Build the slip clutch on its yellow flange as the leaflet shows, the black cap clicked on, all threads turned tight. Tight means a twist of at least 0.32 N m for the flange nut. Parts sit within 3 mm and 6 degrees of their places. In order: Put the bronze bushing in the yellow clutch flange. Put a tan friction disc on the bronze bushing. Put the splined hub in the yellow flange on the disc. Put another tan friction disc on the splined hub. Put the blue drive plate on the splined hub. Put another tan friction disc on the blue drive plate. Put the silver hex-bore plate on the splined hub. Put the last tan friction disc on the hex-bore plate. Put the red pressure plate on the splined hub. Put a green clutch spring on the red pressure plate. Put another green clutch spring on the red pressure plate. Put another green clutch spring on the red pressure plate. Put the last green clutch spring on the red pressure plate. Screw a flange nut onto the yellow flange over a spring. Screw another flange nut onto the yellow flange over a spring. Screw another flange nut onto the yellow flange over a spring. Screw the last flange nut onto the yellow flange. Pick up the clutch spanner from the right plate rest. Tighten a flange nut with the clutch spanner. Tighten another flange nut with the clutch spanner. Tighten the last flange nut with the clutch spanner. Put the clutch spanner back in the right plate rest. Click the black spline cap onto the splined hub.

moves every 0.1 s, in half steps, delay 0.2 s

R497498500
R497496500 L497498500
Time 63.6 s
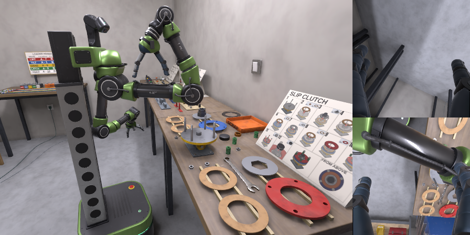C518 R471521465500600500591500542126t500425646i512574647m488574647e517545470 L402672645516588545412533466126t500575645i512426647m488426647e363626553

R497490500e500492500 L497492500e500492500
R497482500e500484503 L497482500e500482500
R497472500e500474503 L500472500e500470500
R497462500e500464503 L500462500e500460500
R497452500e500454503 L499452501e500452500
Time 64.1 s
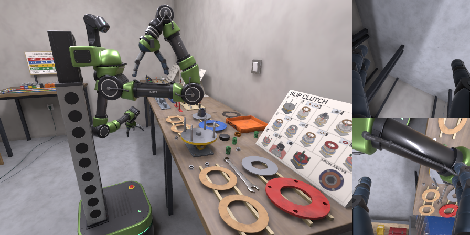C518 R471519465500600500591500542126t500425646i512574647m488574647e517544470 L402671645516588545412533466126t500575645i512426647m488426647e363625553

R497444500e501444501 L497444500e501448501
R496436501e501436501 L497436500e501448501
R496436501e501438501 L499438499e501450501
R497442500e501444501 L500442500e501450501
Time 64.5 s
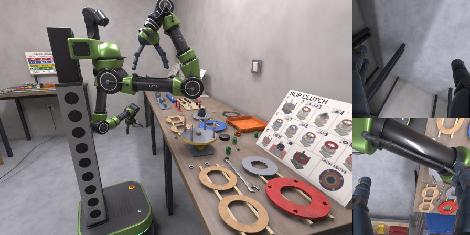C518 R471511465500600500591500542126t500425646i512574647m488574647e517536470 L402663645516588545412533466126t500575645i512426647m488426647e363617553

R497448500e501450501 L499448501e501450501
R497448500e501450501 L499448501e501450501
R497450500e500452503 L497452500e500450500
R497448500e500450503 L497450500e500450500
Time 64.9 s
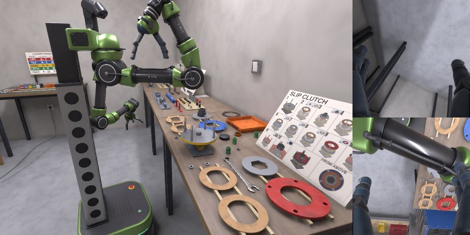C518 R471501465500600500591500542126t500425646i512574647m488574647e518525470 L402652645516588545412533466126t500575645i512426647m488426647e363608553

R497450500e500452503 L497452500e500450500
R497450500e500452503 L500452500e500450500
R497450500e500450503 L500450500e501450501
R497450500e500452503 L500450500e500450500
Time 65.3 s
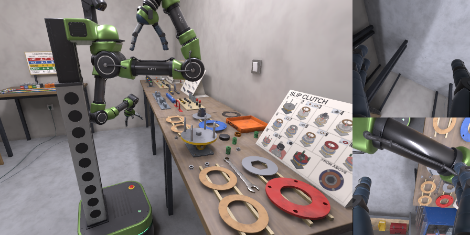C518 R471492465500600500591500542126t500425646i512574647m488574647e518516470 L402643645516588545412533466126t500575645i512426647m488426647e363600553

R497446500e500448503 L497446500e501450501
R496448501e500450503 L497448500e500450500
R496450501e500450503 L497450500e500450500
R496450501e500450503 L499450501e501450501
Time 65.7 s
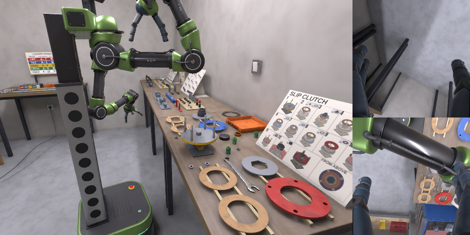C518 R471483465500600500591500542126t500425646i512574647m488574647e518508470 L402635645516588545412533466126t500575645i512426647m488426647e363591553

R497450500e500452500 L499452501e500450500
R497448500e500450500 L499450501e500450500
R497448500e500450500 L497450500e500450500
R497448500e500450503 L499448499e500450500
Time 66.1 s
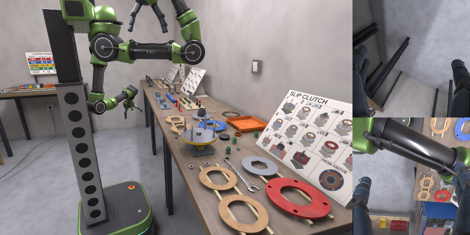C518 R471474465500600500591500542126t500425646i512574647m488574647e518499470 L402626645516588545412533466126t500575645i512426647m488426647e363582554

R497448500e500450503 L499450499e500450500
R497450500e500452503 L499452501e500450500
R497450500e500452503 L499452501e500450500
R497450500e500452503 L497450500e501450501
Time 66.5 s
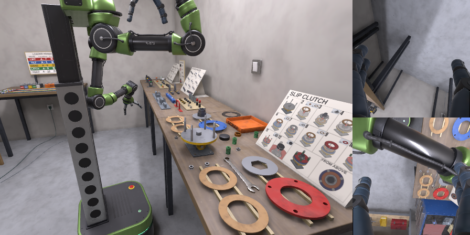C518 R471465465500600500591500542126t500425646i512574647m488574647e518490470 L402617645516588545412533466126t500575645i512426647m488426647e363573553

R496450501e500452503 L497450500e500450500
R496448501e500450503 L497448500e500450500
R496450501e499452501 L497452500e500450500
R497456500e500460500 L497458500e500450500
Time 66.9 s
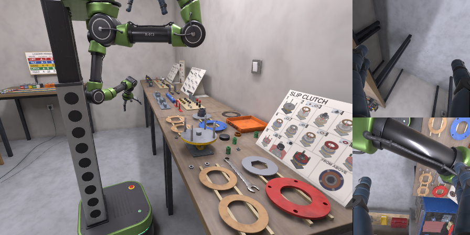C518 R471456465500600500591500542126t500425646i512574647m488574647e518481470 L402608645516588545412533466126t500575645i512426647m488426647e363564553

R497468500e499470501 L497468500e500454500
R497478500 L499478501e500468500
L500488500
hold
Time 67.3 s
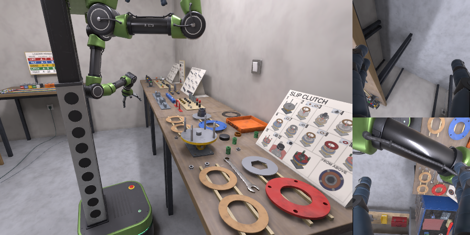C518 R471449465500600500591500542126t500425646i512574647m488574647e517473470 L402600645516588545412533466126t500575645i512426647m488426647e363555553

hold
hold
R499500516507508510500t500503500i500497500m500497500 L503486506503512503500
R501506533515516521500t500511500i500489500m500489500 L508474509506524506500
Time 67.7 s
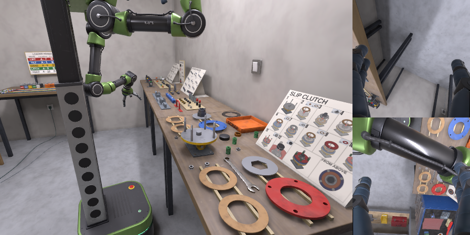C518 R471448465500600500591500542126t500425646i512574647m488574647e517472470 L402599645516588545412533466126t500575645i512426647m488426647e363553553

R505508545520522531500t500512500i500488500m500488500 L514466511508534509500
R507508550521522533500t500511499i500489499m500489499 L518464510508536509500
R510506552521522533500t500511499i500490499m500490499 L518468507508538509500
R511506554521522533500t500511500i500489500m500489500 L518468507508536509500
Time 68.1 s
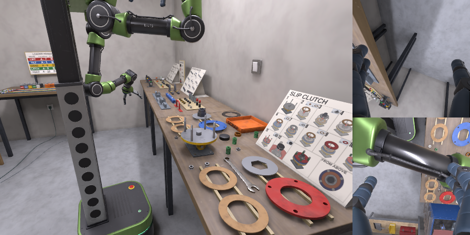C518 R472449471487599509594509534109t500436646i512562647m488562647e517477470 L404595646519587546407531480126t500575645i512426647m488426647e362553554

R514506554521524533500t500512500i500488500m500488500 L518472504507536510500
R515504555521524533500t500513500i500487500m500487500 L518472502504536510500
R520504557521524533500t500512500i500488500m500488500 L520474500504536510500
R522502560521522533500t500512500i500488500m500488500 L520476497504536510500
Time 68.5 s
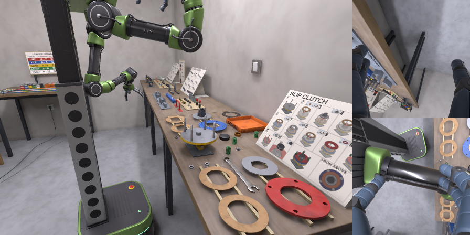C518 R474450480470592523594525523082t500450645i512549647m488549647e515487471 L408590647524586544403526503126t500575645i512426647m488426647e361553554

R527502561521522533500t500512500i500488500m500488500 L521478496504536510500
R528502562520524534500t500505500i500496500m500496500 L521478496503536511500
R531504565518524533500t500517496i500487498m500487498 L521480493503536511500
R534504565518524533500t500503500i500498500m500498500 L523482492503536511500
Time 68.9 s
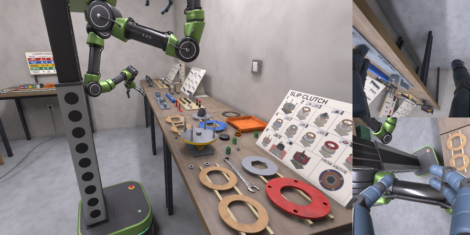C518 R478450491456581539590542514054t500464646i512535647m488535647e512497472 L412585647528587540405519525126t500575645i512426647m488426647e360553555

R536506568518524533500t500516496i500487498m500487498 L521484490501536513500
R539506571518524533500t500495502i500502501m500502501 L523486489500536511500
R542508574518524533500 L523488489500536511500
R545510574517524531500 L523490486500536511500
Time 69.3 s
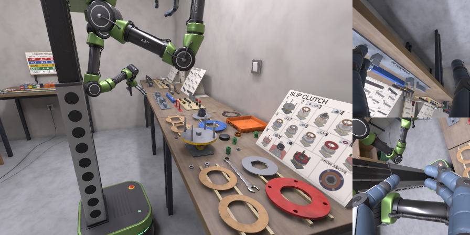C518 R485451503448566554581559507033t500476643i512526646m488526646e507507475 L416582645529589535412511546126t500575645i512426647m488426647e359553556

R545512577517526531500 L523490486500536511500
R548514579517526531500t500499500 L523490483500534511500
R551518582517526531500 L523492483500534511500
R552520584515526530500 L523492480500536511500
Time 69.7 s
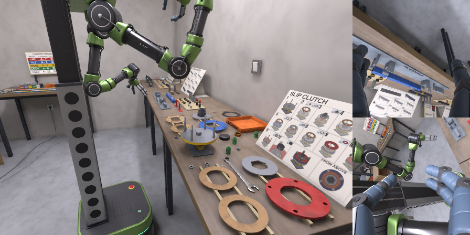C518 R493453517445549568568573503045t500468646i512531647m488531647e502516478 L421581642530591528423505564126t500575645i512426647m488426647e358553558

R552522587515526530500 L523494480500536511500
R552524589515528527500 L523494480499536513500
R552530592515528527500 L523496480497536511500
R550532594514530526500 L523496477497536511500
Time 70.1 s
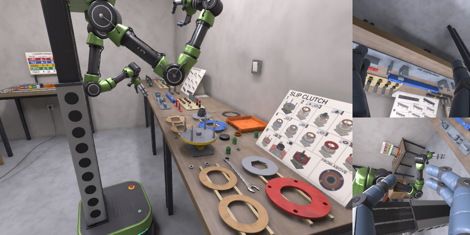C518 R503456533448532580553585501046t500468646i512531647m488531647e495524483 L425580639528593522439500579126t500575645i512426647m488426647e357554560

R550536596514530526500 L523496477499536510500
R549538598513530524500 L521496476499536510500
R548540599513532524500 L521498476499536510500
R545542599511532523500 L523498475499536510500
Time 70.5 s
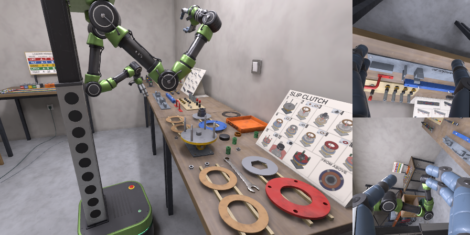C518 R513462550459517590539592500046t500468646i512531647m488531647e487532488 L430579635525596515458497591126t500575645i512426647m488426647e357554562

R543544598511534523500 L523498475499536510500
R542546596510534521500 L523498475499536510500
R539546594508534520500 L521498473499536510500
R538546592507534518500 L521498473499536510500
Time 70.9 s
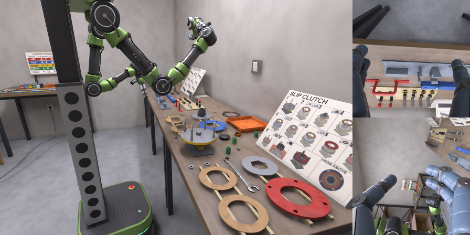C518 R522469568475506597526597500046t500468646i512531647m488531647e479538493 L434579630521597509479496598126t500575645i512426647m488426647e357554564

R534546588507536518500 L520498472499536510500
R531546585504536518500 L520498472499536510500
R529548581503536517500 L521498470500536508500
R529548575503536517500 L520498472500536508500
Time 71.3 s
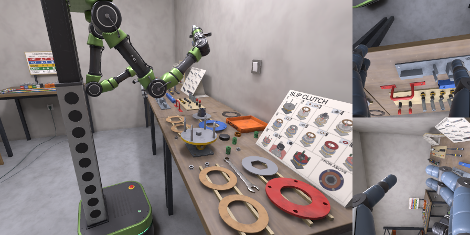C518 R529478584495500600514599500046t500468646i512531647m488531647e470543498 L438579626516599504501496600126t500575645i512426647m488426647e358555566

R528548568501536518500 L520498472500536508500
R525546560500536517500 L519498473499534507500
R515532541499524513500 L514498480499524504500
R506516520500514506500
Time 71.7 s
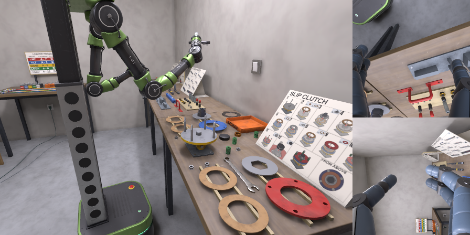C518 R536486598517500599503600499046t500468646i512531647m488531647e463545501 L441579621511599501523496597126t500575645i512426647m488426647e359555568

R500500503 L501498496500504500500
hold
hold
hold
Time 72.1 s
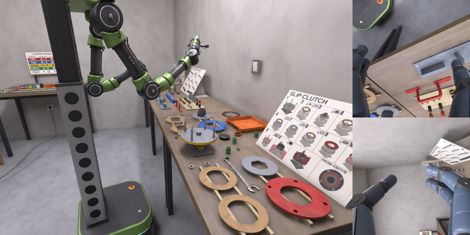C518 R537490602525501597499600499046t500468646i512531647m488531647e460546503 L443579619509600500531497595126t500575645i512426647m488426647e359555569

hold
R496496499
R496494499 L496498499
hold
R497496497
hold
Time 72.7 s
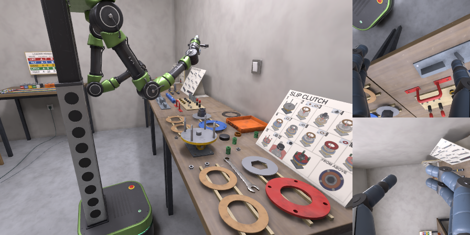C518 R537489601525501597499600499046t500468646i512531647m488531647e460546503 L443578619509600500531497595126t500575645i512426647m488426647e359555569

hold
hold
R504532516497508508500 L507500487500512503500
R511566531493518516500 L516498479500526506500
R517594543490526521500 L520498472501536507500
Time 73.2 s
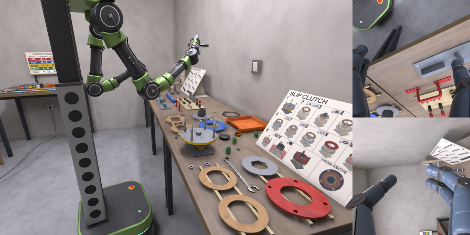C518 R537489601525501597499600499046t500468646i512531647m488531647e460546503 L443578619509600500531497595126t500575645i512426647m488426647e359555569

R518598544489530523500 L520496472501538507500
R517598540487532524500 L519496470501538507500
R515594535484532524500 L519494470500536506500
R514590528484530524500 L519492470501536504500
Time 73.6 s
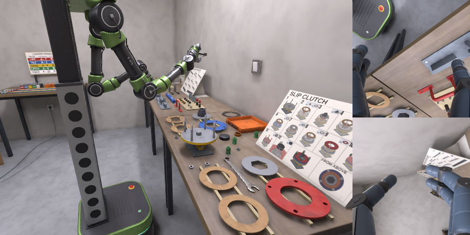C518 R541505609539511592486599494046t500468646i512531647m488531647e456548504 L446578614505600499550498586126t500575645i512426647m488426647e360556570

R515586524483530525500 L520492472501536504500
R514584520481528527500 L520492472501538504500
R513580516481528527500 L517492475503536503500
R508580514480526528500 L511494483501526501500
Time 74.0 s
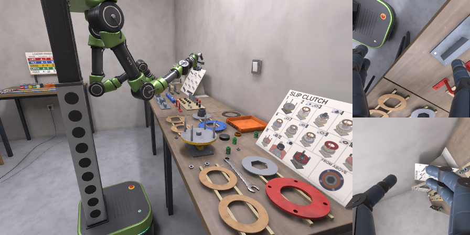C518 R544522614552526581470595489046t500468646i512531647m488531647e452548506 L450577610501600499568500573126t500575645i512426647m488426647e362556572

R506578511477526531500 L504494490
R503576508476526532500
R497574506474524534500
R494570503474522534500 L499500499
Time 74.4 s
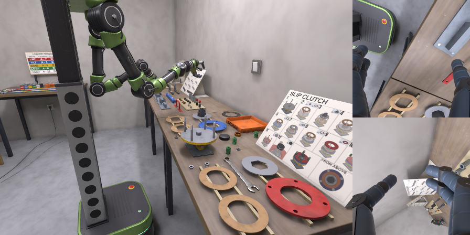C518 R546536616558545568452586484046t500468646i512531647m488531647e452547510 L452576607500600500578500562126t500575645i512426647m488426647e363556573

R490564499476522535500
R489560494476520535500
R484554490476520535500
R482552487474518537500
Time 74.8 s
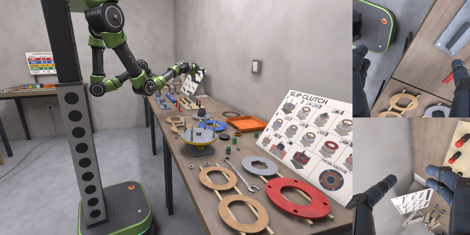C518 R546550617555566552433571481046t500468646i512531647m488531647e453544515 L452576607500600500578500562126t500575645i512426647m488426647e363556573

R479548484474518537500
R477544480474516537500
R473542476476516538500
R472538472476514538500
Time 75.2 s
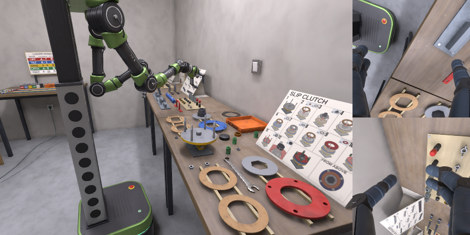C518 R542560614543583535417551480046t500468646i512531647m488531647e455541521 L452576607500600500578500562126t500575645i512426647m488426647e363556573

R470536467476514538500
R469532463473514538500
R468530459473514538500
R468528456474514539500
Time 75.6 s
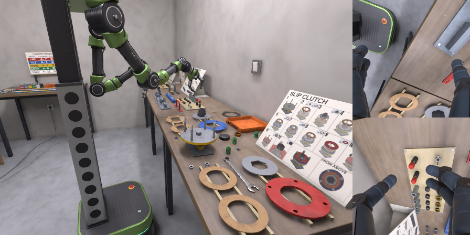C518 R537567609525595519406528482046t500468646i512531647m488531647e458537525 L452576607500600500578500562126t500575645i512426647m488426647e363556573

R471526453477514537500
R479516465483508525500
hold
hold
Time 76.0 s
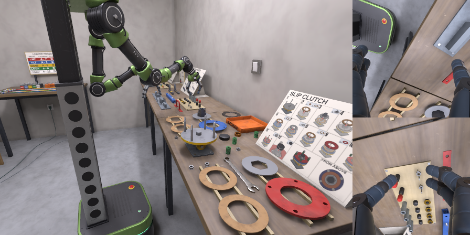C518 R531573601503600502401503487046t500468646i512531647m488531647e461533528 L452576607500600500578500562126t500575645i512426647m488426647e363556573

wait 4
R500500497
hold
R500500497
hold
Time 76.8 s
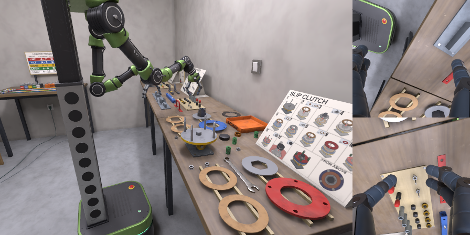C518 R531573600500600500401500488046t500468646i512531647m488531647e462532529 L452576607500600500578500562126t500575645i512426647m488426647e363556573

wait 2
B500498499
B501491497
B502480494
B503469491
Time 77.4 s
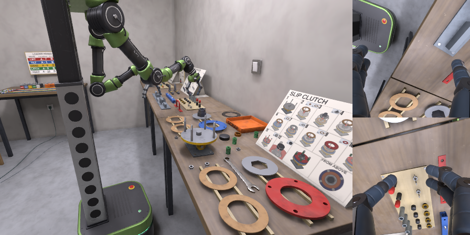C518 R531573599500600500401500488046t500468646i512531647m488531647e462532529 L452576607500600500578500562126t500575645i512426647m488426647e363556572

B504459489
B504450486
B505443484
B505438482
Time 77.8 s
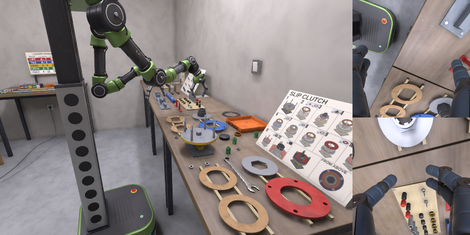C518 R540573583500600500400500491046t500468646i512531647m488531647e469532516 L462576592500600500580500560126t500575645i512426647m488426647e370556563

B506434481
B505432480
B505431480
B505432480
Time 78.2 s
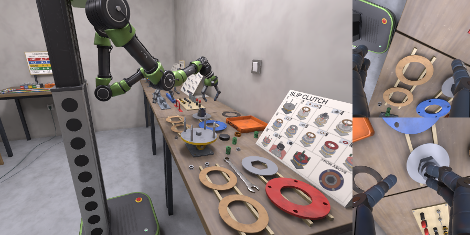C518 R557573551500600500400500496046t500468646i512531647m488531647e481532489 L478576564500600500583500556126t500575645i512426647m488426647e385556541

B506435481
B505440482
B505446484
B504454486
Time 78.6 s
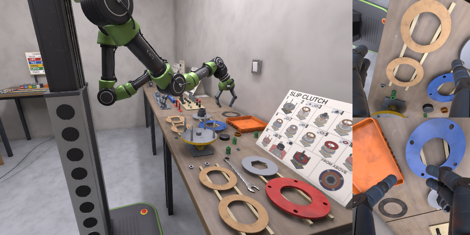C518 R572573515500600500400500502046t500468646i512531647m488531647e493532458 L495576533500600500586500551126t500575645i512426647m488426647e400556515

B503463489
B502472492
B502483495
hold
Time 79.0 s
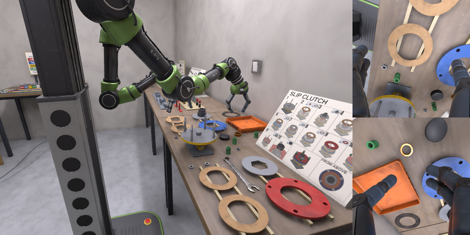C518 R581573491500600500400500506046t500468646i512531647m488531647e500532436 L504576513500600500588500548126t500575645i512426647m488426647e410556497

hold
hold
hold
hold
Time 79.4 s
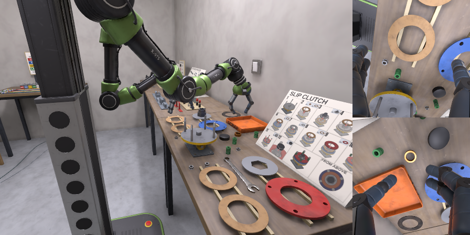C518 R582573489500600500400500506046t500468646i512531647m488531647e502532432 L506576510500600500588500547126t500575645i512426647m488426647e412556493

hold
R500514494
R499534496
R500556494
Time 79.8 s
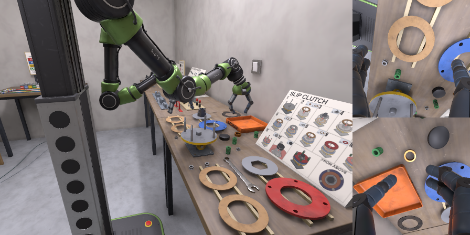C518 R582573489500600500400500506046t500468646i512531647m488531647e501532432 L506576510500600500588500547126t500575645i512426647m488426647e412556493

R501568493
R501572490
R500568492
R500554492
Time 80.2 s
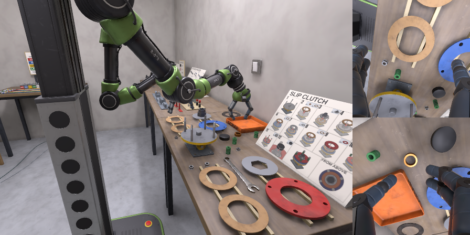C518 R582583488500600500400500506046t500468646i512531647m488531647e501533431 L506576510500600500588500547126t500575645i512426647m488426647e412556493

R500540494
R499522496
hold
hold
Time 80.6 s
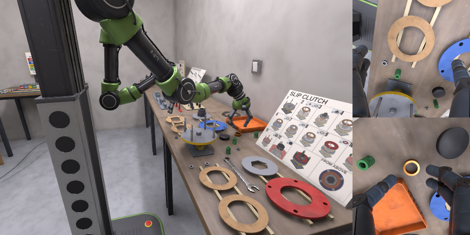C518 R583593487500600500400500506046t500468646i512531647m488531647e501533430 L506576510500600500588500547126t500575645i512426647m488426647e412556493

hold
R500514500
R499530501
R499544501
R499548501
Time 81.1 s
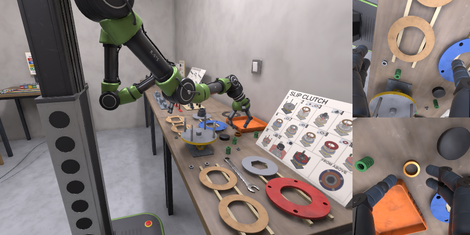C518 R583594487500600500400500506046t500468646i512531647m488531647e501533430 L505576510500600500588500547126t500575645i512426647m488426647e412556493

R500542500
R499532499
R497518497
hold
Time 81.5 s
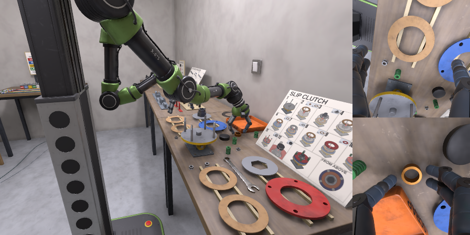C518 R583603488500600500400500506046t500468646i512531647m488531647e502532431 L506576510500600500588500547126t500575645i512426647m488426647e412556493

hold
Rt500504500i500496500m500496500
R499498499t500508500i500493500m500493500
Rt500505499i500496499m500496499
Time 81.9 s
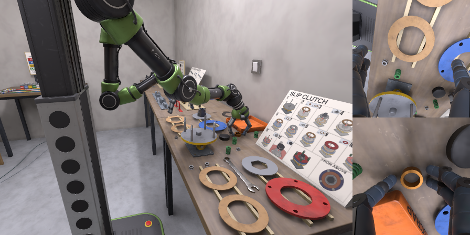C518 R583605488500600500400500506046t500468646i512531647m488531647e502531431 L506576510500600500588500547126t500575645i512426647m488426647e412556493

Rt500503500i500497500m500497500
Rt500505500i500495500m500495500
Rt500504500
Rt500504500i500495500m500495500
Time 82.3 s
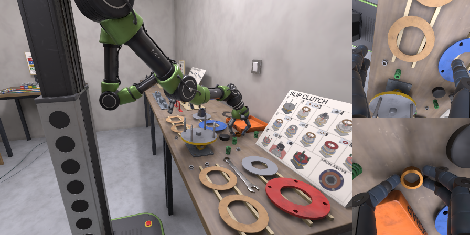C518 R583605488500600500400500506035t500474645i512526646m488526646e502531431 L506576510500600500588500547126t500575645i512426647m488426647e412556493

Rt500505498i500497499m500496499
Rt500511496i500493497m500492497
Rt500516494i500490496m500488496
Rt500512496i500492498m500490497
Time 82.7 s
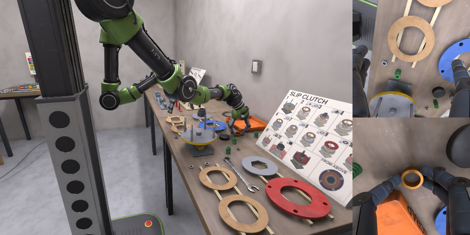C518 R583605488500600500400500506029t500476646i512522647m488523647e502531431 L506576510500600500588500547126t500575645i512426647m488426647e412556493

Rt500510497i500493498
hold
hold
hold
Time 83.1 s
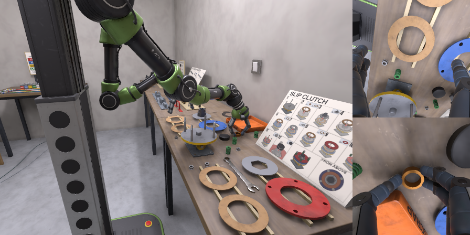C518 R583605488500600500400500506027t500478645i512522646m488523646e502531431 L506576510500600500588500547126t500575645i512426647m488426647e412556493

R499482499
R499462499
R497440497
R493424496
R489406491
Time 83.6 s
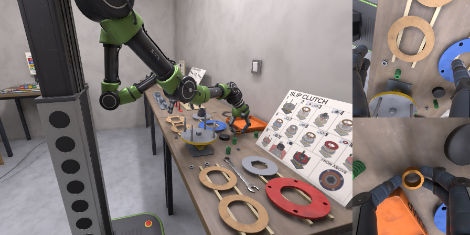C518 R583601488500600500400500506027t500478645i512522646m488523646e502532431 L506576510500600500588500547126t500575645i512426647m488426647e412556493

R482392487i500492498m500489497
R469388480t500512496i500491497m500488496
R455388471t500514496i500490497m500487496
R435400460t500515495i500489497m500486496
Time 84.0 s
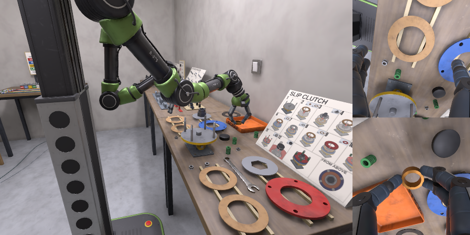C518 R581585486501600500400501506027t500478645i512522646m488523646e499535429 L506576510500600500588500547126t500575645i512426647m488426647e412556493

R420414450
R404440440t500514495
R396460434
R390480432
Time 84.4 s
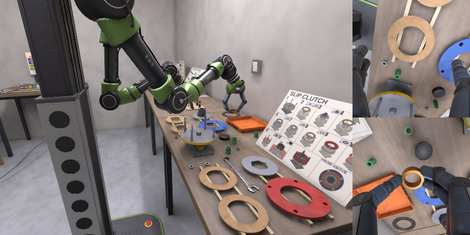C518 R570568479501600501400501506027t500478645i512521646m488523646e493540425 L506576510500600500588500547126t500575645i512426647m488426647e412556493

R389492430
R389498430
R387500429
R387502432
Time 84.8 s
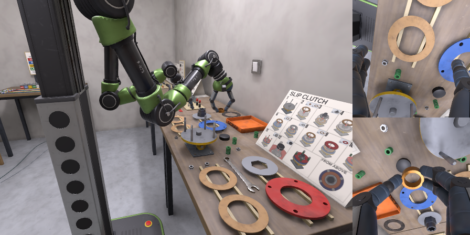C518 R551564468501600501400501506027t500478645i512521646m488523646e481549415 L505576510500600500588500547126t500575645i512426647m488426647e412556493

R391510433
R410530443
R432552457
R462566476
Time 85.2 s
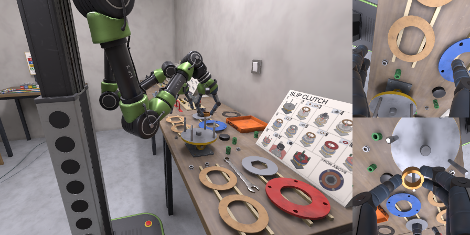C518 R531565456501600500400501506027t500478645i512521646m488523646e467555403 L505576510500600500588500547126t500575645i512426647m488426647e412556493

R483568489
R494558497t500512496i500491497m500488496
R499542499t500509498i500493498m500490497
R497524500
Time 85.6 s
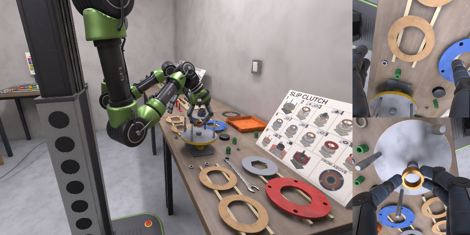C518 R525576452500600500400500506027t500478645i512521646m488523646e458557393 L506576510500600500588500547126t500575645i512426647m488426647e412556493

hold
Rt500510497
hold
R499500499
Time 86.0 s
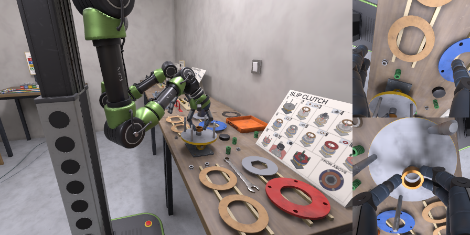C518 R525581452500600500400500506027t500478645i512521646m488523646e457557391 L506576510500600500588500547126t500575645i512426647m488426647e412556493

hold
R499506499504500501500
R499514499507502501500
R499516499
R499516499503500500500
hold
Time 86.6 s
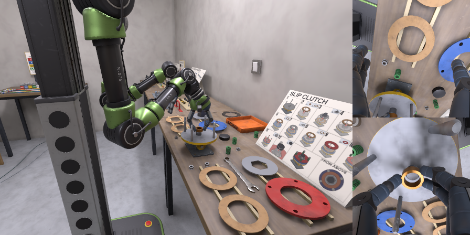C518 R525582452500600502400499507027t500478645i512521646m488523646e456557390 L506576510500600500588500547126t500575645i512426647m488426647e412556493

hold
hold
hold
R499504499
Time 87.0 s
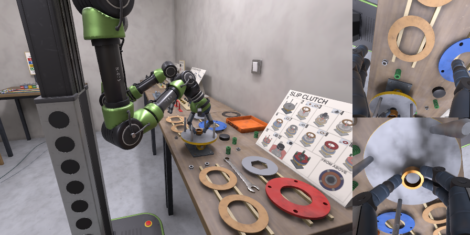C518 R525584452499600503400499507027t500478645i512521646m488523646e455558389 L506576510500600500588500547126t500575645i512426647m488426647e412556493

R499508499
R499512499
R499512499t500508498i500495499m500492498
R499510499t500503499i500498499m500497499
Rt500499500i500501500m500501500
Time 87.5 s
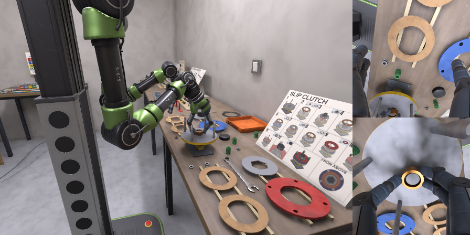C518 R525585452499600503400499506027t500478645i512521646m488523646e455558389 L506576510500600500588500547126t500575645i512426647m488426647e412556493

Rt500498500i500502500m500502500
Rt500496500i500503500m500503500
Rt500495500i500504500m500504500
Rt500492500i500507500m500506500
Rt500491501i500508501m500504500
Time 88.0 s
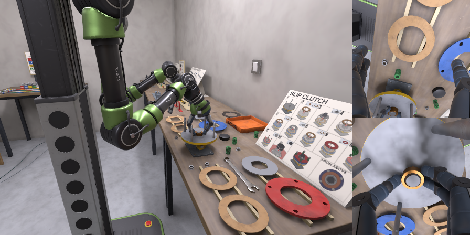C518 R525587452500600503400499506032t500476645i512524646m488526647e455558388 L506576510500600500588500547126t500575645i512426647m488426647e412556493

Rt500492501i500507501m500502500
R497500500t500494501i500506501
hold
hold
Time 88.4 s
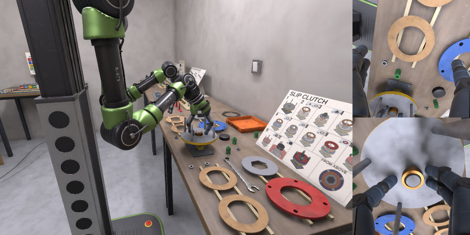C518 R525587452500600503400499506045t500468645i512530647m488531647e455558388 L506576510500600500588500547126t500575645i512426647m488426647e412556493

Rt500499500i500501500m500499500
Rt500507499i500494499m500495499
Rt500514497i500489498m500490498
Rt500518495i500486497m500488497
Rt500511498i500492499m500494499
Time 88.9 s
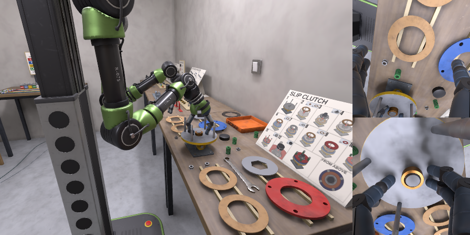C518 R525587452500600503400499507047t500466646i512532647m488529647e455558388 L506576510500600500588500547126t500575645i512426647m488426647e412556493

Rt500503500m500495500
Rt500496502i500502501m500500501
R497498500t500495502i500503501
hold
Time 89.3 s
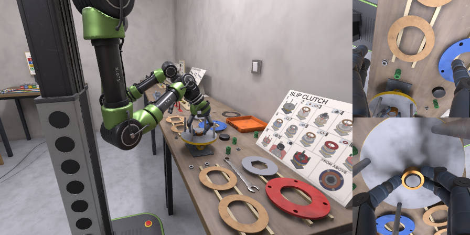C518 R525587452499600503400499506029t500477644i512523645m488524646e455558388 L506576510500600500588500547126t500575645i512426647m488426647e412556493

Rt500499501i500501501
Rt500496500i500504500m500505500
Rt500493500i500505500m500506500
Rt500492500i500505500
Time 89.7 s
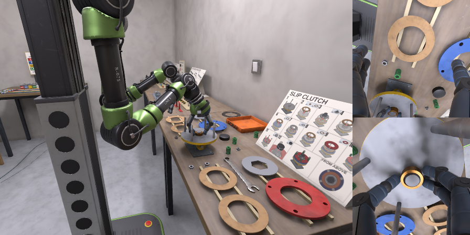C518 R525587452500600503400499507034t500474645i512525646m488524646e455558388 L506576510500600500588500547126t500575645i512426647m488426647e412556493

Rt500494500
R499496499t500496500 L499500499
R499482499 L499512499500502500500
R499460499m500499500 L499526496500504500500
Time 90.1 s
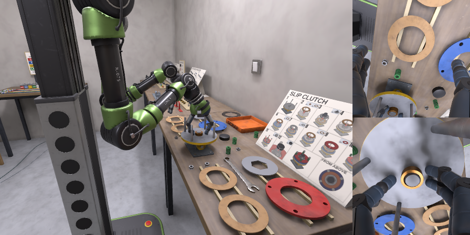C518 R525587452499600503400499506046t500467645i512530646m488530646e455558388 L506576510500600500588500547126t500575645i512426647m488426647e412556493

R499436501500502500500t500506499i500496499m500496499 L499540496500506500500
R500418497t500503500i500501500m500501500 L499550493500506500500
R514408483t500505500i500497500m500497500 L500552494500506500500
R533410459497502500500t500500501i500502501m500502501 L500548494500506500500
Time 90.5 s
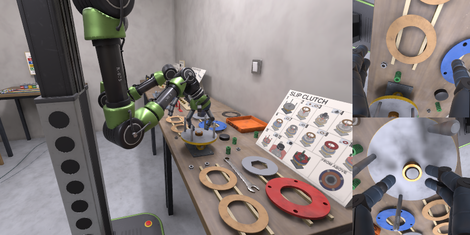C518 R525579452499600503400499507044t500468645i512529646m488528646e456557390 L506581510500600500589500545126t500575645i512426647m488426647e411556493

R557436432 L500538494501506499500
R575466411497502500500 L499530496
R585490399497502500500t500499500i500501500 L499518496
R587500397 L497508497499502499500
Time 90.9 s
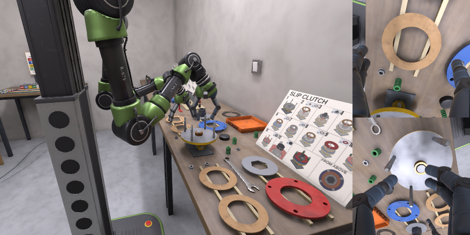C518 R532566444499600502400499508044t500469645i512530647m488530647e461557395 L506590509500600500591500542126t500575645i512426647m488426647e408555493

R583512404499502499500 L499500499
R574524413497502497500
R558540431497502497500
R541548451
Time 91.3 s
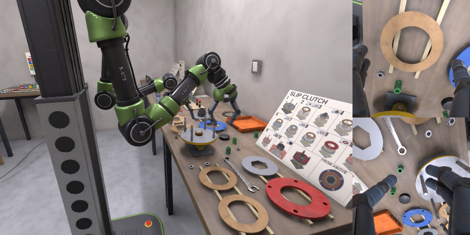C518 R547566427499600501400499509045t500468645i512530647m488530647e465557394 L506591509500600500591500540126t500575645i512426647m488426647e406555492

R523548472
R509540486
R501526493
R499512499
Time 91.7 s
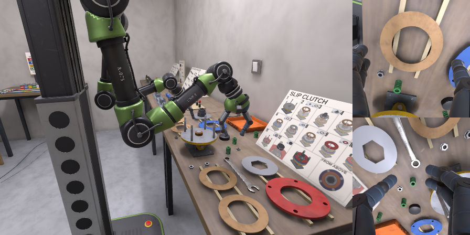C518 R555574419500600500400499510045t500468645i512530647m488530647e466557392 L506591509500600500591500540126t500575645i512426647m488426647e406555492

hold
hold
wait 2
Lt500505498i500495498m500495498
Lt500514493i500486493m500486493
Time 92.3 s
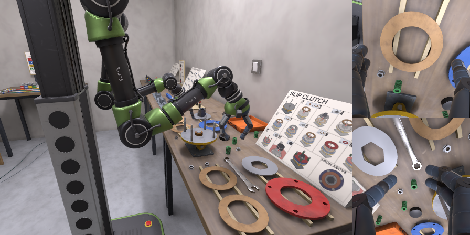C518 R555577418500600500400500510045t500468645i512530647m488530647e464557391 L506591509500600500591500540126t500575645i512426647m488426647e406555492

Lt500522485i500477486m500477486
Lt500522483i500477484m500477484
Lt500515488i500484488m500484488
hold
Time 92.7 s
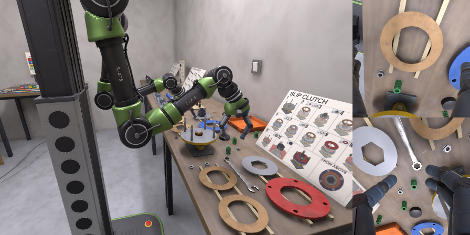C518 R555577418500600500400500510045t500468645i512530647m488530647e464557391 L506591509500600500591500540126t500592636i512410638m488410638e406555492

hold
Lt500501499
L499502499t500496503i500504503m500504503
L499512499t500487509i500513508m500513508
L497526497t500487509
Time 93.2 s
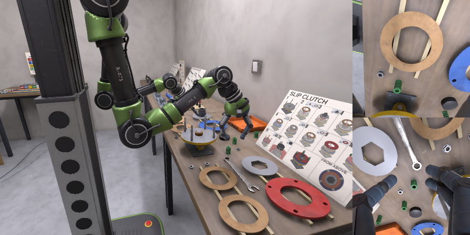C518 R555577418500600500400500510045t500468645i512530647m488530647e464557391 L506591509500600500591500540126t500603627i512398629m488398629e406555492

L497538497t500489508i500511507m500511507
L497546497t500493505i500510507m500510507
L497548500t500494504i500506504m500506504
L497546500t500498501i500501501m500501501
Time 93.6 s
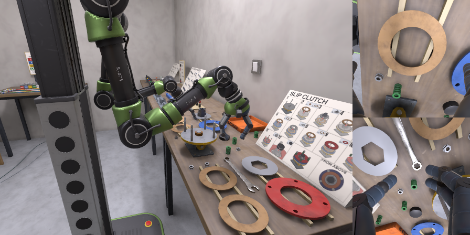C518 R555577418500600500400500510045t500468645i512530647m488530647e464557391 L506596508500600500591500541126t500589637i512412638m488412638e406555492

L497538500t500494503i500503501m500503501
L499528499t500498501
L499516499t500498502i500503502m500503502
Lt500496502i500504502m500504502
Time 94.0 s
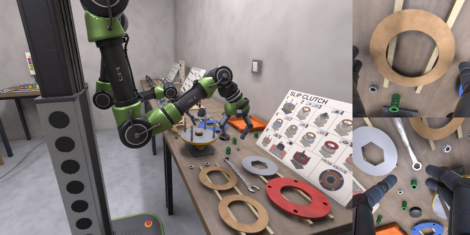C518 R555577418500600500400500510045t500468645i512530647m488530647e464557391 L506604509500600500591500541126t500583640i512417641m488417641e404555492

Li500504502m500504502
Lt500498501i500501500m500501500
Lt500497502i500501501m500501501
Lt500497503i500504503m500504503
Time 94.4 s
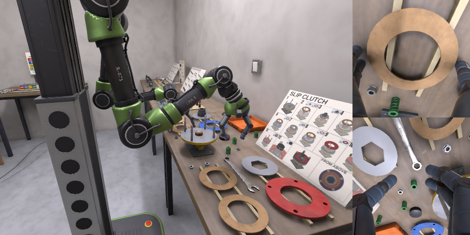C518 R555577418500600500400500510045t500468645i512530647m488530647e464557391 L506605508500600500591500541126t500580642i512421643m488421643e404555492

Lt500491503i500509504m500509504
Lt500489502i500510503m500510503
L497500500t500496501i500510502m500510502
Lt500498501i500503501m500502501
Lt500494503i500505502m500503502
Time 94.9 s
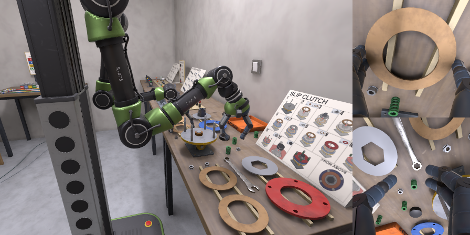C518 R555577418500600500400500510045t500468645i512530647m488530647e464557391 L506605508500600500591500541126t500574645i512426646m488427646e404555492

Lt500489504m500503502
Li500506503m500505502
Lt500491503i500507503m500506502
Li500508503
hold
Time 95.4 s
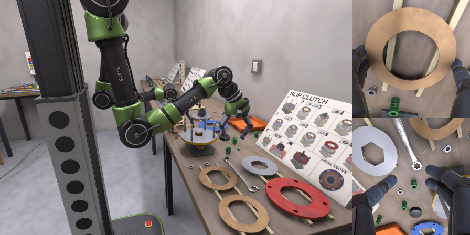C518 R555577418500600500400500510045t500468645i512530647m488530647e464557391 L506605508500600500591500540126t500573645i512426646m488427646e404555492

hold
L499482499
L499464499
L500440497
L501422496
L503404489
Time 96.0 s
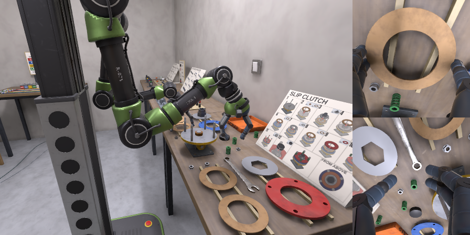C518 R555577418500600500400500510045t500468645i512530647m488530647e464557391 L506602508500600500591500540126t500573645i512426646m488428646e404555492

L506392477
L510388462
L516390445
L523402424
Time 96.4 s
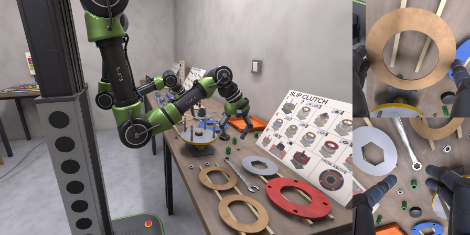C518 R555577418500600500400500510045t500468645i512530647m488530647e464557391 L507585506501600500591499540126t500573645i512426646m488428646e407555493

L529420407
L534444390
L536466380
L537484376
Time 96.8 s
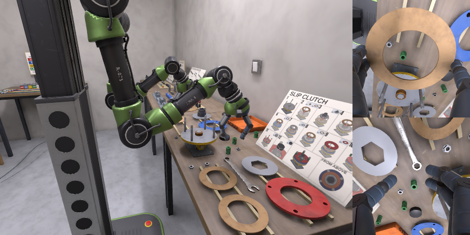C518 R555577418500600500400500510045t500468645i512530647m488530647e464557391 L511569493501600500591499541126t500573645i512426646m488428646e420557495

L536494377
L535498384
L532500393
L527502408
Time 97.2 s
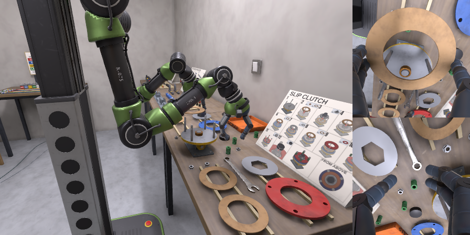C518 R555577418500600500400500510045t500468645i512530647m488530647e464557391 L518566471500600500591500541126t500573645i512426646m488428646e434557492

L522504425500500500500
L516508448
L509510466
L503508483
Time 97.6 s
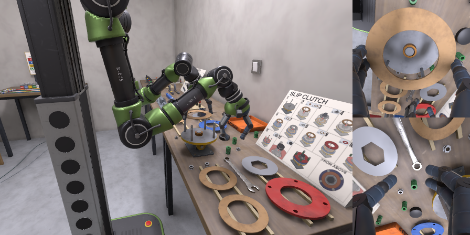C518 R555577418500600500400500510045t500468645i512530647m488530647e464557391 L523567455500600501591500541126t500573645i512426646m488428646e443556486

hold
hold
hold
hold
hold
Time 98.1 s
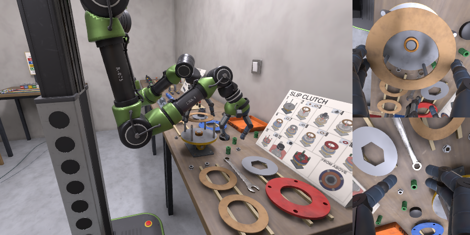C518 R555577418500600500400500510045t500468645i512530647m488530647e464557391 L524568452500600501591500541126t500573645i512426646m488428646e445555484

L497498503
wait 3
L500504497
L503508494501500501500
L503518494
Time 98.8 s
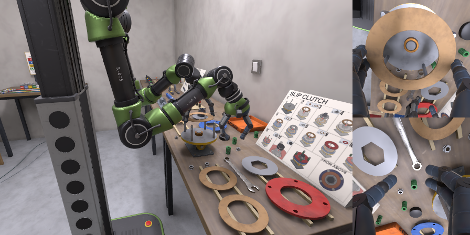C518 R555577418500600500400500510045t500468645i512530647m488530647e464557391 L524568452500600500591500541126t500573645i512426646m488428646e445555484

L501526496
L499538499
L497544500
L496550501
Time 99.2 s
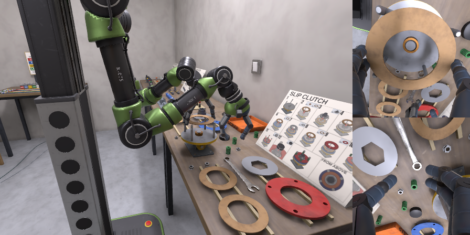C518 R555577418500600500400500510045t500468645i512530647m488530647e464557391 L525572451499600501591500541126t500573645i512426646m488428646e445555484

L496552501
L497550500
L500542500
L499534501
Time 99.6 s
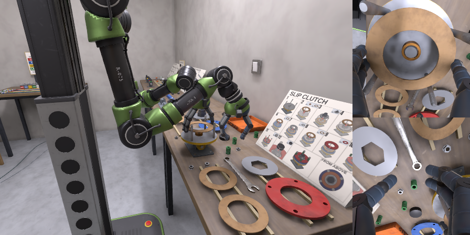C518 R555577418500600500400500510045t500468645i512530647m488530647e464557391 L525581451499600501591500541126t500573645i512426646m488428646e441556486

L499524501t500494502i500506502m500504501
L497514500t500498501i500502501m500501501
L497506500t500501500i500499500m500499500
Lt500502500i500498500m500498500
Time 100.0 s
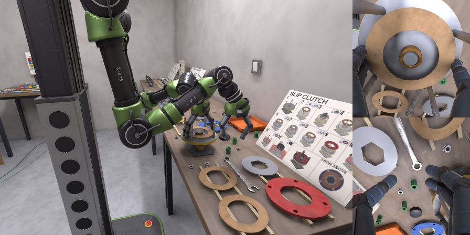C518 R555577418500600500400500510045t500468645i512530647m488530647e464557391 L525587451499600501591500541126t500573645i512426646m488428646e440556487

Lt500503499i500497499m500497499
Lt500504498i500496498m500496498
Lt500506497i500495497m500495497
Li500497498
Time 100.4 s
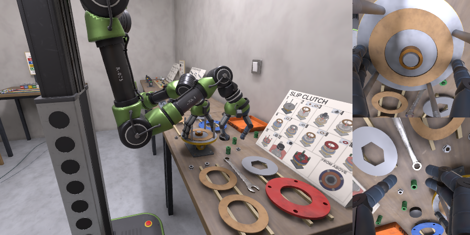C518 R555577418500600500400500510045t500468645i512530647m488530647e464557391 L525587451499600501591500541126t500576645i512424645m488425646e439556487

hold
hold
hold
L499480501500498500500t500491503i500508503m500507503
L499460504500496500500t500488503i500511503m500511503
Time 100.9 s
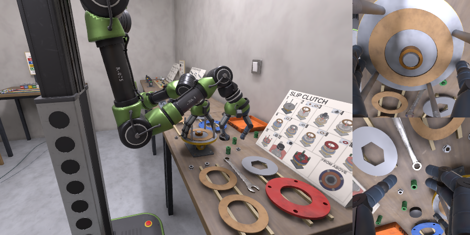C518 R555577418500600500400500510045t500468645i512530647m488530647e464557391 L525587451499600501591500541126t500581642i512420643m488420643e439556487

L499436510500494500500i500510503m500510503
L500422520500492500500t500489501i500510501m500510501
L504410541500490500500t500487501i500514501m500514501
L510408564500488500500t500487500i500513500m500513500
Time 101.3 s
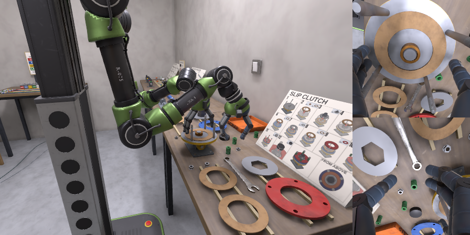C518 R555577418500600500400500510045t500468645i512530647m488530647e464557391 L525580452499600501590500543122t500570645i512430646m488430646e441556486

L512420589500486500500t500488500i500512500m500512500
L514436610501484501500t500489500i500512500m500512500
L516458625501484501500t500488500i500512500m500512500
L518476632500484500500t500488500i500512500m500512500
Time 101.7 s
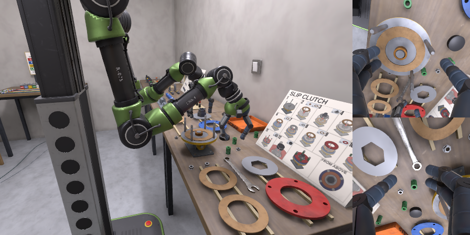C518 R555577418500600500400500510045t500468645i512530647m488530647e464557391 L527565464500600500587500550091t500554646i512446646m488446646e445555486

L518490634501484499500t500499500i500502500m500501500
L518496634501484499500t500495500i500505500m500504500
L516500636501482499500t500500499i500501500m500501500
L519500636501482499500t500495500i500504500m500504500
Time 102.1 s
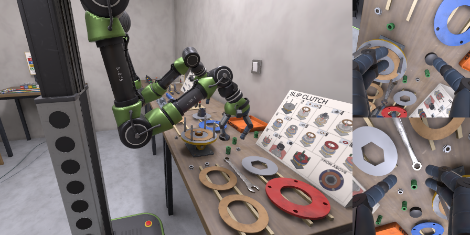C518 R555577418500600500400500510045t500468645i512530647m488530647e464557391 L531561487499600500582501558072t500545646i512456647m488456647e448555490

L519500636501482499500i500503500m500503500
L519498636501482499500i500502500m500502500
L518498634501482499500t500494500i500505500m500505500
L518498634501484499500t500500499i500501500m500502500
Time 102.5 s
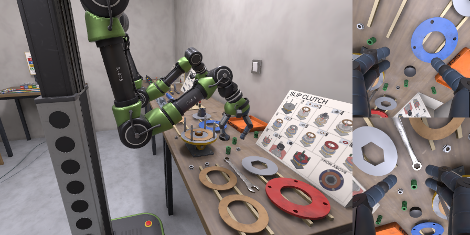C518 R555577418500600500400500510045t500468645i512530647m488530647e464557391 L534561511499600500575501566064t500540646i512460647m488459647e450555495

L519502633503484500500t500501500
L519508633503484500500
L519520630501484499500
L516534625501484499500
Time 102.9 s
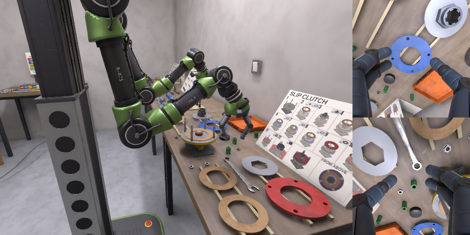C518 R555577418500600500400500510045t500468645i512530647m488530647e464557391 L538561535499600500568501574061t500539645i512461647m488461647e456553502

L512554606501486499500
L511570585501488499500
L507578555501490499500
L504574533501492499500
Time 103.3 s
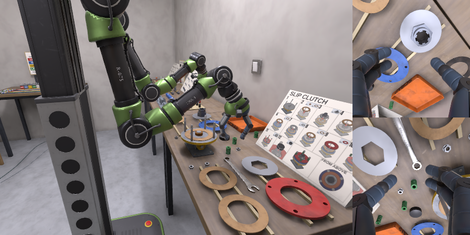C518 R555577418500600500400500510045t500468645i512530647m488530647e464557391 L541568556499600500560501580062t500540646i512461646m488461647e460550509

L500560514501494499500
L500546503501496499500
L499526499
hold
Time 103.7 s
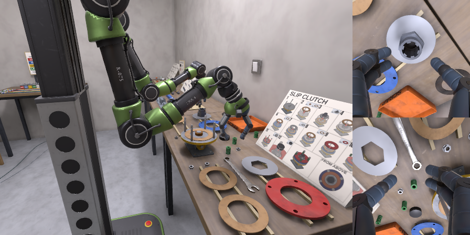C518 R555577418500600500400500510045t500468645i512530647m488530647e464557391 L542580563500600500557501582062t500540646i512461646m488461647e459551511

hold
hold
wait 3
L500498497
hold
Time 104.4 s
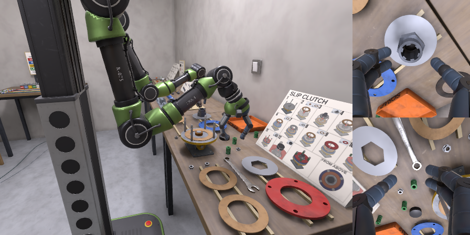C518 R555577418500600500400500510045t500468645i512530647m488530647e464557391 L542583563500600500556500583062t500540646i512461646m488461647e458551510

hold
hold
L497512497
L497528497
L497542497
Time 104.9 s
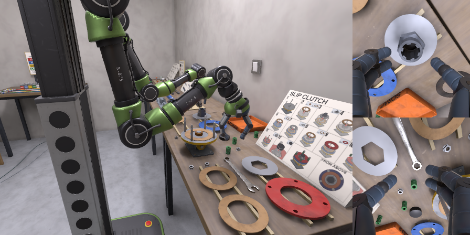C518 R555577418500600500400500510045t500468645i512530647m488530647e464557391 L542583562500600500556500583062t500540646i512461646m488461647e458551510

L499546499
L499540499
L499532499
L497518497
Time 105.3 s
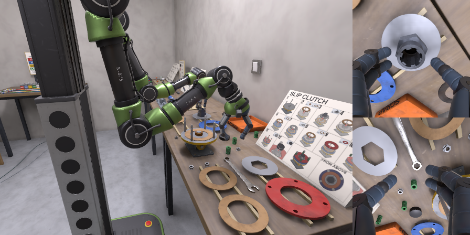C518 R555577418500600500400500510045t500468645i512530647m488530647e464557391 L542590562500600500556500583062t500540646i512461646m488461647e457552509

hold
hold
Lt500496500i500504500m500504500
Lt500488500i500512500m500512500
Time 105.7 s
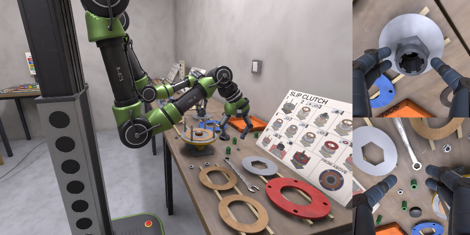C518 R555577418500600500400500510045t500468645i512530647m488530647e464557391 L542594562500600500556500583062t500540646i512461646m488461647e456552509

Lt500488500i500512500m500512500
Lt500499500i500501500m500501500
Lt500493498i500504499m500504499
Lt500481494i500512497m500512497
Lt500470488i500522493m500522493
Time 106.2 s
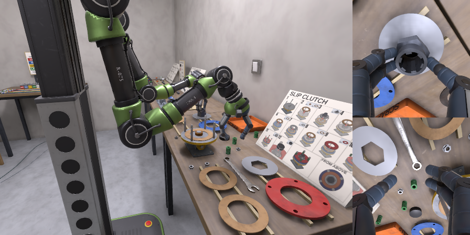C518 R555577418500600500400500510045t500468645i512530647m488530647e464557391 L542594562500600500556500583046t500532646i512469647m488470647e456552509

Lt500471488i500522493m500522493
Lt500469487i500524492m500524492
Lt500470488
hold
L499496499
hold
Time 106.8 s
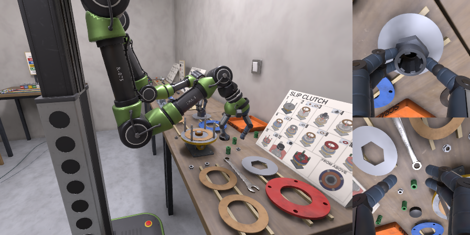C518 R555577418500600500400500510045t500468645i512530647m488530647e464557391 L542594562500600500556500583039t500528644i512472646m488472646e456552509

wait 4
L499494499
hold
hold
L499476499501502499500
L499456499501504499500
L499430496501510499500
L497410492500514500500
L494386483500518500500
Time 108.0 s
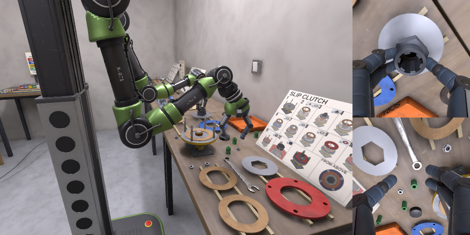C518 R555577418500600500400500510045t500468645i512530647m488530647e464557391 L542590562500600500558500582039t500528644i512472646m488472646e456552509

L493374473500522500500
L493372453500526500500
L489380435500528500500
L485398411500528500500
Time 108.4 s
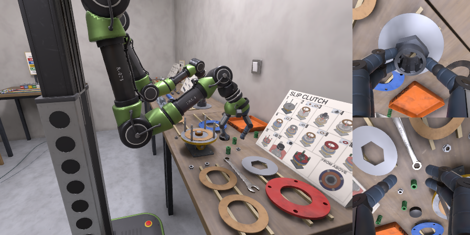C518 R555576418500600500400500510045t500468645i512530647m488530647e464557391 L541572559500600500567500575039t500528644i512472646m488472646e458551510

L482418391500530500500
L478444375499532501500
L477466368499532501500
L475482364499532501500
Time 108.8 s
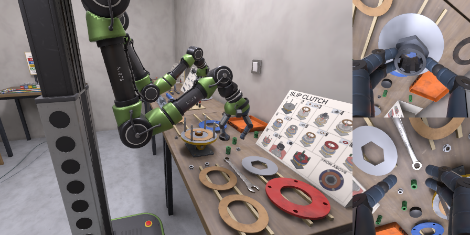C518 R555577418500600500400500510045t500468645i512530647m488530647e464557391 L539556544501600501579499562039t500528644i512472646m488472646e460551508

L477490363499532501500
L477494363499532501500
L477494363499532501500
L477496363497532500500
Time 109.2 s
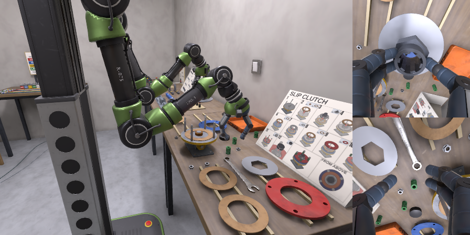C518 R555577418500600500400500510045t500468645i512530647m488530647e464557391 L535554520500600501589500545039t500528644i512472646m488472646e455553501

L477494363499532499500
L477496363499532499500
L477494363499530501500
L477494363499530501500
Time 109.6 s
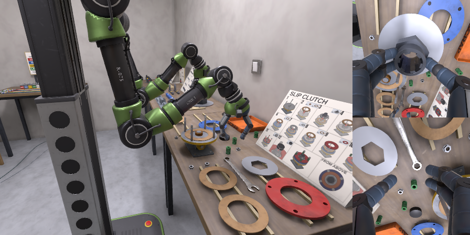C518 R555577418500600500400500510045t500468645i512530647m488530647e464557391 L532554497500600501596499527039t500528644i512472646m488472646e450555494

L477496366499528501500
L478496373499526501500
L478498381497524500500
L481498398497520500500
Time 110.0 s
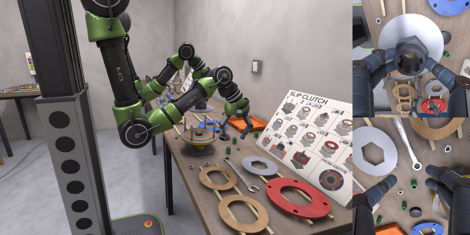C518 R555577418500600500400500510045t500468645i512530647m488530647e464557391 L528554473500600501600500509039t500528644i512472646m488472646e448555489

L483500415499516499500
L488502439500510500500
L492506460500508500500
L494504480
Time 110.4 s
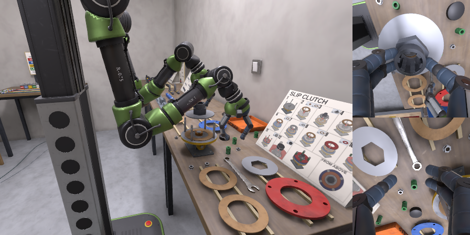C518 R555577418500600500400500510045t500468645i512530647m488530647e464557391 L526555455500600501600500498039t500528644i512472646m488472646e448555485

hold
hold
hold
L497492500
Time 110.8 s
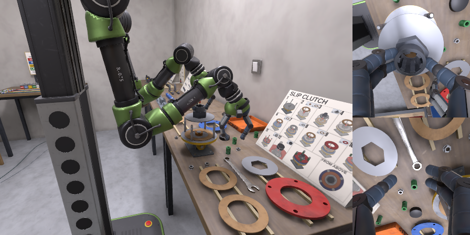C518 R555577418500600500400500510045t500468645i512530647m488530647e464557391 L525556452500600501600500495039t500528644i512472646m488472646e448555484

hold
L497494500
hold
hold
L497510503499502501500t500471489i500525492m500525492
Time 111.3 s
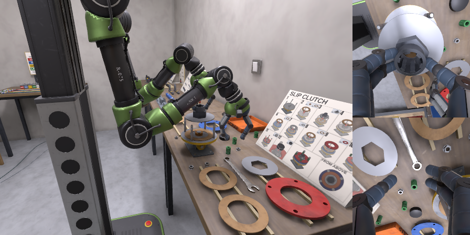C518 R555577418500600500400500510045t500468645i512530647m488530647e464557391 L525556452500600501600500495039t500528644i512472646m488472646e448555484

L499528501500506503500
L499548501500506503500
L497558500500506503500
L496560501
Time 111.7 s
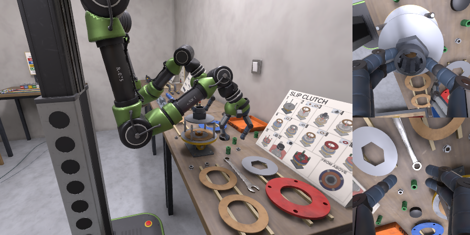C518 R555577418500600500400500510045t500468645i512530647m488530647e464557391 L525559452499600500600501494039t500528644i512472646m488472646e447555484

L497556500
L497542500
L497528500
L497512500
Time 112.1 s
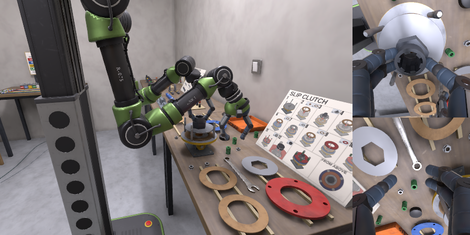C518 R555577418500600500400500510045t500468645i512530647m488530647e464557391 L525570452497600501600503491038t500528644i512472646m488472646e442556487

hold
hold
hold
L500498503
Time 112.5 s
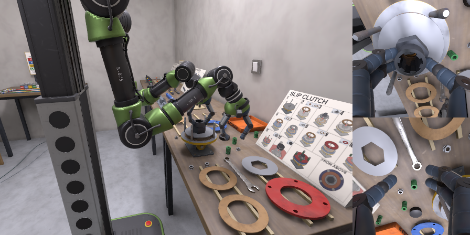C518 R555577418500600500400500510045t500468645i512530647m488530647e464557391 L525575452498600500600502491038t500528644i512472646m488472646e440556488

hold
L499498504
hold
L494498503
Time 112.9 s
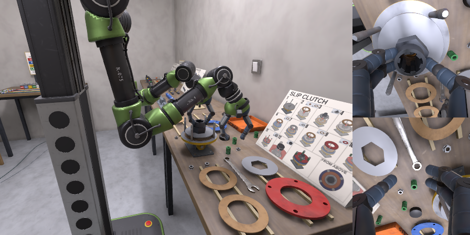C518 R555577418500600500400500510045t500468645i512530647m488530647e464557391 L525575452497600500600503491038t500528644i512472646m488472646e440556488

hold
L493498499
L494498497
L499492496
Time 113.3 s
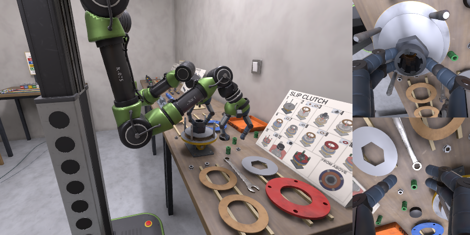C518 R555577418500600500400500510045t500468645i512530647m488530647e464557391 L525575452497600500600503491038t500528644i512472646m488472646e440556488

L500490497
L501490499
L503492500
L501492501
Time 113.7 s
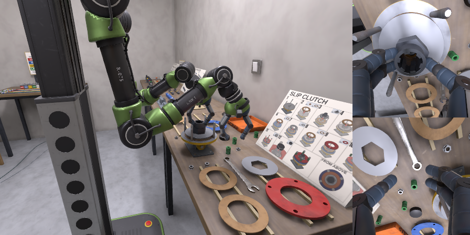C518 R555577418500600500400500510045t500468645i512530647m488530647e464557391 L525575452497600500600503491038t500528644i512472646m488472646e439557488

L500492503
hold
L497492500
hold
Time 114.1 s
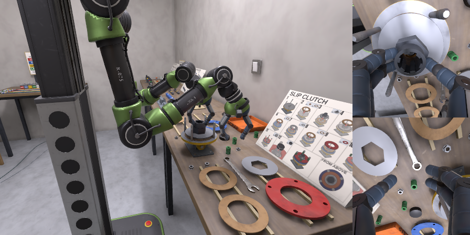C518 R555577418500600500400500510045t500468645i512530647m488530647e464557391 L525575452497600500600503491038t500528644i512472646m488472646e440556488

hold
L497500500
L497510500t500478493i500520494m500520494
L497512500t500493498i500507498m500507498
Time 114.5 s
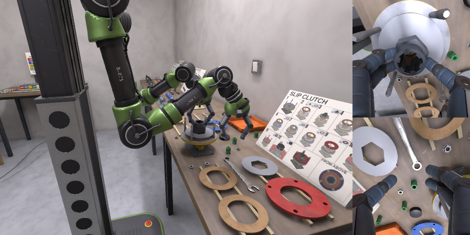C518 R555577418500600500400500510045t500468645i512530647m488530647e464557391 L525575452497600500600503491038t500528644i512472646m488472646e440557488

L497504500t500501500i500499500m500499500
Lt500502500i500498500m500498500
Lt500503500i500497500m500497500
Lt500504500i500497500m500496500
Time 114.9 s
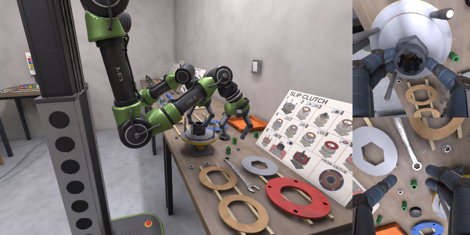C518 R555576418500600500400500510045t500468645i512530647m488530647e464557391 L525577452498600500600502491042t500530644i512470646m488470646e439557489

Lt500508500i500492500m500492500
Lt500507501i500494500m500494500
hold
hold
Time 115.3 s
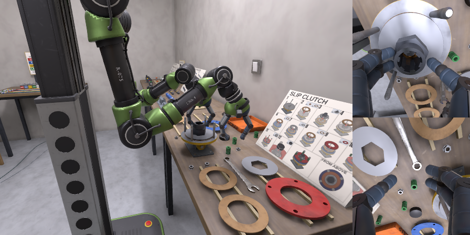C518 R555577418500600500400500510045t500468645i512530647m488530647e464557391 L525577452498600500600502491054t500535645i512465646m488465647e439557489

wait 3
R490504490500502500500t500496500i500504500m500504500 L497482500501498499500
R480512477500504500500t500488500i500512500m500513500 L497464503501496499500
R468520462500508500500t500480500i500520500m500521500 L496444510499490499500
R459526453500510500500t500475500i500525500m500526500 L496438524499486499500
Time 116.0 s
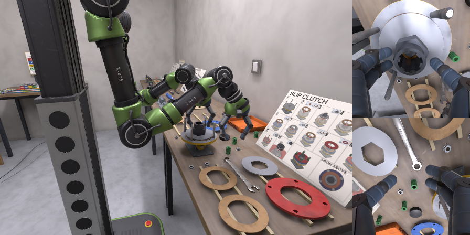C518 R555577418500600500401500510046t500468645i512531647m488531647e464557391 L525576452498600501600502491059t500539645i512462646m488463646e439557489

R451532442500512500500t500473500i500527500m500527500 L493446555500482500500
R447536435500514500500t500475500i500522500m500521500 L490466589500480500500
R444538432500516500500i500517499m500516499 L487484614500476500500
R447536438499514499500 L485494627501474499500
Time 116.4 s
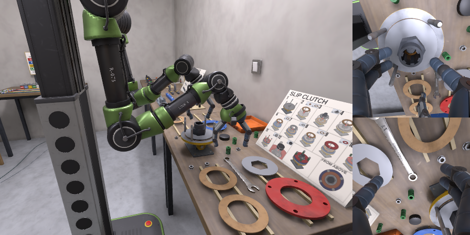C518 R549581410500600501401500516100t500441646i512557648m488558648e455558388 L525567456499600500600501499059t500539645i512462646m488463646e442556488

R452532446497512500500 L484498629501472499500
R459528453497510500500 L485500630501472499500
R469520463 L484504629501472499500
R476516473500504500500 L485510627503472500500
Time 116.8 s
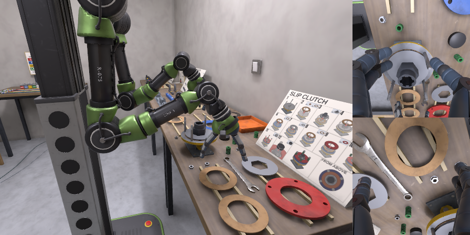C518 R540588399500600501403500524126t500425646i512574647m488574647e441557385 L522565477499600499599501514059t500539645i512462646m488463646e436557492

R486508486 L487520617503474500500
L488528605503478500500
L490538583501482499500
L491544559501486499500
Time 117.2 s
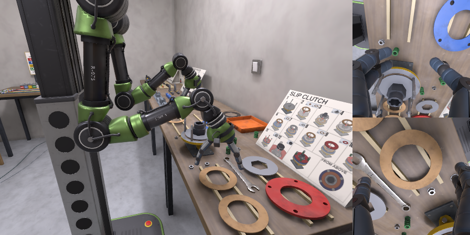C518 R535591393500600500404500527126t500424646i512574647m488574647e435556385 L520566499499600499595501531059t500539645i512462646m488463646e431557495

L493542535501490499500
L496536518503494500500
L499522507
L499510501501498499500
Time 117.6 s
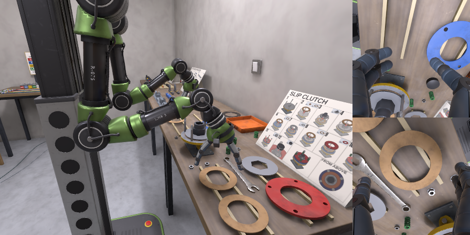C518 R535591393500600500404500527126t500424646i512574647m488574647e435556385 L519573511500600499592500539059t500539645i512462646m488463646e427558495

R499500499
hold
hold
Rt500499499i500501499m500502499
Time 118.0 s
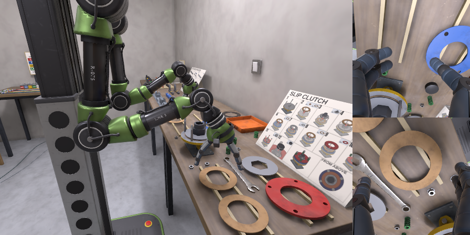C518 R535591393500600500404500527126t500424646i512574647m488574647e435556385 L519577512500600500591500541059t500539645i512462646m488463646e425558494

Rt500491495i500509496m500509496
Rt500481488i500519489m500519489
Rt500476484i500524485m500524485
Rt500481486i500520486m500520486
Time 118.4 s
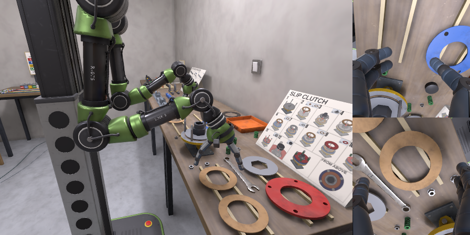C518 R535591393500600500404500527126t500420643i512579644m488579645e435556385 L519576512500600500591500541059t500539645i512462646m488463646e425558494

Rt500489491
hold
Rm500502498
hold
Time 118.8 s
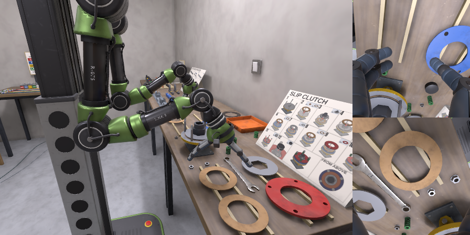C518 R535591393500600500404500527126t500398628i512601630m488601630e435556385 L519576512500600500591500541059t500539645i512462646m488463646e425558494

R497506500t500509506i500491505m500491505
R497518500t500513509i500487508m500487508
R499532499m500487508
R499542499t500510507i500489507m500489508
R499546499i500493505m500494504
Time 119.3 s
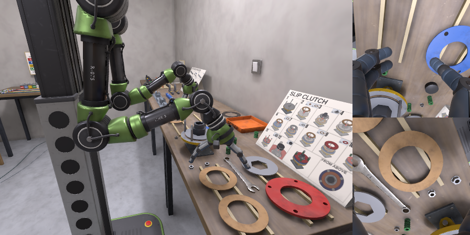C518 R535593393500600500404500527126t500406634i512593635m488592635e435556385 L519576512500600500591500541059t500539645i512462646m488463646e425558494

R497546500t500506504i500494504m500494504
R497540500t500502502i500498501m500497502
R497532500t500505503i500496502m500495503
R499520501t500502501i500498501m500499501
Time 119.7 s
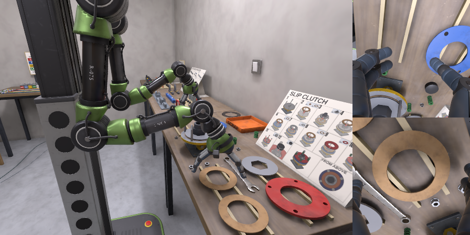C518 R535601393500600500404500527126t500415639i512584641m488584641e434555384 L519576512500600500591500541059t500539645i512462646m488463646e425558494

hold
R499502499
hold
Rt500508505i500493505m500490505
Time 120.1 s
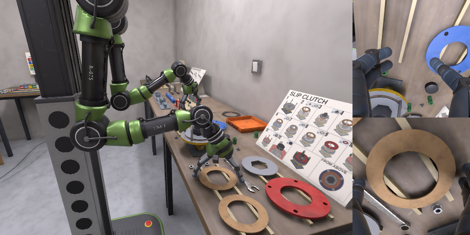C518 R535605393500600500404500527126t500417641i512582642m488582642e433555384 L519576512500600500591500541059t500539645i512462646m488463646e425558494

Rt500511505i500489505m500486505
Rt500512504i500488504m500487504
Rt500511501i500488502
Rt500502501i500498501m500498501
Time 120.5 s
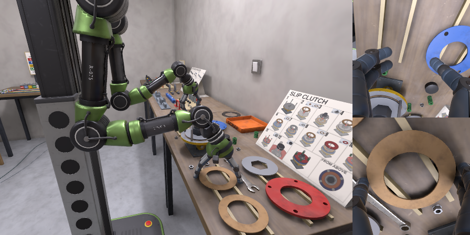C518 R535605393500600500404500527126t500424645i512575646m488573646e433555384 L519576512500600500591500541059t500539645i512462646m488463646e425558494

Rt500506503i500497502m500495502
Rt500508504i500494503m500492503
hold
hold
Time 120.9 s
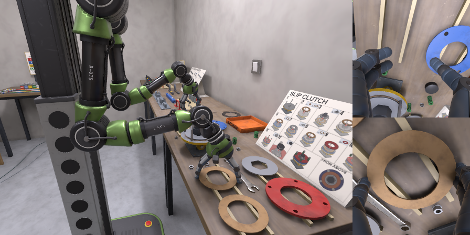C518 R535605393500600500404500527126t500426645i512573646m488573646e433555384 L519576512500600500591500541059t500539645i512462646m488463646e425558494

hold
R499482501
R499462501500498500500
R499438501500494500500
R497422506500492500500
R496404513500490500500
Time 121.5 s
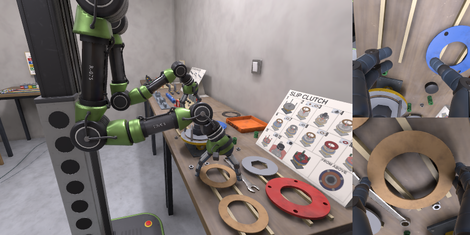C518 R535601393500600500404500527126t500426645i512572646m488572646e433555384 L519576512500600500591500541059t500539645i512462646m488463646e425558494

R494392523500488500500
R491386540500486500500
R487390558500484500500
R484404581501484501500
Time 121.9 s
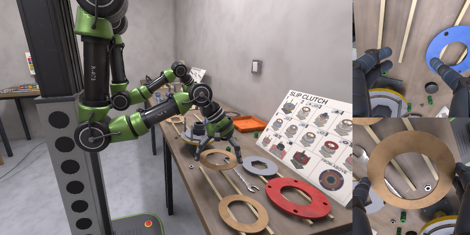C518 R535584395500600500402500520126t500426645i512572646m488572646e436556384 L519576512500600500591500541059t500539645i512462646m488463646e425558494

R480422599501484501500
R477446613501484501500
R475468623500484500500
R474484627501484501500
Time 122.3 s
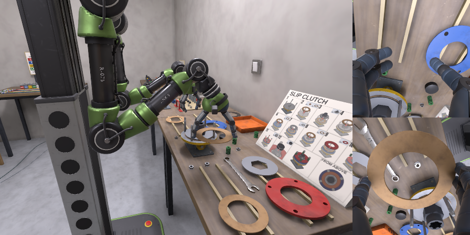C518 R532568410500600500401500511126t500426645i512572646m488572646e445557384 L519576512500600500591500541059t500539645i512462646m488463646e425558494

R474494630501484501500
R475500623501484501500
R478502612501486501500
R481504595501490501500
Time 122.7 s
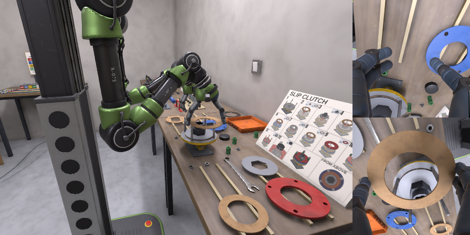C518 R528565432500600500400500501126t500426645i512572646m488572646e453558387 L519576512500600500591500541059t500539645i512462646m488463646e425558494

R484504578501492501500
R487508558
R491510537500496500500
R494508517t500508503i500495501 L499498499
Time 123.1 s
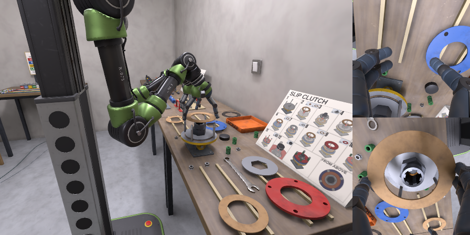C518 R525566449500600500400500494126t500426645i512572646m488572646e459557393 L519576512500600500591500541059t500539645i512462646m488463646e425558494

R497504506501498499500
hold
hold
hold
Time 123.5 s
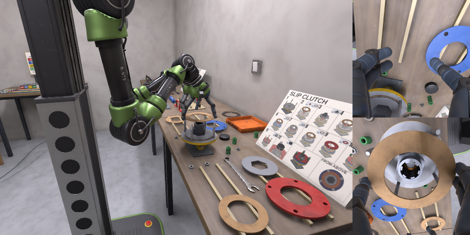C518 R524568452500600500400500493126t500426645i512572646m488572646e460557395 L519576512500600500591500541059t500539645i512462646m488463646e425558494

R499504499
R500510497501500501500
R500520497
R500528497
R499536499501500499500
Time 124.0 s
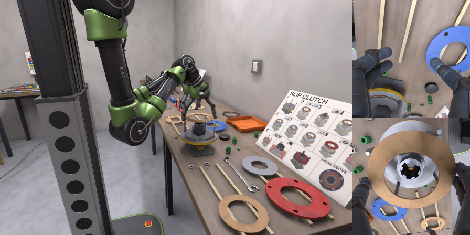C518 R524568452500600500400500493126t500426645i512572646m488572646e459557394 L519576512500600500591500541059t500539645i512462646m488463646e425558494

R497544497
R497550497
R497552500
R497548500
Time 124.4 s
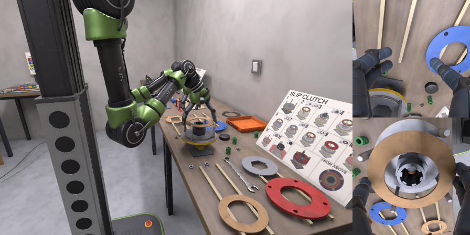C518 R525575452500600501400500493126t500426645i512572646m488572646e457557391 L519576512500600500591500541059t500539645i512462646m488463646e425558494

R497540500
R499532499
R499524499t500506502i500496502m500494502
R499514499t500502501i500499501m500498501
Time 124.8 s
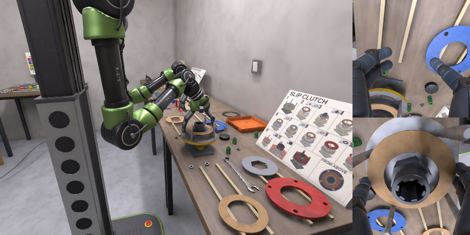C518 R525583452500600501400500493126t500426645i512572646m488572646e455558388 L519576512500600500591500541059t500539645i512462646m488463646e425558494

Rt500499500i500501500m500501500
Rt500498500i500502500m500502500
Rt500497499i500503499m500503499
Rt500496498i500504498m500504498
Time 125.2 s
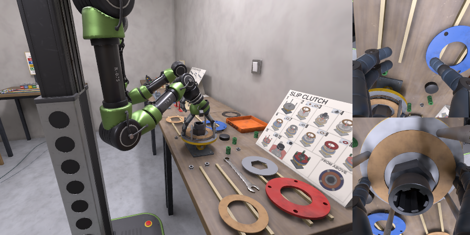C518 R525587452500600501400500493126t500425645i512573646m488573646e454558387 L519576512500600500591500541059t500539645i512462646m488463646e425558494

Rt500495497i500506497m500506497
Rm500504498
Rt500498499i500503499
hold
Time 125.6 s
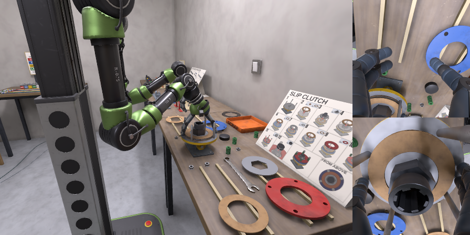C518 R525587452500600501400500493126t500421643i512577644m488578644e454558387 L519576512500600500591500541059t500539645i512462646m488463646e425558494

hold
R499482499500498500500t500508503i500491503m500492503 L504506513500498500500t500508500i500492500m500491500
R499462501t500512503i500486503m500489503 L513512527499494499500t500517500i500483500m500483500
R503438506503494500500i500488503m500490503 L522520545496490499500t500517500i500484500m500483500
R504422513503492500500t500511501i500489501m500490501 L529526558496488499500t500511500m500489500
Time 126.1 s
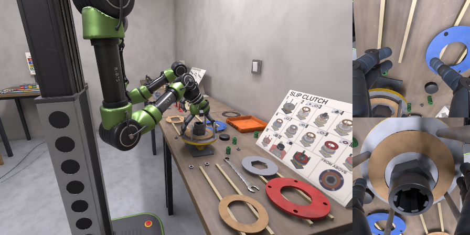C518 R525586452500600501400500493126t500420643i512579644m488578644e454558387 L519577512500600500591500541062t500540646i512461646m488461647e425558494

R515408527503490500500t500513501i500487501m500487501 L535532572496484496500
R524402544503488500500t500512500i500489500m500488500 L539538582496482496500i500498500
R536408568503486500500t500504501i500498501m500498501 L541538584494480494500
R546422586504484501500t500502500i500498500m500498500 L539538582496480496500
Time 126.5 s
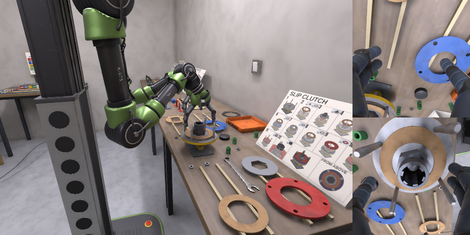C518 R526574454500600503401500489110t500436645i512562647m488564647e458557392 L524581522501600497588500547094t500556646i512446647m488445647e430557495

R556446602504484501500t500502500i500498500m500498500 L534532571497482494500
R560466609504484501500t500507500i500494500m500494500 L528526560499486496500
R563486612506484500500t500501500i500499500m500499500 L521520544499490496500
R563500612506484500500t500502500i500498500m500499500 L514514531500494497500
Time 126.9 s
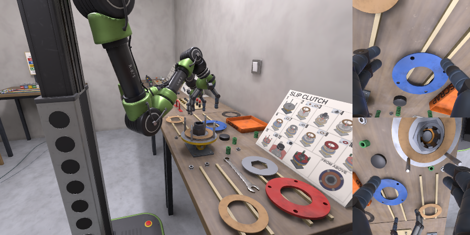C518 R534560468499600504402500479098t500442646i512557647m488558647e471554408 L531588536504600494582500558095t500557646i512445647m488445647e438557499

R560520609506486500500t500498500i500501500 L507506516
R559540605506488500500
R552568592504490499500
R543588575
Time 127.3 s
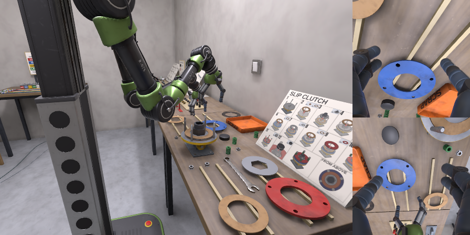C518 R545559489498600506405500470093t500445646i512555647m488556647e482547422 L535591543506600494579499561095t500557646i512445647m488445647e441556501

R531602554504496499500
R520606537
R511598520
R504584510
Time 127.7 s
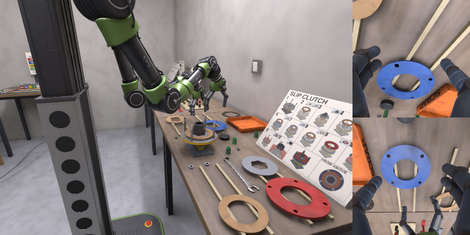C518 R553572504497600507406500466095t500444646i512555647m488555647e487542429 L535591543506600494579499561095t500557646i512445647m488445647e441556501

R501564501
R499546499
R497526497
R497512497
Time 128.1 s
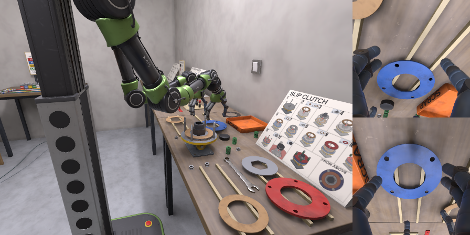C518 R555588507497600508406500465095t500444646i512555647m488555647e487542429 L535591543506600494579499561095t500557646i512445647m488445647e441556501

hold
hold
hold
hold
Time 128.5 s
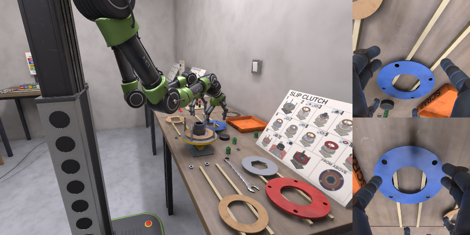C518 R555591507497600509406501465095t500444646i512555647m488555647e486542428 L535591543506600494579499561095t500557646i512445647m488445647e441556501

hold
L500498497
R500498497
hold
L499500496
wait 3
B500496500
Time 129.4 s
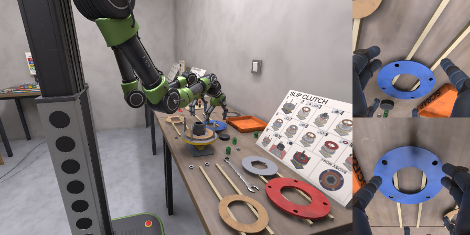C518 R555592507497600509406501465095t500444646i512555647m488555647e486542428 L535592543506600494579499561095t500557646i512445647m488445647e441556501

B500486500
B501475500
B501473500
L501494490 B500482500
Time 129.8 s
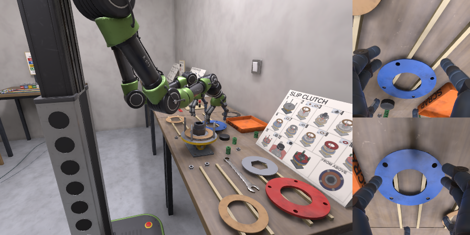C518 R556592505498600508406501465095t500444646i512555647m488555647e487542426 L535592541506600493579499561095t500557646i512445647m488445647e441556499

hold
R493498510499500499500
hold
R496500507
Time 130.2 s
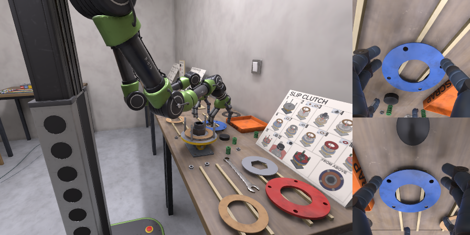C518 R558591495497600509406501465095t500444646i512555647m488555647e489542418 L538591531506600495579499561095t500557646i512445647m488445647e444556491

hold
hold
hold
hold
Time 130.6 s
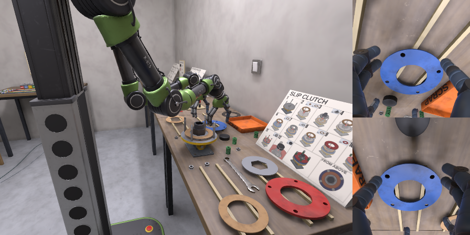C518 R557592498498600508406501465095t500444646i512555647m488555647e488542419 L537592534506600494579499561095t500557646i512445647m488445647e443556492

hold
hold
hold
R500516497 L500516497
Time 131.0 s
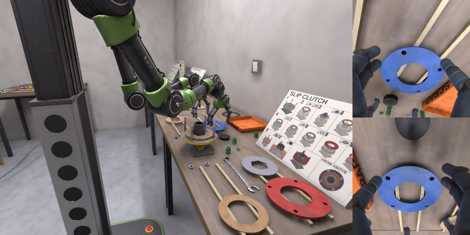C518 R558592497498600509406501465095t500444646i512555647m488555647e489542418 L537591534506600494579499561095t500557646i512445647m488445647e443556491

R500534497 L501532499
R501552499 L501552499
R500558500 L501560501
R500554500 L500556500
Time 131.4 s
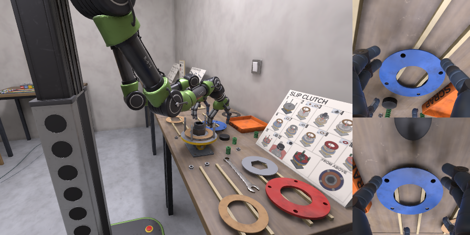C518 R558595497498600508406501465095t500444646i512555647m488555647e489542419 L538595534506600494579499561095t500557646i512445647m488445647e443556491

R500544500 L499544499
R497526503 L503524494
R496510507 L504510490
R493502510 L507500487
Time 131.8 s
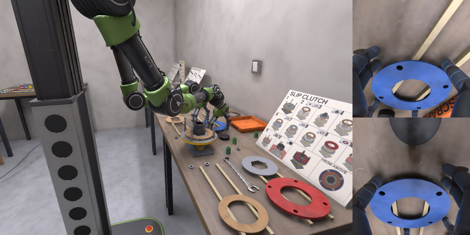C518 R558605498498600508406501465095t500444646i512555647m488555647e489542419 L538605534506600494579499561095t500557646i512445647m488445647e442557491

R493502510 L506498486
R491502511i500499500 L506498486
R490500513 L506498486
R489500514 L507498484
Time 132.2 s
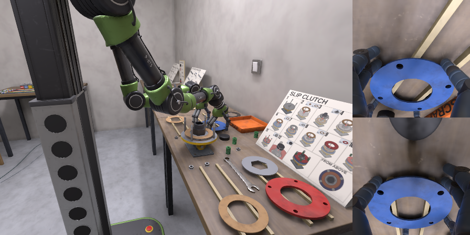C518 R558605500497600508406500465096t500443646i512556647m488555647e490541421 L539605532506600494579499561095t500557646i512444647m488444647e443556491

R487500515t500503500i500497500m500499500 L509498483t500499500i500504500
Rt500508501i500494501m500495501 L509498483t500499500i500505500m500501500
Rt500513501i500491501m500492500 Li500505500m500501500
Lt500497501i500506500m500501500
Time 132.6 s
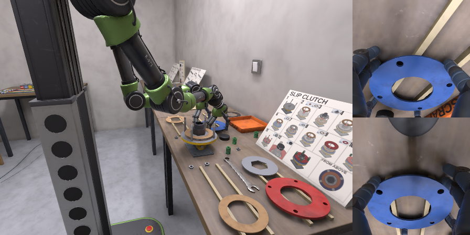C518 R557605500498600507406500467098t500441645i512556646m488556647e490540422 L540605531505600495578499563100t500562645i512445646m488442647e443556491

Rm500492500 Lt500493502i500502501m500503501
Rt500512501i500491501m500491501 L506498489t500488502i500505501m500507501
Lt500484502i500506500m500511501
Lt500484502i500507500
hold
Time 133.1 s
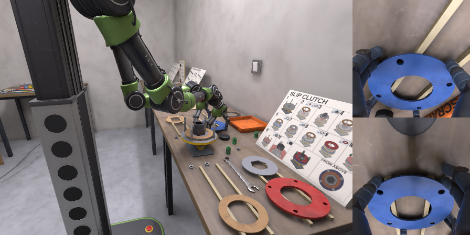C518 R557605500497600507406500467094t500444645i512554646m488555647e490540422 L540605531505600495578499563102t500563645i512449647m488440646e443556491

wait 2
R493496513 L504496487
R491494514 L504492487
R491490514 L506490486
R491488511 L506486486
R491484511507496499500 L506484486496506496500
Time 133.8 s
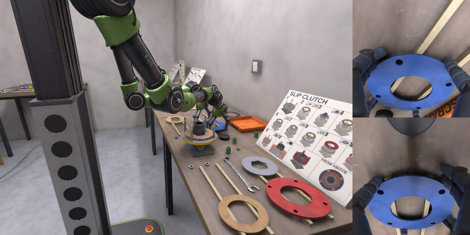C518 R557605500497600507406500467092t500444646i512552647m488556647e490540422 L540605531505600495578499563097t500562645i512454647m488440646e443556491

R491478511510496499500t500512500i500497500m500489500 L506480486494506494500
R491472511513494501500 L504478487493504493500
R491470511513494501500 L504474487493504493500
R491468511513494501500 L504472487492504491500
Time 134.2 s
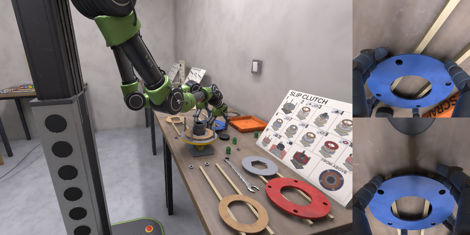C518 R557604500498600508405500468089t500445646i512546647m488556647e489541421 L540603531506600494578499563097t500561645i512455647m488439646e443557491

R491468511510496501500t500513500i500497500m500487501 L504470487492506491500
R491474511 L504476487
R491482511506496500500
hold
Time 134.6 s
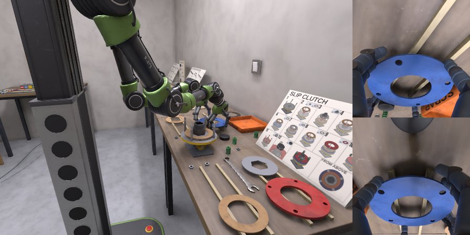C518 R557600500497599514406501467087t500446645i512545647m488556646e488542419 L540599532510599490578498563097t500561645i512455647m488439646e442557491

R490492513
hold
R490490510 L504492484
R486476503 L502478476
R483458494 L497460466
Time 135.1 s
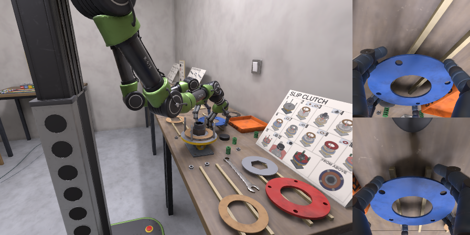C518 R557599500497599515405502467085t500447645i512543647m488555646e488543418 L540598532511599490578498563097t500561645i512455647m488439646e442557491

R479438484 L493442456
R475424477 L490428450
R472410469 L486414443
R469402466 L485406439
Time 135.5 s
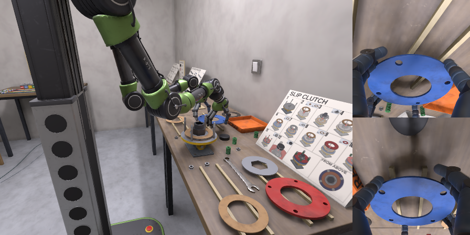C518 R556594498497599515405502467085t500447645i512543647m488555646e487544416 L539593529511599490578498563097t500561645i512455647m488439646e441557490

R469400460 L482402433
R466402455 L481404429
R461414443 L476416416
R455430432 L471432405
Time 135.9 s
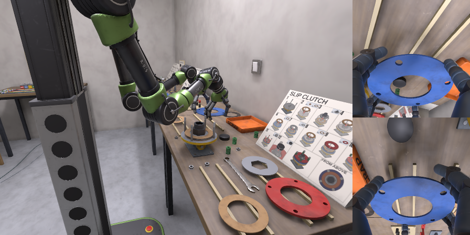C518 R553579490497599515405502468085t500447645i512543647m488555646e484547411 L535578521511599490578498563097t500561645i512455647m488439646e440557489

R449454421 L465456394
R447474412 L461476387
R445488408 L460490382
R445494408 L458494381
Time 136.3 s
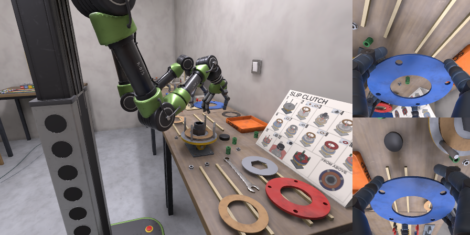C518 R547567477497599515405503468085t500447645i512543647m488555646e480551405 L530567508511599490578498563097t500561645i512455647m488439646e438557487

R445496408 L460496382
R447496409 L460496382
R447496412 L461496387
R449496418 L464496392
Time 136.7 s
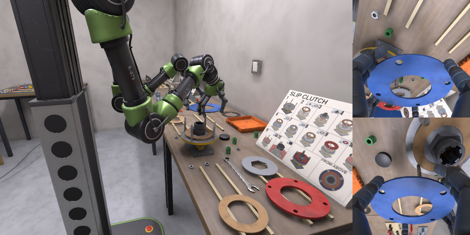C518 R539566459497599515405503468085t500447645i512543647m488555646e471555392 L522566490511599490577498563097t500561645i512455647m488439646e429558485

R454496430 L468496405
R459496442 L474496416
R466496457 L479496431
R473496470 L486496443
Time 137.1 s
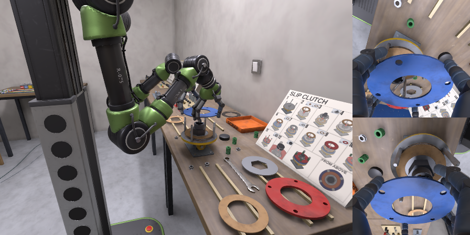C518 R532566442497599516405503468085t500447645i512543647m488555646e461557382 L515566474511599490577498563097t500561645i512455647m488439646e425557487

R480498486 L495496460
hold
hold
hold
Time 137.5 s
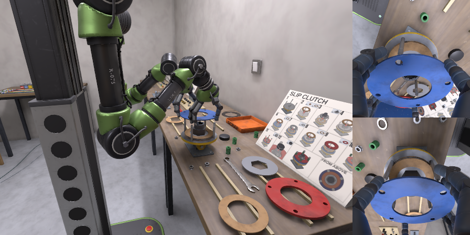C518 R529566434497599515405502467085t500447645i512543647m488555646e455558377 L511566465511599490577498563097t500561645i512455647m488439646e424557488

R494502511504494501500 L506500486500504497500
R496510510506494503500 L510504484
R496516510507494501500 L510510484503504497500
R496518510 L510512484
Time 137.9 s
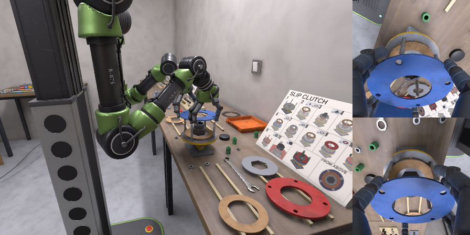C518 R529566434497599516406502467085t500447645i512543647m488555646e455558377 L511566465511599490577498564097t500561645i512455647m488439646e424557487

R493518513 L506514486
R491518511 L506516486
R490518513 L504516487
R490516513 L506516486
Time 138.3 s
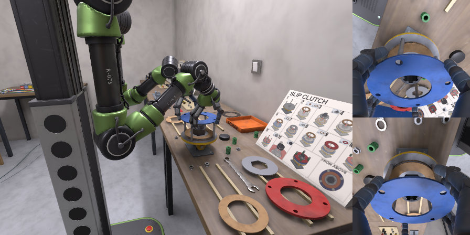C518 R530570434496598517406503467085t500447645i512543647m488555646e453557375 L512569465511599492577497564097t500561645i512455647m488439646e424557488

R490516513 L504516487
R491514511 L506514486
R491510511 L506508486
hold
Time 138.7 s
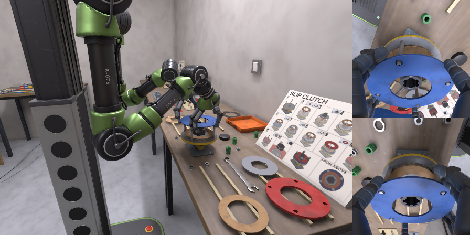C518 R529573434497598517406503467085t500447645i512543647m488555646e451557374 L512573465511599492577497564097t500561645i512455647m488439646e422557489

hold
hold
R490506513 L504504487
R490516513 L504514487
R490524513 L504524487
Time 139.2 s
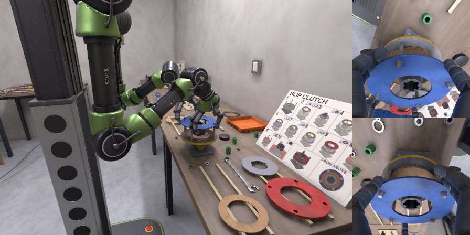C518 R530575434496598517406503467085t500447645i512543647m488555646e450557374 L512574465511599492577497564097t500561645i512455647m488439646e421557489

R490526513 L506526486
R490528513 L506528486
R491530511 L506526486
R491528511 L506528486
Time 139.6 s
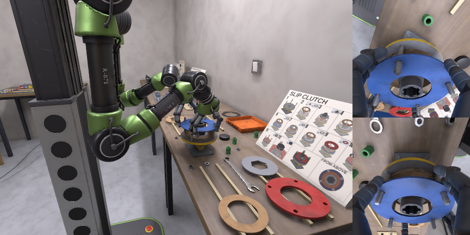C518 R529579434496598517406503467085t500447645i512543647m488555646e449557373 L512578465511599492577497564097t500561645i512455647m488439646e420557490

R491528511 L506526486
R490526513 L506524486
R491522511 L504520487t500490501m500509501
R494512506t500507501i500504500m500492501 L501512493t500497501m500503501
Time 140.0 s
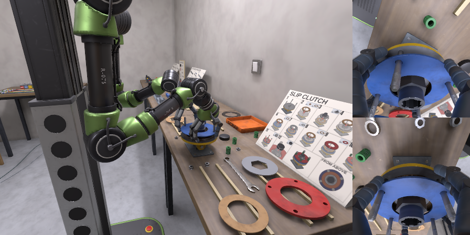C518 R530584434496598517406502467085t500447645i512543647m488555646e447557372 L512584465510599492577497564097t500561645i512455647m488439646e417557491

R499504499t500499501i500511500m500498501 L499502499t500501500i500499500m500499500
R501498493t500494501i500515500m500503501 L494498506t500502500i500497500m500498500
R504498487t500493500i500512499m500504500 L491498511t500502500i500496500m500497500
R507498484t500493500 L490498516t500502500m500497500
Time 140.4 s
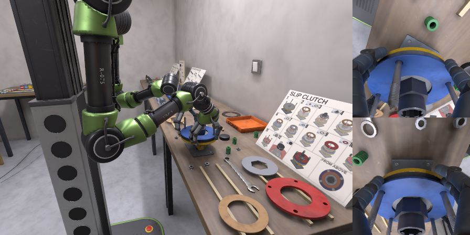C518 R530588434496598518406503466088t500446645i512547647m488556647e446557371 L512587465511599492577497563099t500563645i512455647m488438646e416556491

R509498480t500497500 L490498518t500500501i500494500m500501500
L491498514t500496501i500489500m500504501
Rt500501500i500501500 Lm500505501
Lt500496500
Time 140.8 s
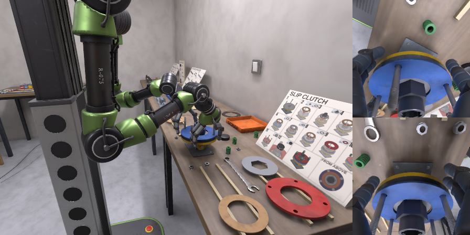C518 R531588431496598519406503465103t500439646i512558646m488559647e446557371 L510587467512599491578497562104t500565645i512451647m488436646e413556492

hold
hold
R506492486497504500500 L494496517500496500500t500504500i500495500m500496500
R516486470496508499500 L491494537501490501500t500513500i500487500m500488500
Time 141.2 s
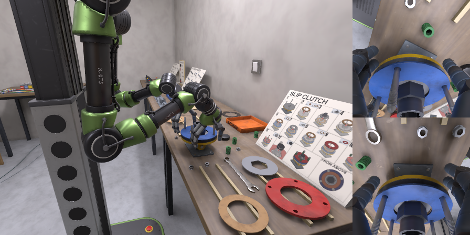C518 R531588430496598518406503465102t500440646i512559646m488559647e445557372 L510587468512599491578496562102t500560645i512442647m488440647e412556492

R526476452490516499500 L488492559501480501500t500521496i500479496m500480496
R533472439486520497500 L485494576503472503500t500518495i500482495m500482495
R540466429483526497500 L484496589503464503500m500489496
R543466424482528498500 L483496596503460506500
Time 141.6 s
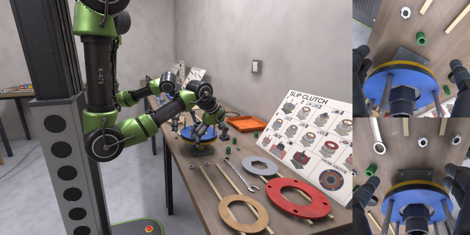C518 R535585425497599515404502471102t500440646i512559646m488559647e446557372 L509586475512599492574497568126t500576644i512426645m488425645e411555491

R541466428482526498500 L481496597503456506500
R533470437483522500500 L483498596503456506500
R524476451487516501500 L483498593504456504500
R517482463492512500500 L484498592503456506500
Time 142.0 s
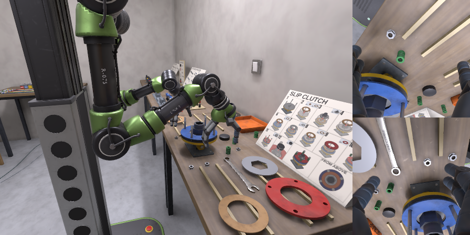C518 R542579412500600505401501486102t500440646i512559646m488559647e450557376 L506586492510599495555498584126t500583641i512419642m488418642e408555488

R510490479 L484498592503456506500
L484498592503456506500
L483498593503456506500
L483498593501454507500
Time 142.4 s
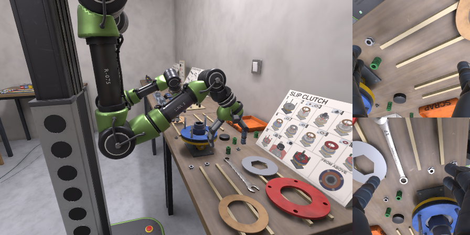C518 R545577406500600501400500493102t500440646i512559646m488559647e454558377 L503586509507600498531499595126t500583641i512418642m488418642e411556484

L483500596501454507500
L483502596501456507500
L483504599500458506500
L481506600500460506500
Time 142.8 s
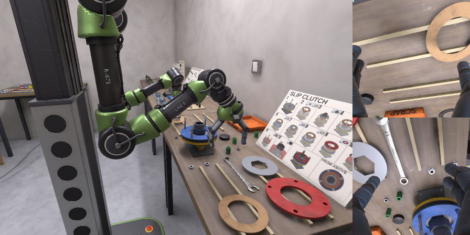C518 R545577406500600500400500493102t500440646i512559646m488559647e454558377 L500586525504600500504500600126t500583641i512418642m488418642e419557482

L484512592501466504500
L485518579501474504500
L490522555501484501500
L491522534
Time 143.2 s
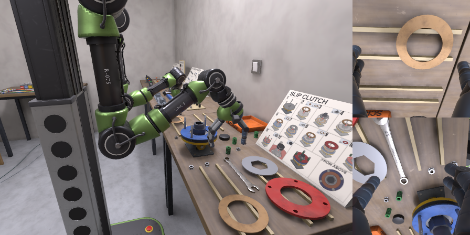C518 R545577406500600500400500493102t500440646i512559646m488559647e454558377 L497587542501600500480500598126t500583641i512418642m488418642e428558484

R499498499 L494516514
hold
hold
hold
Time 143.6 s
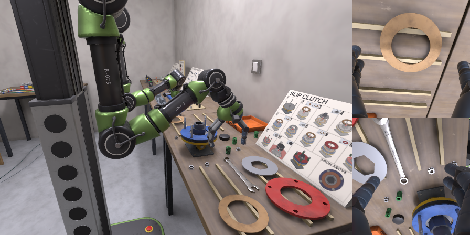C518 R545577406500600500400500493102t500440646i512559646m488559647e454558377 L496591549500600500476500597126t500583641i512418642m488418642e431558486

L499512499
L500526497
L500540497
L500546497
L499550499
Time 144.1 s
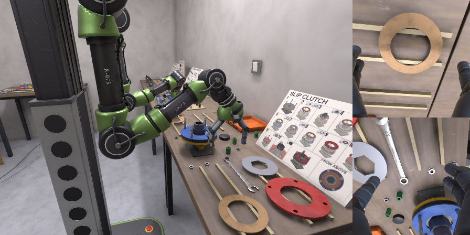C518 R545577406500600500400500493102t500440646i512559646m488559647e454558377 L496593548500600500476500597126t500583641i512418642m488418642e430558486

L499546499
L499538499
L499528499500500500500
L499516499
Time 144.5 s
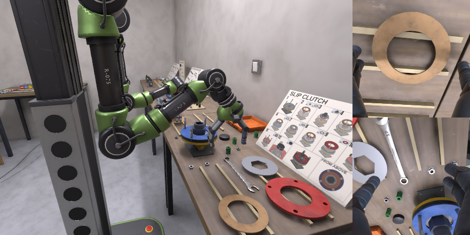C518 R545577406500600500400500493102t500440646i512559646m488559647e454558377 L497602548500600500476500597126t500583641i512418642m488418642e429558485

hold
hold
Lt500498502i500504503m500505503
Lt500490505i500512505m500513505
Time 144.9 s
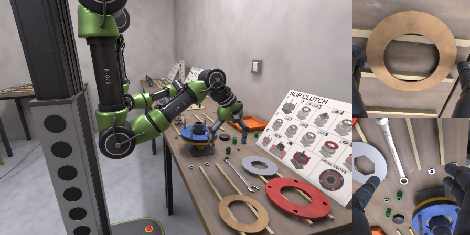C518 R545577406500600500400500493102t500440646i512559646m488559647e454558377 L497606548500600500476500597126t500583641i512418642m488418642e429558484

Lt500489505i500513504m500513504
Lt500488503i500512502m500511502
Lt500496502i500501501m500501501
Lt500493503i500503502m500503502
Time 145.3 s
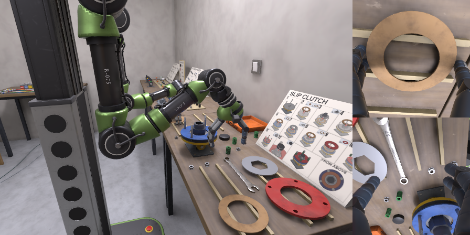C518 R545577406500600500400500493102t500440646i512559646m488559647e454558377 L497606548500600500476500597126t500576644i512427646m488428646e429558484

Lt500491504i500506503m500506503
Lt500492503m500508503
hold
Lm500507502
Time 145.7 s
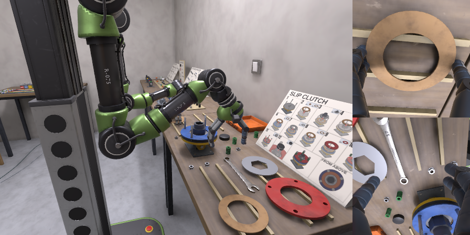C518 R545577406500600500400500493102t500440646i512559646m488559647e454557377 L497605548500600500476500597126t500574645i512427646m488428646e429558484

Li500507502
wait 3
L497500500
hold
L497502500
hold
hold
L499484499500504500500
L499464499500510500500
L500440497500516500500
L500424494500520500500
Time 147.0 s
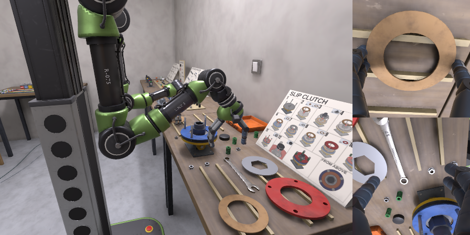C518 R545577406500600500400500493102t500440646i512559646m488559647e454558377 L496604548500600501477499597126t500575645i512428646m488428646e428558484

L501408487500524500500
L504396479500530500500
L509388463500536500500
L513390448500540500500
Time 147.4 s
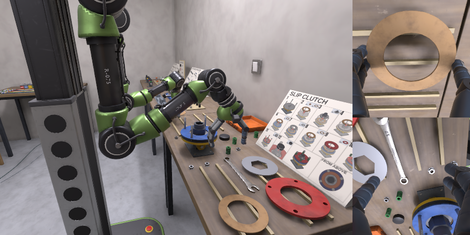C518 R545577406500600500400500493102t500440646i512559646m488559647e454558377 L497591547500600501489499599126t500575645i512428646m488428646e428558484

L519402428499540501500
L524420411497542500500
L527444397497542500500
L529464390499542499500
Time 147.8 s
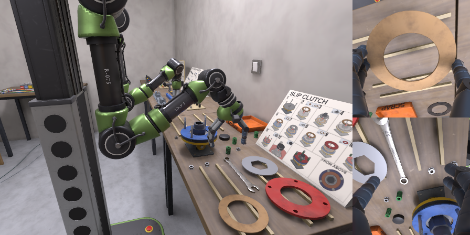C518 R545577406500600500400500493102t500440646i512559646m488559647e454558377 L500572537500600501513499599126t500575645i512428646m488428646e429558485

L530482386500542500500
L532492384499542501500
L532498384497542500500
L530500383497542500500
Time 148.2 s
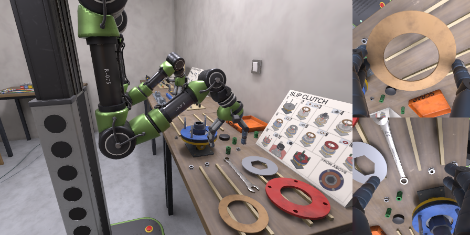C518 R545577406500600500400500493102t500440646i512559646m488559647e454558377 L505566518500600501539499592126t500575645i512428646m488428646e428558485

L530502383497542500500
L532502381497542500500
L532502379497542500500
L535500376499542499500
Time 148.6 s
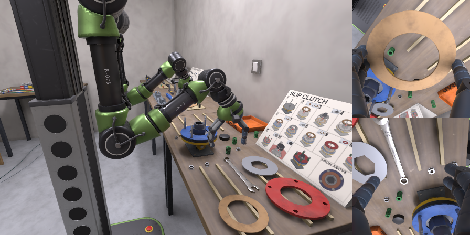C518 R545577406500600500400500493102t500440646i512559646m488559647e454558377 L511566498500600501561499579126t500575645i512428646m488428646e428558485

L535500376499542499500
L535502376497540500500
L532502384497536500500
L529502393497532500500
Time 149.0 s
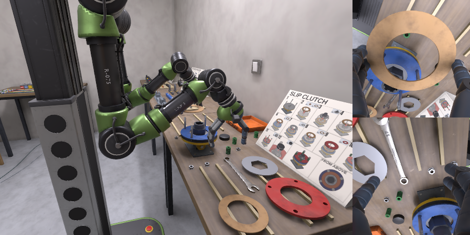C518 R545577406500600500400500493102t500440646i512559646m488559647e454558377 L517566476500600501579499561126t500575645i512428646m488428646e433557484

L525502408499526499500
L520504424499520499500
L514510446499514499500
L507514465
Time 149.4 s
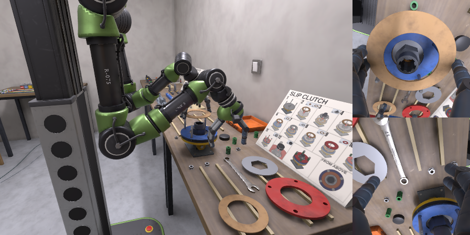C518 R546577405500600500400500493102t500440646i512559646m488559647e454558377 L523566458500600501589500545126t500575645i512428646m488428646e440557481

hold
hold
hold
L499500501499500501500
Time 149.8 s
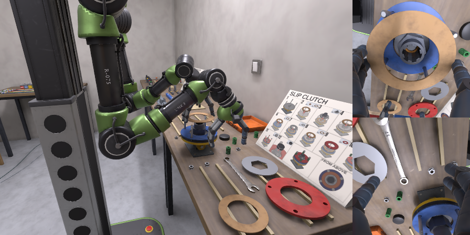C518 R546577405500600500400500493102t500440646i512559646m488559647e454558377 L524568452500600501591499541126t500575645i512428646m488428646e442557479

hold
hold
L499504499500500497500
L499512499
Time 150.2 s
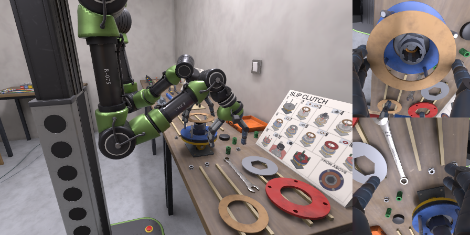C518 R545577405500600500400500493102t500440646i512559646m488559647e454558377 L524569452500600500591500541126t500575645i512428646m488428646e442556479

L497522500
L497530500
L497540500
L497546500
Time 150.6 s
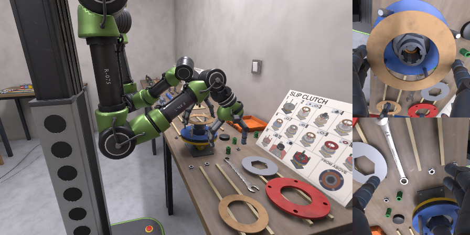C518 R545577405500600500400500493102t500440646i512559646m488559647e454558377 L524571452501600500591499541126t500575645i512428646m488428646e441557479

L497546500
L497542500
L497534500
L499526501t500495502i500505502m500505502
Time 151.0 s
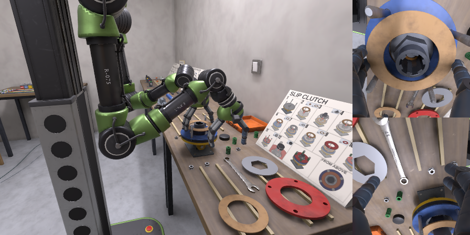C518 R546577405500600500400500493102t500440646i512559646m488559647e454558377 L524579452501600500591499541126t500575645i512428646m488428646e438557481

L499514501t500498501i500502501m500502501
Lt500501500i500499500m500499500
Lt500502500i500498500m500498500
L497500500t500503499i500497499m500497499
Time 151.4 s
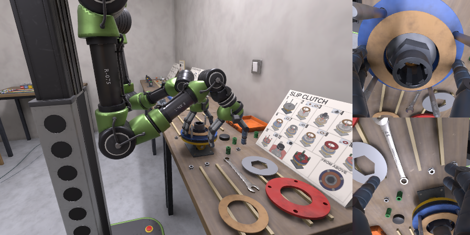C518 R545577405500600500400500493102t500440646i512559646m488559647e454558377 L524583452501600500591499541126t500575645i512427646m488428646e436557482

Lt500504498i500496498m500496498
Lt500504497i500494497m500493496
Lt500503498m500495497
hold
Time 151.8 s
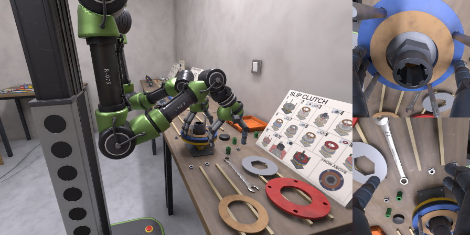C518 R546577405500600500400500493102t500440646i512559646m488559647e454558377 L524584452501600500591499541126t500579643i512424645m488424645e436557482

Lm500499500
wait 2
R511506494500502500500t500508500i500491500m500492500 L497482500
R526512489503502500500t500511500i500487500m500488500 L497464500
R544520482506504500500t500511500i500487500m500488500 L499442501
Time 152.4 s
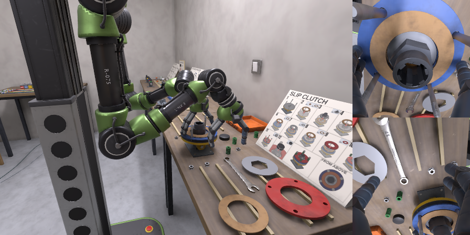C518 R546577405500600500400500493102t500440646i512559646m488559647e454558377 L524584452501600500591499541126t500581642i512420643m488420643e436557482

R557526478507506499500t500501500i500498500m500499500 L503428497t500496502i500504502m500505502
R572532471510508499500t500505500i500496500m500496500 L521422487499498499500t500488503i500512503m500513503
R579538466511510497500t500501500i500499500m500499500 L543426472497496497500t500489503m500512503
R582538464511510497500t500505500i500495500m500495500 L571446455494494497500t500491502i500509502m500510502
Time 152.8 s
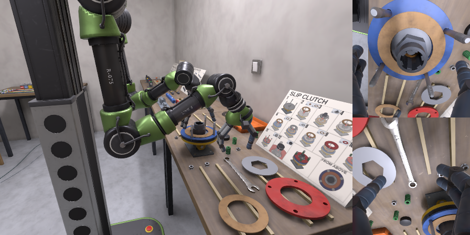C518 R554581402500600504400500496082t500450646i512548646m488549647e458558379 L525573452501600500591499541126t500579643i512422644m488422644e439557481

R578536465511510497500t500502500i500498500m500497500 L589470442493492496500t500488501i500512501m500513501
R568532469508508497500t500503500i500497500 L602488435490490496500t500487500i500513500m500513500
R557526475506508497500t500507499i500495500m500495500 L604498434492490494500t500488500i500512500m500511500
R543520483506506497500t500501500i500501500m500499500 L604508434490490493500t500489500i500512500m500511500
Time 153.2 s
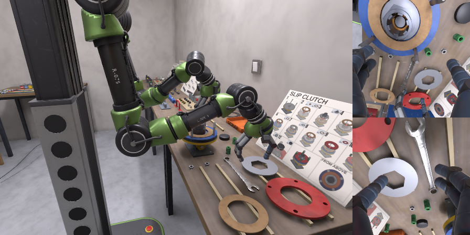C518 R568588396501599511400500501074t500454646i512544646m488545647e467557380 L538565443503600497590499544109t500564646i512437647m488438647e452554473

R531512489t500499500i500502500 L601520437490490493500t500498500i500502500m500502500
R516508493 L594542441490492493500t500495500i500504500m500504500
L584562448492494494500t500495500i500504500m500504500
Rm500501500 L562580461496496496500t500495500i500505500
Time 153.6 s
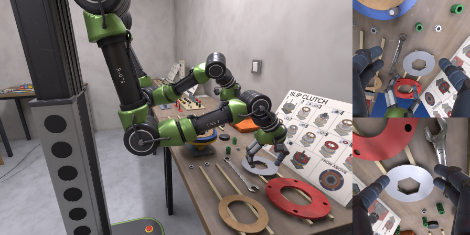C518 R576591393502599514400501505071t500456646i512544646m488543647e473556379 L557567432506599492587499550089t500554646i512448647m488448647e467548465

L543586472t500498500i500502500m500502500
L521582485t500494500i500505500m500505500
L510572493t500499500i500501500m500501500
L503558497
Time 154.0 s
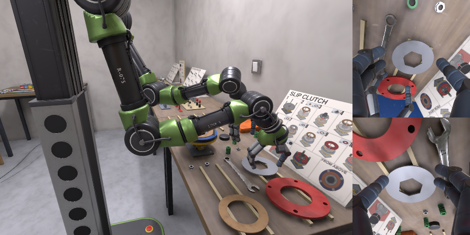C518 R577592393502599514400502505072t500455646i512544646m488544647e474556379 L568581425508599490585499552080t500549646i512452647m488452647e474543461

L500544500
L499524501m500499500
hold
hold
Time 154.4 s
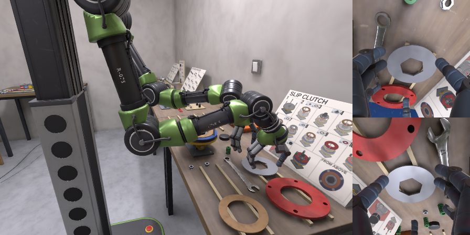C518 R577592393502599514400502505072t500455646i512544646m488544647e474556379 L569591424508599490585498552078t500548646i512453647m488453647e474543461

hold
hold
hold
R497498503
L497498503
hold
R497498503
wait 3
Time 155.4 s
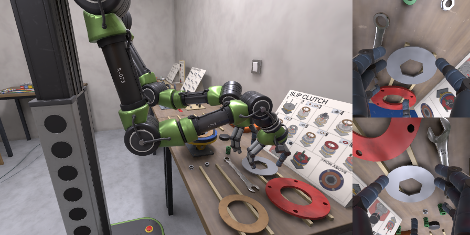C518 R577592393502599514400502505072t500455646i512544646m488544647e474556379 L569592424509599489585498552078t500548646i512453647m488453647e473544462

R499514501 L497516500
R499532501 L497534500
R497552500 L497552500
R497560500 L499558501
R497554500 L499554501
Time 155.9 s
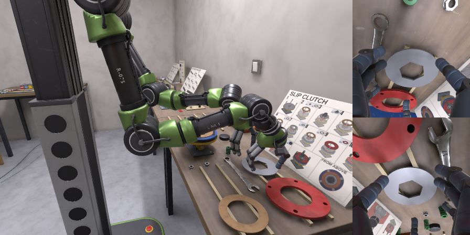C518 R577595393502599514400502505072t500455646i512544646m488544647e473556379 L569595424508599489585498552078t500548646i512453647m488453647e473544462

R497542503 L499542501
R499524507 L500524497
R499512510 L503510494
R499502513 L503502492
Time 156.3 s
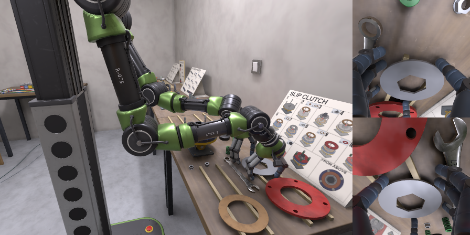C518 R577604393502599514400501505072t500455646i512544646m488544647e472556379 L569605424508599490585498552078t500548646i512453647m488453647e473543462

R497502514 L503502492
R496502513 L501500490
R496502513i500500501 L500500489
R494502514 L501500487
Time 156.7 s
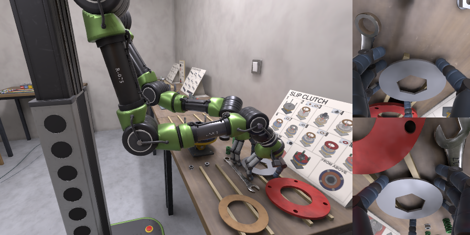C518 R577605395502599514400501505073t500454646i512545646m488544647e472556380 L570605423508599490585498552079t500549646i512452646m488453647e475542461

R494502517t500504500i500495501m500496500 L503500486t500499500i500505501m500504500
Rm500495500 L501500487t500499500i500506500m500505500
Rt500505500i500495500 Lt500499500m500500499
Ri500495500m500501500 Lt500499501m500499500
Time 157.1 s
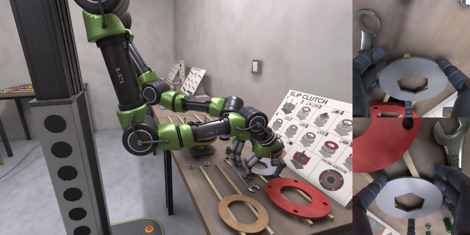C518 R577605396502599513400501506074t500452645i512543646m488543647e472556380 L570605422508599490585499553082t500553645i512453646m488454647e476542460

Ri500495500m500501500 Lt500496501i500501501m500501500
Ri500495500 Lt500491501i500503501m500505500
Rt500503500i500498500m500498500 Lt500486501i500505501m500509500
Rt500507500i500495500m500495500 Lt500485500i500507500m500510500
Rt500511500i500493500m500492500
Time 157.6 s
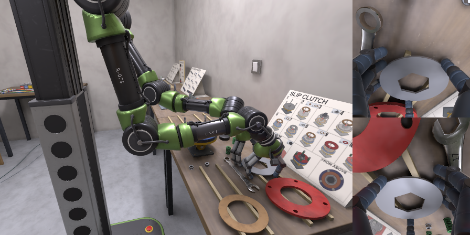C518 R577605396502599513400501506074t500452645i512542646m488543647e472556380 L570605421508599490585499553085t500556645i512455646m488453646e476541459

Rt500512500i500492500m500492500
Ri500492500m500492499 Lm500510500
Rt500512499m500491499
Rt500512499i500495500
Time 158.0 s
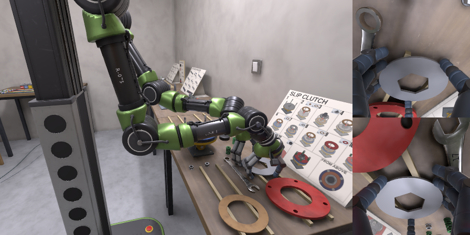C518 R577605396502599513400501506071t500452645i512539646m488542647e472556380 L570605422508599490584499554081t500554645i512457646m488454646e476541459

R496498513 L500496492
R496496513 L500494492
R497492511t500513499i500495500m500490499 L501490490
R497490511 L501488490i500502501m500511500
R496484510 L501482490i500503500m500510500
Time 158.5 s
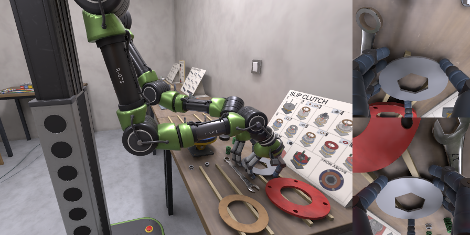C518 R577605396502599513400501506067t500454645i512534646m488542647e472556380 L570605422508599490584499554081t500554645i512459646m488453647e476542460

R494482511504496499500t500513499m500488499 L499478490496504496500
R494478511 L499474490
R494476511 L499472490496504496500
R496472510504496499500 L501468490496504496500
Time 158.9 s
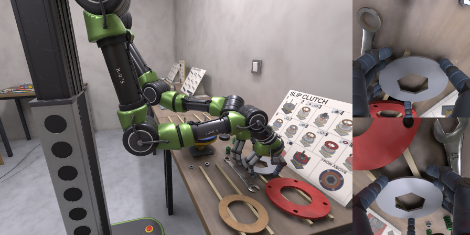C518 R577603396503599513400502506065t500454645i512531646m488542647e472556380 L570604422508599490584499554079t500554645i512462646m488453647e475542460

R496472510 L501468490
R496478510
R494486511503498500500 L499484490497504497500
hold
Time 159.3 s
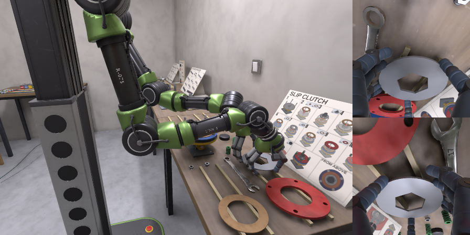C518 R577599396503599515400502506065t500454645i512531646m488542647e472556380 L570600422509599489584498554079t500554645i512463646m488453647e474543461

hold
hold
R487484518 L492480497
R477470525 L482466504
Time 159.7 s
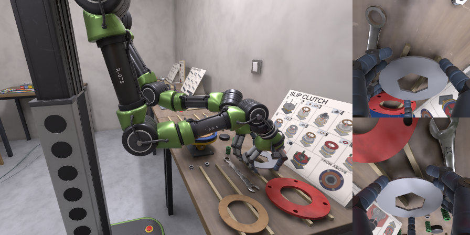C518 R577598396503599515400502507065t500455645i512531646m488542647e472556380 L570598422510599488584498554079t500554645i512463646m488453647e474543461

R466452534 L470448513
R457442539 L462438518
R452432545 L456428524
R446426548 L450424527
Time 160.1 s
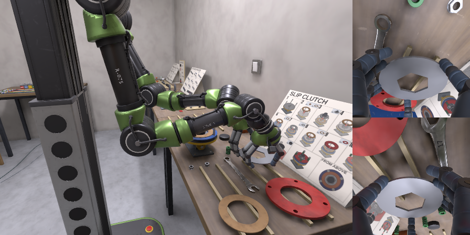C518 R573593398504599515400503507065t500455645i512531646m488542647e470557380 L567593424510599488584498554079t500554645i512463646m488453647e471545462

R443422551 L448420529
R440420553 L445420532
R436424558 L440422536
R432430559 L435428539
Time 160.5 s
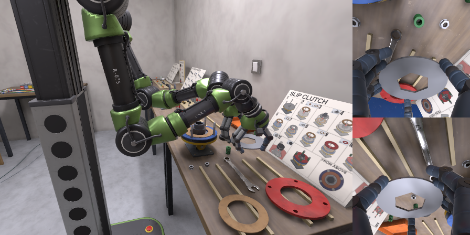C518 R565581405504599515400503507065t500455645i512531646m488542647e466557380 L558581431510599488584497554079t500554645i512463646m488453647e465549466

R428440563 L430436543
R422448566 L426446545
R418462570 L422462549
R415474570 L418474551
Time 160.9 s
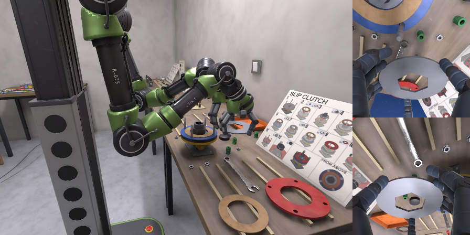C518 R554569413504599515400503507065t500455645i512531646m488542647e463557380 L547569439511599488584497554079t500554645i512463646m488453647e458552471

R413484572 L416484552
R413492572 L418490553
R418494570 L421496551
R422496566 L428496546
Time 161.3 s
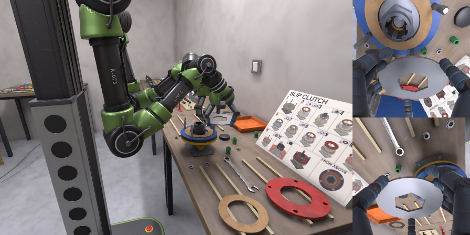C518 R539565424504599515400503507065t500455645i512531646m488542647e458558379 L533565450511599488584497554079t500554645i512463646m488453647e447556477

R432496559 L436496538
R440498551 L446496531
R452498542 L457496522
R463496534 L467496515
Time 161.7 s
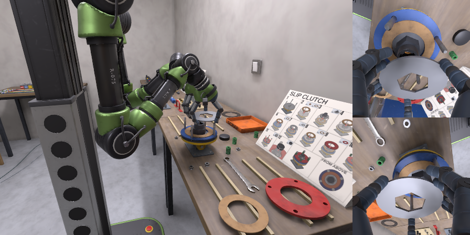C518 R527565433504599515400503507065t500455645i512531646m488542647e455558376 L521565459511599488584497554079t500554645i512463646m488453647e434557483

R476496524 L480496506
hold
hold
R496496510
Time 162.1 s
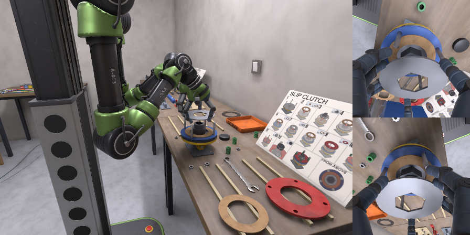C518 R522565437503599515400502507065t500455645i512531646m488542647e454557375 L515565463510599488584498554079t500554645i512463646m488453647e427558486

hold
L499498490
R494504508500496500500 L500506489497506500500
R496512507499498501500 L500516489494506503500
R496522507 L500524489
R496528507 L500530489
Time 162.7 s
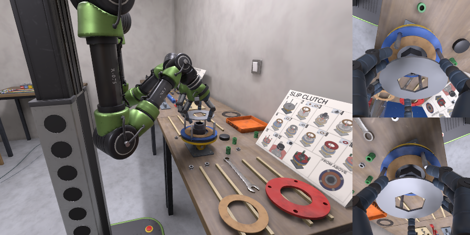C518 R521566437503599515400502507065t500455645i512531646m488542647e454557375 L515566463510599488585498553079t500554645i512463646m488453647e427557486

R494532508501496501500 L500532489
R496534510 L500532489
R497536511 L500534492
R497534511 L501532493
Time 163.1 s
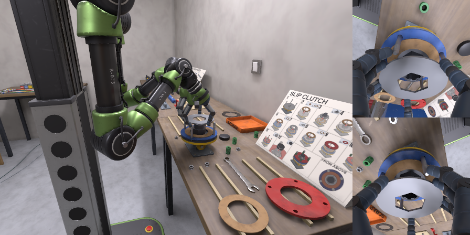C518 R521571437502599514400501507065t500455645i512532646m488542647e453557374 L515571463508599486585500553079t500554645i512463646m488453647e425557487

R497530511 L501530493
R496526510 L501526490
R497516508 L501516490
hold
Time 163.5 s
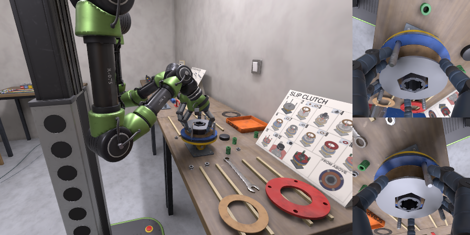C518 R521577437501599513400500507066t500455645i512533646m488542647e451557371 L515577463508599486585500553079t500554645i512463646m488453647e422557488

hold
hold
R499500510504496499500 L501498490
R499502510 L501498490500504497500
R499504510 L501500490
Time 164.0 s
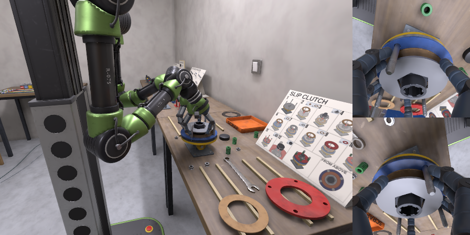C518 R521580437501599513400500507066t500455645i512533646m488542647e450557370 L515580463508599486585500553079t500554645i512463646m488453647e421557489

R499502510 L501502490
R497504511 L501504490
R497504511 L501504490
R497504511 L501504493
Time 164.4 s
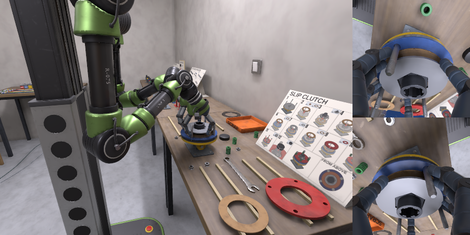C518 R521581437502599514400501507066t500455645i512533646m488542647e449557370 L515581463508599487585500553079t500554645i512463646m488453647e420557489

R497502511
L501500490
L501498490
hold
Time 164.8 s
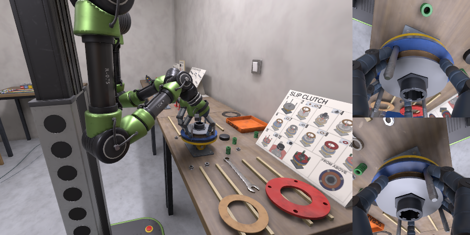C518 R521582437502599514400501507066t500455645i512533646m488542647e449557370 L515582463508599487585500553079t500554645i512463646m488453647e420557489

hold
R500498506t500512500m500490499 L500496497t500494501m500505500
R500498500t500507500i500504500m500495500 L499496501t500501500m500500501
R501496496t500501501i500510501m500502500 L497498506t500502500i500498500m500498500
R501496493t500497500i500512500m500504500 L496498510t500501500
R501496490m500504500 L496498513
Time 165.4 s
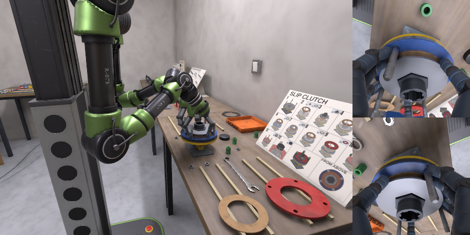C518 R521582436501599515400500507064t500456645i512534646m488542647e449557369 L515582463509599487585500552080t500555645i512462646m488453647e419557489

R500498489i500505500 L496498513t500498500m500501500
R500498489t500499500 L496498510t500495500i500496500m500501500
R501498490 L497498508t500495501i500491501
L497498506t500496501m500500499
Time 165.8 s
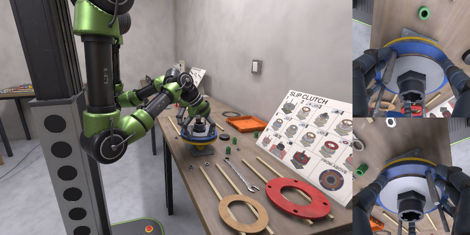C518 R522582435502599515400501506074t500454645i512545646m488545647e448557369 L515582465509599486586500551082t500556645i512461646m488451647e418557489

R499500496 Li500494500
Lt500498500m500499500
hold
hold
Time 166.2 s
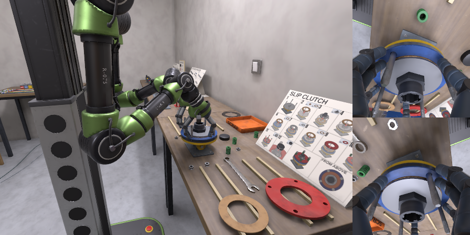C518 R522582434502599515400501506075t500453645i512546647m488545647e447557368 L515582466509599486586500551081t500551646i512453647m488452646e417557489

hold
hold
R499500499 L499500499
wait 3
R492494486t500492500i500508500m500509500 L497482500
R482492473t500483500i500517500m500517500 L497462500
R472490455497498500500t500477500i500524500m500524500 L499438499
R464492440494498500500t500474497i500523497m500523497 L499426501500498500500
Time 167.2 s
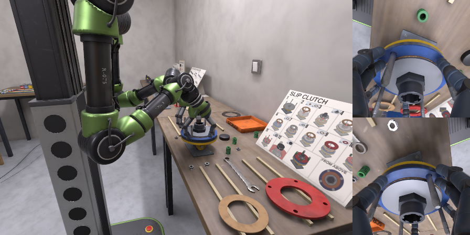C518 R522582433502599515400501506078t500452645i512547647m488547647e447556368 L515581466509599486586500551081t500550645i512452647m488451647e418557489

R458496426493498501500t500479495i500521495m500521495 L498416521501496501500
R459498414492498500500i500513495m500513495 L500416548501494501500
R486500404490496501500 L502438582504492501500
R517500401490496501500 L502466607506488503500
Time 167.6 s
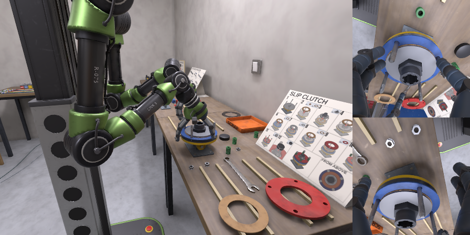C518 R517581424501599513400501505126t500422643i512575645m488575645e439554362 L515569467509599486585499552081t500549645i512452646m488451647e423557487

R557500413490496501500 L504488626507486504500
R581502428489496500500 L504496632506484506500
R589510445489496500500 L505500633506482506500
R581522457492498500500 L506500632507482504500
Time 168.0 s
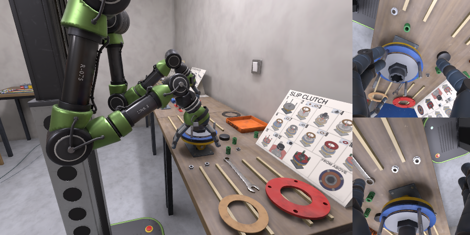C518 R518581406500600508400500502126t500417641i512582642m488582642e429552363 L515561484508599489582499557081t500549645i512452646m488451647e427558485

R554536472493498499500 L506500632507482504500
R527546485 L505500630507482504500
R506546494496498499500 L502500630507482504500
R497536497 L502498630507482504500
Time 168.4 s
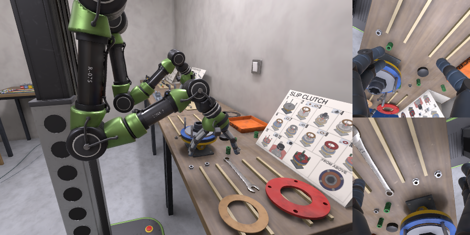C518 R533584398499600503400499501126t500417641i512582642m488582642e437555372 L517561507506600492576500566081t500549645i512452646m488451647e432558486

R497522500497500500500 L504500632507482504500
L506502632508482506500
L506510632507484507500
L505516627506484506500
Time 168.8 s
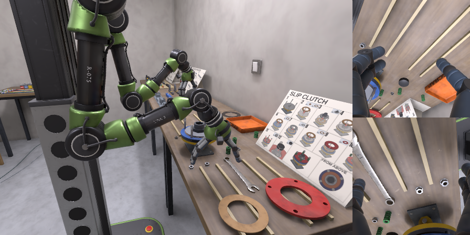C518 R533591397500600501400500500126t500417641i512582642m488582642e436555372 L517561530504600496568500573081t500549645i512452646m488451647e440557490

L504530615504488504500
L502542599504490501500
L502552574
L501556550
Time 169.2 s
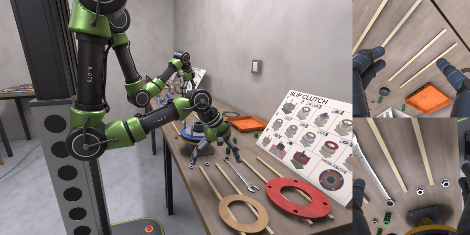C518 R534592397500600500400500500126t500417641i512582642m488582642e436555371 L518564553500600499561501579081t500549645i512452646m488451647e448555498

L500552525
L500542511
L500524503
hold
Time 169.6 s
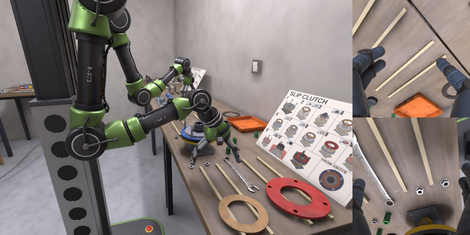C518 R534591397500600500400500500126t500417641i512582642m488582642e436555371 L519573564500600499559500581081t500549645i512452646m488451647e448555500

hold
hold
B500499500
B500492500
B500478500
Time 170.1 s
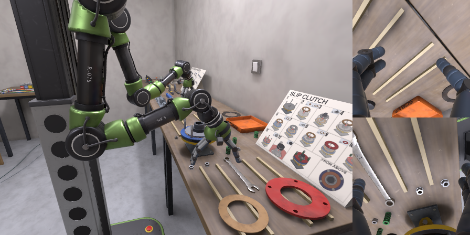C518 R534591397500600500400500500126t500417641i512582642m488582642e436555371 L519577564500600500559500581081t500549645i512452646m488451647e447555500

B500463500
B501451500
B501443500
B501440501
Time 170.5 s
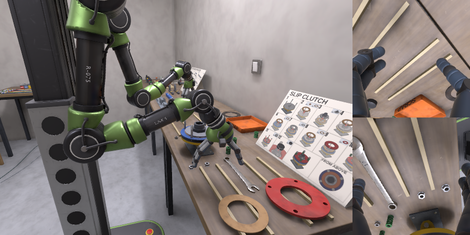C518 R535591391500600499400500500126t500417641i512582642m488582642e438555364 L520577558501600499559500581081t500549645i512452646m488451647e449555491

B501442501
B501449500
B500460500
B500474500
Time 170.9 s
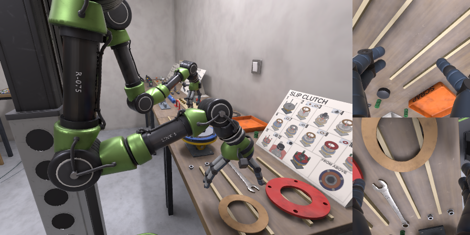C518 R542592365500600500400500500126t500417641i512582642m488582642e444555340 L527576532500600500559500581081t500549645i512452646m488451647e455555468

B500489500
hold
hold
hold
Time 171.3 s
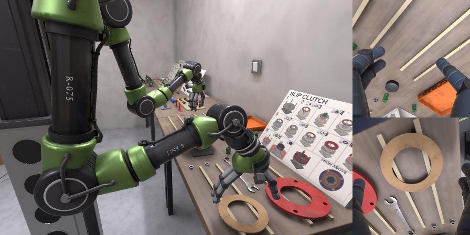C518 R545592353500600501400500500126t500417641i512582642m488582642e447555328 L530576520500600501559499581081t500549645i512452646m488451647e458555456

R499500496
hold
hold
hold
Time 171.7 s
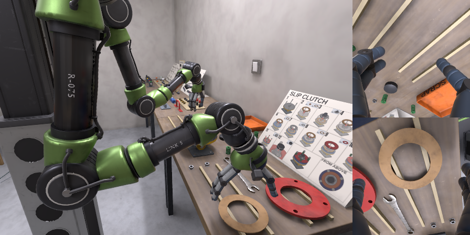C518 R545591355500600500400500500126t500417641i512582642m488582642e447555328 L530577522500600500559500581081t500549645i512452646m488451647e458555457

hold
hold
R497518500
R499536499
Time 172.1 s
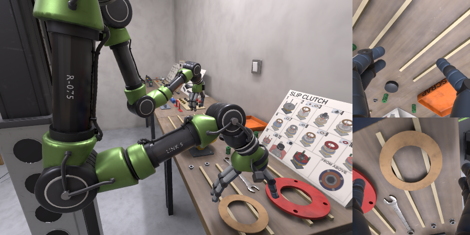C518 R545591354500600500400500500126t500417641i512582642m488582642e447555328 L530576521500600500559500581081t500549645i512452646m488451647e458555456

R499554499
R497560500
R497554500
R497542500
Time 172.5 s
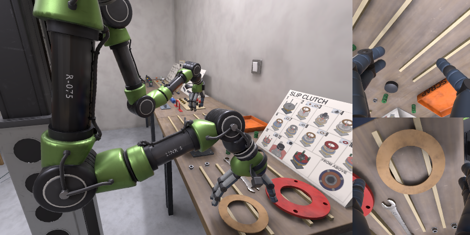C518 R545597355500600500400500500126t500417641i512582642m488582642e446555328 L530577521500600500559500581081t500549645i512452646m488451647e458555456

R499524499
hold
hold
Rt500504502i500497502m500497502
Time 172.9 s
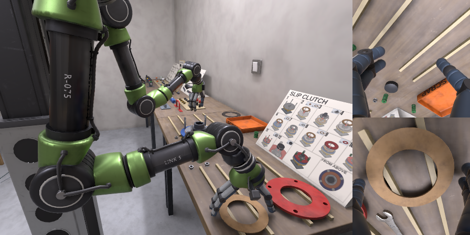C518 R545605355500600500400500500126t500417641i512582642m488582642e445554328 L530577521500600500559500581081t500549645i512452646m488451647e458555456

Rt500512505i500489505m500489505
hold
Rt500509503i500490503m500490503
Rt500502501i500497501m500497501
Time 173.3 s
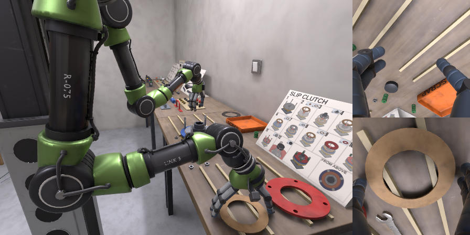C518 R545605355500600500400500500126t500421643i512579644m488579644e445554327 L530577521500600500559500581081t500549645i512452646m488451647e458555456

Rt500506502i500495502m500496502
Rt500509503i500494502m500494502
hold
Ri500493502m500494502
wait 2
R499482499
R499462499
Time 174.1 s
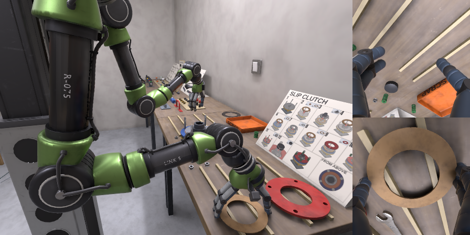C518 R545605355500600500400500500126t500427645i512573646m488573646e445554327 L530577521500600500559500581081t500549645i512452646m488451647e458555456

R499436501
R497418506
R496400516500498500500
R494388525
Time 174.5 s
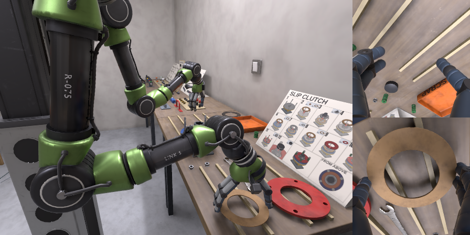C518 R545598355500600500400500500126t500427645i512573646m488573646e446555328 L530577521500600500559500581081t500549645i512452646m488451647e458555456

R490384544
R486388562500498500500
R481404586
R478424603
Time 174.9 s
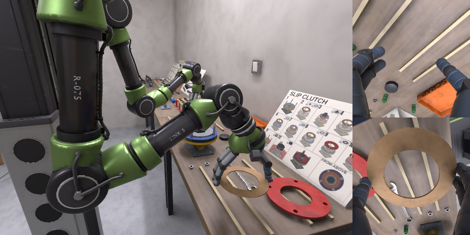C518 R544579360500600500400500499126t500427645i512573646m488573646e451556328 L530577521500600500559500581081t500549645i512452646m488451647e458555456

R474452619500498503500
R471472627500496503500
R470488631
R471494633
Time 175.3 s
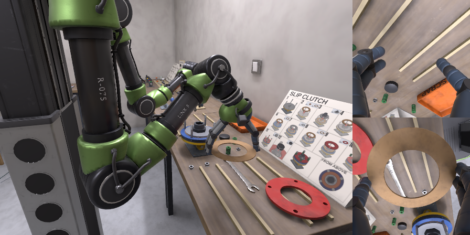C518 R540566379500600500400500498126t500427645i512573646m488573646e464557332 L530577521500600500559500581081t500549645i512452646m488451647e458555456

R471498633503498500500
R471500633
R471500630501496501500
R471498630
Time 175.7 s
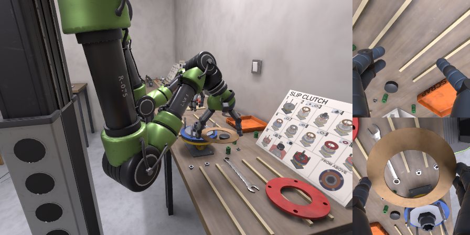C518 R535565402500600500400500496126t500427645i512573646m488573646e474557342 L530577521500600500559500581081t500549645i512452646m488451647e458555456

R471498630
R471498630501498499500
R473500623
R474500613
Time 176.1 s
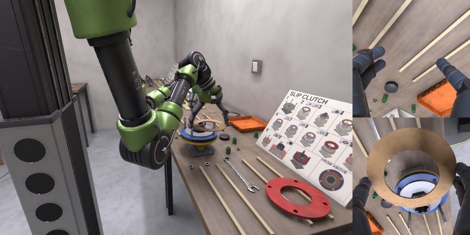C518 R530566426499600499400499495126t500427645i512573646m488573646e479554357 L530577521500600500559500581081t500549645i512452646m488451647e458555456

R477502596503498500500
R481502578
R487508555
R490510535
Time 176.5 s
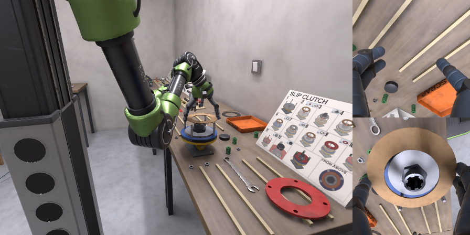C518 R526566446500600499400500494126t500427645i512573646m488573646e481549371 L530577521500600500559500581081t500549645i512452646m488451647e458555456

R494508517
hold
hold
hold
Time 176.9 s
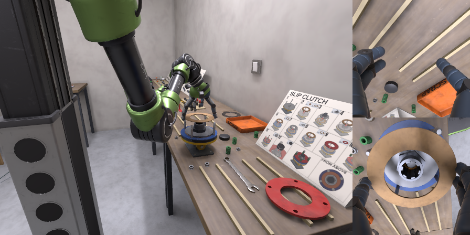C518 R524568452500600500400500493126t500427645i512573646m488573646e482547376 L530577521500600500559500581081t500549645i512452646m488451647e458555456

hold
hold
hold
R499498496
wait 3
R500504500
R501510501
R500520500
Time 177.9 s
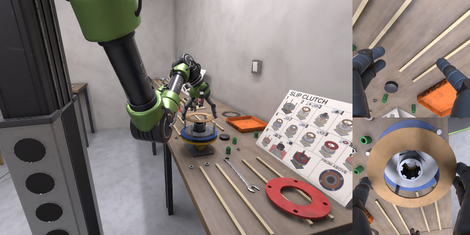C518 R524568452500600500400500493126t500427645i512573646m488573646e482547376 L530577521500600500559500581081t500549645i512452646m488451647e458555456

R499530499
R499540496
R500546497
R500546497i500493503m500496502
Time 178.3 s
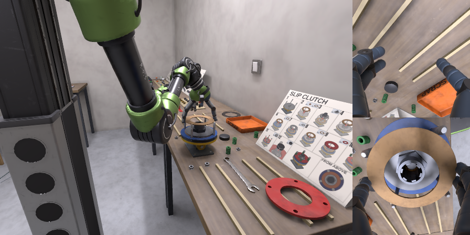C518 R525572453500600500400500493126t500427645i512573646m488573646e482547375 L530577521500600500559500581081t500549645i512452646m488451647e458555456

R499542499501500501500
R497534497
R497526497t500506502i500494502m500496501
R499514499t500502501i500498501m500499501
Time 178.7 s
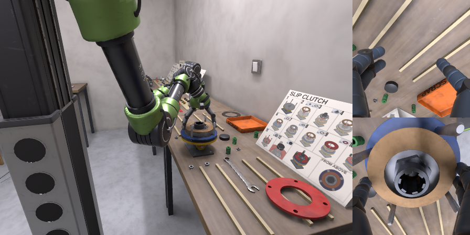C518 R525580453499600500400499493126t500427645i512573646m488573646e481549373 L530577521500600500559500581081t500549645i512452646m488451647e458555456

R499506499t500499500i500501500m500501500
Rt500498500i500502500m500502500
Rt500497500i500503499m500503499
Rt500496499i500504498m500504498
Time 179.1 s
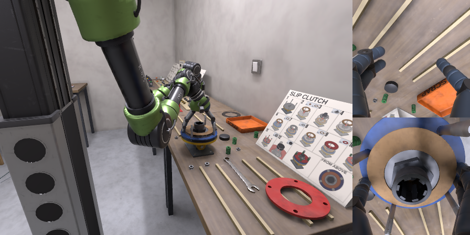C518 R525583453499600500400499493126t500426645i512575646m488575646e481549372 L530577521500600500559500581081t500549645i512452646m488451647e458555456

Rt500494497i500505497m500505497
hold
Ri500502499m500502499
hold
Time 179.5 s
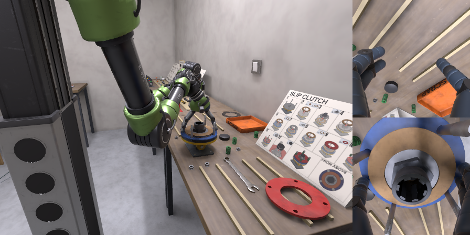C518 R525583453499600501400499493126t500420643i512579644m488579644e481549372 L530577521500600500559500581081t500549645i512452646m488451647e458555456

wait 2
R497480497t500508503i500491503m500489503 L500480492500502500500t500507500i500493500m500493500
R499460496t500512503i500487503m500486503 L504464484500504500500
R500434497t500510503 L511450466500508500500
R503420492501502499500t500511501i500489501m500489500 L520450446499510499500
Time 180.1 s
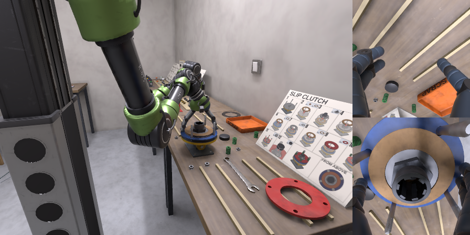C518 R525581453499600501400499493126t500422643i512576645m488575645e481549372 L530575521500600500559500581087t500553646i512448647m488448647e458555456

R516418468501504499500t500514501i500486501m500488501 L532454418499512499500
R533430437t500513500m500495500 L540464398499514499500
R551454407501504501500t500505500i500495500m500494500 L546476381499516499500
R561478389501504501500m500499500 L547486374499518499500
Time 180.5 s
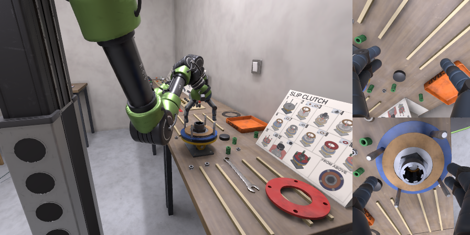C518 R526568450500600501400500495104t500438646i512560647m488560647e482548374 L535567511501600500564500577094t500556645i512445647m488445647e461554456

R566492382503506500500t500504500i500496500m500495500 L549492373499518499500
R566498379501506499500t500501500i500499500m500499500 L549496373499520499500
R566498379501506499500t500504500i500497500m500497500 L550498374497520497500
R566500379t500499500i500501500m500499500 L549498373497520497500
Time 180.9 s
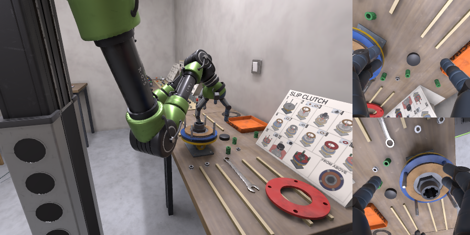C518 R537564431499600503400499497095t500443646i512555647m488556647e484551365 L543565489501600499572499569094t500556645i512445647m488445647e462555451

R566500379501506499500m500500501 L550498372497520497500
R566500379t500499500i500501500m500501500 L550498372497522497500
R566498379501506499500 L552500373496522499500
R566498382501506499500 L550500374496522499500
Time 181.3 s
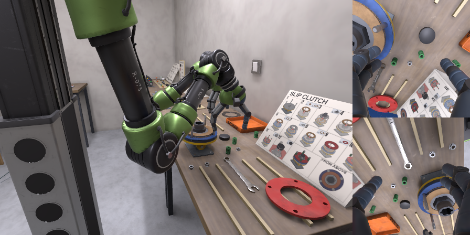C518 R549564410500600504400500500095t500443646i512555647m488555647e484554354 L552565467503600498580499560094t500556645i512445647m488445647e464555446

R566500382501506499500 L550498374497522500500
R566500382501506499500 L549498373497522497500
R566500382501506499500 L549498373497522497500
R566500382 L547498374497520497500
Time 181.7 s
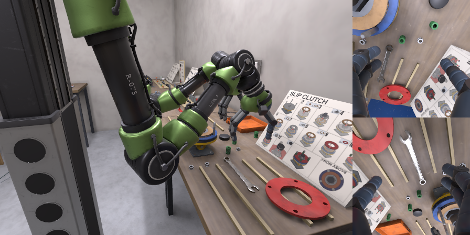C518 R562564389500600506400500504095t500443646i512556647m488556647e484556346 L562565445502600497587500549094t500556645i512445647m488445647e470553442

R566506382501504499500 L549498376497520497500
R564516383501506499500 L549500376496520499500
R561536389501506499500 L549506376496520499500
R554556398500506497500 L549516379497520500500
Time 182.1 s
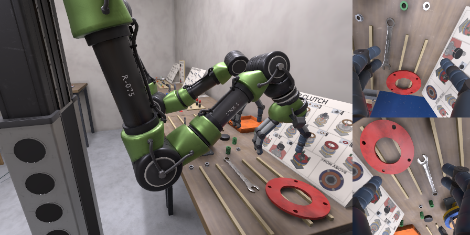C518 R574565368500600507400500507095t500443646i512556647m488556647e486555342 L571565422503600495593499537094t500556645i512445647m488445647e477550435

R543576418500504497500 L546534384497520497500
R530588439500504497500 L542554394497518497500
R517588463 L533574414497516497500
R509580480501502499500 L524586436497514497500
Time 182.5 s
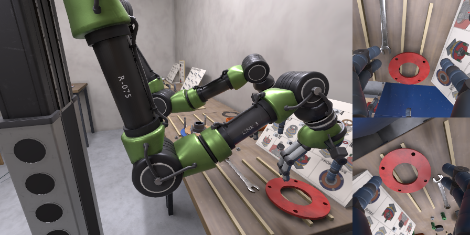C518 R584576351501600508400500510095t500443646i512556647m488556647e488555338 L580569401502600494597499525094t500556645i512445647m488445647e485545427

R501562493501502499500 L514588463497514497500
R500546497 L507580482497510497500
R499524501 L501562493499508499500
L499546499
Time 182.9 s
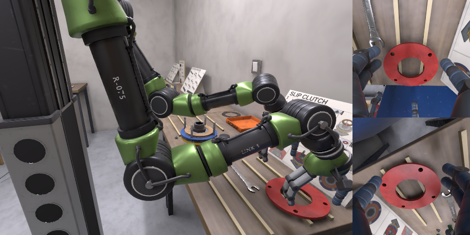C518 R586589347501600509401500511095t500443646i512556647m488556647e484556336 L585583390502600493599499517094t500556645i512445647m488444647e487543423

R497500503 L497526500
L497512503
hold
hold
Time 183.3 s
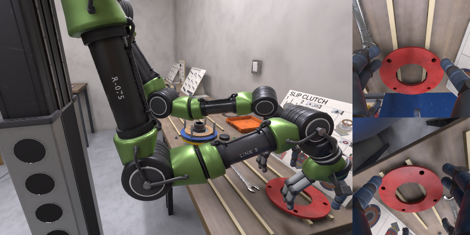C518 R586592347501600509401500511095t500443646i512556647m488556647e483556336 L585591389502600492599499514094t500556645i512445647m488444647e487544423

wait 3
R497498503
R497498506 L497498503
hold
R497498503
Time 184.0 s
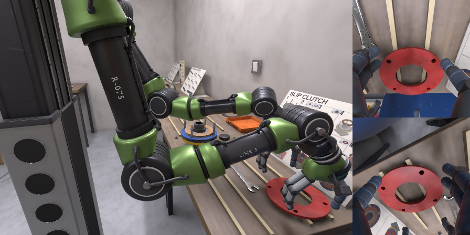C518 R586592347502600509401501511095t500443646i512556647m488556647e483556336 L585592389502600492599499514094t500556645i512445647m488444647e486544423

hold
hold
R497516500 L499514501
R497534500 L497532503
R497552500 L497552503
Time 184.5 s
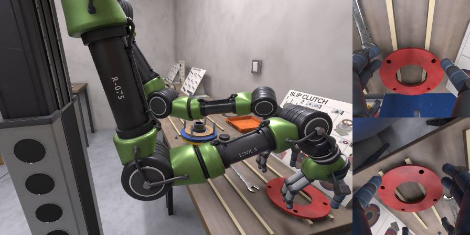C518 R586592347502600509401501511095t500443646i512556647m488556647e483556336 L585592389502600492599499514094t500556645i512445647m488444647e486544424

R499558501 L496560501
R499554501 L497556500
R497544503 L497544500
R499524507 L500524497
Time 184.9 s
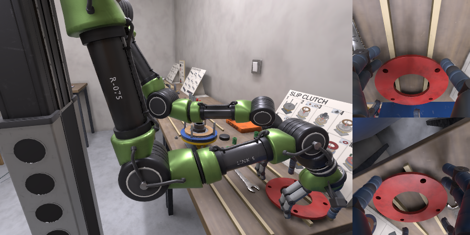C518 R586601347501600509401500511095t500443646i512556647m488556647e482557336 L585601389502600492599499514094t500556645i512445647m488444647e486544424

R499510510 L500510492
R500500514 L500500489
R499500516 L499498487
R499500516i500499500 L499498487
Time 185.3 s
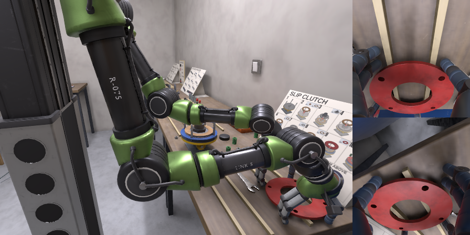C518 R586605348501600509401500511096t500443646i512556647m488556647e481557336 L585605388502600492599499514094t500556645i512445647m488444647e486544423

R499500516 L499498487
R498500518 L499498484497502500500
R498498521i500495500 L499498482t500495500i500505500
R498498521i500494500 L499496482
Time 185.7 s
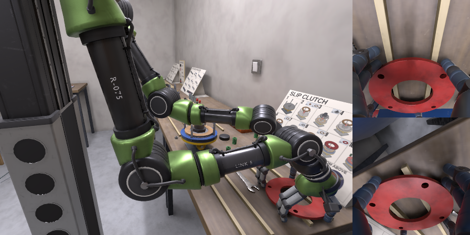C518 R586605350501600508401500512097t500442645i512556646m488556647e482556337 L585605387502600493599499515095t500557645i512445646m488444647e487543422

Rt500501500i500494500 L499496482499504499500i500506500
Rt500503501i500498501 Lt500493501i500505501
Rt500508501i500496501m500495501 L497496483
Rt500512502i500493501m500492501 Li500504500
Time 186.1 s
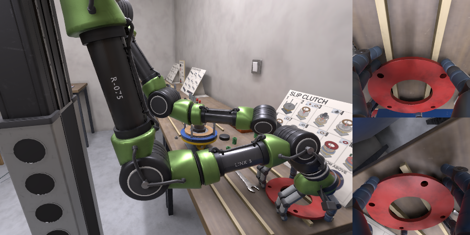C518 R586605350501600508401500514099t500439645i512552646m488558646e482556337 L585605387502600493599499516094t500557645i512448646m488443647e488543422

Rt500514502i500492501m500490501
hold
Rt500513501
R499498516503494497500 Lt500496501i500502501
Lt500492501i500505501m500505501
Lt500488501i500508501m500508501
Lt500487501i500509500m500509501
hold
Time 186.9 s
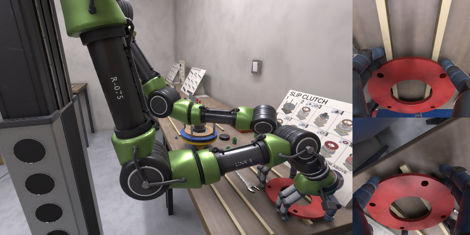C518 R586605350501600507401500515096t500441645i512550647m488558646e482556337 L585605387502600493599499516092t500557645i512451646m488443647e487543422

Lt500487501
R500496517 L499494484
R500492517 L499492484
R500490517 L499488484
R500488517 L497486483496506499500
R499482516506494497500 L497480483493506499500
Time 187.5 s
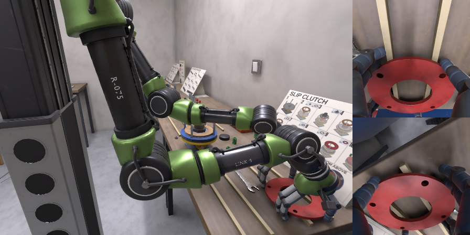C518 R586605350501600507401500515095t500441645i512549647m488558646e482556337 L585605387502600493599499516089t500555645i512454647m488444647e487543422

R499478516507494496500 L499476484492506497500
R499472516511494494500 L500470483489506497500
R499470516511494494500 L500466483487508496500
R499468516513494496500 L499464484487508496500
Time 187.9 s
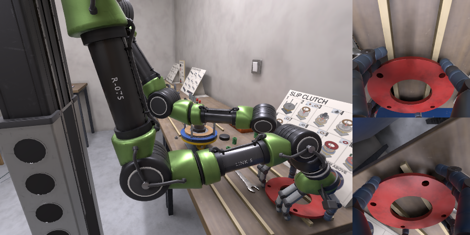C518 R586604350501600508401500514093t500442645i512545647m488559646e482557337 L585604387502600492599499517088t500555646i512455647m488443647e487543422

R499468516510494496500 L499464484489506494500t500487500i500503500m500511500
R499474516508494497500 L497472483490506496500
hold
hold
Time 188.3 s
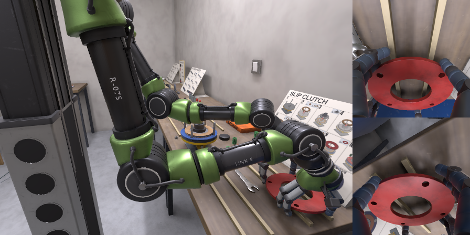C518 R586600350503599514401501514093t500442645i512545647m488559646e481557336 L585600387504599487599499516086t500554646i512460647m488443647e485545424

Lt500486500i500502500m500512501
hold
R497490520 L496488484
R487482527 L486478491
R474468537 L473466501
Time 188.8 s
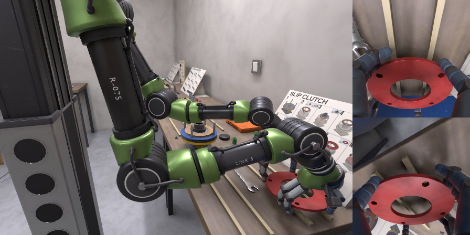C518 R586599350503599515401501514093t500442645i512545647m488559646e481557336 L585599387504599486599498517083t500553645i512462647m488443646e485545424

R460456545 L460452511
R450444552 L450444518
R443436559 L440434525
R436432563 L433430529
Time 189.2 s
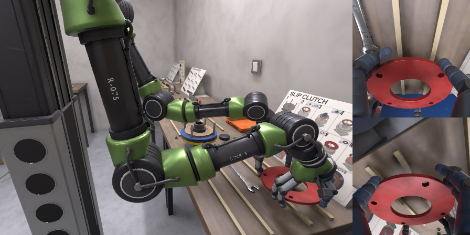C518 R581594353503599515401501514093t500442645i512545647m488559646e478557336 L581594390504599486599498517083t500553645i512463647m488443646e481547426

R432430568 L429428534
R428430569 L428430535
R426432570 L425432538
R423436573 L423434539
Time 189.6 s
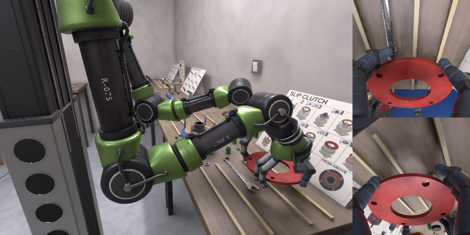C518 R570584361503599515401501514093t500442645i512545647m488559646e472557336 L570584398505599485599498517083t500553645i512463647m488443646e472552431

R422440575 L419440541
R420446576 L418446542
R418452576 L415454545
R416458577 L415460545
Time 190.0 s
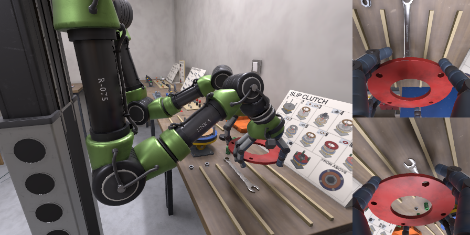C518 R557574371503599515401501514093t500442645i512545647m488559646e467558335 L557574408505599485599497517083t500553645i512463647m488443646e463555435

R418466576 L416468543
R422472572 L419474541
R430478566 L429480534
R440484559 L439486527
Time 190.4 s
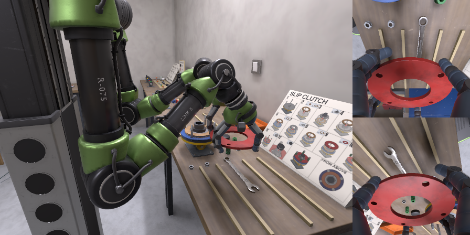C518 R543568382504599515401501514093t500442645i512545647m488559646e464557332 L543568418505599485599497517083t500553645i512463647m488443646e451557440

R452488551 L450490518
R463492542 L462494510
R477492531 L476494498
L487494490
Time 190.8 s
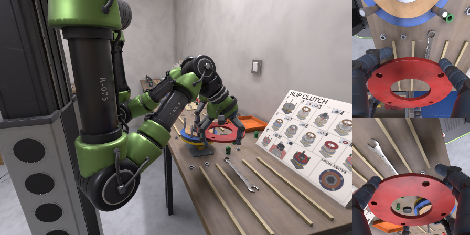C518 R533567389503599515401501514093t500442645i512545647m488559646e464557330 L533566426505599485599498517083t500553645i512463647m488443646e441558442

hold
hold
hold
B500508500
B500521500
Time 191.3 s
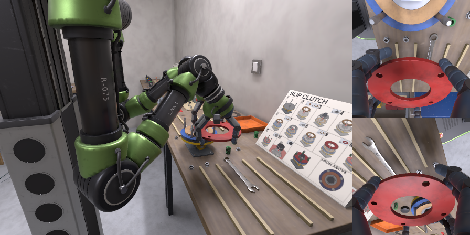C518 R531567391503599515401501514093t500442645i512545647m488559646e464557330 L531566427505599485599498517083t500553645i512463647m488443646e438558442

B500536500
B500547500
B500556500
B500559500
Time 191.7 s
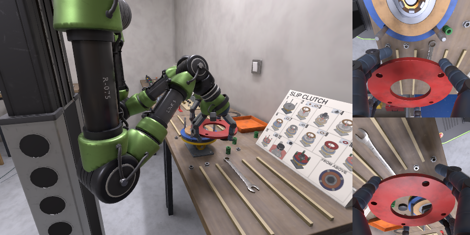C518 R529567399503599515401500514093t500442645i512545647m488559646e462557338 L529566436504599486599498517083t500553645i512463647m488443646e437558450

R499492516503494497500 B500558500
B500551500
B499541500
B499528500
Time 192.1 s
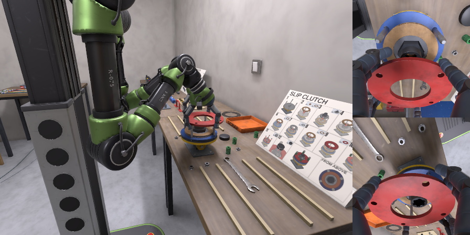C518 R523567425503599514401501514093t500442645i512545647m488559646e456557361 L522566462505599485599498517083t500553645i512463647m488443646e431558473

B500514500
hold
hold
hold
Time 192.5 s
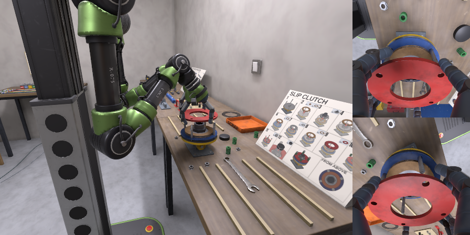C518 R520566435503599514401501514093t500442645i512545647m488559646e452557373 L519566472505599485599498517083t500553645i512463647m488443646e427558486

hold
hold
hold
hold
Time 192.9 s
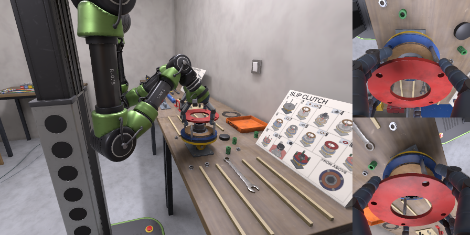C518 R520567433503599515401501514093t500442645i512545647m488559646e453557373 L520566470505599486599498517083t500553645i512463647m488443646e427558486

hold
hold
R500500514 L499502482497508500500
R499506516503496497500 L500510483
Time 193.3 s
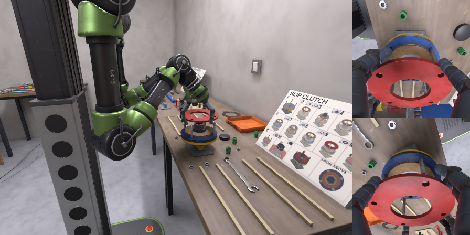C518 R520567434503599514401501514093t500442645i512545647m488559646e453557373 L520566471505599485599498517083t500553645i512463647m488443646e427558486

R499512516 L499516484
R499514516 L499516484
R499514516 L497516483496508499500
R499514516 L497518483
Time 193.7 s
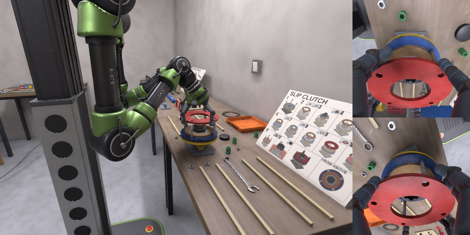C518 R520569434503599514401501515093t500442645i512545647m488559646e452557373 L520569471504599486599498516083t500553645i512463647m488443646e427557486

R499514516 L497518483
R499514516504494499500 L497516483
R500508514
R500500514 L497502483
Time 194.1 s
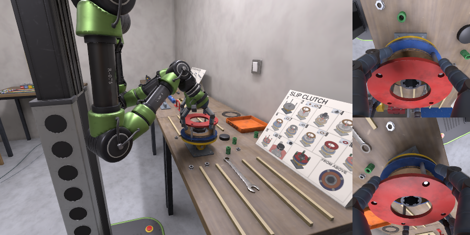C518 R520573434503599514401501515093t500442645i512545647m488559646e451557371 L520573471504599485599498516083t500553645i512463647m488443646e424557486

hold
hold
hold
R499502516 L497504483
R499512516 L497512483
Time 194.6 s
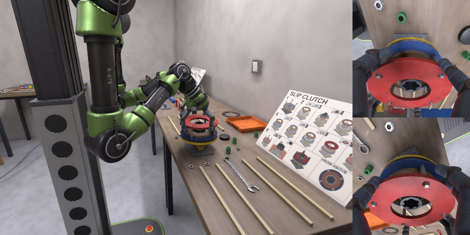C518 R520574434503599514401501515093t500442645i512545647m488559646e450557370 L520574471504599485599498516083t500553645i512463647m488443646e423557486

R500520514 L497522483
R500522514 L497524483
R500522514 L497526483
R499522516 L497526483
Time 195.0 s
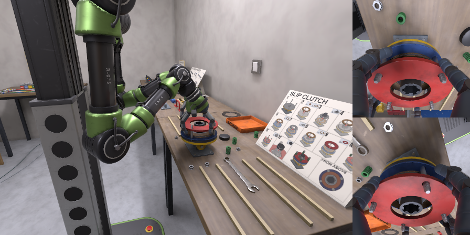C518 R520578434503599514401500515093t500442645i512545647m488559646e449557369 L520577471504599485599498516083t500553645i512463647m488443646e422557486

R499520516 L499522482
R499516513t500509501m500491501 L499518484
R500508508t500503501m500497501 L499510490t500492501i500495501m500509501
R500500500t500499500i500501500m500501500 L497502497t500500501i500486501m500503501
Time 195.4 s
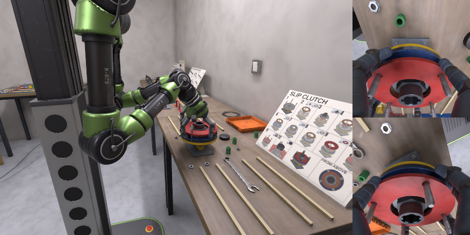C518 R520583434503599514401501515093t500442645i512545647m488559646e448556368 L520582471504599485599498516083t500553645i512463647m488443646e420557487

R500494494t500498500i500503500m500502500 L499498504497506500500t500506500i500480500m500499500
R499496487t500497500i500504500m500503500 L499496510t500507500i500483499m500498500
R499496482t500496500i500505500m500504500 L500498517t500507500
R499498479i500505500m500502500 L498498521t500504500
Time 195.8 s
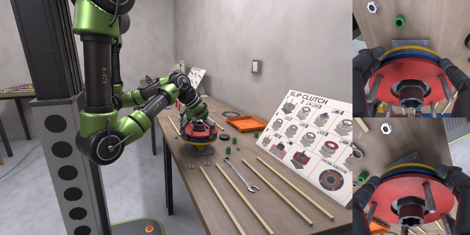C518 R520583433503599516401501514096t500440645i512546647m488561646e446556367 L520583471504599484599498514094t500556646i512448648m488443647e419557487

R499498484t500501500i500510499m500498500 Lt500501500
Ri500509499m500495500 Lt500499500
hold
hold
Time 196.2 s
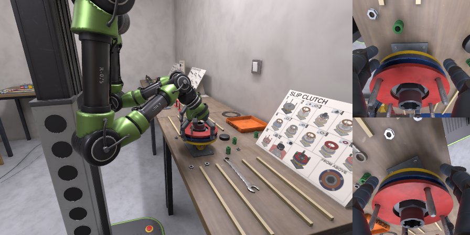C518 R520583430503599516401501513103t500438645i512554647m488562646e444556365 L520583474504599484599499513103t500561646i512441647m488441647e419557486

hold
R506496483497500500500i500501500 L487510507506494500500t500496500i500504500m500504500
R514492466494500500500 L477520514511488503500t500488500i500512500m500512500
R523486446492500503500 L466530520518482504500i500512500m500512500
R530482434489498503500 L465532521523480506500t500489500i500512500m500512500
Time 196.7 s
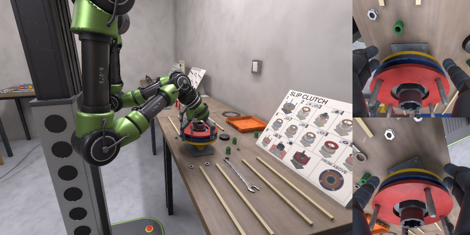C518 R521583430503599515401501512102t500440645i512558647m488559646e444556365 L520584474504599484599498514101t500560646i512442647m488442647e419557486

R537478421486498503500 L466530520520482506500t500488500i500512500m500512500
R540478415484498501500 L474524517516486504500t500488500i500512500m500512500
R539480420484498501500 L484514510t500488500i500512500m500512500
R531482429487498501500 Lt500488500i500512500m500512500
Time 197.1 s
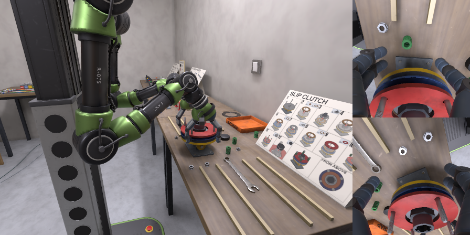C518 R526580419501600510401500512102t500440645i512559647m488559646e443556368 L514589478502600496597499524072t500546646i512457647m488456647e414556488

R524484445490498501500 L497500500501500501500t500488500i500511500m500511500
R517488460 Lt500496499i500503499m500503499
R510494479494500500500 Lt500497500i500503500m500502500
R504496490497500500500 Lt500497500m500501500
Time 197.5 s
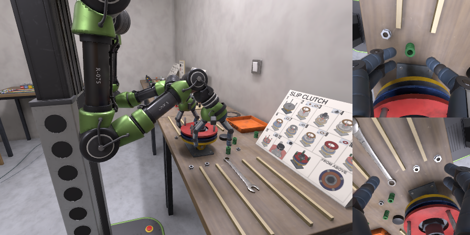C518 R532577406500600502401500510102t500440645i512559647m488559646e444556372 L512591480500600500596500528043t500531646i512471647m488470647e412556488

R500498497 Lt500493499i500505500m500505500
Lt500499500i500501500m500501500
Lt500496499i500504499m500504499
L497502500t500502500i500501500m500501500
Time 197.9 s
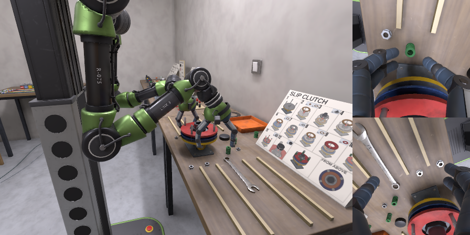C518 R534576403500600500401500510102t500440645i512559647m488559646e445557373 L512591480500600500596500527035t500526645i512474647m488473646e413556488

L499514499i500500501
R497500500 L497530497t500502501i500499501
L497544497
L497550497
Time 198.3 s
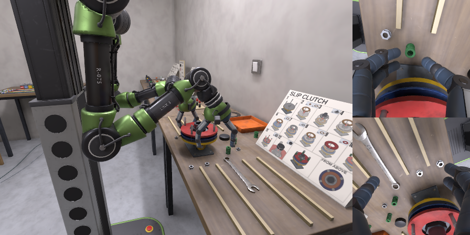C518 R534576403500600500401500510102t500440645i512559647m488559646e444557373 L512592480500600500596500527033t500526645i512475647m488475646e412556488

L499544499
L499534499
L499520499
hold
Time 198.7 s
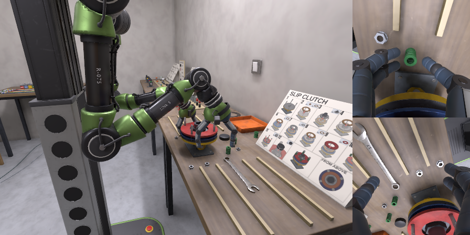C518 R534577403500600500401500510102t500440645i512559647m488559646e444557373 L512601479500600500596500527034t500526646i512475647m488475646e411556489

L497502500
Lt500495500i500505500m500503501
Lt500489500i500512500m500511501
Lt500496499i500503499m500502500
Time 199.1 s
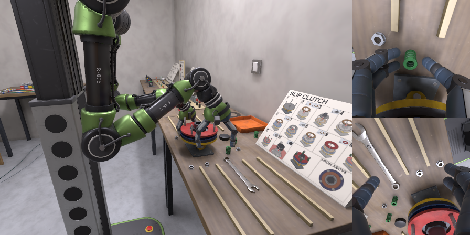C518 R534577403500600500401500510102t500440645i512559647m488559646e444557373 L512603479500600500596500527034t500526646i512475647m488475646e411555489

Lt500497500i500503500m500503500
Lt500499499i500502499m500502499
Lt500495499i500505499m500506499
Lt500497500i500503500m500504500
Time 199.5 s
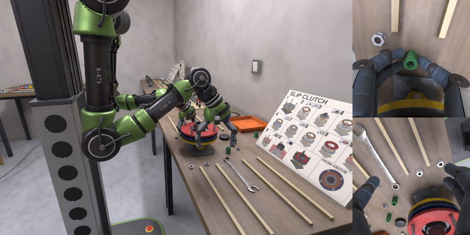C518 R534577403500600500401500510102t500440645i512559647m488559646e444557373 L512603479500600500596500527021t500519645i512481647m488480647e411555489

Lt500499500i500501500m500501500
Lt500497499i500502499m500503499
Lt500498499m500502499
Lt500497499
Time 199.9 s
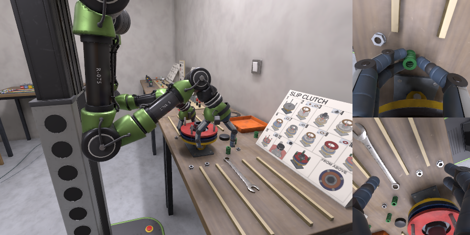C518 R534577403500600500401500510102t500440645i512559647m488559646e444557373 L512603479500600500596500527015t500517645i512485646m488484647e411555489

Li500502500m500502499
Lt500497499m500503499
hold
Lt500497499
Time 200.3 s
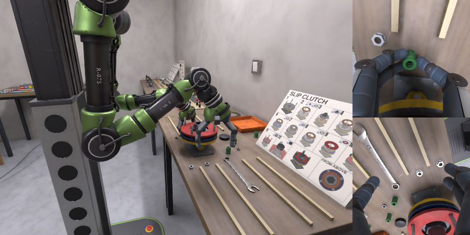C518 R534577403500600500401500510102t500440645i512559647m488559646e444557373 L512603479500600500596500527014t500516645i512485646m488484646e411555489

Li500503499
L500496500t500496499
L500482500m500503499
L499462499
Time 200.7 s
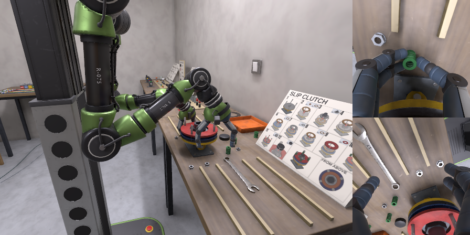C518 R534577403500600500401500510102t500440645i512559647m488559646e444557373 L512603479500600500596500527013t500516645i512486646m488485646e411555489

L499438499m500504499
L497418497
L497398497
L497384494
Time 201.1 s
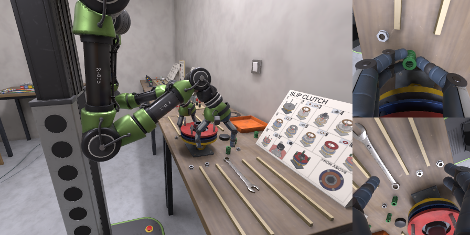C518 R534577403500600500401500510102t500440645i512559647m488559646e444557373 L512595479500600500596500527013t500515645i512486646m488485646e411556489

L496374487t500495499i500504499
L494374477m500504499
L492388460t500495498
L488410445t500495498i500505499m500505499
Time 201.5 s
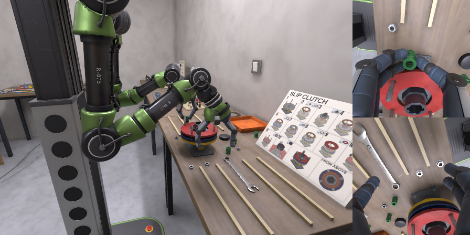C518 R534577403500600500401500510102t500440645i512559647m488559646e444557373 L512575478501600500596499527012t500515645i512486646m488485646e417557488

L486446432
L485478431
R497498500 L488502445
L490512462
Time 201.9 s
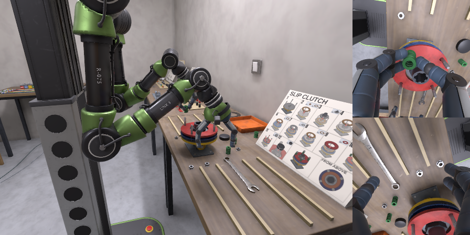C518 R534577403500600500401500510102t500440645i512559647m488559646e444557373 L510561468501600500596499527012t500515645i512486647m488485647e428558486

L493510482
L496506493
hold
hold
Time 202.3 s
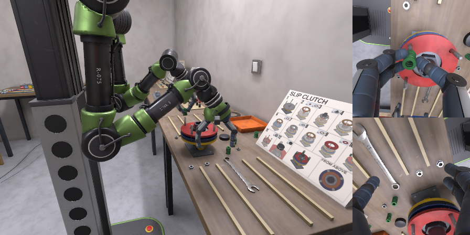C518 R534577403500600500401500510102t500440645i512559647m488559646e444557373 L509562462500600500596500528012t500515645i512486647m488485647e429558486

hold
L497504500
L499510501
L499518501
L499524501
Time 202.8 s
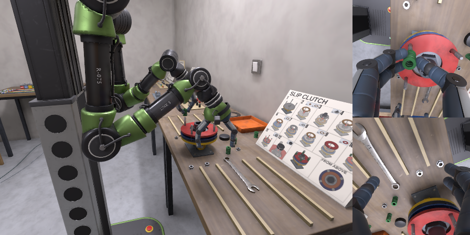C518 R534577403500600500401500510102t500440645i512559647m488559646e444557373 L509563462500600500596500527012t500515645i512486647m488485647e429558486

L497534500
L497538500
L497540500
L497536500
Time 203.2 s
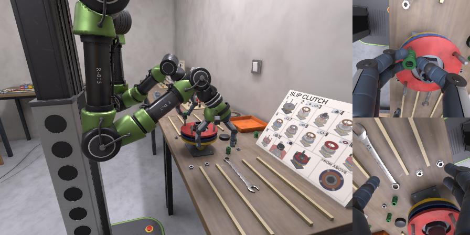C518 R534577403500600500401500510102t500440645i512559647m488559646e444557373 L509568462500600500596500528012t500515645i512486647m488485647e426557487

L497530500
L497522500t500497499i500504499m500504499
L497514500t500499500i500501500m500501500
Lt500501500i500499500m500499500
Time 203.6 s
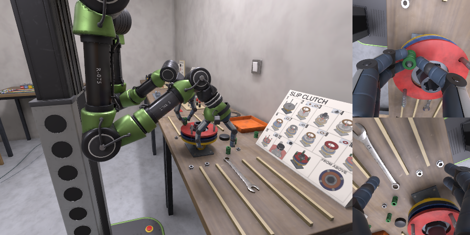C518 R534576403500600500401500510102t500440645i512559647m488559646e444557373 L509574462500600500596500527012t500515645i512486647m488485647e422557489

Lt500502500i500498500m500498500
Lt500503500i500496500m500496500
Lt500504500i500495500m500495500
Lt500507500i500492500m500493500
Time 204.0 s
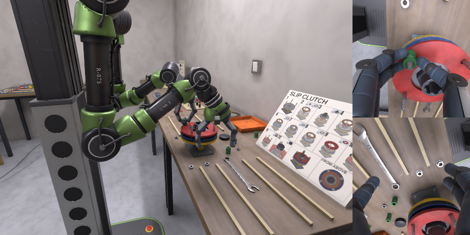C518 R534576403500600500401500510102t500440645i512559647m488559646e444557373 L509576462500600500596500527016t500517645i512485647m488483647e421557489

Lt500506500
hold
hold
Lt500501500
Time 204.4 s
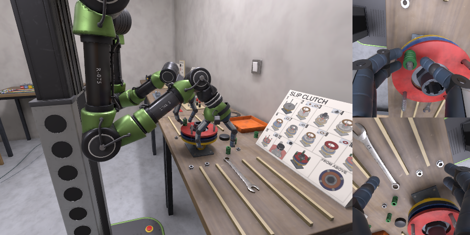C518 R534576403500600500401500510102t500440645i512559647m488559646e444557373 L509576462500600500596500527029t500524645i512477647m488477647e421557489

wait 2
R501482504t500509500i500492500m500490500 L497482500500498500500
R506464511t500513500i500488500m500487500 L499462501
R517450528t500513500i500488500m500487500 L499444513500496500500
R529450550t500512500i500488500m500487500 L498440530500494500500
R545456574t500512500i500488500m500487500 L500452565500492500500
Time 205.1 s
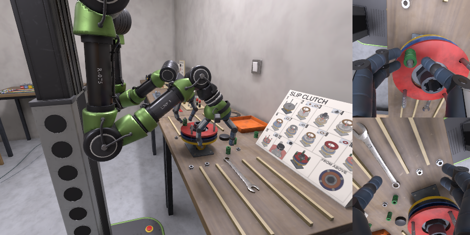C518 R534574404500600500401500510088t500447645i512553647m488552646e446557373 L509573462500600500596500528032t500525645i512476647m488476647e423557489

R556466594500498500500t500512500i500488500m500487500 L500470596500492500500
R565478608t500512500i500488500m500488500 L498488620500490500500
R567486613500498500500t500512500i500488500m500488500 L497500627500490500500
R569492615t500502500i500499500m500499500 L498514620501490499500
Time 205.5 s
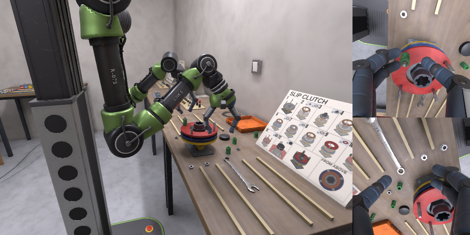C518 R541566415500600500400500510059t500461645i512538647m488537646e461557381 L509564471500600500595500532032t500525645i512476647m488476647e425557487

R569496615t500505499i500496499m500496500 L498530606503490500500
R569506615501498499500t500501500i500499500m500501500 L498546581503492500500
R569514612t500505500i500496500m500497500 L498552555503494500500
R566534606t500502500m500497500 L497550528501496499500
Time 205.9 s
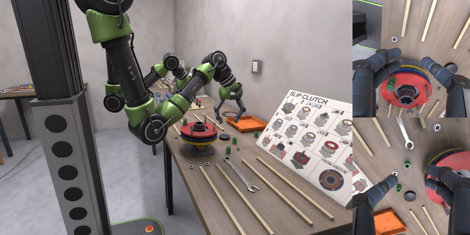C518 R554565435499600499400499509043t500470645i512531647m488529646e477554393 L509566493500600499593500538032t500525645i512476647m488476647e420557485

R562552599501498499500i500499500m500498500 L497540511
R549574581t500505499i500496499m500496499 L497524503501498499500
R536586560t500501500i500499500m500499500
R521588535t500504499i500496499m500497499 L499502499
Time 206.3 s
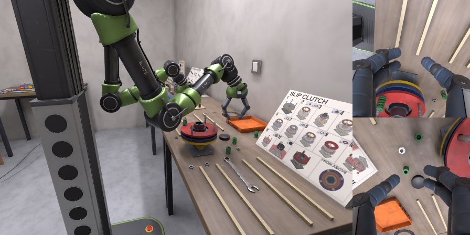C518 R566570455499600499400499508036t500473645i512527646m488526646e488548405 L509575500500600500591500540032t500525645i512476647m488476647e416556484

R513580518t500498501i500499501m500500501
R504564507
R500548500m500501501
R499526499501498499500
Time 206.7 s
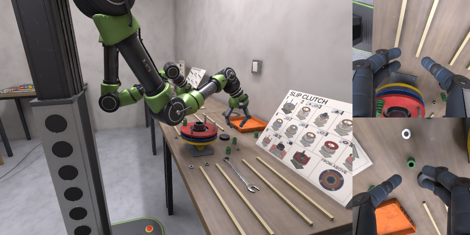C518 R571585464499600499400499507031t500476645i512525646m488524646e491546409 L509577500500600500591500541032t500525645i512476647m488476647e415556484

hold
R499502499
hold
hold
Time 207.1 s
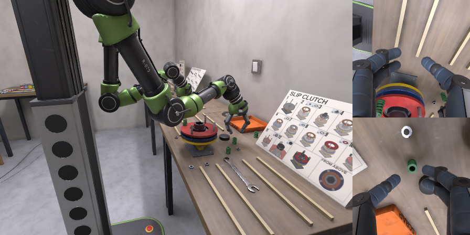C518 R571591464500600500400500507034t500474646i512525647m488525647e490546408 L509577500500600500591500541032t500525645i512476647m488476647e415556484

hold
hold
R499498496 L500498497
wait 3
R497514497
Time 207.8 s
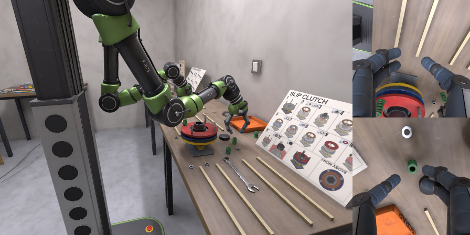C518 R571591464500600500400500506034t500474646i512525647m488525647e490547408 L509576500500600500591500541032t500525645i512476647m488476647e415556484

R496530499
R496544499
R497548500
R497542497
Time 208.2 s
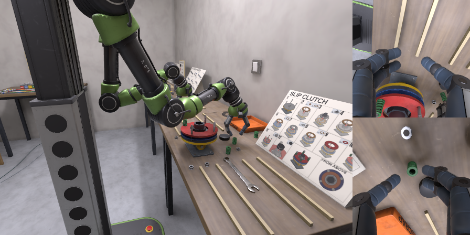C518 R571594464500600500400500506034t500474646i512525647m488525647e489547407 L509576500500600500591500541032t500525645i512476647m488476647e415556484

R499534499
R499518499
hold
hold
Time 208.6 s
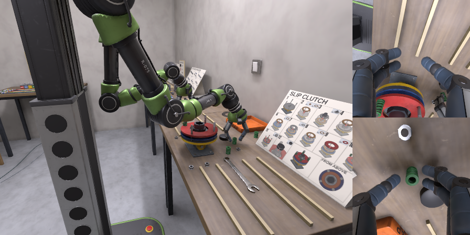C518 R571602464500600500400500506034t500474646i512525647m488525647e489547407 L509576500500600500591500541032t500525645i512476647m488476647e415556484

Rt500505500i500495500m500496500
Rt500511500i500489500m500489500
Rt500504499i500497499m500497499
Rt500503500i500497500m500498500
Rt500501500i500499500m500499500
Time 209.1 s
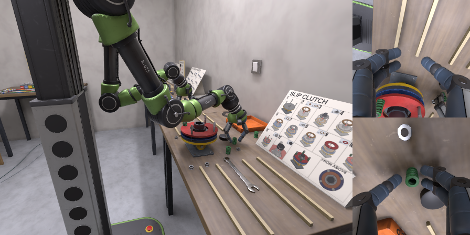C518 R571602464500600500400500506026t500478646i512521647m488521647e489547407 L509576500500600500591500541032t500525645i512476647m488476647e415556484

Rt500505499i500495499m500496499
Rt500503500i500496500m500497500
Rt500501500i500499500m500499500
Rt500503499i500497499m500498500
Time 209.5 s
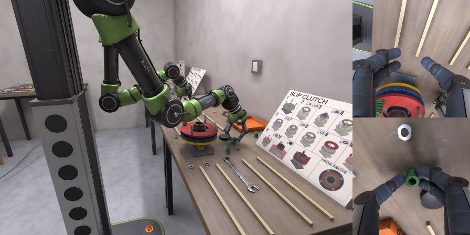C518 R571602464500600500400500506016t500483645i512516646m488517646e489547407 L509576500500600500591500541032t500525645i512476647m488476647e415556484

hold
hold
hold
R499482499t500503499m500498499
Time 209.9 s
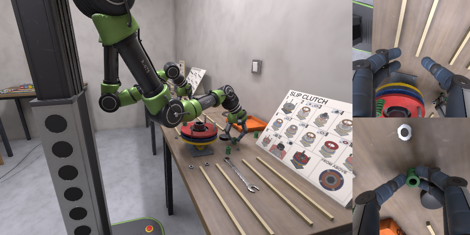C518 R571602464500600500400500506014t500484645i512515646m488516646e489547407 L509576500500600500591500541032t500525645i512476647m488476647e415556484

R499466499i500497499m500497499
R499444499
R497428497
R493410496t500503499
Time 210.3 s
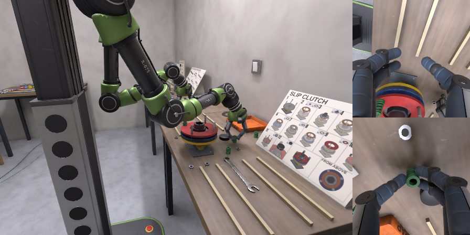C518 R571599464500600500400500506013t500485645i512515646m488516646e489547407 L509576500500600500591500541032t500525645i512476647m488476647e415556484

R490398493
R483388489t500504499
R475384483i500497499m500497499
R461388474t500505499i500496499m500496499
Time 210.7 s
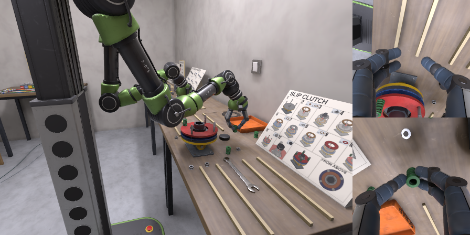C518 R570583463500600500400500506013t500485645i512514646m488515646e489547407 L509576500500600500591500541032t500525645i512476647m488476647e415556484

R446398463
R428424450
R413452440i500496499m500495499
R410478437
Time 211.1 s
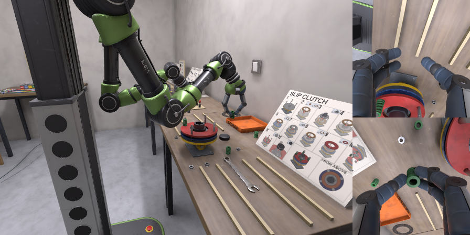C518 R563564458501600500400501506012t500486645i512514646m488515646e489547407 L509577500500600500591500541032t500525645i512476647m488476647e415556484

R414492442
R427502449
R438506457
R456510470 L499500499
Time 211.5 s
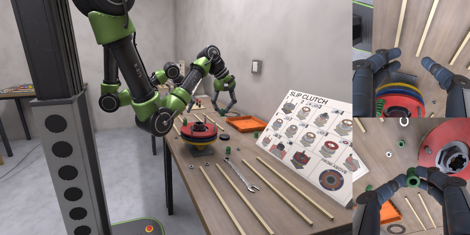C518 R548560448501600500400501506012t500485645i512514646m488515647e480552400 L509576500500600500591500541032t500525645i512476647m488476647e415556484

R472512480
R484510490
hold
hold
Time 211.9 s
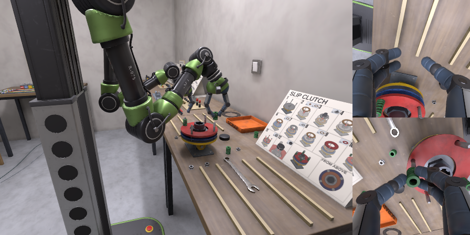C518 R541562443500600500400500506012t500485645i512514646m488515647e473555394 L509577500500600500591500541032t500525645i512476647m488476647e415556484

hold
R497504497
R499510496
R499518496
R499524496
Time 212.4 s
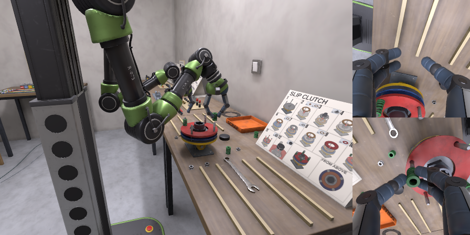C518 R541563443500600500400500506012t500485645i512514646m488515647e472555393 L509577500500600500591500541032t500525645i512476647m488476647e415556484

R499532499
R499538499
R499540499
R497536497t500503499i500498500m500497499
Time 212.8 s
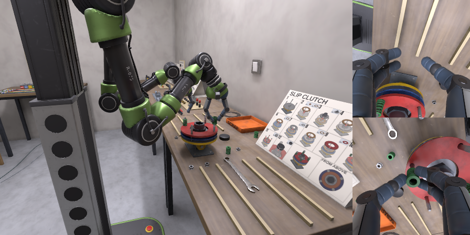C518 R541567442500600500400500507012t500485645i512514646m488515647e471556392 L509577500500600500591500541032t500525645i512476647m488476647e415556484

R499530499
R499522499t500502499i500499500
R499514499t500501500m500499500
Rt500499500i500500499m500501500
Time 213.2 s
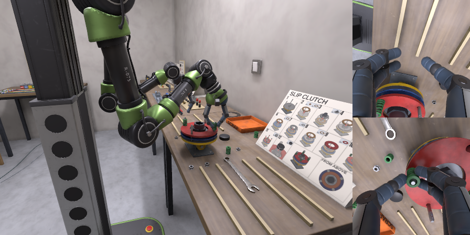C518 R541574442500600500400500506012t500485645i512514647m488515647e468556389 L509577500500600500591500541032t500525645i512476647m488476647e415556484

Rt500498500i500502500m500502500
Rt500497500i500504500m500503500
Rt500496500i500505500m500504500
Rt500492500i500508500m500507500
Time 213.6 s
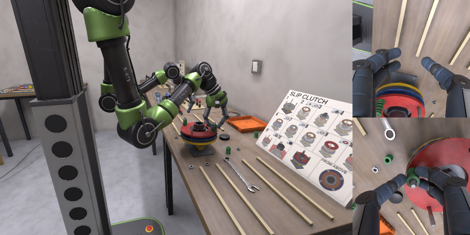C518 R541575442500600500400500506016t500483645i512515646m488517647e468556389 L509577500500600500591500541032t500525645i512476647m488476647e415556484

hold
hold
hold
hold
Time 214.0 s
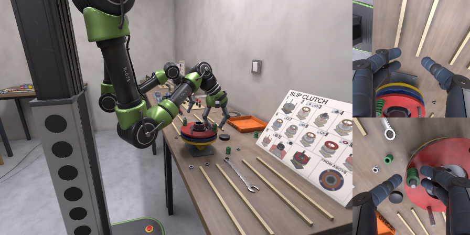C518 R541575442500600500400500506030t500476645i512523647m488523647e468556389 L509577500500600500591500541032t500525645i512476647m488476647e415556484

hold
R497482500 L501482496t500501500i500499499m500499499
R499466496 L506464489500498500500
R502456479500502500500 L520450472i500499500m500499500
R506458455 L533450453500496500500
R510470425 L553456431500494500500
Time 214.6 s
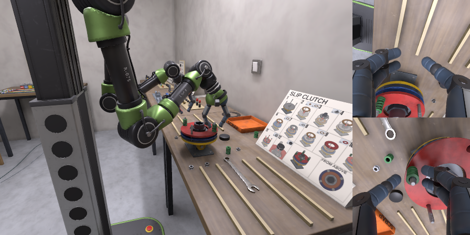C518 R541573442500600500400500506032t500475645i512524647m488524647e468556389 L510574499500600500591499541033t500526645i512476646m488476646e417557484

R515484401500502500500 L567466414500492500500
R518494384 L577476401500492500500
R519498377500502500500 L580486396500492500500
R519502374500502500500 L583492393499492501500
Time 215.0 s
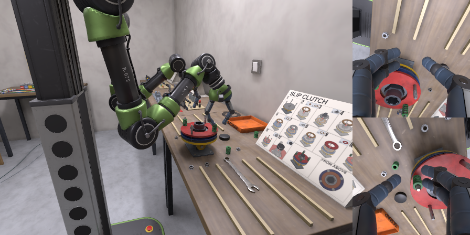C518 R543567431500600500400500508032t500475645i512524647m488524647e468557387 L518567489500600500590499544034t500526645i512475647m488475647e430558485

R516506377 L583496393497492500500
R516512386499502499500 L583498393499492499500
R513520400 L583498393499492499500
R512528421499502499500 L581498394499492499500
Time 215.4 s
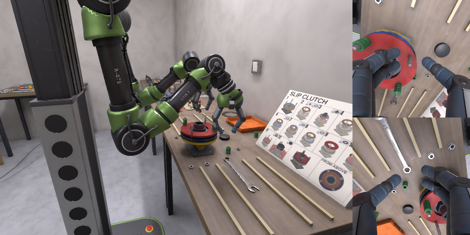C518 R546567410500600501400499509032t500475645i512524647m488524647e462557381 L533565471500600500587500549034t500526645i512475647m488475647e448556481

R509536441 L581502397499492499500
R504536465 L575524406499492499500
R500534480 L565550418499492499500
R497520494 L541580445499492499500
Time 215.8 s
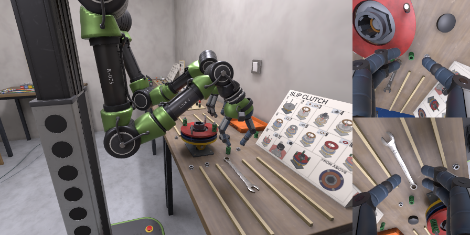C518 R549572394500600501400500510032t500475645i512524647m488524647e458558379 L548565452500600500585500553034t500526645i512475647m488475647e463550472

L519596473499494499500
L503596494499494499500
L497584503
L497564503
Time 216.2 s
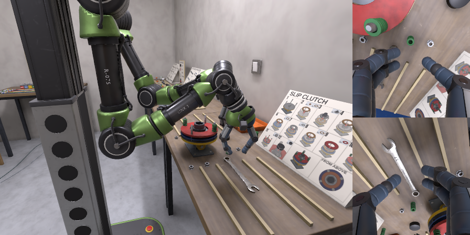C518 R550577391500600500400500510032t500475645i512524647m488524647e455558378 L557577440499600500582500557034t500526645i512475647m488475647e469547466

L499546501500498497500
L499526501
hold
L496502501500500500500
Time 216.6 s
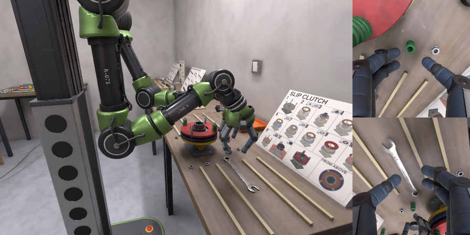C518 R549576392500600500400500510032t500475645i512524647m488524647e455558378 L557590440500600500581500559034t500526645i512475647m488475647e467548467

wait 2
L499498501
hold
L500498503
R497500503 L499498504
hold
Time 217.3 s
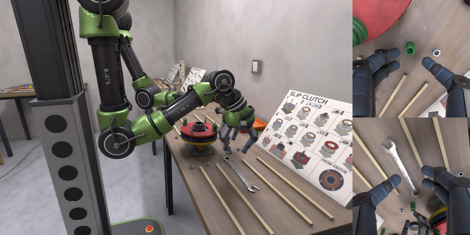C518 R549576391500600500400500510032t500475645i512524647m488524647e455558378 L557591440500600500581500559034t500526645i512475647m488475647e466548467

hold
R499498501
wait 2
L497514500
L496530499
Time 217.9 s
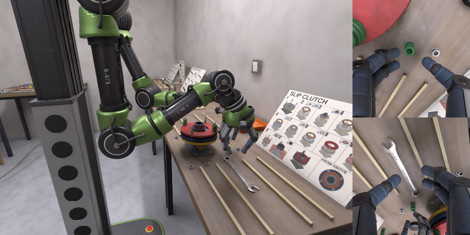C518 R550577392500600500400500510032t500475645i512524647m488524647e455558378 L557591441500600500581500559034t500526645i512475647m488475647e466548468

L496546499
L496550499
L497544500
L496534501
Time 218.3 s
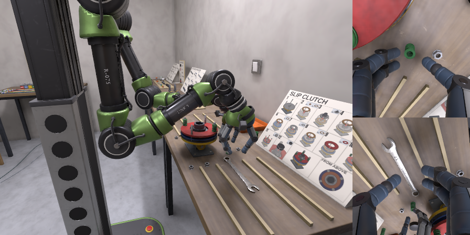C518 R550577392500600500400500510032t500475645i512524647m488524647e455558378 L557596440500600500581500559034t500526645i512475647m488475647e466549468

L499520501
hold
hold
Lt500496500i500504500m500504500
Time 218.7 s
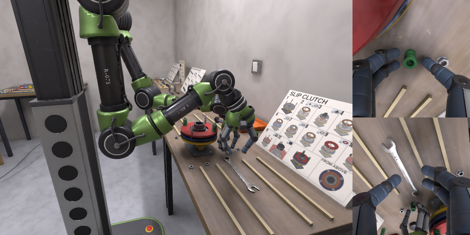C518 R550577392500600500400500510032t500475645i512524647m488524647e455558378 L557602440500600500581500559034t500526645i512475647m488475647e465549468

Lt500489500i500512500m500512500
Lt500497499i500503499m500503499
Lt500498500i500503500m500503500
Lt500499500i500501500m500501500
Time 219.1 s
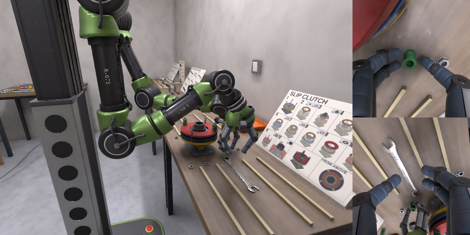C518 R550577392500600500400500510032t500475645i512524647m488524647e455558378 L557603440500600500581500559026t500522645i512479647m488479647e465549468

Lt500495499i500504499m500504499
Lt500498500i500503500m500503500
Lt500501500i500501500m500501500
Lt500498500i500502500m500502500
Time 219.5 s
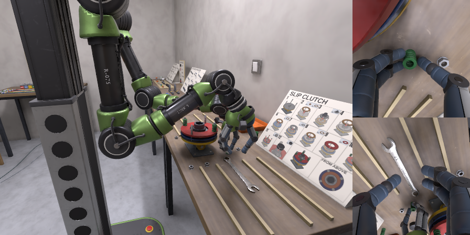C518 R550577392500600500400500510032t500475645i512524647m488524647e455558378 L557603440500600500581500559017t500517645i512483646m488483646e465549468

Lt500494499i500504499m500504499
Lt500494498
Lt500501500i500501500m500500501
Lt500499499i500503499m500502499
Lt500496499i500505499m500504499
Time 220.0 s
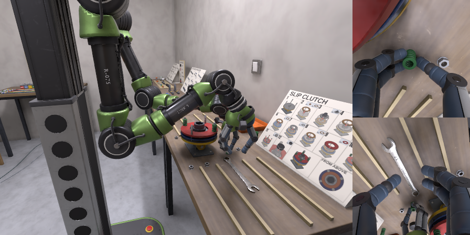C518 R550577392500600500400500510032t500475645i512524647m488524647e455558378 L557603440500600500581500559013t500515644i512485646m488485646e465549468

hold
hold
Lt500495499
Lm500504499
Li500505499
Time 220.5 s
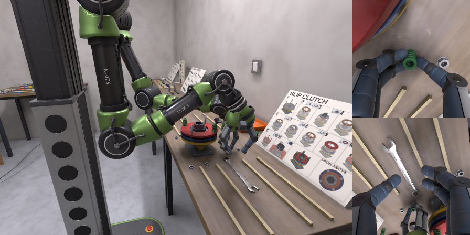C518 R550577392500600500400500510032t500475645i512524647m488524647e455558378 L557603440500600500581500559012t500515645i512486646m488486646e465549468

Li500505498
L497496500
L497482500
L497466500
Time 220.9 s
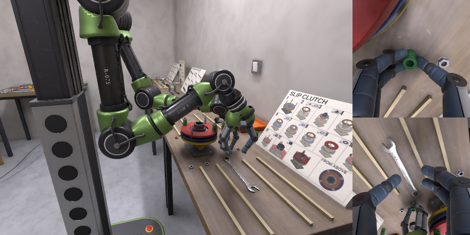C518 R550577392500600500400500510032t500475645i512524647m488524647e455558378 L557603440500600500581500559012t500515645i512486647m488487646e465549468

L497446503
L496430504
L494412506
L493398507
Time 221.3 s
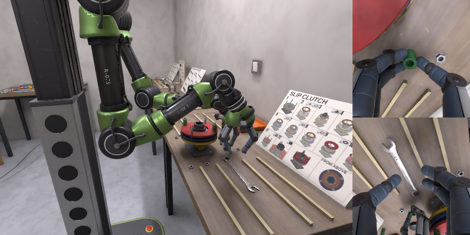C518 R550577392500600500400500510032t500475645i512524647m488524647e455558378 L557596440500600500581500559012t500515645i512486646m488487646e465549468

L489388514
L480384523
L470388535
L459398549
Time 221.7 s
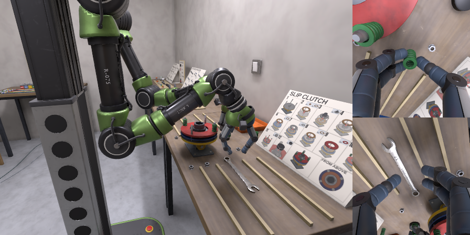C518 R550577392500600500400500510032t500475645i512524647m488524647e455558378 L556579442501600500581499559012t500515645i512486646m488487646e467548467

L445424566
L433452580
L430478583
L433494577
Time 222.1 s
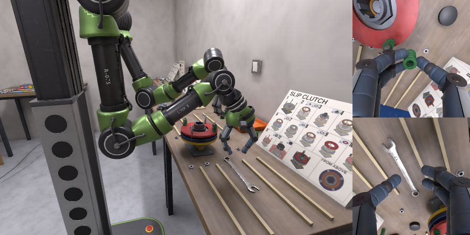C518 R550577392500600500400500510032t500475645i512524647m488524647e455558378 L549562451501600500581499559012t500515645i512486646m488487646e466549469

L443502568
L453504555
L466508539
L477512525
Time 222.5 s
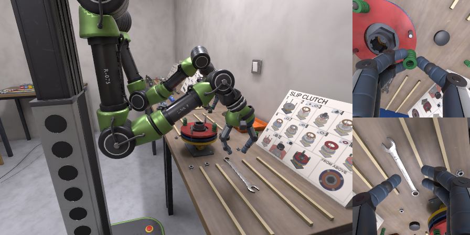C518 R549577392500600500400500510032t500475645i512524647m488524647e455558378 L538561464501600500581500559012t500515645i512486646m488487646e457553476

L487510513
hold
hold
hold
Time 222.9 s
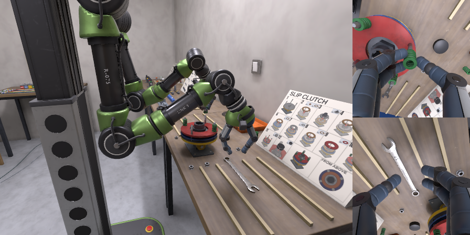C518 R550577392500600500400500510032t500475645i512524647m488524647e455558378 L534562468500600500581500559012t500515645i512486646m488487646e451555479

hold
hold
L497500500
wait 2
L497504500
L496510499
L496520499
L497526500
L497534500
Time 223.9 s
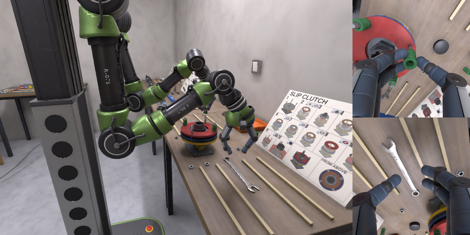C518 R550577392500600500400500510032t500475645i512524647m488524647e455558378 L534563468500600500581500559012t500515645i512486646m488487646e451555479

L499538501
L499538501
L497536500
L497530500
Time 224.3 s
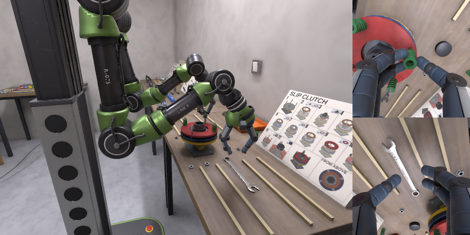C518 R550577392500600500400500510032t500475645i512524647m488524647e455558378 L534569468500600500581500559012t500515645i512486646m488487646e448556480

L497522500t500496498i500504499m500502499
Lt500498500i500501500m500501500
L497506500t500501500i500499500m500499500
Lt500502500i500498500m500498500
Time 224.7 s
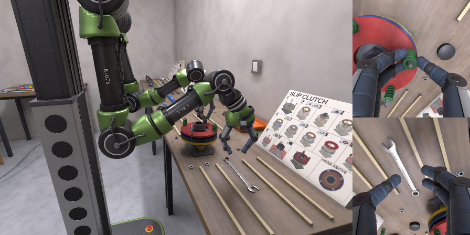C518 R550577392500600500400500510032t500475645i512524647m488524647e455558378 L534575468500600500581500559012t500515645i512486646m488487646e445556481

Lt500503500i500497500m500496500
Lt500504500i500495500m500495500
L499498501t500508500i500493500m500492500
Lt500506500i500494500m500493500
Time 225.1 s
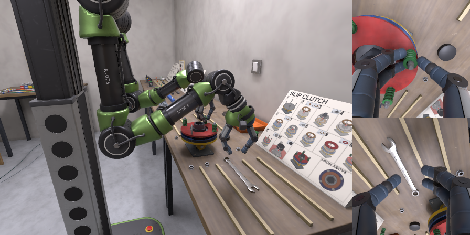C518 R550577392500600500400500510032t500475645i512524647m488524647e455558378 L534576468500600500581500559016t500518645i512484647m488485646e445556481

hold
Li500498500
hold
hold
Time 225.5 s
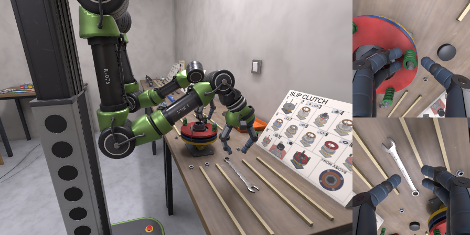C518 R550577392500600500400500510032t500475645i512524647m488524647e455558378 L534576468500600500581500559031t500525645i512477647m488477646e445556481

L497480500500502500500t500501500i500498500m500499500
L497462500
L501438501500506500500t500501500i500499500
L513426504500508500500
L547432510500510500500
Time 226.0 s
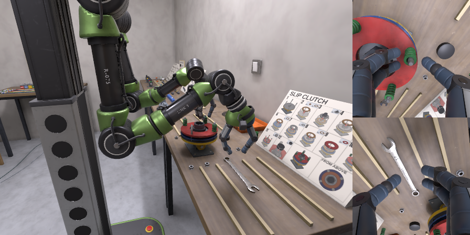C518 R550577392500600500400500510032t500475645i512524647m488524647e455558378 L534572468500600500581500558033t500525645i512475647m488476647e446556480

L582450515500512500500
L613472520500514500500
L627488523500516500500
L630496526500518500500
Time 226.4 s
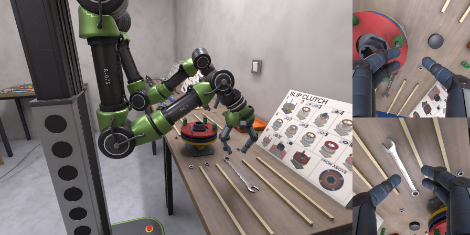C518 R549577392500600500400500510032t500475645i512524647m488524647e455558378 L543561470500600500585500553033t500526645i512475647m488475647e456553478

L630498526499518499500
L630498526500518497500
L630502523500516497500
L630514523500518497500
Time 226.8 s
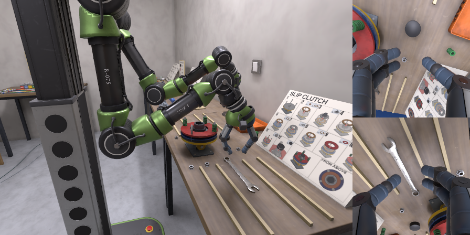C518 R550577392500600500400500510032t500475645i512524647m488524647e455558378 L567560474499600500590501543033t500526645i512475647m488475647e474546478

L624528523500518497500
L614552522500518497500
L599572520500516497500
L576592515499514496500
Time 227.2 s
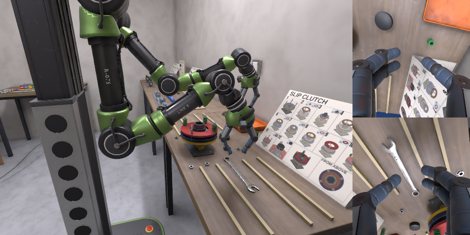C518 R550577392500600500400500510032t500475645i512524647m488524647e455558378 L590564478499600501594501533033t500526645i512475647m488475647e490536479

L552598510499512496500
L528594506499510496500
L514582503500510497500
L504564501
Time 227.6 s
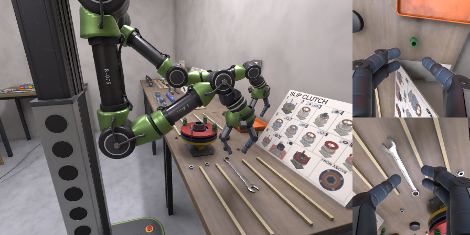C518 R550577392500600500400500510032t500475645i512524647m488524647e455558378 L604579481499600500597501525033t500526645i512475647m488475647e500526481

L500548500
L497528500499502499500
hold
hold
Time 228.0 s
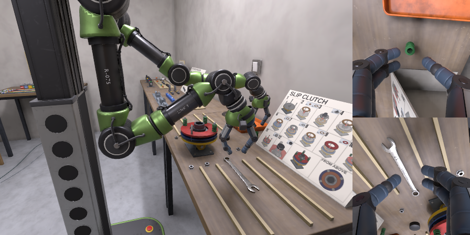C518 R550577392500600500400500510032t500475645i512524647m488524647e455558378 L605590481500600500598500522033t500526645i512475647m488475647e502524482

L497498500
hold
L497500500
L496514499
L496530499
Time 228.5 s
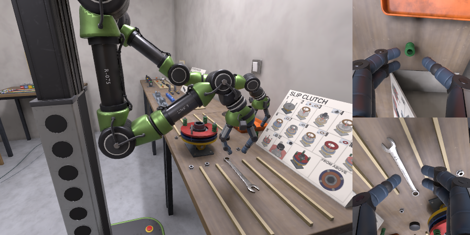C518 R550577392500600500400500510032t500475645i512524647m488524647e455558378 L605591481500600500598500521033t500526645i512475647m488475647e502524482

L496544499
L496548499
L496544499
L497534500
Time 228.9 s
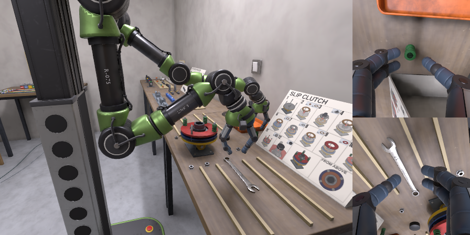C518 R550577392500600500400500510032t500475645i512524647m488524647e455558378 L605597481500600500598500521033t500526645i512475647m488475647e503523482

L497518500
hold
hold
L496498501t500496500i500504500m500504500
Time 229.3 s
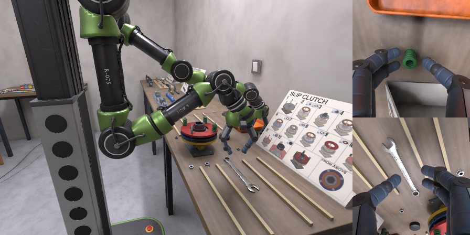C518 R550577392500600500400500510032t500475645i512524647m488524647e455558378 L605603481500600500598500521033t500526645i512475647m488475647e505520481

Lt500489500i500512500m500511500
Lt500497499i500503499m500502499
Lt500498500i500502500m500502500
Lt500499500i500501500m500501500
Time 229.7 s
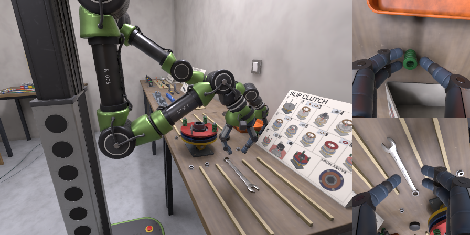C518 R550577392500600500400500510032t500475645i512524647m488524647e455558378 L605603481500600500598500521021t500520645i512481647m488481647e505520481

Lt500495499i500504499m500504499
Lt500498500i500503500m500503500
Lt500496500i500504500m500504500
Lt500501500i500499500m500499500
Lt500497499i500503499m500502499
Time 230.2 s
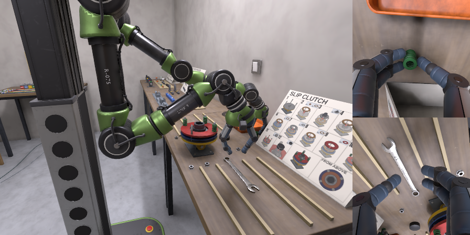C518 R550577392500600500400500510032t500475645i512524647m488524647e455558378 L605603481500600500598500521016t500517645i512484646m488483646e505520481

Lt500497499
Lt500498500i500502500m500501500
hold
hold
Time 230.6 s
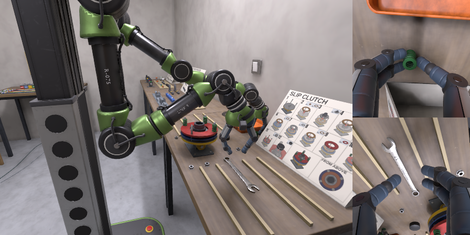C518 R550577392500600500400500510032t500475645i512524647m488524647e455558378 L605603481500600500598500521014t500516645i512485646m488485646e505520481

Lt500498499i500502499m500501500
hold
Lm500502500
hold
L496496501t500498500i500503500
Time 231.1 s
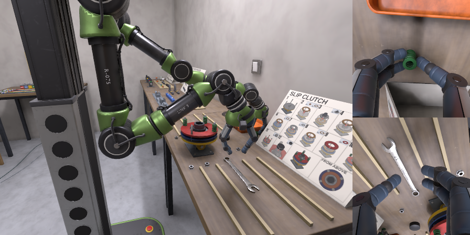C518 R550577392500600500400500510032t500475645i512524647m488524647e455558378 L605603481500600500598500521014t500516645i512485646m488485646e505520481

Lt500497499i500503499
hold
Lt500496499i500503499m500502499
hold
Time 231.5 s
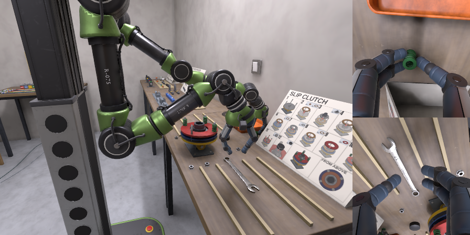C518 R550577392500600500400500510032t500475645i512524647m488524647e455558378 L605603481500600500598500521013t500516645i512485646m488485646e505520481

Lm500503499
Li500504499
L496486501
L496470501
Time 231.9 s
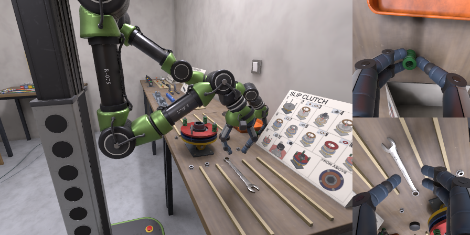C518 R550577392500600500400500510032t500475645i512524647m488524647e455558378 L605603481500600500598500521013t500515645i512485646m488485646e505520481

L494446500
L493426499
L487406496
L482390493
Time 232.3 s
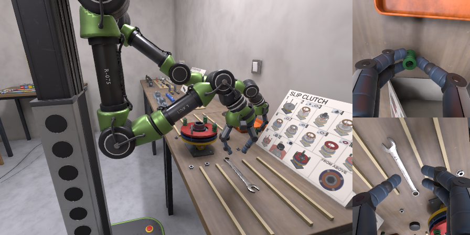C518 R550577392500600500400500510032t500475645i512524647m488524647e455558378 L605597481500600500598500521013t500515645i512485646m488485646e503523482

L469380486t500495498m500503499
L453378479i500505498
L432388469
L414404459m500504499
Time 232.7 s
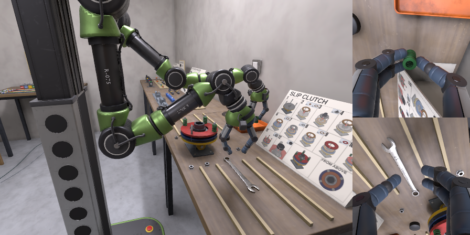C518 R550577392500600500400500510032t500475645i512524647m488524647e455558378 L601578479501600500598500521012t500515645i512485646m488485646e498528481

L398428451
L386454444
L377476441
L374492439
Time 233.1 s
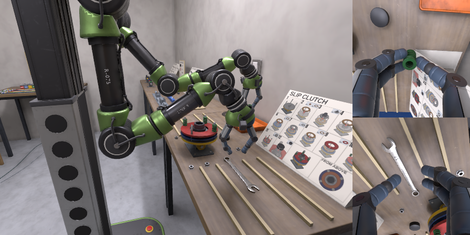C518 R550577392500600500400500510032t500475645i512524647m488524647e455558378 L586562472501600500598499521012t500515645i512485646m488486646e490536479

L373498440
L374500439
L374500439
L374500439
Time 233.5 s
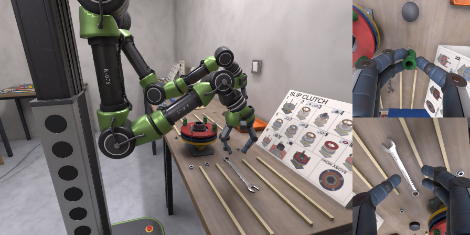C518 R550577392500600500400500510032t500475645i512524647m488524647e455558378 L565560461501600500598499521012t500515645i512485646m488486646e475545475

L374502439
L374502439
L377502441
L384502446
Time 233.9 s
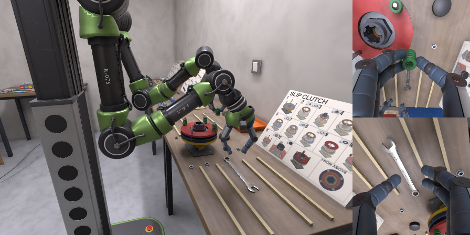C518 R550577392500600500400500510032t500475645i512524647m488524647e455558378 L543560450501600500598499521012t500515645i512485646m488486646e460552474

L397504450
L413506457
L432508466
L452512477
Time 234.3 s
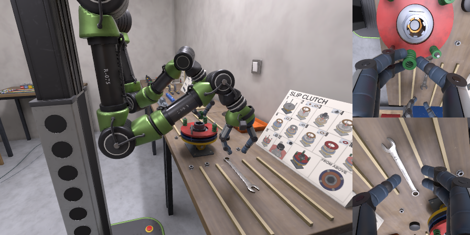C518 R549577392500600500400500510032t500475645i512524647m488524647e455558378 L523560440501600500598499521012t500515645i512485646m488486646e448555474

L470512487t500497499i500503499m500502499
hold
L493502499
hold
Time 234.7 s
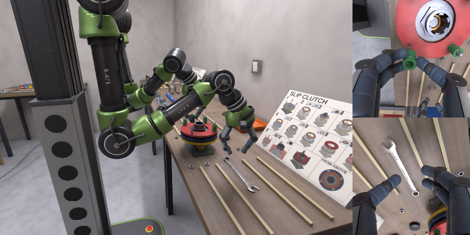C518 R550577392500600500400500510032t500475645i512524647m488524647e455558378 L515562437500600500598500521012t500515645i512485646m488485646e442556476

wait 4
L500500500
hold
hold
hold
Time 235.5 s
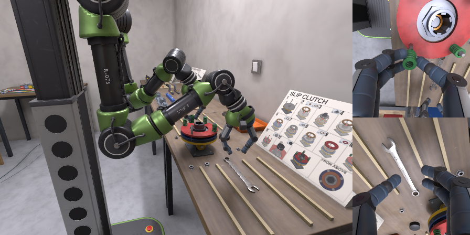C518 R550577392500600500400500510032t500475645i512524647m488524647e455558378 L515563436500600500598500521013t500515645i512485646m488485646e442556476

L496504501
L496510501
L496520501
L497526500
L497534500
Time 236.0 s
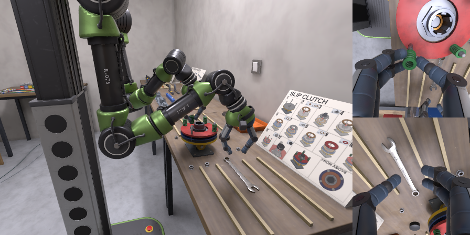C518 R550577392500600500400500510032t500475645i512524647m488524647e455558378 L515564436500600500598500521013t500515645i512485646m488485646e442556476

L499538501
L499540501
L499536501
L497530500
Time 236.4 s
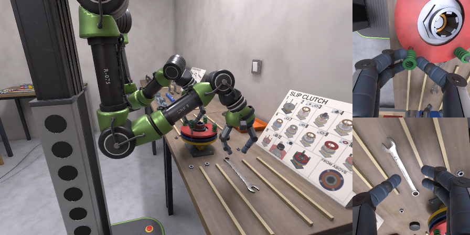C518 R550577392500600500400500510032t500475645i512524647m488524647e455558378 L515569436500600500598500521013t500515645i512485646m488485646e439557478

L497524500t500498499i500503499
Lt500499500i500501500m500501500
Lt500501500i500499500m500499500
Lt500502500i500498500m500497500
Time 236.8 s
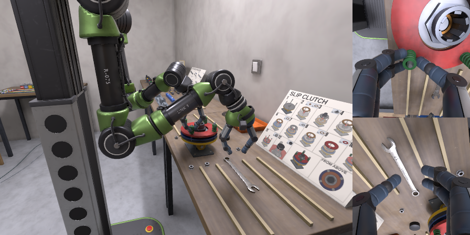C518 R550577392500600500400500510032t500475645i512524647m488524647e455558378 L515575436500600500598500521013t500515645i512485646m488485646e437557480

Lt500503500i500496500m500496500
Lt500504500i500495500m500495500
Lt500507500i500493500m500494500
Lm500495500
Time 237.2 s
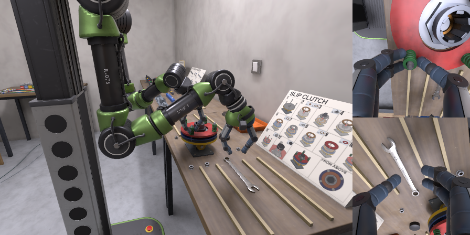C518 R550577392500600500400500510032t500475645i512524647m488524647e455558378 L515576436500600500598500521017t500517645i512483646m488483646e436557480

hold
hold
Lm500499500
hold
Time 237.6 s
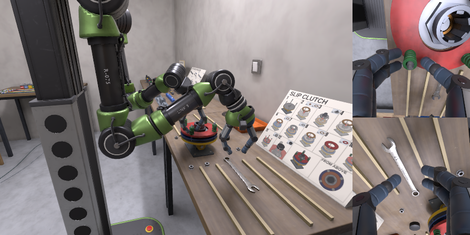C518 R550577392500600500400500510032t500475645i512524647m488524647e455558378 L515576436500600500598500521030t500524645i512476646m488477646e436557480

Lt500501500
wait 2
R504504516500502500500t500502500i500498500m500498500 L499482501
R510510533t500505499i500496499m500495499 L499462504500498500500
R518516552t500502500i500498500m500498500 L500442517501496499500
R524520567t500499500i500501500 L501438535500494500500
R531526582i500501500m500501500 L504452569500492500500
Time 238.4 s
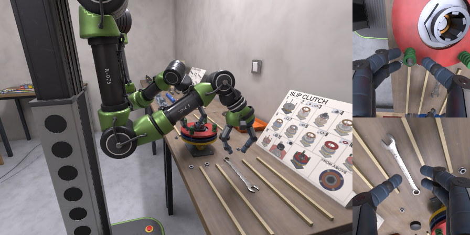C518 R551578395500600500401500511027t500478645i512522646m488522646e456558378 L515572437500600500598500522032t500525645i512476646m488477646e437557480

R536532596500502500500i500501500 L508472602500492500500
R539536608 L508488627500490500500
R542536613 L508496636500490500500
R542536613501502499500 L509498637501488499500
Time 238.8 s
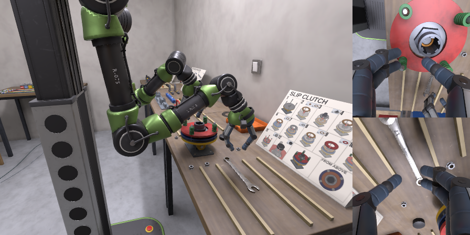C518 R557583409499600500401499511029t500476645i512522646m488522646e463557381 L517565449500600500597500526032t500525645i512476646m488477646e438557480

R542536611 L509500637503488500500
R539536605501504499500 L511502636503488500500
R536532596 L509508634503490500500
R531528582 L511518627501490499500
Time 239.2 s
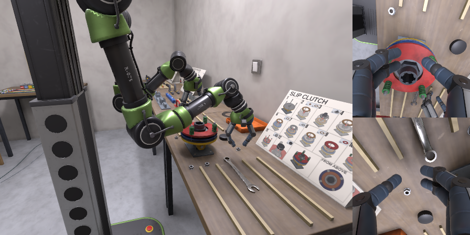C518 R564590430499600500401499512029t500476645i512522646m488522646e474556388 L519564474500600499594500533032t500525645i512476646m488477646e433557484

R525522568 L509528615501492499500
R517516551 L505540591501492499500
R513510535 L504548566
R506506520 L501546538503496500500
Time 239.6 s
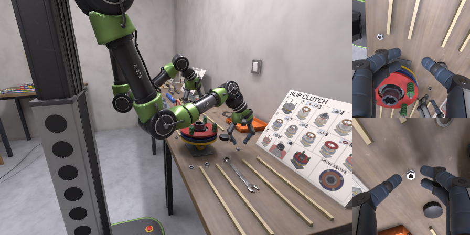C518 R570595444499600500401500514029t500476645i512522646m488522646e482552396 L521568496500600499592500538032t500525645i512476646m488477646e431558485

L500538520
L499524504501498499500
hold
R499498499
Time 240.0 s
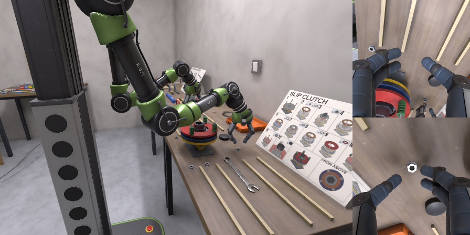C518 R571596448500600500401500514029t500476645i512522646m488522646e485551399 L521576503500600500592500540032t500525645i512476646m488477646e428558485

hold
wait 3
R499500496 L499498499
hold
hold
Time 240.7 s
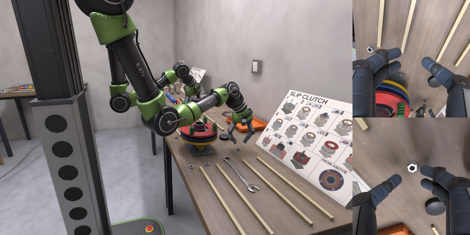C518 R571596448500600500401500513029t500476645i512522646m488522646e485551399 L521577503501600500591500541032t500525645i512476646m488477646e427557485

hold
R499512499
R499526499
R496538499
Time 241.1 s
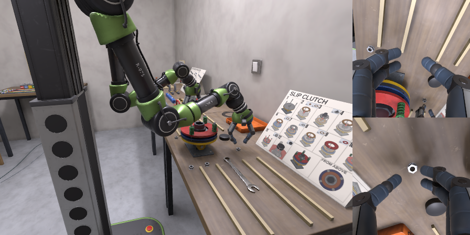C518 R572596448500600500401500513029t500476645i512522646m488522646e485551399 L521577503501600500591499541032t500525645i512476646m488477646e427558485

R496542499
R497538500
R499528499
R499514499
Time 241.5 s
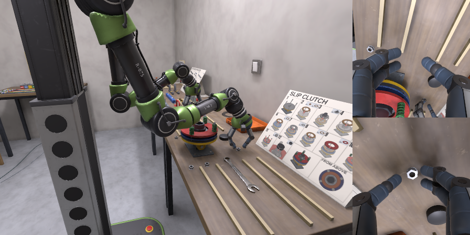C518 R571603448500600500401500514029t500476645i512522646m488522646e484551398 L521577503501600500591499541032t500525645i512476646m488477646e427558485

R499506499
hold
Rt500503500i500497500m500496500
Rt500511500i500489500m500489500
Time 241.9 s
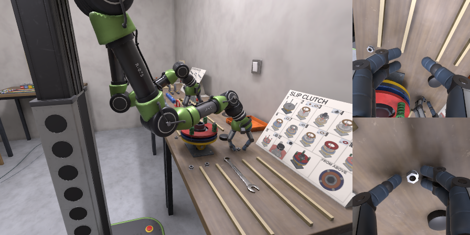C518 R571605448500600500401500513029t500476645i512522646m488522646e484551398 L521576503501600500591499541032t500525645i512476646m488477646e427557485

Rm500489500
Rt500503500i500499500m500499500
Rt500503499i500497499m500497499
Rt500504499i500496499m500496499
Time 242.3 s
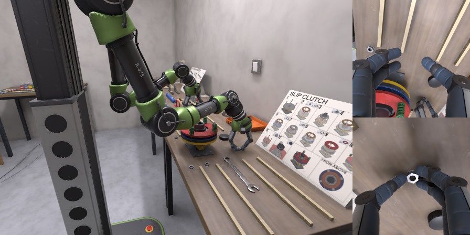C518 R572605448500600500401500513012t500484645i512514646m488514646e484551398 L521577503501600500591499541032t500525645i512476646m488477646e427557485

hold
Rt500504499
hold
Rt500504499
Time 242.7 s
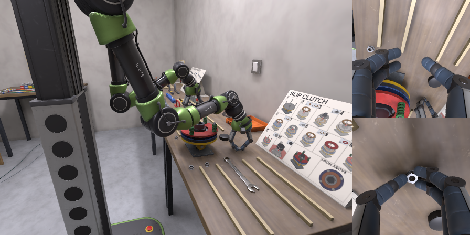C518 R572605448500600500401500513010t500485645i512512646m488512646e484551398 L521577503501600500591499541032t500525645i512476646m488477646e427558485

hold
hold
R496486499
R496466499
R497438500
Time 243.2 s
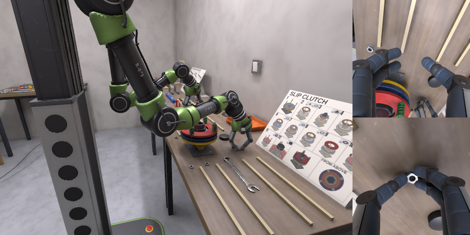C518 R572605448500600500401500513009t500486645i512512646m488512646e484551398 L521577503501600500591499541032t500525645i512476646m488477646e427557485

R496420499t500504499m500496499
R493400499
R489388497
R479378496
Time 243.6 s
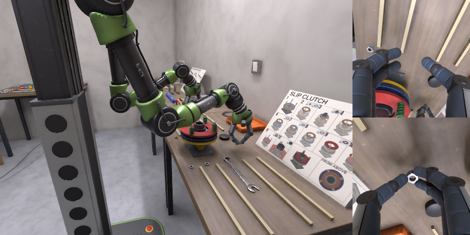C518 R571595447500600500401500514009t500486645i512512646m488512646e484551399 L521577503500600500591500541032t500525645i512476646m488477646e427558485

R466376494
R443386491
R421404488
R402440484
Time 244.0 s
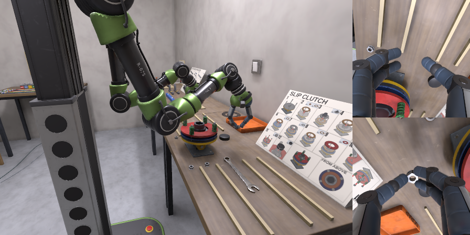C518 R567574447501600500401500514009t500486645i512512646m488512646e485551400 L521577503500600500591500541032t500525645i512476646m488477646e427558485

R395470483
R402494484
R418504485
R442510490
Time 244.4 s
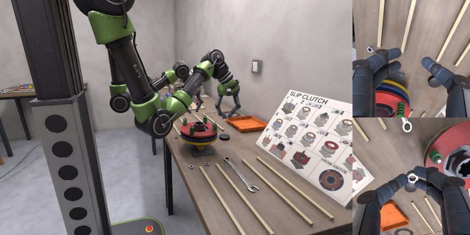C518 R551564444501600501401501513009t500486645i512512646m488512646e479553398 L521577503500600500591500541032t500525645i512476646m488477646e427558485

R462514493
R480512497
R490506499
R496500499
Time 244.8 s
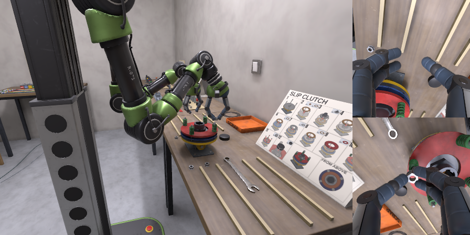C518 R541565443500600500401500514009t500486645i512512646m488512646e472555393 L521577503501600500591500541032t500525645i512476646m488477646e427558485

hold
hold
R499504499
R500508497
R500510497
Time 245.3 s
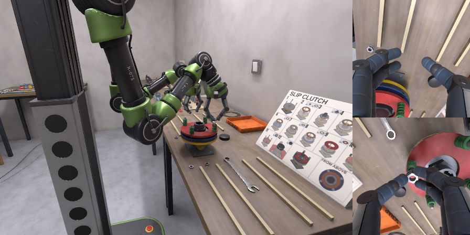C518 R541566443500600500401500514009t500486645i512512646m488512646e471555393 L521577503501600500591499541032t500525645i512476646m488477646e427558485

R499510499
R499510499
R497510500i500497499m500495498
R499508499
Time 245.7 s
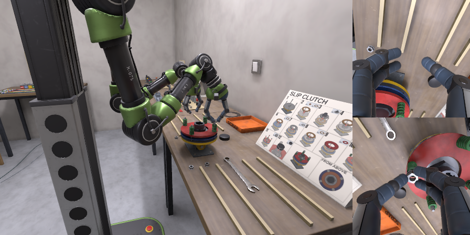C518 R541568443500600500401500514009t500486645i512512646m488512646e471556392 L521577503501600500591499541032t500525645i512476646m488477646e427558485

Rt500502500i500499500m500496499
Rt500502499
Rt500503499i500498500m500496499
Rt500504498i500497499m500495498
Rt500503499m500496498
Rt500501500i500499500m500499500
Rt500499500i500501500m500501500
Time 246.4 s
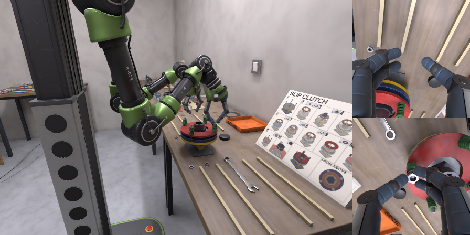C518 R541569443500600500401500514009t500487645i512512646m488513646e470556392 L521577503501600500591499541032t500525645i512476646m488477646e427557485

Rt500497500i500503500m500502500
Rt500496500i500504500m500504500
Rt500495500i500505500m500505500
Rt500495500i500506500m500507500
hold
R497498503m500503500
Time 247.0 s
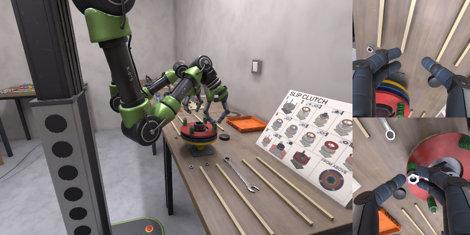C518 R541569443500600500401500514018t500482645i512517646m488517646e470556392 L521577503501600500591500541032t500525645i512476646m488477646e427558485

R497498523
R494498542m500499500
R481498535
R467498510
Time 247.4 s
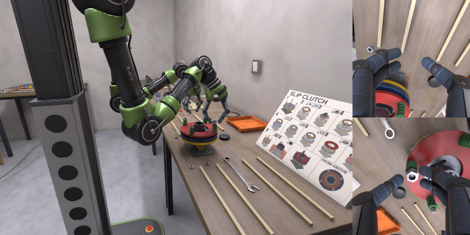C518 R541569445500600500401500514024t500479645i512520646m488521646e470556392 L521576503501600500591499541032t500525645i512476646m488477646e427558485

R465500464
R475498432
R498498421
R515502427t500508499
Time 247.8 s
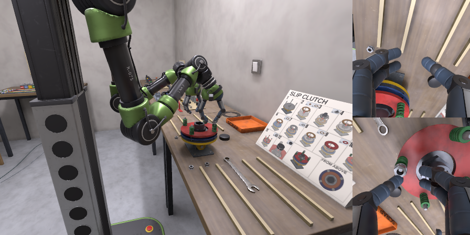C518 R537569446501600501401500513027t500476646i512520646m488520646e469556392 L521577503500600500591500541032t500525645i512476646m488477646e427558485

R533500468t500508499
R544500510t500502500
R538500553
R525500576t500499500
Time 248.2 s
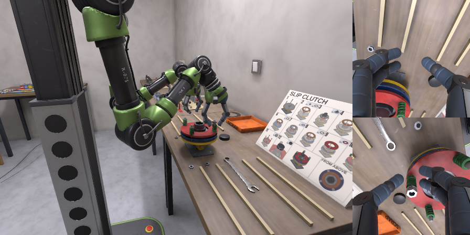C518 R540569435500600501401500513023t500480645i512520646m488520646e466557387 L521576502501600500591499541032t500525645i512476646m488477646e427557485

R501500581
R478500564m500493499
R460502528i500495500m500498500
R453498487
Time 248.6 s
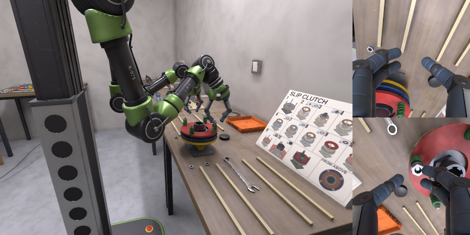C518 R543569447499600500401499513026t500479645i512524647m488521647e473555395 L521577503501600500591499541032t500525645i512476646m488477646e428557485

R458498446i500499500
R474498422
R498500421
R513502428
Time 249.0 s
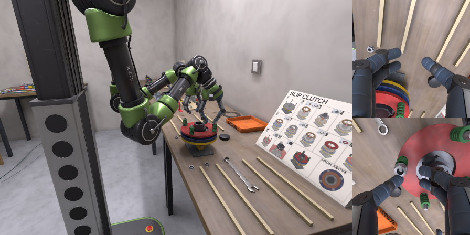C518 R537569446501600501401501513027t500476646i512520647m488520647e469556392 L521577503501600500591500541032t500525645i512476646m488477646e427558485

R533498468t500507499
R544498510t500502500
R541500553
R525500576t500499500
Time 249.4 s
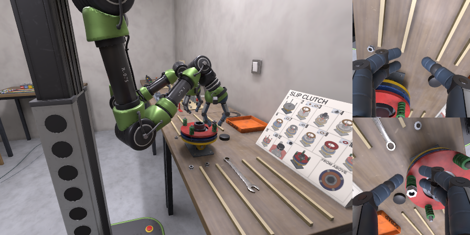C518 R540569435500600501401500513023t500479645i512520646m488520647e466557387 L521576503501600500591499541032t500525645i512476646m488477646e427558485

R501500581
R478500564m500492498
R460502528i500496500m500497499
R452500488m500499500
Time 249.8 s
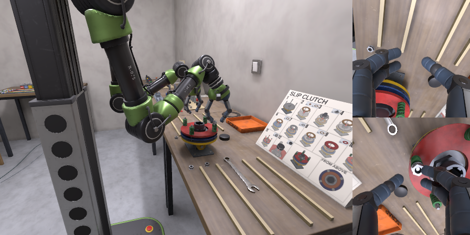C518 R543569447499600500401499513026t500479645i512523647m488521647e473555394 L521577503501600500591499541032t500525645i512476646m488477646e428557485

R456498447i500499500m500501500
R472498423
R499498419
R515502427t500509498
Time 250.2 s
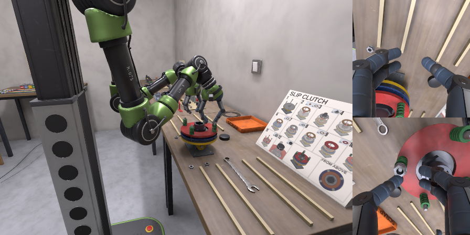C518 R537569446501600501401501513027t500475646i512520647m488520647e469556392 L521577503501600500591500541032t500525645i512476646m488477646e427558485

R533500468t500508498
R544500510t500502500
R541500553
R525500576
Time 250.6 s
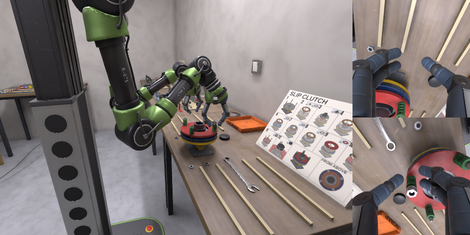C518 R540569435500600501401500513023t500480645i512520647m488520646e466557387 L521576503501600500591499541032t500525645i512476646m488477646e427558485

R501498581m500495499
R477498565m500492499
R462502530m500497500
R452500488m500499500
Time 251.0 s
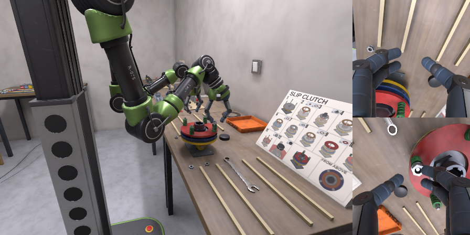C518 R543569447499600500401499513026t500479646i512523647m488521647e473555394 L521576503501600500591499541032t500525645i512476646m488477646e428557485

R458500446
R472498423
R499498419
R512502424t500508498
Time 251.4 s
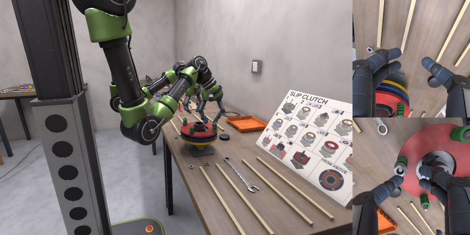C518 R537569446501600501401501513027t500476646i512520647m488520647e469556392 L521577503501600500591500541032t500525645i512476646m488477646e427558485

R516500453t500508498
Rt500502499
R503500497 L500500500
Rt500499500
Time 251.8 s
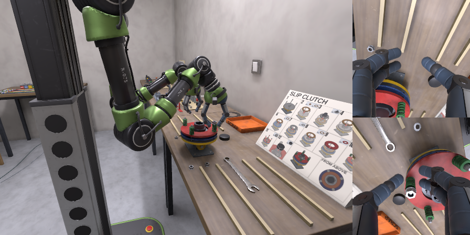C518 R538570434500600501401500513023t500480645i512520647m488519647e466557386 L521576503501600500591499541032t500525645i512476646m488477646e427558485

hold
R500498500
R517498511
R531498528
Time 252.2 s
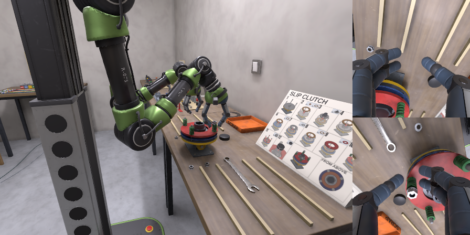C518 R539570435500600500401500514023t500479645i512520647m488519647e466557386 L521577503500600500591500541032t500525645i512476646m488477646e428558485

R534500557
R521500575
R501500581
R480500565m500493499
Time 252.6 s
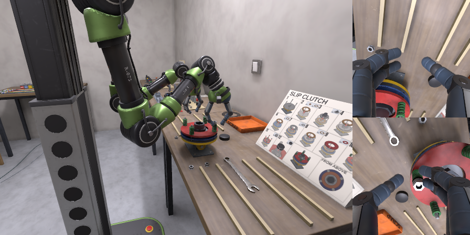C518 R543570440499600500401499513027t500479645i512520647m488527648e470556390 L521576503501600500591499541032t500525645i512476646m488477646e428557485

R462502530m500498499
R453500487
R456498445
R472498421m500501500
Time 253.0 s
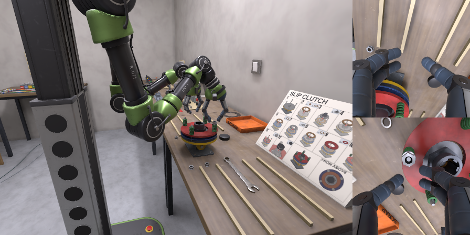C518 R540570450500600500401500513024t500479645i512520647m488519646e473555396 L522577503500600500591500541032t500525645i512476646m488477646e428558485

R498498421
R516502428
R534498469t500507499
R544500510t500502500
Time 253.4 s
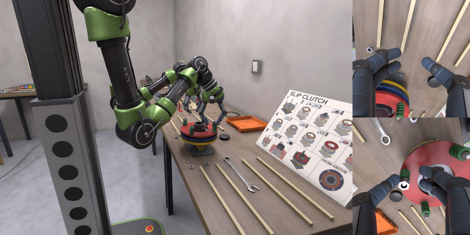C518 R537570438500600500401500513027t500476646i512520647m488520646e466557388 L521577503500600500591500541032t500525645i512476646m488477646e427558485

R538500553
R524500575
R501498581m500495500
R478498564m500492499
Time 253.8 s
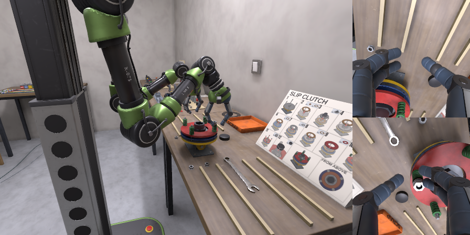C518 R543570440499600500401499513027t500479645i512520647m488527648e470556390 L521576503501600500591499541032t500525645i512476646m488477646e428557485

R462502530m500497500
R452500488m500499500
R458498446
R471498422
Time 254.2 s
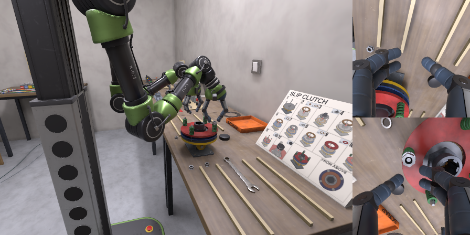C518 R540570450500600500401500513023t500479646i512520647m488519647e472555396 L522577503500600500591500541032t500525645i512476646m488477646e428558485

R498498421
R515504427t500508498
R534500469t500508498
R544500510t500502500
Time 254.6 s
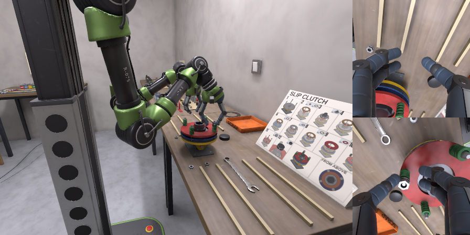C518 R537570439500600500401500513027t500476646i512520647m488519647e466557388 L521577503500600500591500541032t500525645i512476646m488477646e427558485

R538498553
R524500575t500499500
R501500581
R480500565m500493498
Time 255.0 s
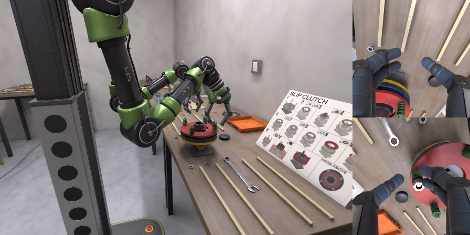C518 R543570440499600500401499513027t500480646i512520647m488527648e470556390 L521576502501600500591499541032t500525645i512476646m488477646e428557485

R462502530m500498499
R452498488
R458498446
R474498422
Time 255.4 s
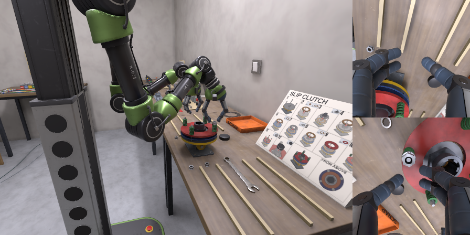C518 R540570450500600500401500513024t500479645i512520647m488520646e472555396 L522577503500600500591500541032t500525645i512476646m488477646e428558485

R499500419
R515502427
R533498468t500507499
R544498510t500502500
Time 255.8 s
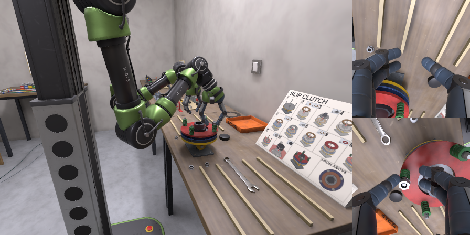C518 R537570438500600500401500513027t500476646i512520647m488520646e466557388 L521577503500600500591500541032t500525645i512476646m488477646e427558485

R538500553
R524500578
R500498582
R478500564m500492499
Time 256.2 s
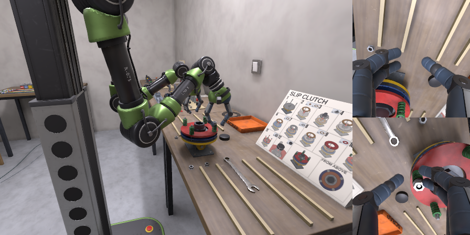C518 R543570440499600500401499513027t500479646i512520647m488527648e470556390 L521576503501600500591499541032t500525645i512476646m488477646e428557485

R460502528m500498500
R453500487
R458498446
R474498422
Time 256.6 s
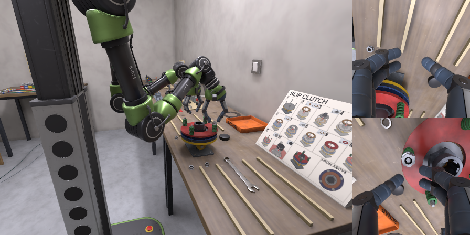C518 R540570450500600500401500513023t500479646i512520647m488519647e472555395 L522577503500600500591500541032t500525645i512476646m488477646e428558485

R498498421
R510502425
R516498453t500508498
Rt500502499
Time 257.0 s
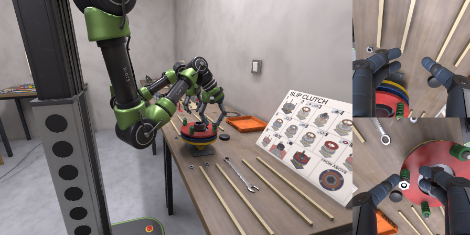C518 R537570439500600500401500513027t500476646i512520647m488520647e466557388 L522577503500600500591500541032t500525645i512476646m488477646e427558485

R504500496
Rt500499500
hold
R501498501
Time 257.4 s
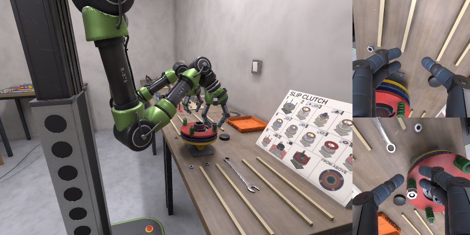C518 R539570434500600500401500513023t500480645i512520647m488520647e465557386 L521577503501600500591499541032t500525645i512476646m488477646e428558485

R515498513
R531498528
R532500555
R522500574
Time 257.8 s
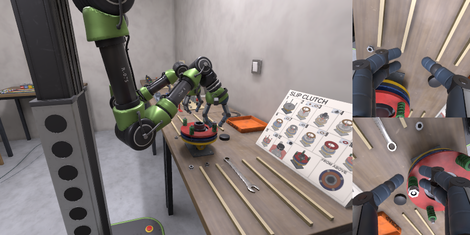C518 R540570436500600500401500513023t500479645i512520647m488520647e466557387 L521576503501600500591499541032t500525645i512476646m488477646e427558485

R501498581
R480500565m500493498
R462502530
R452500488m500499500
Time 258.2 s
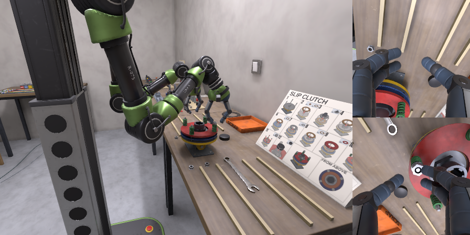C518 R543570447499600500401500513026t500479645i512523647m488521647e473555394 L521577503501600500591499541032t500525645i512476646m488477646e428557485

R458498446
R471498422
R499498419
R515502427
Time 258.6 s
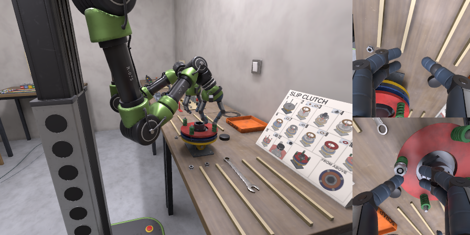C518 R537570446501600501401501513027t500476646i512520647m488520647e469556392 L521577503501600500591500541032t500525645i512476646m488477646e427558485

R533500468t500508499
R544500510t500502500
R538500553
R525500576t500499500
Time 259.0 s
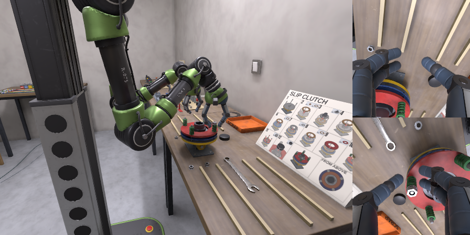C518 R540570436500600501401500513023t500480645i512520647m488520647e466557387 L521576502501600500591499541032t500525645i512476646m488477646e427558485

R501498581
R478498564m500493498
R460502528m500498499
R452500488
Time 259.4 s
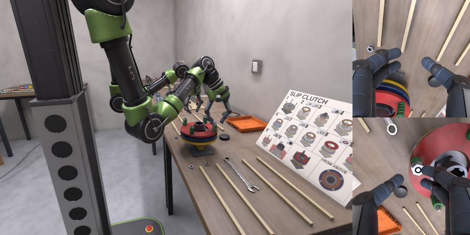C518 R543570447499600500401499513026t500479646i512523647m488521647e473555394 L521577503501600500591499541032t500525645i512476646m488477646e428557485

R458498446
R472498423
R498498421
R515502427t500509498
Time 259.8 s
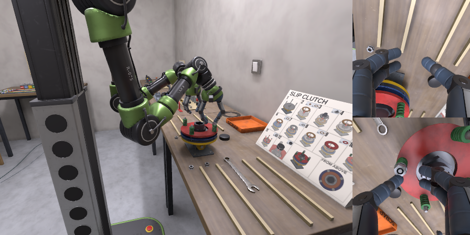C518 R537570446501600501401501513027t500475646i512520647m488520646e469556392 L521577503501600500591500541032t500525645i512476646m488477646e427558485

R534500469t500508498
R544500510t500502500
R538500553
R525500576
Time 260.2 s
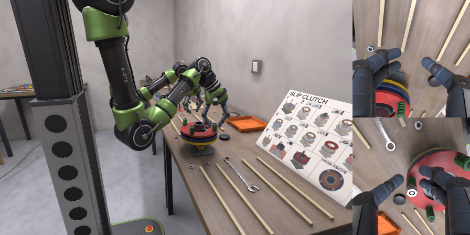C518 R540570436500600501401500513023t500480645i512520647m488520646e466557387 L521576502501600500591499541032t500525645i512476646m488477646e427558485

R501498581t500499500
R478498564m500492499
R462502530m500497500
R453500490m500499500
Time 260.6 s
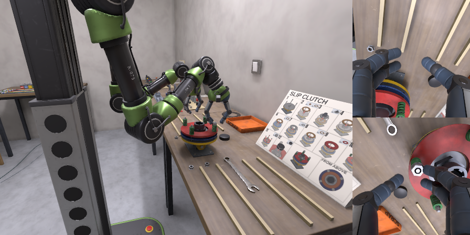C518 R543570447499600500401499513027t500479646i512524648m488521647e473555394 L521576503501600500591499541032t500525645i512476646m488477646e428557485

R458498449m500501500
R472498423
R498498418
R515502421t500507498
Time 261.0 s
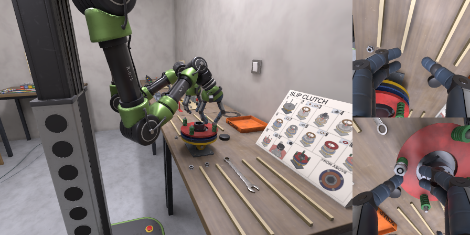C518 R537570446501600501401500513026t500476646i512520647m488520647e469556392 L521577503501600500591500541032t500525645i512476646m488477646e427558485

R534498463t500509498
R542498509t500503499
R538500553
R524500578t500499500
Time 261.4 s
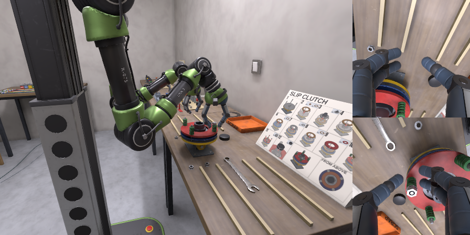C518 R540570435500600501401500513023t500480645i512520647m488520647e466557386 L521576502501600500591499541032t500525645i512476646m488477646e427558485

R501498583m500495499
R481498566m500492499
R480502542m500497500
Rm500499500
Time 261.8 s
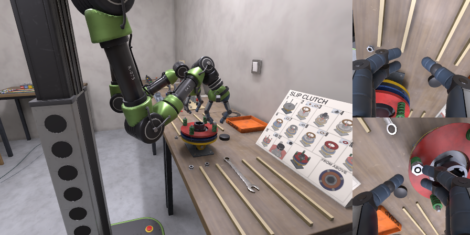C518 R543570447500600500401500513026t500479645i512523647m488521647e473555394 L521577503501600500591499541032t500525645i512476646m488477646e428557485

Rm500501500
hold
R497498497
R499496499 L497500497t500501500m500499500
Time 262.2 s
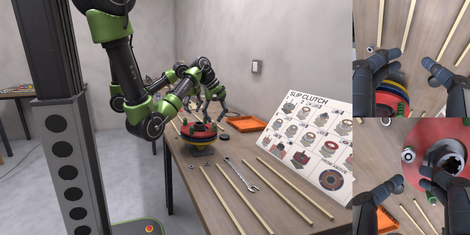C518 R541571451500600500401500514024t500479645i512520647m488520647e473555396 L521577503501600500591499541032t500525645i512476646m488477646e427558485

R497484500 L489508491500502500500t500497500i500502500m500502500
R499468496 L477516480500506500500t500498500i500501500m500501500
R499458482 L463526469500510500500i500502500
R502456459 L454534459500514500500t500501500i500499500m500499500
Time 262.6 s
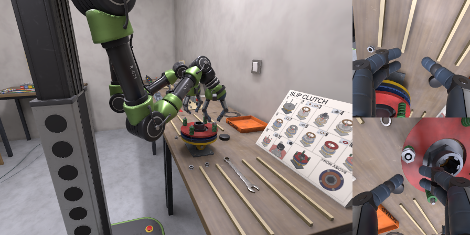C518 R541569451500600500401500514024t500479645i512520647m488520647e473554396 L520577502500600500592500540030t500524645i512477646m488477646e427557485

R505468431500498500500 L445544450500518500500t500498500i500502500m500502500
R508482408 L438550443500522500500t500500501i500500501m500500501
R509494390 L435552440500524500500
R510498383500498500500 L437550442500524500500t500501500i500499500
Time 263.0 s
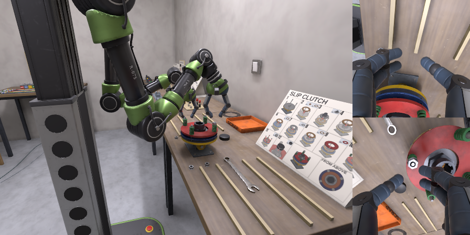C518 R542563444500600500401500513024t500479645i512520647m488520647e474554396 L513584495500600500595500532028t500523645i512478646m488478646e416557485

R512506378 L445544450500520500500
R510514383499498499500 L452538460499516501500
R509528395499498499500 L465528470499510501500
R506538412 L473520479499508499500
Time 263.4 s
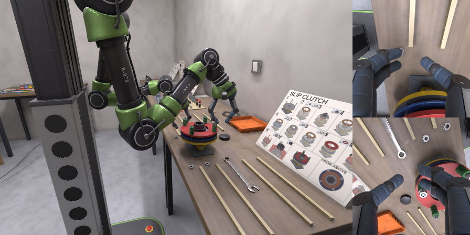C518 R544563423500600501401500512024t500479645i512520647m488520647e469556387 L502593485500600501598500519029t500524645i512477647m488477647e401553487

R505548436 L485512487499504499500
R503550458 L490506493
R500546477499498499500
R500536489
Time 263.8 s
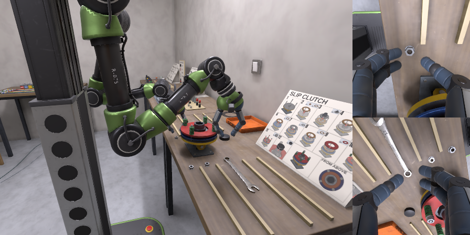C518 R546570408500600500401500511024t500479645i512520647m488520647e461557380 L498596482500600500599500514029t500524645i512477647m488477647e396551490

R499522496
R499510499500500500500
hold
hold
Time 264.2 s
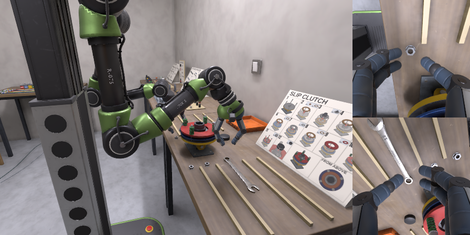C518 R546576406500600500401500510024t500479645i512520647m488520647e457558378 L498596481500600500599500514029t500524645i512477647m488477647e395551490

hold
L499512499
L499526499
L497540497
L497544497
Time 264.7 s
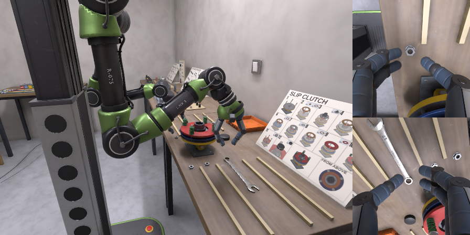C518 R546576406500600500401500510024t500479645i512520647m488520647e456558378 L498597481500600500599500514029t500524645i512477647m488477647e395551490

L499540499
L499532499
hold
L497508500
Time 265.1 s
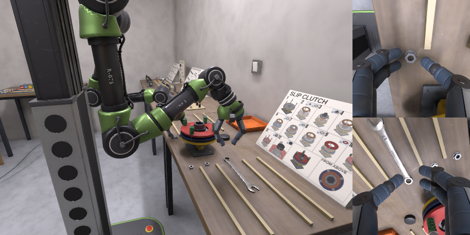C518 R546576406500600500401500510024t500479645i512520647m488520647e456558378 L498605481500600500599500514029t500524645i512477647m488477647e395551490

Lt500492500i500508500m500509500
Lt500489500i500512500m500512500
Lt500489500
Lt500497499i500502499m500504499
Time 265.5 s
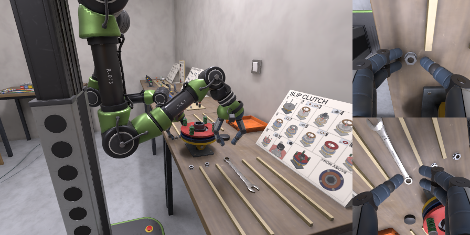C518 R546576406500600500401500510024t500479645i512520647m488520647e456557378 L498606481500600500599500514024t500521645i512480647m488479647e395551490

Lt500495498i500503498m500503498
Lt500496498i500504498m500502499
Li500505499m500503500
L497504500t500496499
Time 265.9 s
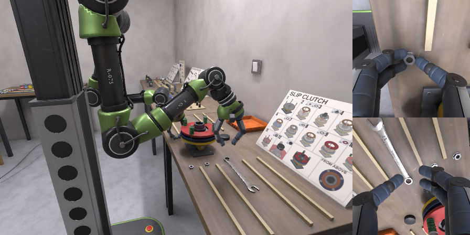C518 R546576406500600500401500510024t500479645i512520647m488520647e456558378 L498606481500600500599500514011t500514644i512485646m488487646e395551490

hold
hold
L499488501500498500500
L499470501500494500500
L500446500500490500500
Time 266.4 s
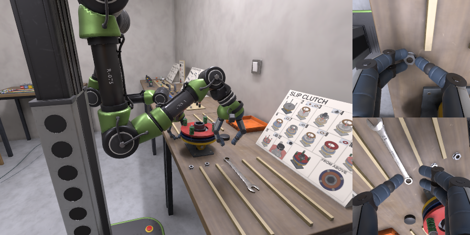C518 R546576406500600500401500510024t500479645i512520647m488520647e456558378 L498606481500600500599500514010t500514645i512486646m488487646e395551490

L500428497500486500500
L504410496500482500500
L509396494500476500500
L516388493501472501500
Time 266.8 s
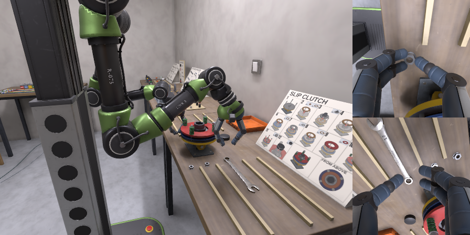C518 R546576406500600500401500510024t500479645i512520647m488520647e456558378 L498596481500600500598500521010t500514645i512486646m488487647e396551491

L527384490501470501500
L544388482501470501500
L562400475500470500500
L584426468500470500500
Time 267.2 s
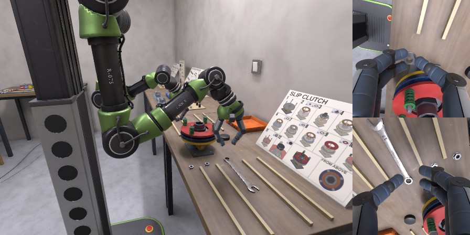C518 R546576406500600500401500510024t500479645i512520647m488520647e456558378 L502577480500600500593500537010t500514645i512486646m488487647e405554491

L598454462499470501500
L601478462499472501500
L594492464500476500500
L579498469500480500500
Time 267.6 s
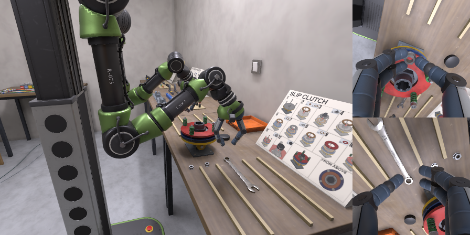C518 R546576406500600500401500510024t500479645i512520647m488520647e456558378 L517565474500600500585500553010t500514645i512486646m488487647e430558485

L565502475501486499500
L547508482500490500500
L531512489501494499500
L514510494500496500500
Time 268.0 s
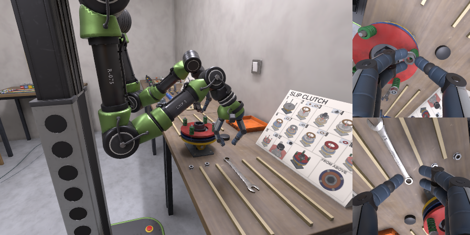C518 R546576406500600500401500510024t500479645i512520647m488520647e456558378 L531565469500600500578500562010t500514645i512486646m488487647e447556480

hold
hold
hold
hold
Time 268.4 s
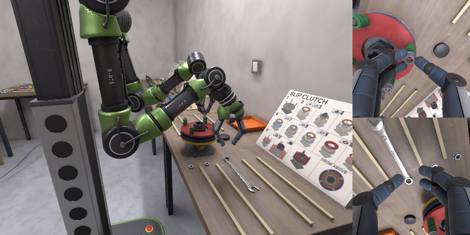C518 R546576406500600500401500510024t500479645i512520647m488520647e456558378 L534566468499600500577500564010t500514645i512486646m488487647e450555479

hold
L497500503
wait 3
L500502500
L500506500
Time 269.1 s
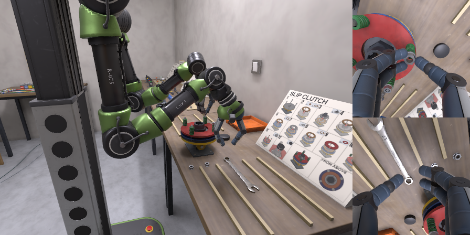C518 R546576406500600500401500510024t500479645i512520647m488520647e456558378 L534567468500600500577500564010t500514645i512486646m488487647e450555479

L500508500t500497499m500503498
L500510500
L497510500
L497510500
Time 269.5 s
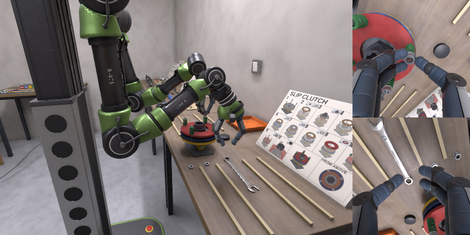C518 R546576406500600500401500510024t500479645i512520647m488520647e456558378 L534568468500600500577500564010t500514645i512486646m488487646e450555479

hold
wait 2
Lt500498500i500502500m500501500
Lt500499500i500500501m500500501
Lt500501500i500498500m500498500
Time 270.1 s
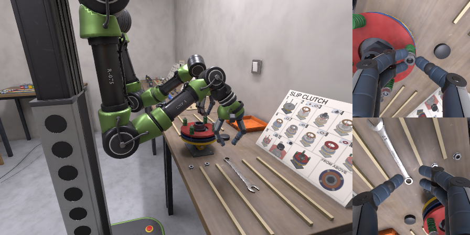C518 R546576406500600500401500510024t500479645i512520647m488520647e456558378 L534569468500600500577500564011t500515645i512486647m488487646e449555479

Lt500503500i500497500m500497500
Lt500504499i500496499m500496499
Lt500503500m500497500
Lt500502500i500497500m500497500
Lt500502501m500497501
L489500508i500498501
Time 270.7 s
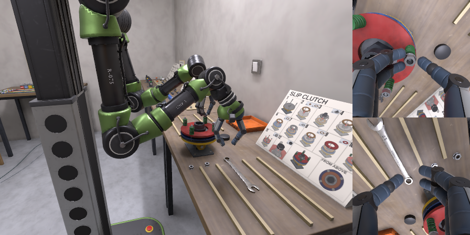C518 R546576406500600500401500510024t500479645i512520647m488520647e456558378 L534569468500600500577500564019t500519645i512482646m488483646e449555479

L472500522m500498501
L459500521t500501500
L460500500m500499500
L483500469
L517500444
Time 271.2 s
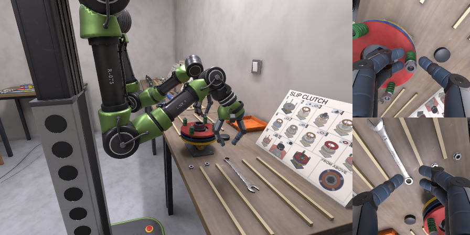C518 R546576406500600500401500510024t500479645i512520647m488520647e456558378 L531570471500600500577500564022t500521646i512481647m488481647e445556481

L547500442
L565500452
L557502480t500490498
L534498520499500499500t500495499
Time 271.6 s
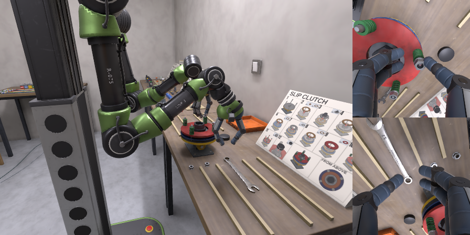C518 R546576407500600500401500510024t500479645i512520647m488520647e456558378 L531569465500600500576500565032t500529647i512481647m488480646e448556479

L500498554t500499500
L467498572
L446500565
L436502546
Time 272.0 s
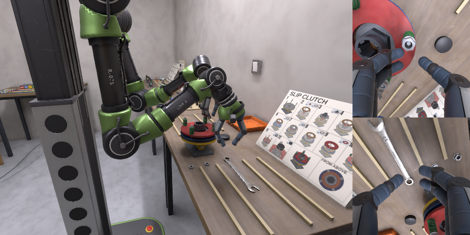C518 R546576405500600500401500510024t500479645i512520647m488520647e456558378 L539570465500600500576500565023t500520645i512480647m488480646e453554478

L443502514i500503499
L465500476
L495498446
L524500431
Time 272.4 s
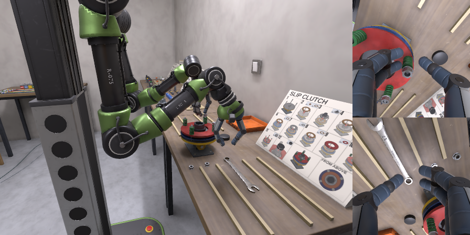C518 R546576406500600500401500510024t500479645i512520647m488520647e456558378 L529570474500600499576500565024t500521645i512480647m488479647e443557482

L548500438
L564500451
L555502482t500491498
L534498523
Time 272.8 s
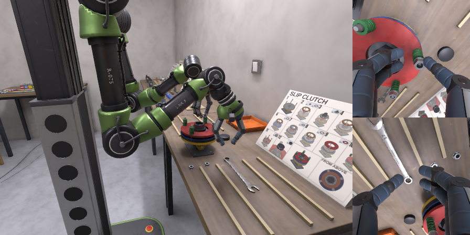C518 R546576407500600500401500510024t500479645i512520647m488520647e456558378 L531570465500600500576500565032t500529647i512480647m488480646e447556479

L500498554t500499500
L469498571
L446500565
L436502546
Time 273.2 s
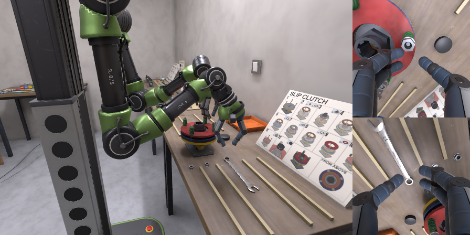C518 R546576406500600500401500510024t500479645i512520647m488520647e456558378 L539570465500600500576500565023t500520645i512480647m488480646e453554478

L442504512
L463500474
L495498446
L524500431
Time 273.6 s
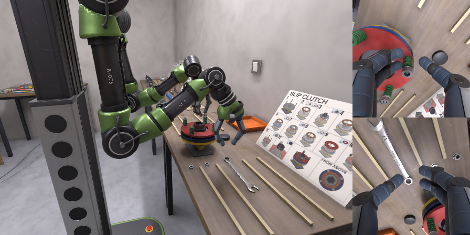C518 R546576406500600500401500510024t500479645i512520647m488520647e456558378 L529570474500600499576500565024t500521646i512480647m488479647e443557482

L548500438
L564500451
L555502482t500491498
L534498523
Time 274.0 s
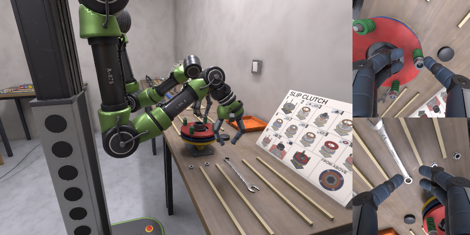C518 R546576407500600500401500510024t500479645i512520647m488520647e456558378 L531570465500600500576500565032t500529647i512480647m488480646e447556479

L500498554t500499499
L469498571
L446500565t500501500
L436500546
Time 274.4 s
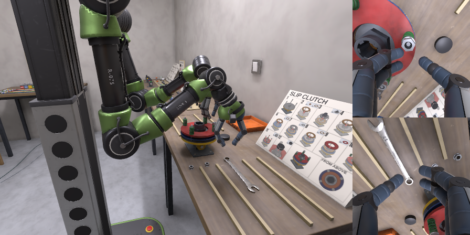C518 R546576406500600500401500510024t500479645i512520647m488520647e456558378 L539570465500600500576500565023t500520645i512480647m488480646e453554478

L442504512
L463500474
L495500446
L524500431
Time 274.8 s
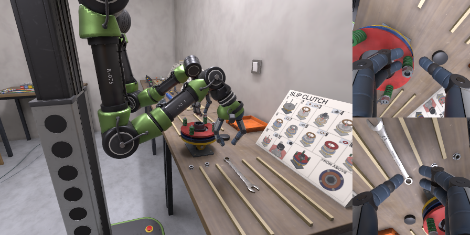C518 R546576406500600500401500510024t500479645i512520647m488520647e456558378 L529570473500600499576500565024t500521645i512480647m488479647e443557482

L548500438
L564500451
L555500471t500490499
hold
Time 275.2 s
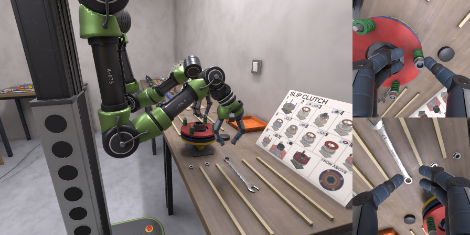C518 R546576407500600500401500510024t500479645i512520647m488520647e456558378 L531570465500600500576500565032t500529647i512480647m488480646e447556479

L510496499t500499500
hold
hold
hold
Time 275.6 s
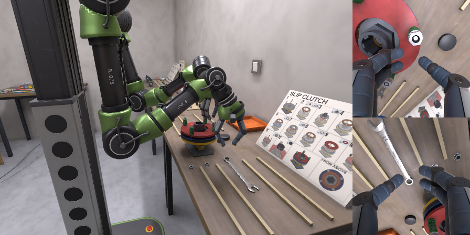C518 R546576406500600500401500510024t500479645i512520647m488520647e456558378 L539570461500600500576500565023t500520646i512480647m488480646e454554476

hold
L500500523
L497500545
L478500566
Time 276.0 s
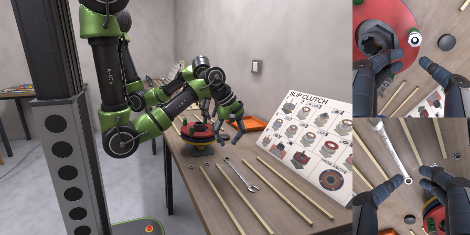C518 R546576406500600500401500510024t500479645i512520647m488520647e456558378 L539570461500600500576500565024t500521646i512480647m488480646e454554477

L456500569
L439500558
L438500531i500507499
L452504494i500502500
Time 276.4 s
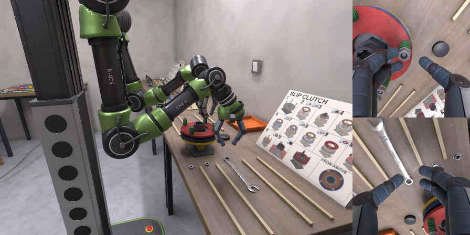C518 R546576406500600500401500510024t500479645i512520647m488520647e456558378 L536570470500600499576500565027t500521646i512475648m488480646e450555480

L476502459
L510500436
L539500431
L557498447
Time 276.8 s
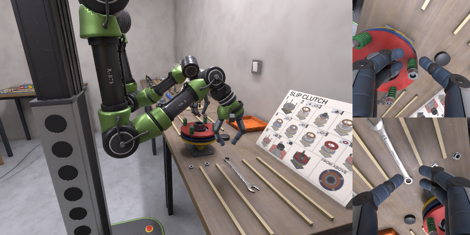C518 R546576407500600500401500510024t500479645i512520647m488520647e456558378 L528570471500600499576500565024t500521646i512481647m488480647e442557482

L562500464t500493499
L544500504t500493498
L518498541t500498499
L483498565
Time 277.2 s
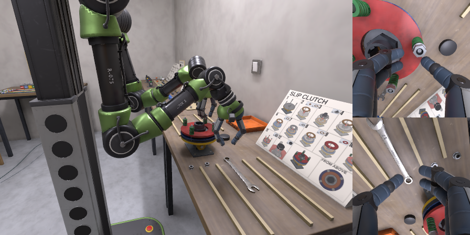C518 R546576407500600500401500510024t500479645i512520647m488520647e456558378 L536571462500600500576500565025t500523646i512480647m488480646e451555477

L456498569
L439500558
L438502531i500506498
L452502494i500502499
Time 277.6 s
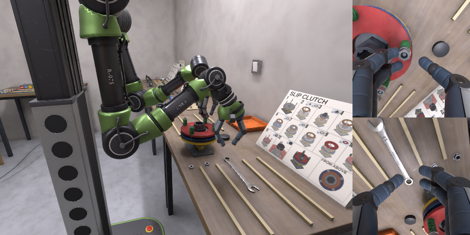C518 R546576406500600500401500510024t500479645i512520647m488520647e456558378 L536570470500600500576500565026t500521645i512475648m488480647e450555480

L476500459
L510498436
L539500431
L555500448
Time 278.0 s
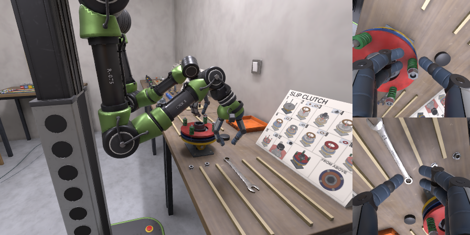C518 R546576406500600500401500510024t500479645i512520647m488520647e456558378 L528570471500600499576500565023t500521645i512481646m488480647e442557482

L564500462t500493499
L545500503t500493499
L520498540t500498500
L483498565
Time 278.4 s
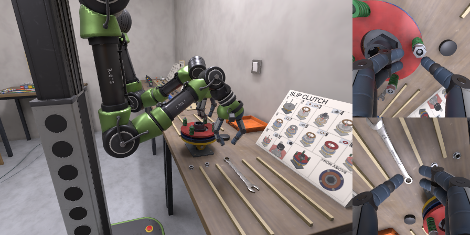C518 R546576407500600500401500510024t500479645i512520647m488520647e456558378 L536571462500600500576500565025t500523645i512481646m488480646e451555477

L456498572t500501500
L437502559
L438500531i500507499
L452502494i500502500m500506499
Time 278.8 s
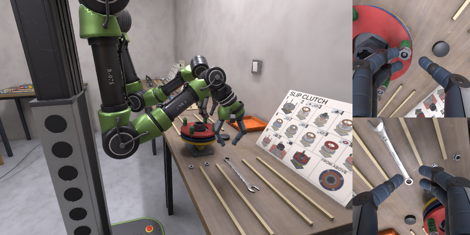C518 R546576406500600500401500510024t500479645i512520647m488520647e456558378 L536570470500600500576500565026t500521645i512475647m488480646e450555480

L476500459
L510500436m500501500
L539500431
L555498448
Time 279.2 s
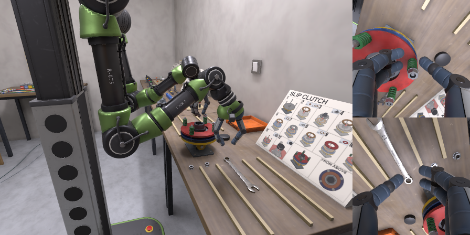C518 R546576407500600500401500510024t500479645i512520647m488520647e456558378 L528571471500600499576500565024t500521645i512481647m488480647e442557482

L562500464t500493499
L544500504t500492499
L520498540t500498500
L483498565
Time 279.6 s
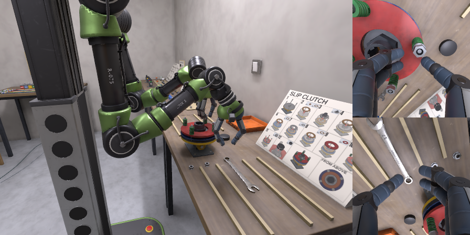C518 R546576407500600500401500510024t500479645i512520647m488520647e456558378 L536571462500600500576500565025t500523646i512481647m488480647e451555477

L457498570
L436500558
L438500531i500507498
L452504494i500502499
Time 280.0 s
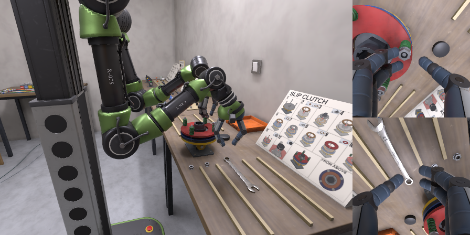C518 R546576406500600500401500510024t500479645i512520647m488520647e456558378 L536570470500600500576500565026t500521646i512475648m488480647e450555480

L476502459
L510500436i500499500
L539500431
L557498447
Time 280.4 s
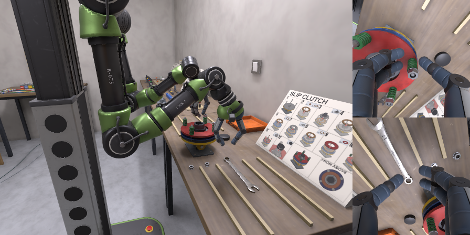C518 R546576406500600500401500510024t500479645i512520647m488520647e456558378 L528571471500600499576500565023t500521646i512481646m488480647e442557482

L562500458
L543498480t500493498
L520498494t500498499
hold
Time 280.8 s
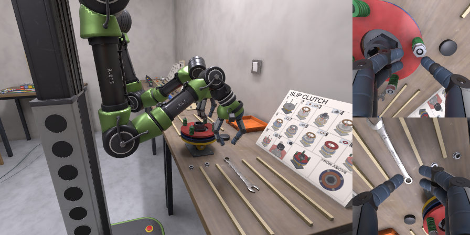C518 R546576407500600500401500510024t500479645i512520647m488520647e456558378 L536571462500600500576500565025t500523646i512480646m488480647e451555477

hold
hold
hold
hold
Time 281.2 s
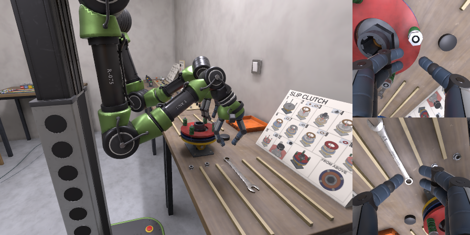C518 R546576406500600500401500510024t500479645i512520647m488520647e456558378 L539571461500600500576500565023t500521645i512480646m488480647e453554477

L500498523
L497498545
L478500566
L456500569
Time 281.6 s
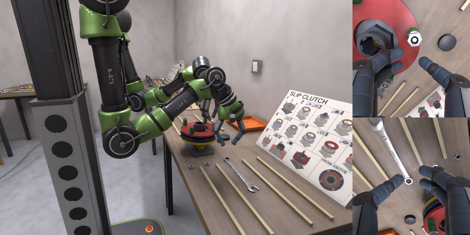C518 R546576406500600500401500510024t500479645i512520647m488520647e456558378 L539571462500600500576500565023t500521645i512480646m488480647e453554477

L439500558
L436500529i500507499
L452504494i500503500
L476502459i500501500
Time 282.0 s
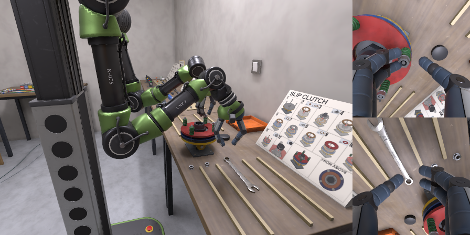C518 R546576406500600500401500510024t500479645i512520647m488520647e456558378 L534570472500600499576500565026t500521645i512478647m488477647e447556481

L510500436
L539500431
L557498447
L564500462
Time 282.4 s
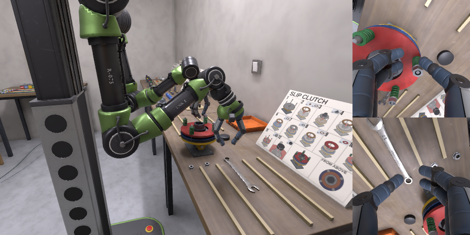C518 R546576406500600500401500510024t500479645i512520647m488520647e456558378 L528571468500600500576500565023t500521645i512480646m488480647e443557481

L545498503t500493499
L520498540t500498500
L483498565
L454500570t500501500
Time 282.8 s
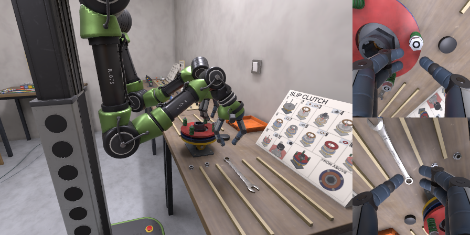C518 R546576406500600500401500510024t500479645i512520647m488520647e456558378 L538571462500600500576500565024t500521645i512480646m488480647e453554477

L437502559
L438500531i500507499
L452502494i500502500
L476500459
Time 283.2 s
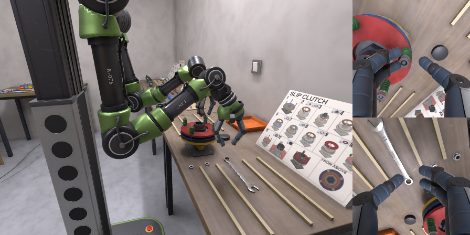C518 R546576406500600500401500510024t500479645i512520647m488520647e456558378 L533571472500600499576500565027t500521645i512478647m488475648e447556481

L510500436
L539500431
L555498448
L562500464t500492499
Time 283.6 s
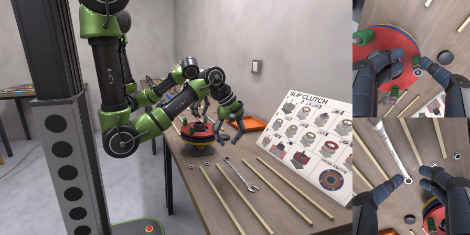C518 R546576406500600500401500510024t500479645i512520647m488520647e456558378 L528571468500600500576500565024t500521645i512480647m488480647e443557481

L544498504t500492499
L520498540t500498500
L484498564
L457500570
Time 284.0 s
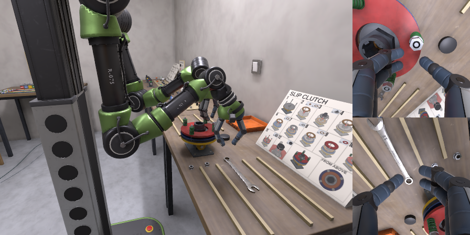C518 R546576406500600500401500510024t500479645i512520647m488520647e456558378 L538571462500600500576500565023t500521645i512480647m488480647e453554477

L437500559i500504499
L436500532i500507498
L451500496i500502499
L475500460
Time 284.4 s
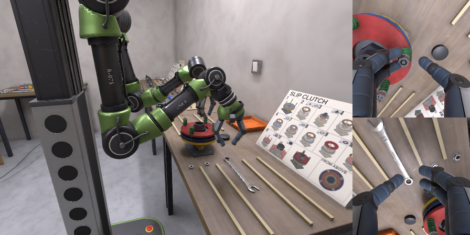C518 R546576406500600500401500510024t500479645i512520647m488520647e456558378 L534571472500600499576500565027t500521646i512478647m488474648e447556481

L510500436
L539500431
L557498447
L562500464
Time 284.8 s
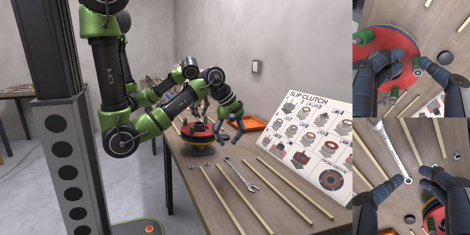C518 R546576406500600500401500510024t500479645i512520647m488520647e456558378 L528571468500600500576500565023t500521646i512480646m488480647e443557481

L544498504t500493498
L520498540t500498499
L484498564
L457500570t500501500
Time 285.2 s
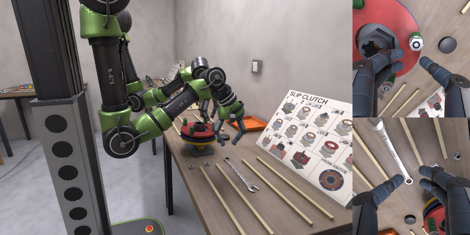C518 R546576406500600500401500510024t500479645i512520647m488520647e456558378 L538571462500600500576500565024t500521646i512480646m488480647e452554477

L439500558
L436500535i500506499
L453500518i500502500
hold
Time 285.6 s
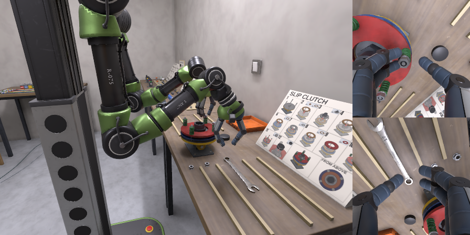C518 R546576406500600500401500510024t500479645i512520647m488520647e456558378 L534571472500600499576500565027t500521645i512478647m488474648e447556481

hold
hold
hold
hold
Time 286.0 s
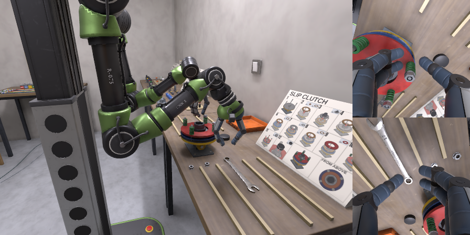C518 R546576406500600500401500510024t500479645i512520647m488520647e456558378 L528571474500600500576500565024t500521645i512480647m488480647e441557482

R487508507500508500500t500497501i500503500m500502500 L493502516
R479520513500518500500 L489506534500498500500
R469534520500528500500t500498500i500502500m500502500 L484510558500496500500
R465540521499534499500 L481510572501494499500
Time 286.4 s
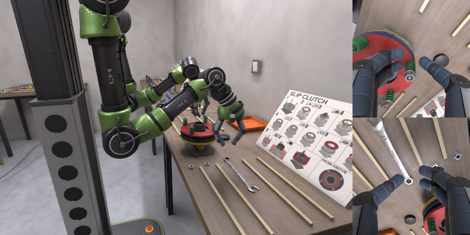C518 R546577406500600500401500511025t500479645i512520647m488520647e456558378 L528571475500600500576500565024t500521645i512480647m488480647e441557483

R462542521499538499500 L480512585501494499500
R465540521500538500500 L477514590501494499500
R465540521500540500500 L478514586500494500500
R465540521500540500500 L481512575500494500500
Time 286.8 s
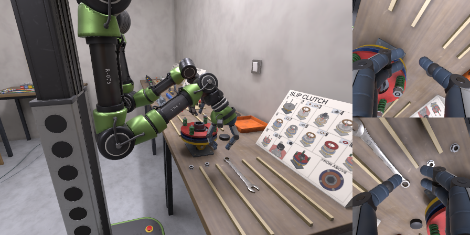C518 R540583410500600500405500530029t500477645i512522647m488522647e452557376 L525573486500600500575500567024t500521645i512480647m488480647e436557485

R465540521500538500500 L486510556
R466540520500534500500 L490506541
R469534517500528500500 L493504524
R476526513500520500500 L496500510
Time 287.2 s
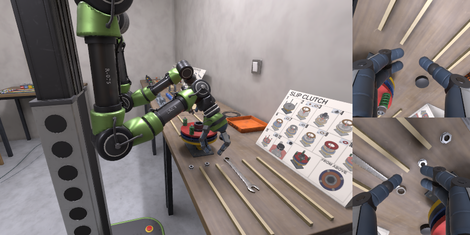C518 R534590414500600500415500552029t500477645i512522647m488522647e451557374 L522576500500600499572500569024t500521645i512480647m488480647e432558485

R484514507500512500500
hold
hold
hold
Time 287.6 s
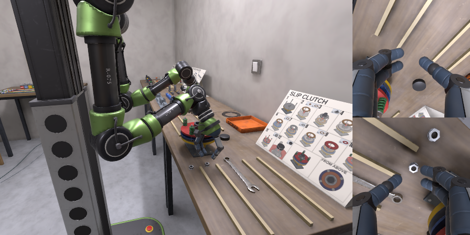C518 R530596416501600500423501564029t500477645i512522647m488522647e451557373 L521576503500600500572500569024t500521645i512480647m488480647e431558485

R499514501
R499528501
R499540501
R499542501
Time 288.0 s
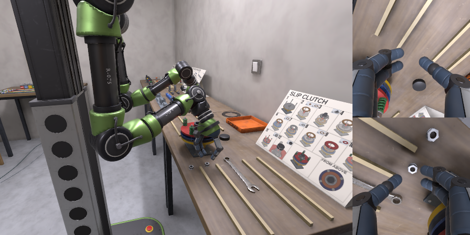C518 R530597417500600500423501564029t500477645i512522647m488522647e451557373 L521576503500600500572500569024t500521645i512480647m488480647e431558485

R499538501
R497530500
hold
hold
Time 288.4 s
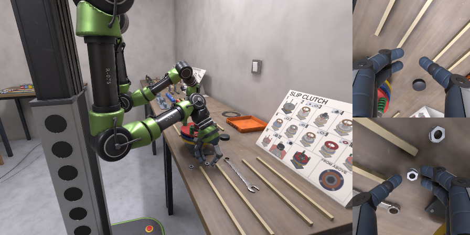C518 R530604417500600499423501564029t500477645i512522647m488522647e450557373 L521576503500600500572500569024t500521645i512480647m488480647e431558485

Rt500504500i500496500m500496500
R499502499t500511500i500488500m500488500
Rt500509500i500492500m500492500
Rt500503499i500497499m500497499
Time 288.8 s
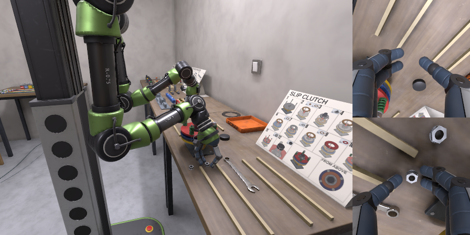C518 R530605417500600500423500564025t500479645i512521647m488521647e450557373 L521576503500600500572500569024t500521645i512480647m488480647e431558485

R499502499500500500500t500505498i500495498m500495498
hold
hold
Rm500497500
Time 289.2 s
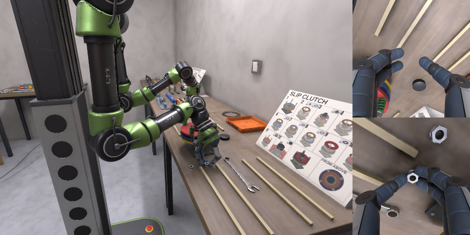C518 R530606417500600500423500564011t500486644i512514646m488514646e450557373 L521576503500600500572500569024t500521645i512480647m488480647e431558485

Rm500498500
hold
hold
R500482500500496500500
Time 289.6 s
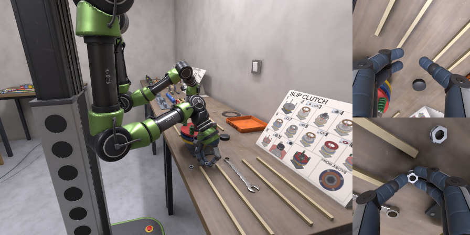C518 R530606417500600500423500564009t500486644i512513646m488512646e450557373 L521576503500600500572500569024t500521645i512480647m488480647e431558485

R500462500500490500500
R500438500500482500500
R497422500500474500500
R494406503500466500500
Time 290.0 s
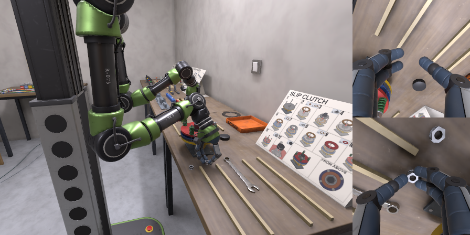C518 R530602417500600500421500561009t500486644i512513646m488512646e450557373 L521576503500600500572500569024t500521645i512480647m488480647e431558485

R494396506500460500500
R491392511500458500500t500502500i500498500
R489392514500456500500m500499500
R481398524500456500500
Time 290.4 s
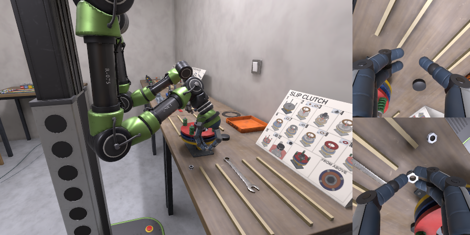C518 R529585418500600500410500543009t500486644i512513646m488512646e450557373 L521576503500600500572500569024t500521645i512480647m488480647e431558485

R474404534500456500500t500504499i500496499m500497499
R460428551500458500500
R449454565501460501500
R447480569501466501500
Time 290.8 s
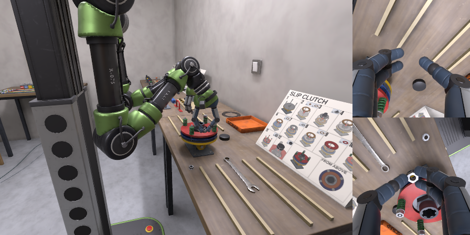C518 R526568422501600500402501518009t500487645i512513646m488513646e454557375 L521576503500600500572500569024t500521645i512480647m488480647e431558485

R453496563501472501500
R464508546500480500500t500504498
R476514530500486500500
hold
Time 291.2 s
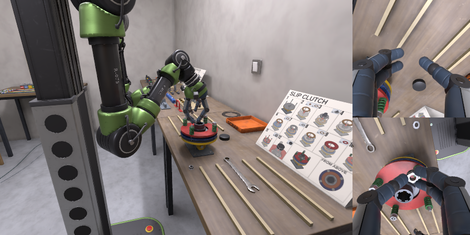C518 R517564434500600500400500498009t500487645i512513646m488512646e456558377 L521576503500600500572500569024t500521645i512480647m488480647e431558485

R493506504
R497500500501500501500
hold
hold
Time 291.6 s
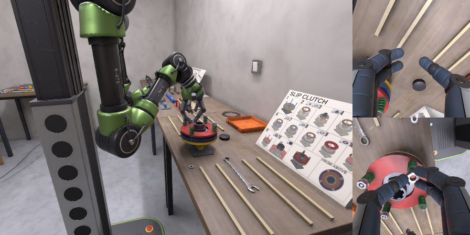C518 R515566437500600500400500493008t500487644i512513646m488512646e456558377 L521576503500600500572500569024t500521645i512480647m488480647e431558485

R500504500
R500508500
R500512500
R499512499
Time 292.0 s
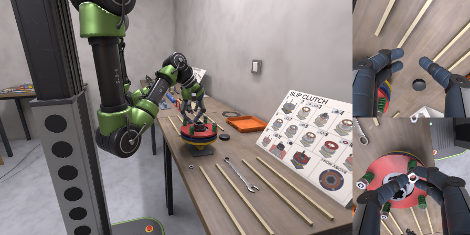C518 R516566437500600500400500493008t500487644i512513646m488512646e456558377 L521576503500600500572500569024t500521645i512480647m488480647e431558485

R499512499
R499510499
R499508499
Rt500502500
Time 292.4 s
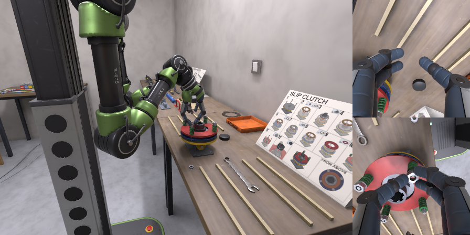C518 R516568437500600500400500493008t500487644i512513646m488512646e455557376 L521576503500600500572500569024t500521645i512480647m488480647e431558485

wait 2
Rt500502500i500498500m500499500
Rt500500499i500501500m500501500
Rt500499499i500502500m500502500
Rt500497500i500503500m500503500
Rt500496500i500504500m500504500
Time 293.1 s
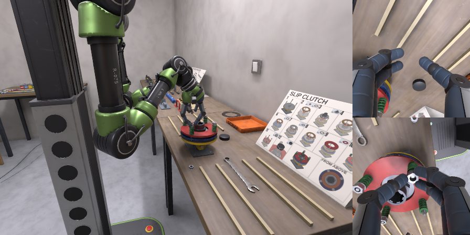C518 R516569437500600500400500493009t500487645i512513646m488512646e455557375 L521576503500600500572500569024t500521645i512480647m488480647e431558485

Rt500495500i500505500m500506500
Rt500496500i500505500m500506500
Rt500497501i500503500m500504501
R494498511t500498501
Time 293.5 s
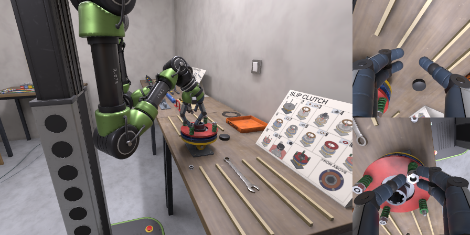C518 R516569437500600500400500493017t500483645i512517646m488516646e455557375 L521576503500600500572500569024t500521645i512480647m488480647e431558485

R490496532
R480496537
R467498518
R468500481
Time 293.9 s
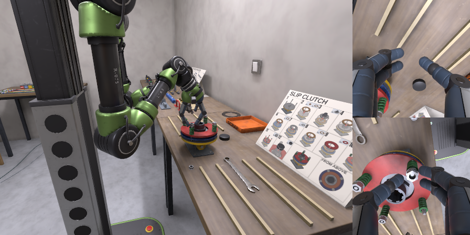C518 R515569439500600500400500493024t500480645i512520646m488521647e456558376 L521576503500600500572500569024t500521645i512480647m488480647e431558485

R479498442
R502500425
R522502422
R534500452t500509498
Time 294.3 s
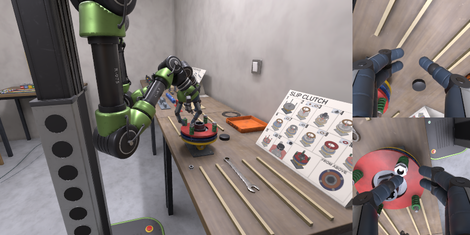C518 R511569439501600501400501493028t500475646i512520646m488521647e454557374 L521576503500600500572500569024t500521645i512480647m488480647e431558485

R541498496
R535500541t500501500
R519500574
R495500581
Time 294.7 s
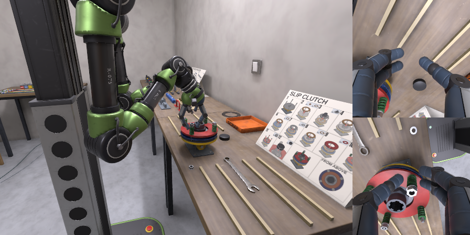C518 R516569429500600500400500493024t500479645i512520646m488521647e451557371 L521576503500600500572500569024t500521645i512480647m488480647e431558485

R474500571m500492498 L499500501
R460500542501500499500i500496500
R453500501m500498500
R462498459
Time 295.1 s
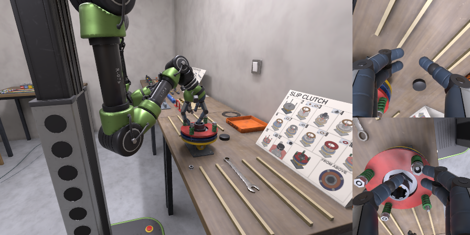C518 R517569442500600500400500493026t500479646i512524647m488521647e458558379 L521576503500600500572500569024t500521645i512480647m488480647e431558485

R478500426
R502500417
R523502421t500503499
R533500453t500509498
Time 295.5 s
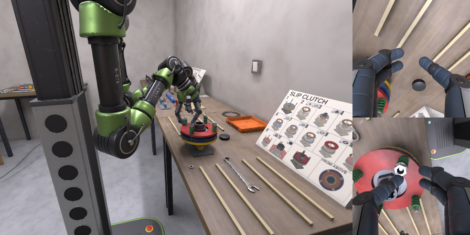C518 R511569439501600501400501492027t500476646i512520647m488520647e454557374 L521576503500600500572500569024t500521645i512480647m488480647e431558486

R541498499
R534500543t500501500
R519500574
R495500581t500499500
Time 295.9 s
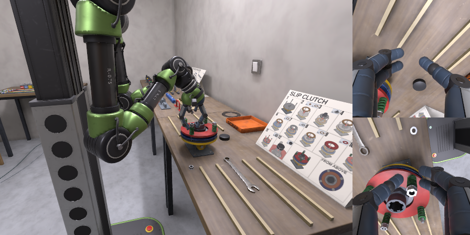C518 R516569429500600500400500493023t500479646i512520647m488519647e451557371 L521576503500600500572500569024t500521645i512480647m488480647e431558485

R476500572m500493498
R460500542
R453500498
R461498457
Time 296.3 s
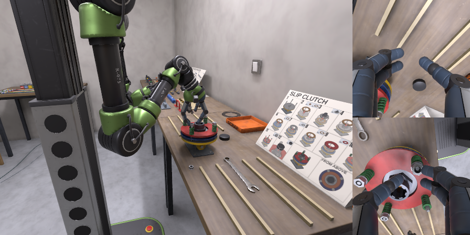C518 R517569442500600500400500493026t500479646i512523647m488521647e458558379 L521576503500600500572500569024t500521645i512480647m488480647e431558485

R478500426
R502500419
R524502422t500504499
R534500455t500510498
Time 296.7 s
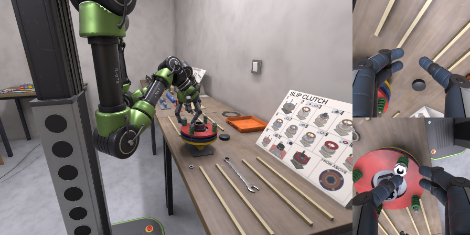C518 R511569439501600501400501492028t500475646i512520647m488520646e454557373 L521576503500600500572500569024t500521645i512480647m488480647e431558486

R541498499t500504499
R532500541t500501500
R518500572
R495500581t500499500
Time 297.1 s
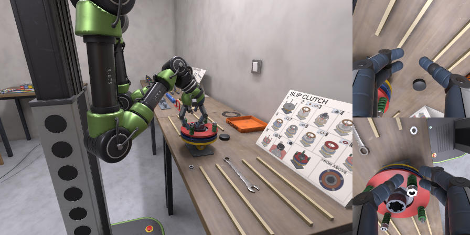C518 R516569429500600500400500493023t500480645i512520647m488520646e451557371 L521576503500600500572500569024t500521645i512480647m488480647e431558485

R476498572
R460500542
R453502498
R461498457
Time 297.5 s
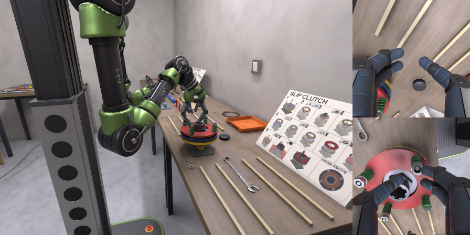C518 R517569442500600500400500493026t500479645i512523647m488521647e458558379 L521576503500600500572500569024t500521645i512480647m488480647e431558485

R478498426
R502498419
R524502422
R526502444t500510498
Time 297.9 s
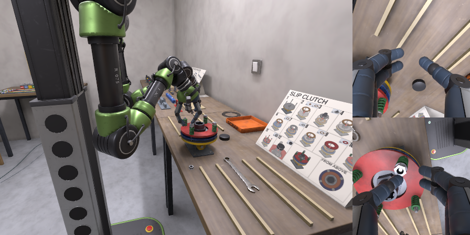C518 R511569439501600501400501492028t500475646i512520647m488520646e454557373 L521576503500600500572500569024t500521645i512480647m488480647e431558486

R520500472t500504499
Rt500501500
hold
hold
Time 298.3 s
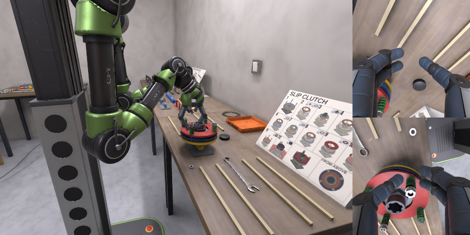C518 R515569428500600500400500493023t500480645i512520647m488520646e450557369 L521576503500600500572500569024t500521645i512480647m488480647e431558485

hold
hold
R513498516
R524498535
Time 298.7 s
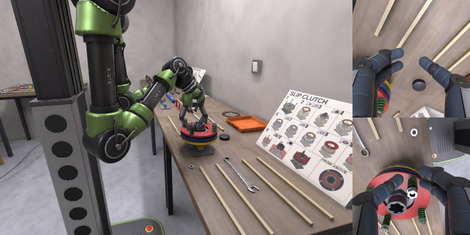C518 R515570428500600500400500493024t500479645i512520647m488520646e450557369 L522576503500600500572500569024t500521645i512480647m488480647e431558485

R522500562
R505500579
R484500578
R466498559m500493498
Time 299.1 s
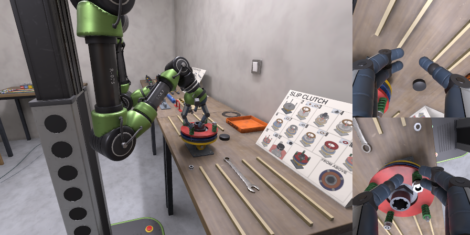C518 R518570433500600499400500493026t500479645i512520647m488525648e454557374 L521576503500600500572500569024t500521645i512480647m488480647e431558485

R456502521m500498500
R456500479
R469498440
R489498418
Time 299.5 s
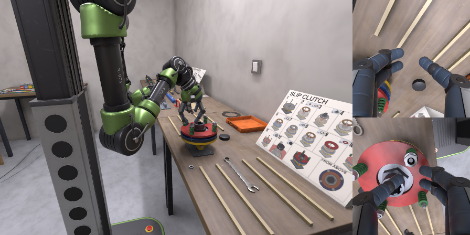C518 R514570444500600499400500493024t500479645i512520647m488520646e457558379 L522576503500600500572500569024t500521645i512480647m488480647e431558485

R513500422
R529504432
R540500478t500507499
R541498519t500502500
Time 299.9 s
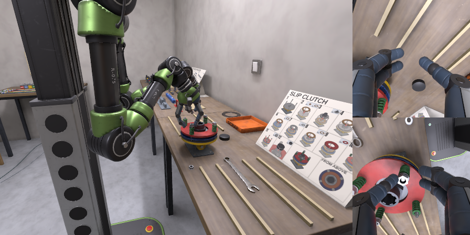C518 R512570433500600500400500492029t500473647i512520647m488520647e451557370 L522576504500600500572500569024t500521645i512480647m488480647e431558486

R528498560
R508500579
R483500579
R466500559m500492498
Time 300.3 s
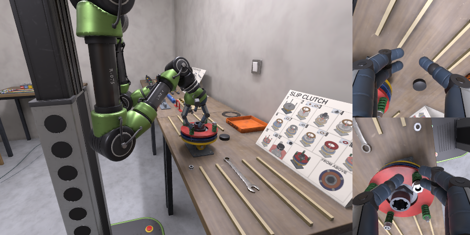C518 R518570433500600500400500493026t500479646i512520647m488525648e454557374 L521576503500600500572500569024t500521645i512480647m488480647e431558485

R456500521m500498499
R456498479i500497499
R469498440
R489498421
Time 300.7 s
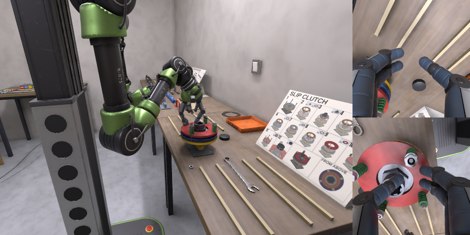C518 R514570444500600500400500493024t500479646i512521647m488519647e457558379 L522576503500600500572500569024t500521645i512480647m488480647e431558485

R515500424
R529502432t500508498
R538500476t500507498
R538500519t500502499
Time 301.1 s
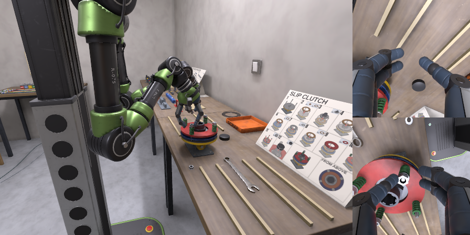C518 R512570433500600500400500492029t500474647i512520646m488520646e451557370 L522576504500600499572500569024t500521645i512480647m488480647e431558486

R528500560
R508500579t500499500
R485498579
R466498559i500499500m500492499
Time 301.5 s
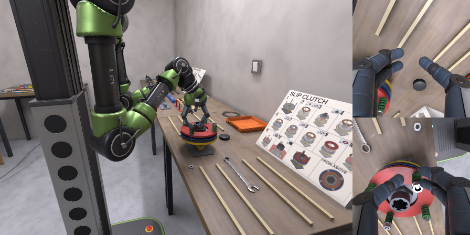C518 R518570433500600500400500493025t500480645i512520646m488524647e454557374 L521576503500600500572500569024t500521645i512480647m488480647e431558485

R457498522m500497500
R455500480m500499500
R469500440m500501500
R488500419
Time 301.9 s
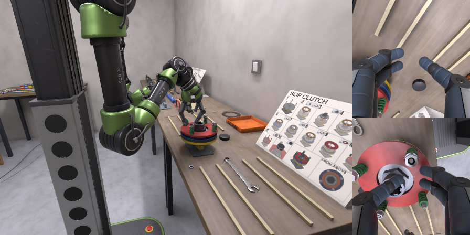C518 R514570444500600500400500493024t500479645i512521647m488519647e457558379 L522576503500600500572500569024t500521645i512480647m488480647e431558485

R513500422
R529502432t500508499
R540500478t500507499
R541498519t500502500
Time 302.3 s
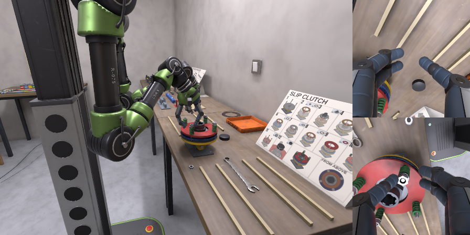C518 R512570433500600500400500492030t500473646i512520647m488520647e451557370 L522576504500600500572500569024t500521645i512480647m488480647e431558486

R528500560
R508500579
R483498579m500495499
R464498561m500492498
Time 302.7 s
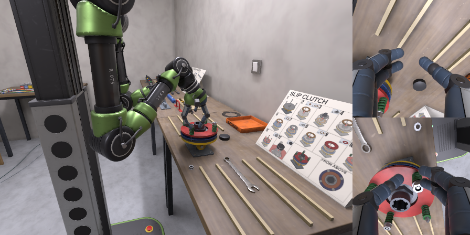C518 R518570433500600500400499493026t500479646i512520647m488525648e454557374 L521576503500600500572500569024t500521645i512480647m488480647e431558485

R456500521m500497500
R456500479m500499500
R469500440
R489498421
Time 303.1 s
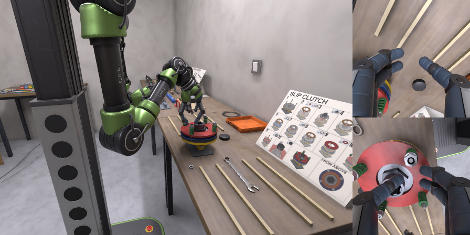C518 R514570444500600500400500493024t500479646i512521647m488520646e457558379 L522576503500600500572500569024t500521645i512480647m488480647e431558485

R513500422
R527502428t500508498
R523500458t500508498
R514498483t500502499
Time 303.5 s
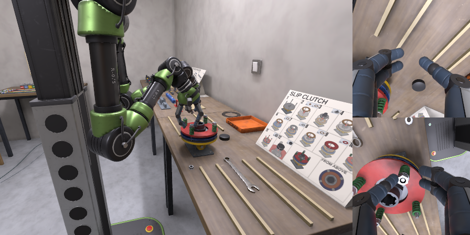C518 R512570433500600500400500492029t500473647i512520647m488520647e451557370 L522576504500600499572500569024t500521645i512480647m488480647e431558486

hold
Rt500499500
hold
hold
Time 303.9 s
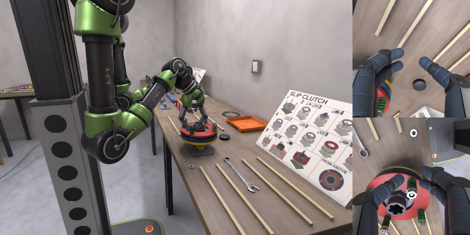C518 R515570428500600500400500493023t500480645i512520647m488520647e449557369 L521576503500600500572500569024t500521645i512480647m488480647e431558485

hold
R513500516
R524500535
R522500562
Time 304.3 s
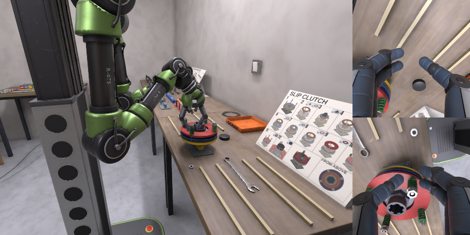C518 R515570428500600500400500493023t500479645i512520647m488520647e449557369 L521576503500600500572500569024t500521645i512480647m488480647e431558485

R505500579
R484498578
R466498559m500493498
R457500522m500498499
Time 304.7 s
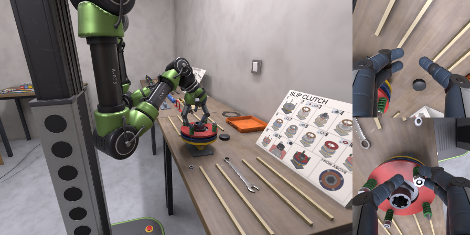C518 R518570437500600500400500493027t500479645i512521647m488526648e455557376 L521576503500600500572500569024t500521645i512480647m488480647e431558485

R456500479
R469500440
R488498419
R513500422
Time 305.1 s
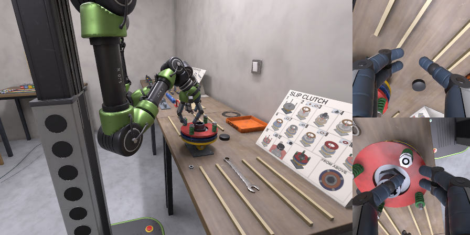C518 R512570443500600500400500493023t500479645i512520647m488520646e456558377 L522576504500600500572500569024t500521645i512480647m488480647e431558486

R530504431
R540500475t500508499
R541498519t500502500
R527500561
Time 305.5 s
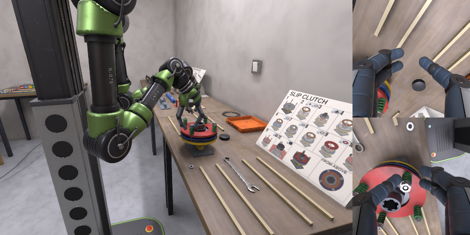C518 R513570430500600500400500493025t500477646i512520647m488520646e450557369 L521576503500600500572500569024t500521645i512480647m488480647e431558486

R507500581t500499500
R484498581
R466498559m500493499
R456500521m500498500
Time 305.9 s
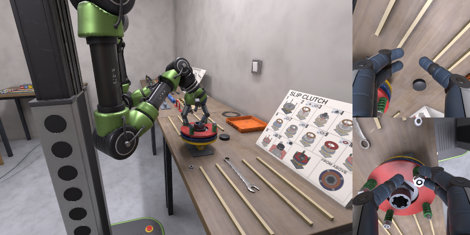C518 R518570437500600500400500493027t500479645i512521647m488526647e455557376 L521576503500600500572500569024t500521645i512480647m488480647e431558485

R456500479
R469500440
R489498421
R513500422
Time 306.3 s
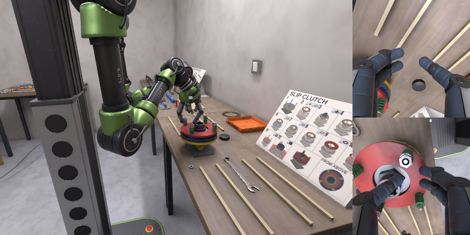C518 R512570443500600500400500493024t500479645i512520647m488520646e456558377 L522576504500600500572500569024t500521645i512480647m488480647e431558486

R529504432t500508499
R538500476t500508499
R541498519t500502500
R528498560
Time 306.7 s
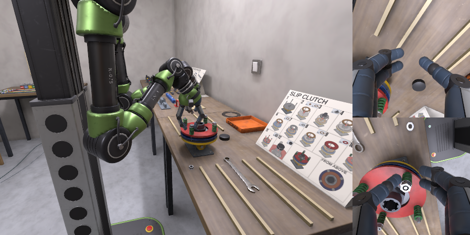C518 R513571430500600500400500493026t500477646i512520647m488520647e450557369 L521576503500600500572500569024t500521645i512480647m488480647e431558486

R508500579t500499500
R483498579
R466500559m500492498
R457500522m500498500
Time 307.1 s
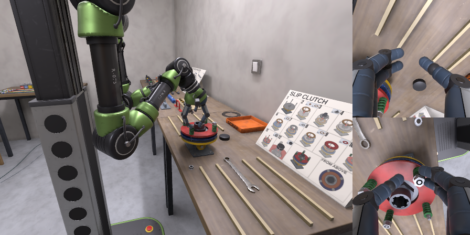C518 R518570436500600500400500493027t500480646i512520647m488526648e455557376 L521576503500600500572500569024t500521645i512480647m488480647e431558485

R456500481
R469498440
R489498421
R515500421
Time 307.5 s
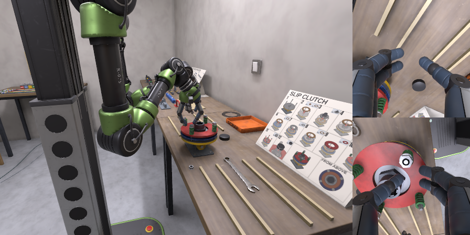C518 R512571442500600500400500493024t500479646i512520647m488520647e456558377 L522576504500600500572500569024t500521645i512480647m488480647e431558486

R527506428
R538502473t500507499
R541498519t500502500
R528500560
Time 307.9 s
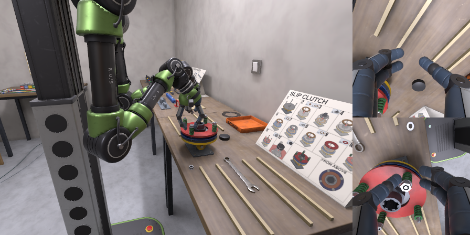C518 R513571430500600500400500493026t500477646i512520647m488520647e450557369 L521576503500600500572500569024t500521645i512480647m488480647e431558486

R507500581
R483498579
R467498563m500493498
R472498542m500498499
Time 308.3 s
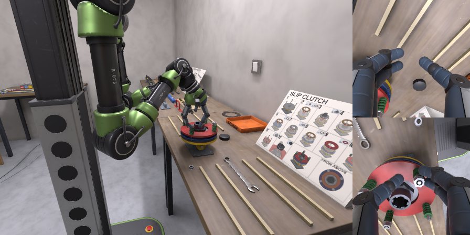C518 R518571436500600500400500493027t500479646i512520647m488526648e455557376 L521576503500600500572500569024t500521645i512480647m488480647e431558485

hold
hold
hold
hold
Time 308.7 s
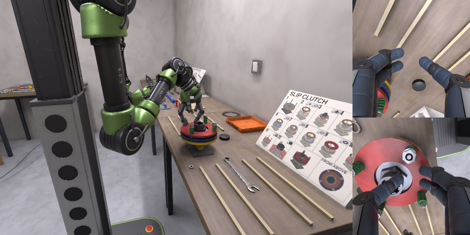C518 R514571445500600500400500493024t500479646i512520647m488520647e458558380 L521576503500600500572500569024t500521645i512480647m488480647e431558486

R499482499
R499464496500502500500 L499496499t500502500i500497500m500497500
R503454475500510500500 L497482497
R506458449500520500500 L497466492t500502500m500498500
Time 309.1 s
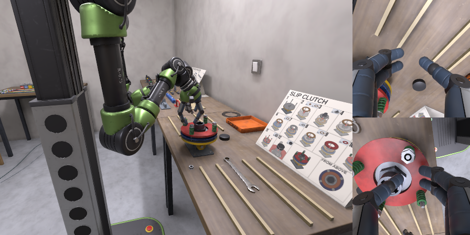C518 R514570445500600500400500493024t500479646i512520647m488520647e458558380 L521576503500600500572500569024t500521645i512480647m488480647e431558485

R510472425500532500500 L497448477500502500500
R513484414500540500500 L495440458
R515494412500544500500 L493442431500504500500
R515498415499544499500 L489450407500504500500
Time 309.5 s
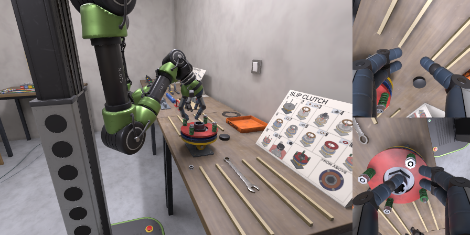C518 R515563438500600500400500503024t500479646i512520647m488520647e458558380 L521572502500600500572500569028t500523645i512478647m488478647e433557486

R515500418497544500500 L488464388500506500500
R513500419497546500500 L486476378500506500500
R513500419499546501500 L485488374499508501500
R513498419499546499500 L485494371499508501500
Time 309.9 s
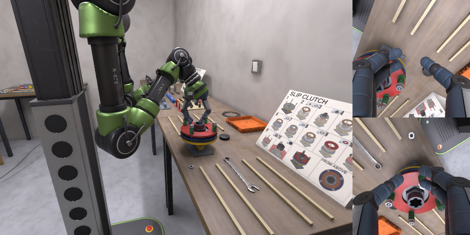C518 R518562423500600501404500530024t500479646i512520647m488520647e455557376 L520563487501600500574499567029t500523645i512477647m488478647e437557484

R513498417499544499500 L487498370499508501500
R515500412499544499500 L487500370499506501500
R517500401500540500500 L487498370499506501500
R519500391500532500500 L485500371499506501500
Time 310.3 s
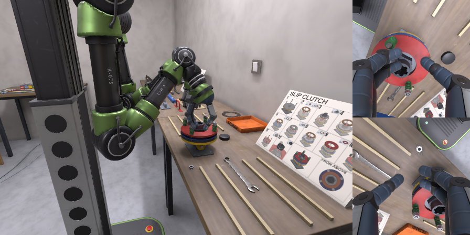C518 R521562409500600500416500555024t500479646i512520647m488520647e452557374 L518561465500600501577499564029t500523645i512477647m488478647e441557481

R520498378497520500500 L485506371499508499500
R522498371 L486514373499508499500
R523498367 L485532380497508500500
R522500366499500499500 L486550387499508501500
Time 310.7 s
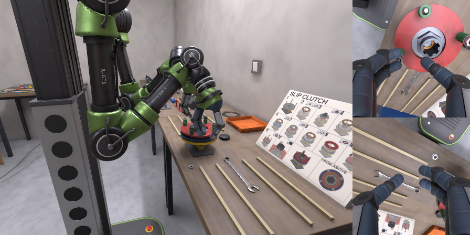C518 R525562390500600501430499571024t500479646i512520647m488520647e448557375 L516561442500600501579499561029t500523645i512477647m488478647e446555473

R522504366 L488574405
R522510369 L490592422499506501500
R522522377 L492602446497506500500
R519534391 L493600465497506500500
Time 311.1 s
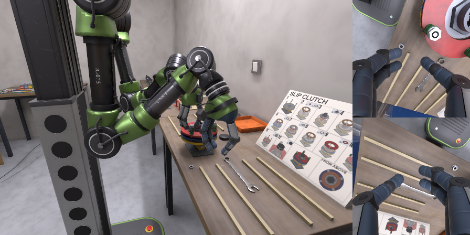C518 R529563366499600501431499572024t500479646i512520647m488520647e447557378 L514569421500600501582499557029t500523645i512477647m488478647e447554467

R515546415 L496590482499504499500
R510550442 L497576492499504499500
R506548466 L496558499
R501540484 L496542501
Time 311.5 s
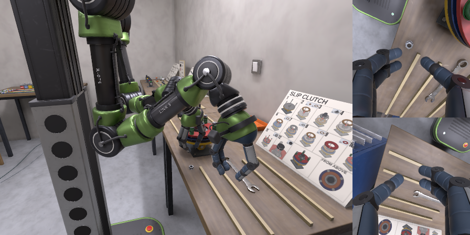C518 R533568346499600501431499572024t500479646i512520647m488520646e451557380 L513587413500600501584500554029t500523645i512477647m488478647e445554467

R499524496 L497524503
R499512501 L499510501
R499502501 L499502501
hold
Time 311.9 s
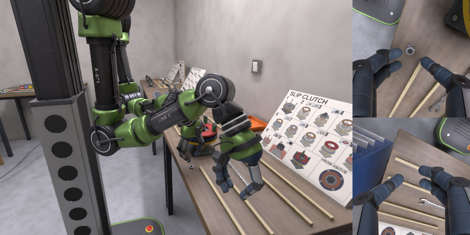C518 R534576341500600500430499572024t500479646i512520647m488520646e449557381 L513596413500600500585500553029t500523645i512477647m488478647e444555469

hold
hold
hold
R496496504
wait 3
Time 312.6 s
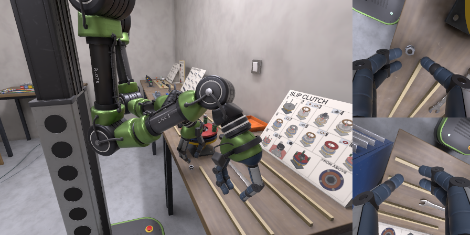C518 R534576341500600500430500572024t500479646i512520647m488520646e448557382 L513596413500600500585500553029t500523645i512477647m488478647e444555469

L497512500
L497528500
L497542500
L497544500
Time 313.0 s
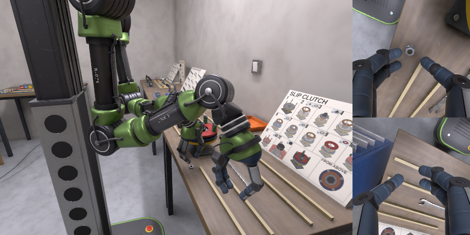C518 R534576342500600500430500572024t500479646i512520647m488520646e448557382 L513597413500600500585500553029t500523645i512477647m488478647e444555469

L497540500
L497530500
L497518500
hold
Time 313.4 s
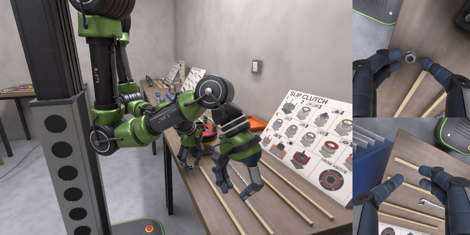C518 R534576342500600500430500572024t500479646i512520647m488520646e448557382 L513605412500600500585500553029t500523645i512477647m488478647e443555469

hold
Lt500492500i500508500m500508500
Lt500489500i500511500m500511500
Lt500489500i500511500
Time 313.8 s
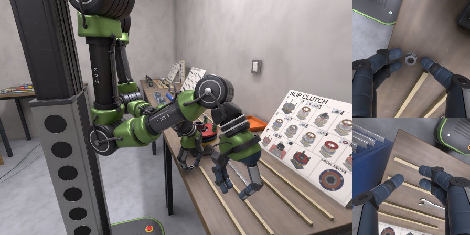C518 R534576342500600500430500572024t500479646i512520647m488520646e448557382 L513606412500600500585500553028t500524645i512478646m488478646e443555469

Lt500497499i500502499m500502499
Lt500496498i500503499m500503499
hold
R499498501 Lt500496499i500504499m500503499
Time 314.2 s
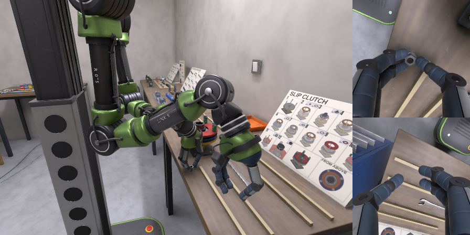C518 R534576342500600500430500572024t500479646i512520647m488520647e448557382 L513606412500600500585500553011t500515645i512486646m488487646e443555469

hold
hold
L497486503500502500500
L497468503
L499442504500504500500
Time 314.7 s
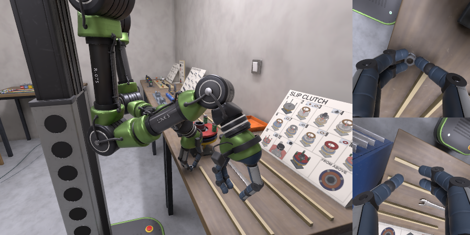C518 R534576342500600500430500572024t500479646i512520647m488520646e448557382 L513606412500600500585500553009t500514644i512487646m488488646e443555469

L499424504500504500500
L497406508500506500500
L496392513500506500500
L496384524500508500500
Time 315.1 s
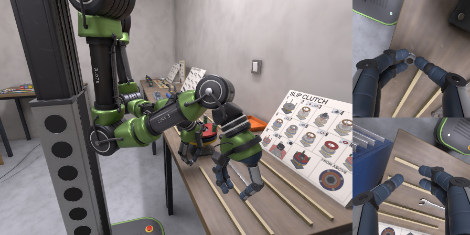C518 R534576342500600500430500572024t500479646i512520647m488520646e448557382 L513598412500600500586500552009t500514644i512487646m488488646e443555469

L494380534500510500500
L493386552500510500500
L493394569500510500500
L491416590501510501500
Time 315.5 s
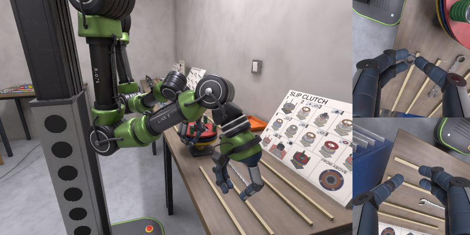C518 R534576342500600500430500572024t500479646i512520647m488520646e448557382 L513578416500600500588500548009t500514644i512487646m488488646e445555468

L488440607501510501500
L487468620501510501500
L487486626501510499500
L487500620501508499500
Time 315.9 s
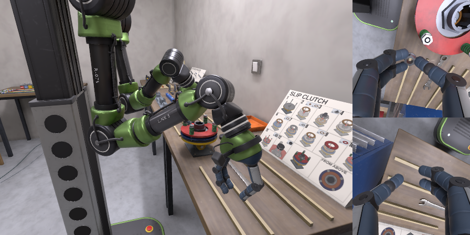C518 R534576342500600500430500572024t500479646i512520647m488520646e448557382 L512562430500600500591500542009t500514644i512487646m488488646e444555472

L488506607501506499500
L491514590501506501500
L493518572
L494524548501504499500
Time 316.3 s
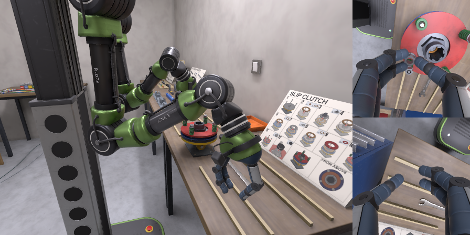C518 R534576342500600500430500572024t500479646i512520647m488520646e448557382 L510561451500600499593500537009t500514644i512487646m488488646e435557482

L496524527
L496518513
hold
hold
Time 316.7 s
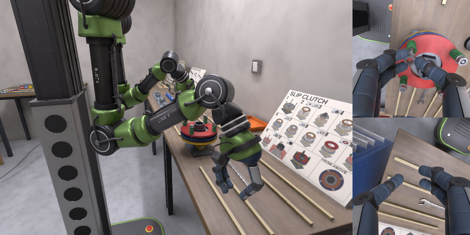C518 R534576342500600500430500572024t500479646i512520647m488520647e448557382 L509565461500600500594500535009t500514644i512487646m488488646e428558486

hold
L499504501
L499508501
L499512501
L499512501
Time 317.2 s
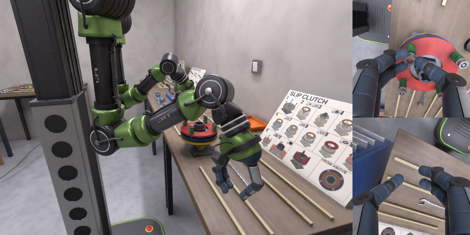C518 R534576342500600500430500572024t500479646i512520647m488520646e448557382 L509566462500600500594500535009t500514644i512487646m488488646e427557487

L499512501
L497510500
L497506500
Lt500497499i500502500
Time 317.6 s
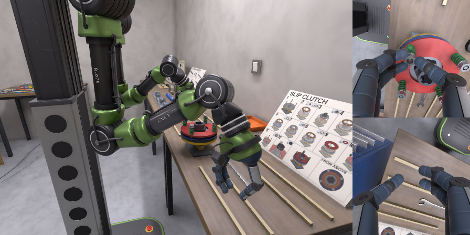C518 R534576342500600500430500572024t500479646i512520647m488520646e448557382 L509569462500600500594500535009t500514644i512487646m488488646e426557488

Lm500502500
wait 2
Lt500498500i500501500m500501500
Lt500501500i500500499m500500499
Lt500502500i500498500m500498500
Lt500503500i500497500m500497500
Lt500504500i500495500m500495500
Lt500503500i500496500
Li500497500
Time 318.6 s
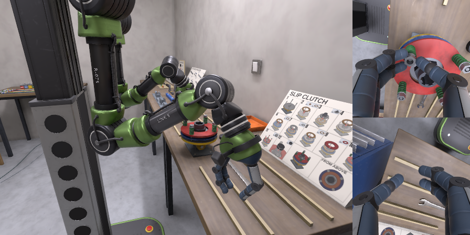C518 R534576342500600500430500572024t500479646i512520647m488520646e448557382 L509570462500600500594500535013t500516645i512486646m488486646e425557488

Lt500502501i500497501m500498501
L491500511m500498501
L480498531t500502501m500498501
L470498532i500499500
L465498510t500501500
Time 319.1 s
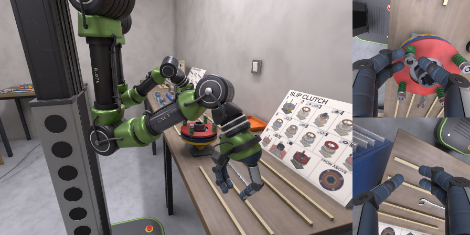C518 R534576342500600500430500572024t500479646i512520647m488520646e448557382 L509570462500600500594500535021t500520645i512481646m488482646e425557488

L475500474m500499500
L497500441
L523500432
L544500431
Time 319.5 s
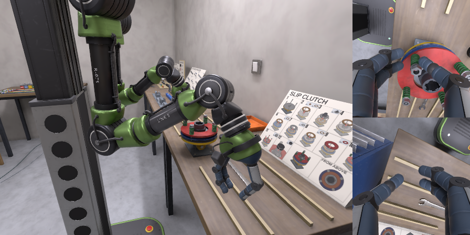C518 R534576342500600500430500572024t500479646i512520647m488520646e448557382 L504569464501600500594499535023t500521646i512481646m488481646e420557490

L545500463t500491498
L540498506
L518498550t500499500
L495500578
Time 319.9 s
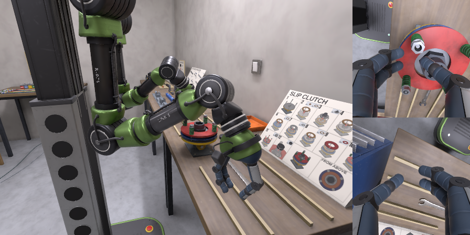C518 R534576342500600500430500572024t500479646i512520647m488520646e448557382 L510570455500600500594499535024t500522646i512480646m488480646e429558486

L470500580
L454502565i500507499
L449504531
L458502488m500503500
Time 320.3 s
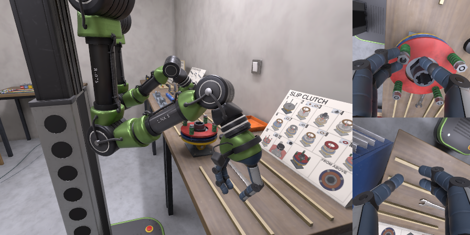C518 R534576341500600500430500572024t500479646i512520647m488520646e448557382 L511569464500600499594500535026t500521646i512477647m488478647e426557487

L476498450m500501500
L500498426
L524500425
L546500432
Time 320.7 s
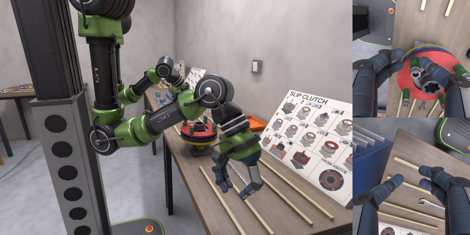C518 R534576342500600500430500572024t500479646i512520647m488520646e448557382 L504570465501600500594499535023t500521646i512480647m488480647e419557491

L545500463t500490498
L540498509t500496499
L518498550t500499500
L495500578
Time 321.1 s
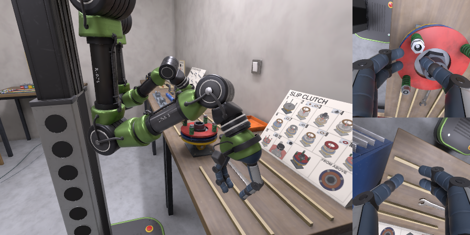C518 R534576342500600500430500572024t500479646i512520647m488520646e448557382 L510570455500600500594499535024t500522646i512480647m488480647e429558486

L470500580t500501500
L454502568
L448504532i500504499
L455502488
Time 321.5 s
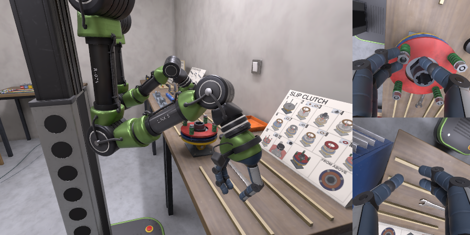C518 R534576341500600500430500572024t500479646i512520647m488520646e448557382 L511569464500600499594500535026t500521646i512477647m488478647e426557487

L476500450
L502498425i500499500
L526498424
L546500432
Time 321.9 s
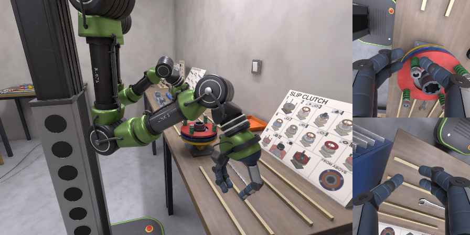C518 R534576342500600500430500572024t500479646i512520647m488520646e448557382 L503570465501600500594499535024t500521646i512480647m488480647e419557491

L545500466t500490498
L538498510t500496499
L518498550t500499500i500501500
L495500578
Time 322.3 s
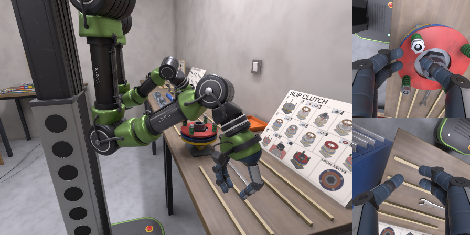C518 R534576342500600500430500572024t500479646i512520647m488520646e448557382 L510570455500600500594499535025t500522646i512479647m488480647e429558486

L471500579i500501500
L454500565
L449504531i500504499
L456502490
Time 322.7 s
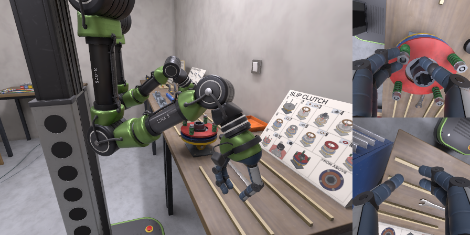C518 R534576341500600500430500572024t500479646i512520647m488520646e448557382 L511569464500600499594500535027t500521646i512477647m488477647e426557487

L476500450
L500498426
L524500425i500499500
L546500432
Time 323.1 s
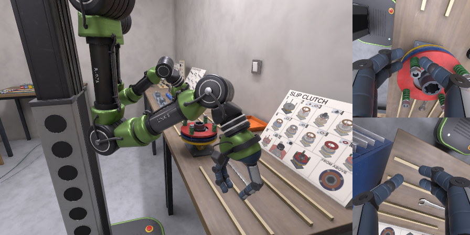C518 R534576342500600500430500572024t500479646i512520647m488520646e448557382 L504570465501600500594499535024t500521646i512480647m488480647e419557491

L541500454t500490498
L526498477t500496499
Lt500499500
hold
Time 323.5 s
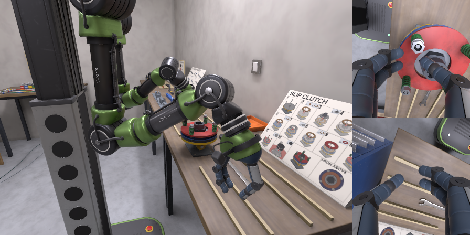C518 R534576342500600500430500572024t500479646i512520647m488520646e448557382 L510570454500600500594499535025t500522646i512480647m488480647e429558486

Li500501500
hold
hold
L508498520
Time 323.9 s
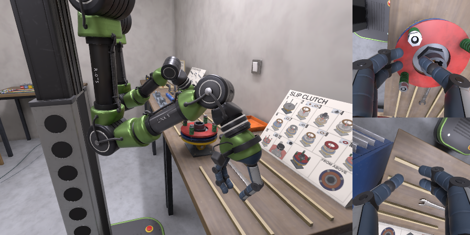C518 R534576342500600500430500572024t500479646i512520647m488520646e448557382 L511570454500600500594500535024t500521646i512480647m488480647e430558485

L513498544
L502498568
L481500578
L460502573
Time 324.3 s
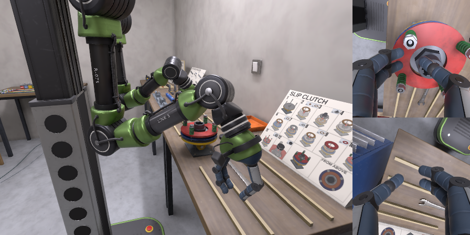C518 R534576342500600500430500572024t500479646i512520647m488520647e448557382 L512570456500600500594500535024t500521646i512480647m488480647e430558486

L449500551i500508498
L452504511i500502500
L465500470
L488500436
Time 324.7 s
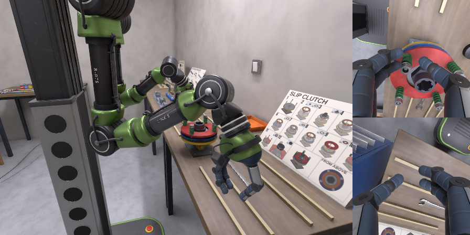C518 R534576342500600500430500572024t500479646i512520647m488520646e448557382 L507570468500600500594500535024t500521646i512480647m488478647e421557489

L513498422
L536498431
L548500441t500492498
L542500486t500492498
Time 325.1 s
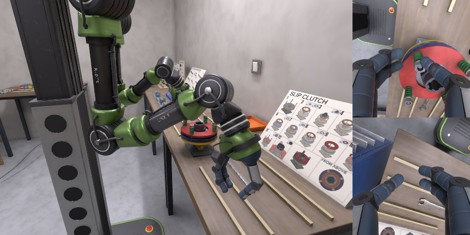C518 R534576342500600500430500572024t500479646i512520647m488520646e448557382 L504570462501600501593499535031t500528647i512480647m488480647e422557490

L531498528t500498499
L507500567
L483500582t500501500
L461502575i500504499
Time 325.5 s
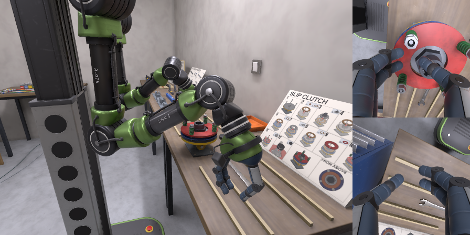C518 R534576341500600500430500572024t500479646i512520647m488520646e448557382 L512570456500600500594500535023t500520645i512480647m488480647e430558486

L450500549i500507498
L453502510i500502499m500504499
L465500470
L488500436m500501500
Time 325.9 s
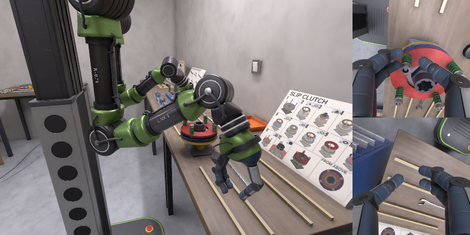C518 R534576342500600500430500572024t500479646i512520647m488520646e448557382 L508570468500600500594500535025t500521645i512479647m488478647e421557489

L512500421
L536498431
L547500445
L542498489t500492499
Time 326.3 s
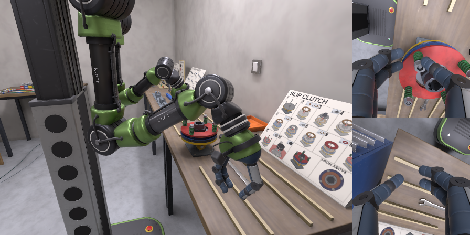C518 R534576342500600500430500572024t500479646i512520647m488520646e448557382 L504570461501600501594499535031t500529647i512480646m488480647e422557490

L531498528t500498500
L507500564
L484500581t500501500
L460500576
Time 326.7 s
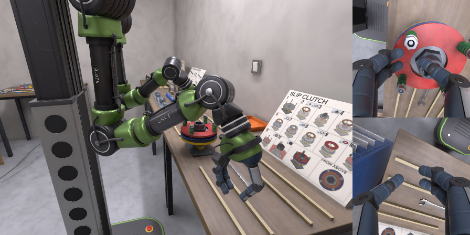C518 R534576341500600500430500572024t500479646i512520647m488520646e448557382 L512570456500600500594500535023t500520645i512480646m488480647e430558486

L449500551i500507499
L452504511
L465500470i500501500
L488500436
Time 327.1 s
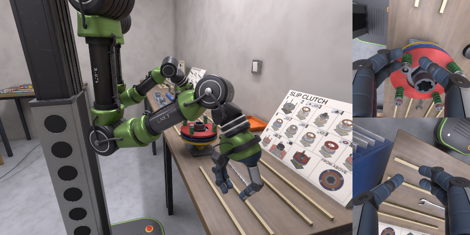C518 R534576342500600500430500572024t500479646i512520647m488520646e448557382 L507570468500600500594500535025t500521645i512479647m488478647e421557489

L512498421
L536500431
L548500444t500492498
L544500487t500492498
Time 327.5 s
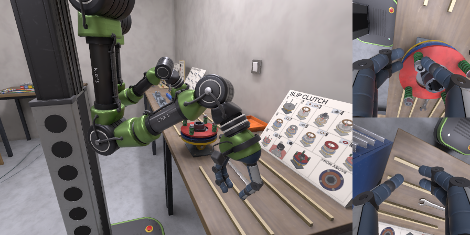C518 R534576342500600500430500572024t500479646i512520647m488520646e448557382 L504570462501600501594499535031t500529647i512480647m488480647e421557490

L531498528t500498500
L505500565
L483498582
L460500576
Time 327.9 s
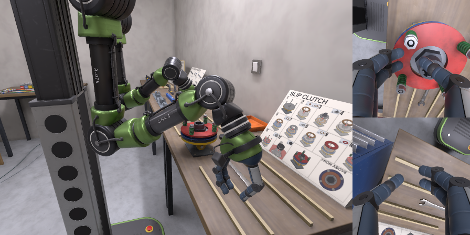C518 R534576341500600500430500572024t500479646i512520647m488520646e448557382 L512571456500600500594500535023t500520645i512480647m488480647e430558486

L450500549i500507498
L453502510i500502500
L465500470
L488500436
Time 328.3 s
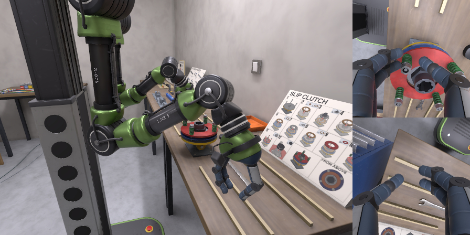C518 R534576342500600500430500572024t500479646i512520647m488520647e448557382 L507570468500600500594500535025t500521646i512480647m488478647e421557489

L512500421
L536500431
L547500439t500492498
L534498466t500492498
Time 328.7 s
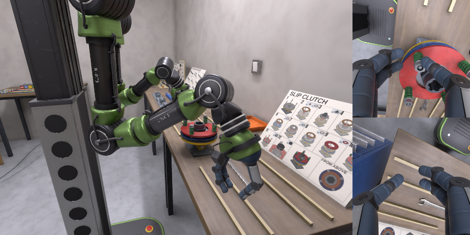C518 R534576342500600500430500572024t500479646i512520647m488520647e448557382 L504570462501600501594499535031t500529647i512480647m488480647e421557490

Lt500498500
hold
Lt500501500
hold
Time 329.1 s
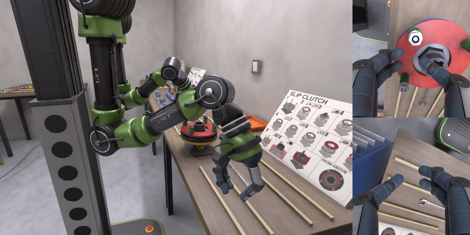C518 R534576341500600500430500572024t500479646i512520647m488520646e448557382 L511571453500600501594500535023t500520645i512480647m488480647e430558485

hold
hold
L508500520
L514500542
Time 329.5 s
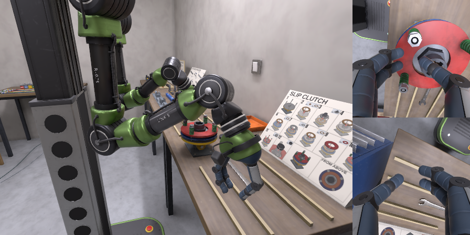C518 R534576342500600500430500572024t500479646i512520647m488520646e448557382 L511570454500600500594500535024t500521645i512480647m488480647e430558486

L502500568
L483500579500500500500
L460502573i500505498
L449500551i500508498
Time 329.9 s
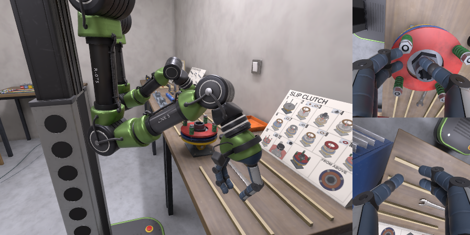C518 R534576342500600500430500572024t500479646i512520647m488520646e448557382 L513570459500600499594500535026t500521645i512475648m488480647e429558486

L452504511i500502499
L465500470
L488500436
L513498422
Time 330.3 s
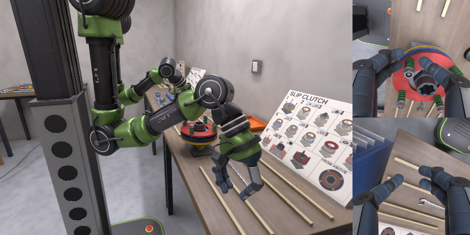C518 R534576342500600500430500572024t500479646i512520647m488520646e448557382 L505571468500600500594500535024t500521645i512480646m488479647e419557490

L536500431
L548500444t500492498
L542500486t500492498
L531498528t500498500
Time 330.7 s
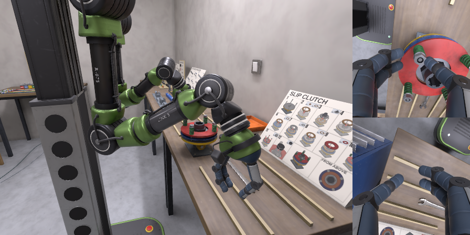C518 R534576343500600500430500572024t500479646i512520647m488520647e448557382 L507571458501600500594499535029t500527647i512480646m488480647e425557489

L505500565
L483498582
L460500576
L450500549i500507499
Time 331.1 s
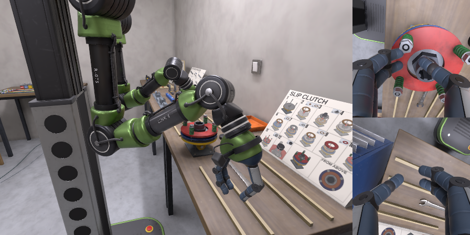C518 R534576341500600500430500572024t500479646i512520647m488520647e448557382 L513571458500600500594500535025t500520645i512476647m488480647e429558486

L453502510i500502500
L465500470
L488500436
L513500422
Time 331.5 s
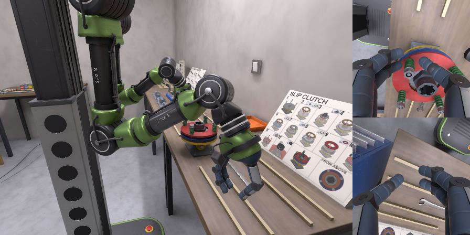C518 R534576342500600500430500572024t500479646i512520647m488520646e448557382 L505571468500600500594500535024t500521646i512480647m488479647e419557490

L536500431
L548500444t500492498
L542498486t500493498
L531498528t500498499
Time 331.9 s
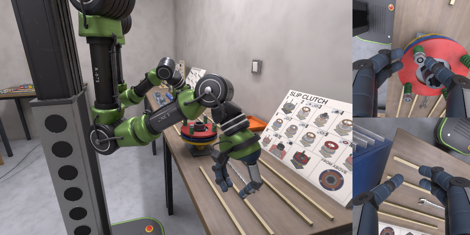C518 R534576343500600500430500572024t500479646i512520647m488520646e448557382 L507571458501600500594499535029t500526647i512480647m488480647e425557489

L505500565
L483500582t500501500
L460500576
L452500551i500507498
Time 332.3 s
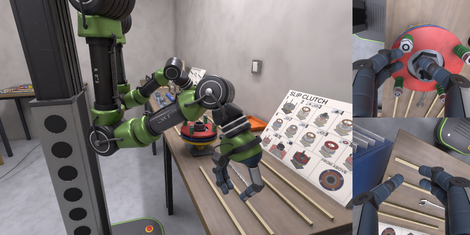C518 R534576341500600500430500572024t500479646i512520647m488520647e448557382 L513571458500600500594500535025t500520645i512476647m488480647e429558486

L453502510
L465500470i500501500
L488500436
L513500422
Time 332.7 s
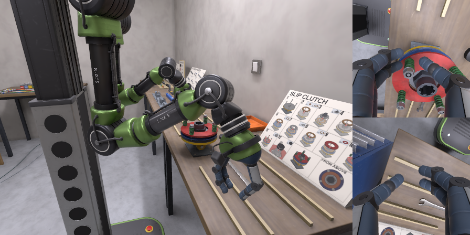C518 R534576342500600500430500572024t500479646i512520647m488520646e448557382 L506571468500600500594500535024t500521645i512480646m488479647e419557490

L536500431
L548498441t500492499
L544498485t500492499
L531498528t500498500
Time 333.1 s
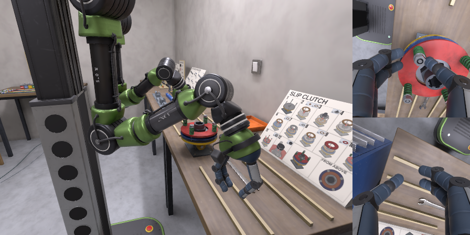C518 R534576343500600500430500572024t500479646i512520647m488520646e448557382 L506571458501600500594499535030t500527646i512480647m488480647e425557489

L505500565
L483498582
L460500576
L452500553i500507498
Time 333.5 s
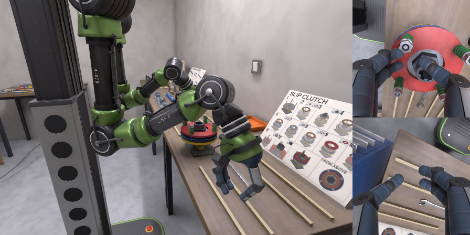C518 R534576341500600500430500572024t500479646i512520647m488520646e448557382 L513571458500600500594500535025t500520645i512476648m488480647e429558486

L463502531i500502499
hold
L493498501
hold
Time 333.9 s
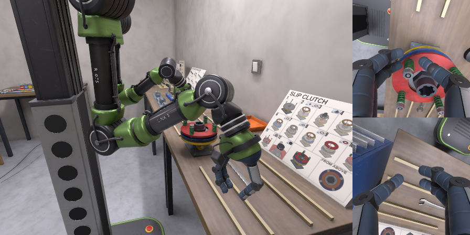C518 R534576342500600500430500572024t500479646i512520647m488520646e448557382 L506571469500600500594500535023t500521645i512480646m488479647e418557490

hold
Rt500499500i500501500
Rt500492502i500508502m500508502
Rt500475505i500525505m500525505
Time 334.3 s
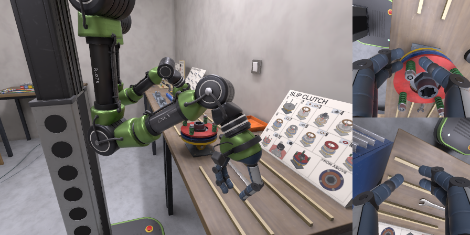C518 R534576342500600500430500572024t500479646i512520647m488520646e448557382 L505571469500600500594500535023t500521645i512480646m488480647e418557490

Rt500461503i500540503m500542503
Rt500456497i500541498m500544498
Rt500468495i500532495m500532495
hold
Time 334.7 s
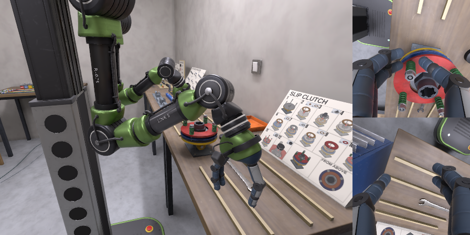C518 R534576342500600500430500572084t500449651i512550652m488551652e448557382 L505571469500600500594500535023t500521645i512480646m488480647e418557490

Rm500506498
hold
R497498503t500504500i500497500m500496500 L497498500
R498500518500494500500t500512500i500488500m500488500 L497484500
R501502538500488500500 L497468500
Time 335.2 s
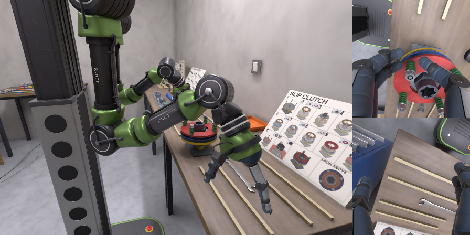C518 R534576342500600500430500572126t500425646i512574647m488574647e448557382 L505571469500600500594500535023t500521645i512480646m488480647e418557490

R504504561500480500500t500510499i500490499m500490499 L499450501
R507504578500476500500t500510499i500490499m500490499 L499444501
R507506595501468499500t500511500i500490500m500489500 L499448501
R508508608501462499500t500512500i500489500m500488500 L497460500
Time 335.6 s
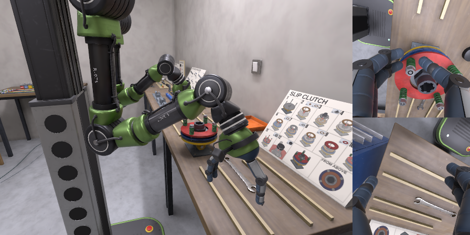C518 R534576347500600500426500567107t500437646i512561647m488561647e446557382 L505566469500600500594500535023t500521645i512480646m488480647e420557489

R508508613501458499500t500512499i500488499m500488498 L497476500
R508508613500456500500t500511495i500489495m500488494
R508506610501454499500t500512489i500488489m500488487
R508506610503454500500t500513485i500487485m500488486
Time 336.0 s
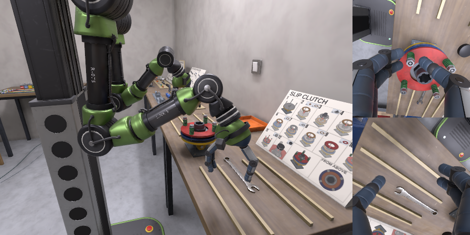C518 R536578365500600499413500550079t500451645i512548647m488547646e441556379 L505559469500600500594500535023t500521645i512480646m488480647e426557487

R509508609503454500500t500512489i500489489m500489490
R509508609503456500500t500511494i500490494m500489496
R509508609503456500500i500494499m500495499
R509506612503456500500t500503498i500497499m500497499
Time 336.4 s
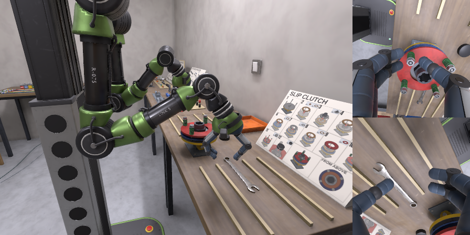C518 R538579385500600499403500524047t500467632i512531632m488531632e442556376 L505559469500600500594500535023t500521645i512480646m488480647e426557487

R508508613503456500500t500504500i500497500m500496500
R508506610501460499500t500502499i500499499m500498499
R507506598500466500500t500504499i500497499m500497499
R507504583503472500500t500501500i500499500m500499500
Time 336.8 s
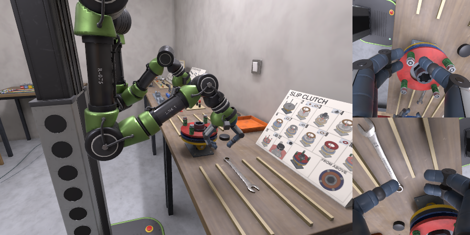C518 R540581404500600500400500498034t500474629i512526631m488525631e447557374 L505559469500600500594500535023t500521645i512480646m488480647e426557487

R505504565503478500500t500502500i500498500m500498500
R503504545503486500500t500500501i500500501m500500501
R501500527500492500500t500503499i500498499m500498499
Rt500500501i500499500m500500501
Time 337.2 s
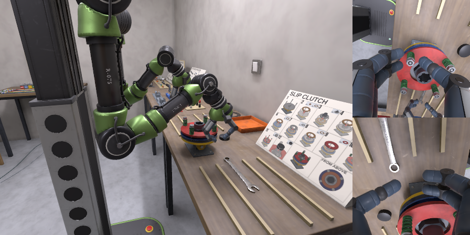C518 R541582420500600500402500479029t500477629i512524630m488522630e454557376 L505559470500600500594500535023t500521645i512480646m488480647e426557487

Rm500501500
Rt500499501m500501501
hold
hold
hold
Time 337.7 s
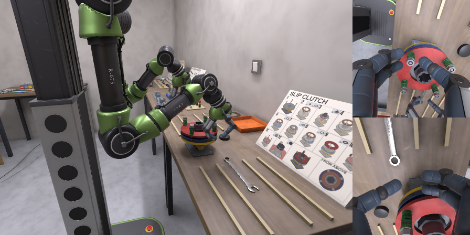C518 R541582423500600500403500476028t500477630i512522630m488522631e455558377 L505559469500600500594500535023t500521645i512480646m488480647e426557487

R499500499
R499500496
hold
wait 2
L497498500
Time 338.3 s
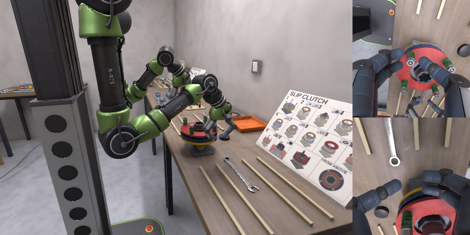C518 R541582423500600500403500476028t500477630i512522630m488522631e455558377 L505559469500600500594500535023t500521645i512480646m488480647e426557487

R497492500e500492500 L497492500e501492499
R497478500e500480500 L497478500e501480499
R499462501e500464500 L499462499e501464499
R499448501e501454501 L499448499e506454497
R499438499e503450503 L499438499e510450496
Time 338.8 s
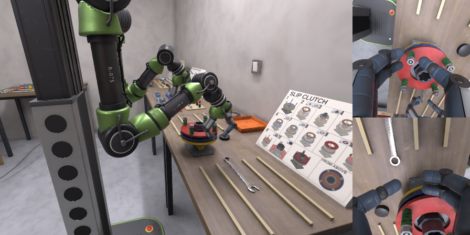C518 R541580423500600500403500476028t500477630i512522630m488522631e455556377 L505557470500600500594500535023t500521645i512480646m488480647e426556487

R499438499e503450503 L499438501e510450496
R499444499e501450501 L499442501e506450497
R497448500e500450500 L497448500e501450499
R497450500e500450500 L497450500e500450500
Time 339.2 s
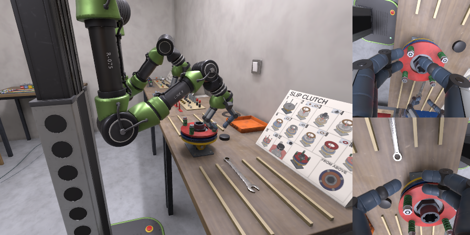C518 R541570423500600500403500476028t500477630i512522630m488522631e456548378 L505546470500600500594500534023t500521645i512480646m488480647e428548486

R497450500e499450499 L497452500e499450501
R497450500e500450500 L497452500e500450500
R497450500e500450500 L497452500e500450500
R500452500e500450500 L497452500e500450500
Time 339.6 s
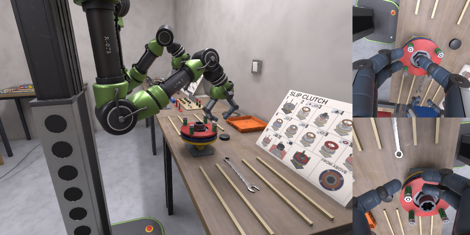C518 R541561423500600500403500476028t500477630i512522630m488522631e456539378 L505537470500600500594500535023t500521645i512480646m488480647e428539486

R500452500e499450499 L499452499e499450501
R499460499e496448499 L499458499e492448503
R497472500e494460497 L497472500e490458504
R497486500 L497486500
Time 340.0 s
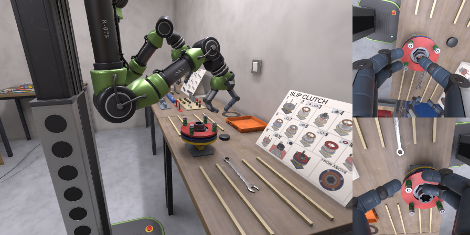C518 R542552423500600500403500476028t500477630i512522630m488522631e456530378 L505529470500600500594500535023t500521645i512480646m488480647e427530486

hold
hold
hold
hold
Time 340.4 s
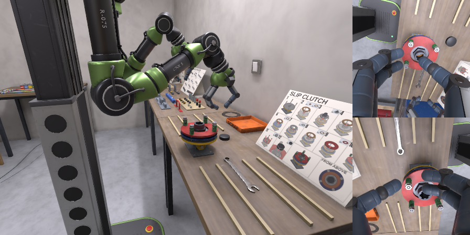C518 R541550423500600500403500476028t500477630i512522630m488522631e455525377 L505527470500600500594500535023t500521645i512480646m488480647e426525487

hold
B501497500
B506486500
B512472500
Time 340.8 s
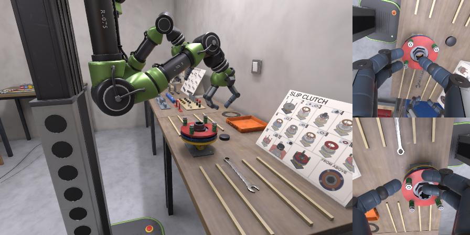C518 R542550423500600500403500476028t500477630i512522630m488522631e455525377 L505526470500600500594500535023t500521645i512480646m488480647e426525487

B517459499
B518454499
B518455499
B514465499
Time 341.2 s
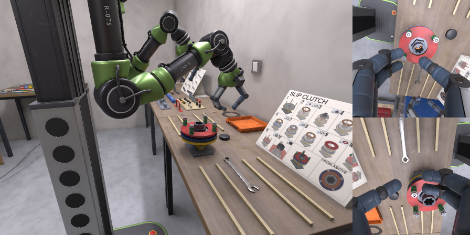C518 R549550413500600499403500476028t500477630i512522630m488522631e462525368 L513526459501600500594500534023t500521645i512480646m488480647e433525478

B509480500
hold
hold
hold
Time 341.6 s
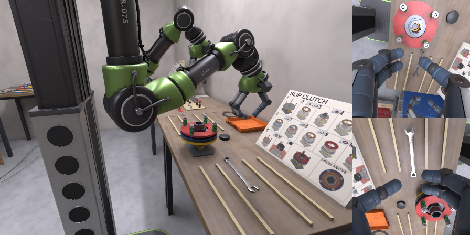C518 R559551398499600501403499476028t500477630i512522630m488522631e471525355 L523526445500600501594500534023t500521645i512480646m488480647e442525465

hold
hold
hold
hold
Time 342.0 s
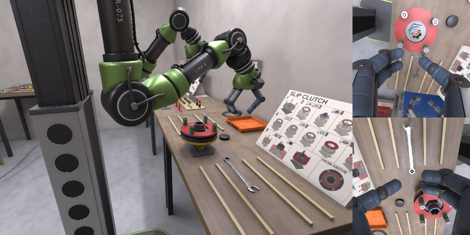C518 R556550403500600499403500476028t500477630i512522630m488522631e471525356 L520526449501600500594500534023t500521645i512480646m488480647e442525465

hold
hold
hold
hold
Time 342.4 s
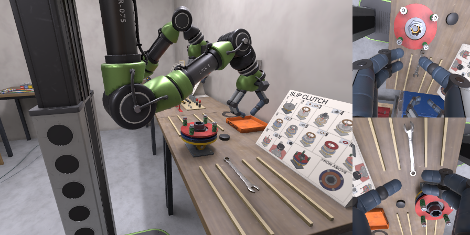C518 R558550400500600500403500476028t500477630i512522630m488522631e471525355 L522526447500600500594500534023t500521645i512480646m488480647e443525465

hold
R500518497
R500538497
R496562499
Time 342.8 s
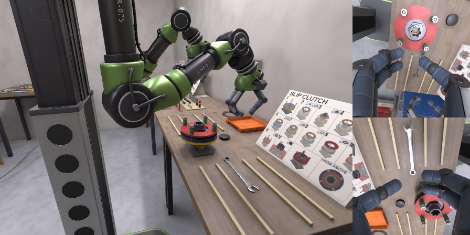C518 R557550401500600500403500476028t500477630i512522630m488522631e471525356 L521526448500600500594500534023t500521645i512480646m488480647e442525465

R494580500
R496598501
R497614500
R499618499
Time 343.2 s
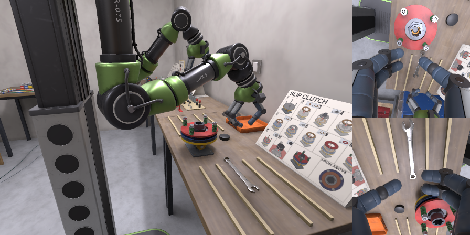C518 R557562401500600500403499476028t500477630i512522630m488522631e469525354 L521526448500600500594500534023t500521645i512480646m488480647e442525465

R499614499
R499600499
R496584499
R496564499
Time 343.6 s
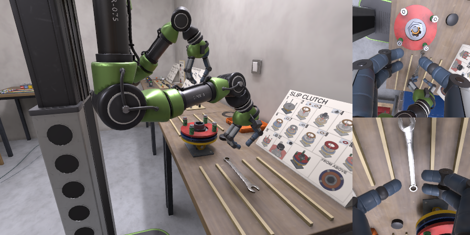C518 R558582401499600499403499476028t500477630i512522630m488522631e467525353 L522526448500600500594500534023t500521645i512480646m488480647e442525465

R497544500
R499524501
R499510501
hold
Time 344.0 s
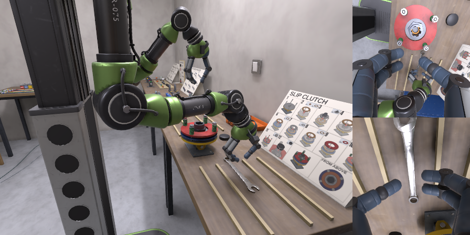C518 R557593401500600499403500476028t500477630i512522630m488522631e467525353 L521526448500600500594500534023t500521645i512480646m488480647e442525465

hold
R499498499
R499500499
R497512497
R499526496500498500500
R500540494
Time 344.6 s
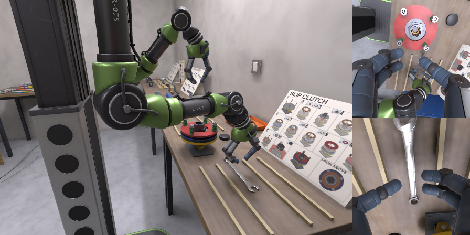C518 R558594401500600500403500476028t500477630i512522630m488522631e467525353 L521526448500600500594500534023t500521645i512480646m488480647e442525465

R500550494
R499552496500498500500
R497550497
R496538499
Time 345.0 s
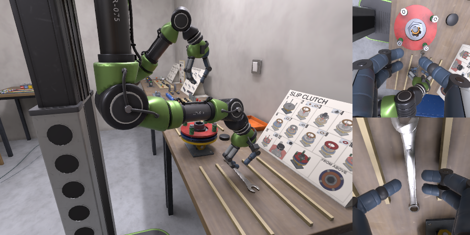C518 R558600400500600500403500475028t500477630i512522630m488522631e468525354 L522526448500600500594500534023t500521645i512480646m488480647e442525465

R497528500
R497518500
R500512500
hold
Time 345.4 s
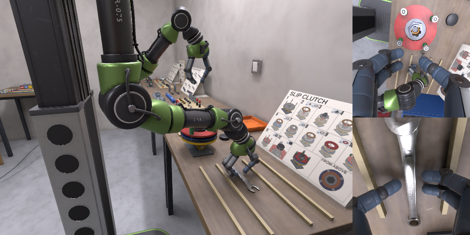C518 R558608400499600500403499474028t500477630i512522630m488522631e470525355 L522526448500600500594500534023t500521645i512480646m488480647e442525465

Rt500499500
hold
R496502499500500500500t500498501
hold
Rt500497501m500500499
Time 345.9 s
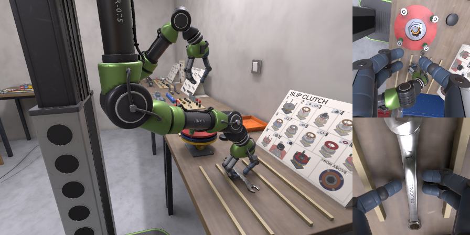C518 R558610400500600500403500474027t500478629i512522630m488522631e470525355 L521526448500600500594500534023t500521645i512480646m488480647e442525465

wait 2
R499498499t500497502
R499496499t500502501i500496500m500496500
Rt500504501i500495500
Rt500505500m500495500
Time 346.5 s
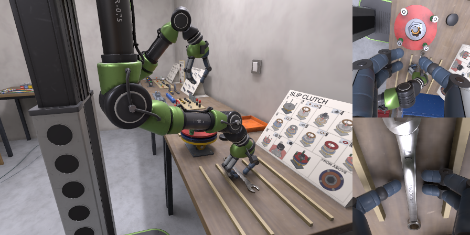C518 R558609400500600500403500474028t500477629i512522630m488522630e470525355 L521526448500600500594500534023t500521645i512480646m488480647e442525465

Rt500505500i500495500m500495500
Rt500505500i500495500m500495500
Rt500505500i500495500m500496500
R499498501t500505500i500495500m500495500
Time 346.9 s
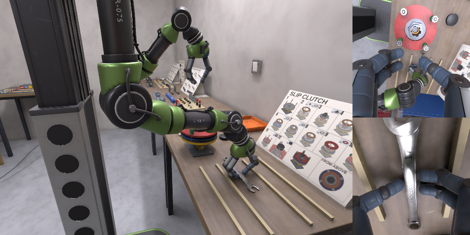C518 R558609400500600500403500474019t500482629i512517630m488517630e470525355 L522526448500600500594500534023t500521645i512480646m488480647e443525465

Rt500499500i500501500m500495500
Rt500503498i500498499m500499499
Rt500504497i500497498m500498498
hold
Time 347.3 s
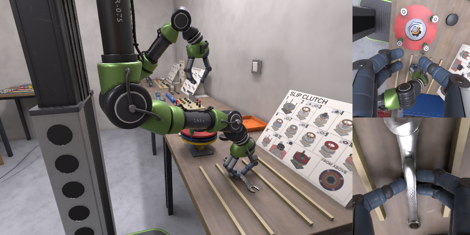C518 R558609400500600500403500474013t500484630i512514631m488513631e470525355 L521526448500600500594500534023t500521645i512480646m488480647e442525465

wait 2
R497498500t500502500i500497499
Rt500503499m500498499
Ri500496498m500497499
R499498499t500504498
Ri500495498m500496499
R499496499t500505497m500496498
Rt500506497i500494497m500495498
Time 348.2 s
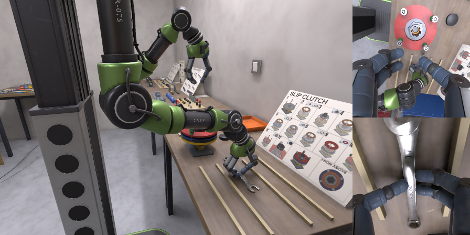C518 R558609400500600500403500474009t500487628i512514631m488513630e470525355 L522526448500600500594500534023t500521645i512480646m488480647e442525465

hold
R499496501
Rt500508496i500493497m500494497
R497496500
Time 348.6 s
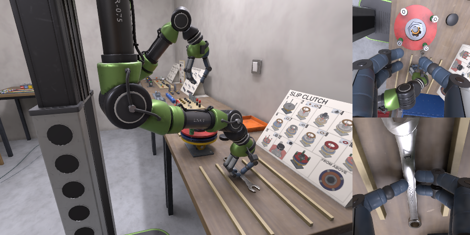C518 R558609400500600500403500474009t500487628i512513631m488513630e470525355 L521526448500600500594500534023t500521645i512480646m488480647e442525465

R499494499t500509495i500492496m500493496
R499492499
R499488501t500510494m500492496
R497484500
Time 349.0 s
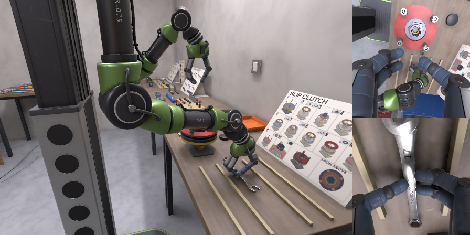C518 R558608400500600500403500474008t500487629i512513631m488513630e469525355 L521526448500600500594500534023t500521645i512480646m488480647e442525465

R497480500t500511493i500491495m500491495
R497484500
Rt500512492i500490495m500490495
hold
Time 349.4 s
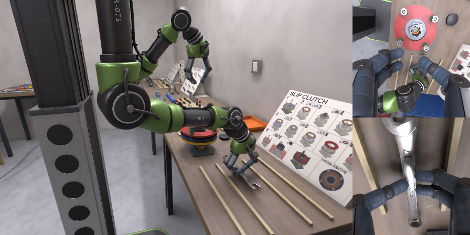C518 R558605400500600500403500474008t500487629i512513631m488513630e469525354 L522526448500600500594500534023t500521645i512480646m488480647e442525465

Rt500513491i500489494m500489494
hold
R500498500t500514490i500488493
R507494499
R514490497
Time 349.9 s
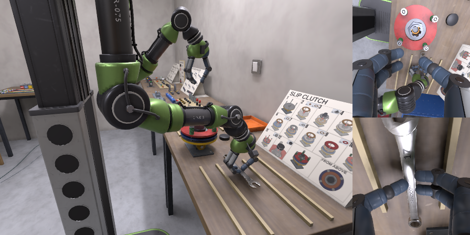C518 R558605400500600500403500474008t500487629i512513631m488513631e469525354 L522526448500600500594500534023t500521645i512480646m488480647e442525465

R524488499t500513491i500489494
R533490499
R541492499500502500500
R544496499
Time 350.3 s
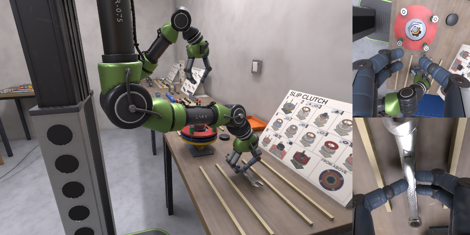C518 R561604400500600500403500474008t500487629i512513631m488513631e470525355 L521526448500600500594500534023t500521645i512480646m488480647e442525465

R544496499501502499500
R538498499
R531496500
R523498500
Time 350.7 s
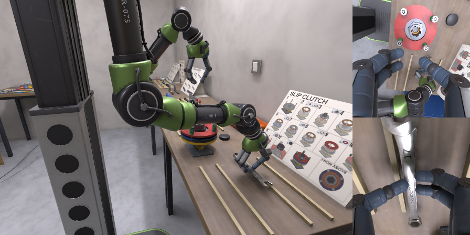C518 R569603400500600500403500475008t500487629i512513631m488513631e476525358 L522526448500600500594500534023t500521645i512480646m488480647e442525465

R514504500
R504510499
R500512500
R499510499
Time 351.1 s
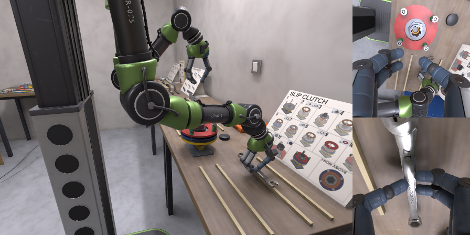C518 R573604400500600500403500475008t500487629i512513631m488513631e480525360 L521526448500600500594500534023t500521645i512480646m488480647e442525465

hold
R497502500t500510494i500492496m500492496
Rt500503498i500497499m500497499
Rt500499500i500501500m500501500
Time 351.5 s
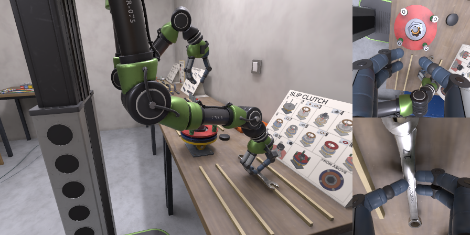C518 R573606400500600500403500475008t500487628i512513631m488513631e480525360 L521526448500600500594500534023t500521645i512480646m488480647e442525465

Rt500498500i500502500m500502500
Rt500496500i500504500m500504500
Rt500495500i500505500m500505500
Rt500491501i500507500m500507500
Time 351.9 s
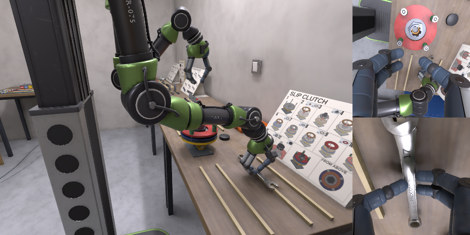C518 R573606400500600500403500475010t500486628i512514631m488514631e480525360 L521526448500600500594500534023t500521645i512480646m488480647e442525465

Rt500494501i500505500m500505500
hold
hold
R500500500
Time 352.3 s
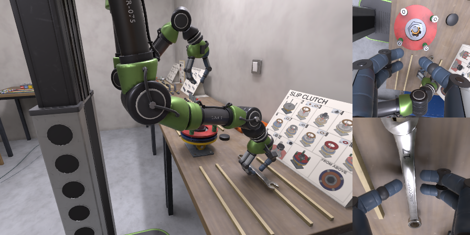C518 R573606400500600500403500475025t500478629i512521631m488520631e480525360 L521526448500600500594500534023t500521645i512480646m488480647e442525465

R500506500
R499510499
R499510499
hold
hold
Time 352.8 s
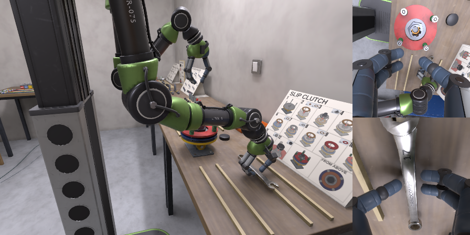C518 R573607400500600500403500475026t500478629i512521631m488521631e481525360 L522526448500600500594500534023t500521645i512480646m488480647e442525465

hold
Rt500505500i500494500m500495500
hold
Rt500505500m500495500
Rt500505500i500494499m500495500
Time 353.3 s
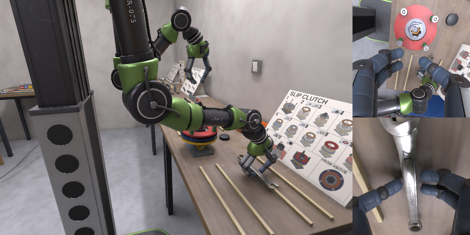C518 R573608400500600500403500475021t500480629i512519631m488519631e481525360 L521526448500600500594500534023t500521645i512480646m488480647e442525465

R497498500t500499500i500497499m500495500
Rt500501500i500499500m500499500
Rt500506497i500496498m500497498
Rt500512493i500493496m500494496
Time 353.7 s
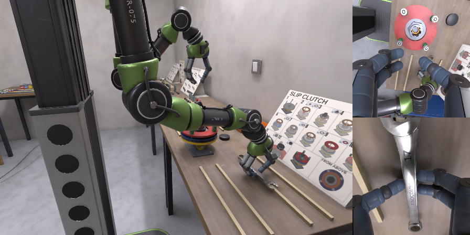C518 R573607400500600500403500475015t500482630i512515631m488514631e481525360 L521526448500600500594500534023t500521645i512480646m488480647e442525465

Rt500515490i500490494m500491494
Rt500513491i500489494m500490494
R499496501t500512493
R499492501t500511494
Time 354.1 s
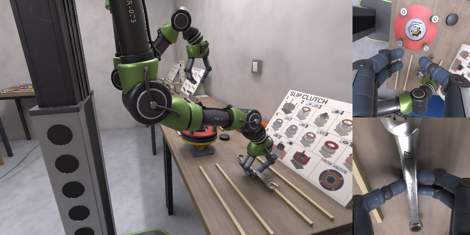C518 R573608400500600500403500475012t500486628i512515631m488515630e481525360 L522526448500600500594500534023t500521645i512480646m488480647e442525465

R497486500
R499478499m500489494
R499478499
R500484500
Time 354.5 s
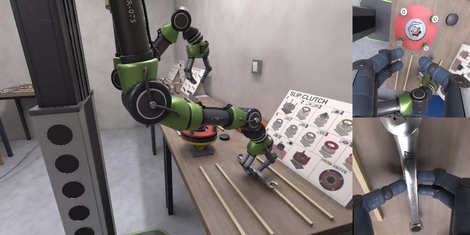C518 R573606400500600500403500475012t500486628i512515631m488515630e481525360 L522526448500600500594500534023t500521645i512480646m488480647e442525465

hold
hold
hold
R497478500t500517489i500484491m500485491 L491504514500492500500
R497458500t500520486i500481489m500482489 L483510531500482500500
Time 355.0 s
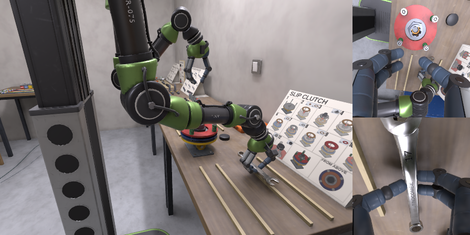C518 R573604400500600500403500475012t500486628i512515631m488514630e480525360 L521526448500600500594500534023t500521645i512480646m488480647e442525465

R496432501 L473518549500472500500
R494416506 L469520559500464500500
R487398515i500481488 L467522563500460500500
R480386525 L470522563501458499500
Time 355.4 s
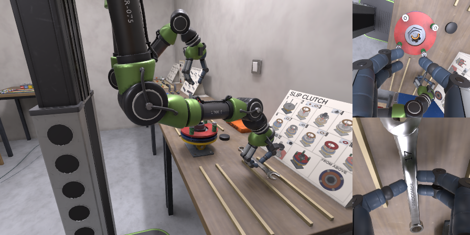C518 R573596400500600500403500475011t500486627i512514630m488514630e478525359 L519528453500600500589500545023t500521645i512480646m488480647e439525466

R467384541500496503500 L470522561501458499500
R453392558501492504500 L471522559501456499500
R439414577501484504500 L473520558500456500500
R427436592503478506500 L473520558501456501500
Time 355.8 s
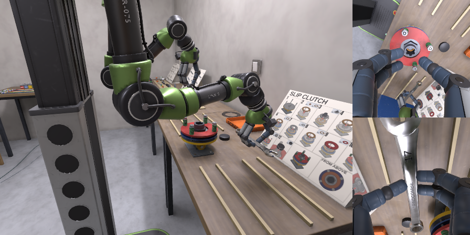C518 R569577405500600501403500474011t500486627i512514630m488514630e476525358 L514532465501600500575500566023t500521645i512480646m488480647e430524467

R420460601504474507500 L471520556501456501500
R417478607506472509500t500519487m500481488 L471520556501456501500
R415492610504470510500 L470520558500458500500
R415498610503468508500 L471520559501458499500
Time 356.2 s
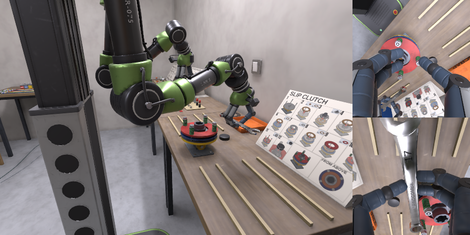C518 R556566421497600502407498462011t500486627i512514630m488514630e476525359 L509536475500600500554500584023t500521645i512480646m488480647e425523466

R415500610503466508500 L469522562501458499500
R415500610504466510500 L469522565503456500500
R413498611504468510500 L466526571501458501500
R413498611504468510500 L461528578501462501500
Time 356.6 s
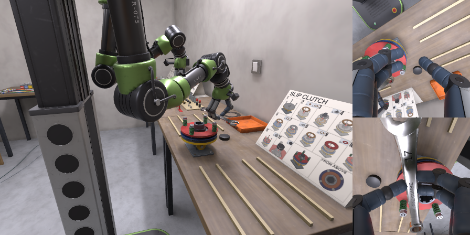C518 R542566440492600502417495445011t500486627i512514630m488514630e478525362 L504540486501600499531500595023t500521645i512480646m488480647e421522462

R413500611503468508500 L457532590500476500500
R415502607503470508500 L451536602
R419504603503472508500 L449538610
R425506594503476508500 L446540613503500500500
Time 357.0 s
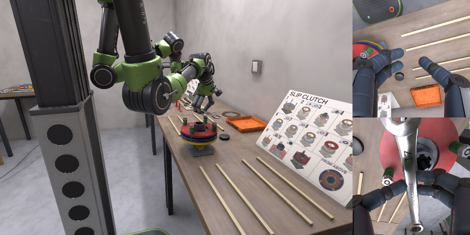C518 R527566460487599501430491430011t500486627i512514630m488514630e481524370 L498546500500600499511501599023t500521645i512480646m488480647e421521455

R435510582503480506500 L446540613
R446512568501486504500 L447540611
R462516546 L451536604
R476518530501496501500 L454532596
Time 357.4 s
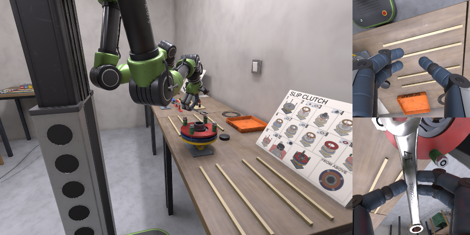C518 R514568476482598499441489420011t500486627i512514630m488514630e483522381 L489553521500600499510501599023t500521645i512480646m488480647e426521446

R487514513 L460526582
R493506504 L466522568
L474516551
L481512535
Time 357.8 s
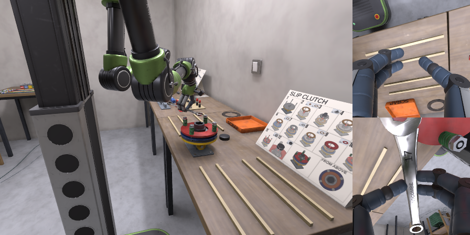C518 R510571482481598499443488419011t500486627i512514630m488514630e483520386 L481559537500600499510501599023t500521645i512480646m488480647e436523447

Rt500519488 L489506520
hold
hold
hold
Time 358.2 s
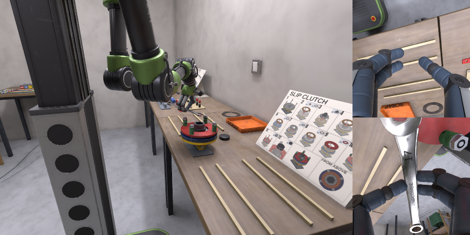C518 R510571482481598499443489419011t500486627i512514630m488514630e483520386 L478561544500600500511500599023t500521645i512480646m488480647e440524450

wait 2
R499498496 L500498494
L501498493
hold
R499496496
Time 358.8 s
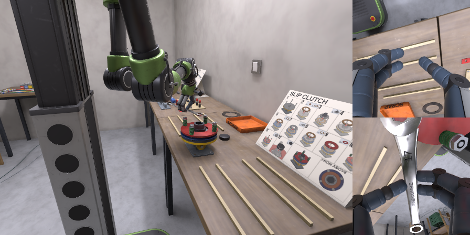C518 R510571482481598499443489419011t500486628i512514630m488514630e483520386 L478561544500600500511500599023t500521645i512480646m488480647e440524450

hold
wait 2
R500500497
R504500496497500503500
R510500493497498506500
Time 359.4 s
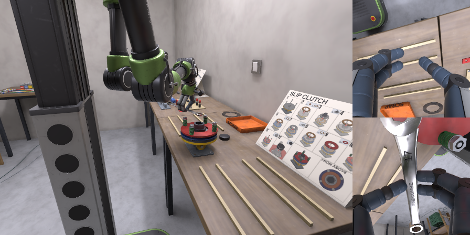C518 R510571482481598499443489419011t500486628i512514630m488514630e483520386 L478561543500600500511500599023t500521645i512480646m488480647e439524450

R513498493
R513498493t500519489i500481487m500481487
R513500493
R511500492
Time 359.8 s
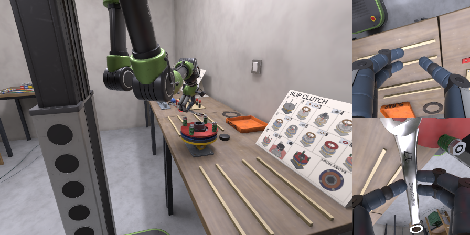C518 R511571481479598498444486418011t500486628i512514630m488514630e484520386 L478561543500600500511500599023t500521645i512480646m488480647e440524450

R511500492
R510500493
R511500494
Rt500521486i500482489
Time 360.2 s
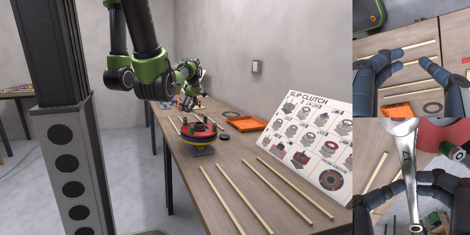C518 R513571480479598498444486418011t500485629i512513629m488513629e484520386 L478561543500600500511500599023t500521645i512480646m488480647e440524450

hold
hold
R506500494499502499500
R511500503500516500500
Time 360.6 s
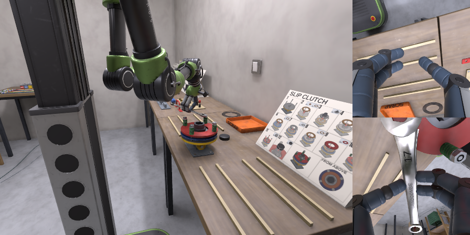C518 R514571480479598498444486418011t500485629i512514629m488513629e485520386 L478561543500600500511500599023t500521645i512480646m488480647e439524450

R518500513499530501500
R525500517499542501500
R530502519499546501500
R531502517499546499500
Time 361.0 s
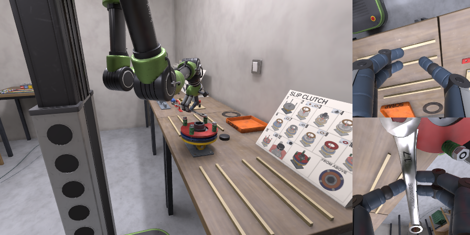C518 R515571482479598500438487423011t500485629i512514629m488513629e485519387 L478561543500600500511500599023t500521645i512480646m488480647e439524450

R531502514500546500500
R534500511500546500500
R534500509500546500500
R535500507499546499500
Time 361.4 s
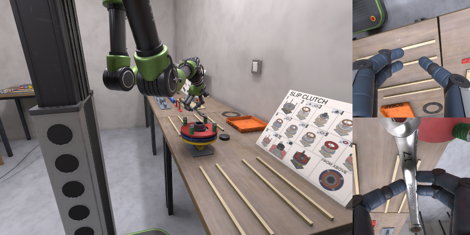C518 R519571486480598505419486443011t500485628i512514629m488513629e486518392 L478561544500600500511500599023t500521645i512480646m488480647e439524450

R535502504499546499500
R537502500500548500500
R538502499499548501500
R538502496499548501500
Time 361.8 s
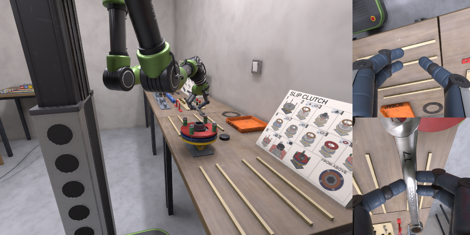C518 R525571489482598511407487467011t500485628i512514629m488513629e488515396 L478561543500600500511500599023t500521645i512480646m488480647e439524450

R538502493499546501500
R538502490500546500500
R538502487500546500500
R537504486500548500500
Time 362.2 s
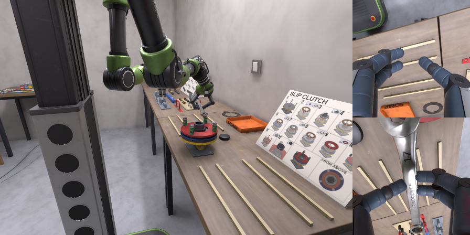C518 R531571491485598515401486494011t500486628i512514629m488514629e490513400 L478561544500600500511500599023t500521645i512480646m488480647e439524450

R537504483499548501500
R537504480497548500500
R535502476497546500500
R534504475499546501500
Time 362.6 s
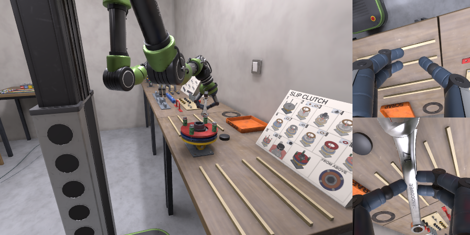C518 R537571491490598519403486521011t500486628i512514629m488514629e492511403 L478561543500600500511500599023t500521645i512480646m488480647e439524450

R534504472500548500500
R533504468500548500500
R530504468499546501500
R520504472499532501500
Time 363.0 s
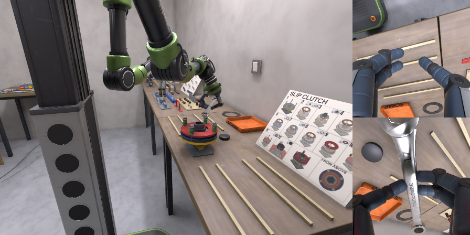C518 R543571489496598521413486547011t500486628i512514630m488515629e495508406 L478561544500600500511500599023t500521645i512480646m488480647e439524450

R511506477
hold
hold
hold
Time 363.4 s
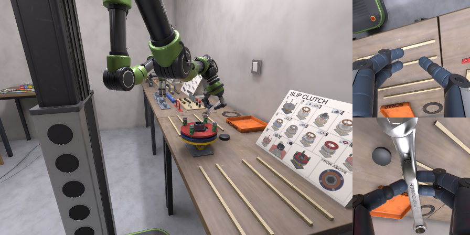C518 R547571487500598521424486563011t500487628i512514630m488515629e497507407 L478561544500600500511500599023t500521645i512480646m488480647e439524450

R503506483499504501500
R503506483499506501500
R504506482499508501500
R504506482500508500500
R506506480500508500500
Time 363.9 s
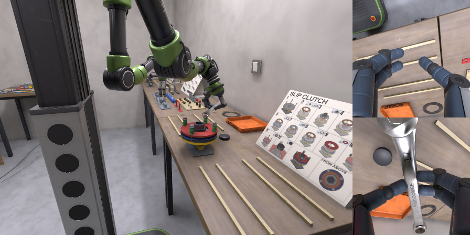C518 R547571487500598521425486564011t500487628i512514630m488515629e497507408 L478561544500600500511500599023t500521645i512480646m488480647e439524450

R506506480500508500500
R506506480499510501500
R506506480499510501500t500518488
R504506482499508501500
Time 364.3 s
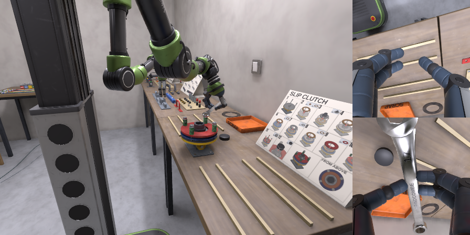C518 R548571486501598522427486567011t500487628i512514630m488516629e497507408 L478561544500600500511500599023t500521645i512480646m488480647e439524450

R503506480499508501500
R503506480499508501500
R504506479500510500500
R504506479500510500500
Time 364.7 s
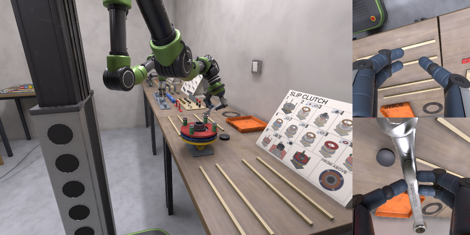C518 R548571486502598521430486570011t500487628i512514630m488516629e498506408 L478561544500600500511500599023t500521645i512480646m488480647e439524450

R504506479500510500500
R504506479499508501500
R503506480499508501500
R503506480499508501500
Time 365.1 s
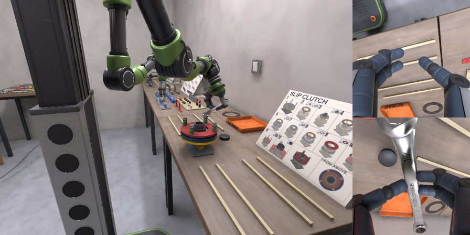C518 R549571485503598521433486573011t500487628i512514630m488516629e498506408 L478561544500600500511500599023t500521645i512480646m488480647e439524450

R503506480499508501500
R504506479499510501500
R504506479500510500500
R504506479500510500500
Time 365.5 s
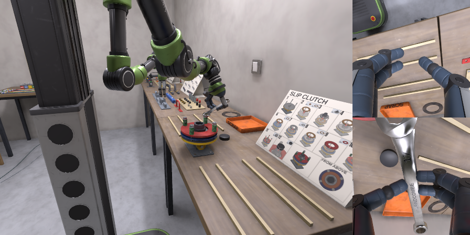C518 R550571485504598521436486576011t500487628i512514630m488516629e498506408 L478561544500600500511500599023t500521645i512480646m488480647e439524450

R503508477501508501500
R503508477500508503500
R503508477499508501500
R499496496500498500500
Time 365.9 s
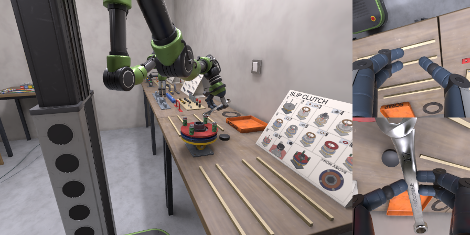C518 R550571484505598521440486578011t500487628i512514630m488516629e499506408 L478561544500600500511500599023t500521645i512480646m488480647e439524450

R497496497
hold
hold
hold
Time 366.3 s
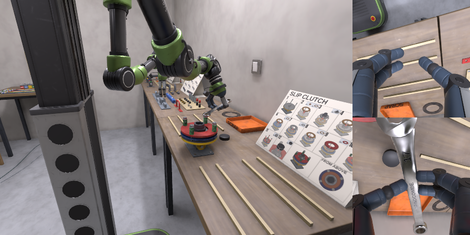C518 R550571484505598521440486578011t500487628i512514630m488515629e499506408 L478561543500600500511500599023t500521645i512480646m488480647e439524450

R499502496500502500500
R497502494500498500500
R493506493499492501500
R492508491499486501500
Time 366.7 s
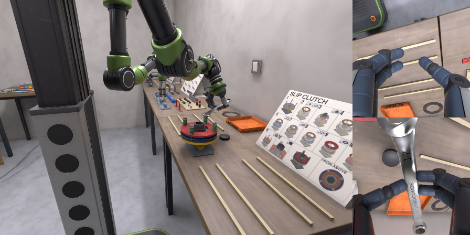C518 R550570484505598521439486578011t500487628i512514630m488515629e499505408 L478561543500600500511500599023t500521645i512480646m488480647e439524450

R492508491
hold
hold
hold
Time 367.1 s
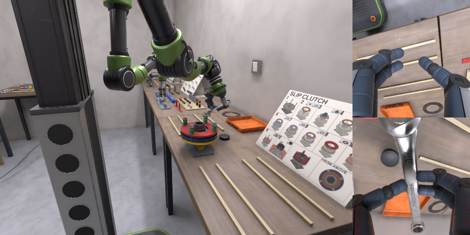C518 R550571484503598521435486575011t500487628i512515630m488515629e498506408 L478561543500600500511500599023t500521645i512480646m488480647e439524450

hold
R494502489499502499500
R494502489494506497500
R496502487493508496500
R497502486494510497500
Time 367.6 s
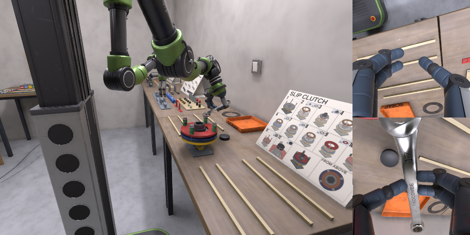C518 R550571484503598521435487575011t500487628i512515630m488515629e498506408 L478561543500600500511500599023t500521645i512480646m488480647e439524450

R497502486499510499500
R499504484500508500500
R499504484500508500500
R500504483500510500500
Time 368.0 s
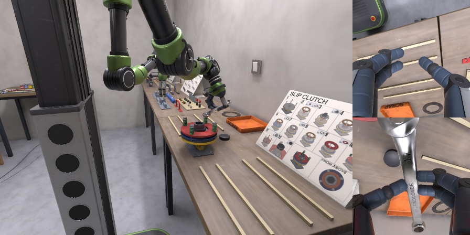C518 R550571484506598518439490578011t500487628i512514630m488515629e499505410 L478561544500600500511500599023t500521645i512480646m488480647e439524450

R500502483
R500502483499508501500
R500504483
R502504482500506500500
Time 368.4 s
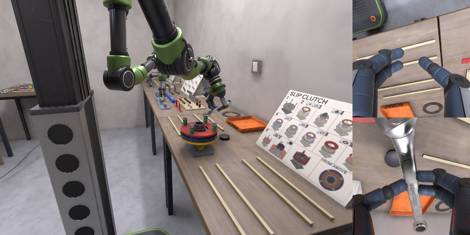C518 R551571484507598518442490581011t500487628i512514630m488516629e499505410 L478561544500600500511500599023t500521645i512480646m488480647e439524450

R502504482500506500500
R500502480500506500500
R500502480500506500500
R503504480500506500500
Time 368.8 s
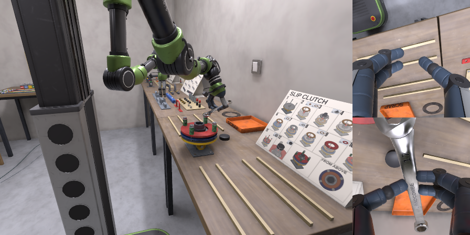C518 R551571483508598518444490582011t500487628i512514630m488516630e499504410 L478561544500600500511500599023t500521645i512480646m488480647e439524449

R503504480499506501500
R502504479499506501500
R502502479500506500500
R502504479500508500500
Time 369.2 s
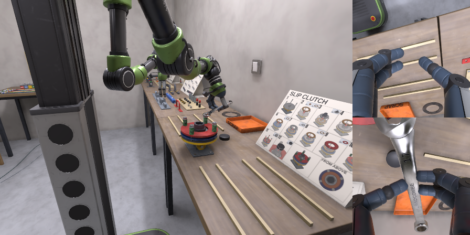C518 R551571483508598517446490583011t500487628i512514630m488516630e499504410 L478561544500600500511500599023t500521645i512480646m488480647e439524449

hold
R500504480499506501500
R502504479499506501500
hold
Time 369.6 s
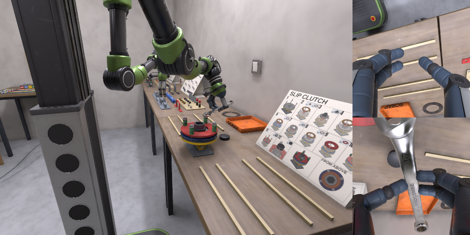C518 R552571482508598517448489585011t500487628i512514630m488516630e499504410 L478561544500600500511500599023t500521645i512480646m488480647e439524449

R502504479500506500500
R502502479500506500500
R502504479500508500500
hold
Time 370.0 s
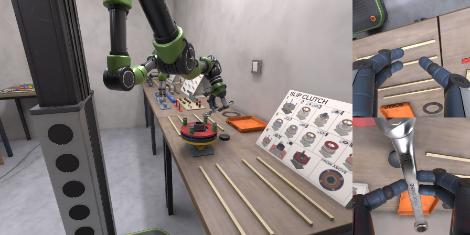C518 R552571482508598517450490586011t500487628i512515630m488516630e500504410 L478561544500600500511500599023t500521645i512480646m488480647e439524449

R500504480499506501500
R502502479499506501500
hold
R502504479500506500500
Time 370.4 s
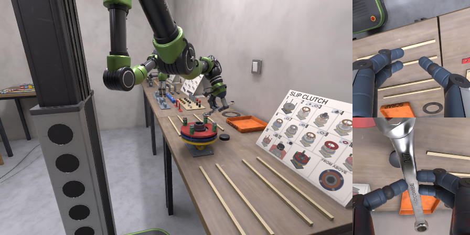C518 R552571482509598517452489587011t500487628i512515630m488516630e500504410 L478561544500600500511500599023t500521645i512480646m488480647e439524449

R500504480500506500500
hold
hold
R493504490499488501500
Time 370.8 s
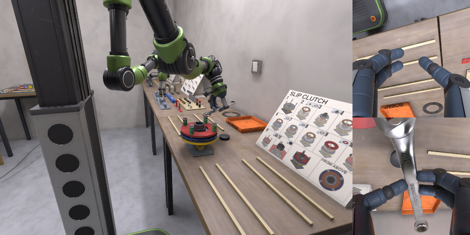C518 R553571481509598517454489588011t500487628i512515630m488516630e500504410 L478561544500600500511500599023t500521645i512480646m488480647e439524449

R486504497499474501500
R486504497500476500500
R487502496500486500500
hold
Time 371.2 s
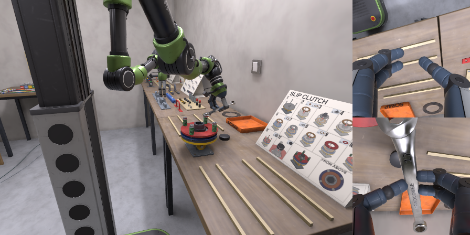C518 R552572482508598517449490585011t500487628i512515630m488515630e500504410 L478561543500600500511500599023t500521645i512480646m488480647e439524449

hold
hold
R497498494501502499500
hold
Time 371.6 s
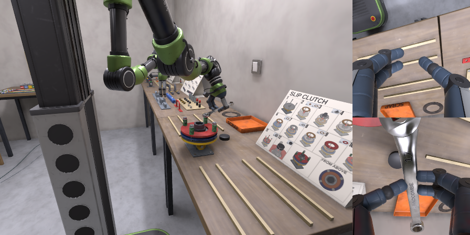C518 R551572481507598517444490582011t500486628i512514630m488515629e499505409 L478561543500600500511500599023t500521645i512480646m488480647e439524449

R501498499
R503498503
R507496507
R511494511
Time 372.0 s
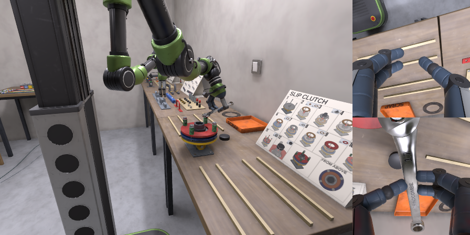C518 R551572481508598517444490583011t500486628i512514630m488515629e499505409 L478561543500600500511500599023t500521645i512480646m488480647e439524450

R514492514
R514490514
R508480509
R500468503
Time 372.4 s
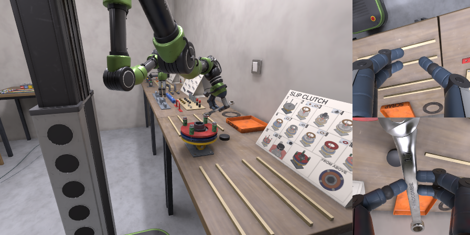C518 R553572483508598517444490582011t500486628i512514630m488514629e500503411 L478561543500600500511500599023t500521645i512480646m488480647e439524450

R482470490500490500500
R465480481500480500500
R449490471500468500500
R441492469500460500500
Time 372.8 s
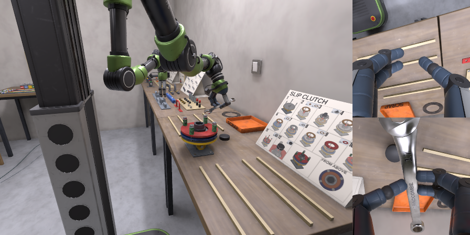C518 R553568485507598517443490582011t500486628i512514630m488514629e501502412 L478561543500600500511500599023t500521645i512480646m488480647e439524450

R437496467500456500500
R441496469500456500500
R442498470500454500500
R445496470500454500500
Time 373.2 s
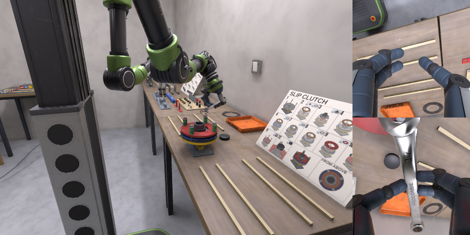C518 R544566480503598518427490567011t500486628i512514630m488514629e493511402 L478561543500600500511500599023t500521645i512480646m488480647e439524450

R445498470500454500500
R446498471500456500500
R446498471500456500500
R448498473501456501500
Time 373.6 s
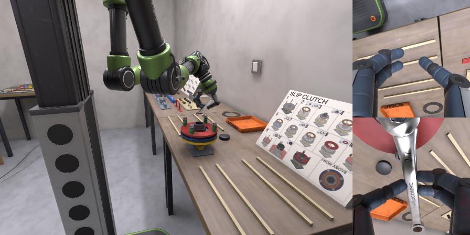C518 R534566475498598518411490545011t500486628i512514630m488514629e487517392 L478561543500600500511500599023t500521645i512480646m488480647e439524450

R446498471501454501500
R448500473500454500500
R446500471500454500500
R445500473500456500500
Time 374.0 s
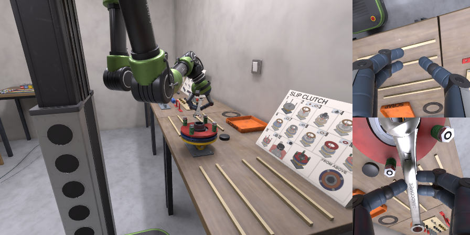C518 R525566470493598517402490519011t500486628i512514630m488514629e482521383 L478561543500600500511500599023t500521645i512480646m488480647e440524450

R444500471500456500500
R445502473500456500500
R444502471501454501500
R442504470501454501500
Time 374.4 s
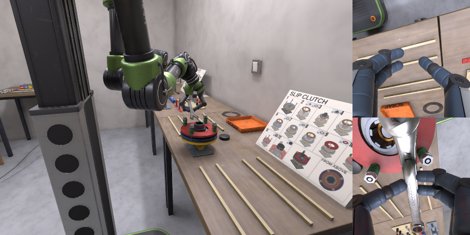C518 R515566466489598514401490491011t500486628i512514630m488514629e479523374 L478561543500600500511500599023t500521645i512480646m488480647e440524450

R441508469501456501500
R442514470500458500500
R452518474500466500500
R466520483500474500500
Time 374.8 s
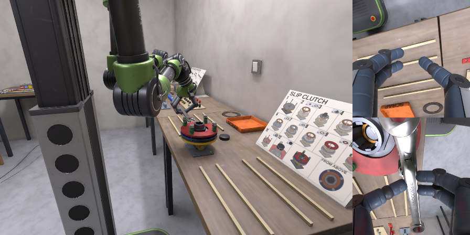C518 R505568461485598511407490464011t500486628i512514630m488514629e475525366 L478561543500600500511500599023t500521645i512480646m488480647e440524450

R480514489
R493508496501494501500
R497502497
hold
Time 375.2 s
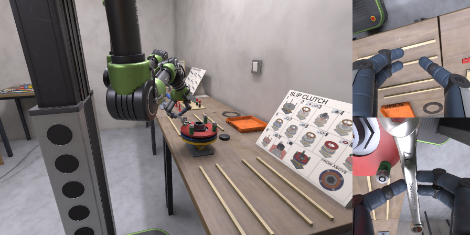C518 R498571458484598508415490448011t500486628i512514630m488514629e474525360 L478561543500600500511500599023t500521645i512480646m488480647e440524450

hold
hold
R501496496501500496500
R506496494503500494500
R509498492
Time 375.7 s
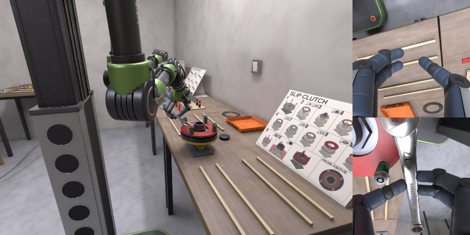C518 R498571457483598508415490448011t500486628i512514630m488514629e474525360 L478561543500600500511500599023t500521645i512480646m488480647e440524450

R509500489
R509500489
R509500489
R509500489t500519486i500482489
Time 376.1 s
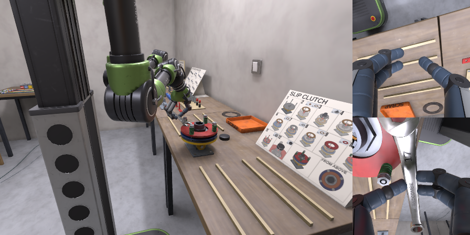C518 R500571457485598509415492448011t500486628i512514630m488514629e473525358 L478561543500600500511500599023t500521645i512480646m488480647e440524450

R509500489
R509500489
hold
hold
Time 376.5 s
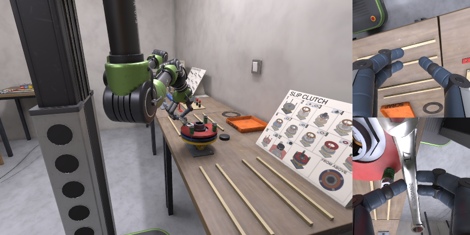C518 R501572455485598509415492448011t500486628i512514630m488514629e473525357 L478561543500600500511500599023t500521645i512480646m488480647e440524450

hold
R508498503500516497500
R518498510500532497500
R527498513499542499500
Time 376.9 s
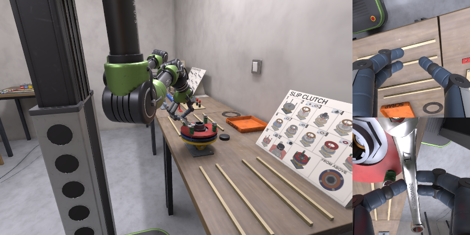C518 R502572454485598509415492448011t500486628i512514630m488514629e473525357 L478561543500600500511500599023t500521645i512480646m488480647e440524450

R530498513500546500500
R534498511500546500500
R535498510500548500500
R538498507500548500500
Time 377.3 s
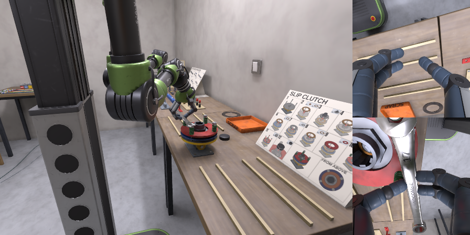C518 R506572456488599512406493467011t500486628i512514630m488515629e474525361 L478561543500600500511500599023t500521645i512480646m488480647e440524450

R538498504500548500500
R540498500500548497500
R540498497499548499500
R540498495499548499500
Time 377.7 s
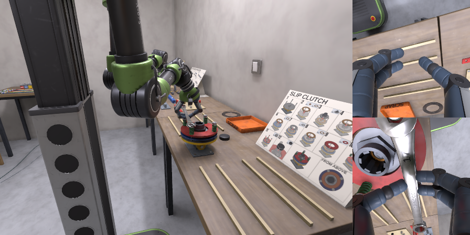C518 R512572458492599515400492494011t500486628i512514630m488515629e476525366 L478561543500600500511500599023t500521645i512480646m488480647e440524450

R540498492500548500500
R540498489500548500500
R540498486500548500500
R540498483500548500500
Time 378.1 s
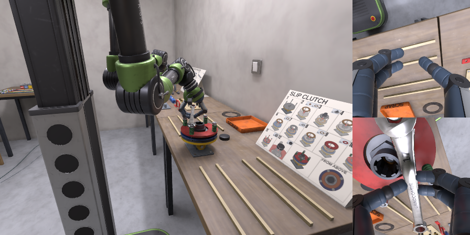C518 R517572458497599516403493522011t500486628i512514630m488515629e477524370 L478561543500600500511500599023t500521645i512480646m488480647e439524450

R538498479500548500500
R538498476500550500500
R535498473499550499500
R536498470499550499500
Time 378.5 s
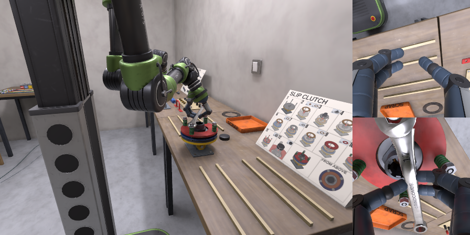C518 R523572456501599517413493548011t500486628i512514630m488515629e479524374 L478561543500600500511500599023t500521645i512480646m488480647e439524450

R531498469500546500500
R523500475499532501500
R516500482499518501500
hold
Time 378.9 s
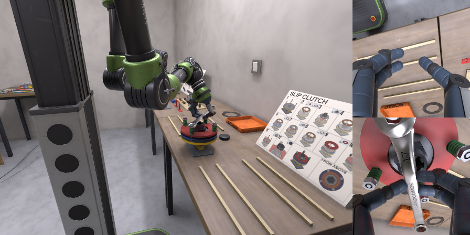C518 R528572453507598516430493571011t500487628i512514630m488516629e481523376 L478561544500600500511500599023t500521645i512480646m488480647e439524450

hold
R506498489
hold
R507498487500504500500
R509500486500508500500
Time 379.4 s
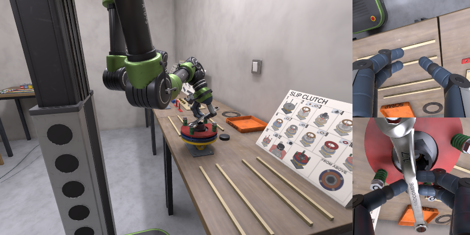C518 R529572452507599515435493576011t500487628i512514630m488516629e481523377 L478561544500600500511500599023t500521645i512480646m488480647e439524450

R510500484500510500500
R510500484500510500500
R510498484500510500500
R510498484500510500500
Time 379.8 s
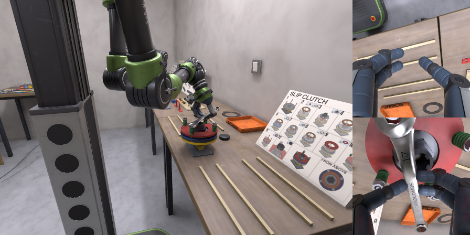C518 R530572452508599515437493578011t500487628i512514630m488516629e482523377 L478561544500600500511500599023t500521645i512480646m488480647e439524450

R509500483500510500500
R509500483
R509500483501508501500
hold
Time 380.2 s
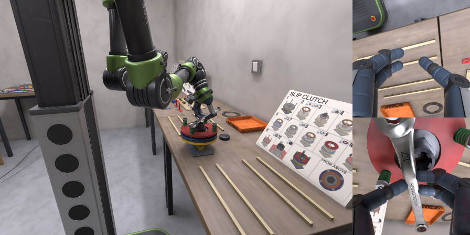C518 R531572451509599515441494580011t500487628i512514630m488516630e482523377 L478561544500600500511500599023t500521645i512480646m488480647e439524450

R507500484499508501500
R507498484
R509498483499508501500
R509500483500508500500
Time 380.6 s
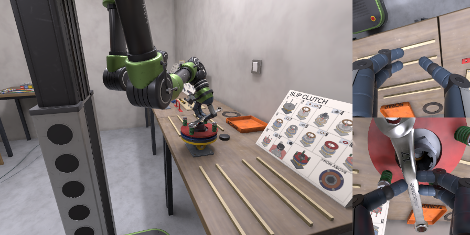C518 R531572451509599514443493582011t500487628i512514630m488516630e482523377 L478561544500600500511500599023t500521645i512480646m488480647e439524450

hold
R507500484500506500500
R507498484500506500500
R500498497500500500500
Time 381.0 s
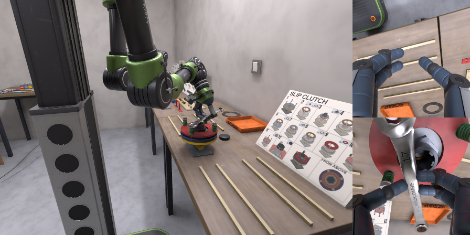C518 R531572450510599514446493584011t500487628i512514630m488516630e482523378 L478561544500600500511500599023t500521645i512480646m488480647e439524450

hold
hold
hold
R500498494
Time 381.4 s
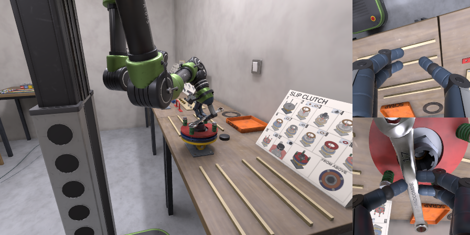C518 R531572450510599514445494584011t500487628i512514630m488516629e482522378 L478561543500600500511500599023t500521645i512480646m488480647e439524450

hold
R501498493
R504498490
R507498487501504501500
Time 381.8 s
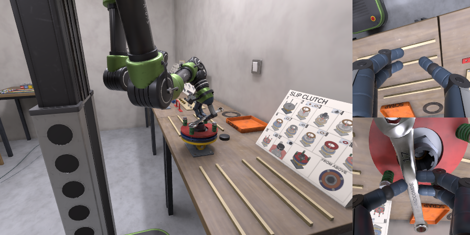C518 R531572450510599514445493583011t500487628i512514630m488516629e482522378 L478561543500600500511500599023t500521645i512480646m488480647e440524450

R507498484
R509498483500506500500
R509498483500506500500
R501498496500500500500
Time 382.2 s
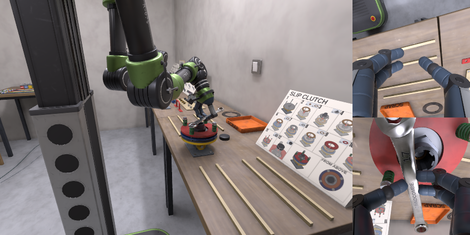C518 R532572450509599515446493584011t500487628i512514630m488516629e482523378 L478561544500600500511500599023t500521645i512480646m488480647e439524450

R500500497500500500500
hold
hold
hold
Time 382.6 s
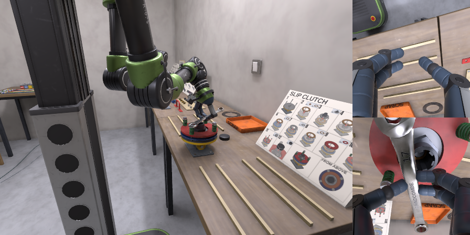C518 R532572450510599514446493584011t500487628i512514630m488516629e482522378 L478561543500600500511500599023t500521645i512480646m488480647e439524450

hold
R501498496500496503500
R501498496500488503500
R501496496501488501500
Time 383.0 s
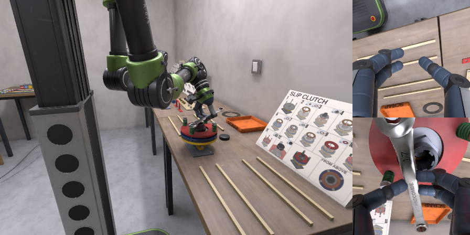C518 R532572450509599514446493584011t500487628i512514630m488516629e482522378 L478561543500600500511500599023t500521645i512480646m488480647e440524450

R500496494500492500500
hold
R501498496
hold
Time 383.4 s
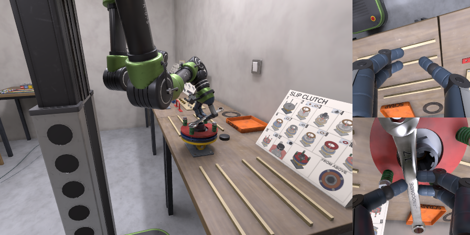C518 R531572450508599515441493581011t500487628i512515630m488515629e482523377 L478561543500600500511500599023t500521645i512480646m488480647e440524450

hold
R500498497500496500500
R497498500500494500500
R497498500500494500500
hold
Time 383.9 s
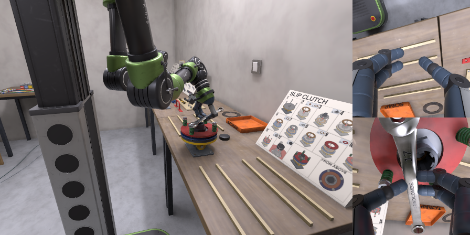C518 R531572451508599515440493580011t500486628i512514630m488515629e482523377 L478561543500600500511500599023t500521645i512480646m488480647e440524450

hold
R497498500501496499500
R497498500501492499500
R497496503
R501496504
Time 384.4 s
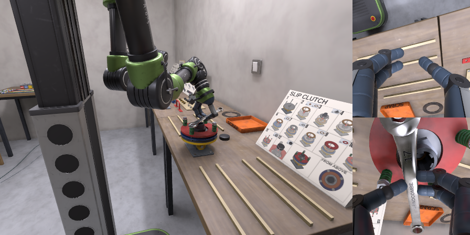C518 R531572451507599515438493578011t500486628i512514630m488514629e482523377 L478561543500600500511500599023t500521645i512480646m488480647e440524450

R507496510
R510496513
R510494516
R510492516
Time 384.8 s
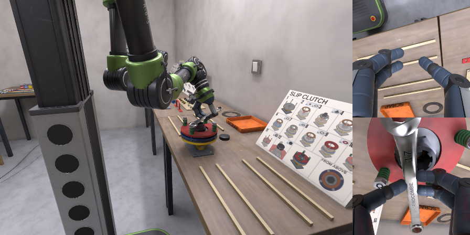C518 R531571452507599515436493577011t500486628i512514630m488514629e482522378 L478561543500600500511500599023t500521645i512480646m488480647e440524450

R507480510
R500470506500496500500
R483470506500486500500
R467478510500474500500
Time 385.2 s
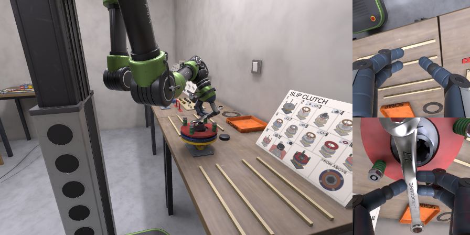C518 R534570455507599515436493577011t500486628i512514630m488514629e484521381 L478561543500600500511500599023t500521645i512480646m488480647e440524450

R456488515500464500500
R453494518500458500500
R453496518501454501500
R453496518501454501500
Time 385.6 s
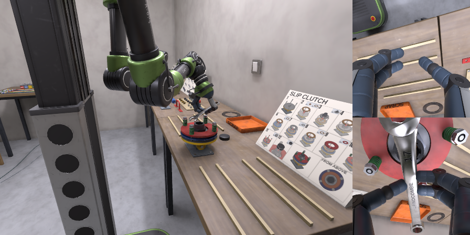C518 R529566457505599516427493568011t500486628i512514630m488514629e482522380 L478561543500600500511500599023t500521645i512480646m488480647e440524450

R455496517503454500500
R457496517501454499500
R459496515501456499500
R459498515500456500500
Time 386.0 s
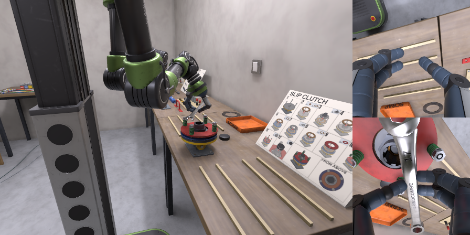C518 R521566461500599517411492545011t500486628i512514630m488514629e480523378 L478561543500600500511500599023t500521645i512480646m488480647e440524450

R459498515500456500500
R459498515501454501500
R460498517503454500500
R460498517503454500500
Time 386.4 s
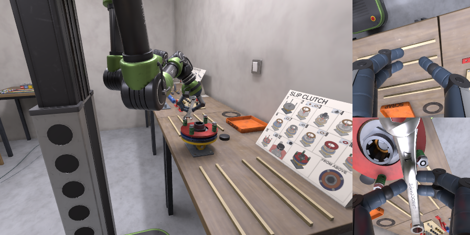C518 R514566464496599516402493519011t500486628i512514630m488514629e478523376 L478561543500600500511500599023t500521645i512480646m488480647e440524450

R459498515500454500500
R459498515500456500500
R459498515500456500500
R459500515503456500500
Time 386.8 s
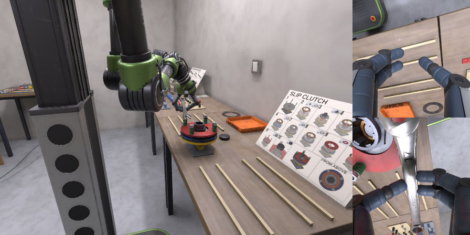C518 R507566467491599515401493491011t500486628i512514630m488514629e477524374 L478561543500600500511500599023t500521645i512480646m488480647e440524450

R459500515503454500500
R457502517501454501500
R456502518500454500500
R456504518500456500500
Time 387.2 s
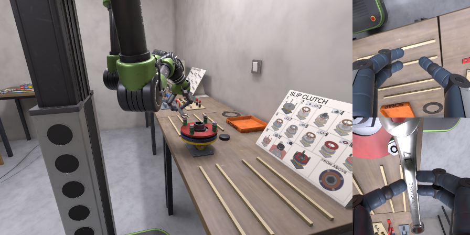C518 R500566471488599512407493464011t500486628i512514630m488514629e476524373 L478561543500600500511500599023t500521645i512480646m488480647e440524450

R455506520500456500500
R455512520501456501500
R462516515501460501500
R472520508503468500500
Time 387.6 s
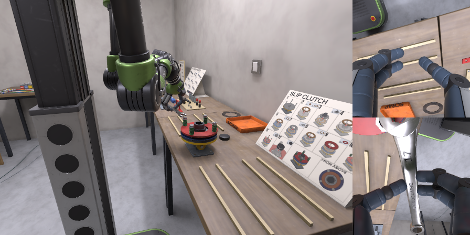C518 R492567474485599508420493440011t500486628i512514630m488514629e475524374 L478561543500600500511500599023t500521645i512480646m488480647e440524450

R483514503
R492506500500492500500
R497500497500498500500
hold
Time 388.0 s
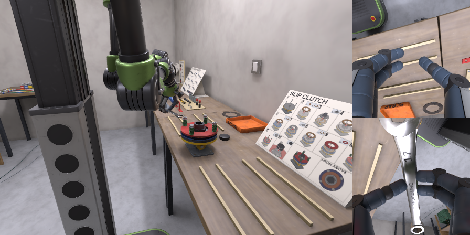C518 R487570477484599505434493425011t500486628i512514630m488514629e475524375 L478561543500600500511500599023t500521645i512480646m488480647e440524450

hold
R500498497
R504500496497500500500
R507500496
R511500494
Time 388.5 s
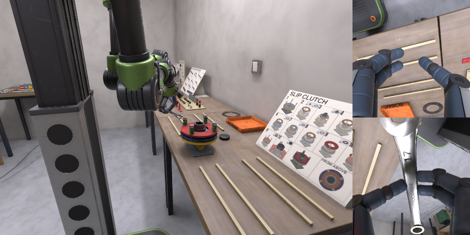C518 R487571477484599505435493424011t500486628i512514630m488514629e475523375 L478561543500600500511500599023t500521645i512480646m488480647e440524450

R513500493
R511500492
R511500492
R511500492
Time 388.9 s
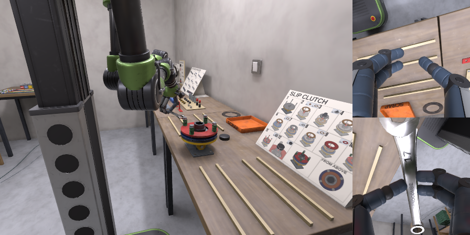C518 R488571476484599503435492424011t500486628i512514630m488514629e475523375 L478561543500600500511500599023t500521645i512480646m488480647e440524450

R511500492
R509500492
hold
hold
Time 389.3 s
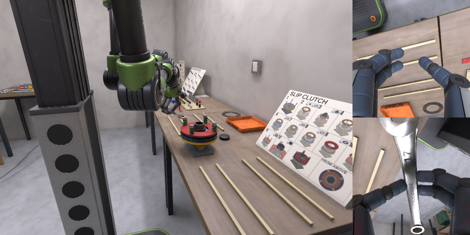C518 R491571475484599503435492424011t500486628i512514630m488514629e476524375 L478561543500600500511500599023t500521645i512480646m488480647e440524450

hold
R506498506500516500500
R514498514499532499500
R520498520499544499500
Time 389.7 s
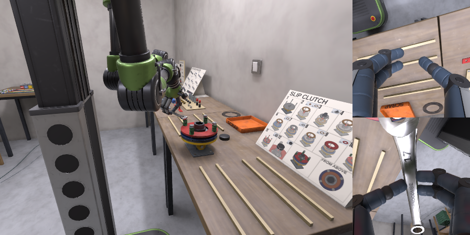C518 R491572475484599503435492424011t500486628i512514630m488514629e476524374 L478561543500600500511500599023t500521645i512480646m488480647e440524450

R523498520500546500500
R524498519500544500500t500520486m500481489
R525496517501544499500
R528496514501544499500
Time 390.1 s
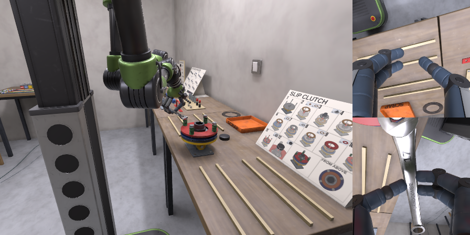C518 R494572478485599506420491440011t500486628i512514630m488514629e476523379 L478561543500600500511500599023t500521645i512480646m488480647e440524450

R528498511501544499500
R530498510500544500500
R530498507499546499500
R531496506499546499500
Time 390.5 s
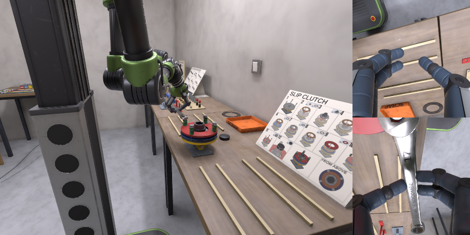C518 R499571481487599511407492464011t500486628i512514630m488514629e477521383 L478561543500600500511500599023t500521645i512480646m488480647e440524450

R531498503499544499500
R533498502500544500500
R531498500500544500500
R533498496500544500500
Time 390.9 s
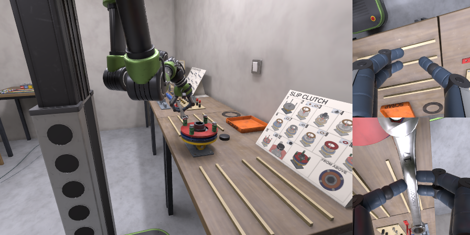C518 R505572483491599513401492490011t500486628i512514630m488514629e478520388 L478561543500600500511500599023t500521645i512480646m488480647e440524450

R531498494500544500500
R534498492500544500500
R533498490500546500500
R533498487500546500500
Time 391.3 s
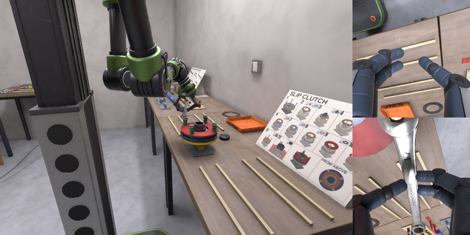C518 R511572483494599516402492517011t500486628i512514630m488515629e480518392 L478561543500600500511500599023t500521645i512480646m488480647e439524450

R530498485500542500500
R521498487500530500500
R511498492
hold
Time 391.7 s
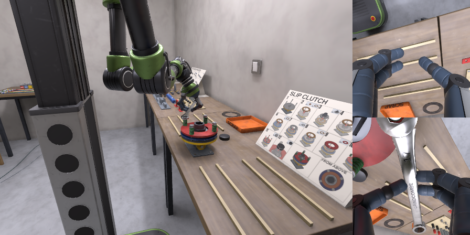C518 R516572482499599517410492543011t500486628i512514630m488515629e482516395 L478561543500600500511500599023t500521645i512480646m488480647e439524450

hold
hold
R503498494499502501500
R506498494499504501500
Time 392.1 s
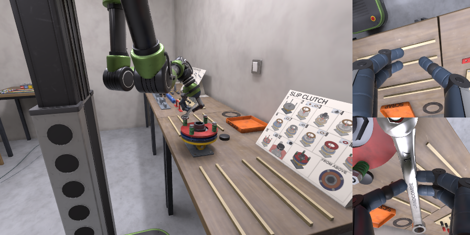C518 R517572481500599517413492549011t500486628i512514630m488515629e482516396 L478561543500600500511500599023t500521645i512480646m488480647e439524450

R506498494500508500500
R507498493500510500500
R507498493500510500500
R509498492500510500500
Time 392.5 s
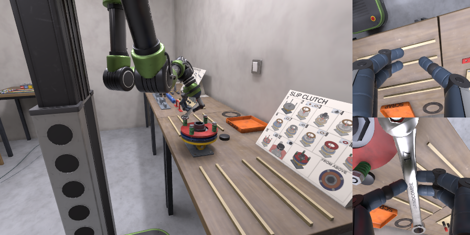C518 R518572481500599516414492551011t500486628i512514630m488515629e483516397 L478561543500600500511500599023t500521645i512480646m488480647e439524450

R509498492500510500500
R509498492500512500500
R509498492500512500500
R510498490500512500500
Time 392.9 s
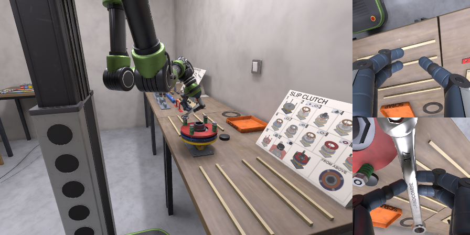C518 R519571481502599516418492556011t500486628i512514630m488515629e483516397 L478561543500600500511500599023t500521645i512480646m488480647e439524450

R510498490501510501500
R510498490501510501500
R509498492500510500500
R507498490499508501500
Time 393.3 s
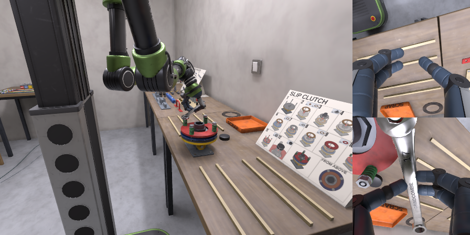C518 R520571480503599516422492562011t500486628i512514630m488515629e483515397 L478561543500600500511500599023t500521645i512480646m488480647e439524450

R506498492499506501500
R506498492501506501500
R506498492500506500500
R506498492500506500500
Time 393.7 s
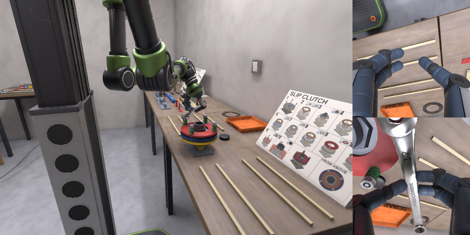C518 R521571479504599516425492565011t500486628i512514630m488515630e484515398 L478561543500600500511500599023t500521645i512480646m488480647e439524450

hold
R504500493501504501500
R506500492501506501500
hold
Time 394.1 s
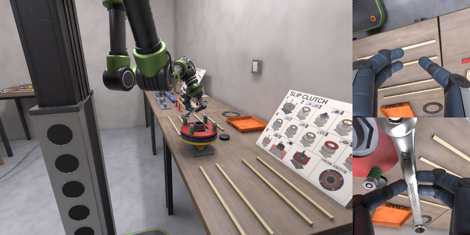C518 R522571479504599516427492568011t500486628i512514630m488515630e484515398 L478561543500600500511500599023t500521645i512480646m488480647e439524450

R506498492499506501500
R506498492
R506498492499506501500
R506498492500506500500
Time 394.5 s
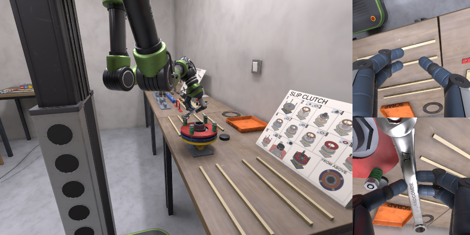C518 R522571479504599516429492570011t500486628i512514630m488515630e484515398 L478561543500600500511500599023t500521645i512480646m488480647e439524450

R506498492
R506498492500506500500
R506498492
R506500492500506500500
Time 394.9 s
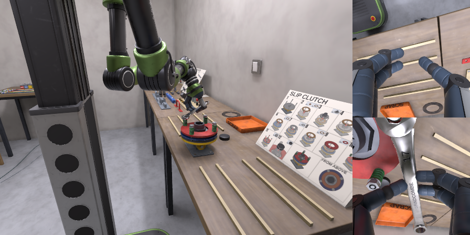C518 R522571478505599516431492572011t500486628i512514630m488515630e485515398 L478561543500600500511500599023t500521645i512480646m488480647e439524450

R506500492
hold
hold
R499498499501492501500
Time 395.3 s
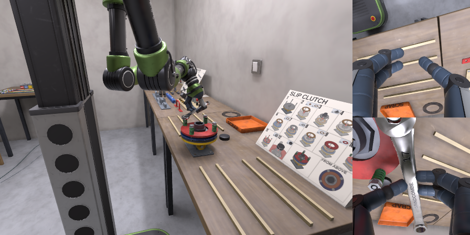C518 R523572478506599515433492574011t500486628i512514630m488515630e485515398 L478561543500600500511500599023t500521645i512480646m488480647e439524450

R494498503501482501500
R492498503501482501500
hold
hold
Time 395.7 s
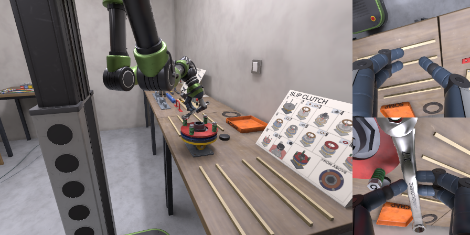C518 R523572478505599516430492571011t500486628i512514630m488515630e485515398 L478561543500600500511500599023t500521645i512480646m488480647e439524450

hold
hold
hold
hold
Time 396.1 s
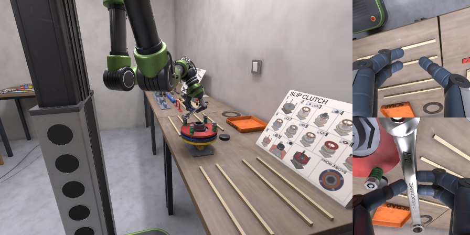C518 R522572478504599516427492568011t500486628i512514630m488514630e484515398 L478561543500600500511500599023t500521645i512480646m488480647e440524450

R496498499
hold
hold
hold
hold
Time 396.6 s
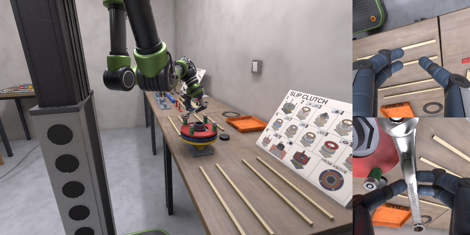C518 R522572479504599516427492567011t500486628i512514630m488514630e484515398 L478561543500600500511500599023t500521645i512480646m488480647e439524450

hold
R501496501
R503496506
R506494511
R507496513
R508494517
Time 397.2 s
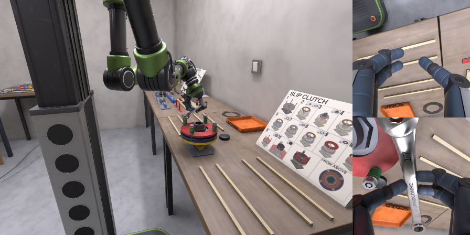C518 R522571479504599516427492567011t500486628i512514630m488514630e484515398 L478561543500600500511500599023t500521645i512480646m488480647e439524450

R507492516
R504480510
R501470501500498500500
R501468490500486500500
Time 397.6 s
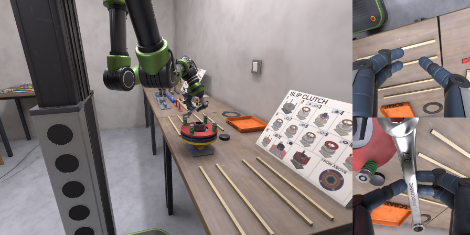C518 R523571482504599516427492567011t500486628i512514630m488514630e485513402 L478561543500600500511500599023t500521645i512480646m488480647e439524450

R503476480500472500500
R504488473500464500500
R504494470500460500500
R504496473500458500500
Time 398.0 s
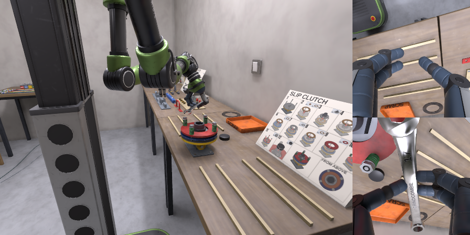C518 R524566482502599516422492562011t500486628i512514630m488514630e485514400 L478561543500600500511500599023t500521645i512480646m488480647e439524450

R504496473500458500500
R503496475500458500500
R503498475501460499500
R503498475501460499500
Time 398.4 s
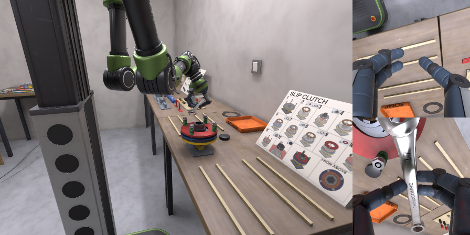C518 R525566477498599516409491540011t500486628i512514630m488514630e484517393 L478561543500600500511500599023t500521645i512480646m488480647e439524450

R503500475501460499500
R504500476500458500500
R504502476500458500500
R504502476500458500500
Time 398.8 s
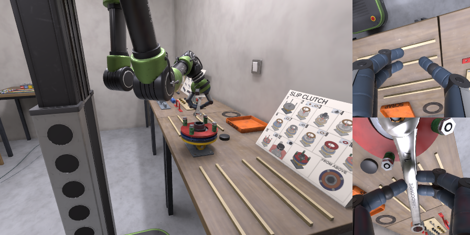C518 R526566473494599515402492517011t500486628i512514630m488514630e483520387 L478561543500600500511500599023t500521645i512480646m488480647e440524450

R502506476501460499500
R503508477501460499500
R503512477500460500500
R503516483501460501500
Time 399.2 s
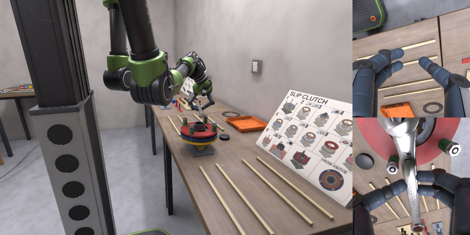C518 R527567470491599513401492491011t500486628i512514630m488514630e483522381 L478561543500600500511500599023t500521645i512480646m488480647e440524450

R501520487501464501500
R499514493503476500500
hold
hold
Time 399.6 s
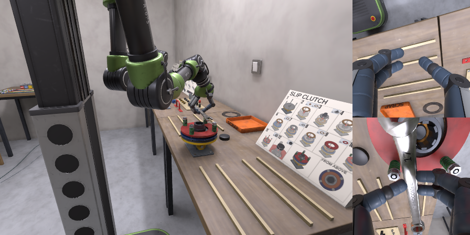C518 R527570467487599510406491467011t500486628i512514630m488514630e482523377 L478561543500600500511500599023t500521645i512480646m488480647e440524450

R499498499500500500500
hold
hold
R499498496
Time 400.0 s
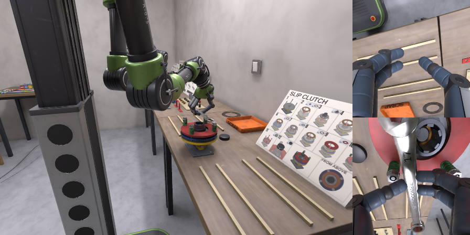C518 R527571467487599510408492463011t500486628i512514630m488514630e482523376 L478561543500600500511500599023t500521645i512480646m488480647e440524450

hold
R500500494
R503500494501500501500
R504500493
R506500489
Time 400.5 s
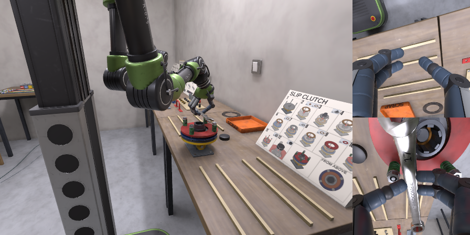C518 R527571466487599510408492463011t500486628i512514630m488514630e482523376 L478561543500600500511500599023t500521645i512480646m488480647e440524450

R507500487501500501500
R507500487
R507500487
R507500487
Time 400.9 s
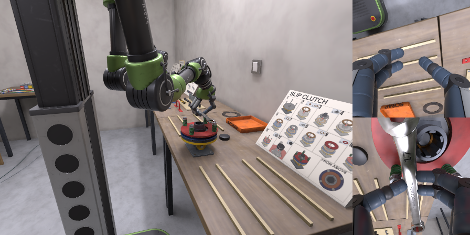C518 R529571465486598511408491463011t500486628i512514630m488514630e482523375 L478561543500600500511500599023t500521645i512480646m488480647e440524450

R507500487
R504498490
R501498493
hold
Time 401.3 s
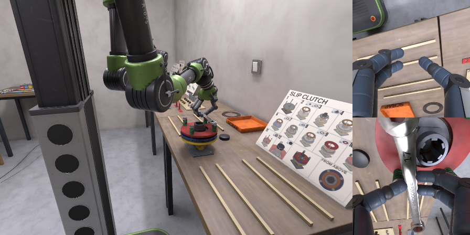C518 R530572463486598511408491463011t500486628i512514630m488514630e482523374 L478561543500600500511500599023t500521645i512480646m488480647e440524450

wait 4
R500498497
hold
hold
Ri500482490m500481487
hold
hold
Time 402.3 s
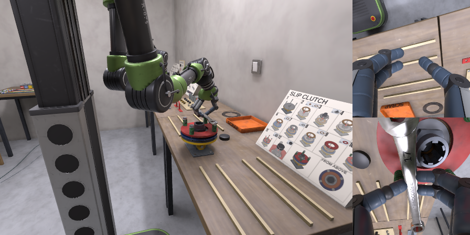C518 R531572463486598511408491463011t500486628i512514630m488514630e482523373 L478561543500600500511500599023t500521645i512480646m488480647e440524450

R510498501500516500500
R520498506500530500500
R528498509500542500500
R530498507500544500500
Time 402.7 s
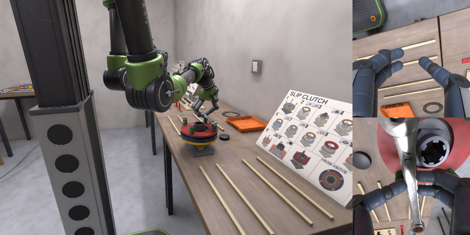C518 R532572463486598512406491467011t500486628i512514630m488514629e482523374 L478561543500600500511500599023t500521645i512480646m488480647e440524450

R531498503500544500500
R533498502500544500500
R531498500499544499500
R531498497499544499500
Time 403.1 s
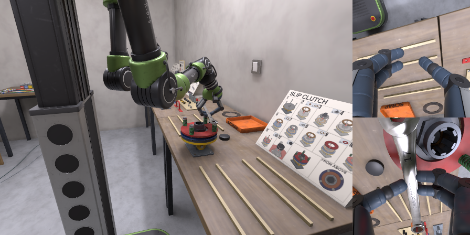C518 R537572464489598515401490493011t500486628i512514630m488514629e484522378 L478561543500600500511500599023t500521645i512480646m488480647e440524450

R531498494500544500500
R533498493500544500500
R533498490500544500500
R530498487500542500500
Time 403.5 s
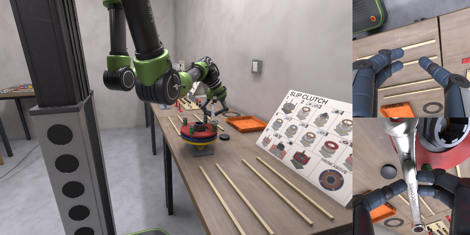C518 R543572464494598517402490520011t500486628i512514630m488515629e487521382 L478561543500600500511500599023t500521645i512480646m488480647e440524450

R528498486500542500500
R528498483500544500500
R530498482500544500500
R530498479500544500500
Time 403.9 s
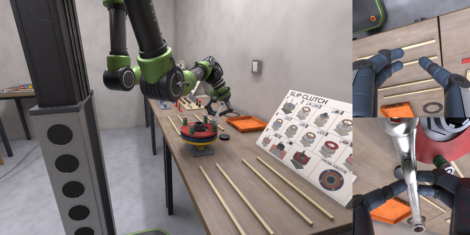C518 R548572463499598518411490544011t500486628i512514630m488515629e490519385 L478561543500600500511500599023t500521645i512480646m488480647e440524450

R528498478500544500500
R526498475500544500500
R526498472500544500500
R523498472500542500500
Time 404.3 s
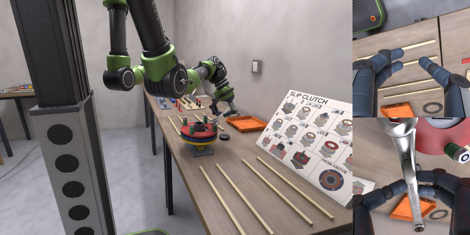C518 R553572460504598518426490566011t500486628i512514630m488515629e492518388 L478561543500600500511500599023t500521645i512480646m488480647e439524450

R517498477499530501500
hold
hold
hold
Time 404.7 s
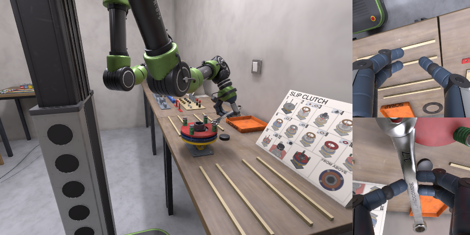C518 R556572457507598517442491581011t500487628i512514630m488515629e494517389 L478561544500600500511500599023t500521645i512480646m488480647e439524450

R503498492500502500500
R504500490500504500500
R506500489500508500500
R507498487501510501500
R506498486501510501500
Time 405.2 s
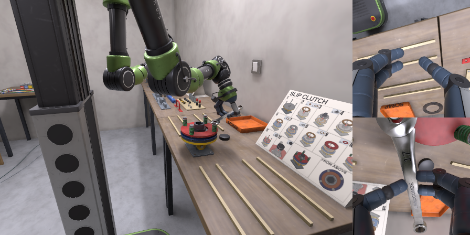C518 R557572457508598516443491582011t500487628i512514630m488515629e495517390 L478561543500600500511500599023t500521645i512480646m488480647e439524450

R506498486500510500500
R506500486500510500500
R506500486500512500500
R507498484501512501500
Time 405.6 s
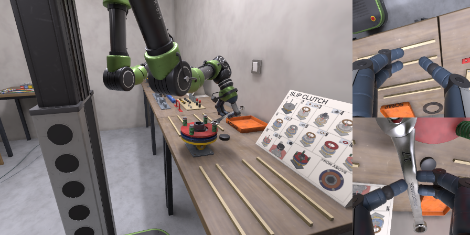C518 R557572456509598516448491585011t500487628i512514630m488515629e495516390 L478561543500600500511500599023t500521645i512480646m488480647e439524450

R507498484500512500500
R507498484500510500500
R506500486500510500500
R506500486501512501500
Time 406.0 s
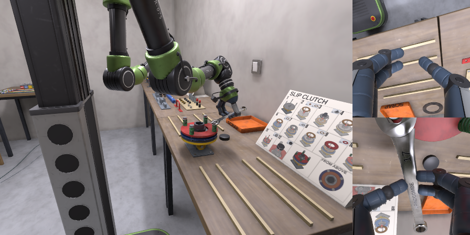C518 R558572455510598515453491588011t500487628i512514630m488516629e496516390 L478561543500600500511500599023t500521645i512480646m488480647e439524450

R506500483501512501500
R506498483500512500500
R504498484500508500500
R504498487500508500500t500518487i500481489m500479487
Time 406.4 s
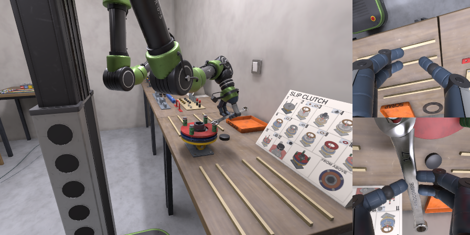C518 R559572454511598515459491591011t500487628i512514630m488516629e496516390 L478561543500600500511500599023t500521645i512480646m488480647e439524450

R504500487
R504500487500506503500
R504500487500506503500
R503500486
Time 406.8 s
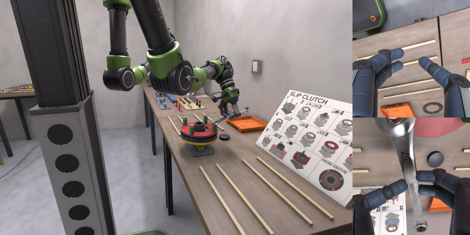C518 R559572453512598514463491592011t500487628i512514630m488516629e497516390 L478561544500600500511500599023t500521645i512480646m488480647e439524450

R503500486500506500500
R503498486500506500500
R503498486500506500500
R503498486500506500500
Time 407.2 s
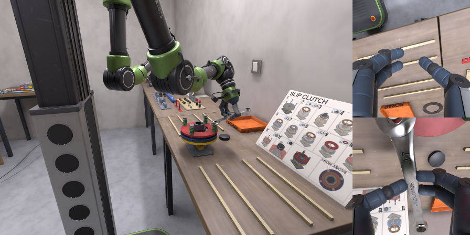C518 R560572453511598514465491593011t500487628i512514630m488516629e497516390 L478561544500600500511500599023t500521645i512480646m488480647e439524450

R503500486501506501500
R504500484501506501500
R504500484501506501500
R503500486500506500500
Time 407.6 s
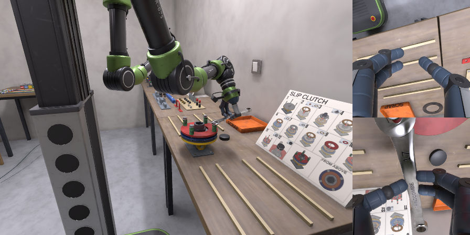C518 R560571452512598514468491594011t500487628i512514630m488516629e497516390 L478561544500600500511500599023t500521645i512480646m488480647e439524450

R503500486500506500500
R503500486500506500500
hold
R503500486501506501500
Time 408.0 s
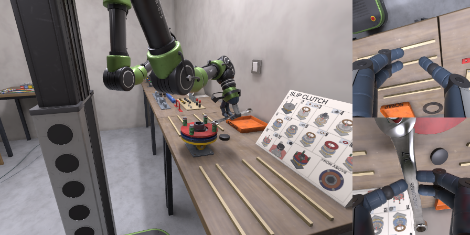C518 R560572451513598513471491595011t500487628i512514630m488516630e497516390 L478561544500600500511500599023t500521645i512480646m488480647e439524450

hold
hold
hold
R499498499499488501500
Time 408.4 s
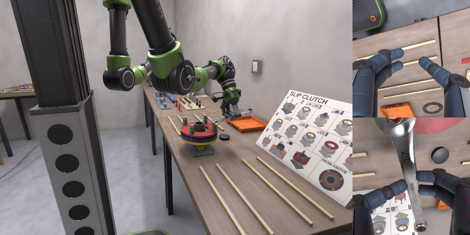C518 R560572451513598513474491596011t500487628i512514630m488516630e497516390 L478561544500600500511500599023t500521645i512480646m488480647e439524450

R496498504499478501500
R494498506500478500500
hold
R497500500
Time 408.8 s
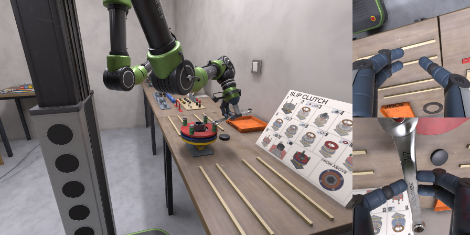C518 R560572451512598513467491594011t500486628i512514630m488515629e497516390 L478561543500600500511500599023t500521645i512480646m488480647e439524450

hold
hold
hold
hold
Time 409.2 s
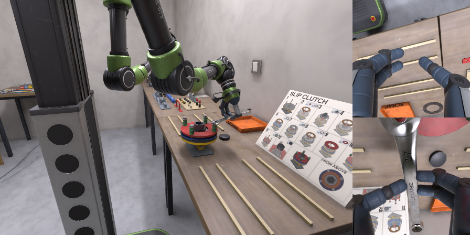C518 R560572452512598514464491593011t500486628i512514630m488514629e497516390 L478561543500600500511500599023t500521645i512480646m488480647e440524450

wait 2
R500496500
R503496503
R510494507
R514494509
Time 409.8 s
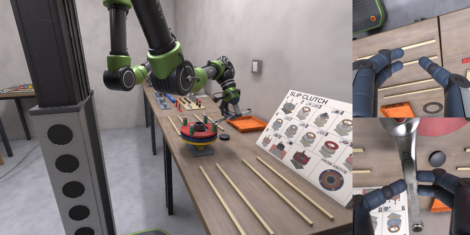C518 R560572452511598514464491593011t500486628i512514630m488514629e497516390 L478561543500600500511500599023t500521645i512480646m488480647e440524450

R517494511
R516492510
R510480507
R500468503500498500500
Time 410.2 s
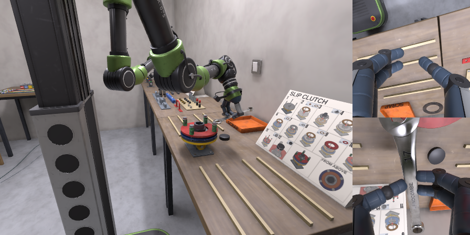C518 R563571454511598514464491593011t500486628i512514630m488514629e499515392 L478561543500600500511500599023t500521645i512480646m488480647e440524450

R482470501500490500500
R462480501500480500500
R446488503500468500500
R435492505500460500500
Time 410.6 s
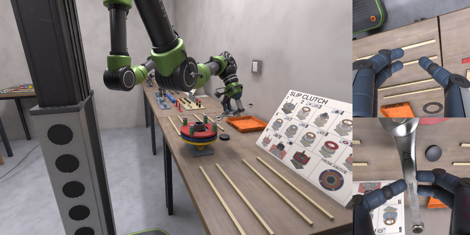C518 R562567455511598514460491591011t500486628i512514630m488514629e499514393 L478561543500600500511500599023t500521645i512480646m488480647e440524450

R432494505501456501500
R432498505501456501500
R436498504501456499500
R438498505501454499500
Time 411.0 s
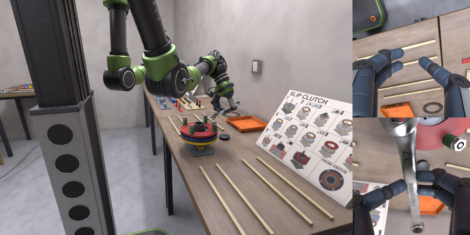C518 R551566457507598517440491580011t500486628i512514630m488514629e493518388 L478561543500600500511500599023t500521645i512480646m488480647e440524450

R441498505500454500500m500481489
R441498505500454500500
R441498505500456500500
R441498505501456501500
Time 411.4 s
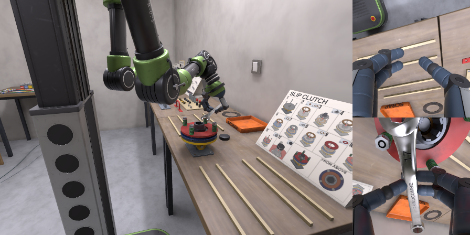C518 R540566458502598518420491560011t500486628i512514630m488514629e487521383 L478561543500600500511500599023t500521645i512480646m488480647e440524450

R439498504501456501500
R441498505501456501500
R439500504500456500500
R439502504500456500500
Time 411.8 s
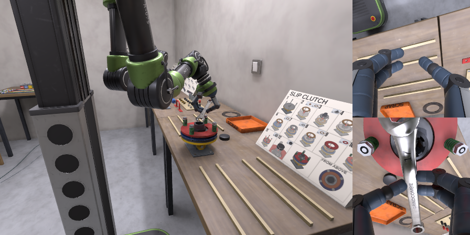C518 R530566459497598518407491536011t500486628i512514630m488514629e482522378 L478561543500600500511500599023t500521645i512480646m488480647e440524450

R438504505500454500500
R436504507501454501500
R435508505501456501500
R436512507503460500500
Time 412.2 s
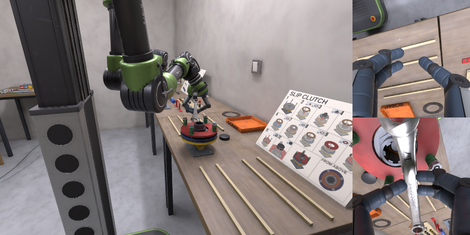C518 R519567461492598516401491509011t500486628i512514630m488514629e479524373 L478561543500600500511500599023t500521645i512480646m488480647e440524450

R448518504500466500500
R463520503500474500500
R480514500
R492508497
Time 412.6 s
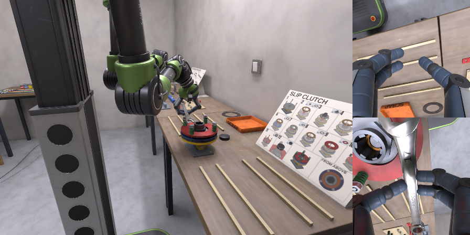C518 R509569462489598514401491486011t500486628i512514630m488514629e476524369 L478561543500600500511500599023t500521645i512480646m488480647e440524450

hold
hold
hold
hold
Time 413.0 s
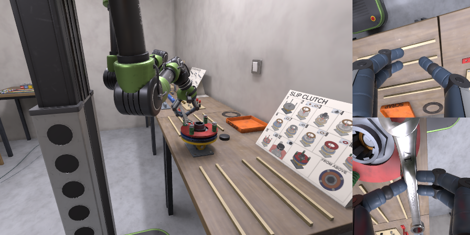C518 R507571462488598513402490482011t500486628i512514630m488514629e476525368 L478561543500600500511500599023t500521645i512480646m488480647e440524450

R499498496499500499500
R501498493
R503498489499498499500
R504500487
R504500484
R504500484
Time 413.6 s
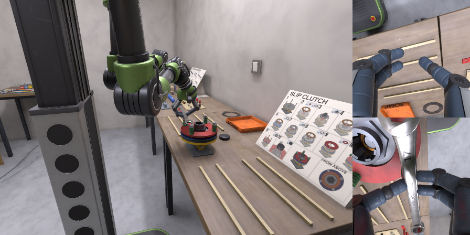C518 R508571461488599512402491482011t500486628i512514630m488514629e476525368 L478561543500600500511500599023t500521645i512480646m488480647e440524450

R504500484
R506500486
R504500487
hold
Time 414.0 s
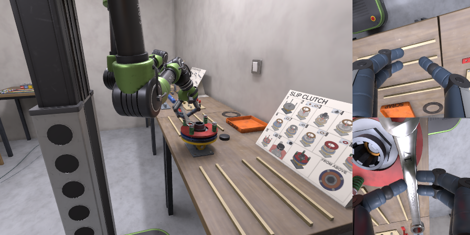C518 R509571459488599512402491481011t500486628i512514630m488514629e476525366 L478561543500600500511500599023t500521645i512480646m488480647e440524450

R500500494499500499500
hold
hold
hold
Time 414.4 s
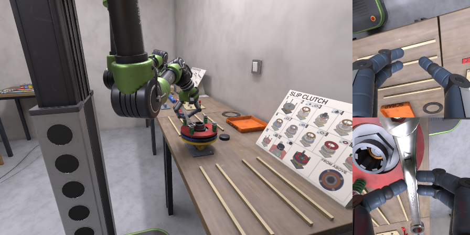C518 R509572458489599512402491481011t500486628i512514630m488514629e475525365 L478561543500600500511500599023t500521645i512480646m488480647e440524450

hold
R501498499500504500500
R503496500500506500500
R506496500500508500500i500481488
R504498499500508500500
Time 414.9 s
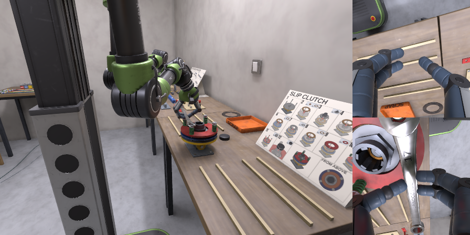C518 R510572458489599512402491482011t500486628i512514630m488514629e475525365 L478561543500600500511500599023t500521645i512480646m488480647e440524450

R504498499500508500500
R504498499500508500500
R506498497501508499500
R507498499501508499500
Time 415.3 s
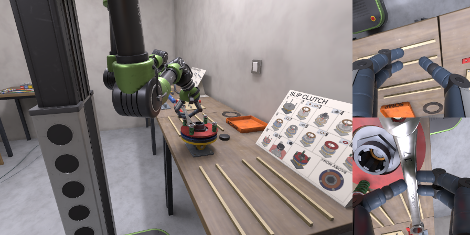C518 R511572458489599512401491487011t500486628i512514630m488514629e476525366 L478561543500600500511500599023t500521645i512480646m488480647e440524450

R507498499500508500500
R507498499500508500500
R508498500
R510498499500506500500
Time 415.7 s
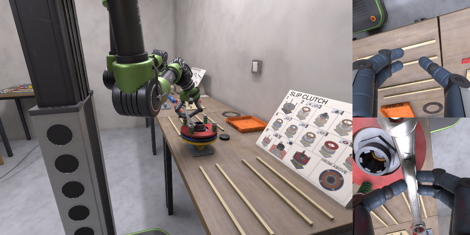C518 R511571458490599513401491491011t500486628i512514630m488515630e476525366 L478561543500600500511500599023t500521645i512480646m488480647e440524450

R510498499500506500500
R510498499500506500500
R511498500500506500500
R511498500500506500500
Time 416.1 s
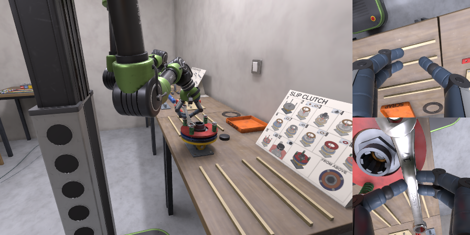C518 R511571458491599513401491494011t500486628i512514630m488515630e476525367 L478561543500600500511500599023t500521645i512480646m488480647e439524450

R513498499500508500500
R513498499
R513498499501506501500
R513498499500506500500
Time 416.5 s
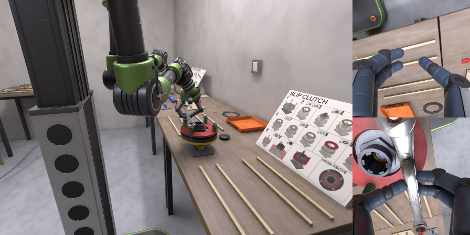C518 R512571458491599513400491497011t500486628i512514630m488515630e476525368 L478561543500600500511500599023t500521645i512480646m488480647e440524450

R513498499500508500500
hold
R513498499500506500500
R513498499500506500500
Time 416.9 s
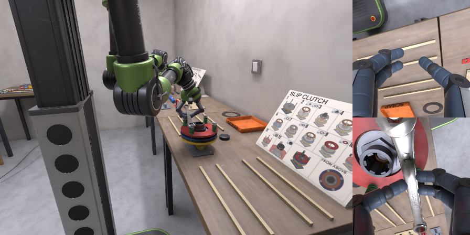C518 R513572458491599514400491500011t500486628i512514630m488515630e476525368 L478561543500600500511500599023t500521645i512480646m488480647e440524450

R513498499500508500500
hold
R513498499500506500500
R513498499501506501500
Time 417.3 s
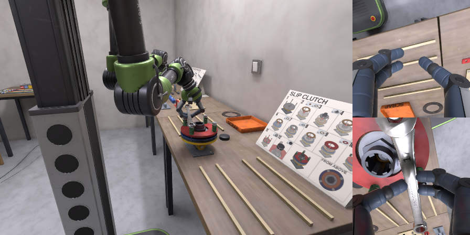C518 R513572458492599514400491503011t500486628i512514630m488515630e477524369 L478561543500600500511500599023t500521645i512480646m488480647e440524450

R513498499501508501500
R511498497500508500500
R513498499
R513498499500506500500
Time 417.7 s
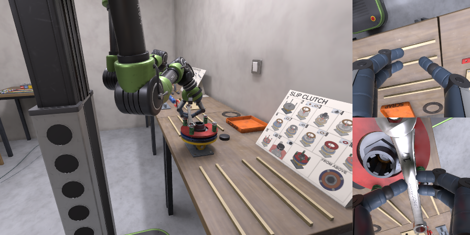C518 R514571458492599514401491507011t500486628i512514630m488515630e477524369 L478561543500600500511500599023t500521645i512480646m488480647e440524450

R513498499500506500500
R513498496500508500500
R514498497
R514498497500506500500
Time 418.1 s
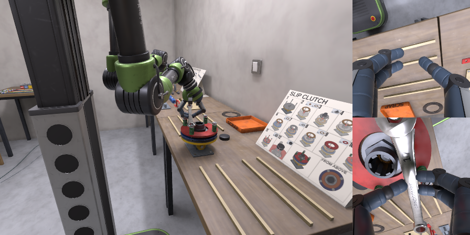C518 R515571458493599514401491510011t500486628i512514630m488515630e477524370 L478561543500600500511500599023t500521645i512480646m488480647e440524450

R514498497500506500500
R513498496500508500500
hold
R513498496500506500500t500518488m500479487
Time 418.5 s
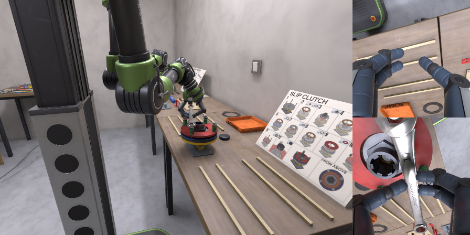C518 R515571458493599515401491513011t500487628i512514630m488515630e477524370 L478561543500600500511500599023t500521645i512480646m488480647e439524450

R514498497500506500500
R514498497500508500500
R514498497500508500500
hold
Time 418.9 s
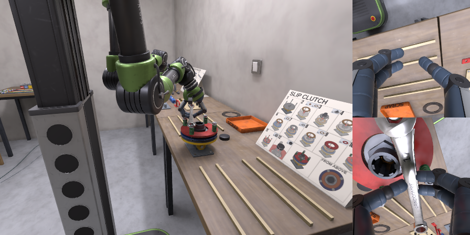C518 R516571458494599515402491516011t500487628i512514630m488515630e477524370 L478561543500600500511500599023t500521645i512480646m488480647e439524450

R513500496501506501500
R513500496501506501500
hold
R511498497500504500500
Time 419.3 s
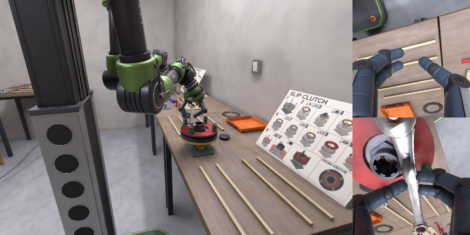C518 R517571458494599515402491519011t500487628i512514630m488515630e477524371 L478561543500600500511500599023t500521645i512480646m488480647e439524450

hold
hold
R500498497500488500500
R493498499500476500500
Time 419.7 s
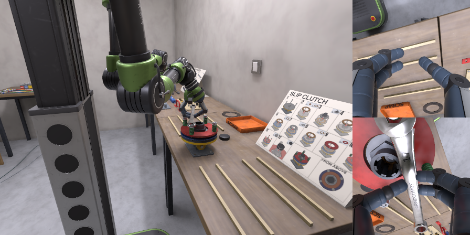C518 R517572458494599515402491520011t500487628i512514630m488515630e478524371 L478561543500600500511500599023t500521645i512480646m488480647e439524450

R490498499500478500500
hold
hold
hold
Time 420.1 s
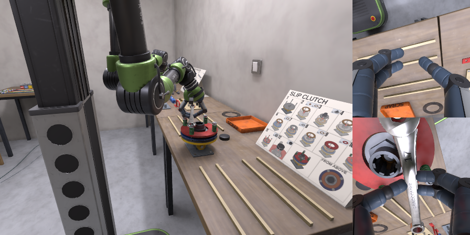C518 R516571458493599515401491511011t500486628i512514630m488514629e477524370 L478561543500600500511500599023t500521645i512480646m488480647e440524450

hold
hold
hold
hold
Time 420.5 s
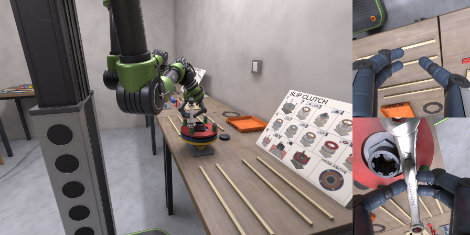C518 R516571458493599514401491510011t500486628i512514630m488514629e477524370 L478561543500600500511500599023t500521645i512480646m488480647e440524450

R499498501
R497498506
R496496513
R494494517
R494494520
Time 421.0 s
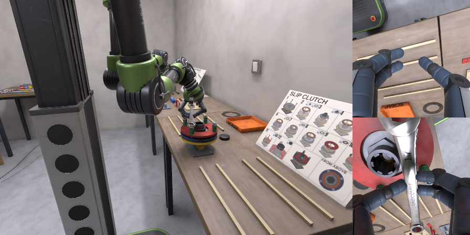C518 R516572459493599514401491510011t500486628i512514630m488514629e477524370 L478561543500600500511500599023t500521645i512480646m488480647e440524450

R494492517
R497482511
R499470501
R507470484500498500500
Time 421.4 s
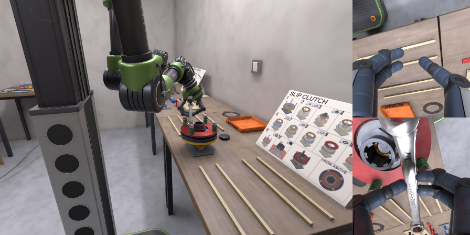C518 R515571463493599514401491509011t500486629i512514630m488514629e478524373 L478561543500600500511500599023t500521645i512480646m488480647e440524450

R519478468500496500500
R533488448497494500500
R543492432497494500500
R556496414496492499500
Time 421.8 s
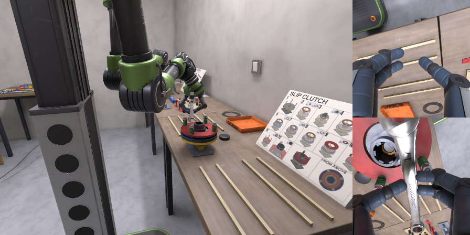C518 R517566460492599514401491508011t500486629i512514630m488514629e478524373 L478561543500600500511500599023t500521645i512480646m488480647e440524450

R563496401496490499500
R568498393496488499500
R571498387494488497500
R573498386494488497500
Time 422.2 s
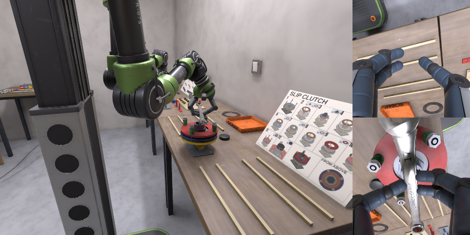C518 R527566445492599511400491503011t500486629i512514630m488514629e477525364 L478561543500600500511500599023t500521645i512480646m488480647e440524450

R573500386493488496500
R573506389493486496500
R571516390493486496500
R568534396494486497500
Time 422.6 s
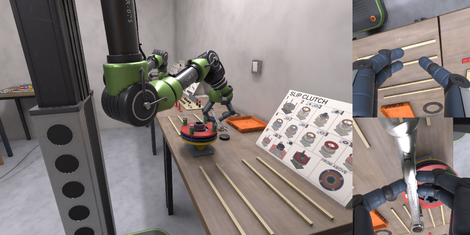C518 R540566425492599507400493496011t500486629i512514630m488514629e473525356 L478561543500600500511500599023t500521645i512480646m488480647e440524450

R563558401494488497500
R553584417493488496500
R540602435494488494500
R526610455494488494500
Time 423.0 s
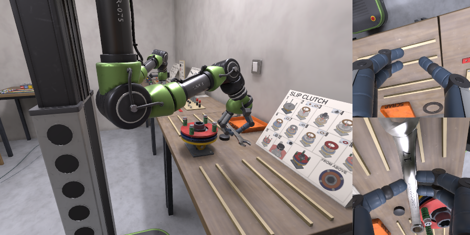C518 R553573407493600503401493487011t500486629i512514630m488514629e469525354 L478561543500600500511500599023t500521645i512480646m488480647e440524450

R516610470496490496500
R507598484496492496500
R501584493497494497500
R499564499499494499500
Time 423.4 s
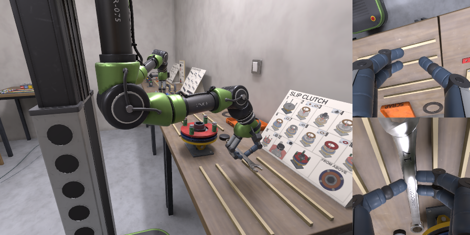C518 R558592399495600500402495481011t500486629i512514630m488514629e469525354 L478561543500600500511500599023t500521645i512480646m488480647e440524450

R499546499499496499500
R499524499t500520486m500481488
hold
hold
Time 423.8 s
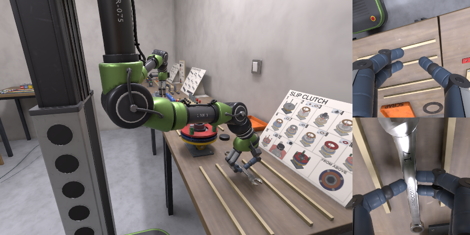C518 R559604399495600498403495478011t500486629i512514630m488514629e471525355 L478561543500600500511500599023t500521645i512480646m488480647e440524450

R497498500501500499500
hold
hold
R499510499
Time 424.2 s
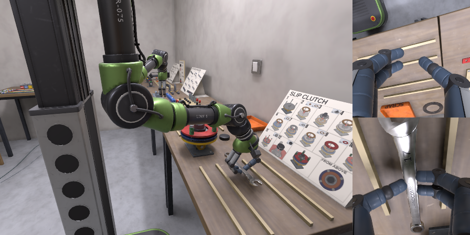C518 R558604399496600498403496478011t500486629i512514630m488514629e471525355 L478561543500600500511500599023t500521645i512480646m488480647e440524450

R499520499
R499524499
R499522499
R499514499
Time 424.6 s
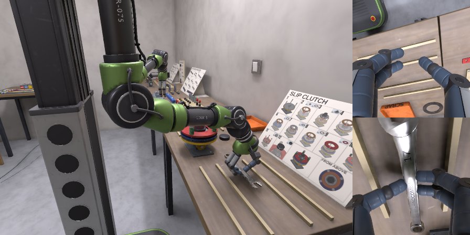C518 R559607399496600498403496478011t500486629i512514630m488514629e471525355 L478561543500600500511500599023t500521645i512480646m488480647e440524450

Rt500515491i500485492m500485492
Rt500505497i500494498m500494498
Rt500499500i500501500m500501500
Rt500498500i500502500m500502500
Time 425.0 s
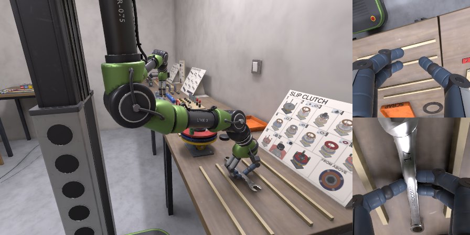C518 R559609399496600498403496478011t500485629i512514630m488514630e472525356 L478561543500600500511500599023t500521645i512480646m488480647e440524450

Rt500498499i500503499m500503499
R497500500t500497499i500504499m500503499
Rt500494500i500506500m500505500
Rt500495501
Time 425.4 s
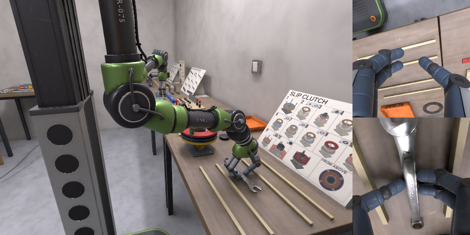C518 R559609399496600498403496478017t500482629i512516630m488517630e472525356 L478561543500600500511500599023t500521645i512480646m488480647e440524450

Rm500503501
Rt500498501
hold
Rt500498501m500501500
hold
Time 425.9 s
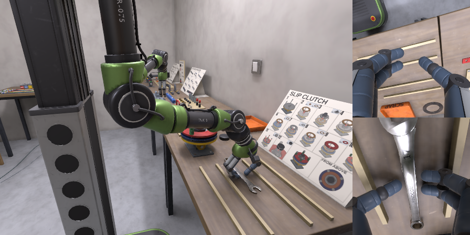C518 R558609399496600498403496478026t500478629i512522630m488521630e472525356 L478561543500600500511500599023t500521645i512480646m488480647e440524450

Rt500498501
Rt500498501
hold
R500498497 L500500497t500504500i500496500m500496500
R500486492500502500500t500498501 L511504489500502500500t500513500i500487500m500488500
R503470486500504500500t500498501 L526510477500506500500t500520500i500480500m500480500
R504452479501506499500t500499500 L541516465500510500500t500518500i500482500m500482500
R504438473501508499500t500501499 L555520454500514500500
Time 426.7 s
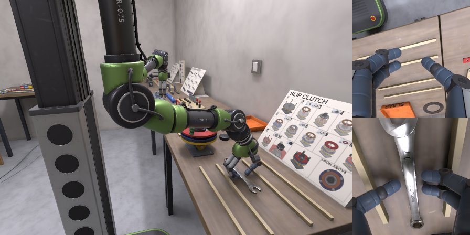C518 R559608398496600498402496478029t500476630i512522630m488522630e471525356 L480562542500600500511500599038t500528646i512473646m488473647e439524450

R506424466500510497500 L568526444500518500500
R507414462500512497500t500501500 L580530435501522499500
R507412459500512497500 L589534428500526497500
R507416462500512497500 L594536424499528499500
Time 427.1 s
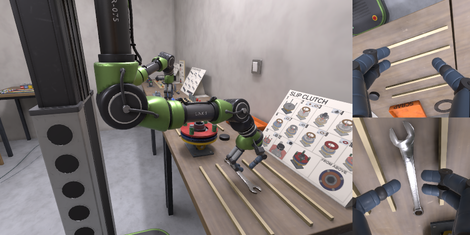C518 R560597393498600499401497483028t500476629i512522630m488522630e468525354 L490566534499600500520500598066t500542646i512459646m488459647e436524449

R506426466500510497500 L595536423499530499500
R506438472500508497500 L598538423499532499500
R504452479501506499500 L598538423499532499500
R501464484500504500500 L598536423499532499500
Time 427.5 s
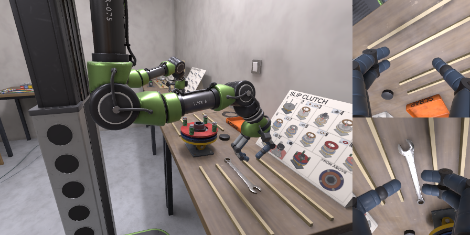C518 R561583387500600500400500490028t500477630i512522630m488522630e464525353 L507572521499600500537500593067t500543646i512459646m488459647e432524452

R500478492 L598536423499532499500
L598536423499532499500
L598536423499532499500
R499500499 L598536423500532497500
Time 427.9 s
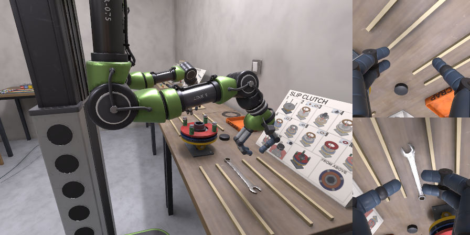C518 R562577385500600500400500492028t500477630i512522630m488522630e463525353 L524579508499600500554500584067t500543646i512459646m488459647e435524459

L598536423497530497500
L597536424497528497500
L592534428499526499500
L584530434499524499500
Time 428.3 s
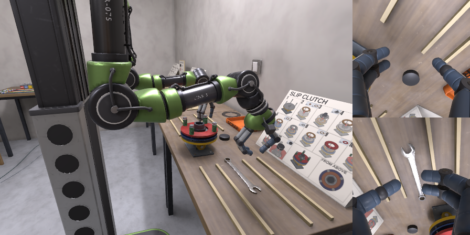C518 R562577384500600500400500492028t500477630i512522630m488522630e464525353 L542586494499600500569500572067t500543646i512459646m488459647e444525463

L571526444499518499500
L558520454499514499500
L544516465500510497500
L531510475500508497500
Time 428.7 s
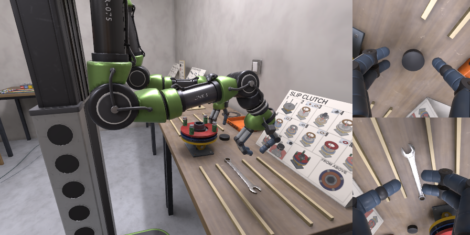C518 R562577384500600500400500492028t500477630i512522630m488522630e463525353 L556592483499600500578500563067t500543646i512459646m488459647e456525465

L516506485
hold
hold
hold
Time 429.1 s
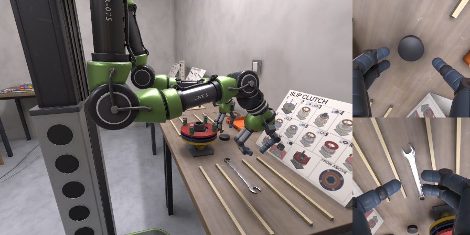C518 R562577384500600500400500492028t500477630i512522630m488522630e463525353 L562594479500600500581500559067t500543646i512459646m488459647e462524464

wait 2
L497498503
R499498501 L497498506
hold
L497500503
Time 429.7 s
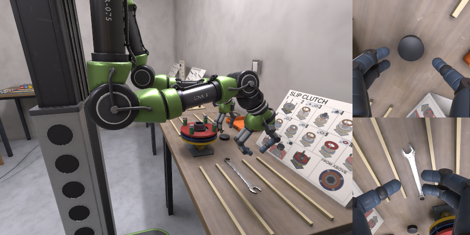C518 R562577384500600500400500492028t500477630i512522630m488522630e463525353 L562594479501600500581499559067t500543646i512459646m488459647e462524464

hold
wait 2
L499514499
L497530497
L497546497
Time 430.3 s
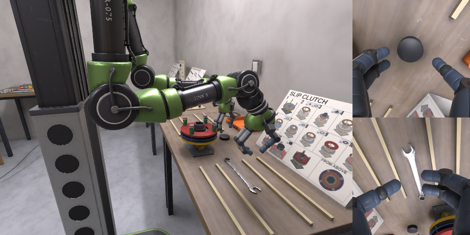C518 R562577385500600500400500492028t500477630i512522630m488522630e464525353 L562594479501600500581499559067t500543646i512459646m488459647e462524465

L497550497
L499544499
L499534499
L497520500
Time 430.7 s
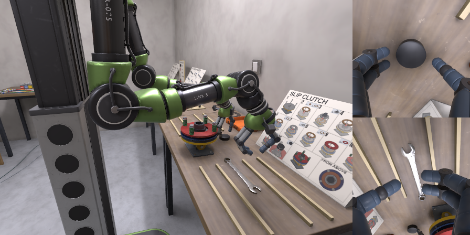C518 R562577385500600500400500492028t500477630i512522630m488522630e464525353 L562601479500600500581500559067t500543646i512459646m488459647e463524465

hold
hold
Lt500496500i500504500m500504500
Lt500488500i500511500m500511500
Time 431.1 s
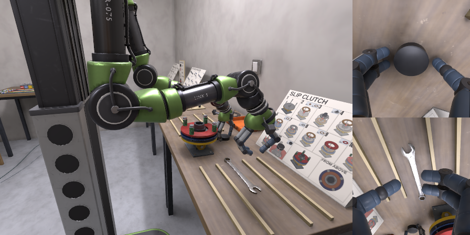C518 R562577385500600500400500492028t500477630i512522630m488522630e464525353 L562605479501600500581499559067t500543646i512459646m488459647e465523465

Lt500496500i500503500m500503500
Lt500498500i500502500m500502500
Lt500499500i500501500m500501500
Lt500493499i500505500m500506499
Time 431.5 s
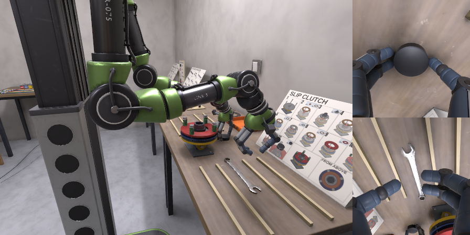C518 R562577385500600500400500492028t500477630i512522630m488522630e464525353 L562605479501600500581499559053t500535646i512465646m488465647e465523465

Lt500488498i500509499m500509499
Lt500486497i500511498m500511498
Lm500511498
Lt500487497i500511498m500512498
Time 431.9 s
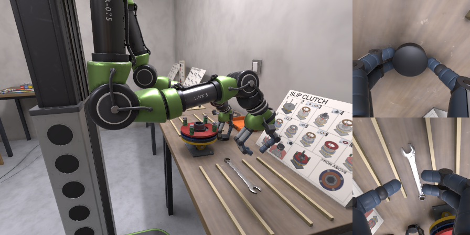C518 R562577385500600500400500492028t500477630i512522630m488522630e464525353 L562605479501600500581499559048t500532645i512467646m488467647e465524465

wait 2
L500482500
L499464499
L497442500
L496428499
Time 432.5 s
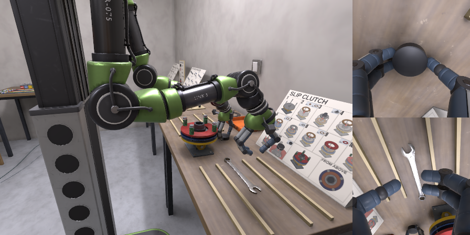C518 R562577385500600500400500492028t500477630i512522630m488522630e464525353 L562604479501600500581499559047t500532645i512468646m488467647e464524465

L494410497
L490398493
L482388487
L473384481
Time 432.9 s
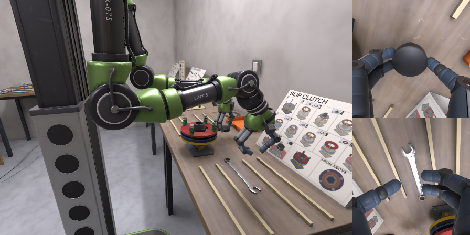C518 R562577385500600500400500492028t500477630i512522630m488522630e464525353 L561591479501600500581499559047t500532645i512468646m488467647e461524464

L458388472
L445396462
L427418449
L414442439
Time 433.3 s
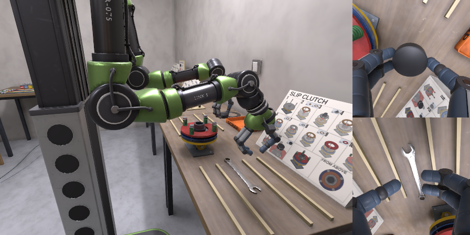C518 R562577385500600500400500492028t500477630i512522630m488522630e464525353 L556571475501600500581499559047t500532645i512468646m488467647e456525464

L403472433
L400492430
L407510434
L417520442
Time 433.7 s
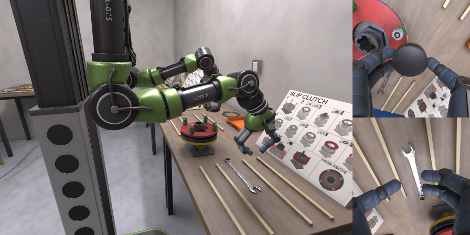C518 R562577384500600500400500492028t500477630i512522630m488522630e464525353 L541561464501600501581499559047t500532645i512468646m488467647e445525464

L434530453
L449536466
L469538480
L483534489499500501500
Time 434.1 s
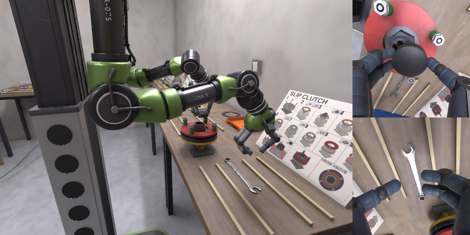C518 R562577385500600500400500492028t500477630i512522630m488522630e464525353 L528565454501600501581499559047t500532645i512468646m488467647e432524468

L493522496
hold
hold
hold
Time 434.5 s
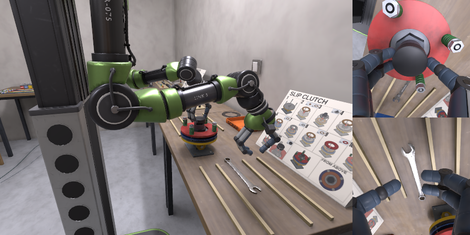C518 R562577385500600500400500492028t500477630i512522630m488522630e464525353 L525571452500600500581500559047t500532645i512468646m488467647e429524470

L497504500499500501500
L497510500497500503500
L499512501
L500510500
L499506499
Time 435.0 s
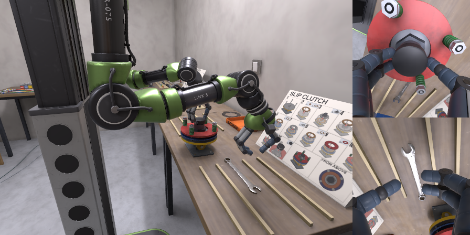C518 R562577385500600500400500492028t500477630i512522630m488522630e464525353 L525572453499600499581501559047t500532645i512468646m488467647e429524469

hold
hold
hold
L497504500
L497508500
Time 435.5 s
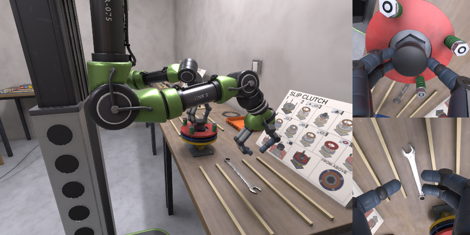C518 R562577385500600500400500492028t500477630i512522630m488522630e464525353 L525573452499600499581502559047t500532645i512468646m488467647e429524469

L499512501
L499512501t500490498i500508499m500509498
Lt500497500i500503500m500503500
Lt500501500i500499500m500499500
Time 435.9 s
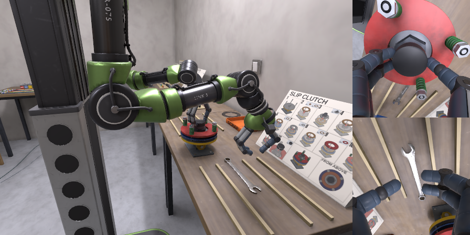C518 R562577385500600500400500492028t500477630i512522630m488522630e464525353 L525575453499600499581502559047t500532645i512468646m488467647e429524469

L499500499t500502500i500498500m500498500
Lt500503500i500497500m500497500
Lt500504500i500496500m500496500
Lt500506500i500495500m500496500
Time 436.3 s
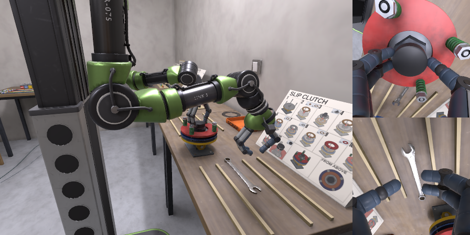C518 R562577385500600500400500492028t500477630i512522630m488522630e464525353 L525575453499600499581502559051t500534645i512466647m488465647e429524469

Li500497500
Li500498500
hold
L497498500
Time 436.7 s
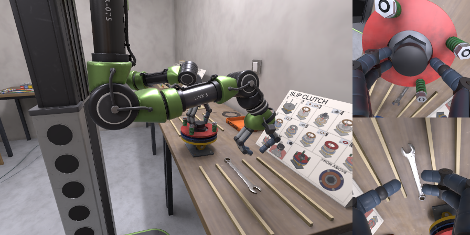C518 R562577385500600500400500492028t500477630i512522630m488522630e464525353 L525575453499600499581502559061t500540645i512462647m488461647e429524469

L496488499
L494478497
L494470497
L494472497
L496480499
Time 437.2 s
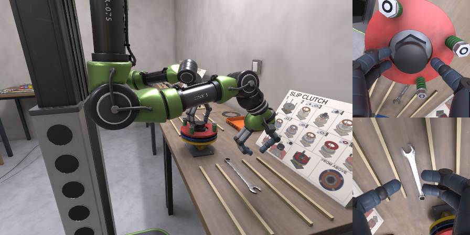C518 R562577385500600500400500492028t500477630i512522630m488522630e464525353 L525573452499600499581502559061t500540645i512461647m488461647e429524469

hold
hold
Lt500496500i500504500m500504500
Lt500488500i500512500m500512500
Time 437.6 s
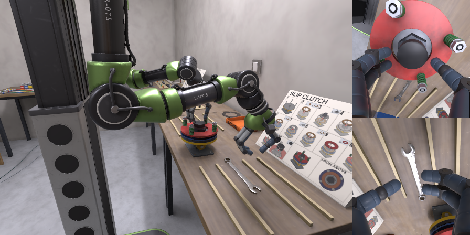C518 R562577385500600500400500492028t500477630i512522630m488522630e464525353 L524570452499600499581502559061t500540645i512461647m488461647e429524469

Lt500488500i500512500m500512500
Lt500488500i500512500m500512500
Lt500488500i500512500m500513500
Lt500498500i500502500m500502500
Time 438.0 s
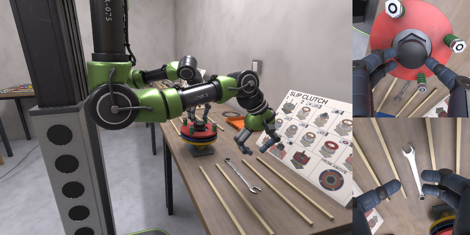C518 R562577385500600500400500492028t500477630i512522630m488522630e464525353 L524570452499600499581502559041t500529645i512471647m488471647e429524469

Lt500494499i500505499m500505499
Lt500498500i500502500m500502500
Lt500494499i500505499m500506499
Lt500498500i500502500m500503500
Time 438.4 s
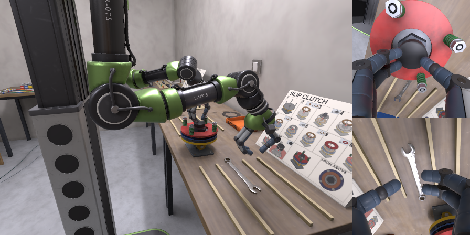C518 R562577385500600500400500492028t500477630i512522630m488522630e464525353 L524570452499600499581502559026t500522645i512478646m488478647e429524469

Lt500498499i500502499m500502499
Lt500494498i500505499m500505499
Lt500500501i500501500m500501500
Lt500496499i500503499m500504499
Lt500503502i500498501m500498501
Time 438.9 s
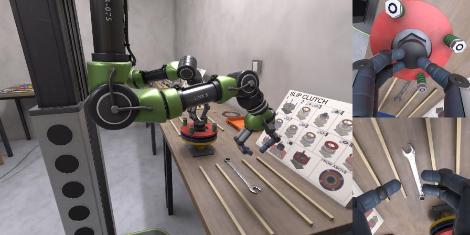C518 R562577385500600500400500492028t500477630i512522630m488522630e464525353 L524570452499600499581502559017t500517644i512482646m488483646e429524469

L499502499t500502501i500499501
L499506499m500498501
L500510500
L499512501
L497512500
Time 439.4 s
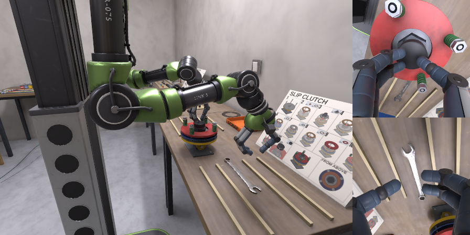C518 R562577385500600500400500492028t500477630i512522630m488522630e464525353 L524571452499600499581502559018t500518645i512483646m488483646e429524469

L497514500
hold
L497512500i500501500
Lt500502501
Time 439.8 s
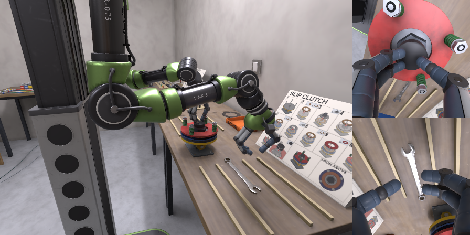C518 R562577384500600500400500492028t500477630i512522630m488522630e464525353 L525572452500600499581501559017t500517645i512483646m488483646e429524469

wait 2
L497502500i500501501
L497492500t500508502i500496501m500494501
L497490500t500518501i500485500m500485500
Lt500528500i500477500m500479500
Lt500517499i500482499
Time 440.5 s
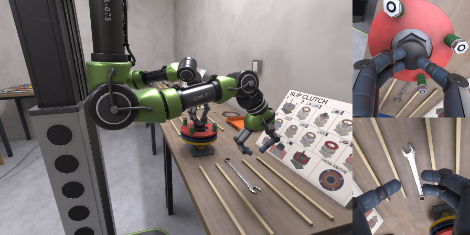C518 R562577384500600500400500492028t500477630i512522630m488522630e464525353 L524571452499600499581501559019t500519645i512482647m488482647e429524469

Lt500507499
L497498500
L497500500i500499500
L499510501
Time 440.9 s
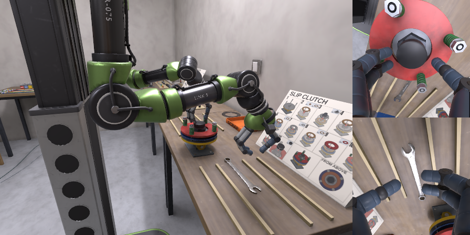C518 R562577385500600500400500492028t500477630i512522630m488522630e464525353 L524570452499600499581502559062t500541646i512462646m488463647e429524469

L499522501
L499528501
L499526499
L499516499
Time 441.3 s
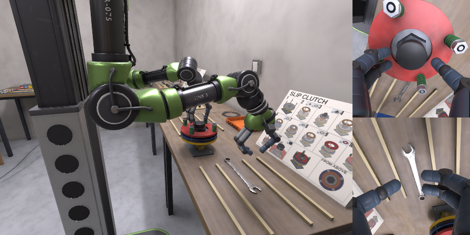C518 R562577385500600500400500492028t500477630i512522630m488522630e464525353 L525572452499600499581502559062t500541645i512461646m488462647e429524469

L499508499
hold
Lt500496500i500504500m500504500
Lt500495500i500505500m500505500
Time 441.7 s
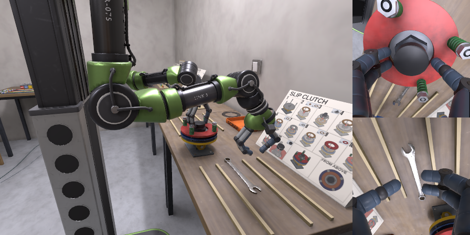C518 R562577385500600500400500492028t500477630i512522630m488522630e464525353 L525576452499600499581502559062t500541645i512461646m488462647e429524469

Lt500495500i500505500m500505500
Lt500495500i500505500m500505500
Lt500495500i500505500m500504500
Lt500498500i500501500m500502500
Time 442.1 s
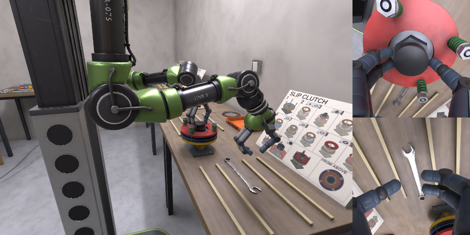C518 R562577385500600500400500492028t500477630i512522630m488522630e464525353 L525576452499600499581502559054t500536645i512465646m488466647e429524469

Lt500494499i500504499m500505499
Lt500489497i500507498m500509498
Lt500487497i500509498m500510498
L497496500t500486497i500510499m500511498
hold
L497494500
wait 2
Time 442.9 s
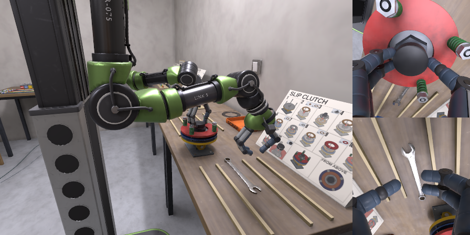C518 R562577385500600500400500492028t500477630i512522630m488522630e464525353 L525576452499600499581502559047t500533645i512469647m488469646e429524469

L497498500
L497500500t500490498i500507498m500508498
Lt500497500i500502500m500503500
Lt500501500i500499500m500499500
Lt500502500i500498500m500498500
Lt500503500i500497500m500497500
Lt500504500i500496500m500496500
Lt500505500i500494500m500494500
Lt500503500
Li500497500m500497500
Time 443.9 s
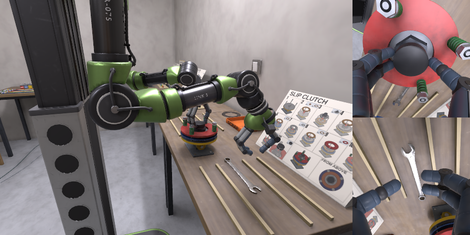C518 R562577385500600500400500492028t500477630i512522630m488522630e464525353 L525576452499600499581502559054t500537645i512466647m488466647e429524469

hold
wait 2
L497484500t500509500i500492500m500492500
L499466501t500510500i500491500m500491500
L500446506500502500500t500508500
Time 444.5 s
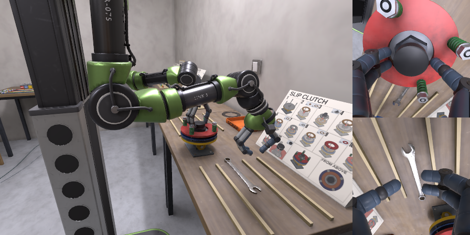C518 R562577385500600500400500492028t500477630i512522630m488522630e464525353 L525576452499600499581502559061t500539645i512461647m488461647e429524469

L499434513
L500422528501502499500
L503418545
L505426571501502499500
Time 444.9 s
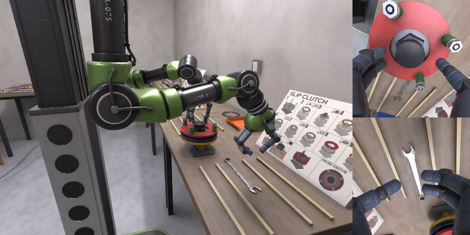C518 R562577385500600500400500492028t500477630i512522630m488522630e464525353 L525568453499600499581502558078t500549645i512453647m488453647e429524469

L507442592
L509464606
L511480613501502499500
L509492609
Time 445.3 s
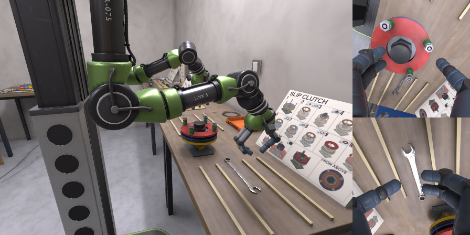C518 R562577385500600500400500492028t500477630i512522630m488522630e464525353 L526555464500600499582501558079t500549645i512453647m488453647e430524466

L509498598501502499500
L507502583503502500500
L505504568
L503504551
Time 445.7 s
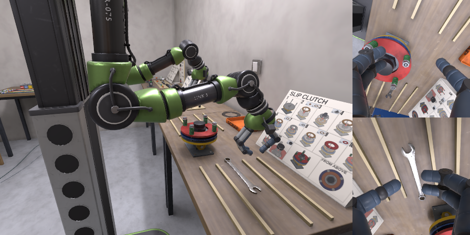C518 R562577385500600500400500492028t500477630i512522630m488522630e464525353 L528553483500600499582501557079t500549645i512453647m488453647e433524462

L501504535
L500504520
hold
hold
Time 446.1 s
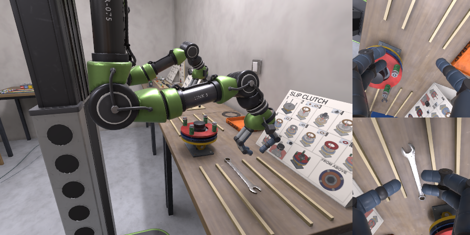C518 R562577385500600500400500492028t500477630i512522630m488522630e464525353 L529554494500600500583500556079t500549645i512453647m488453647e436525461

hold
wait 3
L497498497
hold
hold
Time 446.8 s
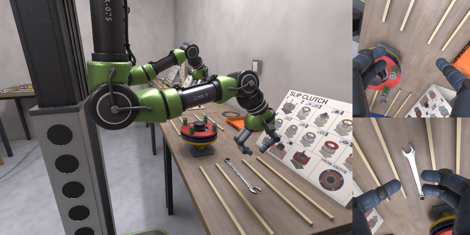C518 R562577385500600500400500492028t500477630i512522630m488522630e464525353 L529554495500600500583500556079t500549645i512453647m488453647e436525461

hold
hold
hold
hold
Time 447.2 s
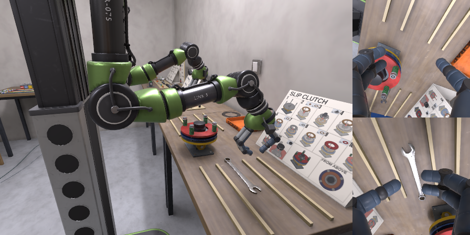C518 R562577385500600500400500492028t500477630i512522630m488522630e464525353 L529554494500600500583500556079t500549645i512453647m488453647e436525461

hold
hold
hold
hold
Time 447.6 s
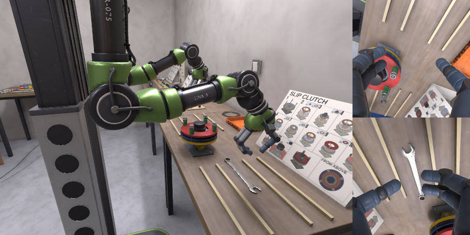C518 R562577385500600500400500492028t500477630i512522630m488522630e464525353 L529554494500600500583500556079t500549645i512453647m488453647e436525461

done
